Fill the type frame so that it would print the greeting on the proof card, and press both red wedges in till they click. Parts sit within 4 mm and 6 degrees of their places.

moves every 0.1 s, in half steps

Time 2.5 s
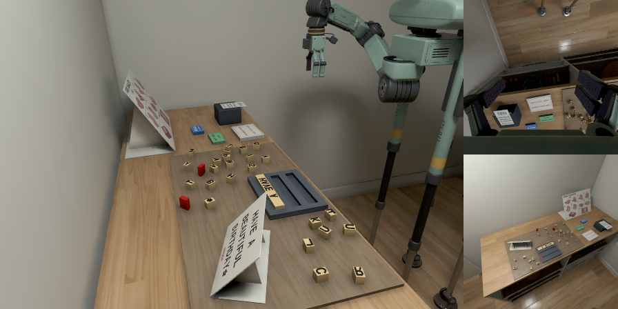C526 R578567571500600500507500400120e649538617

hold
Re490512505
Re476530513
Re465544516
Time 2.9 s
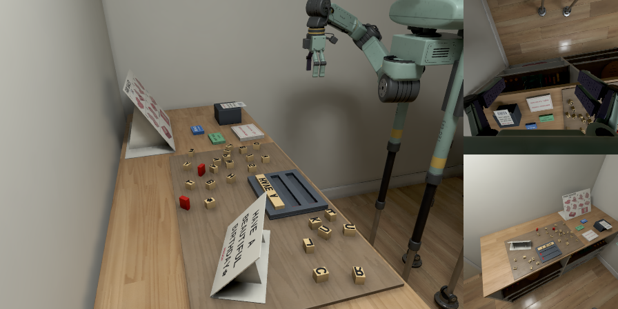C526 R578567571500600500507500400120e647540618

Re471536513
hold
hold
hold
hold
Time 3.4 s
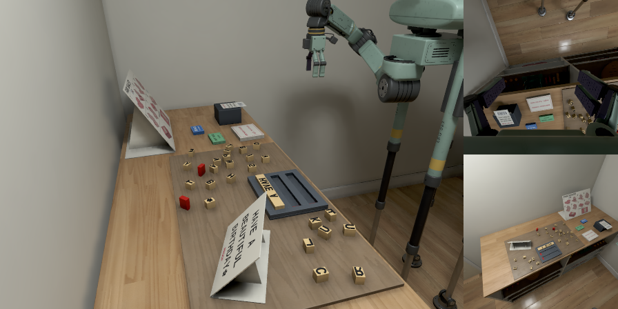C526 R578567571500600500507500400120e643545620

B502502500
B509509500
B517517500
B526526501
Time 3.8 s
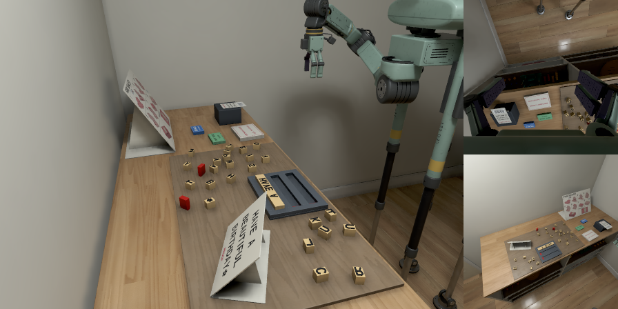C526 R574567566500600500507500400120e640545617

B532532501
B537537501
B539539501
B538538501
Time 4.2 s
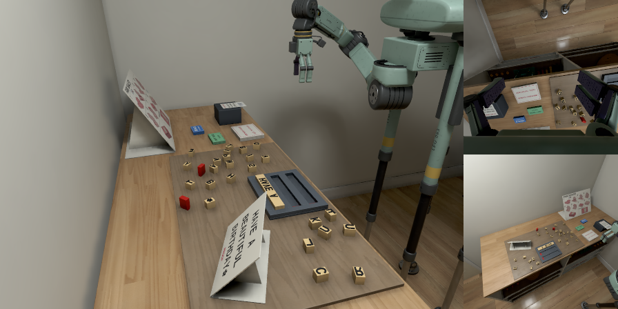C526 R560567549500600500508500400120e627545601

B536536500
B532532500
B525525501
B517517501
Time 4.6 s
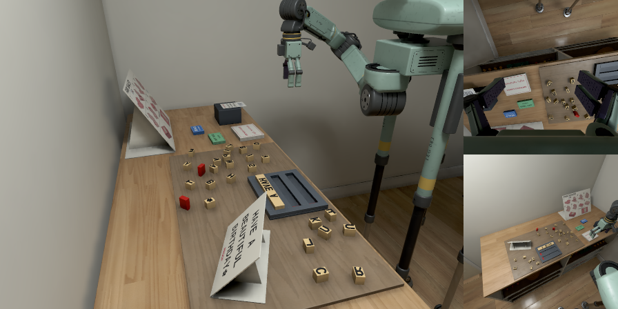C526 R548567535500600500508500400120e614545586

B509508500
hold
hold
hold
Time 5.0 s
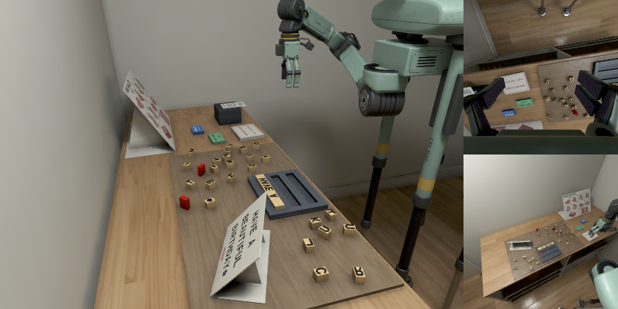C526 R547567535500600500508500400120e612545584

hold
hold
hold
R489498487500498500460e495480492
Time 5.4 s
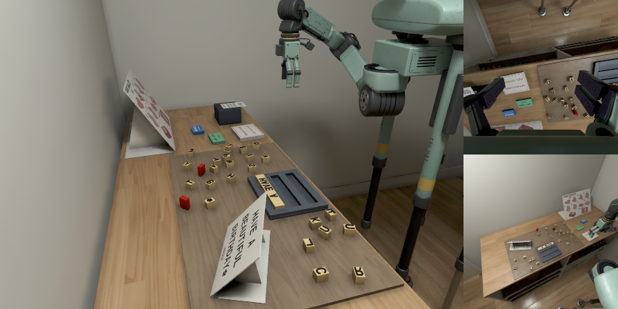C526 R547567534500600500508500400120e612545584

R474496470500496500460e478468487
R452488448500494500460e446460477
R435484433500490500460e415464470
R424486420500488500460e391476465
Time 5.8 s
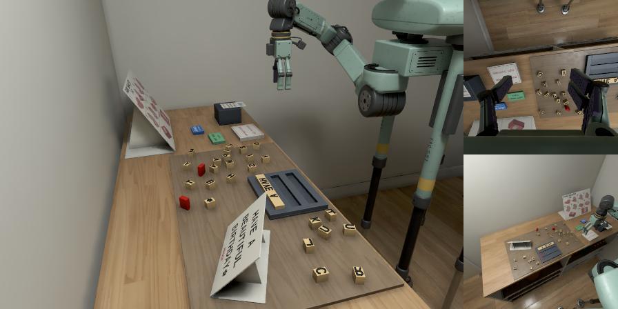C526 R536565523501600500514500401095e602537580

R422496416500488500460
R421500413501488503460
R420500412501488503460
R420500412499488502463
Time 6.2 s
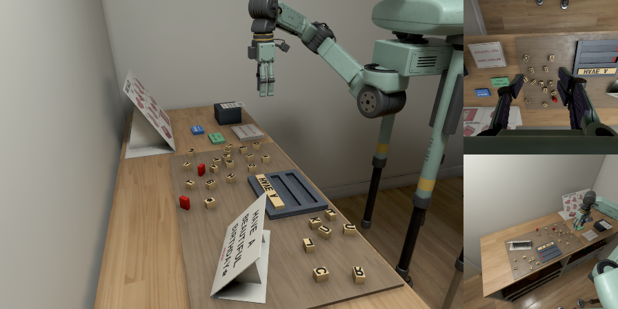C526 R520564505501600501522500402059e579533569

R420500412499488502500
R418500411499488502500e417486425
R421500413499488502500e423488422
R432502427499490502500
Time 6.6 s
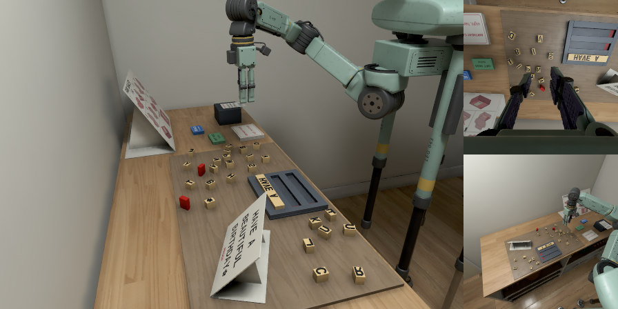C526 R504564487501600500530500405036e562531554

R448502443501492503500
R467500466501494503500
R482500483
R492500493
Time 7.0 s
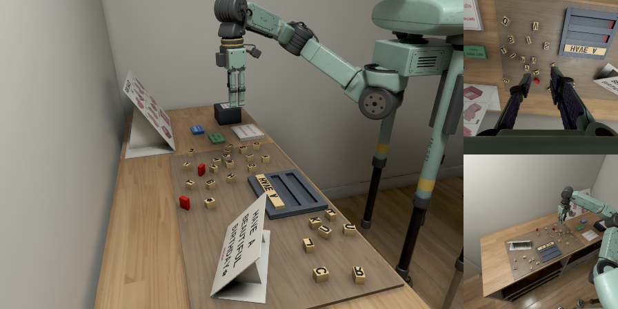C526 R498565480500600501533501406036e554531545

hold
hold
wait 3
R501502503
hold
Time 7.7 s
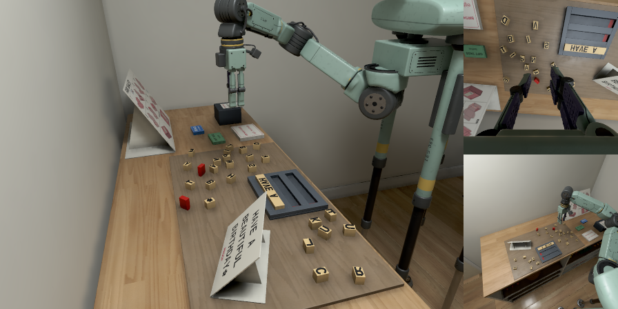C526 R498565480500600501533501406036e554531545

hold
hold
R490542485498514499500
R479584469498534499500
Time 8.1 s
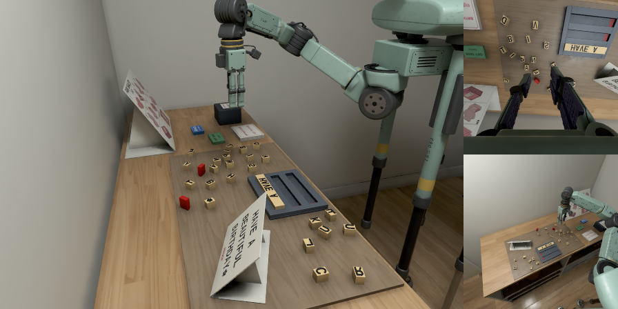C526 R497567479500600500530500405036e554532545

R461608449498558499500e456546476
R450602432500578500500e445548455
R440602417500594500500
R438598416499596502500
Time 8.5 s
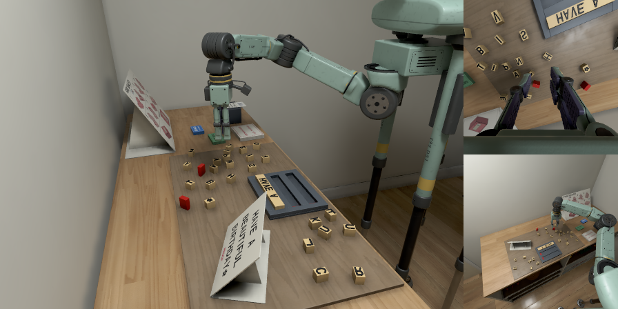C526 R488589466501600500479500402036e543541536

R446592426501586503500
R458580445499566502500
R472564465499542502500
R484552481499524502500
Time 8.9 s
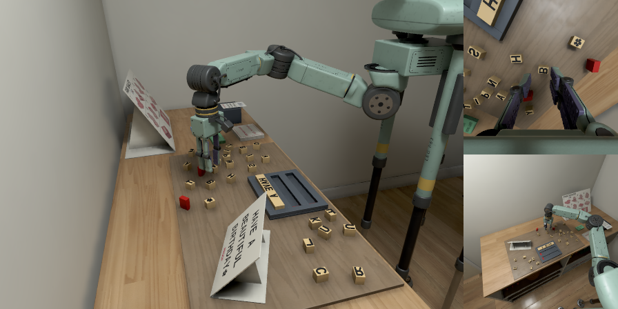C526 R479606454501600500436500423036e536547524

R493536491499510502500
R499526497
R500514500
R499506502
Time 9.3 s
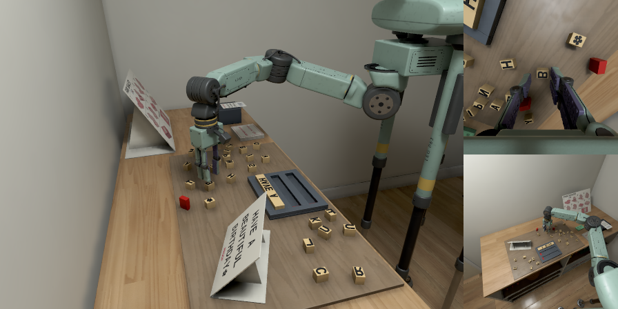C526 R478612453500600499432500426036e535550524

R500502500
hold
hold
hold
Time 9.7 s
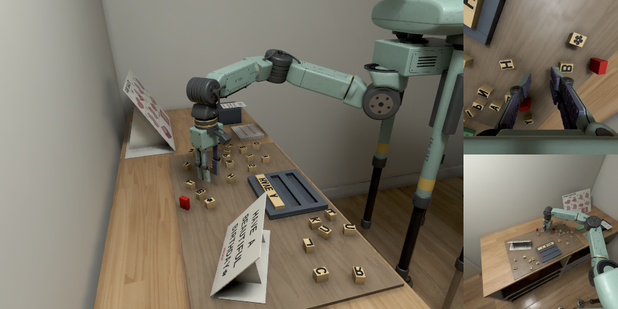C526 R478612453500600499432500426036e535550524

R482500468502500501500
R469500439
R470500438
R480500460
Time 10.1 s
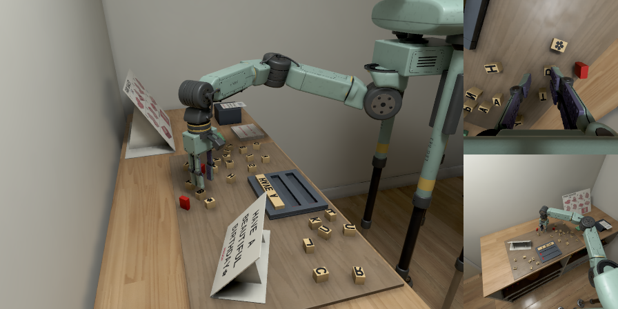C526 R474612445500600500432500426036e532552513

R490500482
R497502493
hold
hold
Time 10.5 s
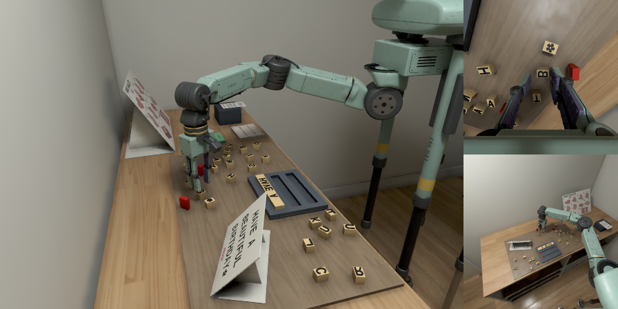C526 R472613442500600500432500426036e531552510

hold
R498504496500502500500
R495512492
R495520492
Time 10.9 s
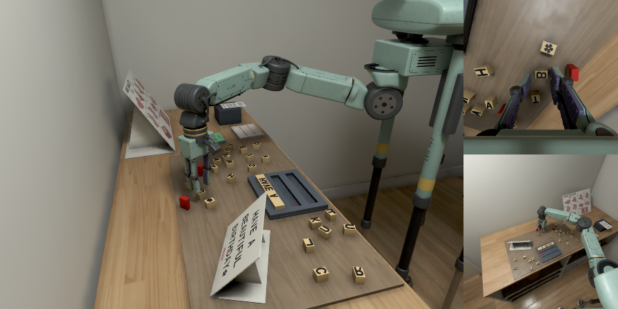C526 R472614441500600500432500427036e531553510

R498522496
R501522498
R503520499
R500516500
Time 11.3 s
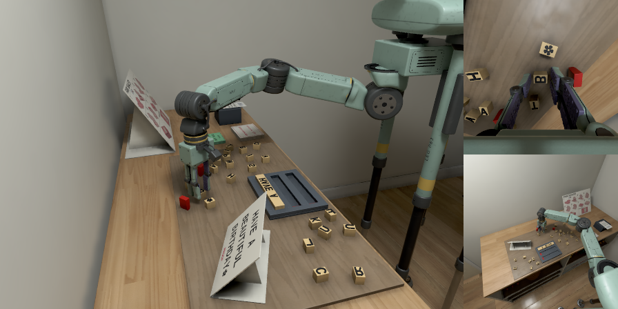C526 R472619441500600500432500427036e530555509

R500510500
R500504500
hold
hold
R500500500500500500464
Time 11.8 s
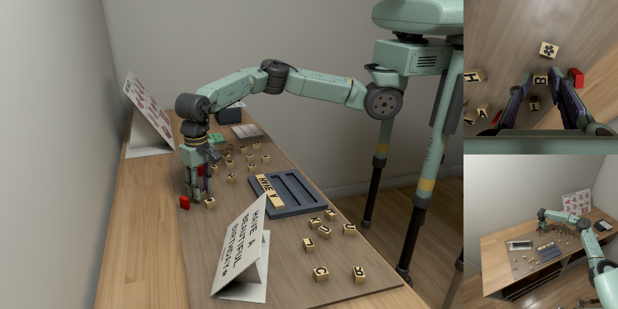C526 R472619441500600500432500427035e530556510

hold
hold
hold
hold
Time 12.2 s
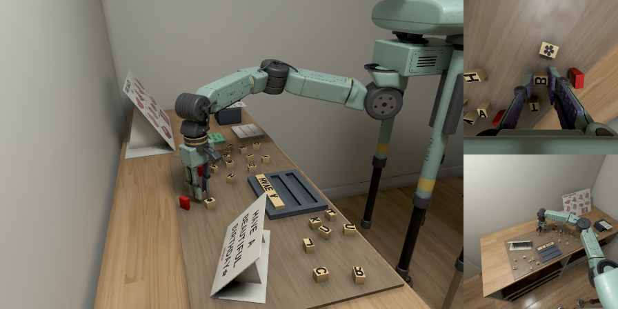C526 R472619441500600500432500427025e530556510

R500498500
R500496500
R500490500
R500474500
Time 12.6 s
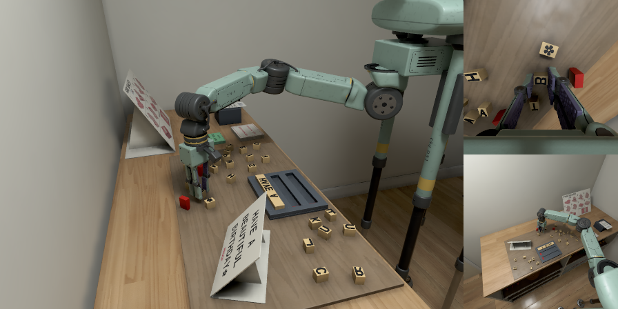C526 R472619441500600500432500427025e530555510

R502458501
R516446505500504500500
R536444514500510500500
R563450524500520500500
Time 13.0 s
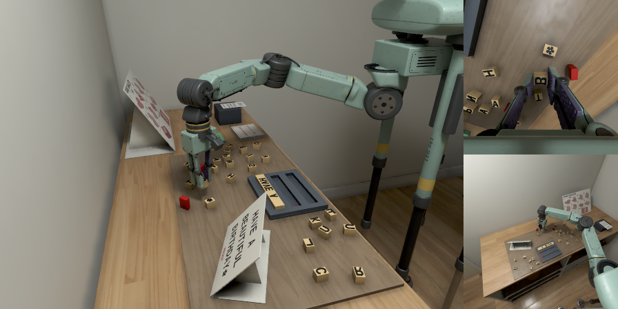C526 R475609442499600500429500429025e532550512

R588464532499526497500
R604482537499530497500e529482585
R611494541499532497500e530494586
R611502541499532497500e526514581
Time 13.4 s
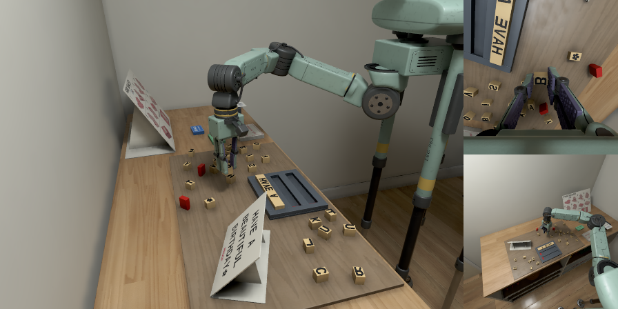C526 R495604449499600500417499445025e538544529

R611502541502532497500e530508574
R611500541502532492500e531498561
R606502538504532489500
R593508532504528486500
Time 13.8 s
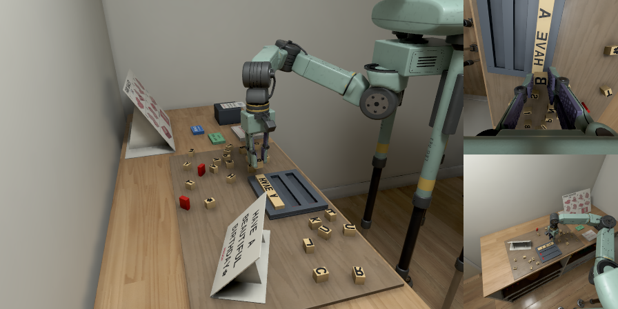C526 R517604457502600501406502465025e545544542

R569518525505520484500
R540532515505514484500
R519542507504508486500
R508538502
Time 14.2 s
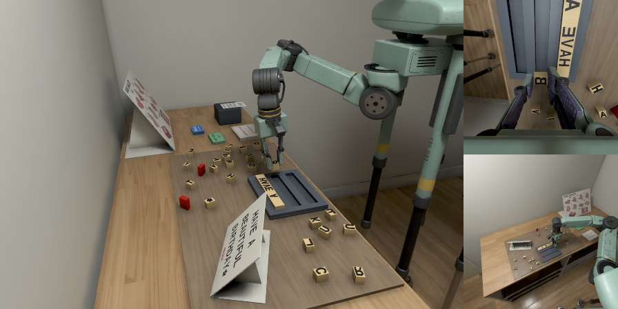C526 R527610461512599503404512476025e546545545

R503526499
R500514500
R500508500
R500504500
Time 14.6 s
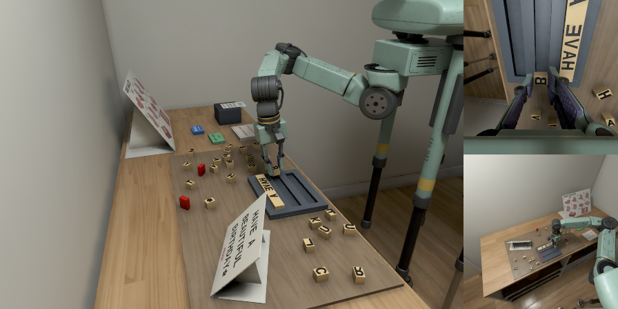C526 R527613461513599503404513476025e545547545

R500502500
hold
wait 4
R499506497501500498500
R499510497
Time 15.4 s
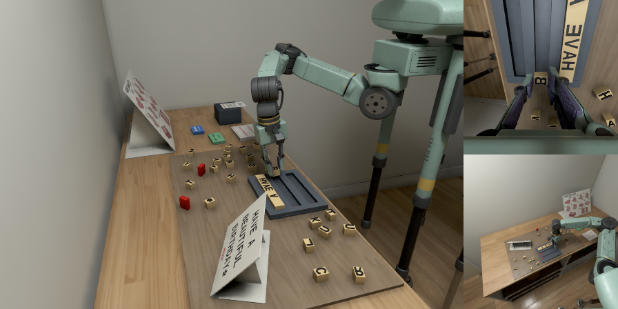C526 R527614461513599504404514476025e545548545

R499514497
R497512501499500502500
R499514502499500506500
R502514504497500512500
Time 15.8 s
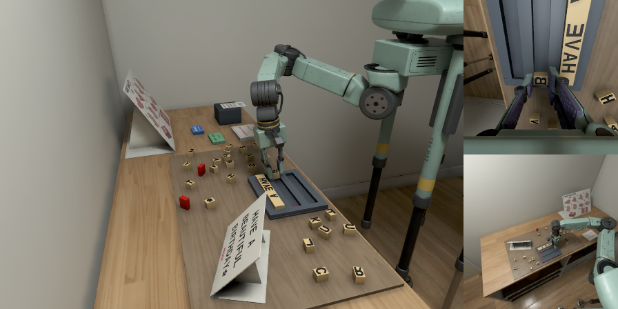C526 R527617461512599503404513476025e545549545

R505510503494500517500
R505504503493500519500
R503502502497500512500
R502502501500500504500
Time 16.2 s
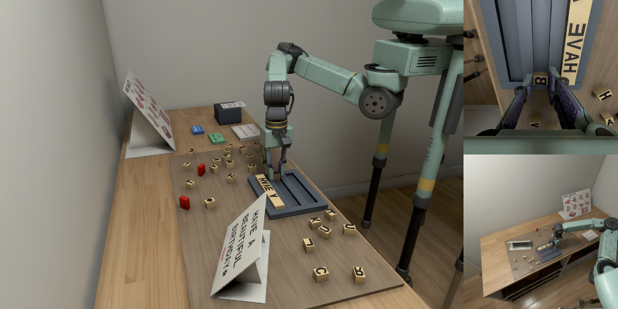C526 R528618461500600500403500476025e548547549

hold
hold
R500500500500500500511
hold
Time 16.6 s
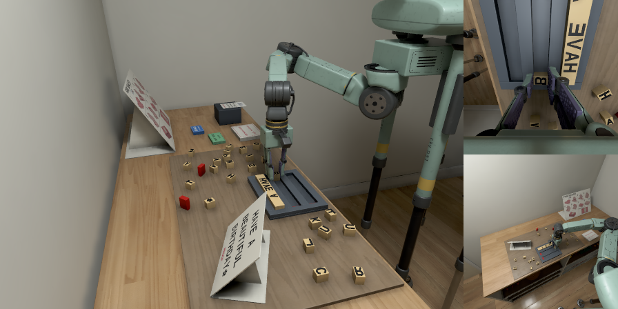C526 R528618461500600500403500476026e548547549

hold
hold
hold
hold
R500488500
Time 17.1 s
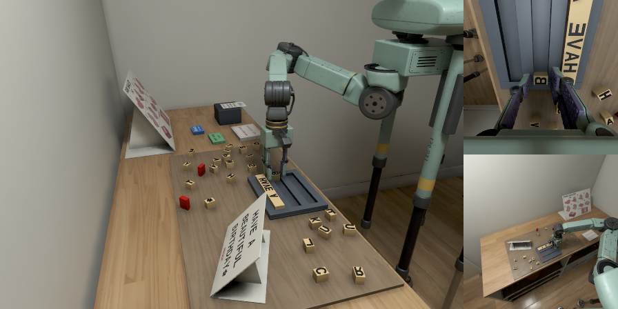C526 R528618461500600500403500476036e548547549

R499466502
R491456507500506500500
R477462514500518500500e509492508
R454478531500536500500e504520516
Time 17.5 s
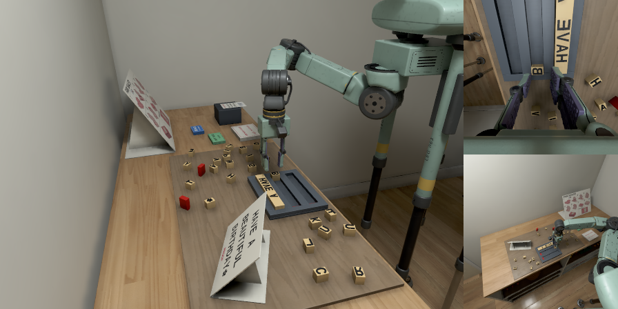C526 R526611463500600500402500481036e550545550

R432492548500554500500e507524523
R414500562500568500500e514510523
R405500569502574501500e514496515
R402500570502576501500
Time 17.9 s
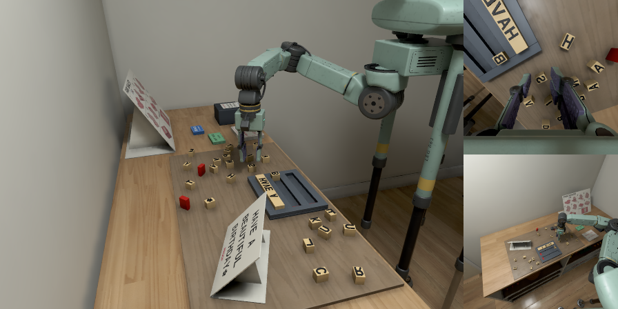C526 R507609476500600500405500532036e552548554

R399500572502580501500
R401502571500578500500
R402500570502578501500
R400500570502578501500
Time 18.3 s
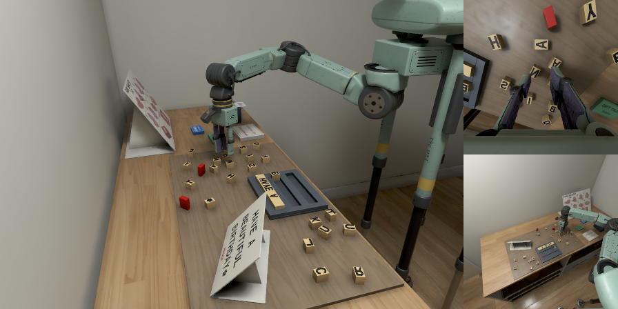C526 R487610491501600500437501578036e552547554

R399500572501580503500
R399502572501580503500
R400502570501578503500
R410502560502570501500
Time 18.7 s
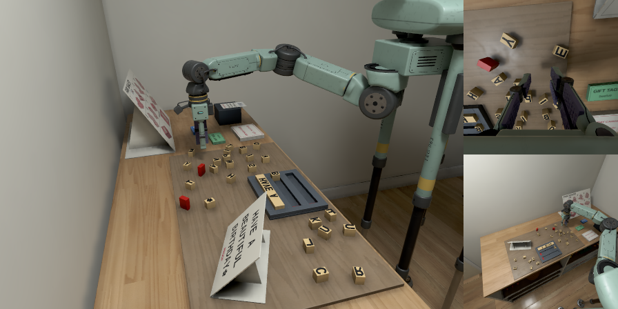C526 R466610506501600499489501599036e547549548

R425502551502558501500
R446506535502542504500
R470514519502524504500
R484516507501510503500
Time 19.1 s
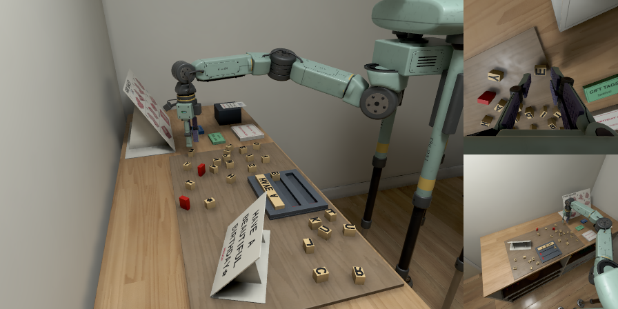C526 R456612512501600500516500599036e542552542

R495512501
R498504499502500501500
hold
R499500497500500500500
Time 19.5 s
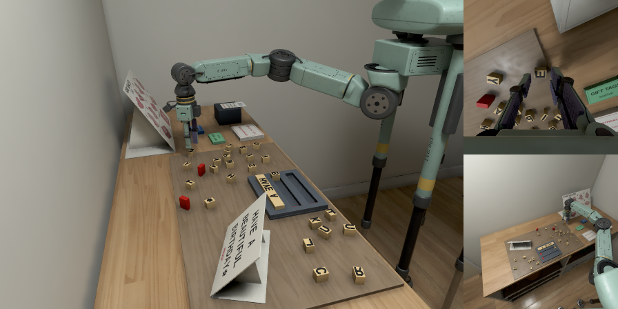C526 R456613512500600500516500599036e541553542

hold
R500500500
R500506500
R498518499500502500500
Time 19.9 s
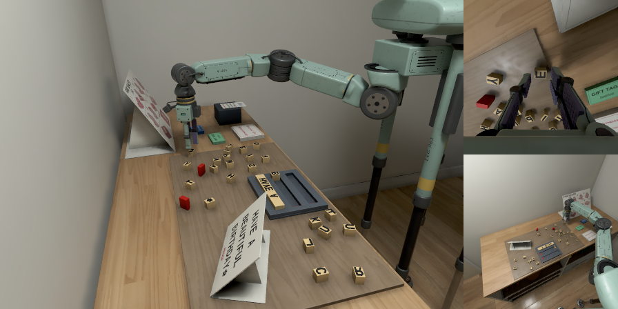C526 R456614512500600500516500599036e541553542

R499528497
R499530497
R500524500
R500514500
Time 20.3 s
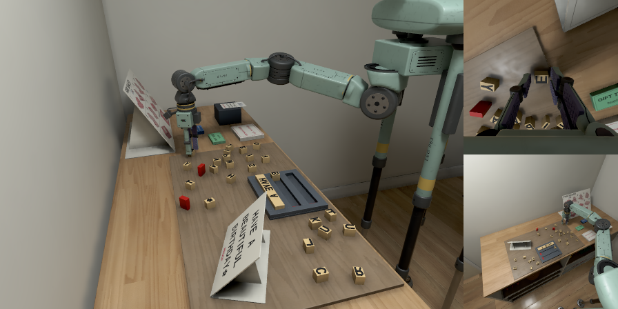C526 R456619512500600500517500599036e541556542

R500506500
hold
hold
hold
R500502500499500502464
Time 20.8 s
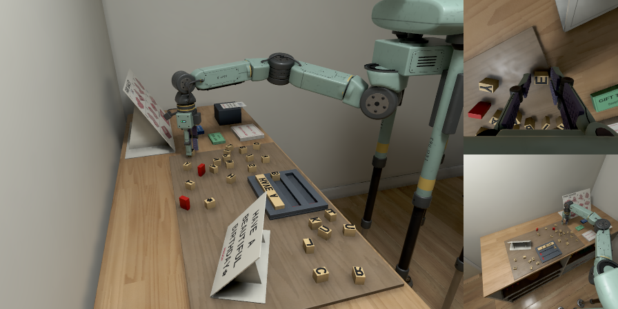C526 R456619512500600500517500599036e541556542

hold
hold
R500498500
hold
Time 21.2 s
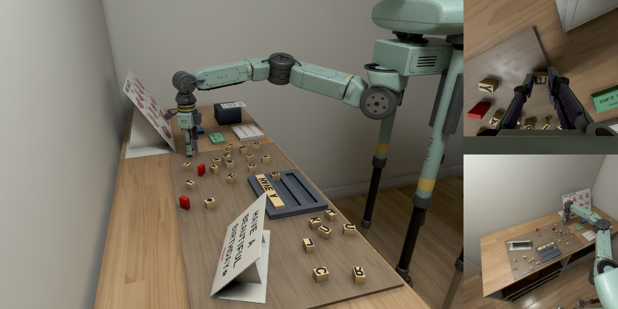C526 R456620512500600500517500599025e541556543

R500498500
R500496500
R500490500
R500474500
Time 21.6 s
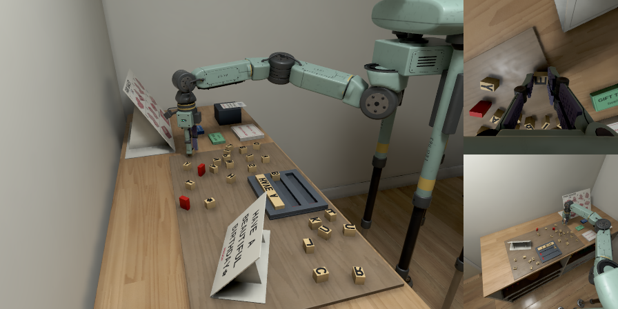C526 R456618512500600500517500599025e541555543

R502462497500498500500
R514460488500488500500
R533468476500474500500
R559480456500456500500
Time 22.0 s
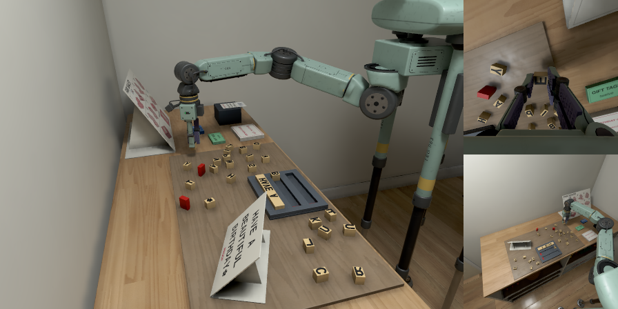C526 R460611509499600500505500600025e543551544

R581492439500438500500
R595498427501426498500
R602500423499422497500
R606502421499420497500
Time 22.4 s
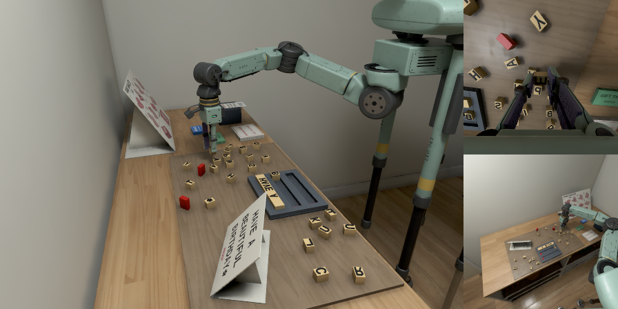C526 R480610494499600500455499589025e549547551

R603502422499420497500
R604500420499418497500
R600500422499420497500
R603500422501420498500
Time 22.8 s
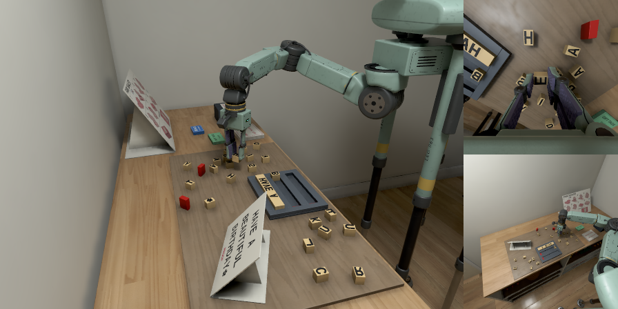C526 R501610478499600500413499550025e552546553

R603500422501420498500
R604500420499420497500
R600502422499422497500
R583502435500436493500
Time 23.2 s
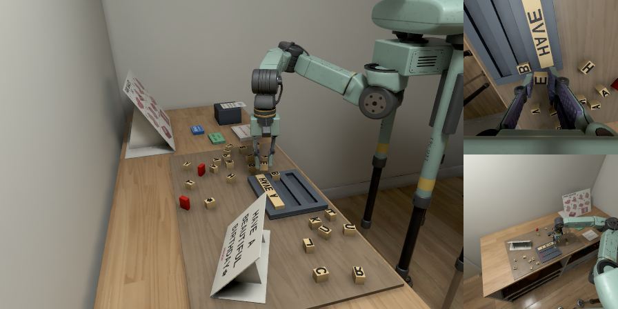C526 R522610462499600500400499496025e548547550

R564500447500448488500
R536500468499468486500
R519500481501482487500
R505504491503494488500
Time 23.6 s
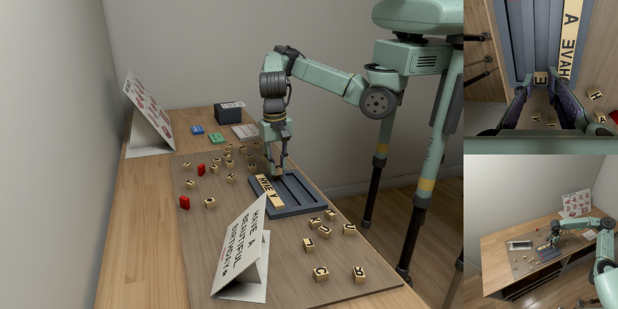C526 R529610456508600502403508476025e544549544

R499508497503498488500
R497514501502500492500
R498516499
R500514500
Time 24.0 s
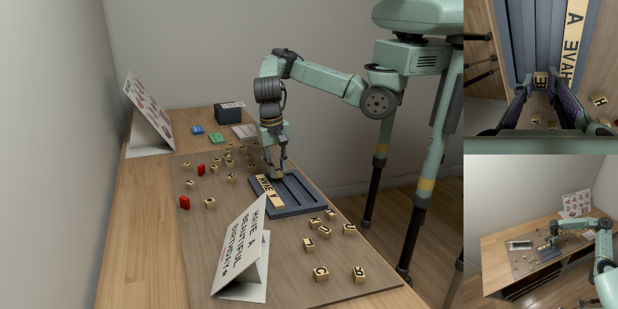C526 R529613456513599503404513475025e542551542

R500508500
hold
R498502499
hold
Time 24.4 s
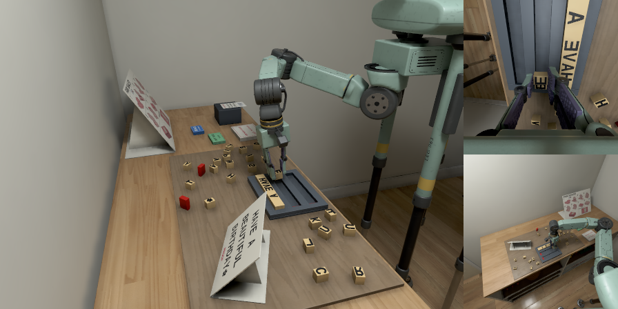C526 R529614456513599503404513476025e542551542

R500500500
hold
R501504503
R498510503501500498500
R496514502
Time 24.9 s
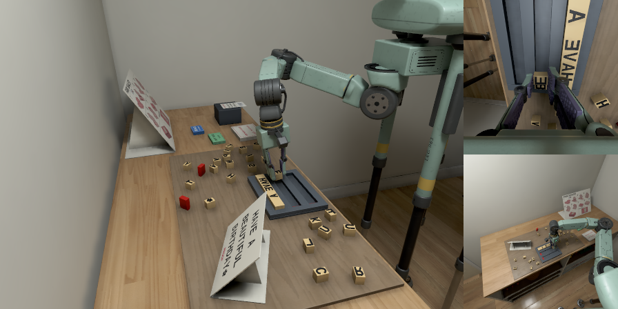C526 R529615456513599503404514476025e542552542

R497514501500500500500
R499514502499500506500
R502514504496500514500
R504510505494500517500
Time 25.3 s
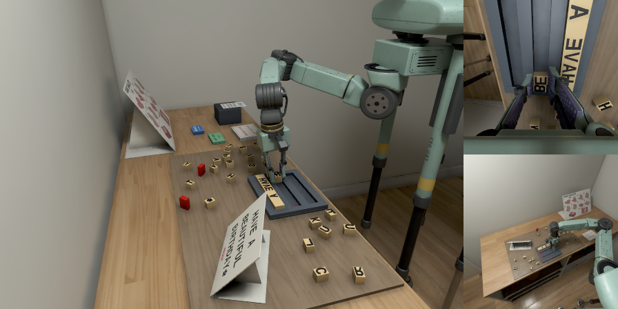C526 R529618457509600503404509475025e542553543

R505504503494500517500
R503502502497500512500
hold
hold
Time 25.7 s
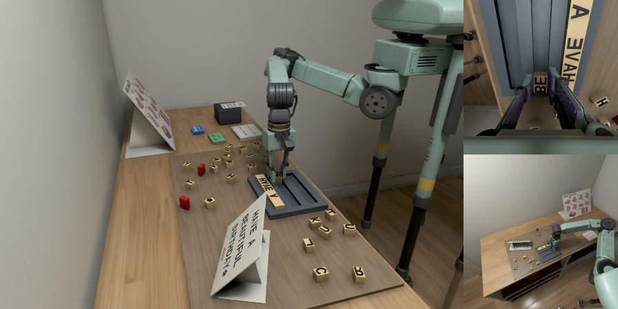C526 R529618457500600500403500475025e544551546

R499500502500500500511
hold
hold
hold
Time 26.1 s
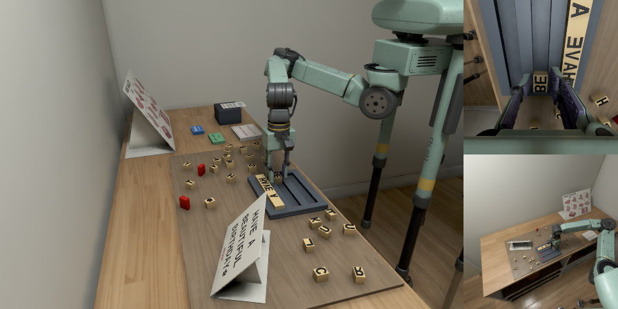C526 R529618457500600500403500475035e545551546

R501496498
R501476498
R500456500500498500500
R487456506500486500500
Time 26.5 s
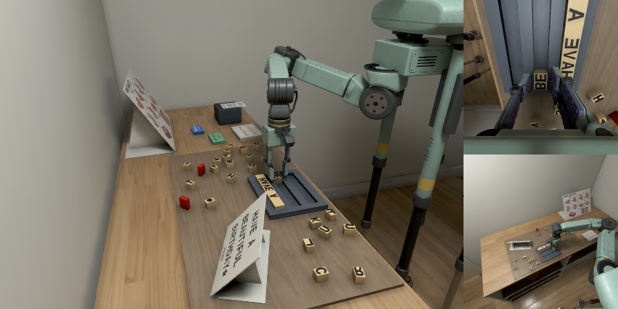C526 R529614457500600500403500475036e545549546

R474468512500470500500
R453484521500446500500
R436496529500424500500
R425502536500410500500
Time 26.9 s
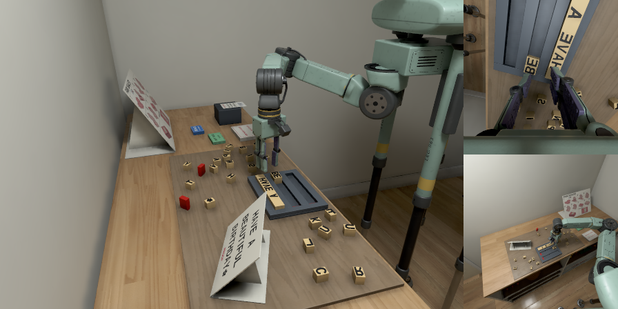C526 R521609461500600500418500443036e545552548

R421502539500406500500
R418500540502402501500
R419500538502402501500
R417500537501402503500
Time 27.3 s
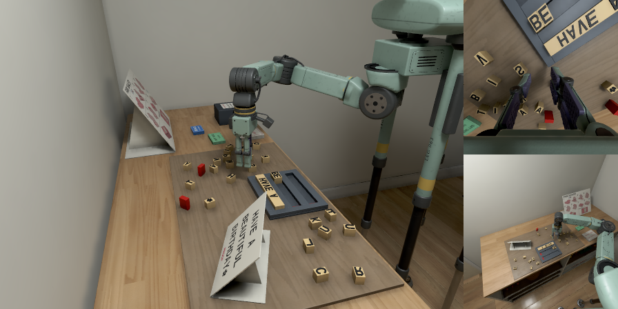C526 R504610469501600500473500404036e544559549

R420500536499404502500
R419500538499402502500
R420500536501404503500
R433502530501420503500
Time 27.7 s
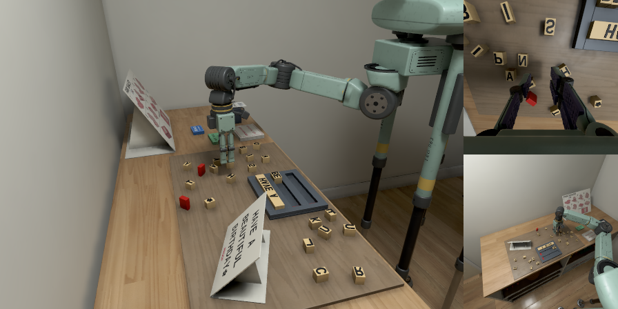C526 R487610477501600499539499408036e542563547

R449504523502438501500
R468510514502460501500
R483516506501478503500
R493514503499490502500
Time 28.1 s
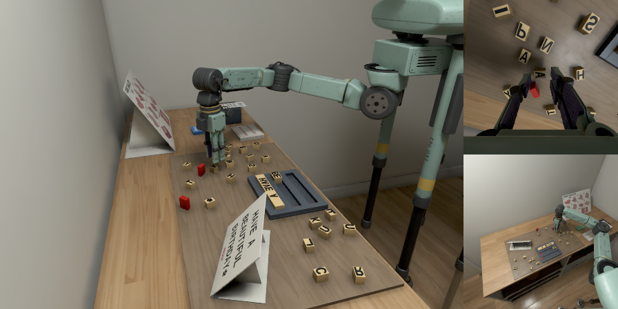C526 R479612480501600500566500425036e541565545

R499508502
R500502500500500500500
hold
hold
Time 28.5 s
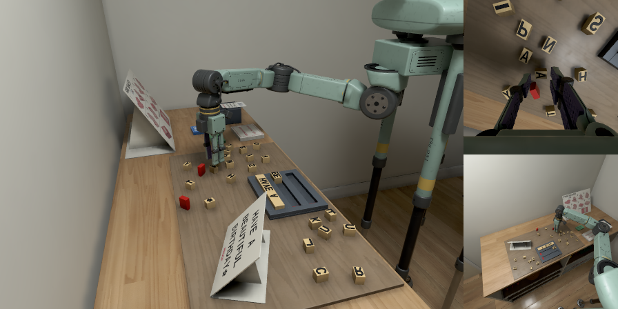C526 R479613480501600500567499426036e541565545

hold
R501514498
R499526497502502501500
R499532497
R498526499
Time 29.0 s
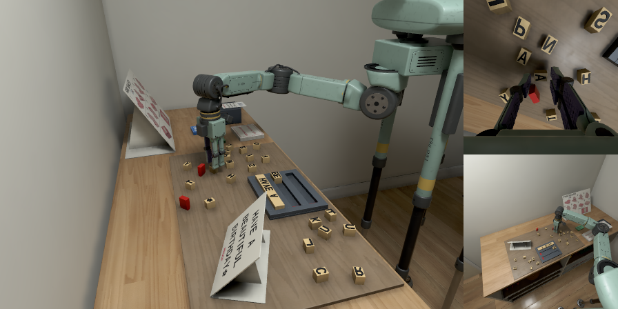C526 R479617480500600500567500426036e540567545

R500518500
R500512500
hold
hold
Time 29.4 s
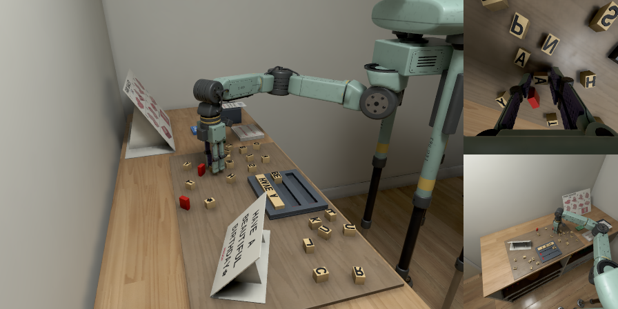C526 R479620480500600501567500426036e540568545

hold
R500500500499500502464
R500500500497500501500
hold
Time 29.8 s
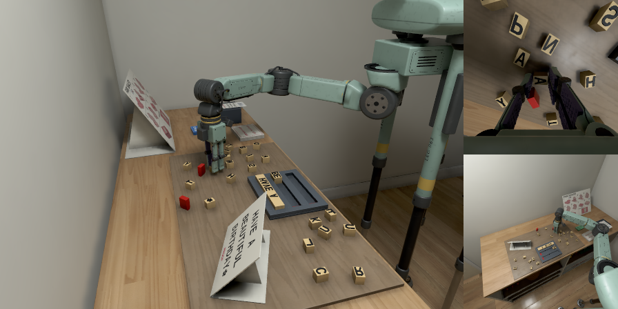C526 R479620480500600499567500426027e541569546

hold
hold
R500498500
R500496500
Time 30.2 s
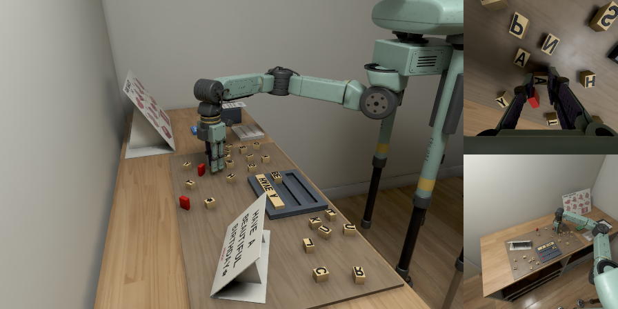C526 R479619480500600499567500426025e541569546

R500490500
R500476500
R503458499500502500500
R513446494500514500500
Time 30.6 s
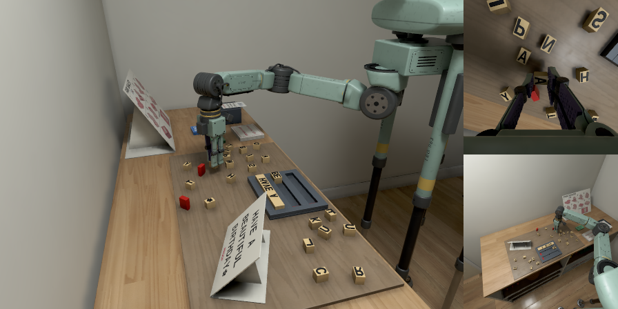C526 R479613480500600499566500425025e541566545

R527442486500530500500
R548452475500554500500
R565462465501574498500
R577482457501586498500
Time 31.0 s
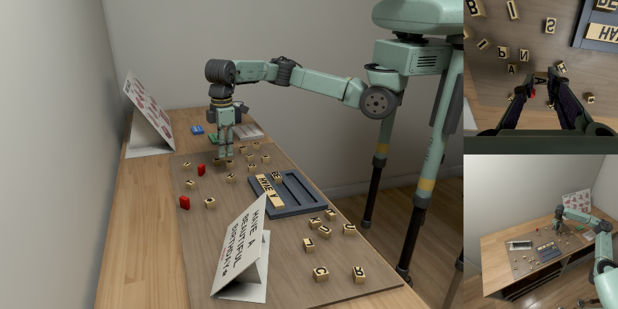C526 R490604474499600500530500404025e542560546

R582494453499594497500
R585502455498598499500
R585500455498598499500
R585500455498598499500
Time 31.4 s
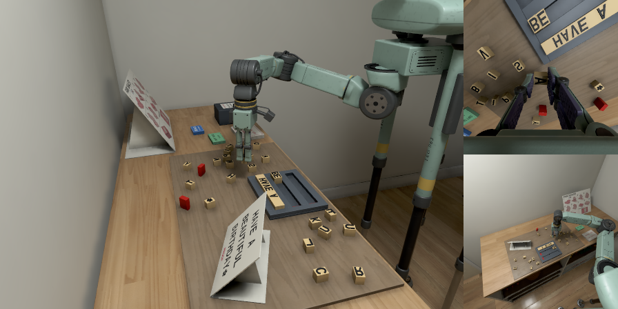C526 R508604465499600500462500408025e544555547

R582500453499596497500
R582502453501596494500
R579502454503594490500
R566508460505580487500
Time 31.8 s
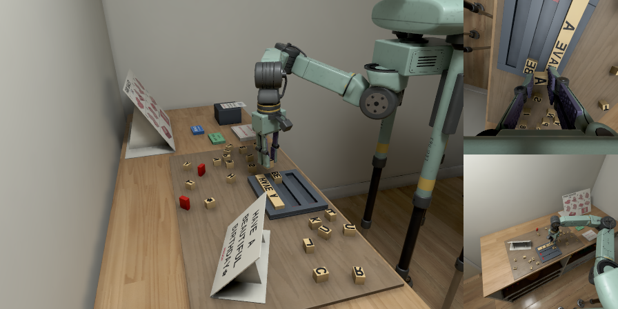C526 R524604455503600502413504451025e544547543

R549516469505562487500
R528532480504540486500
R513540489503522488500
R505538496
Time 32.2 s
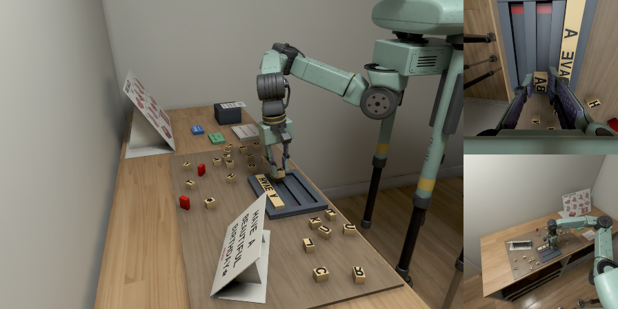C526 R530611452513599503404513475025e542546538

R503526499499502497500
R500516500
hold
hold
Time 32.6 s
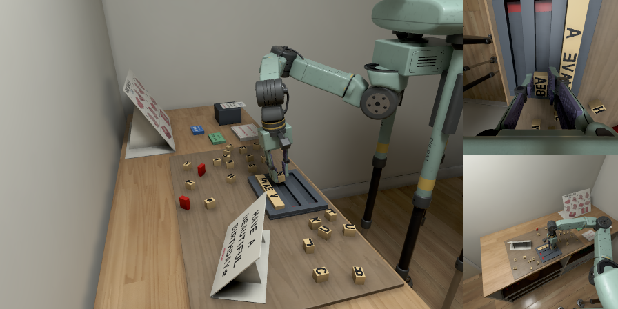C526 R530614451513599503404513475025e541549538

R500500500
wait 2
R499506502
R498512503503502499500
R496516502
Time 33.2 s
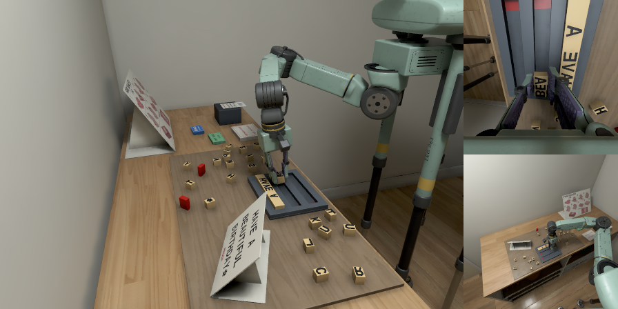C526 R530615452514599504404514476025e541549538

R497514501
R499514502498500508500
R502514504496500514500
R504510505496500519500
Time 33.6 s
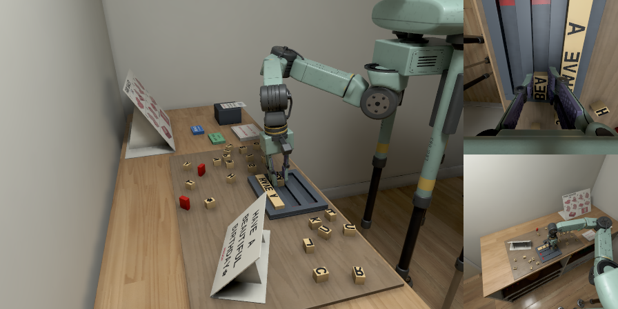C526 R530618452507600502403507476025e541549539

R505504503496500519500
R503504502497500512500
hold
hold
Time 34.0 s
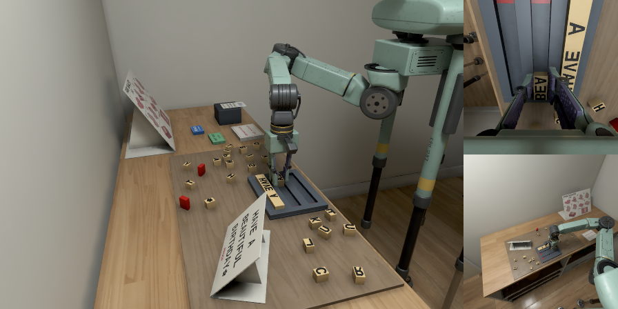C526 R530618453500600500403500476025e543547542

R499502502500500500511
hold
hold
hold
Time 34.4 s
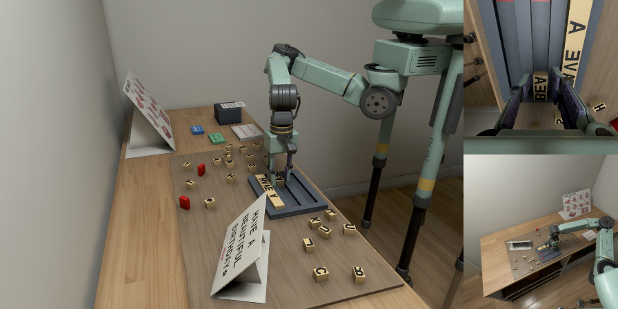C526 R530618453499600500403499476036e543548542

R501496498
R500476500
R502458497499500497500
R511456486499504497500e500488488
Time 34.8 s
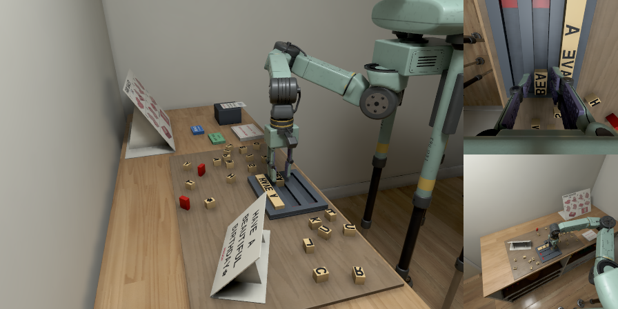C526 R531613452500600500403500476036e544546542

R522470467501508498500e483506474
R537486438500512500500e466516447
R553494415500516500500e461504421
R561500402500520500500
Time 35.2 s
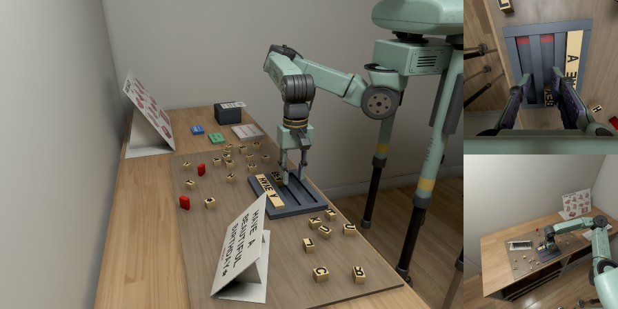C526 R539610439500600500401500485036e538547532

R563500398500522500500e471486392
R567500396500522500500e468512385
R567500396500522500500e476514381
R569500392498522499500
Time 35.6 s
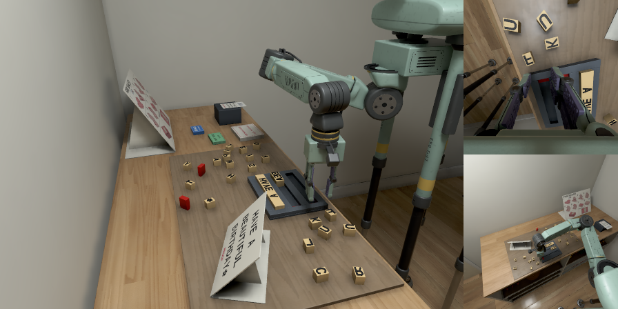C526 R553610417500600501400500502036e533547508

R566500397498522499500
R556500415497518501500
R541504436499514502500
R525510459
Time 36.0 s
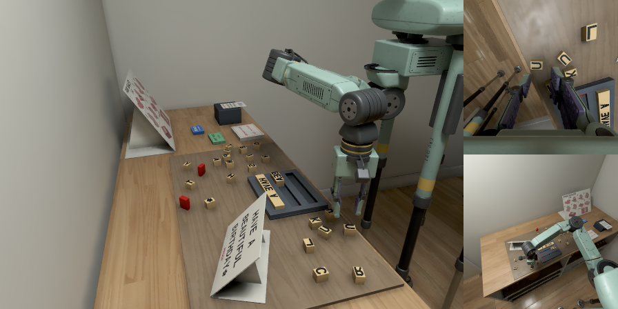C526 R564610401500600501401500513036e534544487

R514516476498504499500
R505514491498502499500
R501508498
hold
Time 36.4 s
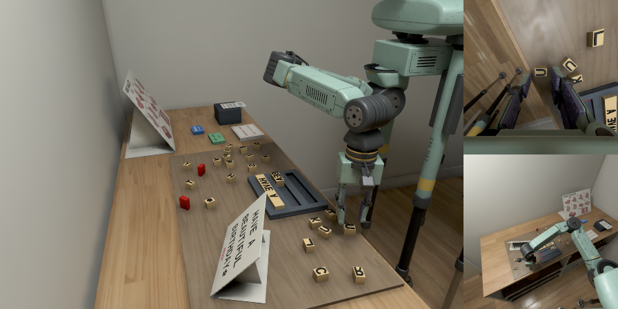C526 R565613399500600500401500515036e534545483

hold
hold
R499514497
R499526495
R499530495
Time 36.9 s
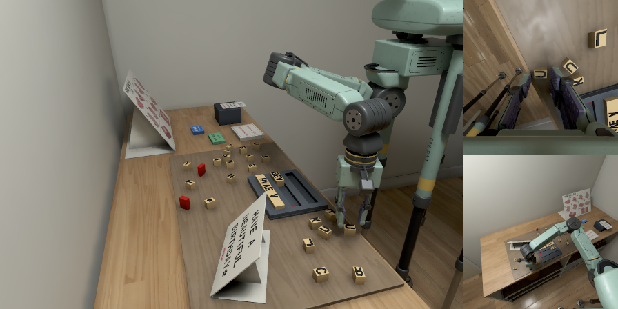C526 R565615398500600500401500514036e534547483

R499526497
R500518500
R501512503
hold
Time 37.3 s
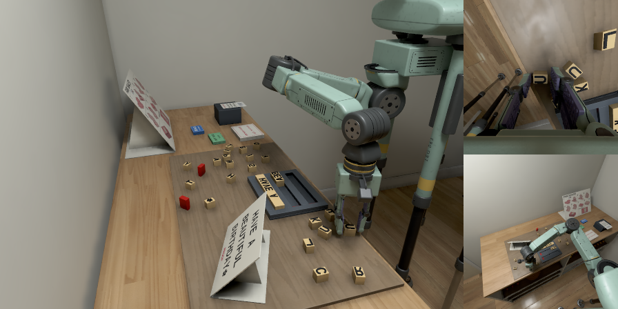C526 R565619398500600500401500514036e533548482

R500502500
hold
hold
R500500500499498502464
hold
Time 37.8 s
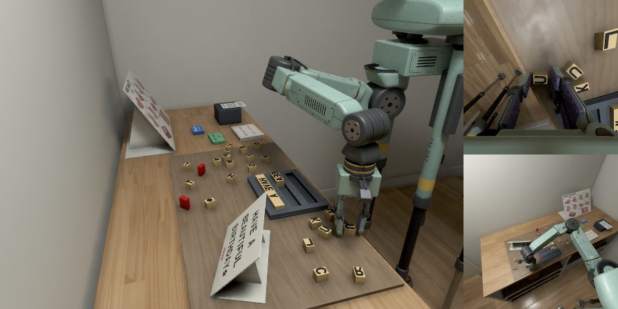C526 R565620398500600500401500514036e533549482

R500500500500500500500
hold
hold
R500498500
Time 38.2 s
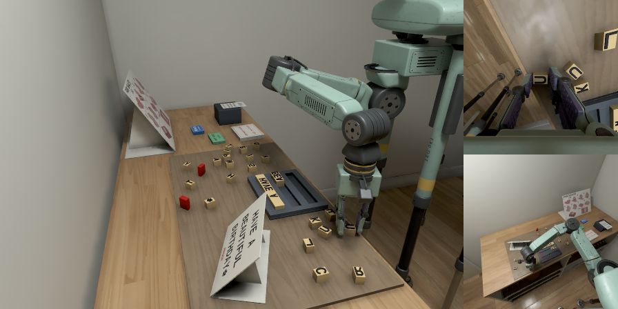C526 R565620398500600500401500514026e533549482

R500494500
R500490500
R500476500
R499460502500502500500
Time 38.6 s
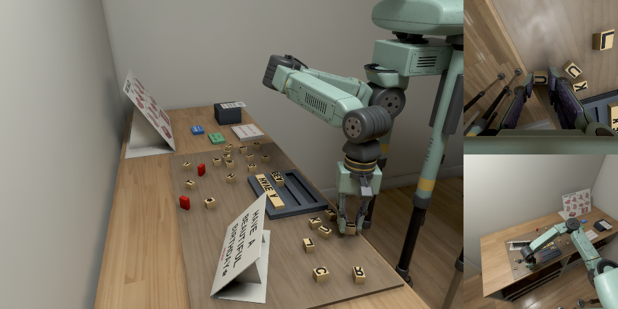C526 R565617398500600500401500514025e533547483

R494446510500516500500e502484515
R485442521500536500500e496498526
R474452540500562500500e496494546
R463466555502586501500e492504560
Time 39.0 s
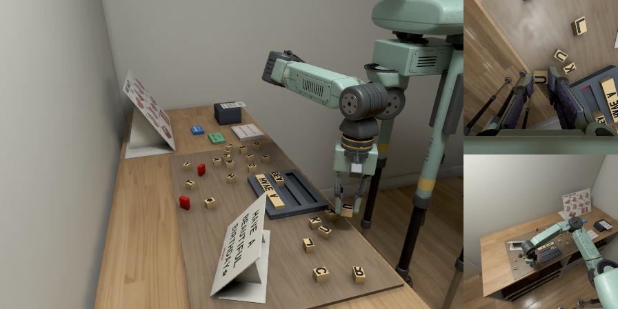C526 R562606402500600499407500538025e533545489

R458482563502600501500e495502571
R454494566501608498500e502492578
R454500568501610498500e500504577
R453500570500612500500e503506576
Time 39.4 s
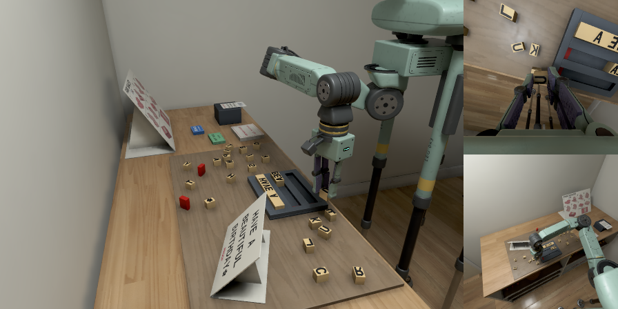C526 R553604416500600500458500591025e533545504

R454500568500610500500e512492577
R453500567500610500500e514496574
R453500567502612501500e513506571
R454500566500610500500e520498568
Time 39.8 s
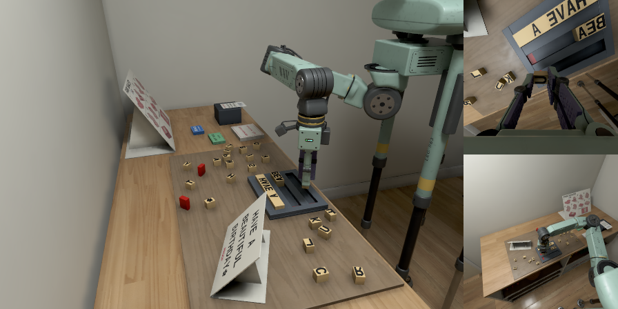C526 R543604430500600499534501594025e535546520

R454500568496612502500e534478576
R459500569493606508500e542468574
R466508557494590510500e537472562
R474518543496568511500e528482543
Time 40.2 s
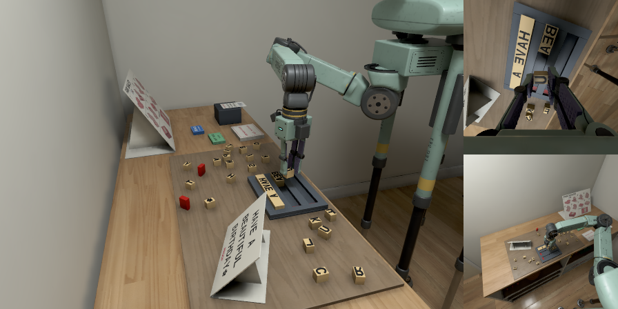C526 R534604443494600497589506546025e542541535

R485532528496546511500e511508528
R493538515496524511500e496534519
R500536504498510508500e490532508
R499526502e493520500
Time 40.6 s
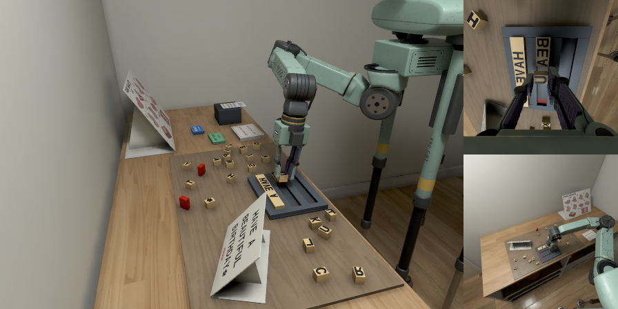C526 R532611447487599497596514525025e543545540

R500516500
R500508500
hold
hold
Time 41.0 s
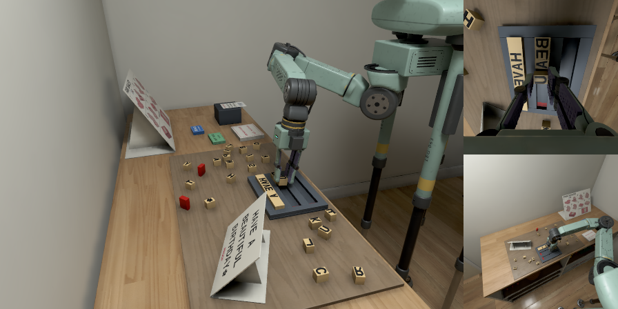C526 R532614447486599497596514525025e543546540

hold
R501506503
R501512505
R503516507
R502514504499502497500
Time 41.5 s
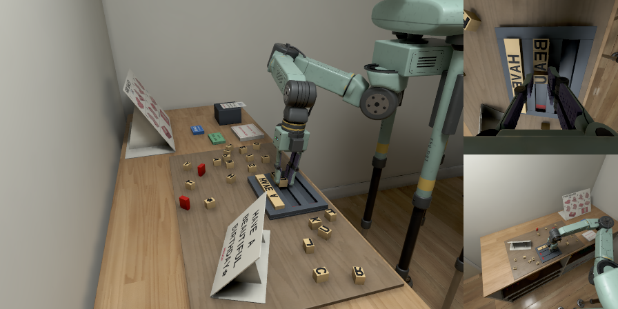C526 R533616448486599497596514525025e543547540

R499514502500502493500
R497514501504500486500
R496510500506500483500
R496506500505500480500
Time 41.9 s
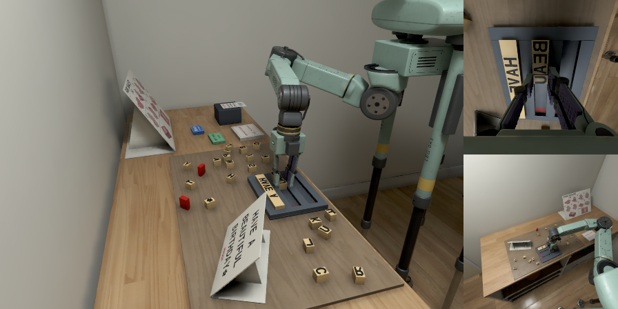C526 R532618448494600499597506524025e541550539

R496502500
R497500501500500496500
hold
R500500500
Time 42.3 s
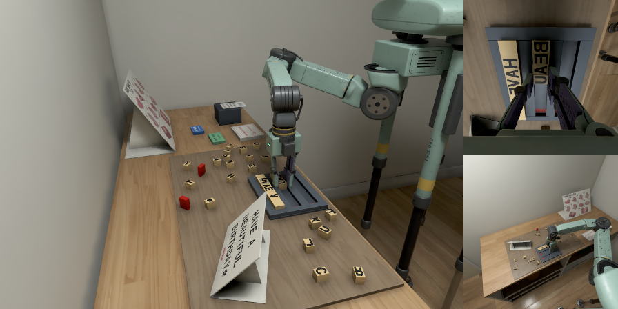C526 R531618448500600500597500524025e540551538

R500500500500500500511
hold
hold
hold
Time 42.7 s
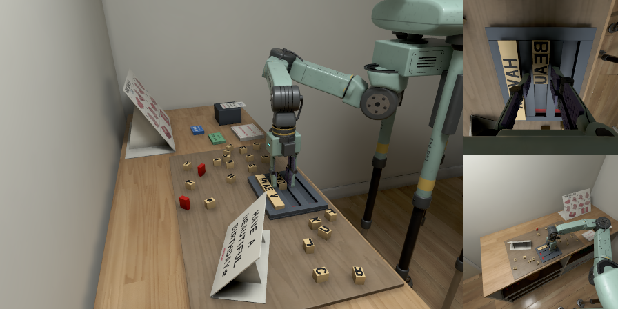C526 R531618448500600500597500524036e540551538

R500496500
R500478500
R497458501502496501500
R483456501502484501500
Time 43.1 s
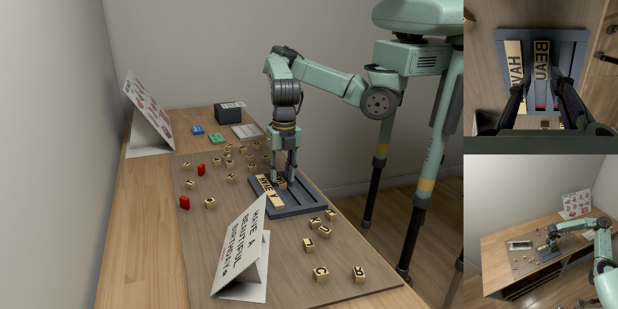C526 R531613448500600500596500526036e541549538

R464470502500466500500
R435486503501440498500
R412494508501418498500
R397500508500404500500
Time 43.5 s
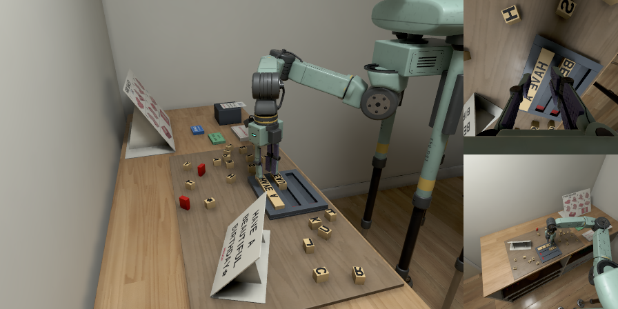C526 R516609449501600500575499566036e539551537

R387502509499394502500
R387502509499394502500
R387500509500394500500
R384500510501392503500
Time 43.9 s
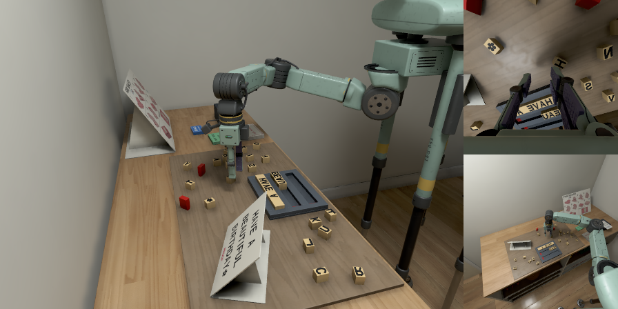C526 R493609451501600500509500600036e535558532

R387502509501394503500
R388500508499394502500
R393500508499398502500
R408502506499412502500
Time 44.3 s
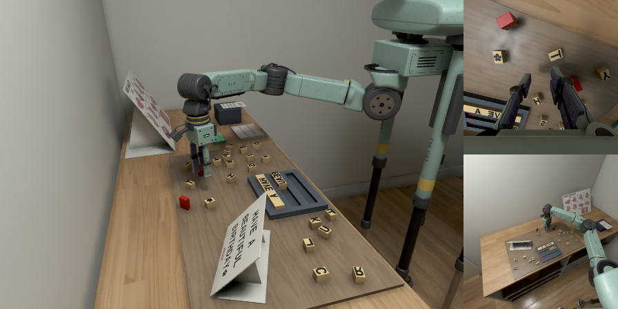C526 R471610453501600500440501580036e531561521

R425504504501430503500
R454510503500454504500
R473516502500474504500
R487514502501490503500
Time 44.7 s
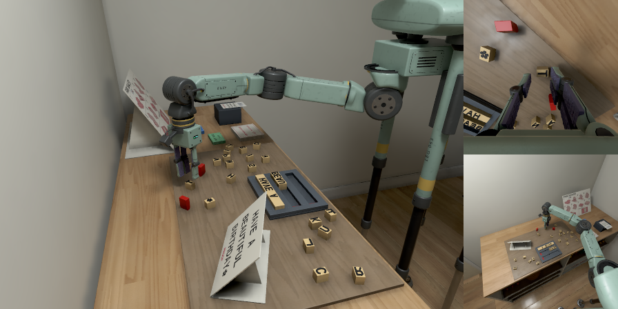C526 R462612454501600500420500559036e529563513

R494508499
hold
hold
hold
R499512502
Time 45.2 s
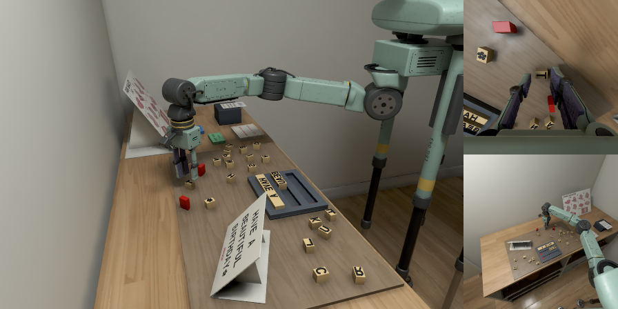C526 R462613454500600501419500559036e529563512

R499526502497500501500
R499532502
R499528502
R500518500
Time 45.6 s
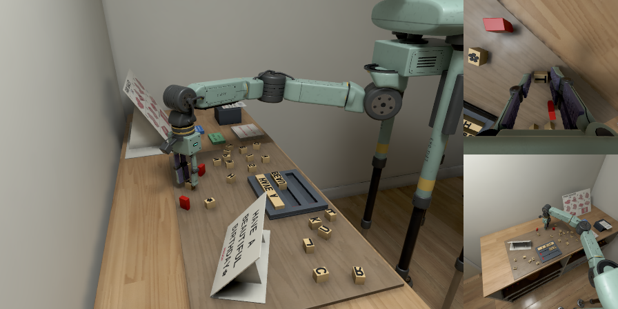C526 R462618454500600499419500559036e529566514

R502512501
hold
hold
hold
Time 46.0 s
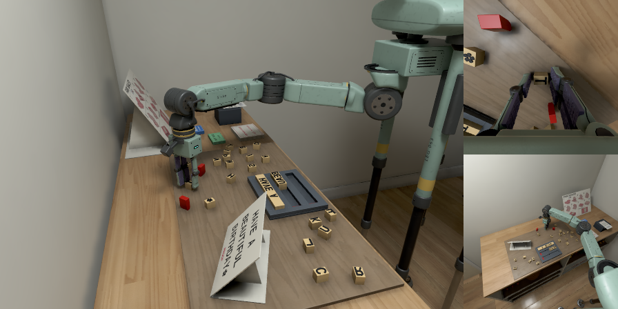C526 R462619454500600499419500559036e529566514

R498500499503500499464
hold
R501500498
hold
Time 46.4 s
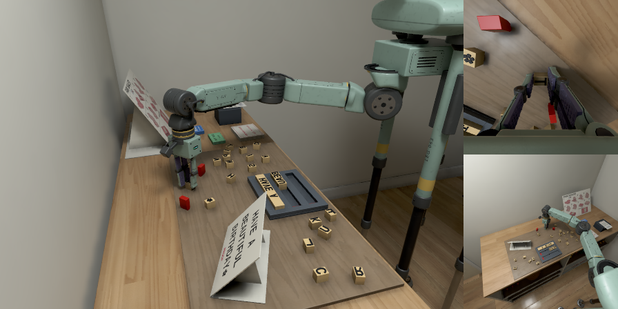C526 R462620454500600501419500559026e529566513

hold
R500498500
R500496500
R500490500
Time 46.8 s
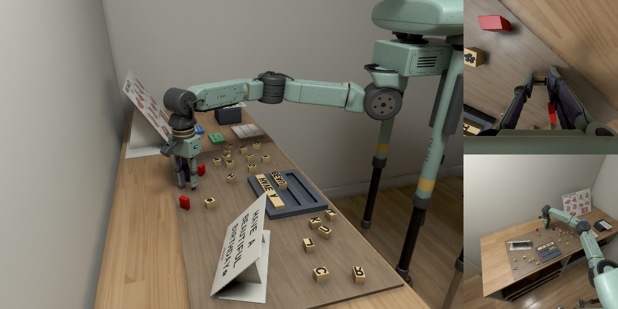C526 R462619454500600501419500559025e529566513

R500474500
R503458499500498500500
R515446498500494500500
R536444494500488500500
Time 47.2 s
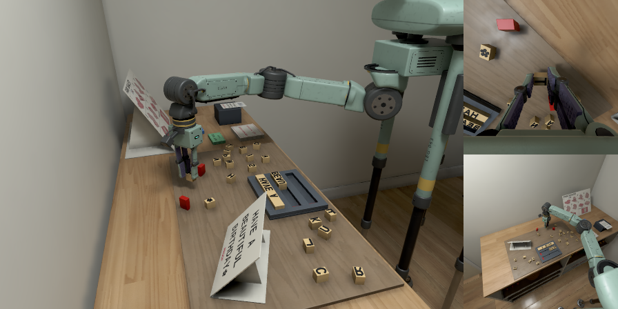C526 R464610454500600501418500557025e530562514

R566452491500476500500
R591464484500468500500e512490549
R605482484501462498500
R614494482500460496500
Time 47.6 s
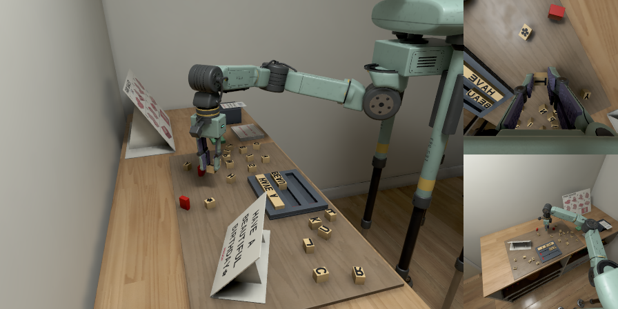C526 R483604451499600501407498536025e532559523

R619500480500458496500
R616500481499458497500e516478535
R616500481499458497500e516474528
R615500480500460496500e511484521
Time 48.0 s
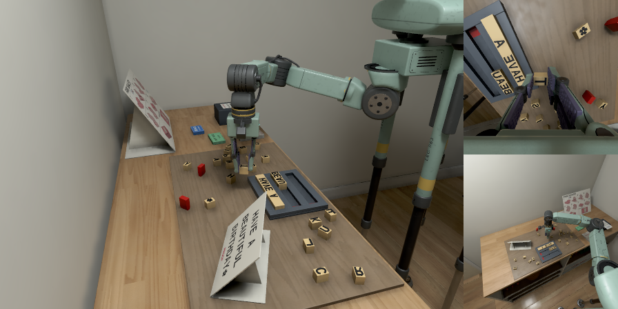C526 R506604447499600501400499508025e535556531

R616502478500458493500
R612502481500460488500
R594508484502466485500
R569518486502474485500
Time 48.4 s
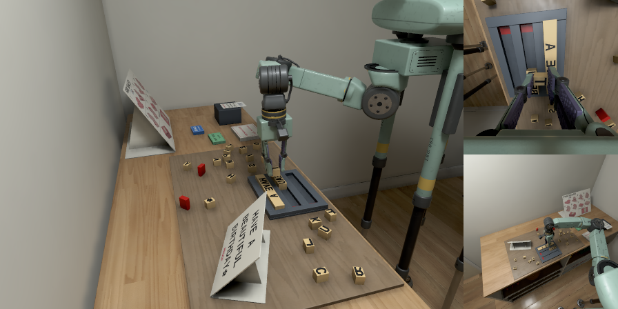C526 R527605444506600502402506482025e536556532

R544534489502482485500
R525542494502490485500
R508536498
R501526498
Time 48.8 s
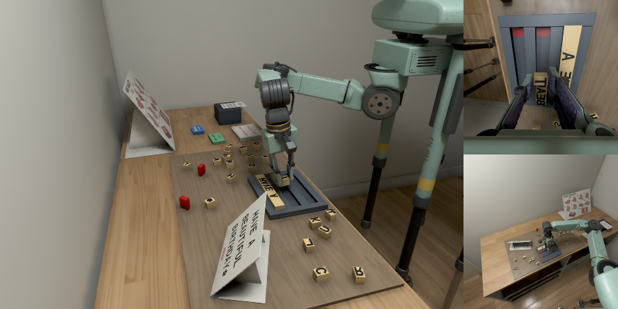C526 R532612443514599504404514476025e534561529

R500516500
R500508500
hold
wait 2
R501506503
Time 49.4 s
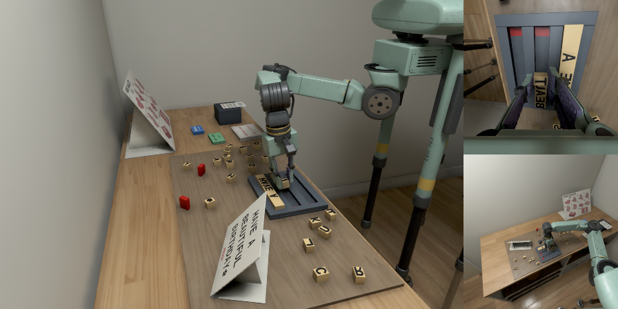C526 R532614442513599504404514476025e534562530

R501512503
R499514502
R497512501
R499514502499500506500
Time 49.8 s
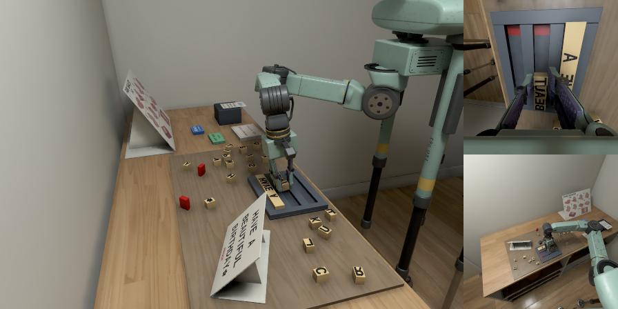C526 R532616443513599504404514476025e534564530

R502514504497500512500
R505510503494500517500
R505504503494500517500
R503502502497500512500
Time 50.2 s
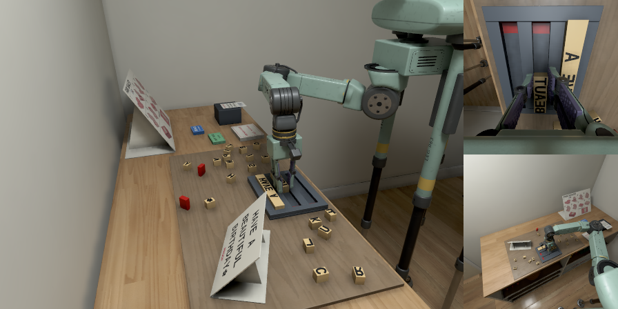C526 R533618443502600500403502475025e535563533

hold
hold
R500500500500500500511
hold
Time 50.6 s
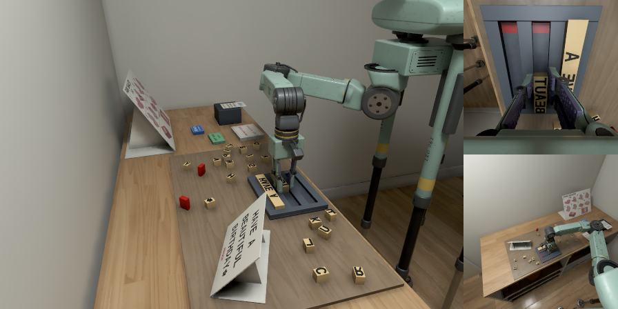C526 R533618444500600500403500475025e535562534

hold
hold
R500496500
R500476500
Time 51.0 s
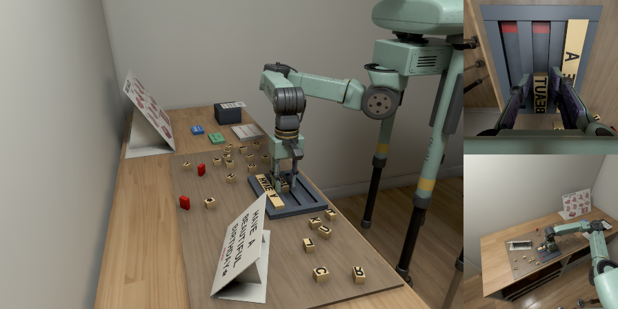C526 R533618444500600500403500475036e535562534

R499458502
R493456515500498500500
R487470534500494500500
R476486560500490500500
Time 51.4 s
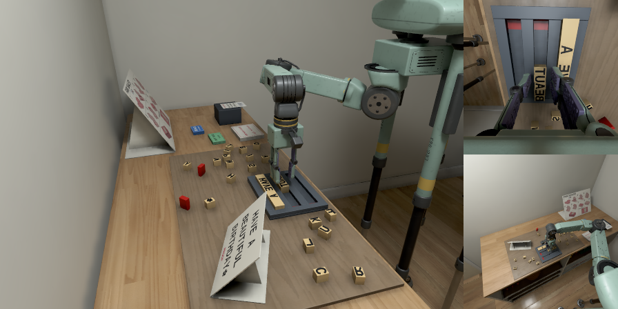C526 R531610447500600500404500474036e537559536

R467494583500486500500
R461500596501484498500
R458500601501482498500
R456500604500482500500e559498577
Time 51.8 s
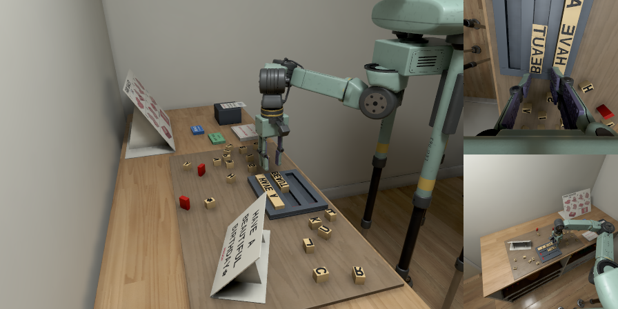C526 R524610465501600500407501463036e546562552

R456500604500482500500e559492568
R456500604502482501500e556498559
R457500603502482501500
R466502584500486500500
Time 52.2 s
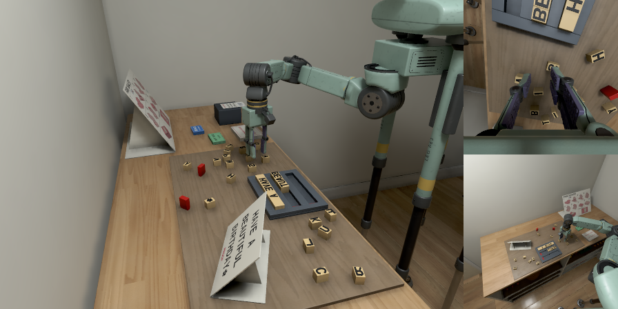C526 R515610486500600500413500451036e557562565

R474504566500488500500
R484510539
R489516522502496501500
R495516509
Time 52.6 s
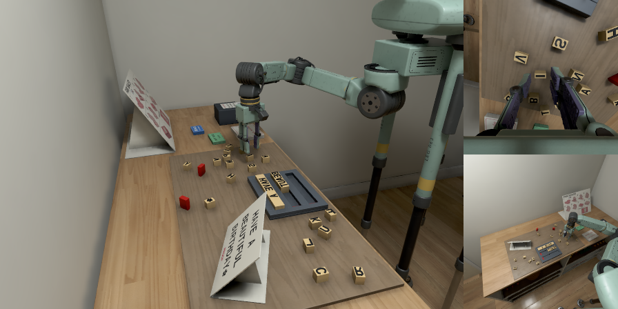C526 R511611496500600500416500446036e562565569

hold
R501502498
hold
hold
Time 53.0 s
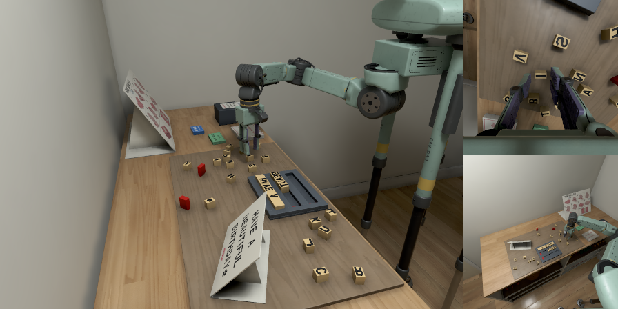C526 R511613497500600500416500446036e562565570

hold
R500514500
R500526500500502500500
R502530501
R502526501
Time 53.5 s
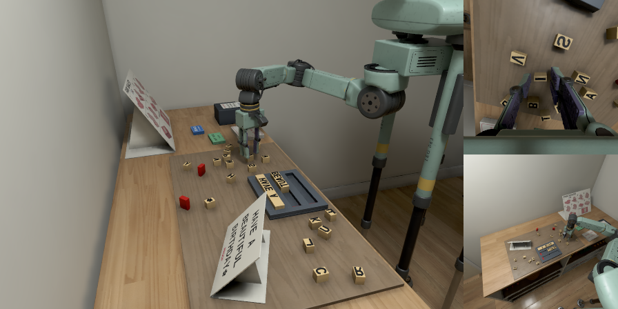C526 R511617497500600500415500447036e562567570

R500518500
R500512500
hold
hold
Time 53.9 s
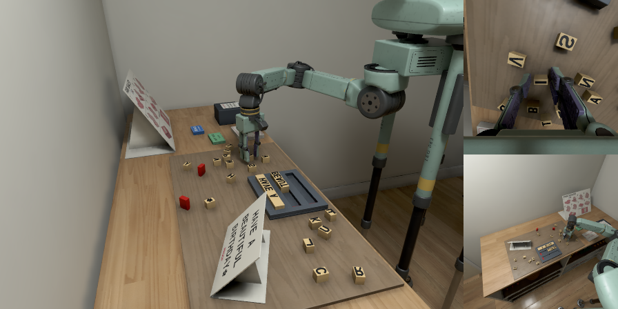C526 R511620497500600500415500447036e562569570

hold
R500500500500500500464
hold
hold
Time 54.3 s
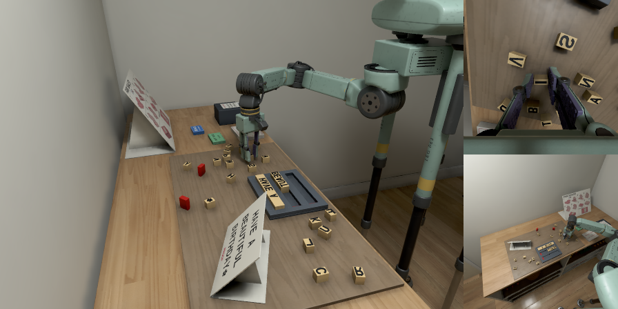C526 R511619497500600500415500447026e562569570

hold
hold
hold
R500496500
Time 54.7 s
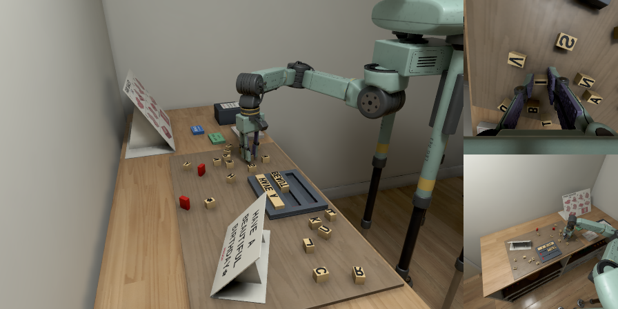C526 R511619497500600500415500447025e562569570

R500490500
R500474500
R500460496
R506446483500502500500
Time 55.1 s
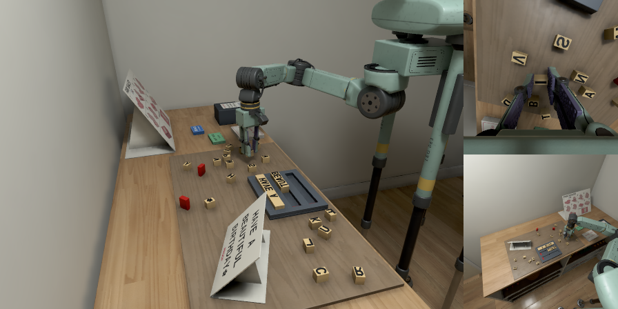C526 R511615496500600500415500447025e562566570

R514442464500506500500e490446482
R525450435500510500500e480428467
R535464411500514500500e468438455
R543482393500516500500
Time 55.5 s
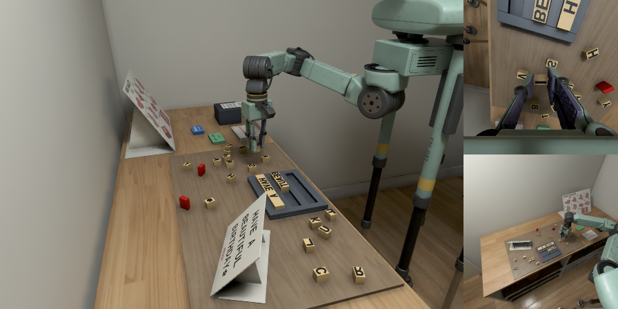C526 R517604482500600500411500454025e558554563

R545494387498518499500
R545500387498518499500
R545502387499516497500e441494420
R544500384501516494500e439496407
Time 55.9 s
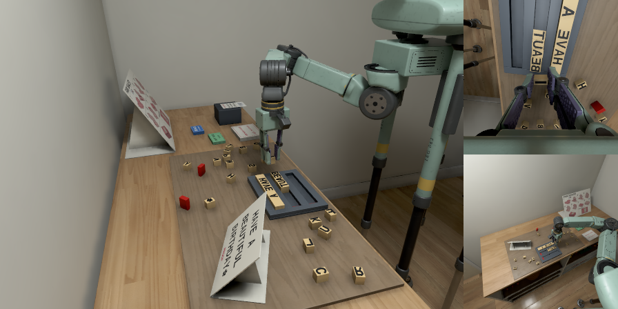C526 R526604458501600501406501465025e547549548

R541502389502518489500e446492403
R533508406502516489500e457494412
R525516427503512488500
R513530454503506488500
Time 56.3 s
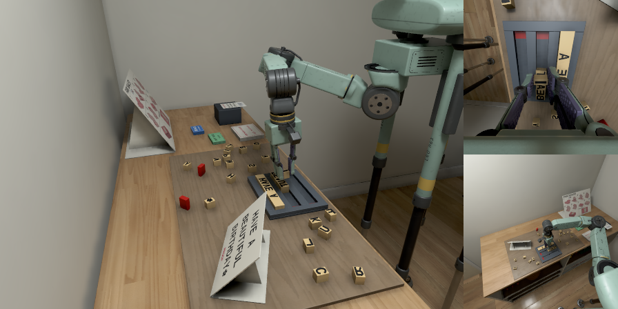C526 R532606440509600503404510475025e537548529

R507540476502504489500
R502538489500502493500
R499526497
R499516502
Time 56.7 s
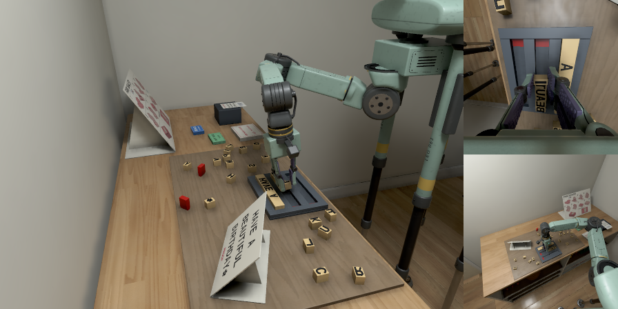C526 R533613438514599503404514476025e534553526

hold
R500504500
R500500500
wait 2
R499504502
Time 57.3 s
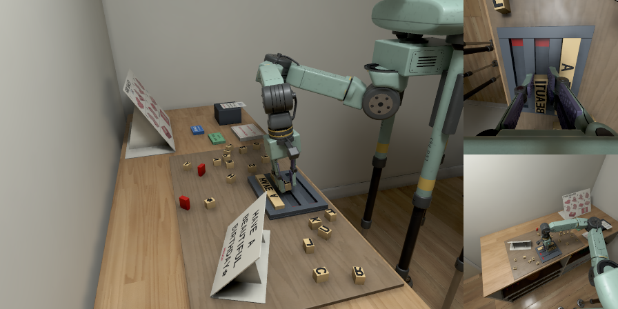C526 R533614438514599503404514476025e534553526

R498510503
R498514503
R496512502499500502500
R499514502499500506500
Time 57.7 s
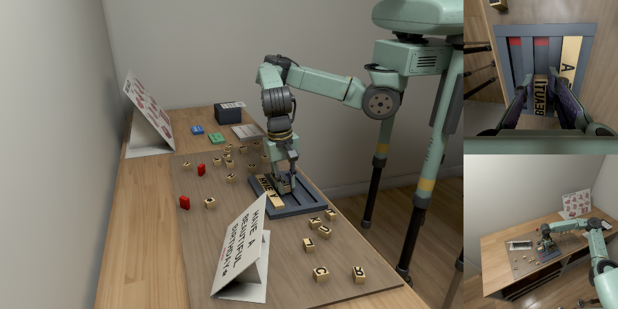C526 R533616439514599503404514476025e534554527

R502514504496500514500
R505512503496500519500
R505504503496500519500
R503502502497500512500
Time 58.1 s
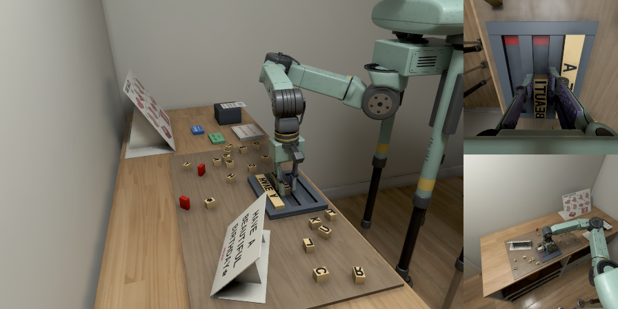C526 R534618439502600501403502476025e536552529

hold
R500500500
hold
R500500500500498500511
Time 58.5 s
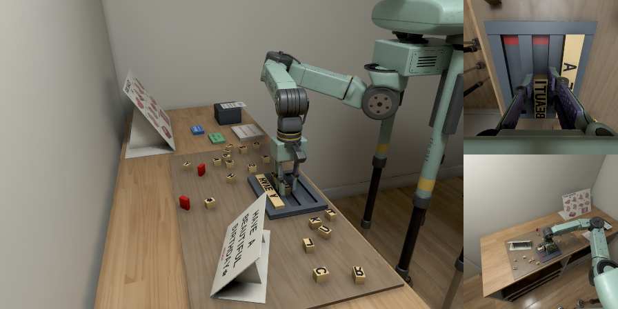C526 R534618439500600500403500476025e536552530

hold
R500500500500500500500
hold
R500496500
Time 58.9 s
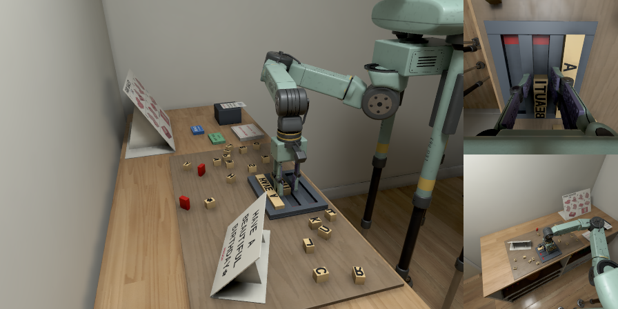C526 R534618439500600500403500475036e536552530

R500476500
R501458498500502500500
R508458491500516500500
R519472481500532500500
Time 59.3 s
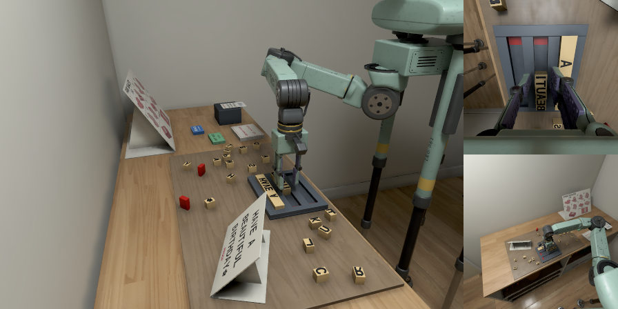C526 R534612439500600500403500477036e537549529

R534486462500558500500e494482464
R546494451500580500500e485496447
R555500440500596500500e483498434
R558500439500600500500e483504431
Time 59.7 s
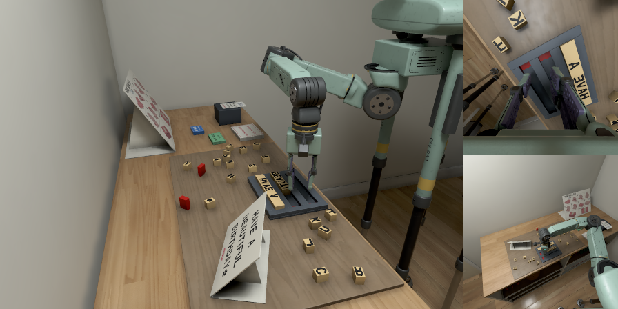C526 R543610429500600500405500531036e535546519

R559500437500604500500e489492426
R556500438500602500500e488502427
R549502445500588500500e492502435
R539504458498568499500
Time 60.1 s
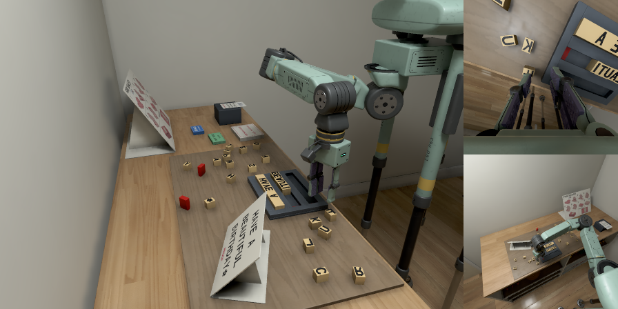C526 R554610417500600501446499584036e532546504

R524510475498544499500
R513514487498524499500
R505514496500510500500
R501510498
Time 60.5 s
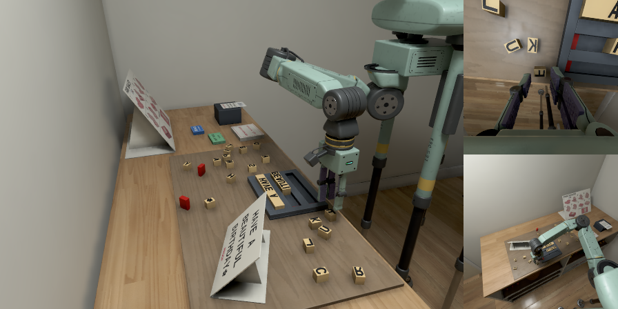C526 R558612413500600500466500594036e533545500

hold
hold
hold
R498504499
R498510496
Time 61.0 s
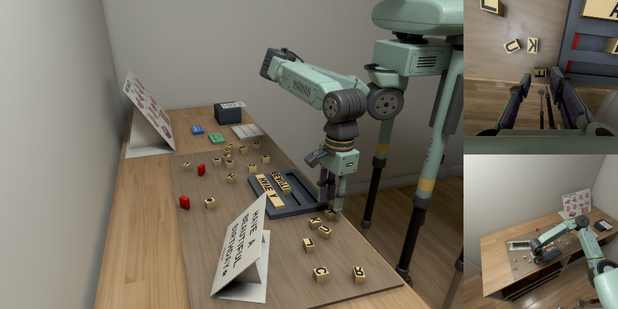C526 R558613413500600500466500594036e533545500

R498518496
R498522499
R500524500
R500520500
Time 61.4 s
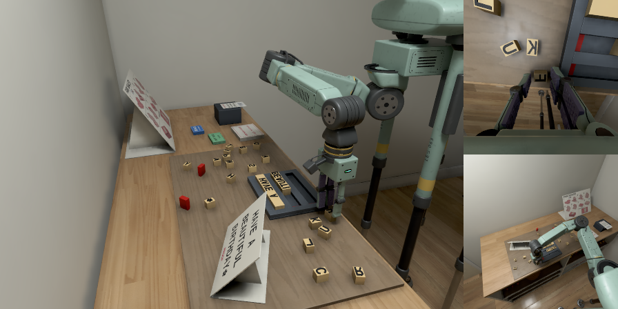C526 R557617413500600500466500594036e532547499

R500516500
R500510500
R500504500
hold
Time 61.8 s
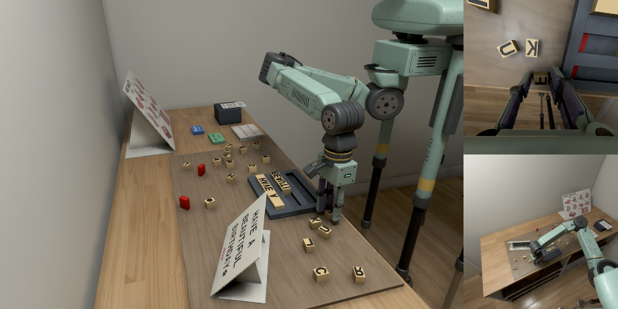C526 R557619413500600500466500594036e532548499

hold
R500500500498500499464
hold
hold
hold
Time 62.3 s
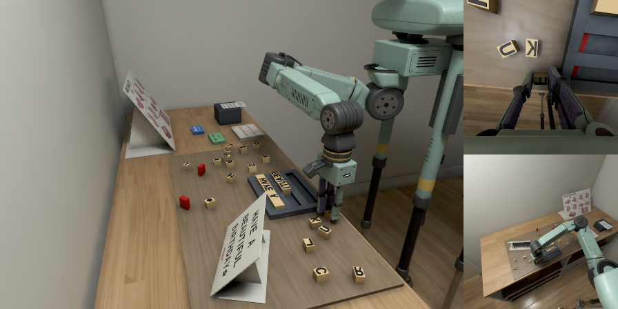C526 R557619413501600500466501594026e532548499

hold
R500498500
R500496500
R500490500
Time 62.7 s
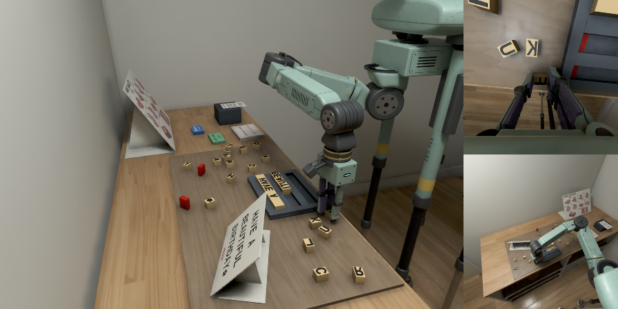C526 R557619413500600500466501594025e532548499

R500476500
R499460502500498500500
R492446509500484500500
R483442518500466500500
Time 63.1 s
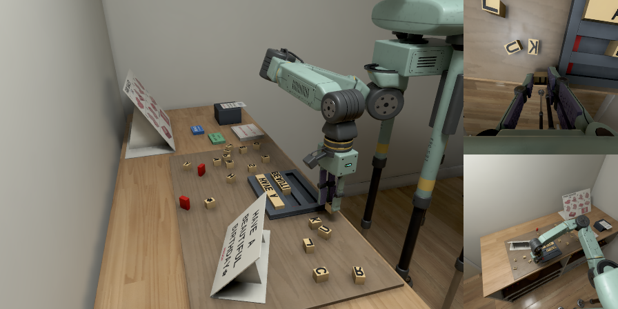C526 R557612413500600499462501593025e533545501

R467452532500442500500
R454466545500420500500
R448484553500406500500e494540557
R447494554500400500500e494548557
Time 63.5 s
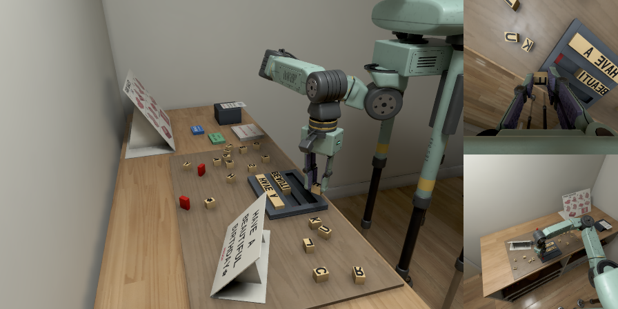C526 R548604422501600499421501561025e532549511

R444500555499396497500e495556555
R444502555500398493500
R452510546500414488500
R461518535500432488500e505510526
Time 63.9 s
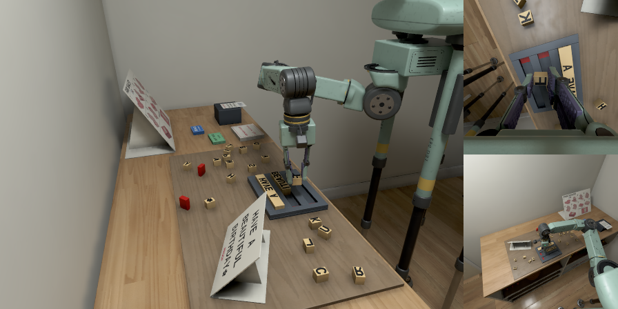C526 R537604433506600500400506497025e532560521

R474532520502456489500e504500516
R486540512502476489500e500510504
R493538503502490492500
R497528501
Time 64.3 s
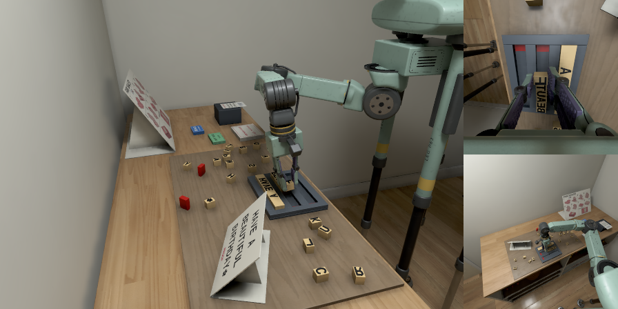C526 R533612436514599503404514476025e532562523

R501514498
R501508498
hold
hold
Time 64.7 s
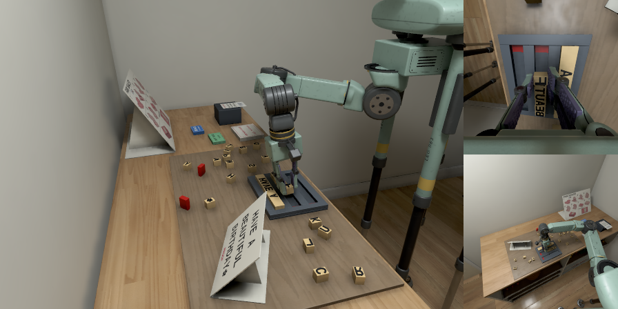C526 R533614435514599503404514476025e532563523

hold
R501504503
R501508503
R499512502
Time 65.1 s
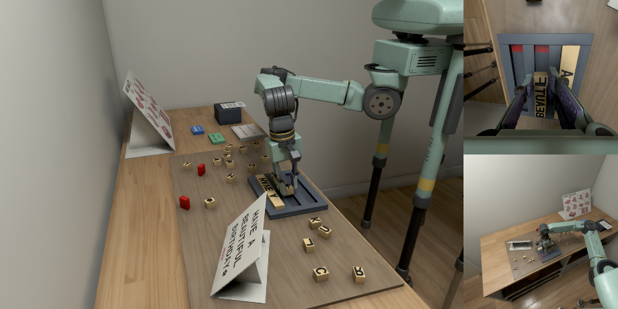C526 R534615436514599503404514476025e532563523

R497512501499500502500
R499514502499500506500
R503514502496500514500
R505510503496500519500
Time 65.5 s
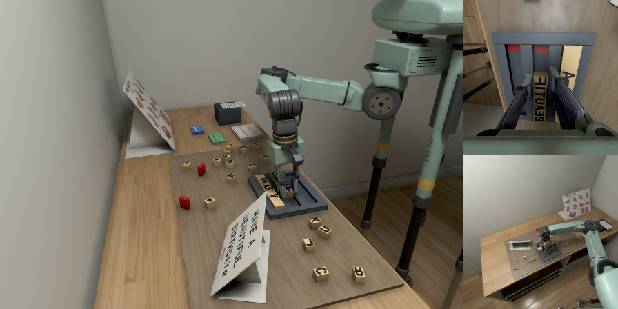C526 R534618436507600502403507475025e532564525

R504504505496500519500
R503500502496500511500
hold
hold
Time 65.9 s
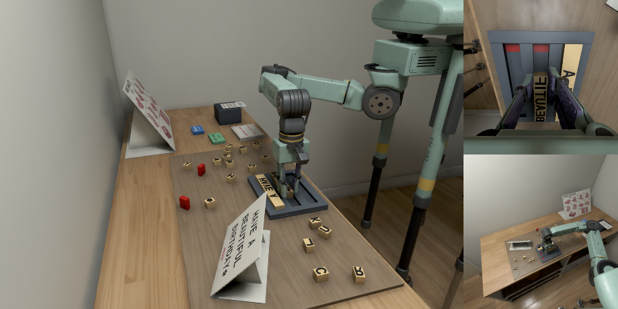C526 R534618436500600499403500475025e533563527

R500500500500500500510
R500500500500500500507
hold
hold
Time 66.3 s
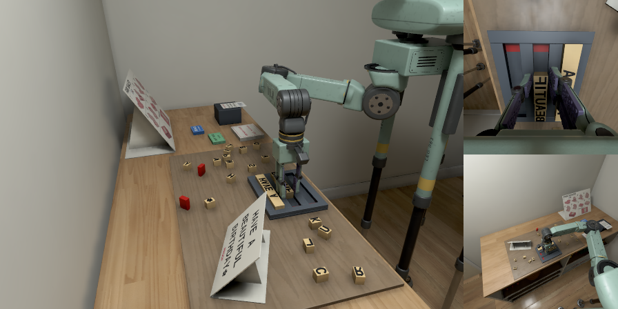C526 R534618436500600499403500475032e533563527

R500496500
R500476500
R501456498500498500500
R505458491500486500500
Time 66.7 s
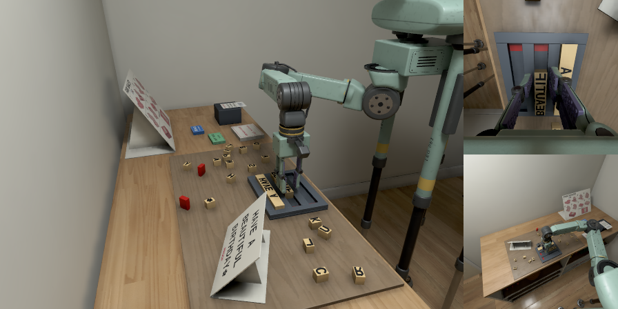C526 R535612436500600499403500474032e533560527

R508470479502470501500
R514488462502446501500
R517496448500424500500
R523500439500412500500
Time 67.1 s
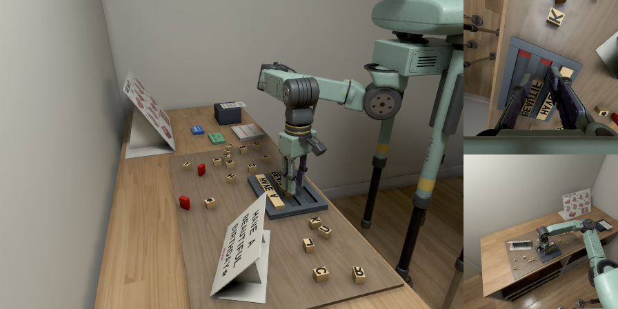C526 R538609428500600500423500437032e531560519

R524500433500404500500
R525500431500402500500
R521500433500404500500
R523500434499406502500
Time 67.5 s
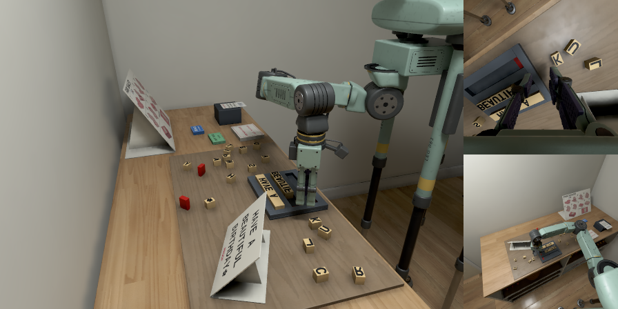C526 R542609414500600500481500402032e529562504

R523500434499404502500
R523500434500404500500
R523500434500406500500e506490436
R520500444498420499500e509482447
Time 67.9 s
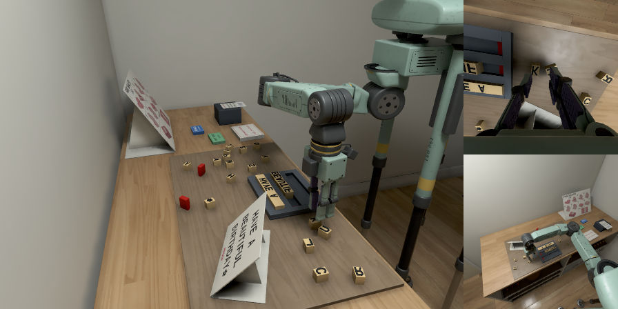C526 R547609400500600500546500411032e529563489

R514502457497436501500
R508510475497460501500
R505516487500478500500
R503514495500492500500
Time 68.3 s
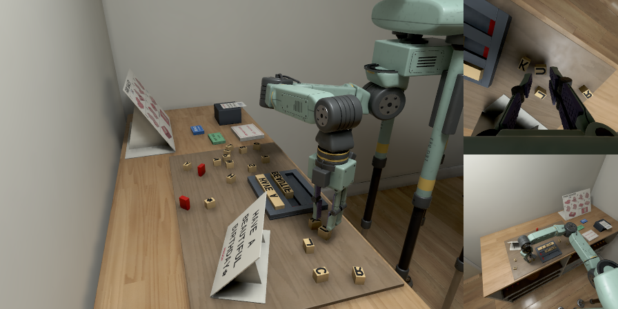C526 R549612395500600500567500426032e530562483

R501508498
R500504500
hold
hold
hold
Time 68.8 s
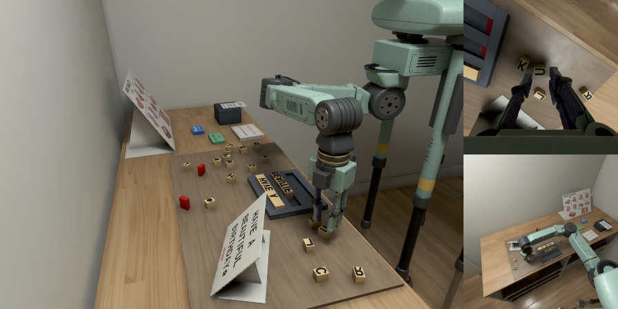C526 R549612395500600500567500426032e530563483

R500514500
R500526500
R500532500
R500528500
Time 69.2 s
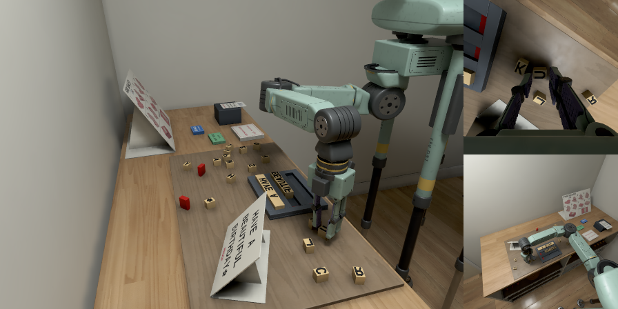C526 R549617395500600500567500426032e529565483

R500520500
R500512500
hold
hold
hold
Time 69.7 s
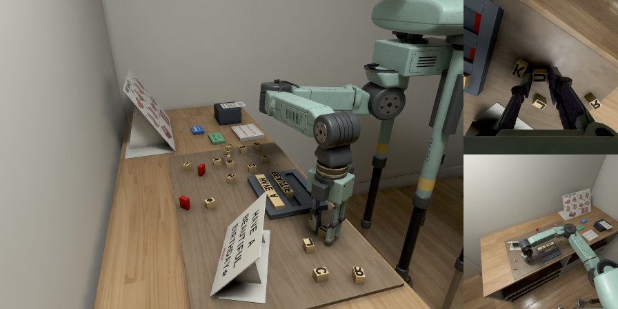C526 R549620395500600500567500426032e529566483

R500500500502500501468
hold
hold
hold
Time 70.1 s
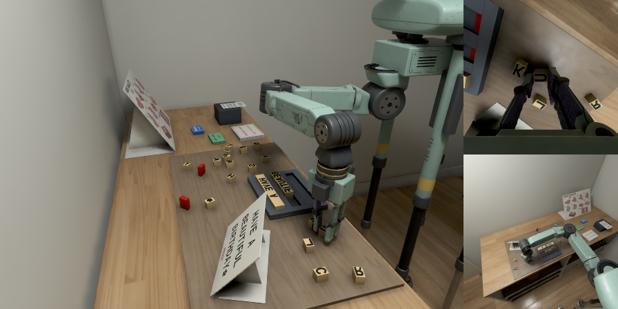C526 R549620395500600500567500426025e529566483

hold
R500498500
R500496500
R500490500
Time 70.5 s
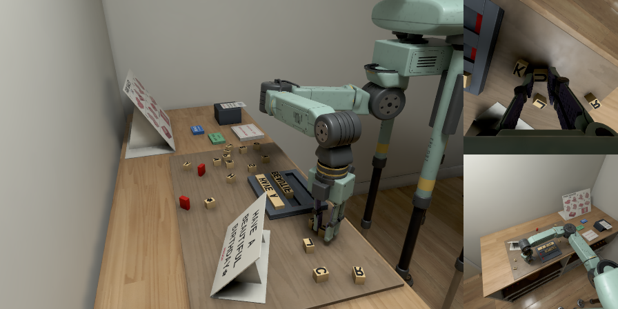C526 R549619395500600500567500426025e529566483

R500474500
R500456500
R500452500
R500460500
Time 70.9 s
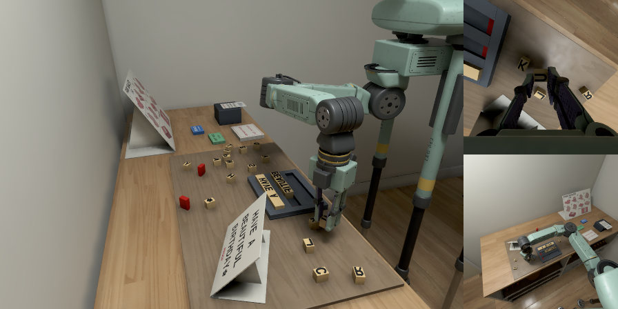C526 R549611395500600500567500426025e530562483

R500478500
hold
hold
R500500500 B500499500
B504495500
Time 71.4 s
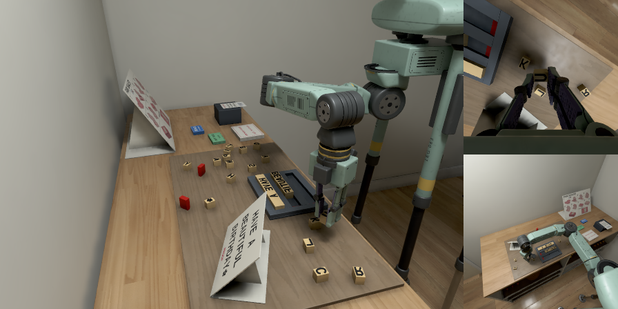C526 R549609395500600500567501426025e530561483

B511487500
B520477500
B526469500
B530464500
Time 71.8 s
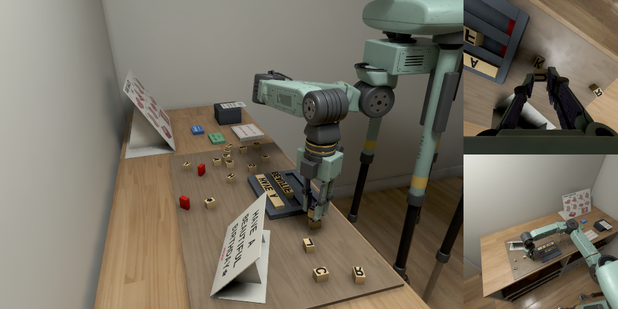C526 R542609403500600501567501426025e523561490

B532462500
B531465500
B527469501
B520476501
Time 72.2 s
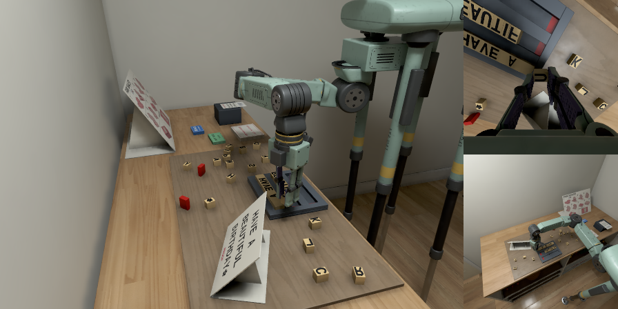C526 R528609417500600500567500426025e509561504

B512485500
hold
hold
hold
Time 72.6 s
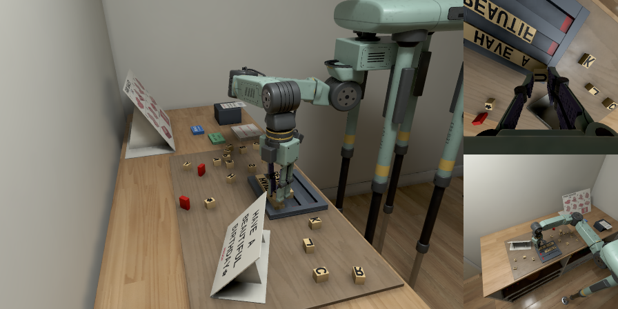C526 R525609420500600500567500426025e506561507

hold
hold
hold
hold
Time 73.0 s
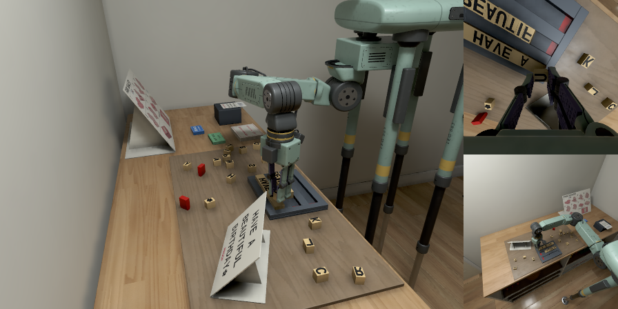C526 R525609420500600500567500426025e506561507

R506498506500486500500
R512498512500468500500
R521500520498442499500
R528500526500422500500
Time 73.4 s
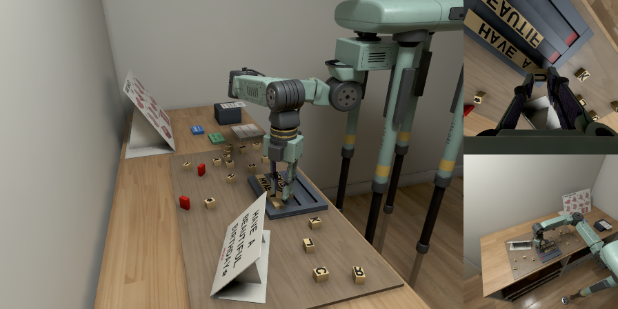C526 R528609423500600499586500449025e505562509

R533500531502408504500
R536500533504406509500
R534500529502416513500
R526502523502436513500
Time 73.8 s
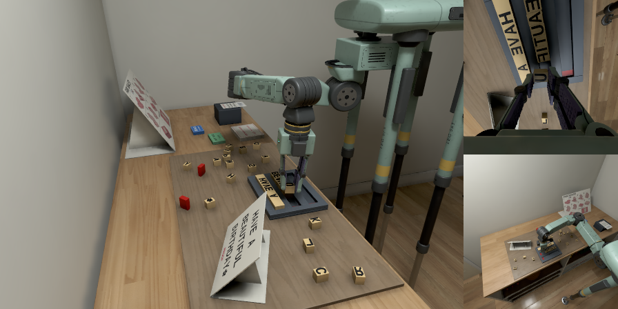C526 R535609429493600499599507508025e505562512

R518508513500460512500
R512514507498478511500
R505520503
R501520503501498503500
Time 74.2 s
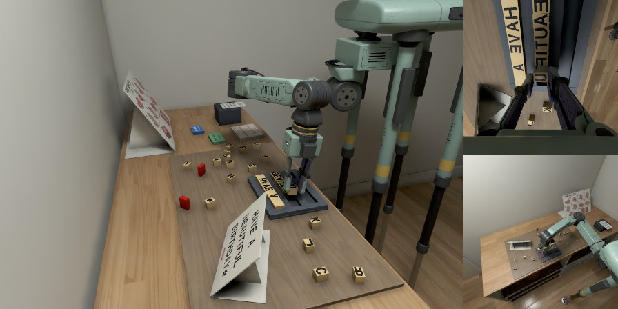C526 R537612431487599497596513523025e505562513

R500516500
R500508500
hold
hold
hold
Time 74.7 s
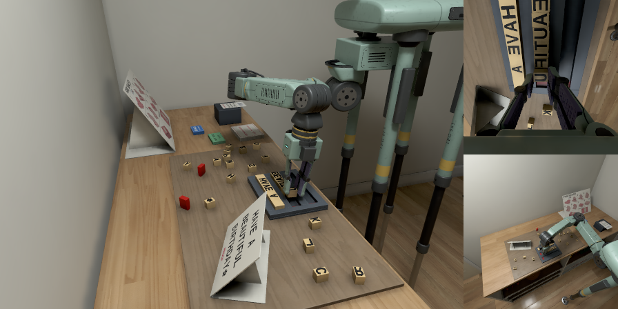C526 R537613431487599497596514523025e504563513

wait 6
R499500497
hold
hold
hold
R501506503499498502500
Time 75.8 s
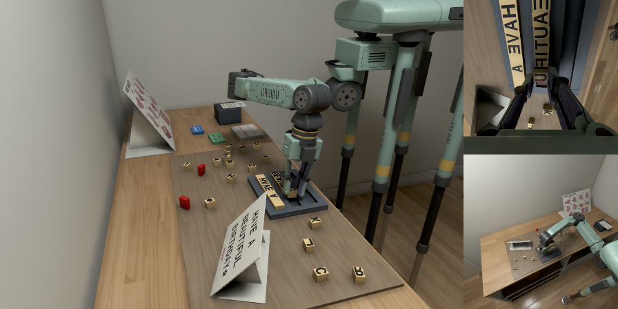C526 R537613430487599497596514523025e505563513

R501512503
R502516504498498499500
R503514502
R499514502501500494500
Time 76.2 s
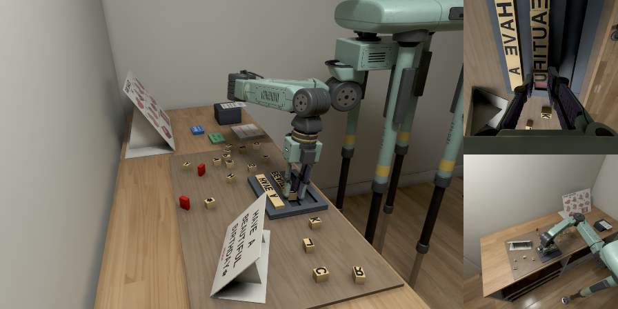C526 R537616431487599496596514524024e504565514

R497514501503500488500
R496510500504500481500
R496504500505500480500
R496502500
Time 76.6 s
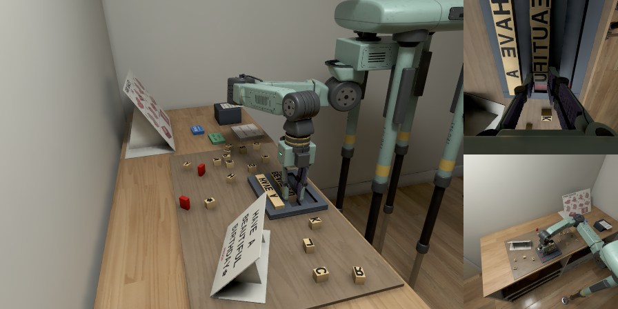C526 R536618431498600499597502524024e504569515

R497502501500500496500
hold
hold
R500502500502500501511
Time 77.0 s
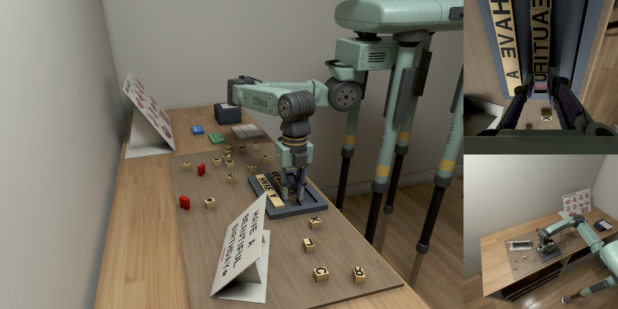C526 R536618431500600499597500524024e504569515

hold
hold
hold
R500494500
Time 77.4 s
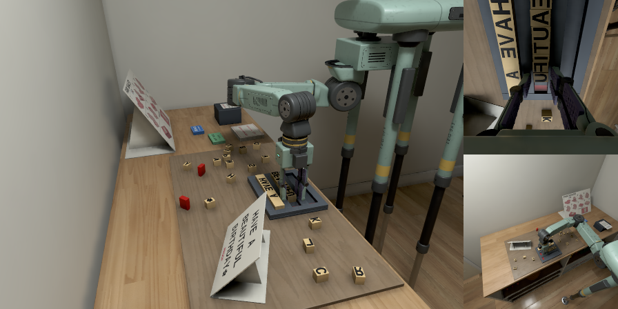C526 R536618431500600500597500524036e504569515

R500476500
R499458497500502500500
R501458487500514500500
R500468472502530501500
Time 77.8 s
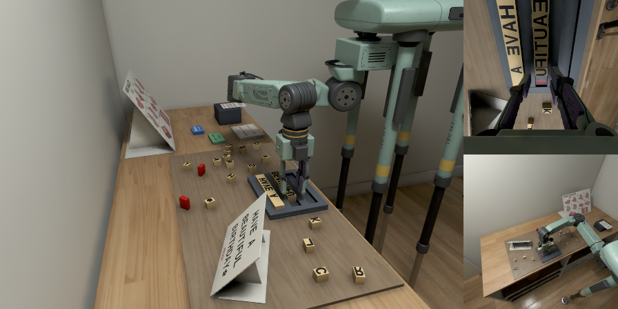C526 R536612430500600500598500520036e504565514

R502486450502552501500
R502496431500574500500
R504500416500590500500e517490429
R503502413500592500500
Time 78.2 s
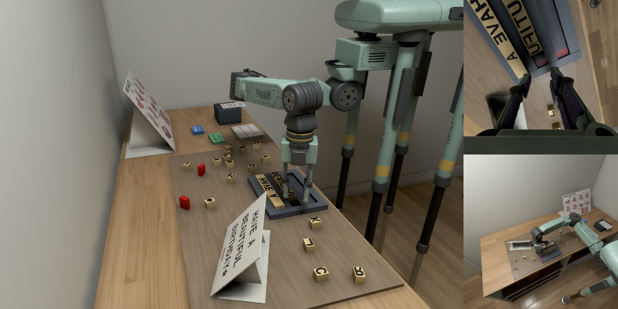C526 R536610417500600501596500472036e507562501

R504502412499594502500
R504500412499596502500
R504500412497596501500
R502502415496592502500
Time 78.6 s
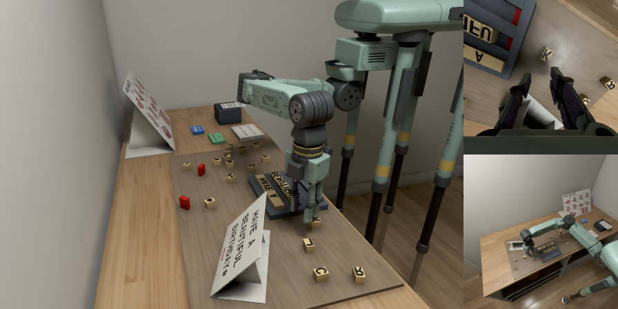C526 R537610399500600502558501418036e513559485

R502502427498580503500
R503504441499564502500
R501510463497540501500
R500518481497522501500
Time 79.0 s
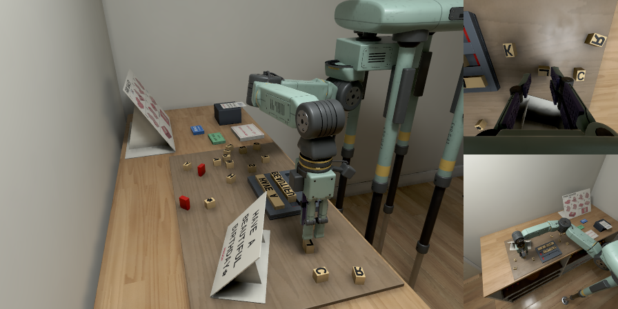C526 R538611387500600501515501401036e520558474

R499516495
R499508497
hold
R500500500500500500500
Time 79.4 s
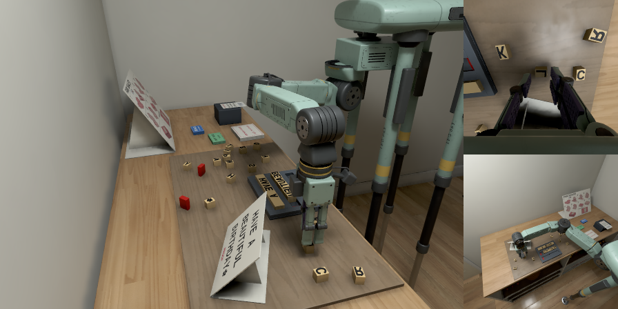C526 R538613386500600501511501401036e520559474

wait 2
R500512500
R501524498498500499500
R501530498
R500526500
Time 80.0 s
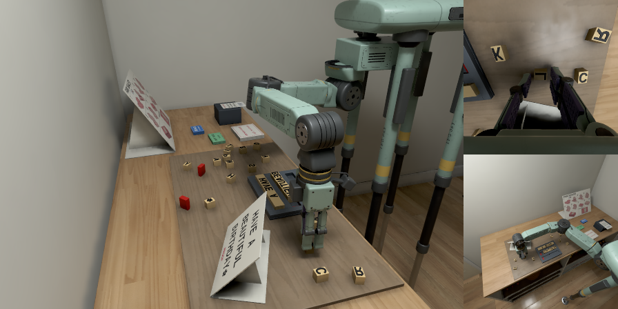C526 R538617386500600500511500401036e519561474

R500518500
R500512500
hold
hold
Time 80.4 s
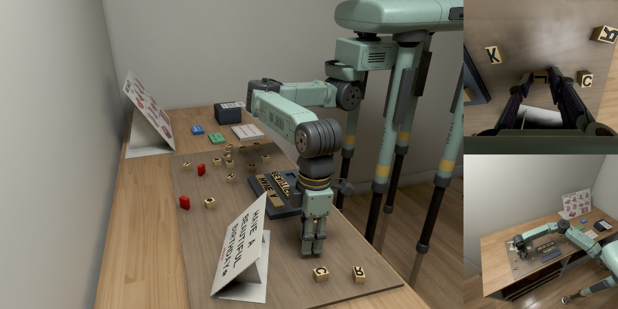C526 R538620386500600500511500401036e519563474

hold
R500500500500500500464
hold
hold
hold
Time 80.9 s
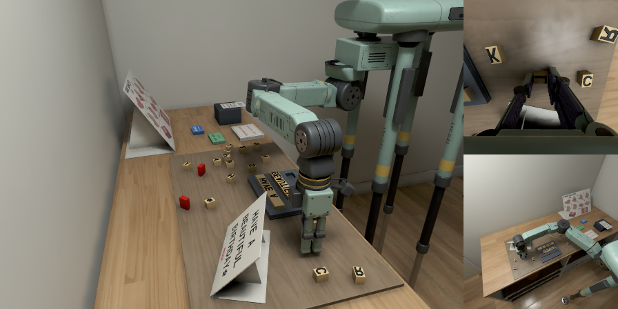C526 R538620386500600500511500401026e519563474

R500498500
hold
R500496500
R500490500
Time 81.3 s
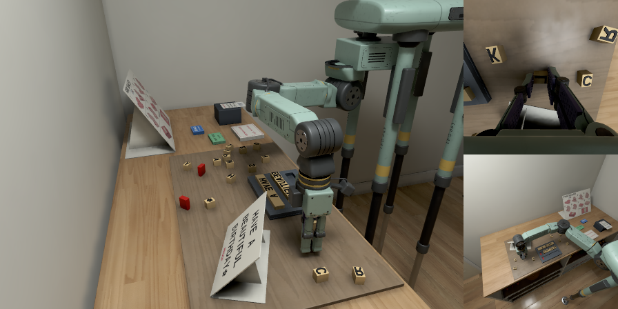C526 R538619386500600500511500401025e519562474

R500474500
R501460503500498500500
R500450512500486500500
R499450525502470501500
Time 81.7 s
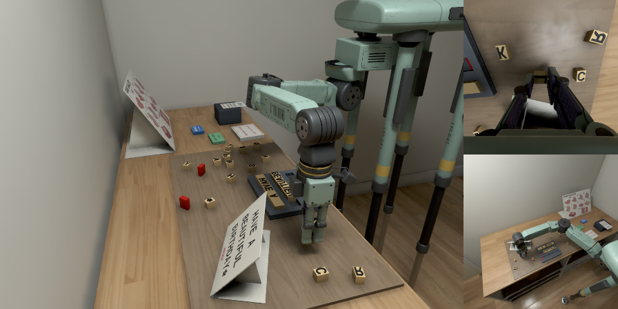C526 R538612387500600500515500401025e519559475

R498466546502446501500
R499488564500426500500
R497498575501412498500
R498500578503408499500
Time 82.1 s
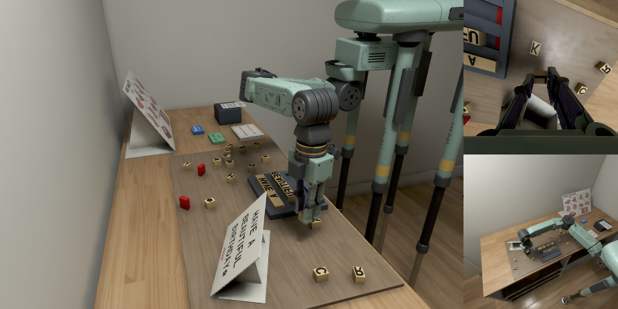C526 R537607398499600499559500419025e514557485

R498502581503404499500
R498502581503404499500
R498500581502404504500
R502500578504408509500
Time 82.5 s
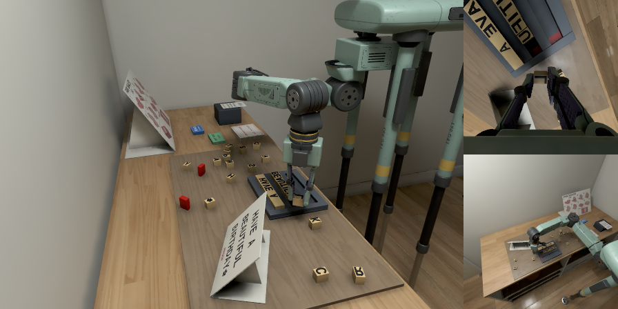C526 R537607415498600500597502475025e508560499

R505502566503422511500e486508550
R502504550502438513500e491506539
R501514533500460512500e494510526
R502524520500478512500
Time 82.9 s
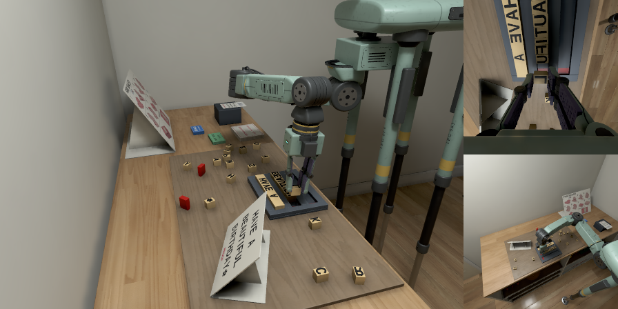C526 R537608426490599497597511521025e505561508

R502528508500492507500
R502522501
R501514498
R500510500
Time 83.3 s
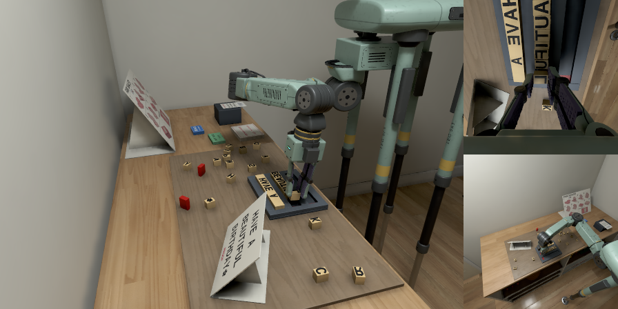C526 R538613427487599497596514524025e505563509

R500504500
hold
hold
R502506501499498502500
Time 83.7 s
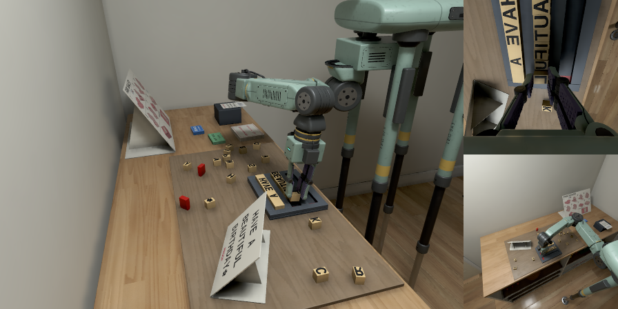C526 R538614427487599497596514524025e505563509

R501510503497498501500
R501514503
R501512503
R499514502501500494500
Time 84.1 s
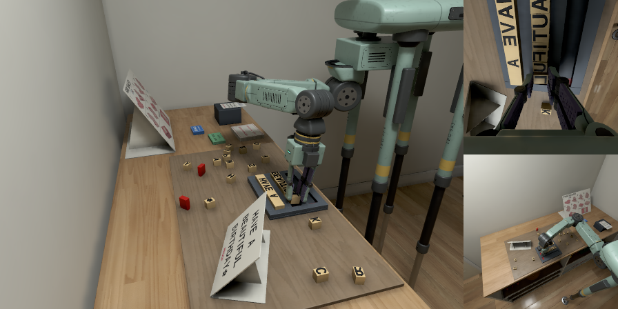C526 R538616428486599496596514525025e505564510

R497514501504500486500
R495512501507500481500
R495506501506500483500
R496502500503500488500
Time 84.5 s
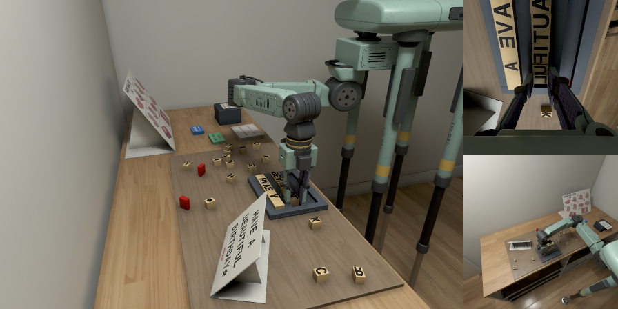C526 R537618428499600500597501525025e504568511

hold
R500500500
R500500500
R500500500500500500511
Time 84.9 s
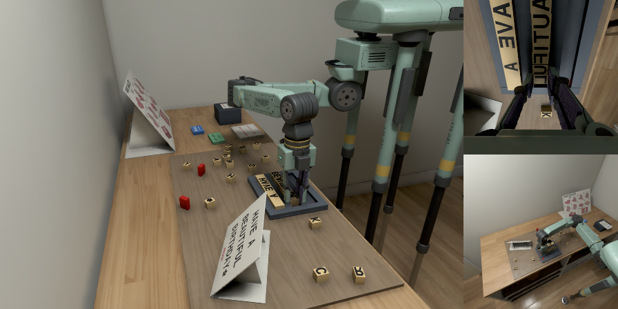C526 R537618428500600499597500525025e504569512

hold
hold
hold
R500496500
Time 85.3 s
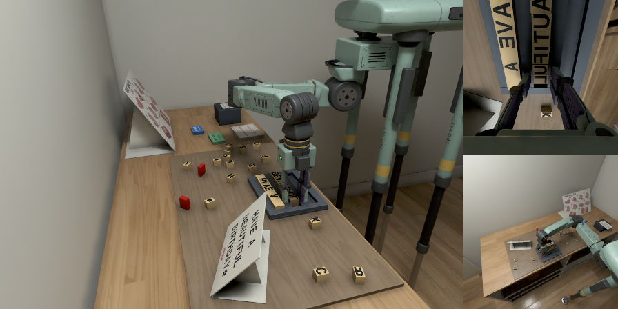C526 R537618428500600500597500525036e504569511

R500476500
R499458502501502503500
R495458516502514501500
R487470534500532500500
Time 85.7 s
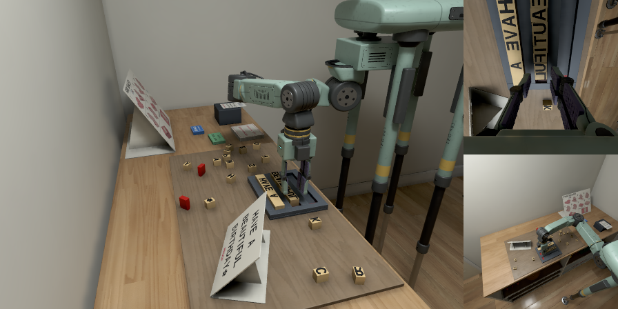C526 R536611430500600500598500518036e504565512

R477484561500556500500
R469494584500578500500
R464500599500594500500
R461500605500600500500
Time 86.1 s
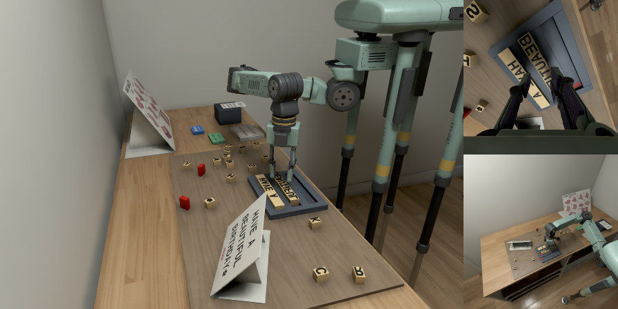C526 R530610445499600500596501470036e504563530

R461500605500600500500
R462500606501600498500
R461500607501602498500
R461500607500602500500
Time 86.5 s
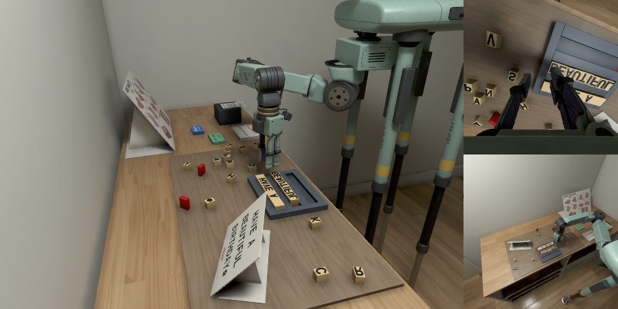C526 R521610469499600500545500410036e510561555

R460500606500602500500
R461500605500602500500
R460500606501602498500
R461498607501602498500
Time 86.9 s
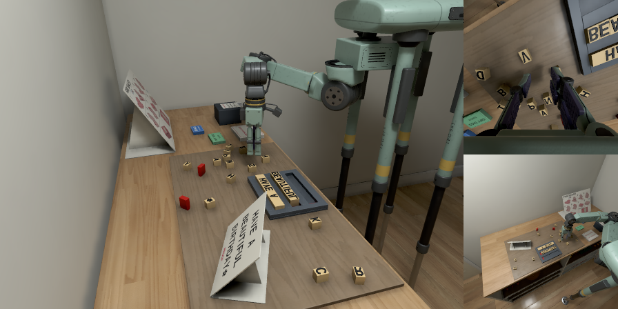C526 R513610491500600499474499404036e523559578

R462498606500602500500
R462500603502598501500
R467502585502582501500
R474504566500564500500
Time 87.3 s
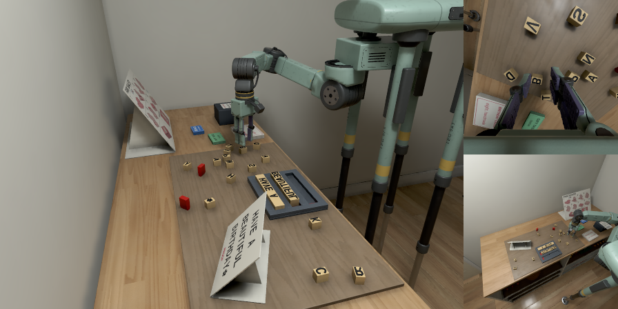C526 R506610510499600500421499439036e538557593

R484510542500540500500
R491516523501522498500
R498514508
R499508502502502501500
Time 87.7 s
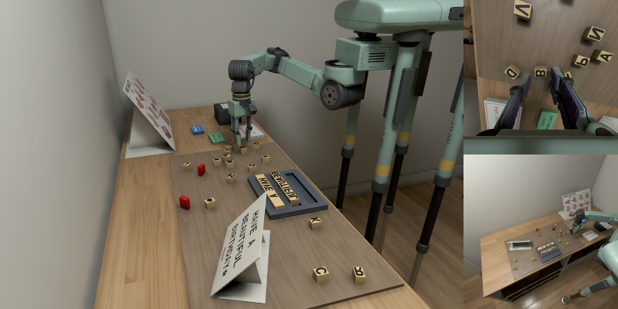C526 R504612515500600500413500451036e543557597

R500504500
hold
hold
hold
R502512497498500499500
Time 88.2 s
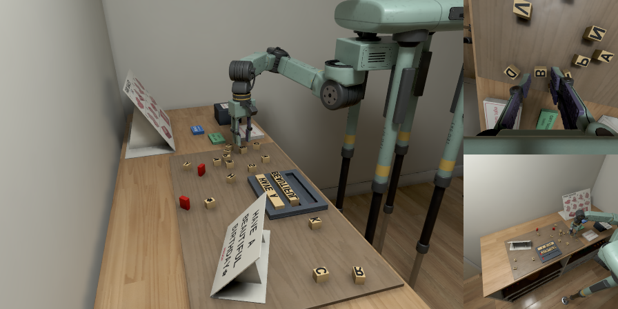C526 R504613515499600500413500451036e543557597

R503524495
R502530497
R503528499
R502520501
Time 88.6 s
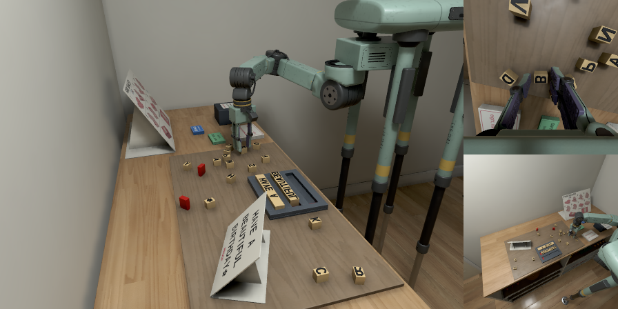C526 R505618514500600500413500451036e542560597

R500510500
hold
R500502500
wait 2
R500500500500500500464
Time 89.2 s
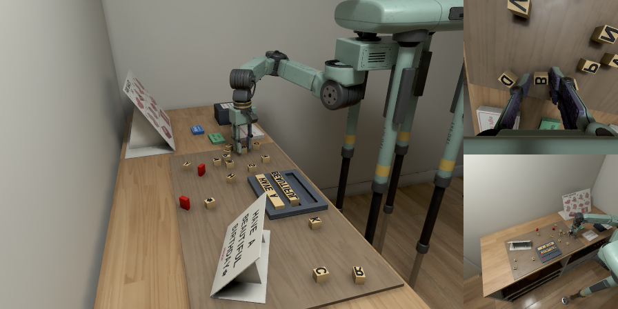C526 R505619514500600500413500451036e542561597

hold
hold
hold
hold
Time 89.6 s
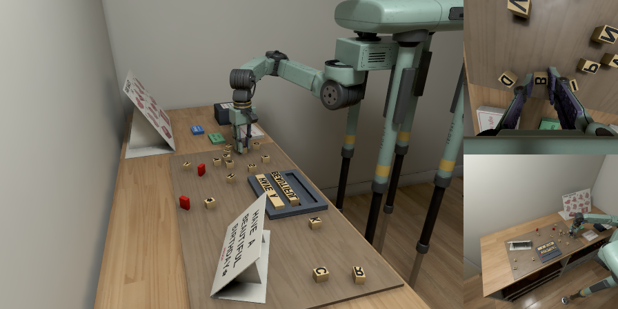C526 R505619514500600500413500451025e542561597

R500498500
R500496500
R500490500
R500476500501500498500
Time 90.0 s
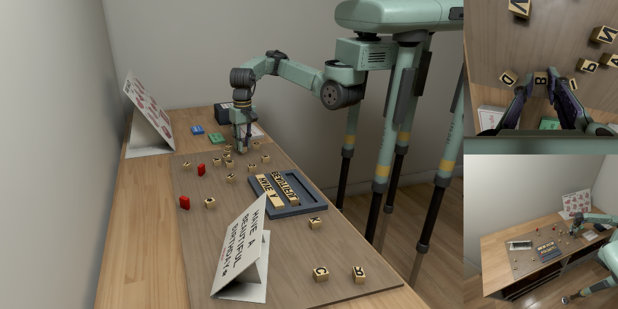C526 R505618514500600500413500451025e542560597

R501460498
R509446485500502500500
R521442468502504501500
R539450442500508500500
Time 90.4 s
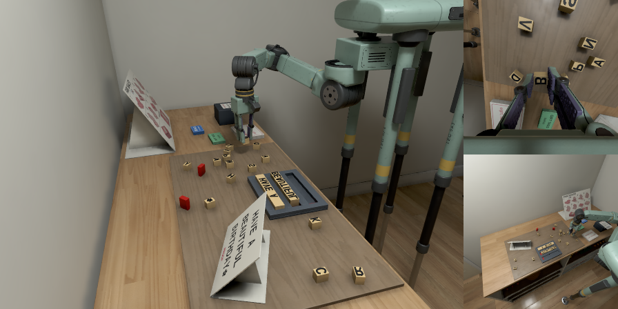C526 R508607510500600500412500453025e541554595

R553466422501512498500
R563484410500514500500
R567494403498514499500
R569500401498514499500e442470421
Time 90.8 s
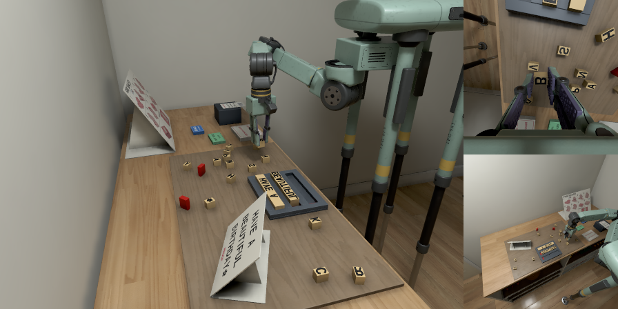C526 R521604491500600501408500462025e532545583

R569502401499516497500e428496410
R570502399501516494500e427498396
R564502401502514489500e430510391
R552508417503512488500e440526401
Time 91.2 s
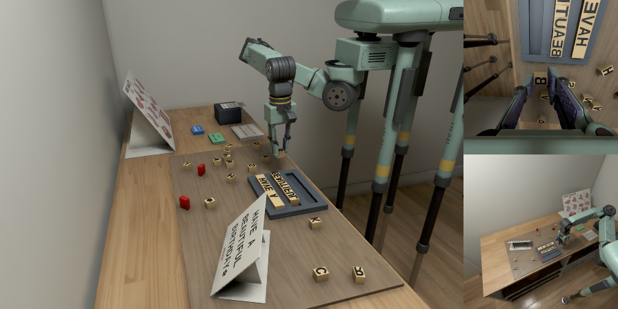C526 R535604471504600502404505472025e518543562

R541516436501510487500e456530422
R524532461501506487500
R513540478502504489500
R503538490500502493500
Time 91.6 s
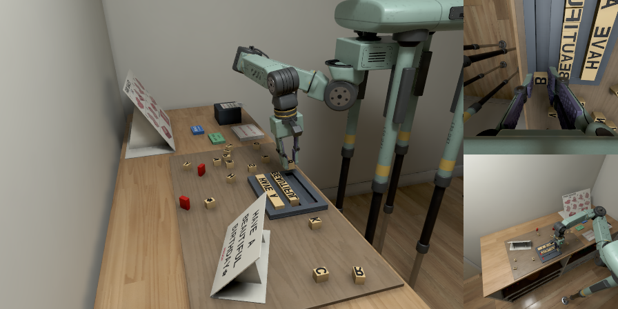C526 R539611463513599504404514476025e511549549

R499526497499500497500
R499514502
R500506500
R500504500
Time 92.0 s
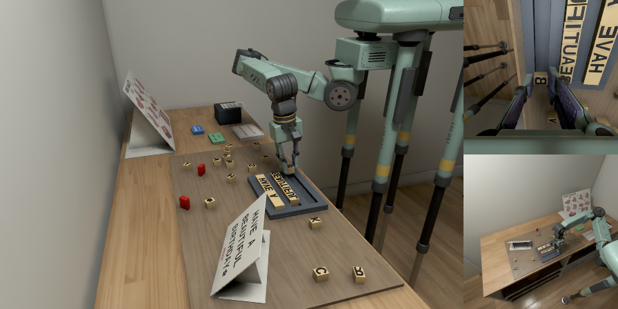C526 R539613463514599504404514476025e510551549

hold
hold
hold
R500504500
R500508500
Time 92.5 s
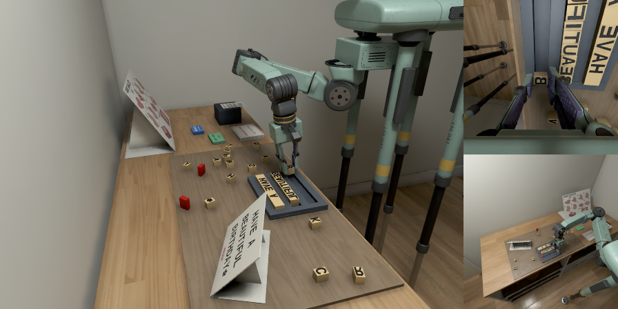C526 R539614463514599503404514476025e510551549

R499512502
R497512501
R499514502499500506500
R503514502496500514500
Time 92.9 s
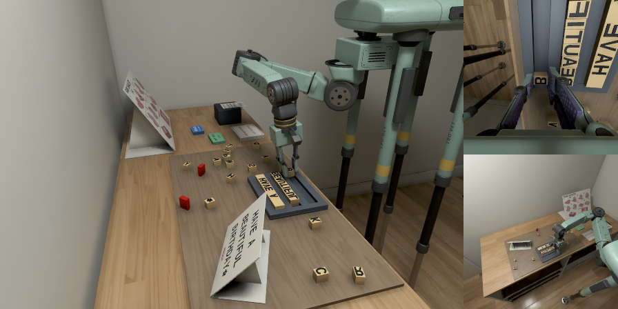C526 R539617464511599503404511476025e510552549

R505510503495500520500
R505504503494500517500
R502500504497500512500
hold
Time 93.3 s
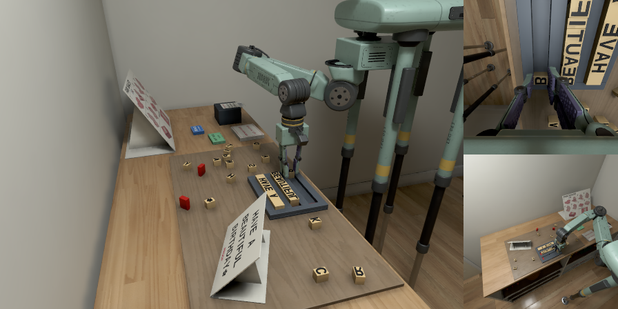C526 R540618464500600500403500476025e511549550

hold
R500500500501500498511
hold
R500500500
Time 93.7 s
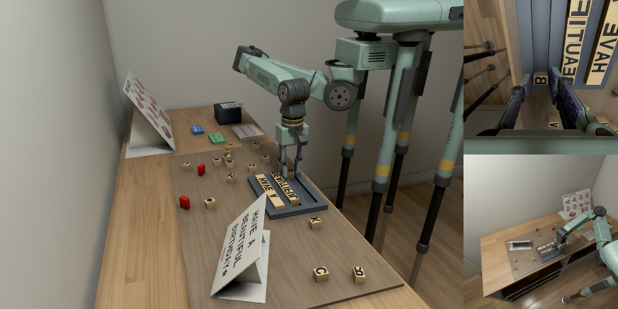C526 R540618464500600500403500476036e511549550

hold
R500496500
R500476500
R496458502500502500500
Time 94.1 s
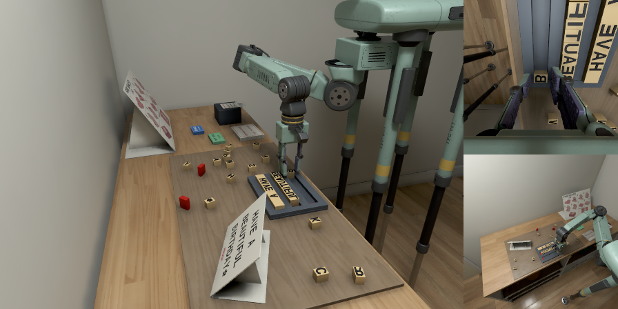C526 R540615464500600500403500476036e511548550

R485460514500508500500
R467472527502516501500
R442486549500528500500
R421496569501538498500
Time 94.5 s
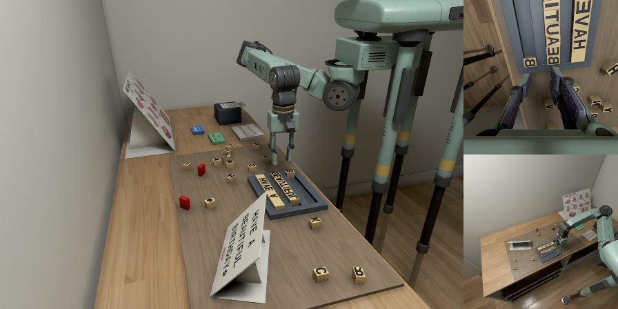C526 R531610471500600500400500490036e515546558

R406500583501546498500
R402500586502548501500
R402500586502548501500
R401502588502550501500
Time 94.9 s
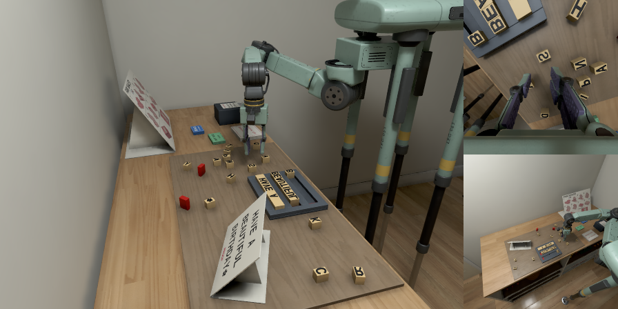C526 R511609489501600500403501524036e525548576

R401500588502550501500
R405500585501548503500
R417502572501540503500
R438504554502530501500
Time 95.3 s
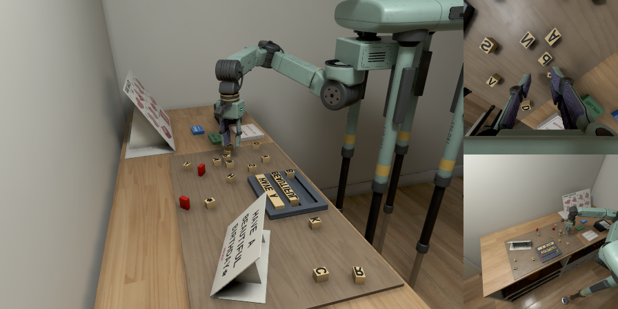C526 R493610505501600500415501553036e533549586

R459510534502520501500
R478516517501510503500
R491516507501504503500
hold
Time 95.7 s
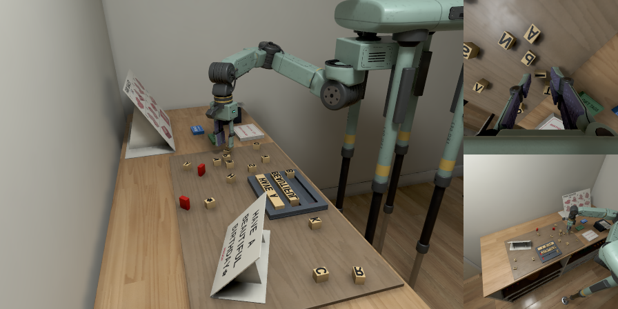C526 R489612509500600500419500559036e534550587

R500502500500500500500
hold
hold
R501514498
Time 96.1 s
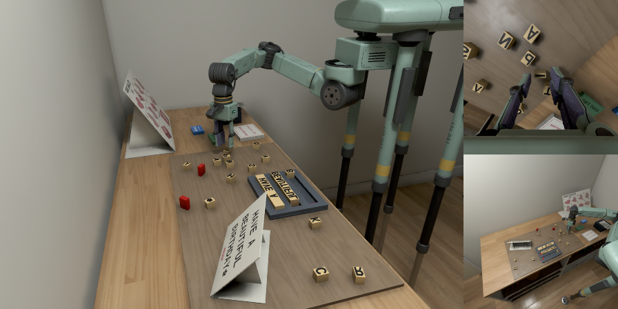C526 R489613509500600500419500559036e534550587

R502526497
R502532497
R500526500
R500518500
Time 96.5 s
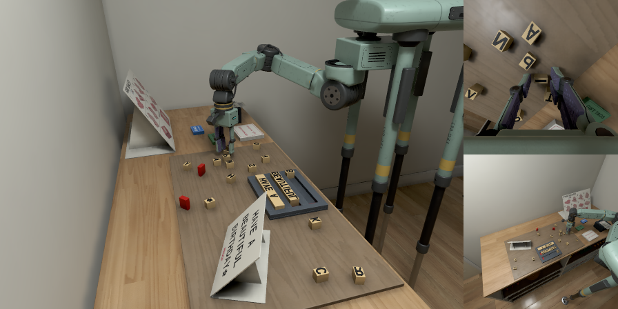C526 R489618509500600500419500559036e533553587

R500512500
hold
hold
hold
R500500500499500502464
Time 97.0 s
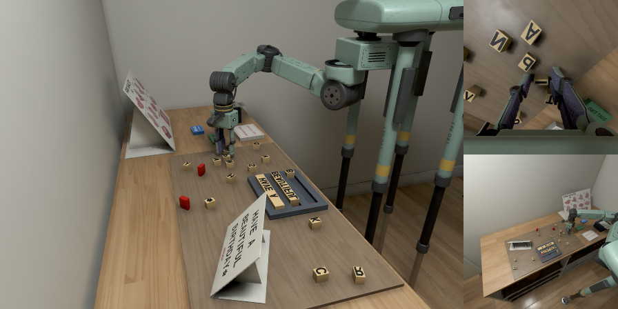C526 R489620508500600500419500559036e533553587

hold
hold
hold
hold
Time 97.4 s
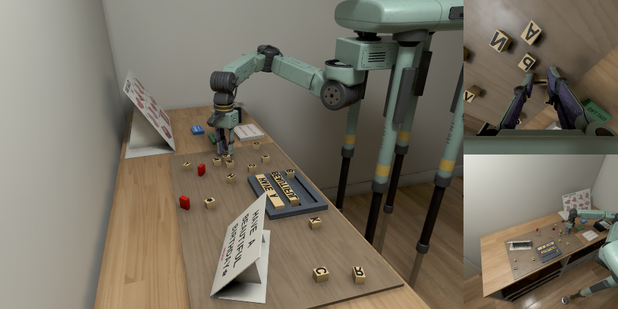C526 R489620508500600500419500559025e533554588

R500498500
R500496500
R500490500
R500476500
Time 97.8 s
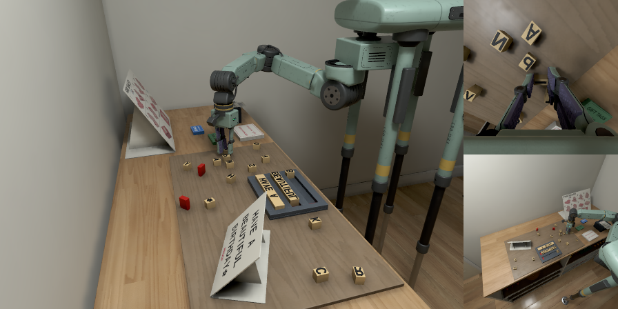C526 R489619508500600500419500559025e533553588

R503460499
R517446494500494500500
R536442487500486500500
R561450471500476500500e507482497
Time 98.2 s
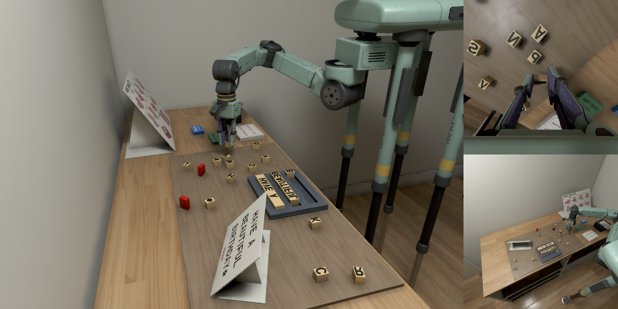C526 R492609507499600500417499556025e535548587

R584464457501468498500e498488492
R597484444501462498500
R601494437501460498500
R596500429499460497500
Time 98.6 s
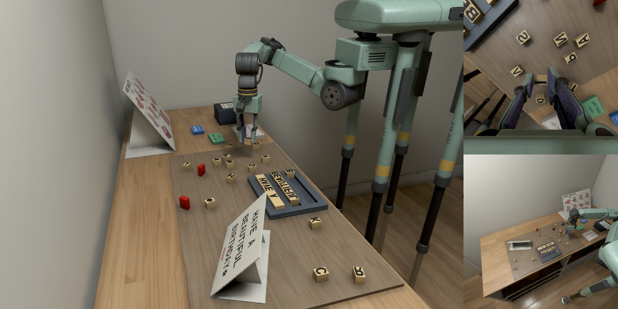C526 R511604497499600500406499533025e533546584

R591502422499458497500
R586502414499458497500
R582502407498458499500
R570500402499460495500
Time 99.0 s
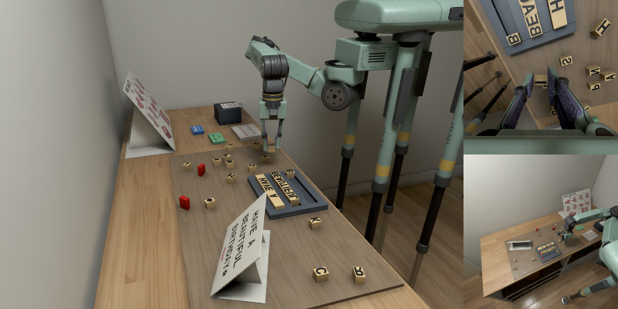C526 R529604480499600500400499504025e523543570

R563502403500460488500
R549508410499466486500
R534518432501474487500
R518532455501484487500
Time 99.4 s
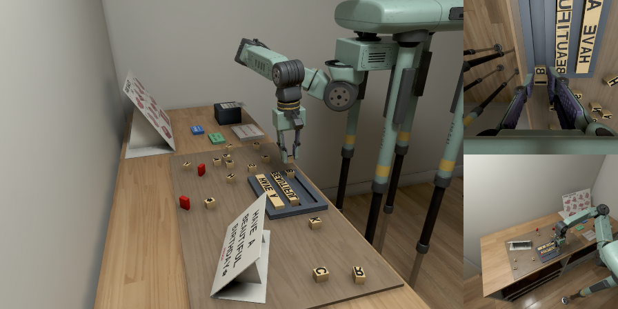C526 R540606462507600502402508480025e513543549

R508542475501490487500
R502536489
R499526497
R500514500
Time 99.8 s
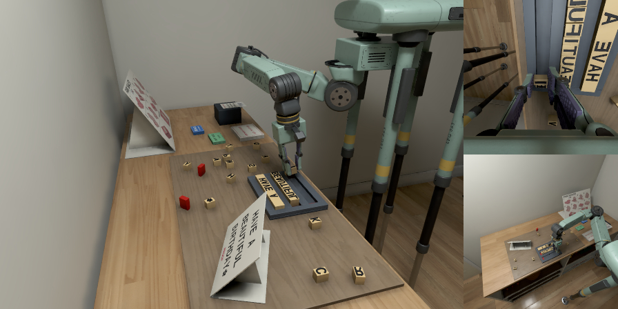C526 R541613459513599503404514475025e510548544

R500508500
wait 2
R500500500
hold
R499502502
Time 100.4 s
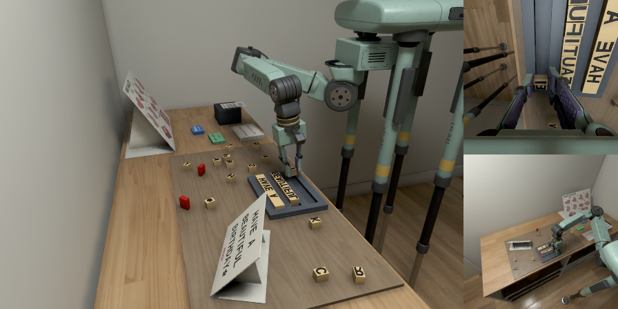C526 R541614459513599503404513476025e509549544

R499506502
R496510502501500498500
R496512502
R495514501500500500500
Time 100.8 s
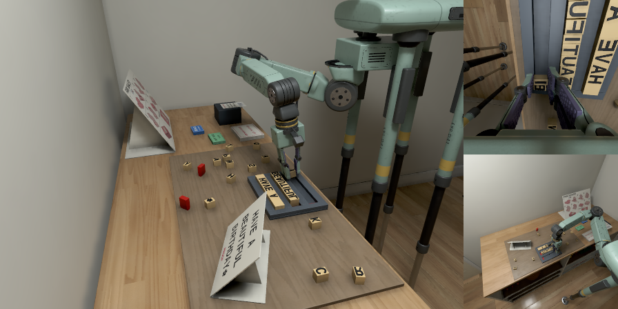C526 R540616459514599504404514476025e509550545

R499514502499500506500
R503514502496500514500
R503512502495500520500
R503506502495500520500
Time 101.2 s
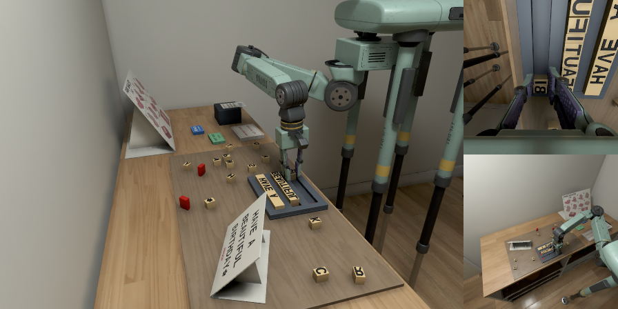C526 R541618460504600501403504475025e510548544

hold
hold
R499502502500500500500
hold
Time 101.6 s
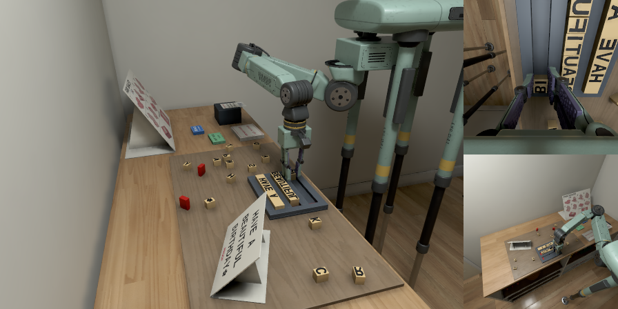C526 R541618460500600500403500475025e510546544

hold
R499502502500500500511
hold
hold
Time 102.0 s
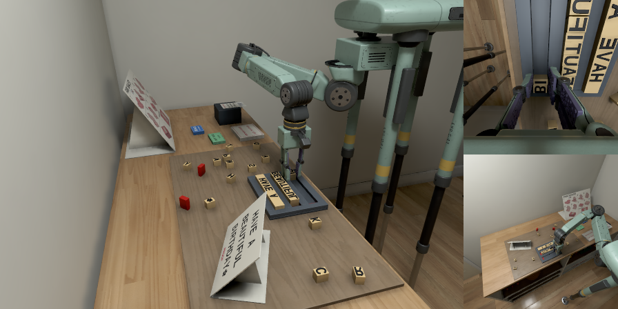C526 R541618460500600500403500475031e510546545

hold
hold
hold
R500496500
R500476500
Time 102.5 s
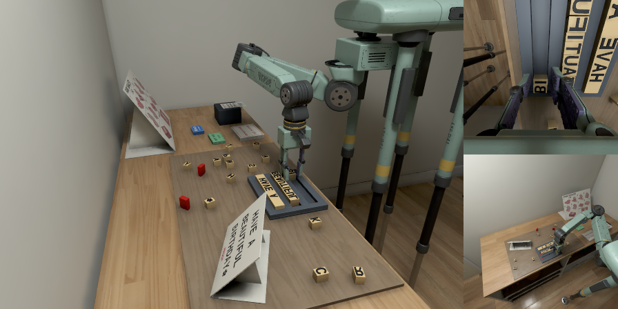C526 R541618460500600500403500475036e510546545

R502456497
R505456480500494500500e493506477
R507470457503484499500e477530444
R511488423501472498500e474532407
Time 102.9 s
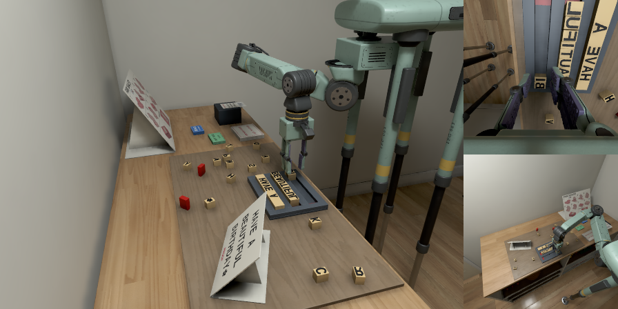C526 R542610456500600500404500471036e509547540

R517496394500462500500
R523500376500454500500
R523502372500452500500
R524502367497450501500
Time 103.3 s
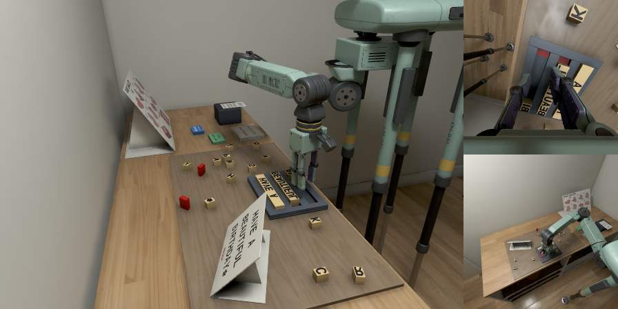C526 R546610432501600501418501443036e507550513

R525500366497450501500
R524500363497450501500
R523502364497450501500
R524502367497450501500e554508383
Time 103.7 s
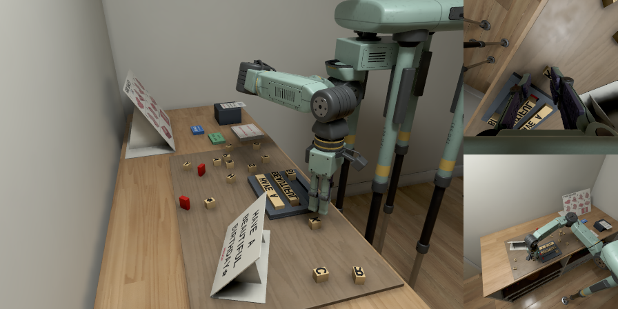C526 R551610405501600501442501418036e514553487

R522500366497450501500e564508385
R523500364497450501500e575512386
R523502369497452501500
R517502389497460501500
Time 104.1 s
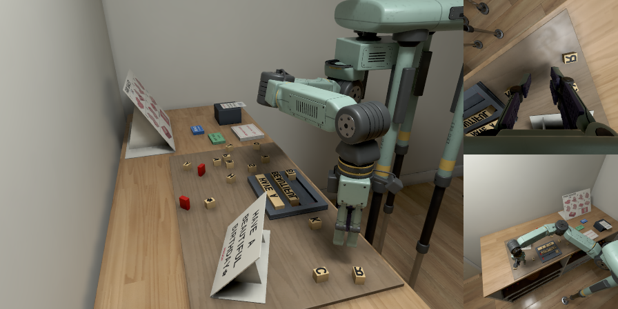C526 R556610378501600502474502403036e529556463

R515504413496468502500
R508510444496480502500
R501516471496490502500
R498514487497496501500
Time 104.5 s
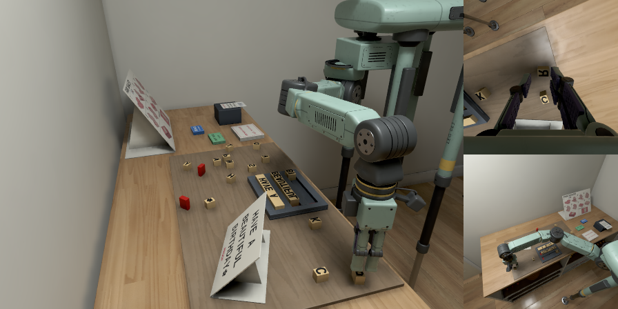C526 R558612365500600501490501401036e540558453

R500510496
hold
hold
hold
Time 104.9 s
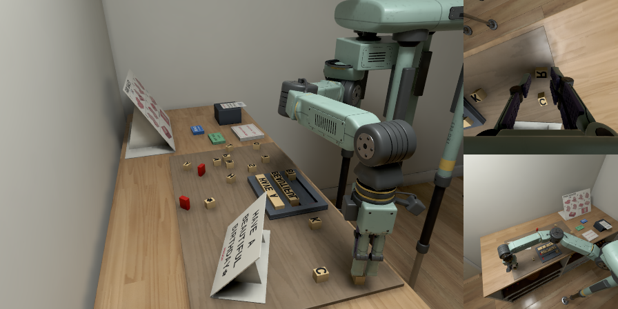C526 R558613364500600500491500400036e540559452

R499510497
R503522495
R502530497500498500500
R501524498
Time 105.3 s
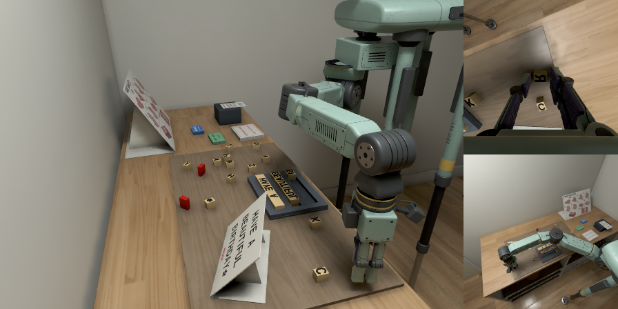C526 R558617364500600500491500400036e541561452

R500516500
R500510500
R500506500
hold
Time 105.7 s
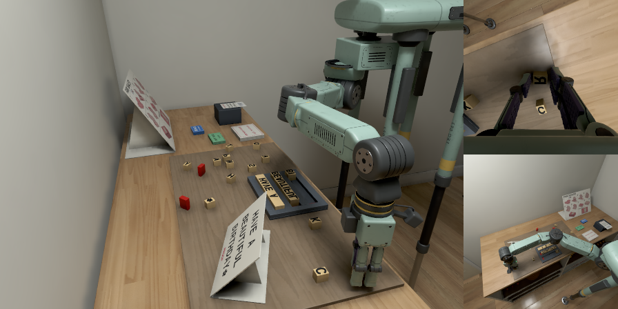C526 R558619364500600500491500400036e540562452

hold
hold
R500500500500500500464
hold
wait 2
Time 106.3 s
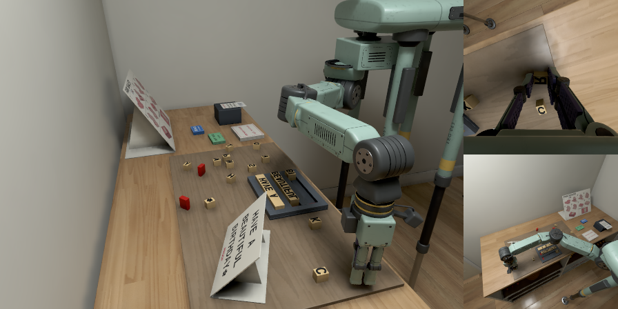C526 R558619364500600500491500400026e540562452

R500498500
hold
R500496500
R500490500
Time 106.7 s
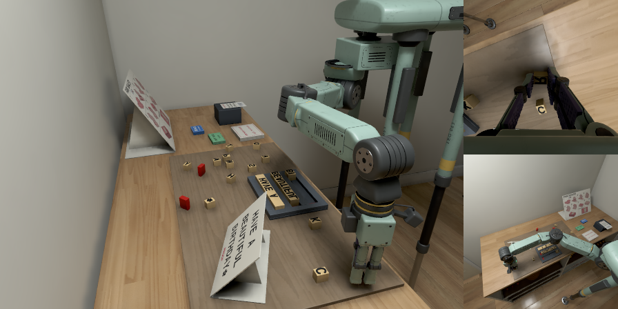C526 R558619364500600500491500400025e540562452

R500474500
R501462503500502500500
R498460520500508500500
R491466542500516500500
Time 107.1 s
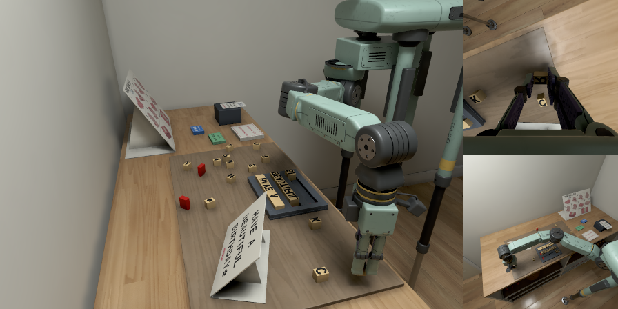C526 R558613365500600500489500401025e540559453

R486480573500528500500
R483492599500538500500
R479498620503546499500
R478500629503550499500
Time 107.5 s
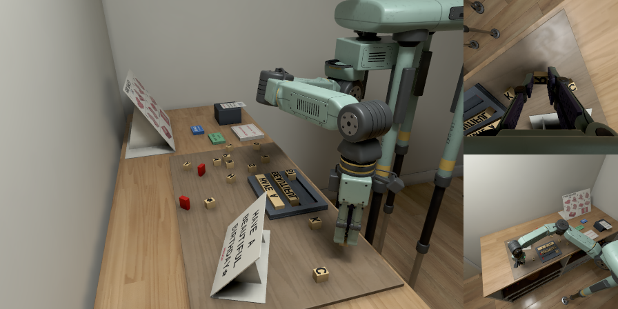C526 R555610384499600499465499406025e524554469

R478500629501550498500
R478500629501550498500
R476502633502550497500
R478500629504550498500
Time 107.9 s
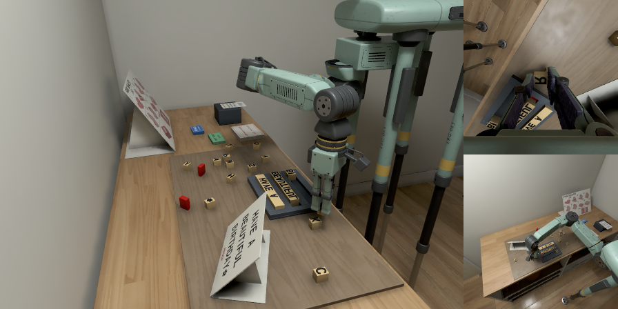C526 R551610407499600499438498422025e512550493

R478500629503550499500
R478500629503550499500
R477500628503550499500
R479500625502548497500
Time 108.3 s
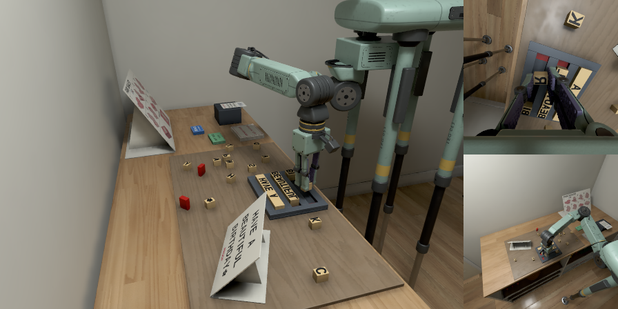C526 R546610437499600499412499452025e508545519

R481500605503540495500
R485500580506532490500
R487500548505520487500
R491502527504512486500
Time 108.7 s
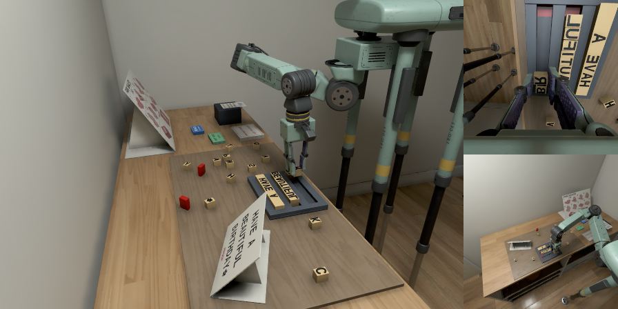C526 R542610455505600501404505474025e509546539

R494504510504504486500
R496508502504502489500
R498512499
R500516500501500498500
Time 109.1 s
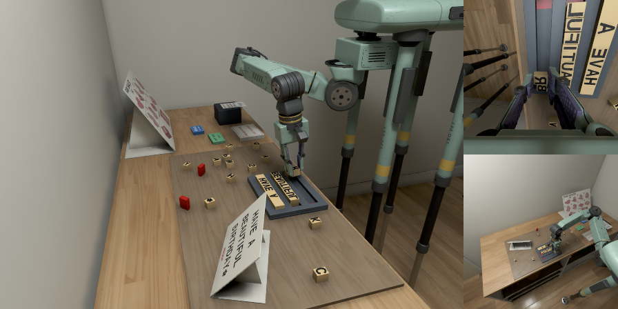C526 R542611456513599503404514476025e508549541

R500514500
R500510500
hold
hold
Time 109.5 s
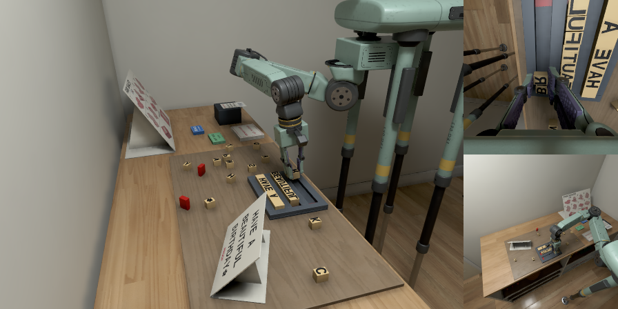C526 R542614456513599504404514476025e508550541

hold
R496504502
R493510503498500499500
R493512503
R496512500
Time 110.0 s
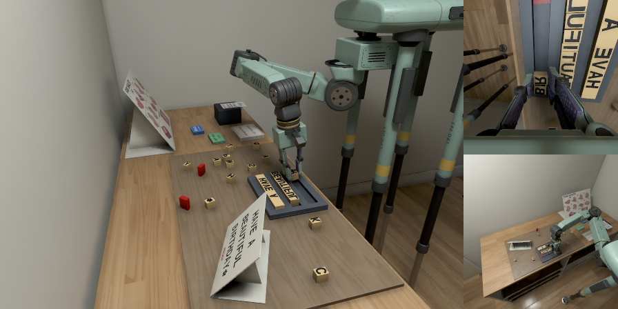C526 R541615456514599503404514476025e508551542

R500514500499500506500
R503516502496500514500
R502512504495500520500
R502504504495500520500
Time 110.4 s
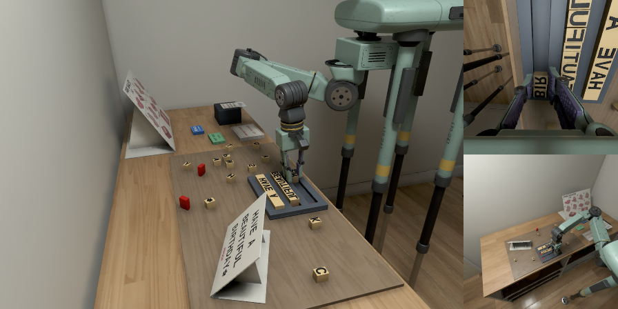C526 R541618457506600501403506476025e509550542

hold
R500500500500500504500
hold
hold
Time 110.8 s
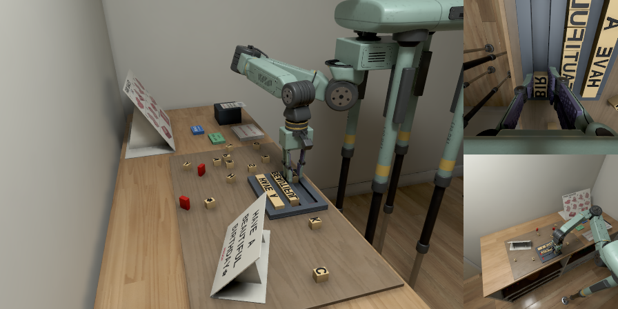C526 R542618457500600500403500476025e509547541

R500500500500500500511
hold
hold
hold
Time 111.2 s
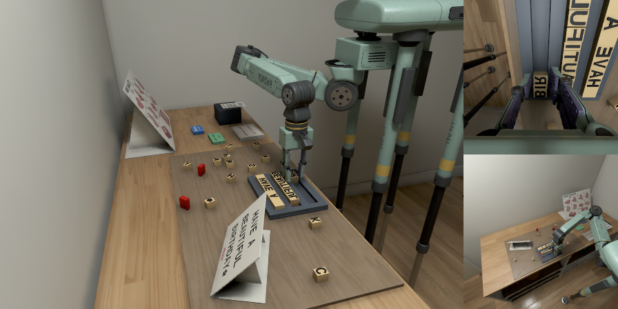C526 R542618457500600500403500476036e509547541

R500496500
R500476500
R498456503500502500500
R489456514500516500500
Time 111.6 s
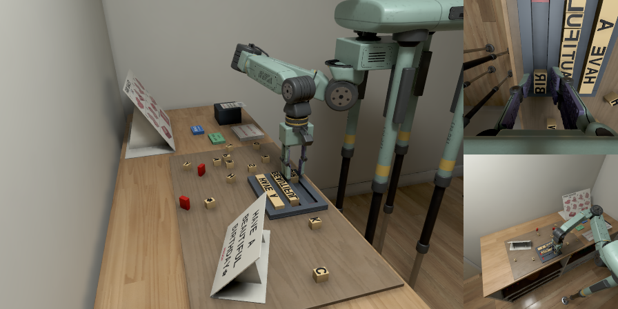C526 R541613457500600500403500476036e510545542

R476472528500534500500e513494540
R459488550500560500500e512522566
R447496569501580498500e523522586
R436500583501598498500e542504602
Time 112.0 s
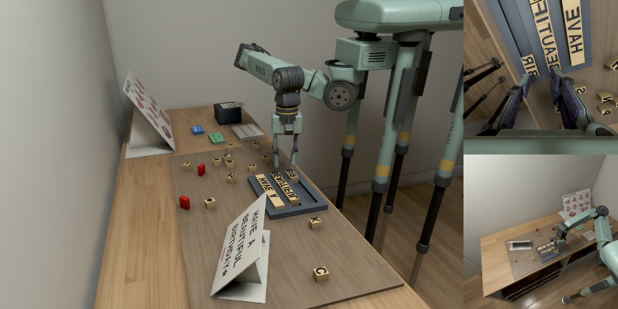C526 R534609467500600499401500515036e513547555

R431500587500604500500
R430500589502608501500
R430500589502606501500e562488584
R429502588500606500500e552520577
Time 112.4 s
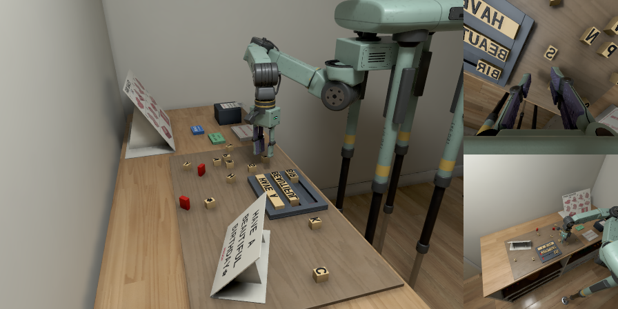C526 R520609484500600500437500578036e525544575

R428502590500608500500e553518571
R428502590501606498500e557496557
R430500589503606499500e556480543
R431498587502606501500e550488537
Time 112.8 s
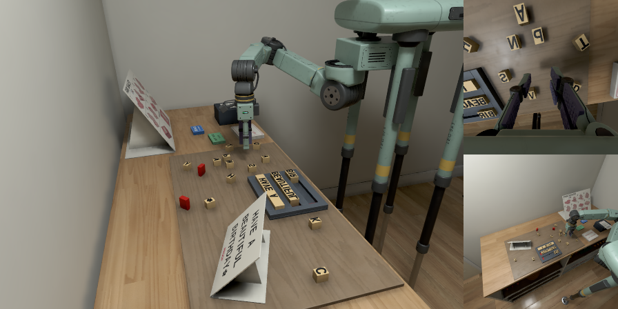C526 R505610503501600499508501600036e537546588

R432500585502604501500e537514536
R442502573502586501500e524518526
R455504555502566501500
R473510533502540501500
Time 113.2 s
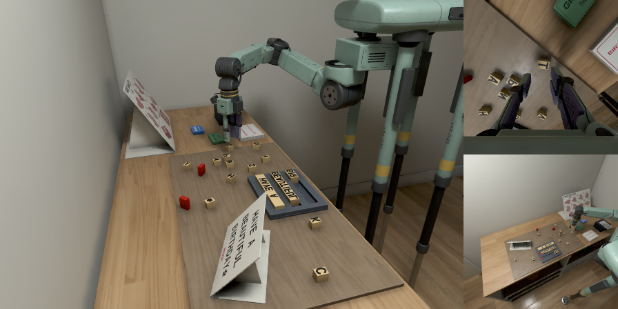C526 R493610518500600499566500575036e543547594

R485516517502522501500
R493516508500510500500
R499508502
hold
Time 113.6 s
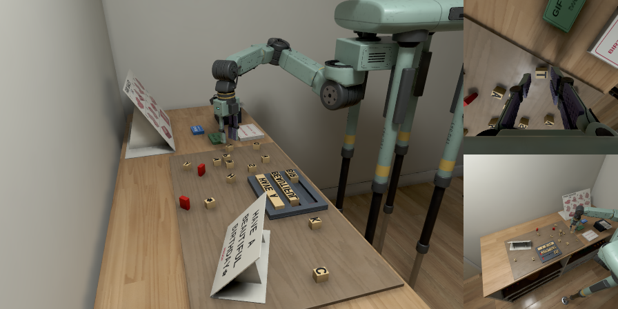C526 R491613521500600499574500568036e544548594

R501500498
hold
hold
R502514501502500501500
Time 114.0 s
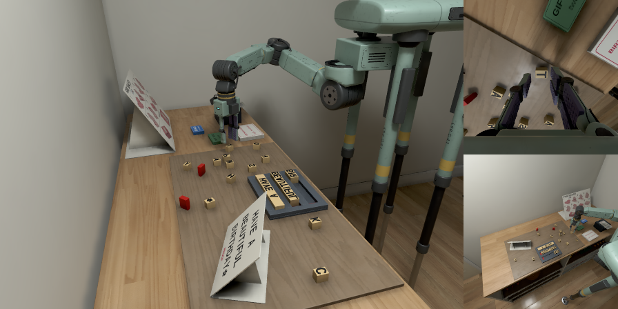C526 R491613520500600500573500568036e544548594

R502526501
R503530499
R501526498
R500520500
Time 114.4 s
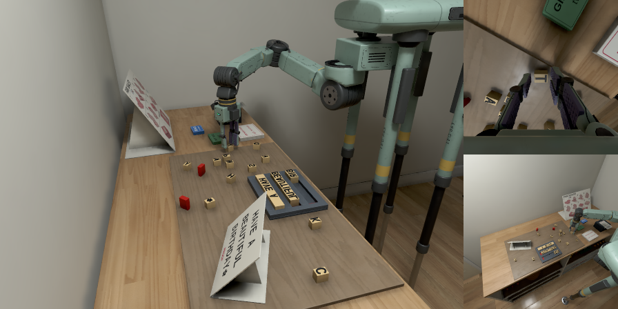C526 R491619520500600500574500568036e543550594

R500512500
R500504500
hold
hold
R500500500500500500464
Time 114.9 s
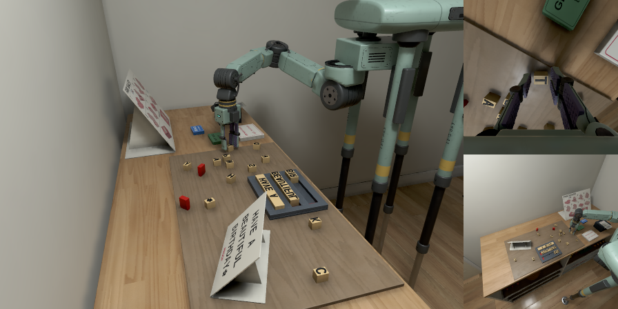C526 R491620520500600500574500568036e543550594

hold
hold
hold
hold
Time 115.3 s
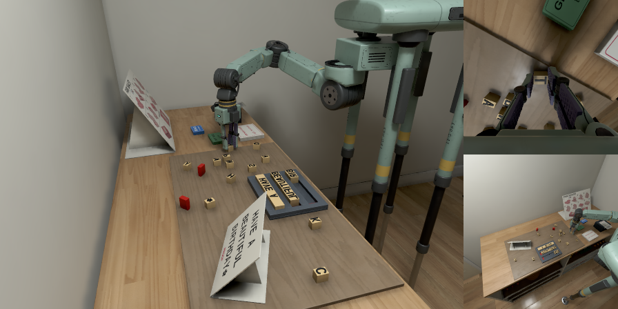C526 R491620520500600500573500568025e543550594

R500498500
R500496500
R500490500
R500476500
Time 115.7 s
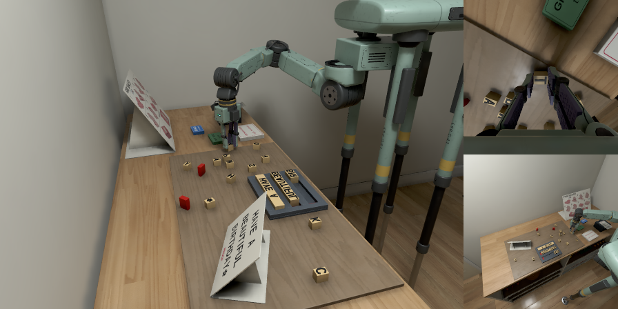C526 R491618520500600500573500568025e543550594

R501462498500498500500
R510460487500484500500
R523466469500466500500
R541480443501440498500
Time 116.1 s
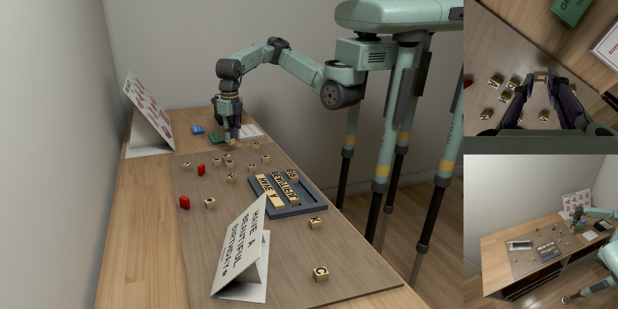C526 R495610516499600500562500579025e543547593

R557492424501418498500
R568500410498402499500e450522467
R569502408498398499500e444526462
R571500405498394499500e435524445
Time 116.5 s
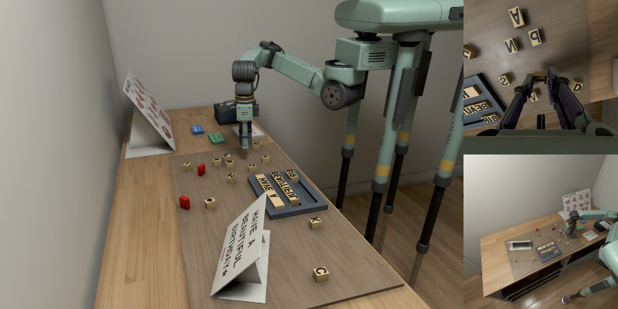C526 R506610501500600500506500600025e534550587

R572500403500394500500
R572500403500394500500
R571502405499396497500
R570500407499396497500
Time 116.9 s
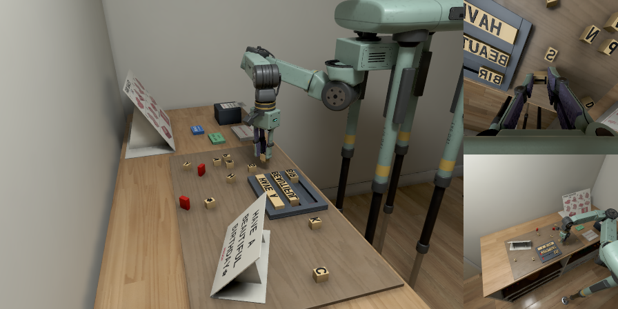C526 R523610478500600501429500570025e519552571

R571500405498394499500
R572500403498394499500e444520383
R570500407498398499500e454522379
R558500423499414495500
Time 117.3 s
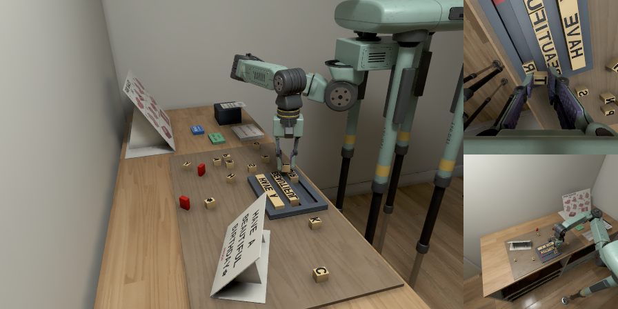C526 R538610459500600500400500504025e508556547

R543500440499432490500
R525500462499456486500
R511502478501476487500
R502504489503492488500
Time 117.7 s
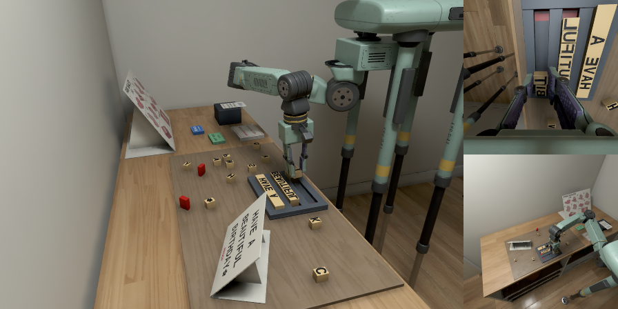C526 R542610452509600502403509476025e505560535

R499506497503498488500
R498512499
R499516502
R500514500
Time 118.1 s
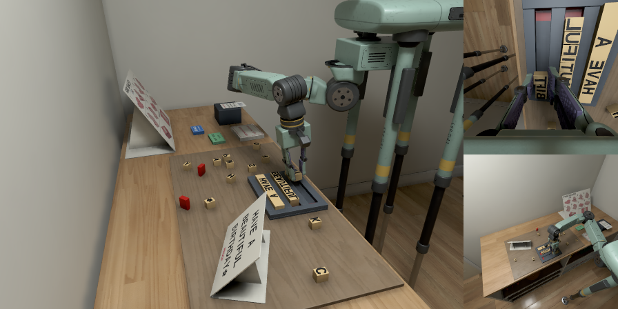C526 R542613452513599503404514475025e504563534

R500508500
R500504500
hold
hold
hold
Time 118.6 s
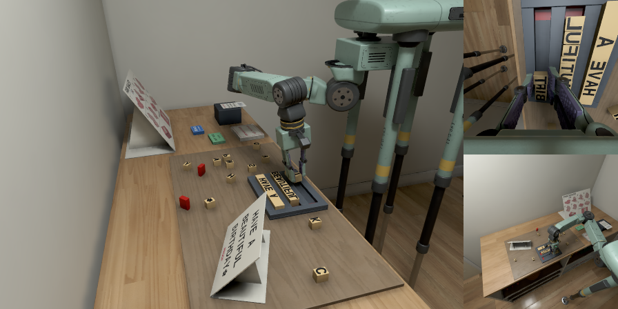C526 R542614451513599503404513476025e504563534

R499504502501500498500
R497510505
R495514504
R496514502
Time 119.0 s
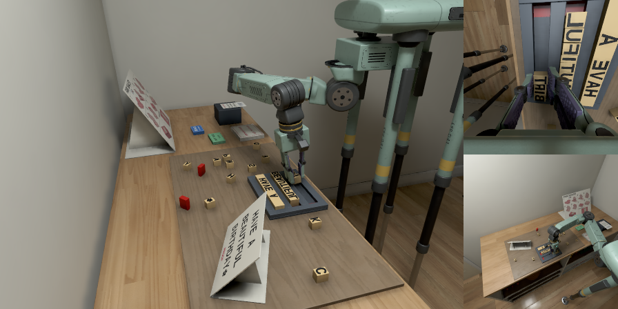C526 R542616452514599504404515476025e504564535

R501514503499500506500
R503514502496500514500
R505510503496500519500
R503504502496500519500
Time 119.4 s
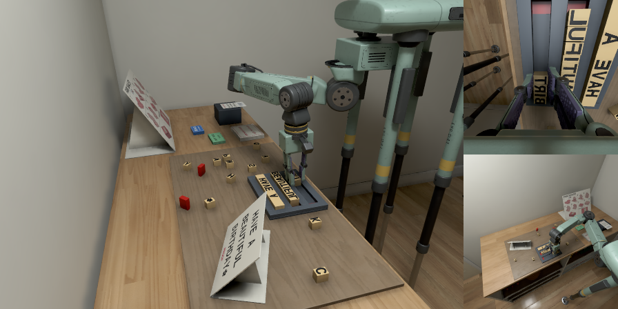C526 R543618453504600501403504475025e505563535

R503502502497500512500
R502500501
hold
hold
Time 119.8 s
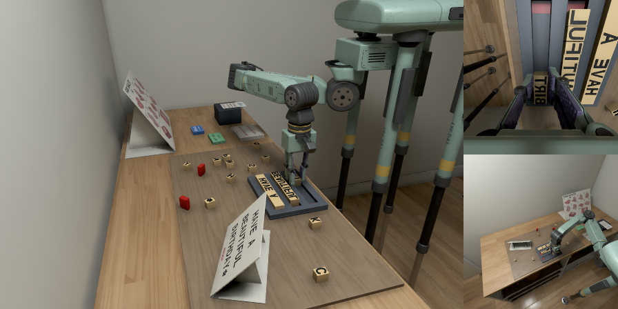C526 R543618453500600500403500475025e505561535

R500500500500500500511
hold
hold
hold
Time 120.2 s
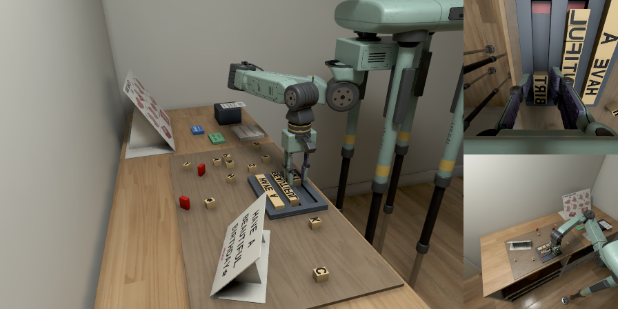C526 R543618453500600500403500475036e505561535

R500488500
R500466500
R489456503500496500500
R474462505500490500500
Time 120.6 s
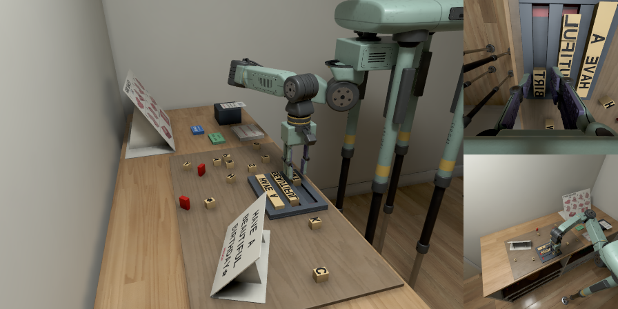C526 R542612453500600500404500473036e505558535

R446478512500480500500
R418490516500466500500
R394500521500458500500
R384502522500454500500e507518546
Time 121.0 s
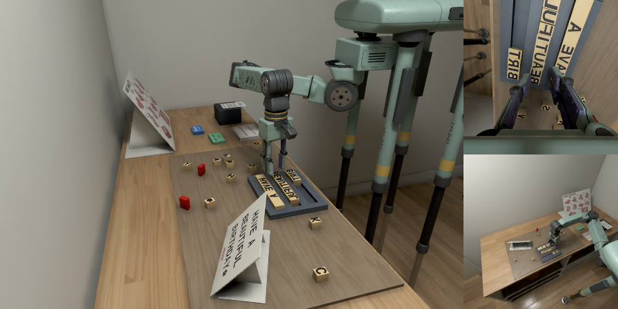C526 R524610456501600500413500451036e506561543

R381502524500452500500e511498544
R380500526500450500500e509498531
R389502522499454502500
R410504518499462502500
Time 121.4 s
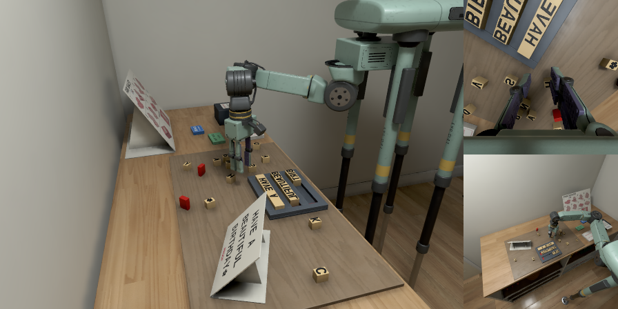C526 R500610461502600500433501426036e508563550

R439508512501474503500
R464514506501486503500
R485516502501494503500
R496512500
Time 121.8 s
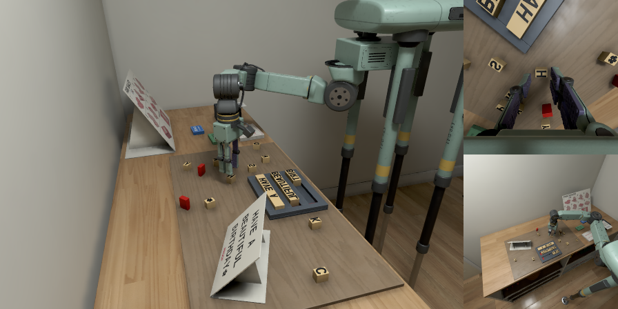C526 R494613463500600500441500419036e508565551

R500504500500498500500
R501502498
hold
hold
hold
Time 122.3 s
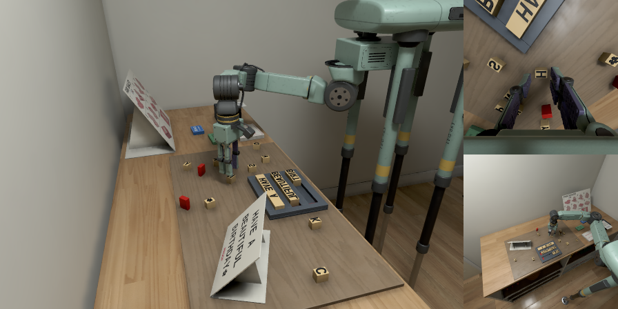C526 R494613463501600500441501419036e508565551

R501510498
R502522497499500502500
R502528497
R500526500
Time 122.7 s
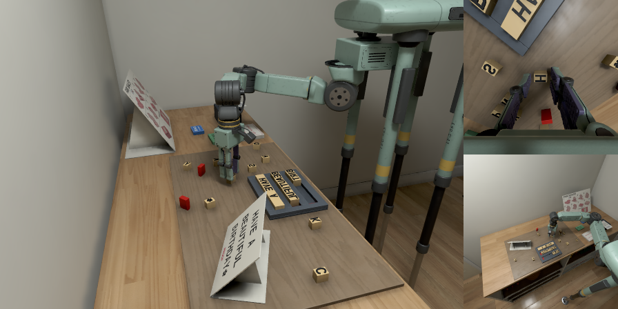C526 R494617462500600500441500419036e508567551

R499518502
R500512500
hold
hold
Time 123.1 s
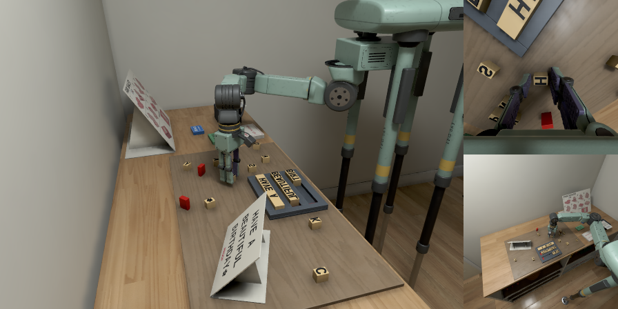C526 R494619462500600500441500419036e507568551

hold
R500500500500502500464
hold
R500500500502500501500
hold
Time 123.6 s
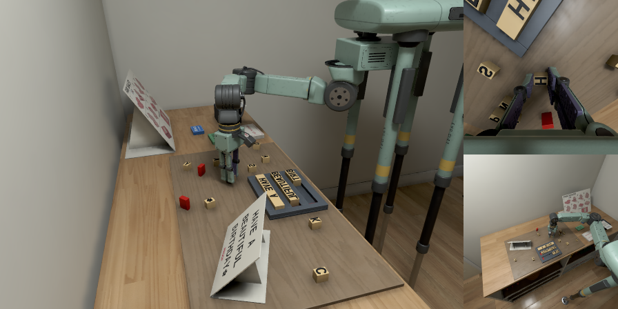C526 R494619462500600500441500419026e507568551

hold
R500498500
R500496500
R500490500
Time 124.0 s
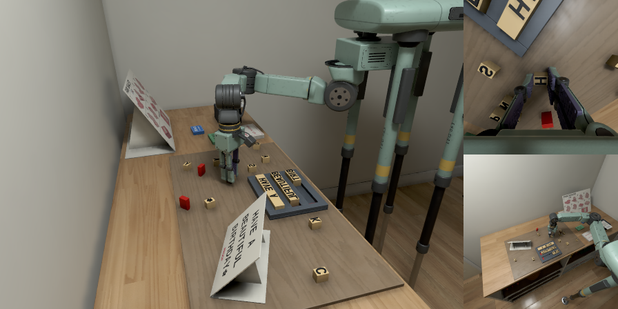C526 R494619462500600500441500419025e507568551

R500474500
R503458499
R517448494500508500500
R538444488500516500500
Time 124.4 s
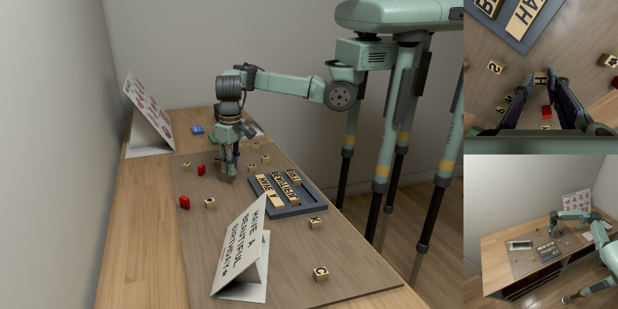C526 R495612462499600500439500421025e508564550

R572450478500528500500
R596464471501538498500
R614482466501544498500
R623494462499548497500
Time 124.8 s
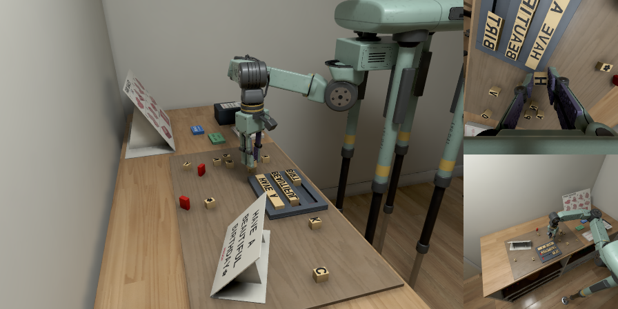C526 R513604456499600501422500438025e508556545

R620500463501548494500
R618502463503548490500
R600510469505542487500
R576518474504534486500e493504456
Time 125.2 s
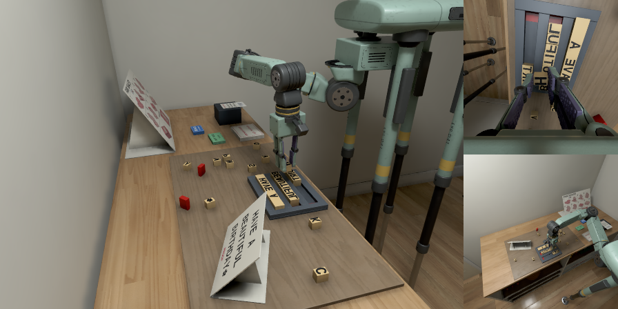C526 R537604449504600503406505466025e507550534

R544530485502520485500
R524542491501510487500
R509538496502504492500
R501526498
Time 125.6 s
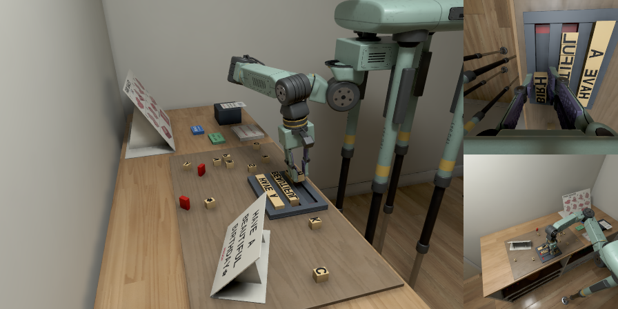C526 R543611447513599504404514476025e506555530

R500516500
R499508502
hold
R498500499
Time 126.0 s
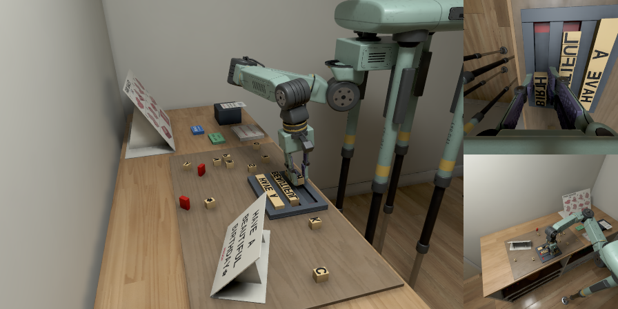C526 R543614447513599504404514476025e505556530

hold
hold
R501506503498500499500
R500512504498498499500
R498514503
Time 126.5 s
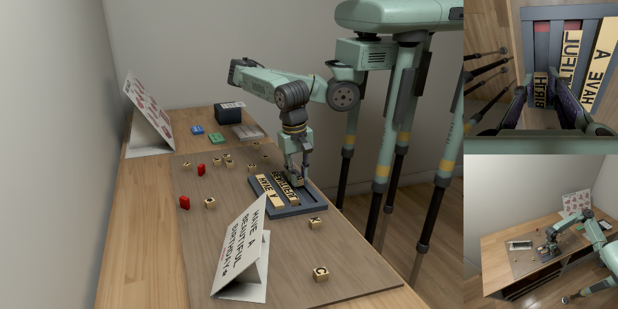C526 R543615447513599503404514475025e505557531

R497512501
R502514501499500506500
R503514502496500514500
R504510505496500519500
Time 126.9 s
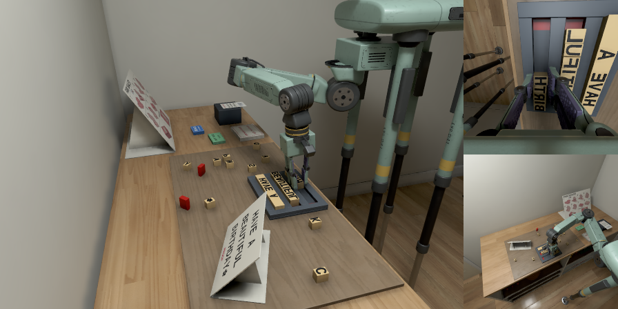C526 R544618448507600502403507475025e505556531

R504504505494500517500
R503502502496500511500
hold
hold
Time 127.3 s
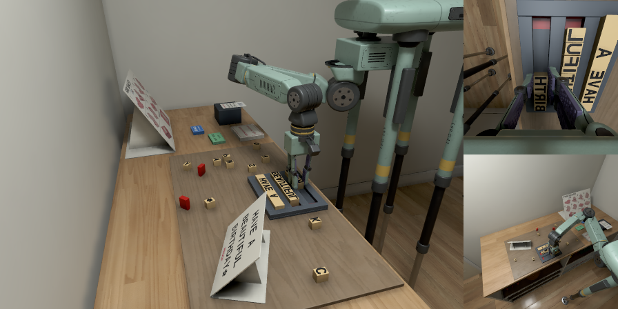C526 R544618448500600499403500475025e506553530

R500502500500500500511
hold
hold
hold
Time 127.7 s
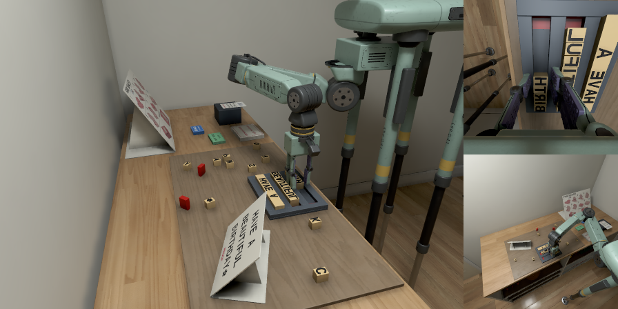C526 R544618448500600499403500475036e506553530

R500496500
R500476500503500499500
R498456503
R494456517502504501500
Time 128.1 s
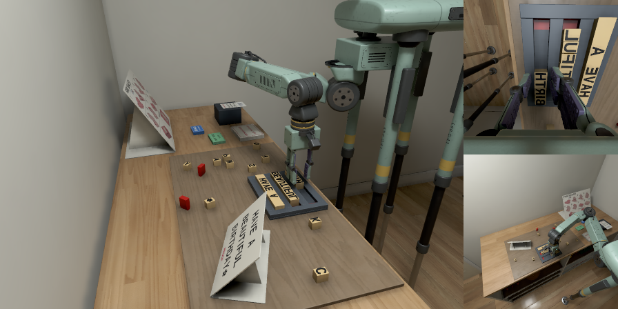C526 R544612449500600500403500475036e507551530

R486470538500508500500
R475486569500514500500
R467496594500520500500
R461500612500524500500
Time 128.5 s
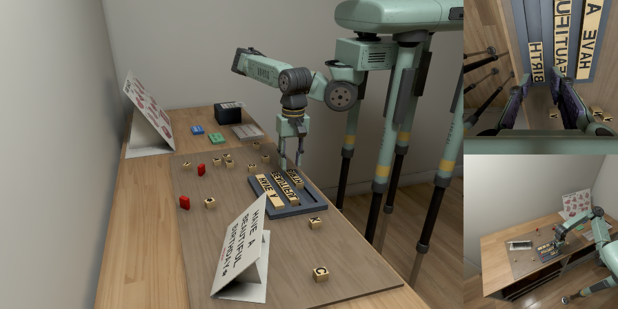C526 R538610464500600500401500486036e510550546

R459500620500524500500
R458500624502526501500e562528642
R459500622503526499500e572532632
R459500620503524499500
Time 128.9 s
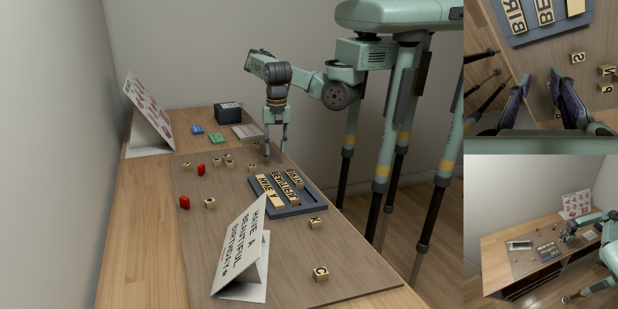C526 R530610489500600500400500505036e522555576

R457500619502524501500
R457500623502524501500
R459500620500524500500
R464500602503522499500
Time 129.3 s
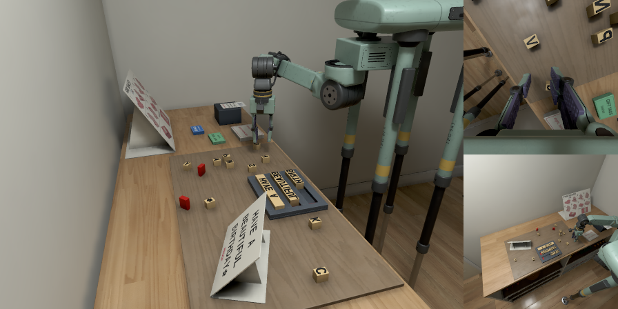C526 R521609514500600499402500522036e543562598

R473504577503516499500e569500541
R481510547502510501500e548484522
R489516526502506501500e531478511
R496514511
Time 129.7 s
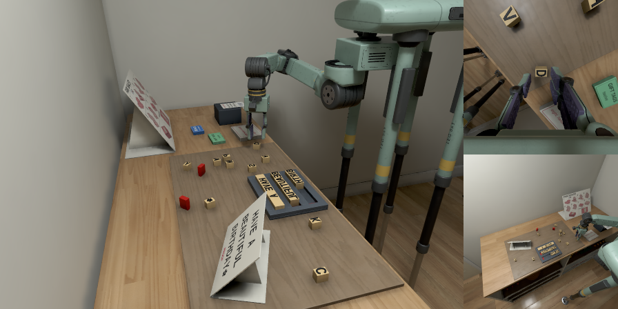C526 R518612523500600500404500528036e555561604

R498508503
R500504500
hold
hold
hold
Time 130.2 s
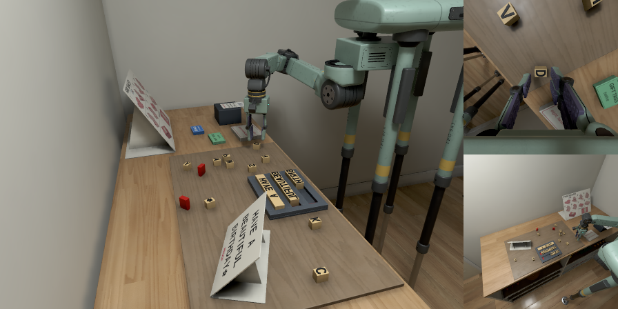C526 R518613523500600501404500528036e555561604

R500512500
R501524498498498499500
R501530498
R500526500
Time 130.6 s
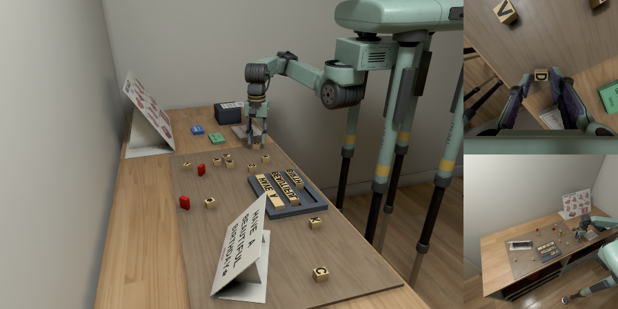C526 R518617523501600500404501527036e555563605

R500520500
R500512500
hold
hold
hold
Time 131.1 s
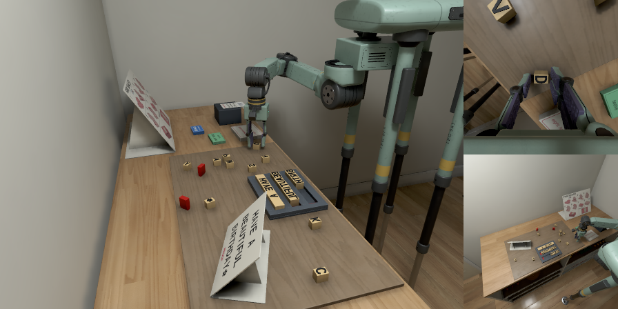C526 R518619523501600500404501527036e555564605

R500500500501500503464
hold
hold
hold
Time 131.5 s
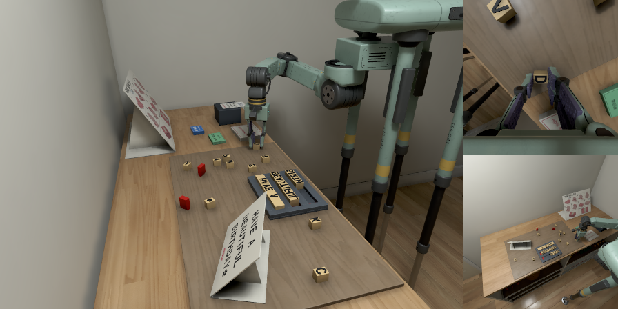C526 R518619523499600500404499527026e555564605

hold
hold
R500496500
R500490500
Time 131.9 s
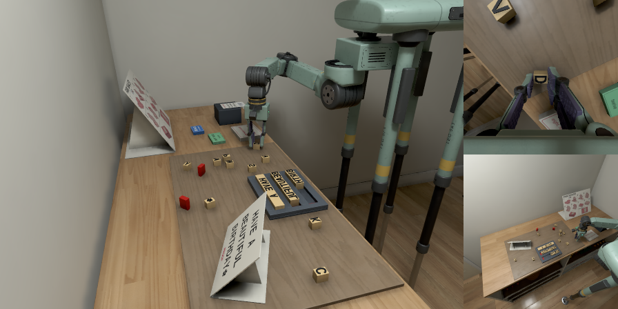C526 R518619523499600500404499527025e555564605

R500474500
R501460498500498500500
R504448489500486500500
R508444475500468500500
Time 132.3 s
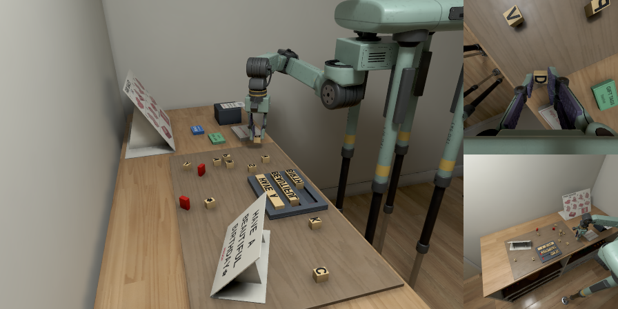C526 R519610521499600500402499521025e555560604

R513452454500442500500
R520464440501420498500
R524482428501406498500e430486453
R525494424501400498500e433476448
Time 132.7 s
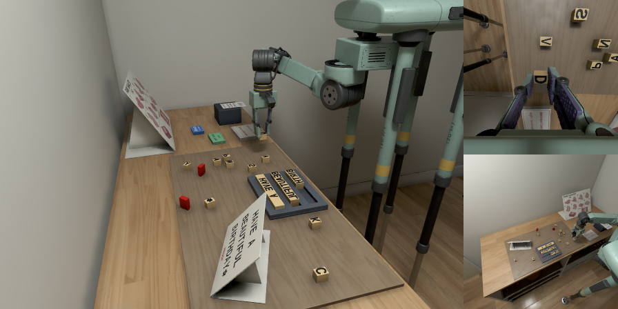C526 R523604508499600500407500464025e543557597

R526502422500398500500
R526502422500398500500
R525500424498398499500
R525500424500398500500e429512425
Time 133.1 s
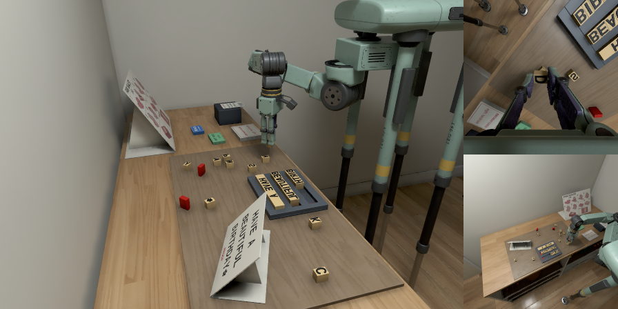C526 R528604493499600500455500411025e528558583

R526502422500398500500e442484421
R527502420500396500500e446482414
R526500422500398500500
R525500424498398499500
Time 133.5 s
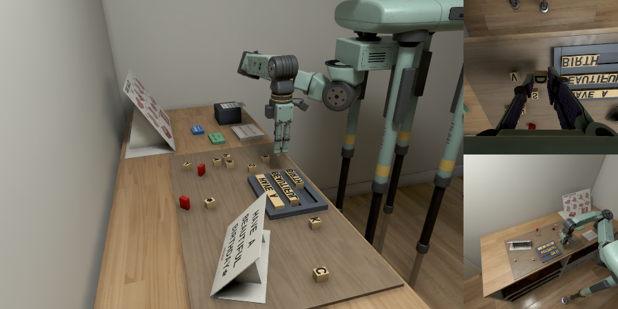C526 R534604476499600501527501404025e515556565

R525500424500398500500e458502410
R527500423500396500500e470484410
R528500421500396500500e472492406
R525500424500400500500
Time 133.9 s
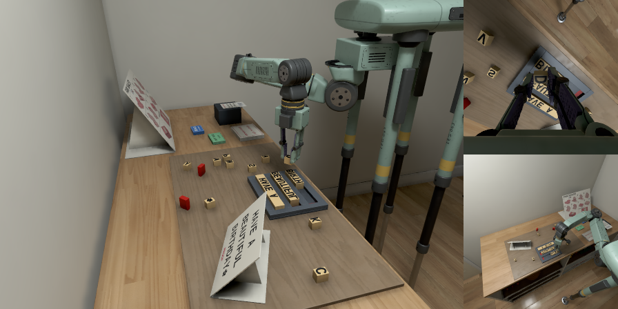C526 R539604460499600501585501447025e508556546

R525500424502400504500
R529502424502400508500
R526508437501414514500
R519516453499434513500
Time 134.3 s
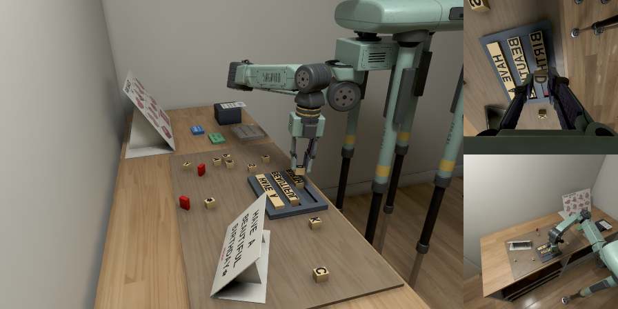C526 R545605446492600500599508509025e505558525

R512530472497458512500
R509540485496476511500
R506538494
R503526499
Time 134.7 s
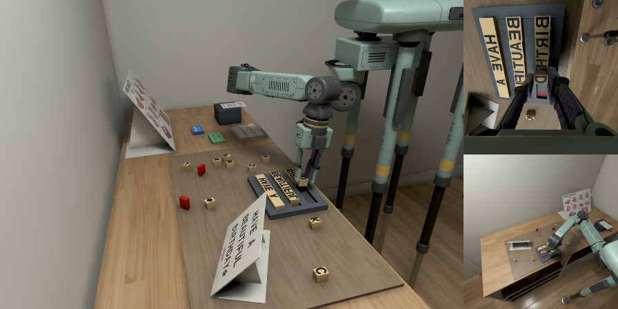C526 R546612443486599497596514524025e504560520

R500514500
R500508500
hold
hold
hold
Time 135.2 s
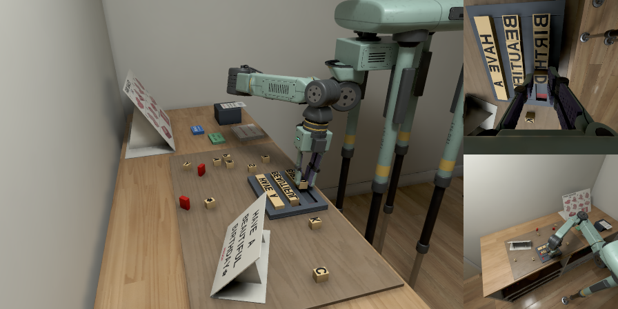C526 R546614443486599496596514524025e504561520

R498504503
R497508505
R500512504
R502512504
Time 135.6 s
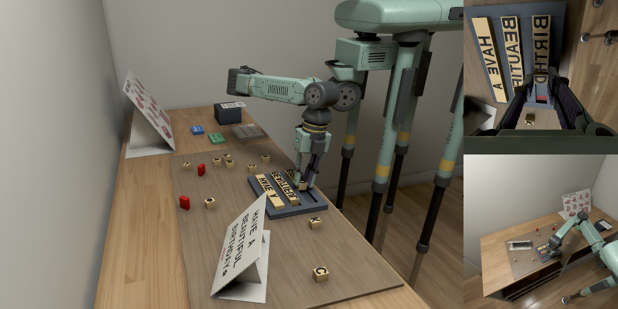C526 R546615444486599496596514524025e504562521

R501514503503500495500
R495514501503500488500
R493510500504500481500
R493504500504500481500
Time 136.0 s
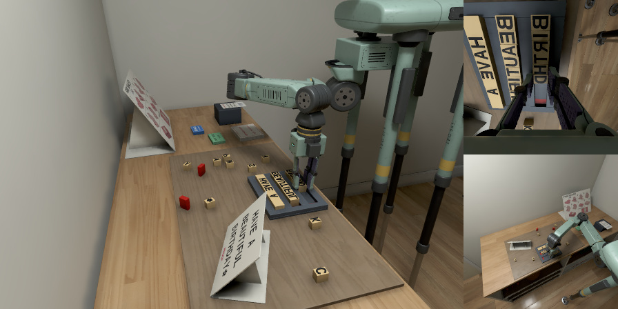C526 R545618444496600499597504524025e503566523

R496502500503500488500
hold
hold
R498500499501500503511
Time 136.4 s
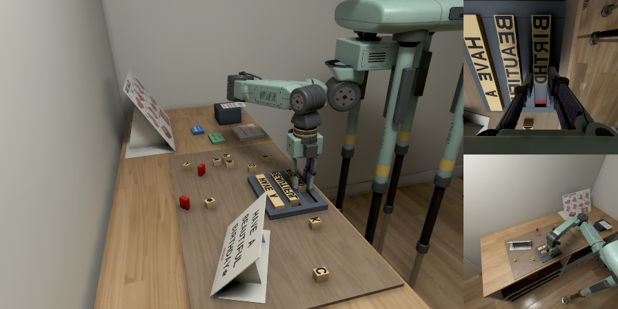C526 R545618444500600500597500524025e503568524

hold
R498500499500500500500
hold
R500496500
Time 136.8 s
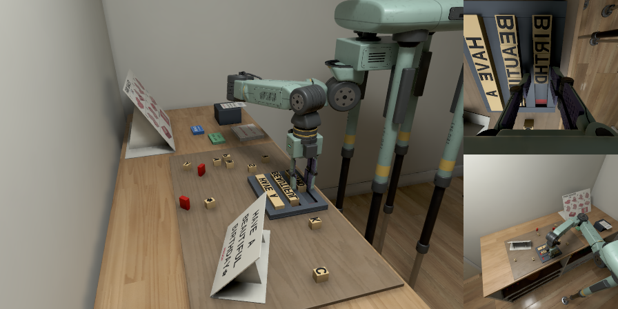C526 R545618444500600500597500524036e503568523

R500478500
R499458502500504500500
R489456510502516501500
R475472518502534501500
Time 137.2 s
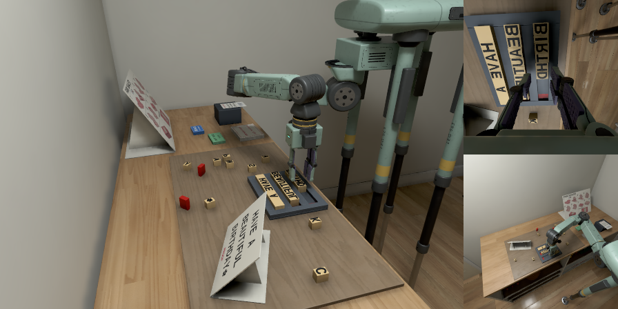C526 R543611445499600501599501517036e504564524

R454488533500562500500
R437494546497586501500
R428498557499602502500
R426500558500608500500
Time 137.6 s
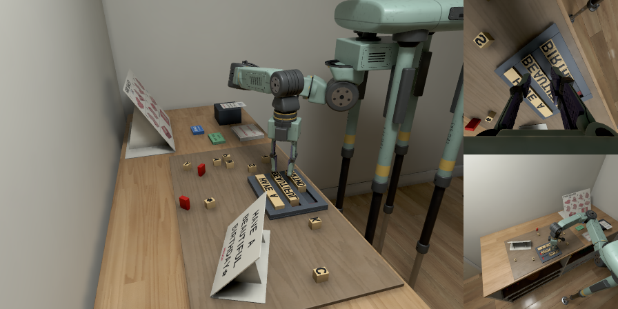C526 R530609455499600500590501456036e505561539

R424500557500610500500
R423500559500610500500
R423498559500608500500
R424498557499608502500
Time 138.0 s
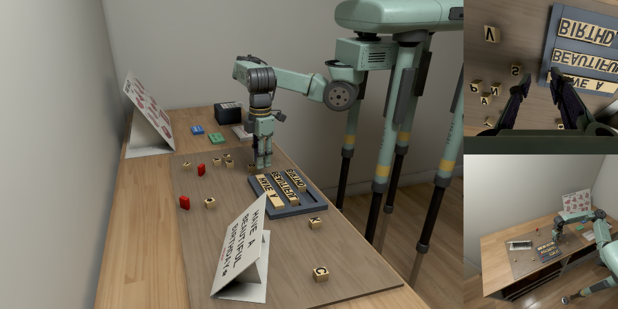C526 R514609467500600500531500405036e510558555

R422498560499612502500
R425500560500610500500
R423500559500610500500
R423500559501612503500
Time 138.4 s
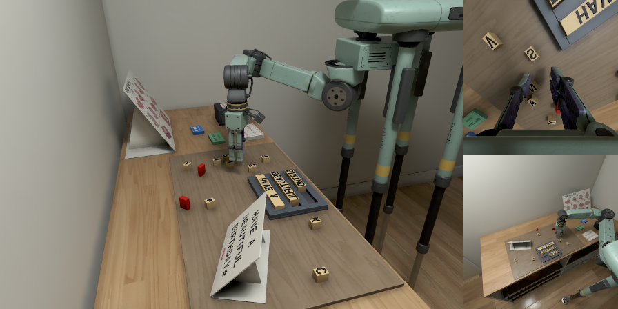C526 R498609479500600500454500411036e517554567

R423500559501610503500
R426498558499606502500
R438500549500590500500
R452502537500570500500
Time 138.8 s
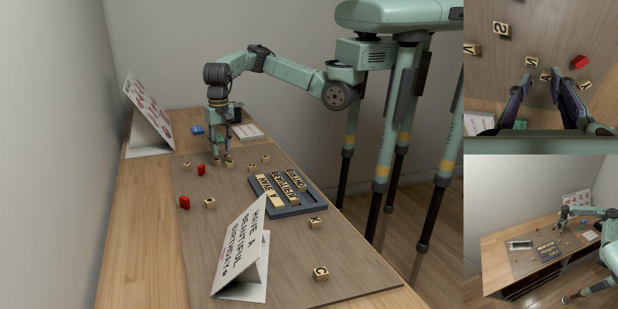C526 R484609490500600500407500462036e521551572

R469510521499544502500
R483516513499524502500
R494516506
hold
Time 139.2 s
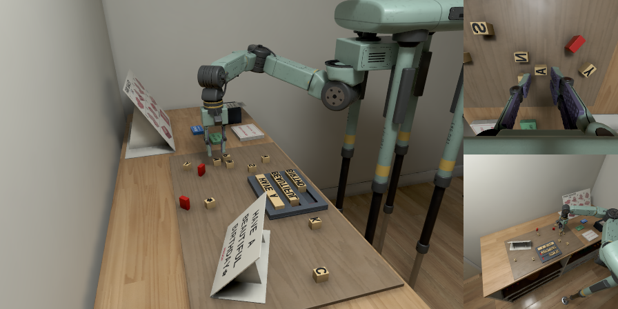C526 R481612493500600500403500477036e522551574

R501502498502500501500
hold
hold
hold
R499514497498500499500
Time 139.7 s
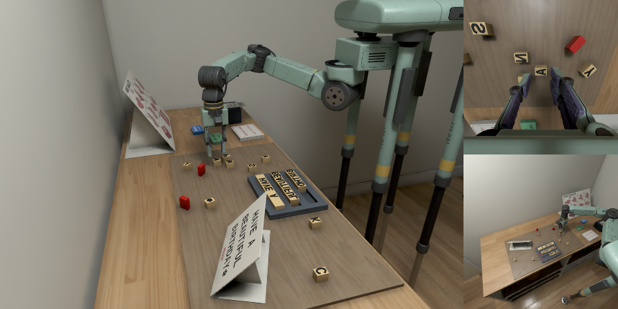C526 R481612493499600501403499478036e522551573

R499528495
R500534496
R501530498
R500520500
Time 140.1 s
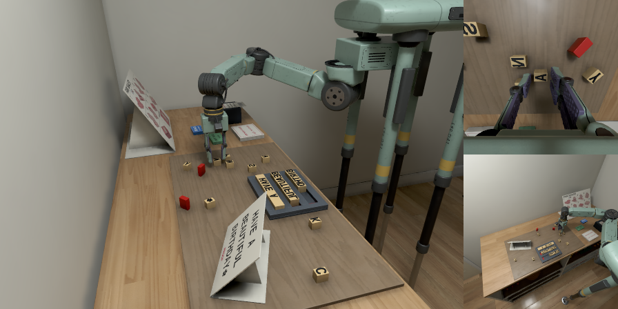C526 R481618492500600500403500478036e521554573

R500512500
R500506500
hold
hold
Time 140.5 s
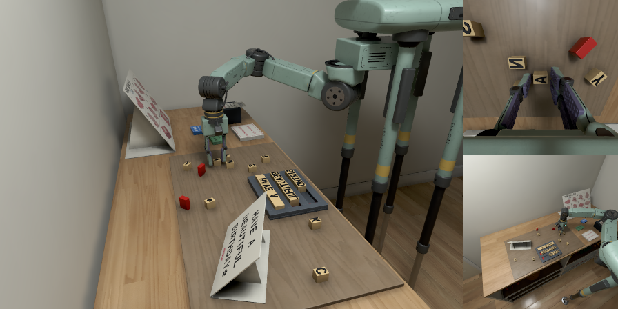C526 R481620492500600500403500478036e520555573

hold
R500500500500500500464
hold
hold
hold
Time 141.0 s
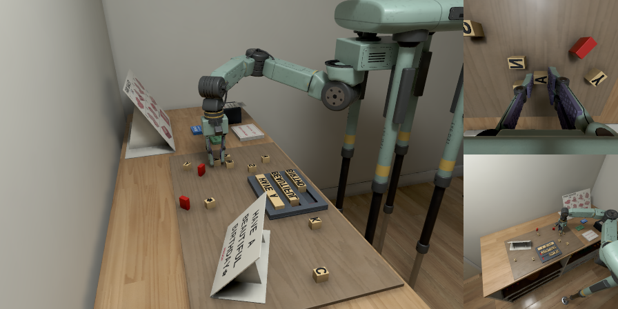C526 R481620492500600500403500478026e520555573

R500498500
hold
R500496500
R500490500
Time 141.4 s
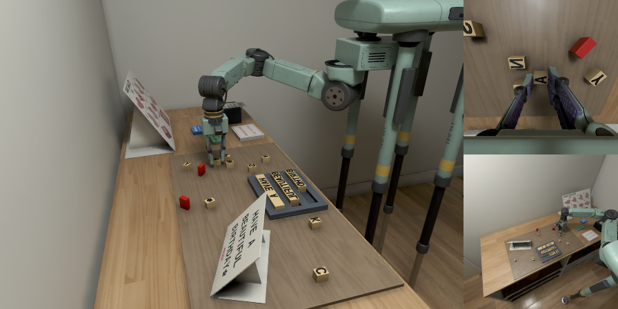C526 R481619492500600500403500478025e521554573

R500474500
R503460499501498498500
R512448491501484498500
R524442479500464500500
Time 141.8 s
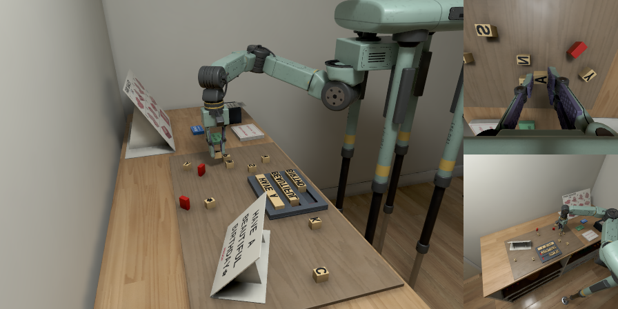C526 R482610491500600500404500471025e521551573

R544450461500436500500
R561464448500414500500
R574484439500398500500
R576496439499394497500
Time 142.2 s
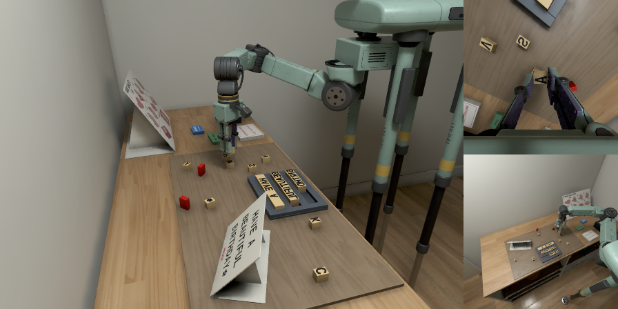C526 R495604480499600500441500420025e519550568

R578500435499390497500
R578500435500390500500
R578500435500390500500
R580500433500390500500
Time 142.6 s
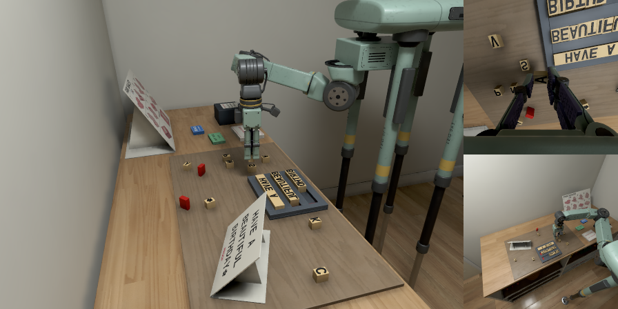C526 R512604467500600500515500401025e512554558

R580500433499390497500
R580500433498388499500
R578500435500388500500
R577500437500390500500e481510412
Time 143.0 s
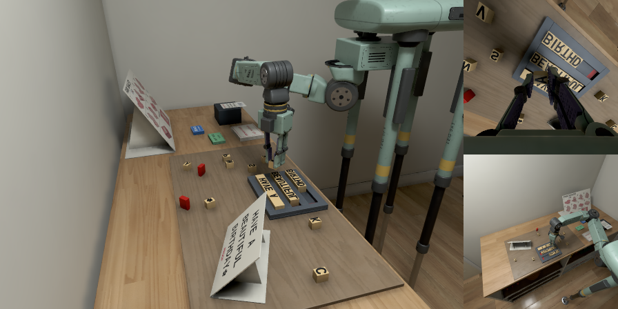C526 R528604453500600500581500441025e506558542

R581500434502388504500e492476409
R580500436502392508500e498470406
R569506448500410512500
R554516460497430512500
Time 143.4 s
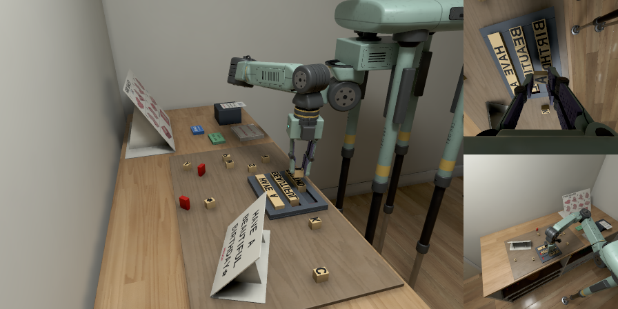C526 R544605441493600500599507508025e505554522

R535532477497456512500
R519540488498476511500
R508536495499490506500
R503526499
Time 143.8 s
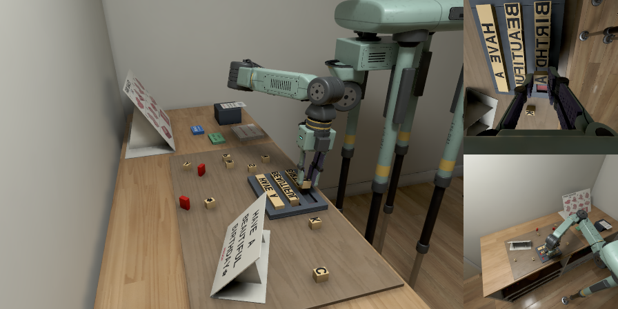C526 R547612439487599497596513524025e505556516

R500516500
R500508500
hold
hold
hold
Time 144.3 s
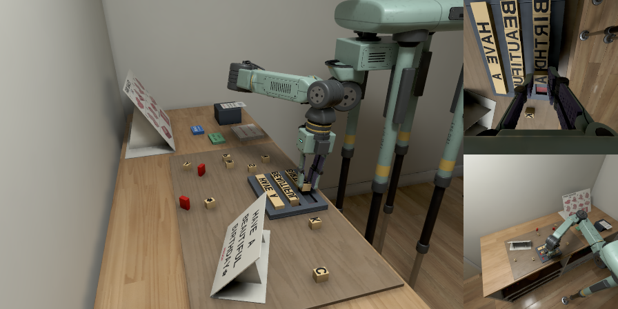C526 R547613439487599497596513524025e505557516

R498508503499500502500
R497514505
R500516504
R503514502
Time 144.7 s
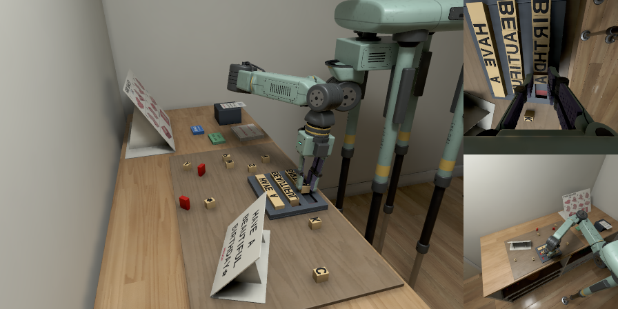C526 R547616440486599496596514524025e505558517

R502514501501500494500
R495514501503500488500
R492510502506500483500
R493504500507500481500
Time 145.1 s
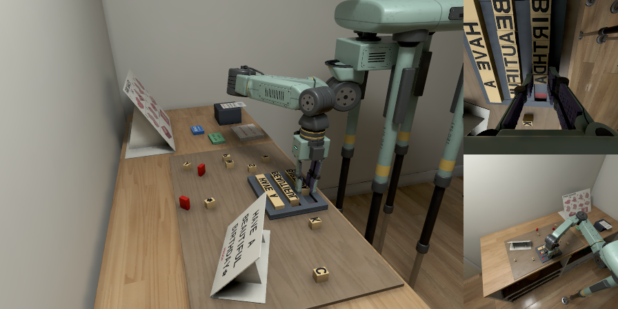C526 R546618440496600499597504524025e504562518

R496502500503500488500
R497502501500500496500
hold
hold
R498502499500500500511
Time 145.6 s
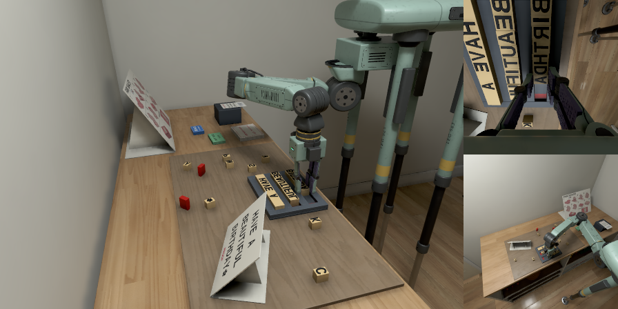C526 R546618440500600500597500524025e504564520

hold
hold
hold
hold
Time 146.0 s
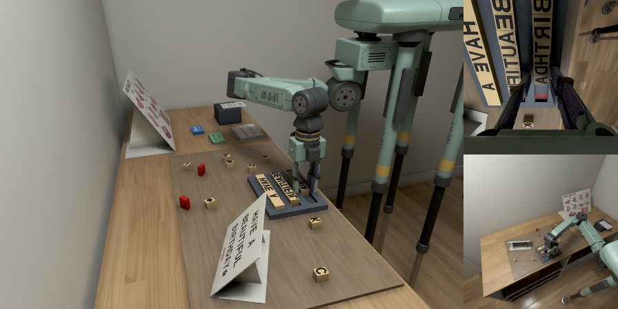C526 R546618440500600500597500524036e504564520

hold
R500486500
R502464501502500501500
R492454505502506501500
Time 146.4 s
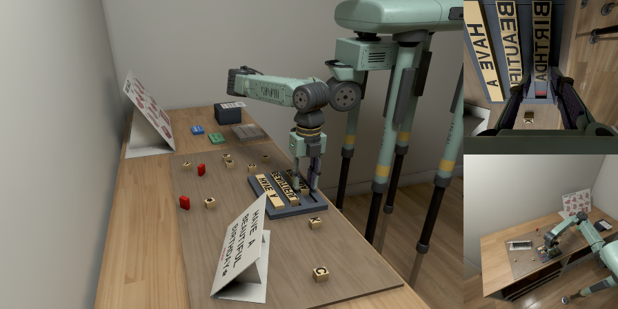C526 R546614440500600500597500524036e504562519

R477462512500518500500
R450478526500534500500
R423490540500554500500
R406498548500566500500
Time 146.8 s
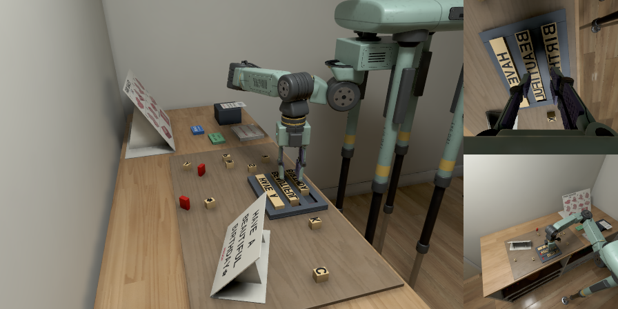C526 R534610446500600500600500495036e505559528

R394500553500574500500
R390500555500578500500
R389500557500580500500
R392500556501578503500
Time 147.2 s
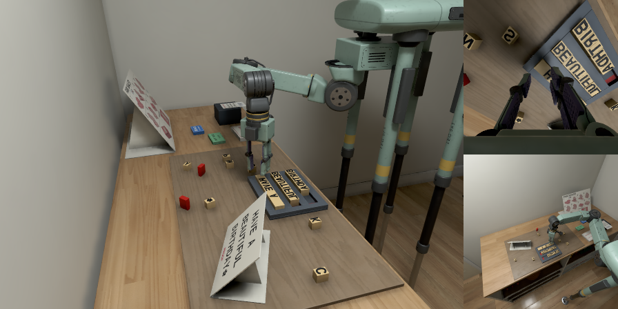C526 R511610457501600500582499443036e507559545

R390500555501576503500
R390498555502576501500
R392500556500576500500
R390500555499580502500
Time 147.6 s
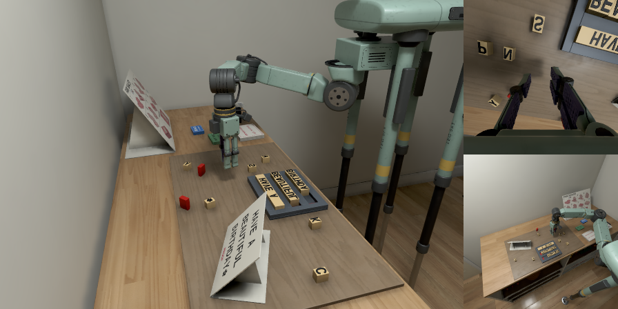C526 R488610469501600500539500408036e510558555

R393500555501578503500
R391498554501576503500
R390498555501576503500
R403500549499568502500
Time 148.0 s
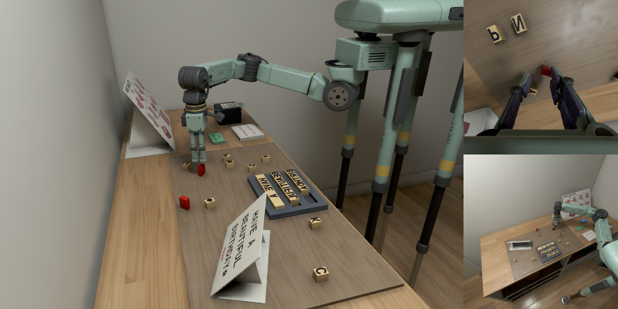C526 R466609480500600500485500401036e512557558

R418502540500558500500
R444508527502540501500
R468514514501524503500
R485516505501510503500
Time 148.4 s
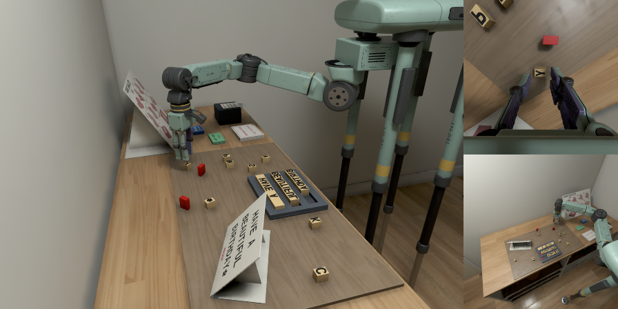C526 R456611486500600500459500409036e511557556

R495512501
hold
hold
hold
R500514500
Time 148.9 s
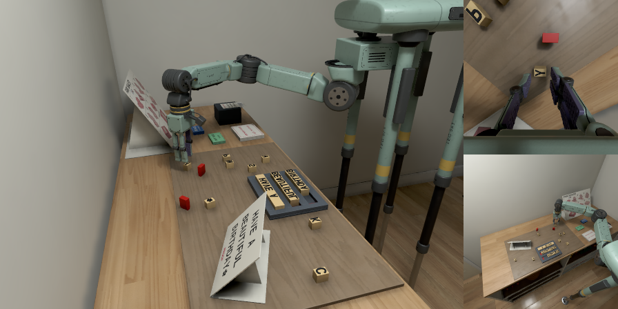C526 R455612486500600501459500409036e511558556

R502526501498500499500
R502532501
R502528501
R501520498
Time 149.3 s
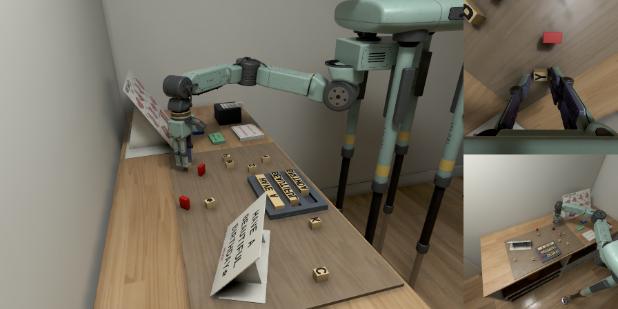C526 R455618486500600500459500409036e511561557

R501512498
hold
R500502500
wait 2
R500500500500500500464
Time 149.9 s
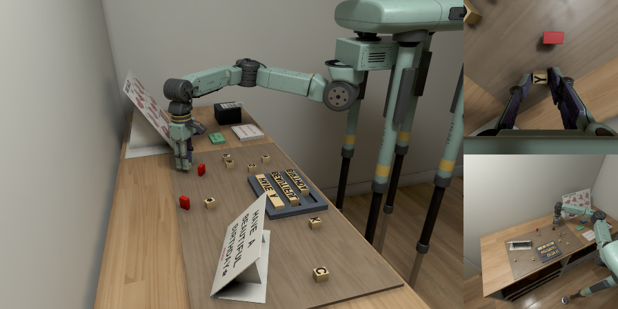C526 R455619486500600500459500409036e511562557

hold
hold
hold
hold
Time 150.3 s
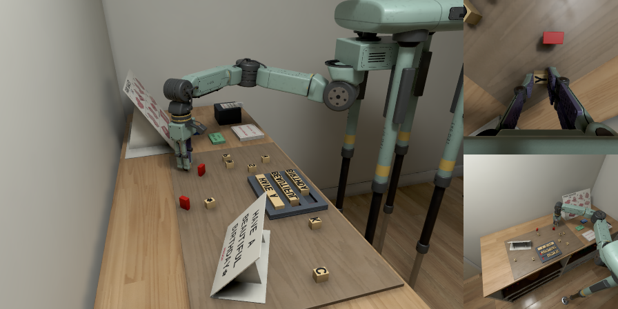C526 R455619486500600500459500409025e511562557

R500498500
R500496500
R500490500
R500476500
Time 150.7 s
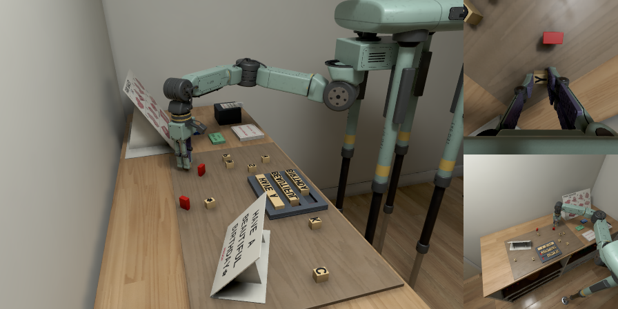C526 R455619486500600500459500409025e511561557

R503458499500498500500
R517446491500488500500
R536444479502474501500
R564458464502454501500
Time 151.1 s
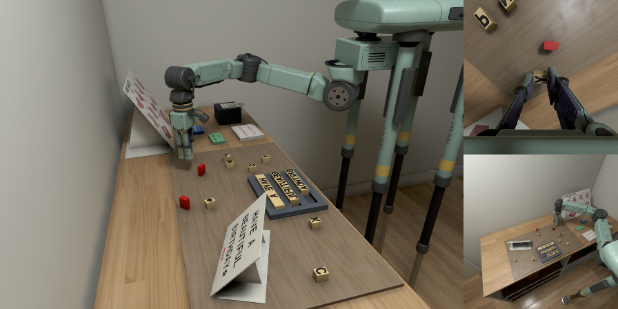C526 R459609484500600500468500405025e511556557

R587476452500440500500
R605492442501428498500
R609498439501424498500
R613502435499420497500
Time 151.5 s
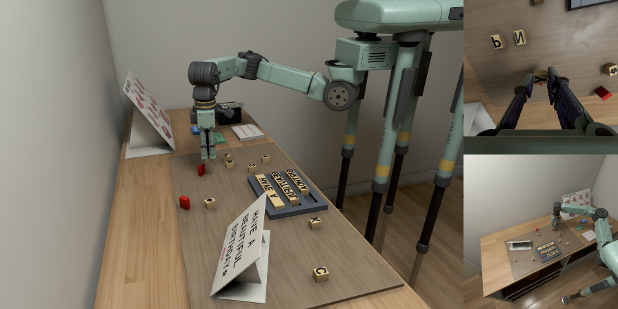C526 R479606473499600501515501401025e512555556

R612500437499422497500
R612502437501422498500
R610500437501422498500
R613502435499420497500
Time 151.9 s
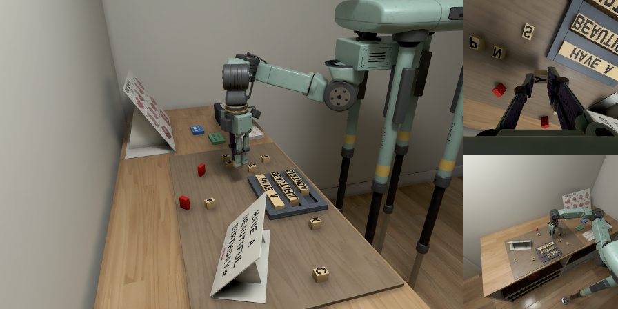C526 R502606460499600501566501425025e509556549

R612500437499422497500
R615500436498422499500
R610500437500424500500
R610500437500422500500
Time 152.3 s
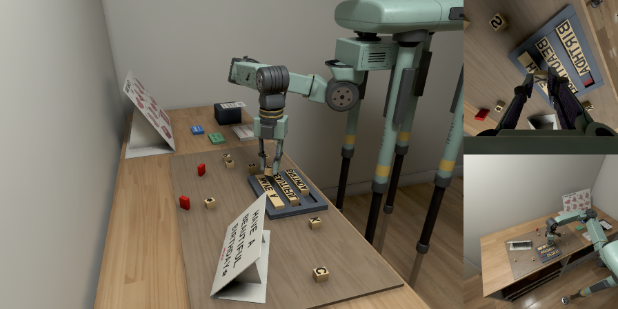C526 R525606447499600500596501470025e506557534

R610500437500422500500
R593502451500438504500
R572502462499452509500
R547502477498468511500
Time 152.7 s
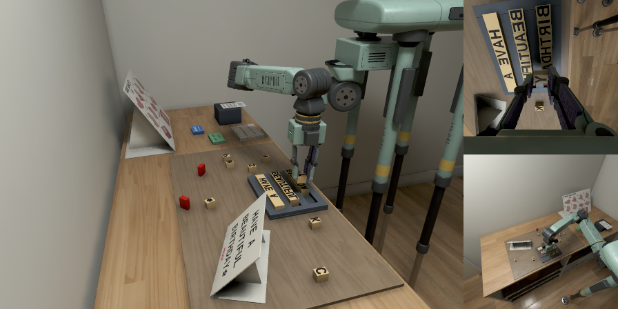C526 R545606436495600500598505517025e505556516

R526504488497484510500
R512520496496494511500
R505536499496498511500
R502538501498500508500
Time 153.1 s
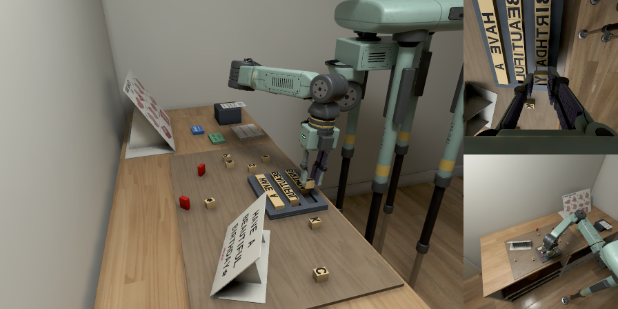C526 R549610435487599497596513525025e506555512

R500526500
R500516500
R500508500
hold
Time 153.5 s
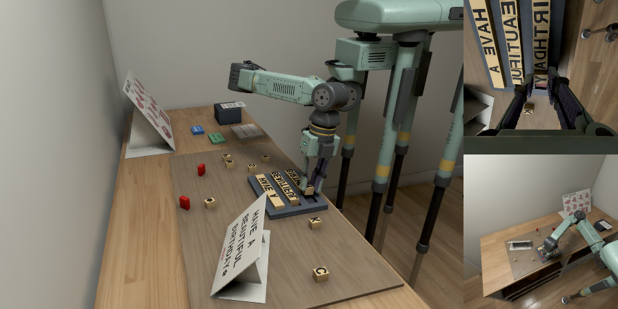C526 R549614435486599496596514525025e506556511

hold
hold
R500504500500502500500
R498508499
R500510500500502500500
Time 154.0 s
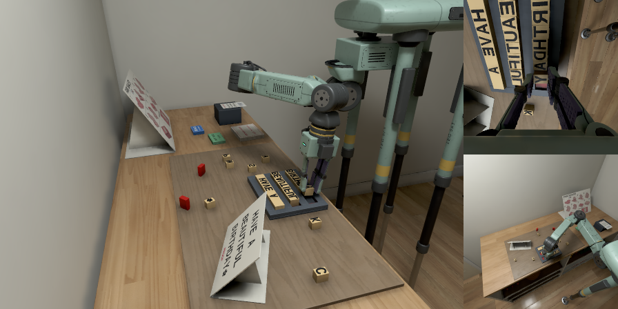C526 R549615435486599497596514524025e506557511

R501512503501502498500
R501514503502500492500
R496516502504500486500
R495512501504500481500
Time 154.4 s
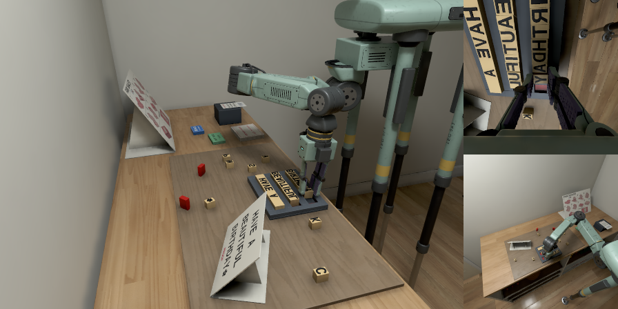C526 R548617435491600498597509524025e505559512

R495506501504500481500
R496500500503500488500
hold
R500500500
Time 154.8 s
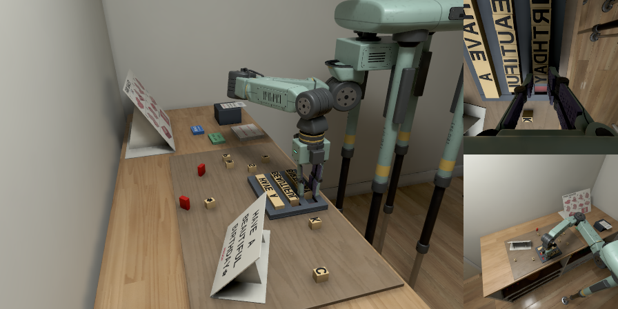C526 R547618435500600500597500524025e504563514

hold
R500500500500500500511
R500500500
hold
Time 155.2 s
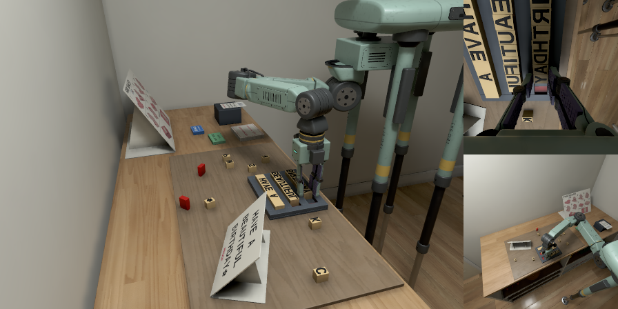C526 R547618435500600500597500524031e504563514

hold
R500496500
R500476500
R497458501500502500500
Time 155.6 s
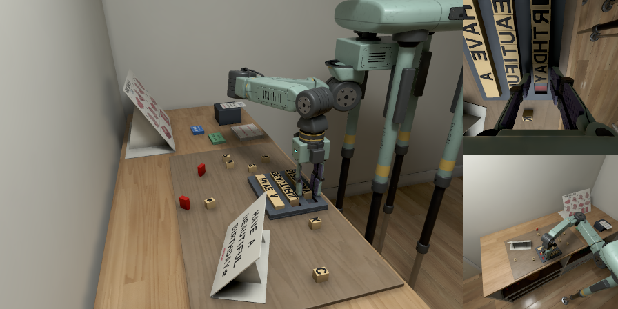C526 R547616435500600500597500524036e504562514

R488460500500514500500
R473472498500532500500
R452486495500558500500
R436496494500578500500
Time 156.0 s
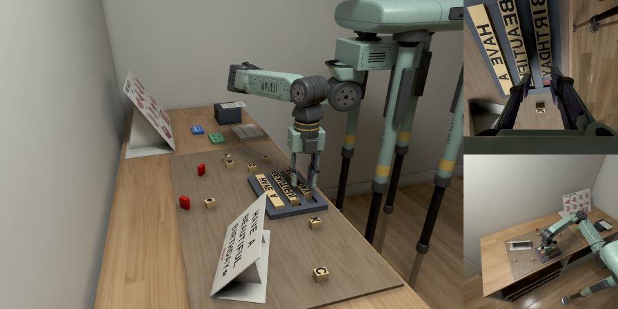C526 R542610435500600500600500502036e505558517

R422500493500592500500
R420500494500596500500
R415500494499600502500
R417500495499600502500
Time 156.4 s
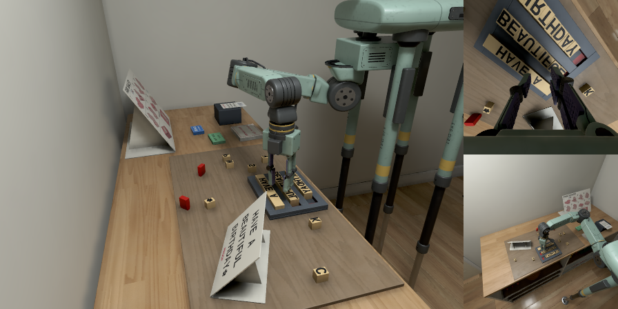C526 R526610433500600500579500438036e505555521

R417500495500600500500
R417500495500600500500
R418500493499598502500
R418500493499600502500
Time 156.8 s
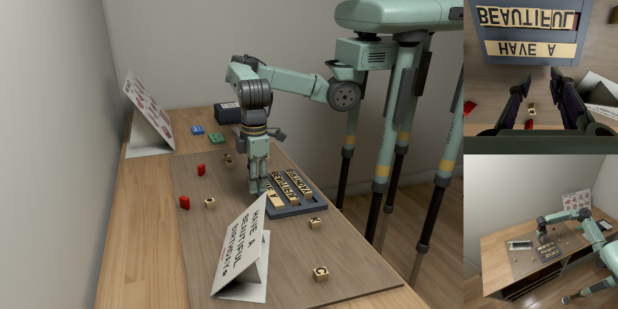C526 R508610432500600500518500402036e506552522

R420498494500598500500
R417500495500600500500
R418500493501600503500
R420500494501596503500
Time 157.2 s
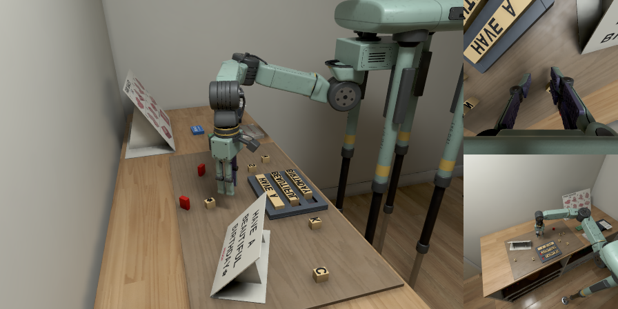C526 R491610431500600500450500414036e507551520

R433500495499582502500
R446504496499566502500
R467510497499542502500
R483516497500520500500
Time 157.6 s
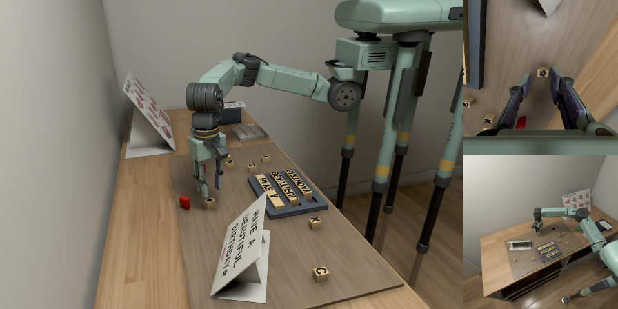C526 R480610430500600500417500445036e507551516

R494516499500508500500
hold
R500502500
hold
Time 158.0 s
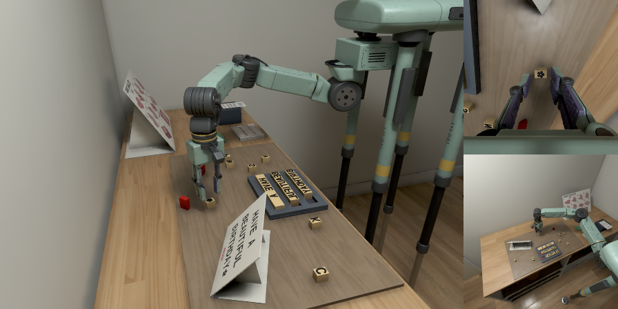C526 R479613430500600500413500450036e507552516

hold
R500514500
R501526498
R503532499
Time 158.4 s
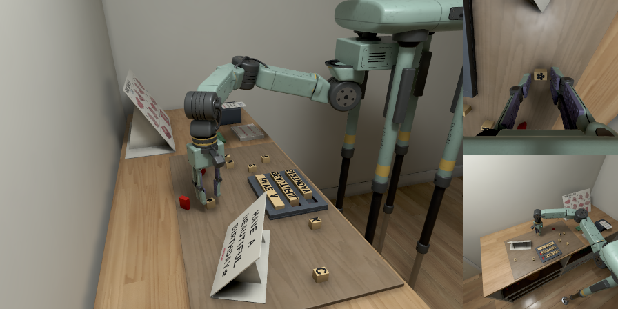C526 R479616429500600500414500450036e506553516

R503526499
R500518500
R497512501
hold
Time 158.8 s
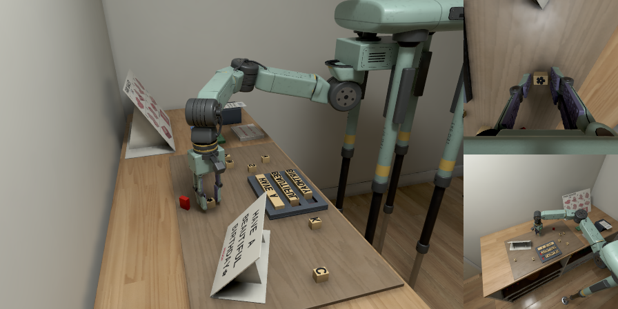C526 R479620429500600500414500450036e506555516

hold
hold
R502500501500500500464
hold
R500500500
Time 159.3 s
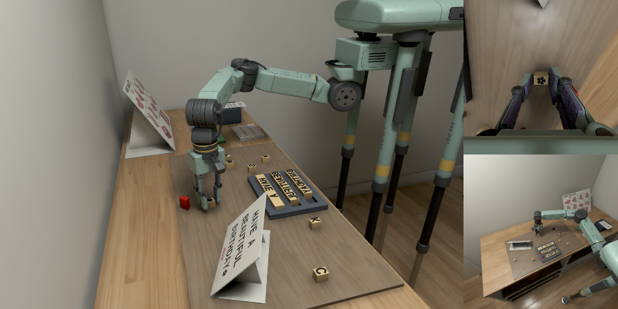C526 R479620430500600500414500450031e506555516

hold
hold
R501498498
R500496500
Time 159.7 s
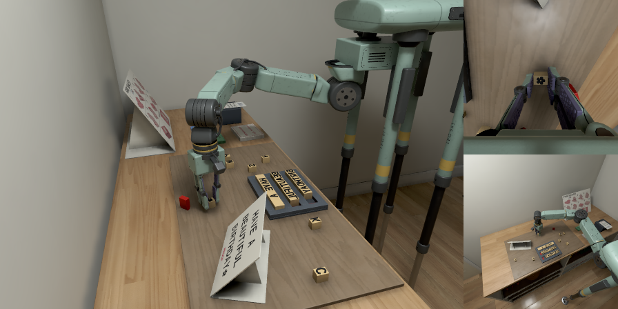C526 R479620430500600500414500450025e506555516

R500490500
R500476500
R503458499
R517446499502502501500
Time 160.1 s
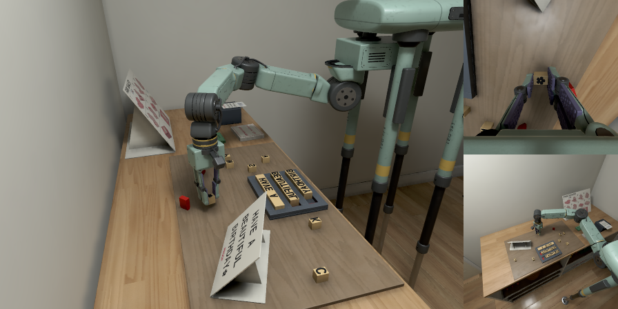C526 R479615429500600500414500450025e506553516

R537442501502504501500
R566452500500508500500
R589464500500510500500
R605484500501512498500e504486516
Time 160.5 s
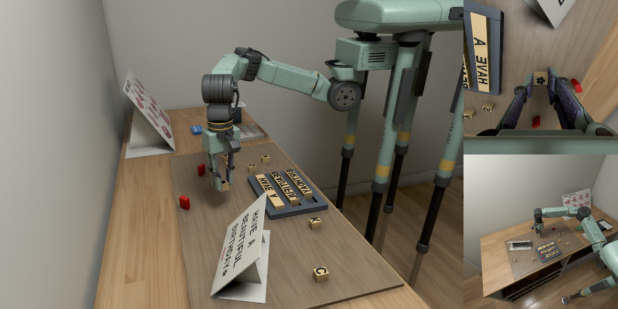C526 R492605429499600500411499454025e508545518

R611494501501512498500e499502513
R614502501501512498500e500500504
R615502499501514498500e502494497
R615500499499514497500e496512491
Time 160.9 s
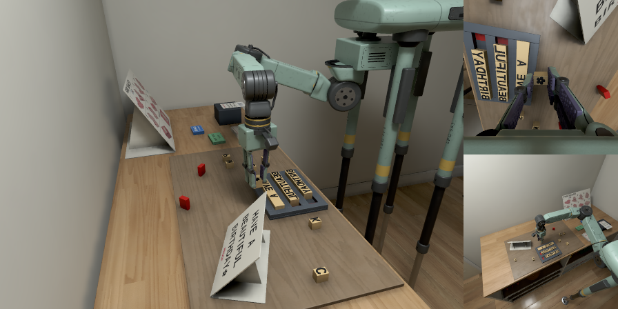C526 R515604430499600500407499463025e509544520

R612500500499512497500e496516484
R612502500501512494500
R609502498503514490500
R592508499504512486500
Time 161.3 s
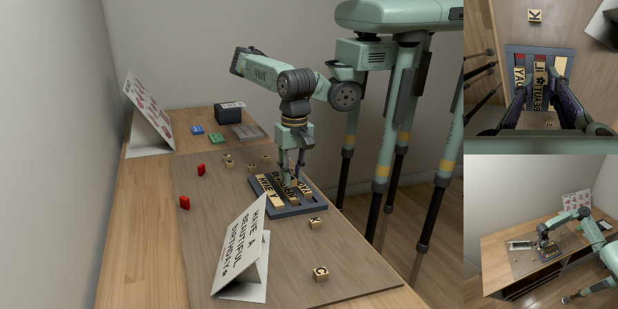C526 R538604430502600501404502471025e509545515

R568518499504508486500
R543532498504504486500
R522540499504502486500
R507538500
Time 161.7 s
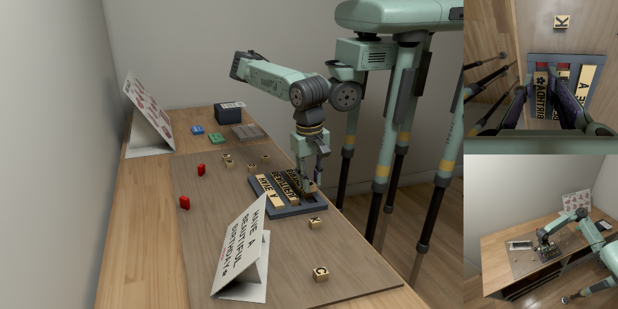C526 R548610430512599504404512475025e508549512

R501526498
R500516500
R500508500
hold
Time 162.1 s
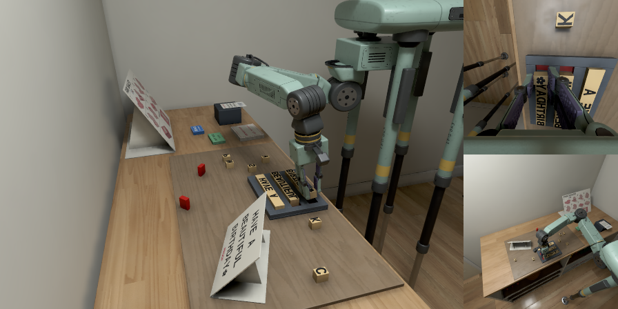C526 R548614429513599504404513476025e507551511

hold
hold
R498504503
R497508505498502499500
R495512504
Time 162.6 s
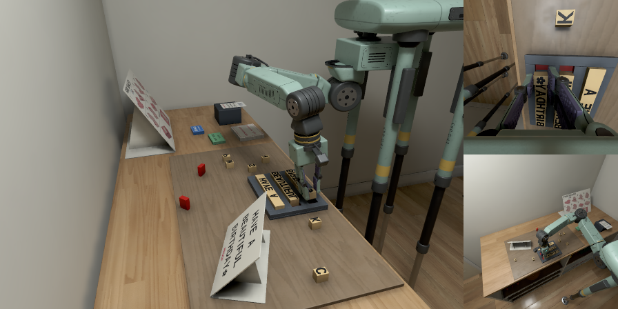C526 R548615430513599503404514476025e507552512

R495512501
R499514502499500506500
R502514504497500512500
R504512505496500519500
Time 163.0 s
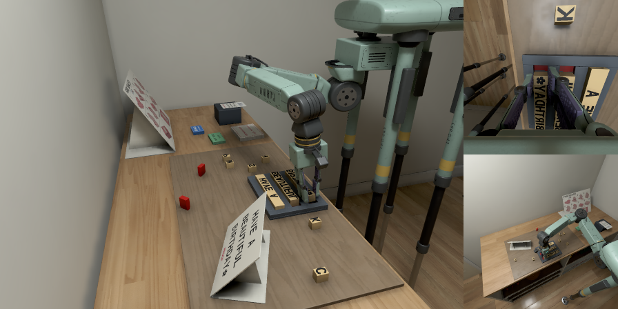C526 R548618431509600502403510476025e507551513

R503504502496500519500
R503502502497500512500
hold
R500500500
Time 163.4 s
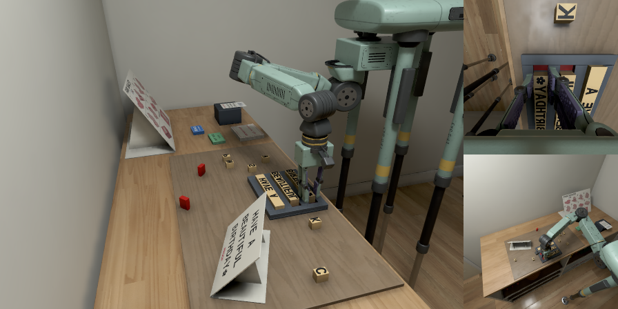C526 R548618431500600500403500476025e508548512

hold
R500500500500500500511
hold
hold
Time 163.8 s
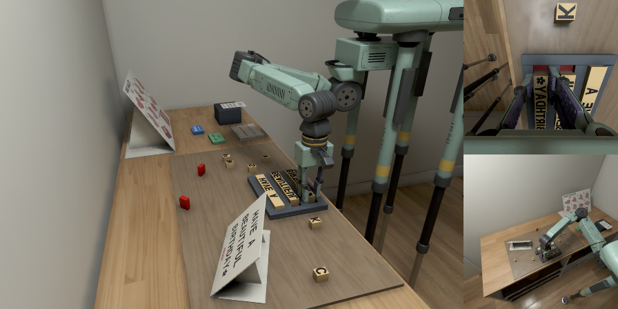C526 R548618431500600500403500476028e508548512

hold
R500496500
R500478500
R498456499502500501500
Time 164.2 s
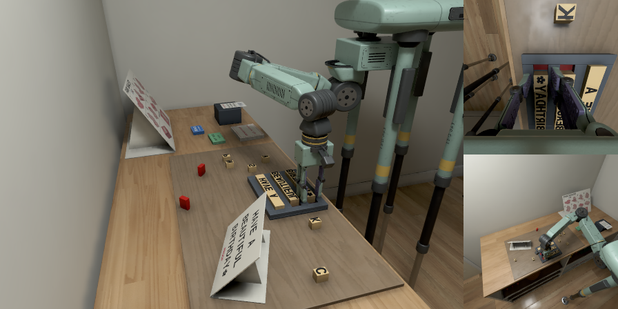C526 R548617431500600500403500476036e508547512

R482448499502504501500
R462456498500510500500
R429476497500520500500
R403492498500526500500
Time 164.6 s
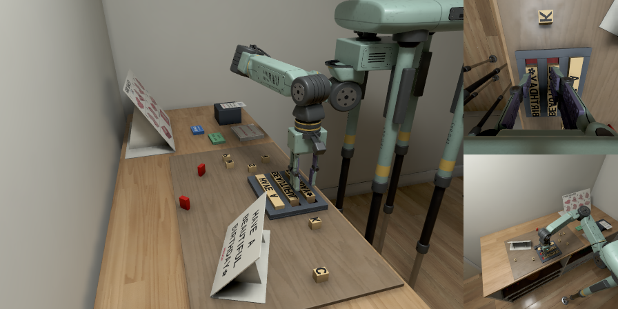C526 R541608430500600500401500483036e509544515

R387500498500532500500
R380500498500534500500
R381500496499532502500
R381502496499532502500
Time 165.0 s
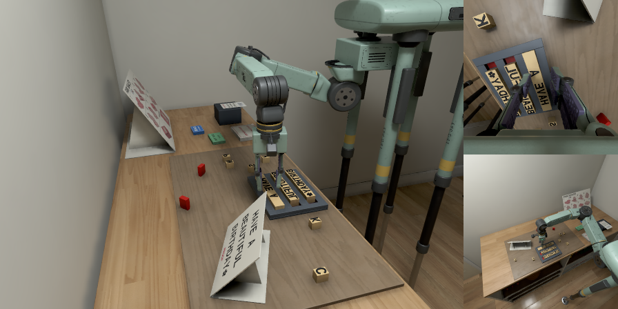C526 R517608430501600500400501506036e508546520

R383500497499532502500
R377500499502534501500
R379500495501534503500
R380500494501534503500
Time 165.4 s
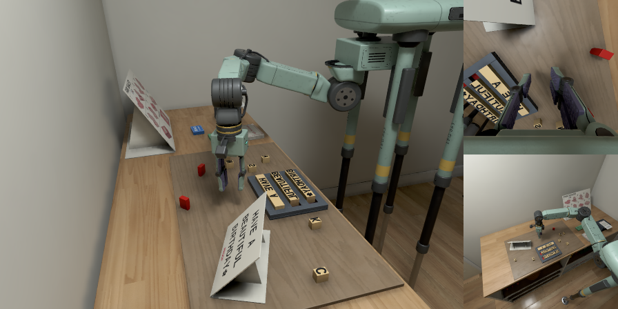C526 R492608429501600500404501529036e507548518

R379500495499534502500
R384500496499532502500
R399502498499526502500
R425504497501520503500
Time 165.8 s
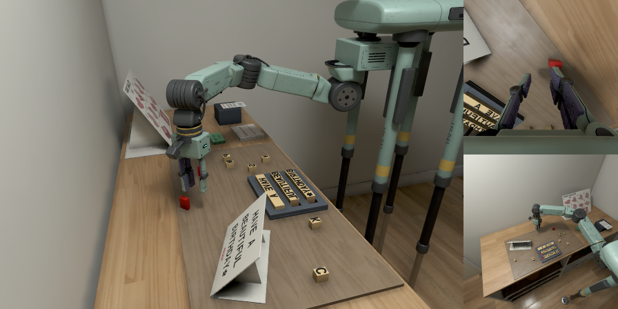C526 R468608429501600500413501550036e507552510

R453510497501514503500
R474516496
R490514497
R498508496499500502500
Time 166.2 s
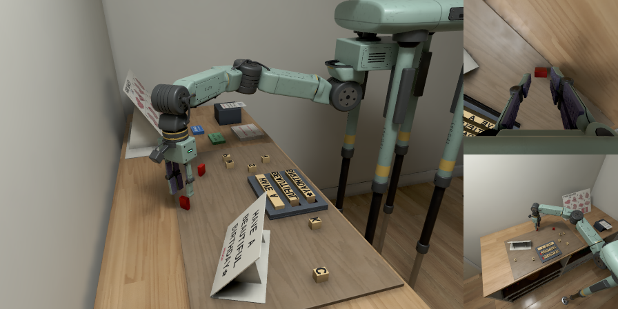C526 R462610428501600501417500555036e507554506

hold
hold
hold
R502512501500502500500
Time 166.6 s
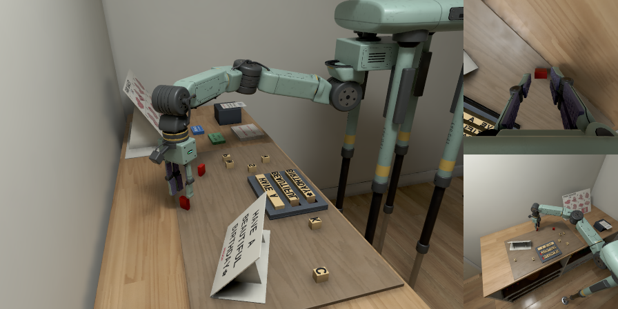C526 R461611428500600500417500555036e507554506

R502522501500504500500
R502528501
R500522500
R500516500
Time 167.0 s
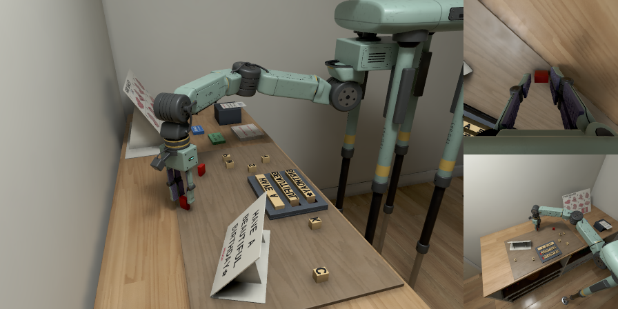C526 R462616428500600500418500557036e507556507

R499510502
hold
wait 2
R501500498500500500464
hold
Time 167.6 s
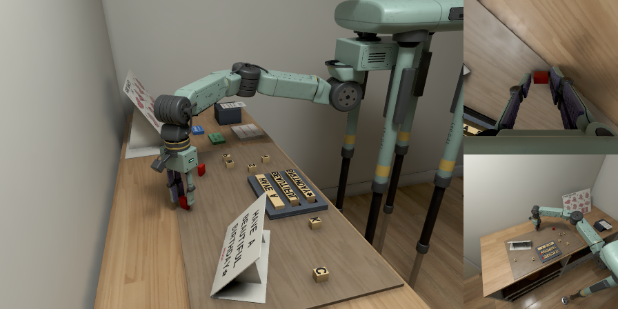C526 R462617428500600500418500557035e507557507

hold
hold
hold
R500498500
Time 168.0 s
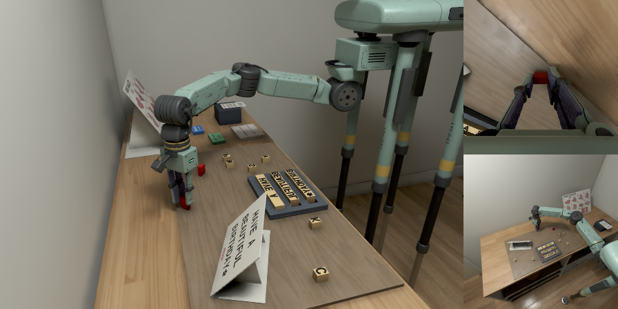C526 R462617428500600500418500557025e507557507

R500496500
R500490500
R500476500
R503460499
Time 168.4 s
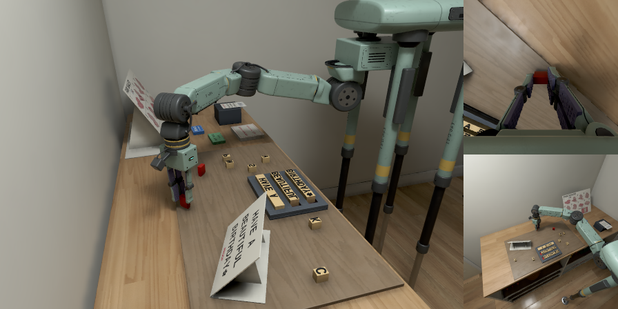C526 R462615428500600500418500557025e507556507

R517446499500494500500
R539442498500488500500
R570450495500478500500
R597462493500468500500
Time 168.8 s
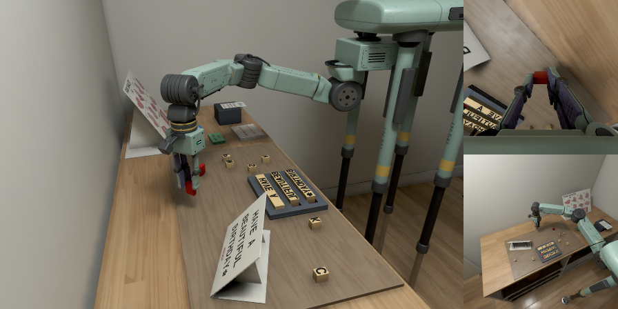C526 R469604428499600500413500550025e508549509

R615482492500462500500
R620494490501462498500
R622500491499462497500
R625500491499460497500
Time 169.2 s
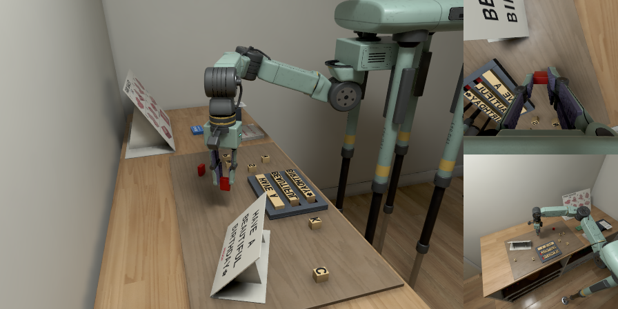C526 R494601426499600500403499525025e509545515

R625502491501460498500
R626502489502460497500
R623502490501460491500
R620502490500460488500
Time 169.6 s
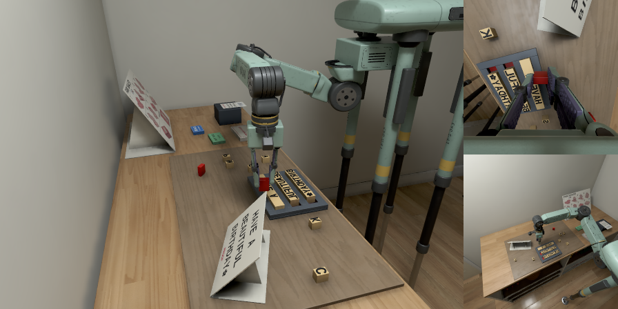C526 R519601424501600500400501497025e509543514

R600508492501466487500
R572516492504476486500
R545532494503484483500
R524542496502490485500
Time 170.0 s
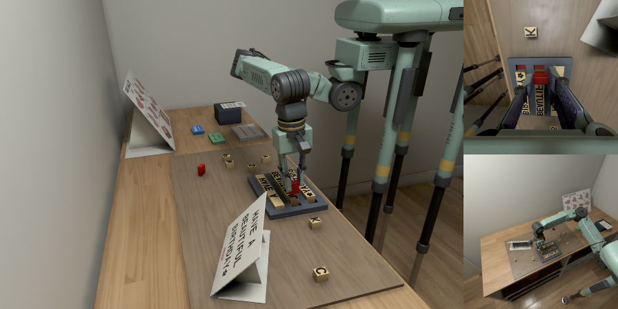C526 R536604423510599502403510478025e509547509

R508538498
R501526498
R500516500
hold
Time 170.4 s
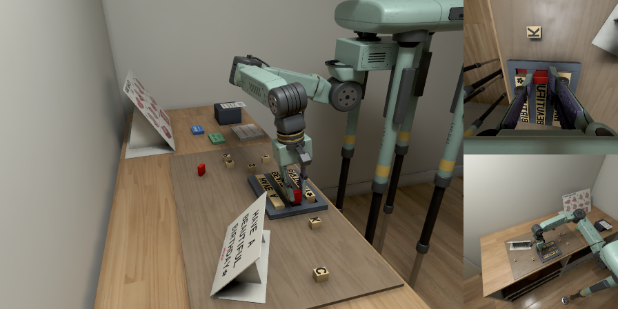C526 R537611423513599503404514476025e508551509

hold
R500500500
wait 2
R499506502
R498510503502502501500
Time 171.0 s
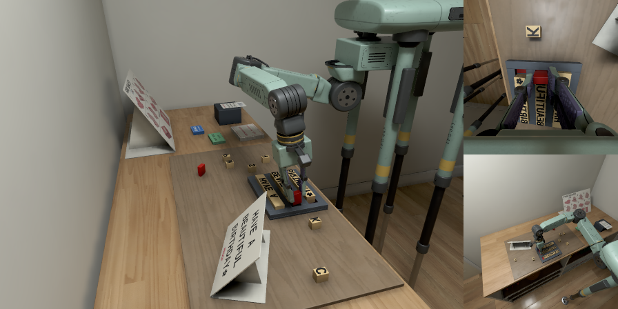C526 R536612423513599503404514476025e507552509

R496514502
R497512501
R502512501498500511500
R506510501494500522500
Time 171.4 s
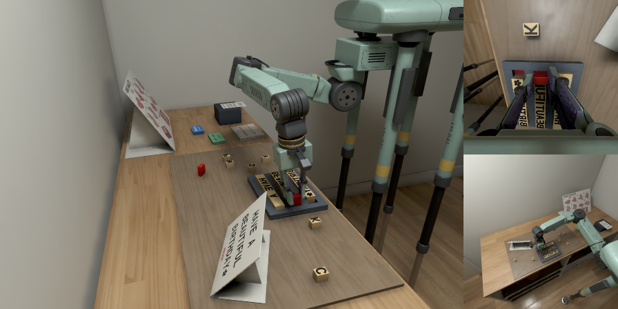C526 R537614423508600503403509476025e507552509

R506510501494498522500
R503508502497500512500
R502506501500500504500
R500504500499500502500
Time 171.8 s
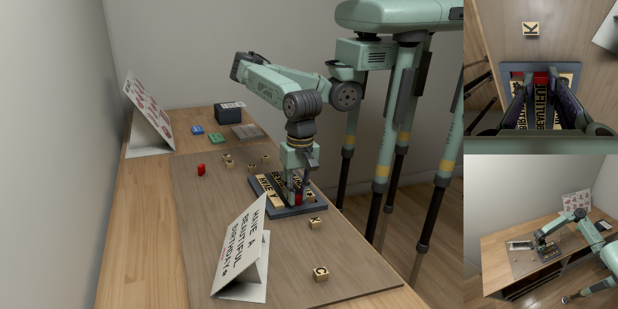C526 R537615424500600500403500476025e508548509

R500504500
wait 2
R500510500
R500514500
R500522500
R500528500
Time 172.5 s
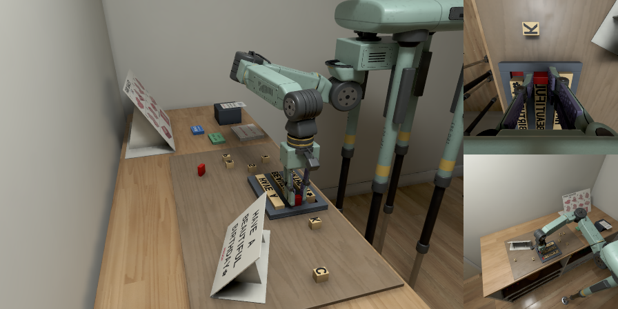C526 R537615424500600500403500476025e508548509

R500532500
R498534499
R498536499
R500534500
R500528500
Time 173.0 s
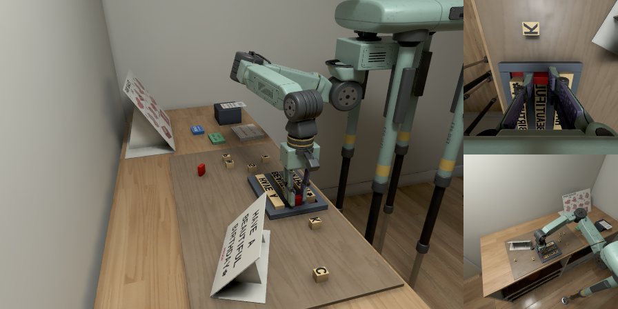C526 R538615424500600499403499476025e508549509

R500520500
hold
hold
R500510500
R500502500
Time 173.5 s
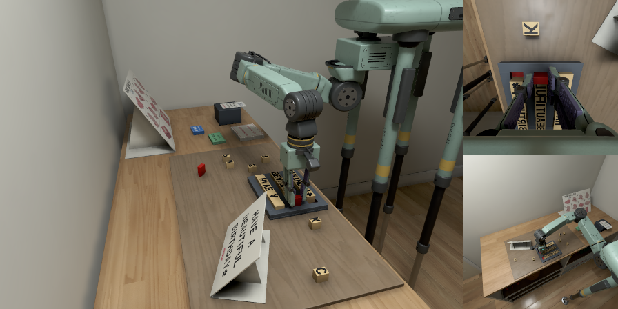C526 R538615424500600500403500476025e508548509

R500500500
R500498500
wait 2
R500498500501500498511
hold
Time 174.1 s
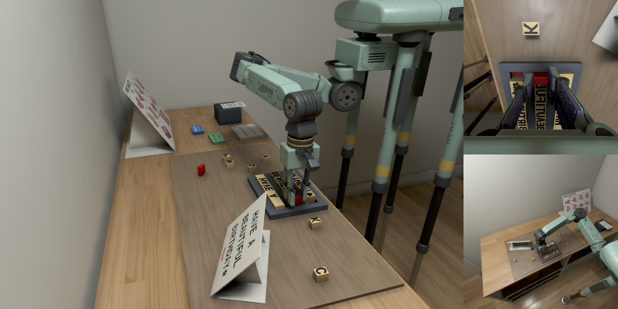C526 R538615424500600500403500476028e508548509

hold
hold
hold
hold
R500488500
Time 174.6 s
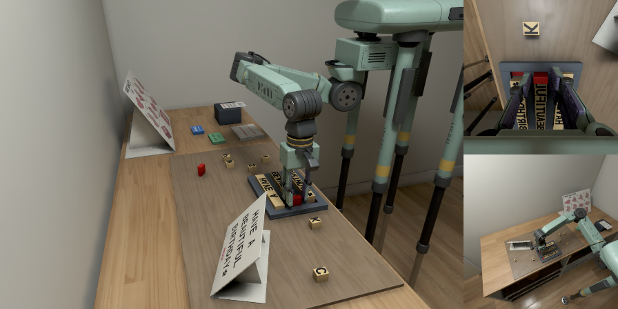C526 R538615424500600500403501476036e508548509

R500468500
R492460505500498500500
R479470515500492500500
R457484533502484501500
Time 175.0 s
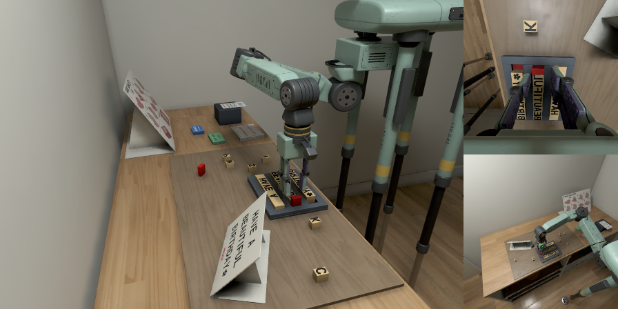C526 R535608426500600500404500472036e509546511

R434494551500476500500
R417500565500470500500
R407502570500466500500
R407500570500464500500
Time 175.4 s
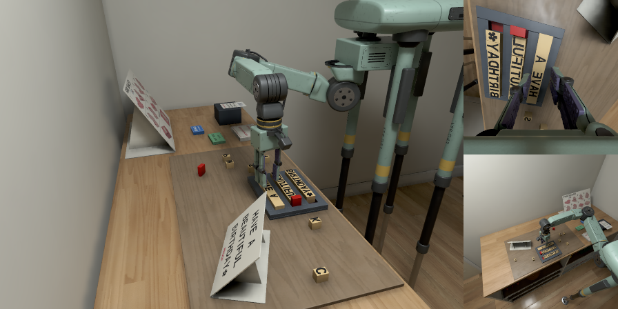C526 R517608439500600500412500452036e507549526

R405500573502464501500
R407500573502464501500
R404500575502464501500
R406500572500464500500
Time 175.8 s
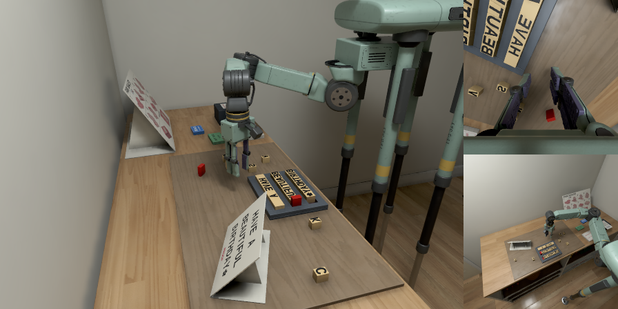C526 R498608454500600500427500431036e508553542

R406500572500464500500
R406500572500464500500
R405500573502464501500
R417502565501468503500
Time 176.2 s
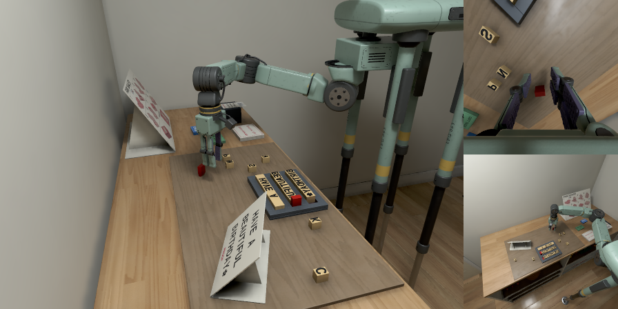C526 R478608469501600500447501415036e509557552

R430502554501474503500
R453506535502482501500
R472514520502490501500
R488516509500494500500
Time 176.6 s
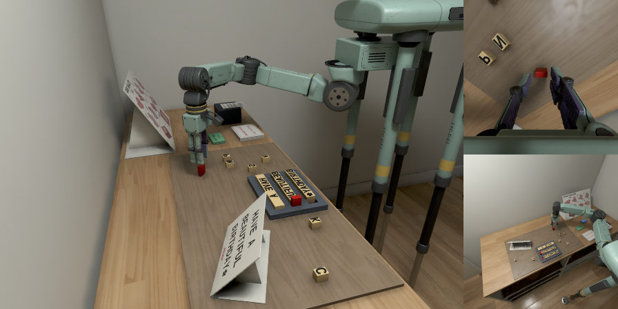C526 R469610476500600500457501410036e510559555

R495512504
hold
hold
R501502498
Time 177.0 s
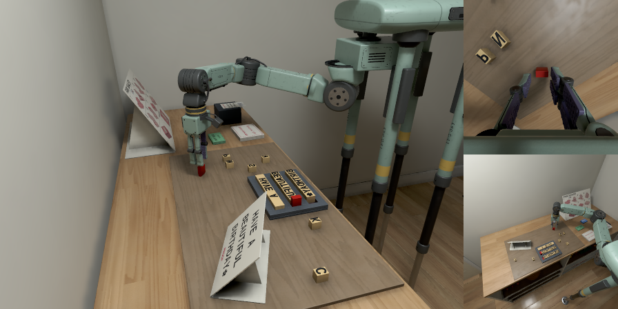C526 R469611476500600500458500409036e510560556

hold
hold
hold
R499510497
R500520496499498502500
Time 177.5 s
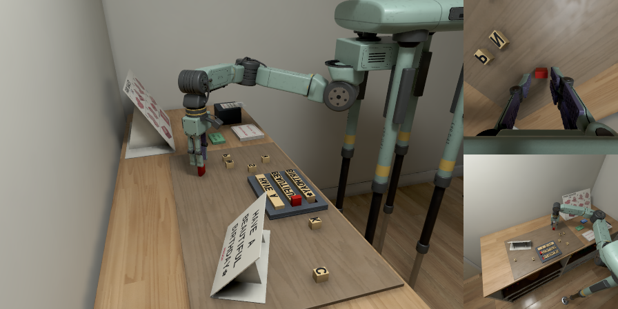C526 R469612476500600500458500409036e510560555

R500526496
R501522498
R500516500
R499510502
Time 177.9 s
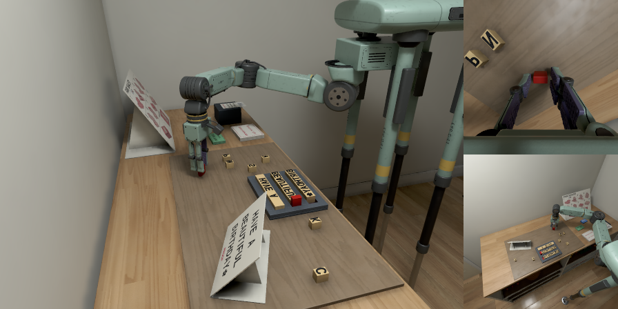C526 R469616475500600500458500409036e510563556

hold
hold
hold
R500500500501500498464
hold
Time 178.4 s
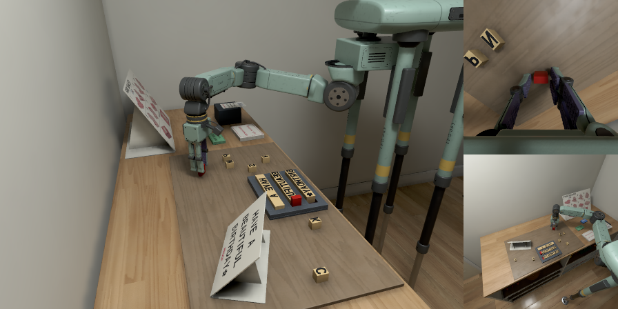C526 R469617475500600500458500409033e510563556

hold
hold
hold
R501498498
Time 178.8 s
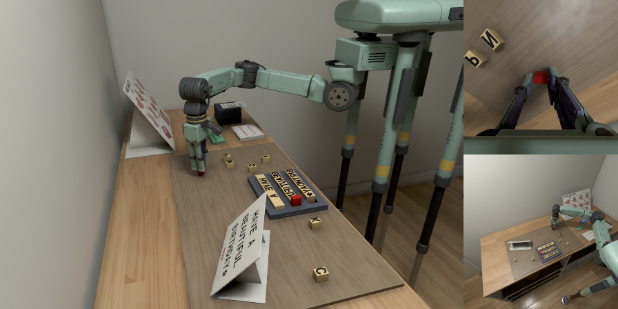C526 R469617475500600500458500409025e510563556

R501496498
R500490500
R500476500
R503460499500502500500
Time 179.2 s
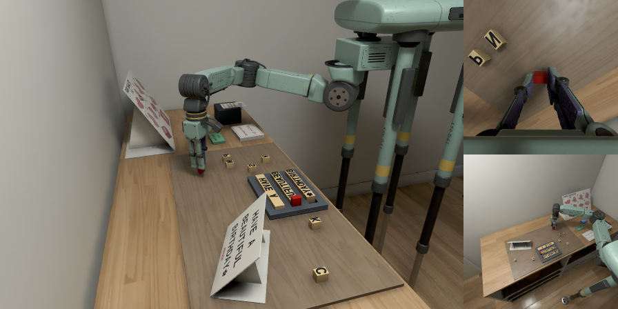C526 R469613475500600500458500409025e510562555

R516446489500506500500
R535442477500512500500
R563454461500520500500
R587468447500528500500
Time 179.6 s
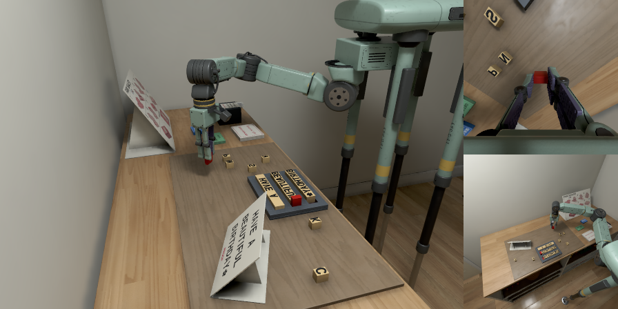C526 R476603471500600500451500413025e510556553

R604484436500532500500
R608496432501534498500e492484463
R611500431499536497500e490486454
R615500429499536497500
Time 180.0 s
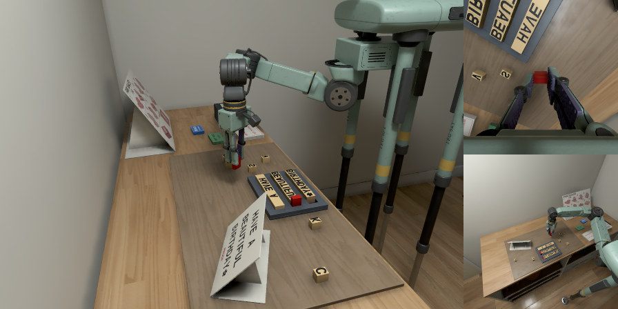C526 R501601456500600501429500429025e509551546

R612500430498536499500
R614502431500536500500
R611502431500536500500
R611500431499536497500
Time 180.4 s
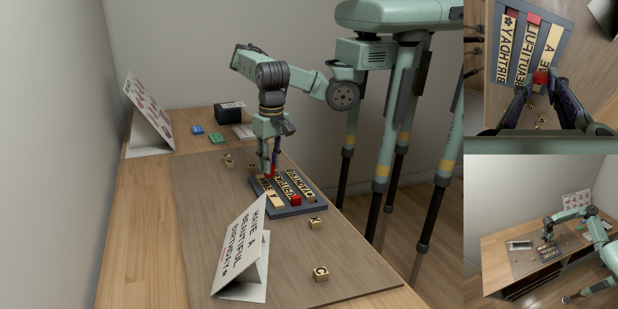C526 R522602443499600501415500447025e509545532

R609498430501536494500e497502407
R607500431502536489500e498518403
R587506440503530488500e500518418
R563512456503522488500
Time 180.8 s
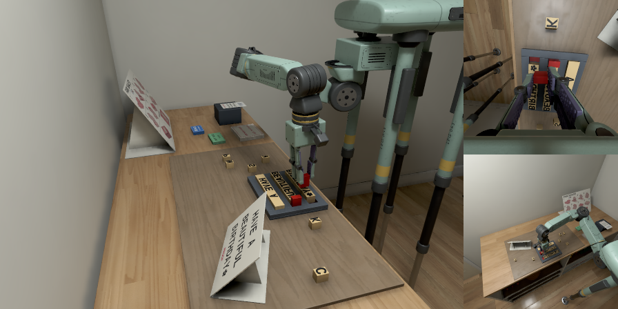C526 R544602428506600503405507470025e509546513

R537528473503514488500
R518540485503508488500
R504538493501504491500
R501528498
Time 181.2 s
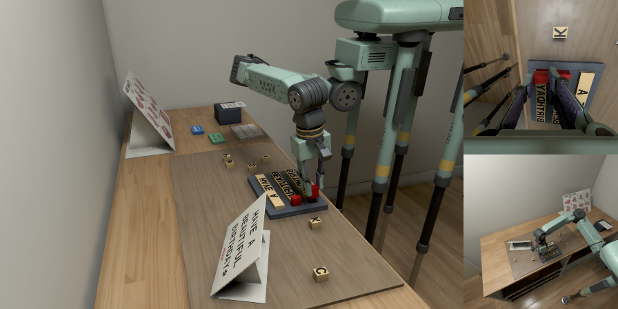C526 R548609425514599504404514476025e508550508

R500514500
R499508502
hold
hold
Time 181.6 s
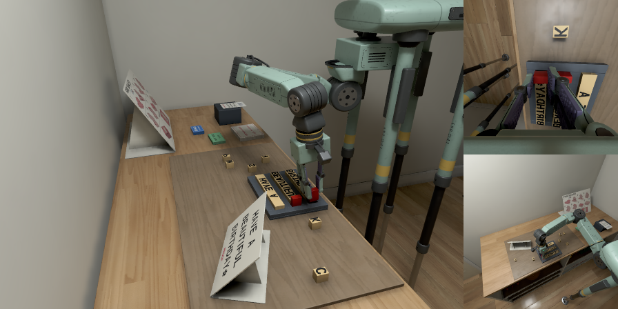C526 R548611426514599503404514476025e508551508

hold
R499504502
R500508504
R498512503
R497512501499500502500
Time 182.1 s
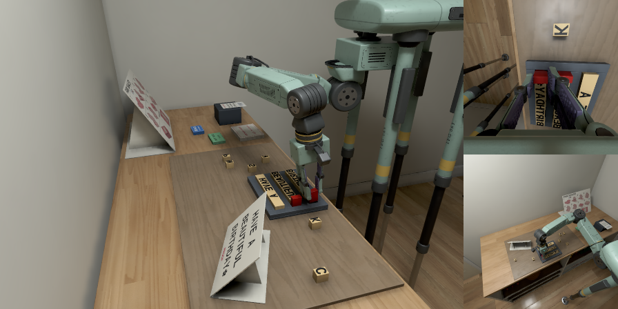C526 R548612426513599503404514476025e507552509

R502512501498500511500
R508510502495500520500
R508510502494500522500
R504508500496500514500
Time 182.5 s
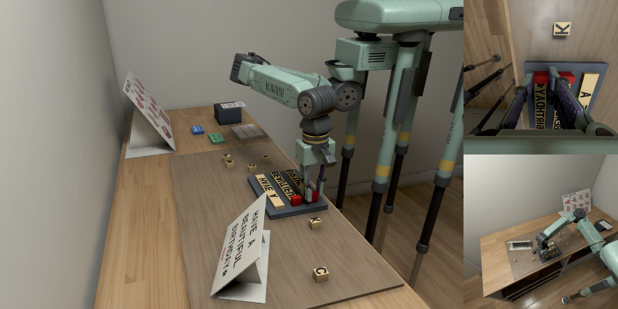C526 R549614427503600501403503476025e509549508

R502504501
R500502500
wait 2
R500508500
R500512500
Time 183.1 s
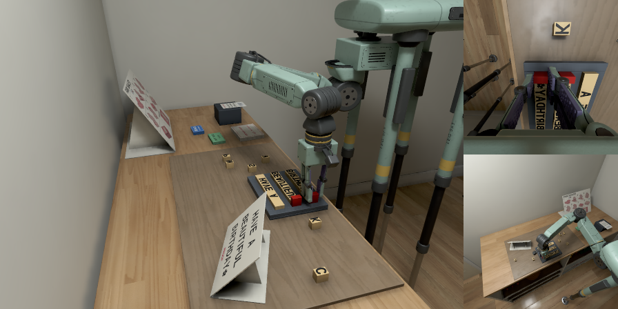C526 R549615427500600500403500476025e509548507

R500520500
R500526500
R500530500
R500534500
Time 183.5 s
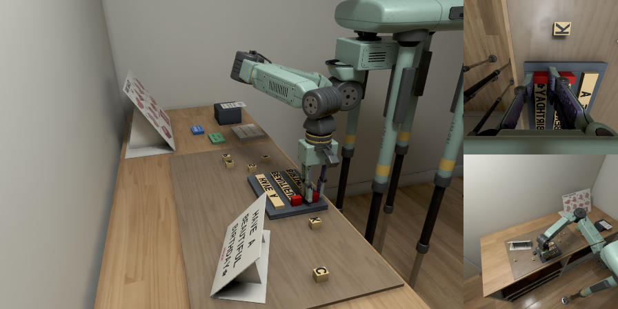C526 R549615427500600500403500476025e509548507

hold
hold
R500524500
R500518500
hold
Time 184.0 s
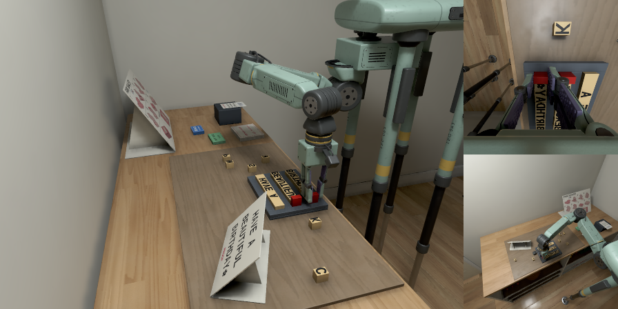C526 R549615427500600500403500476025e509548507

hold
R500508500
R500500500
R500498500
R500496500
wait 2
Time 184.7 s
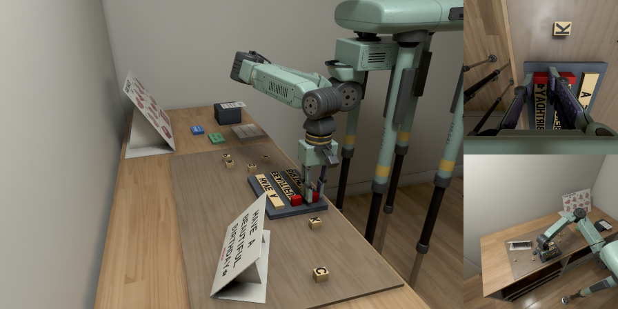C526 R549615427500600500403500476025e509548507

R500496500500500500517
hold
hold
R500500500
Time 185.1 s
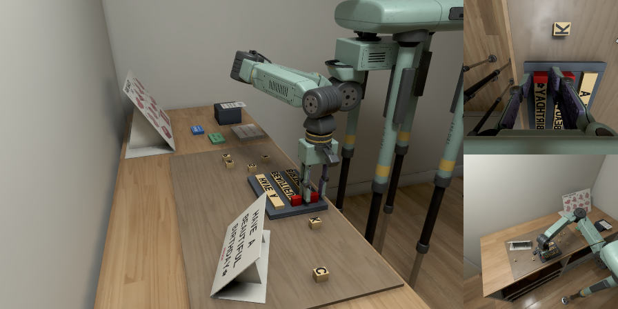C526 R549614427500600500403500476040e509547508

hold
hold
R500488500
R500466500
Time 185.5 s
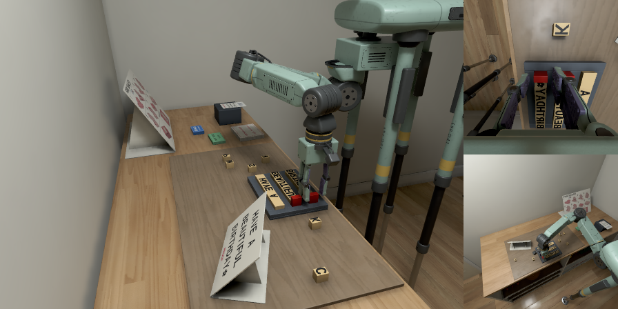C526 R549613427500600500403500476042e509547507

R498444503
R492428509e500494512
R483416520e496504519
R475410530e498494531
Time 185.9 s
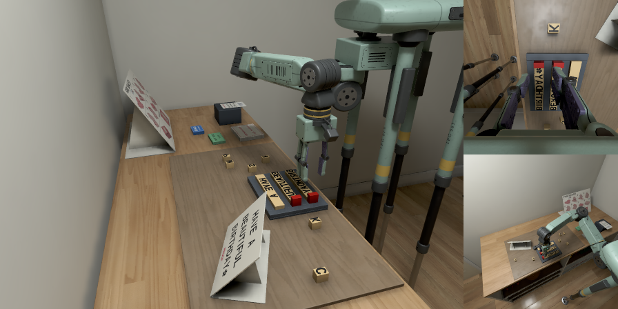C526 R547597429500600500403500476042e509545510

R471410536
R470412538
R472424535
R478446524
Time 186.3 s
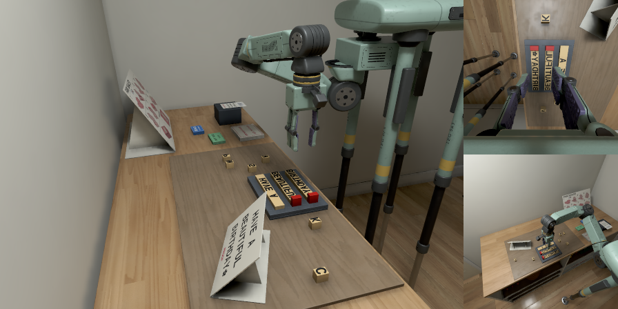C526 R541580437500600499403500476042e510540519

R486470515
R494488506
R499496502
hold
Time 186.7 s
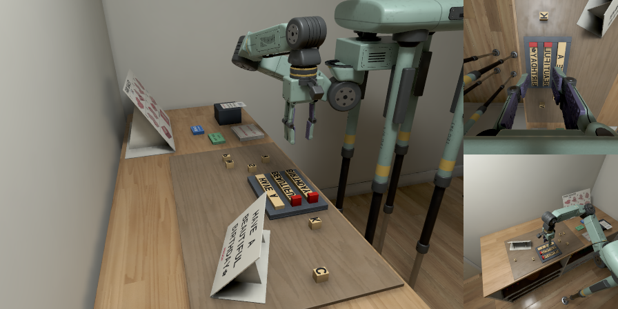C526 R540577438500600500403500476042e511538521

hold
hold
hold
hold
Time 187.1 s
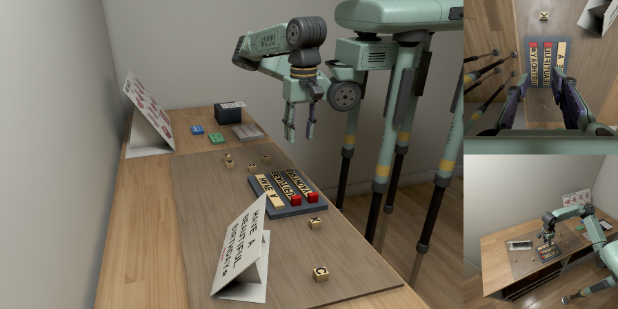C526 R540577438500600500403500476042e511538521

hold
hold
hold
hold
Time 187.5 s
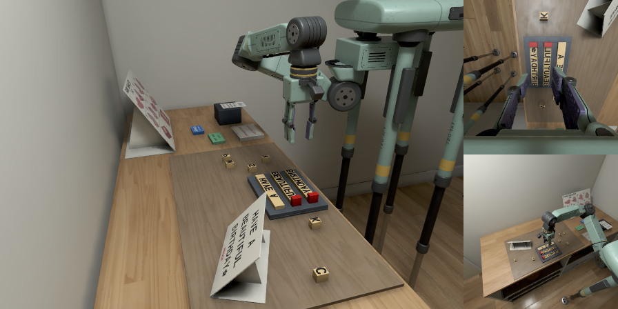C526 R540578438500600500403500476042e511538521

done
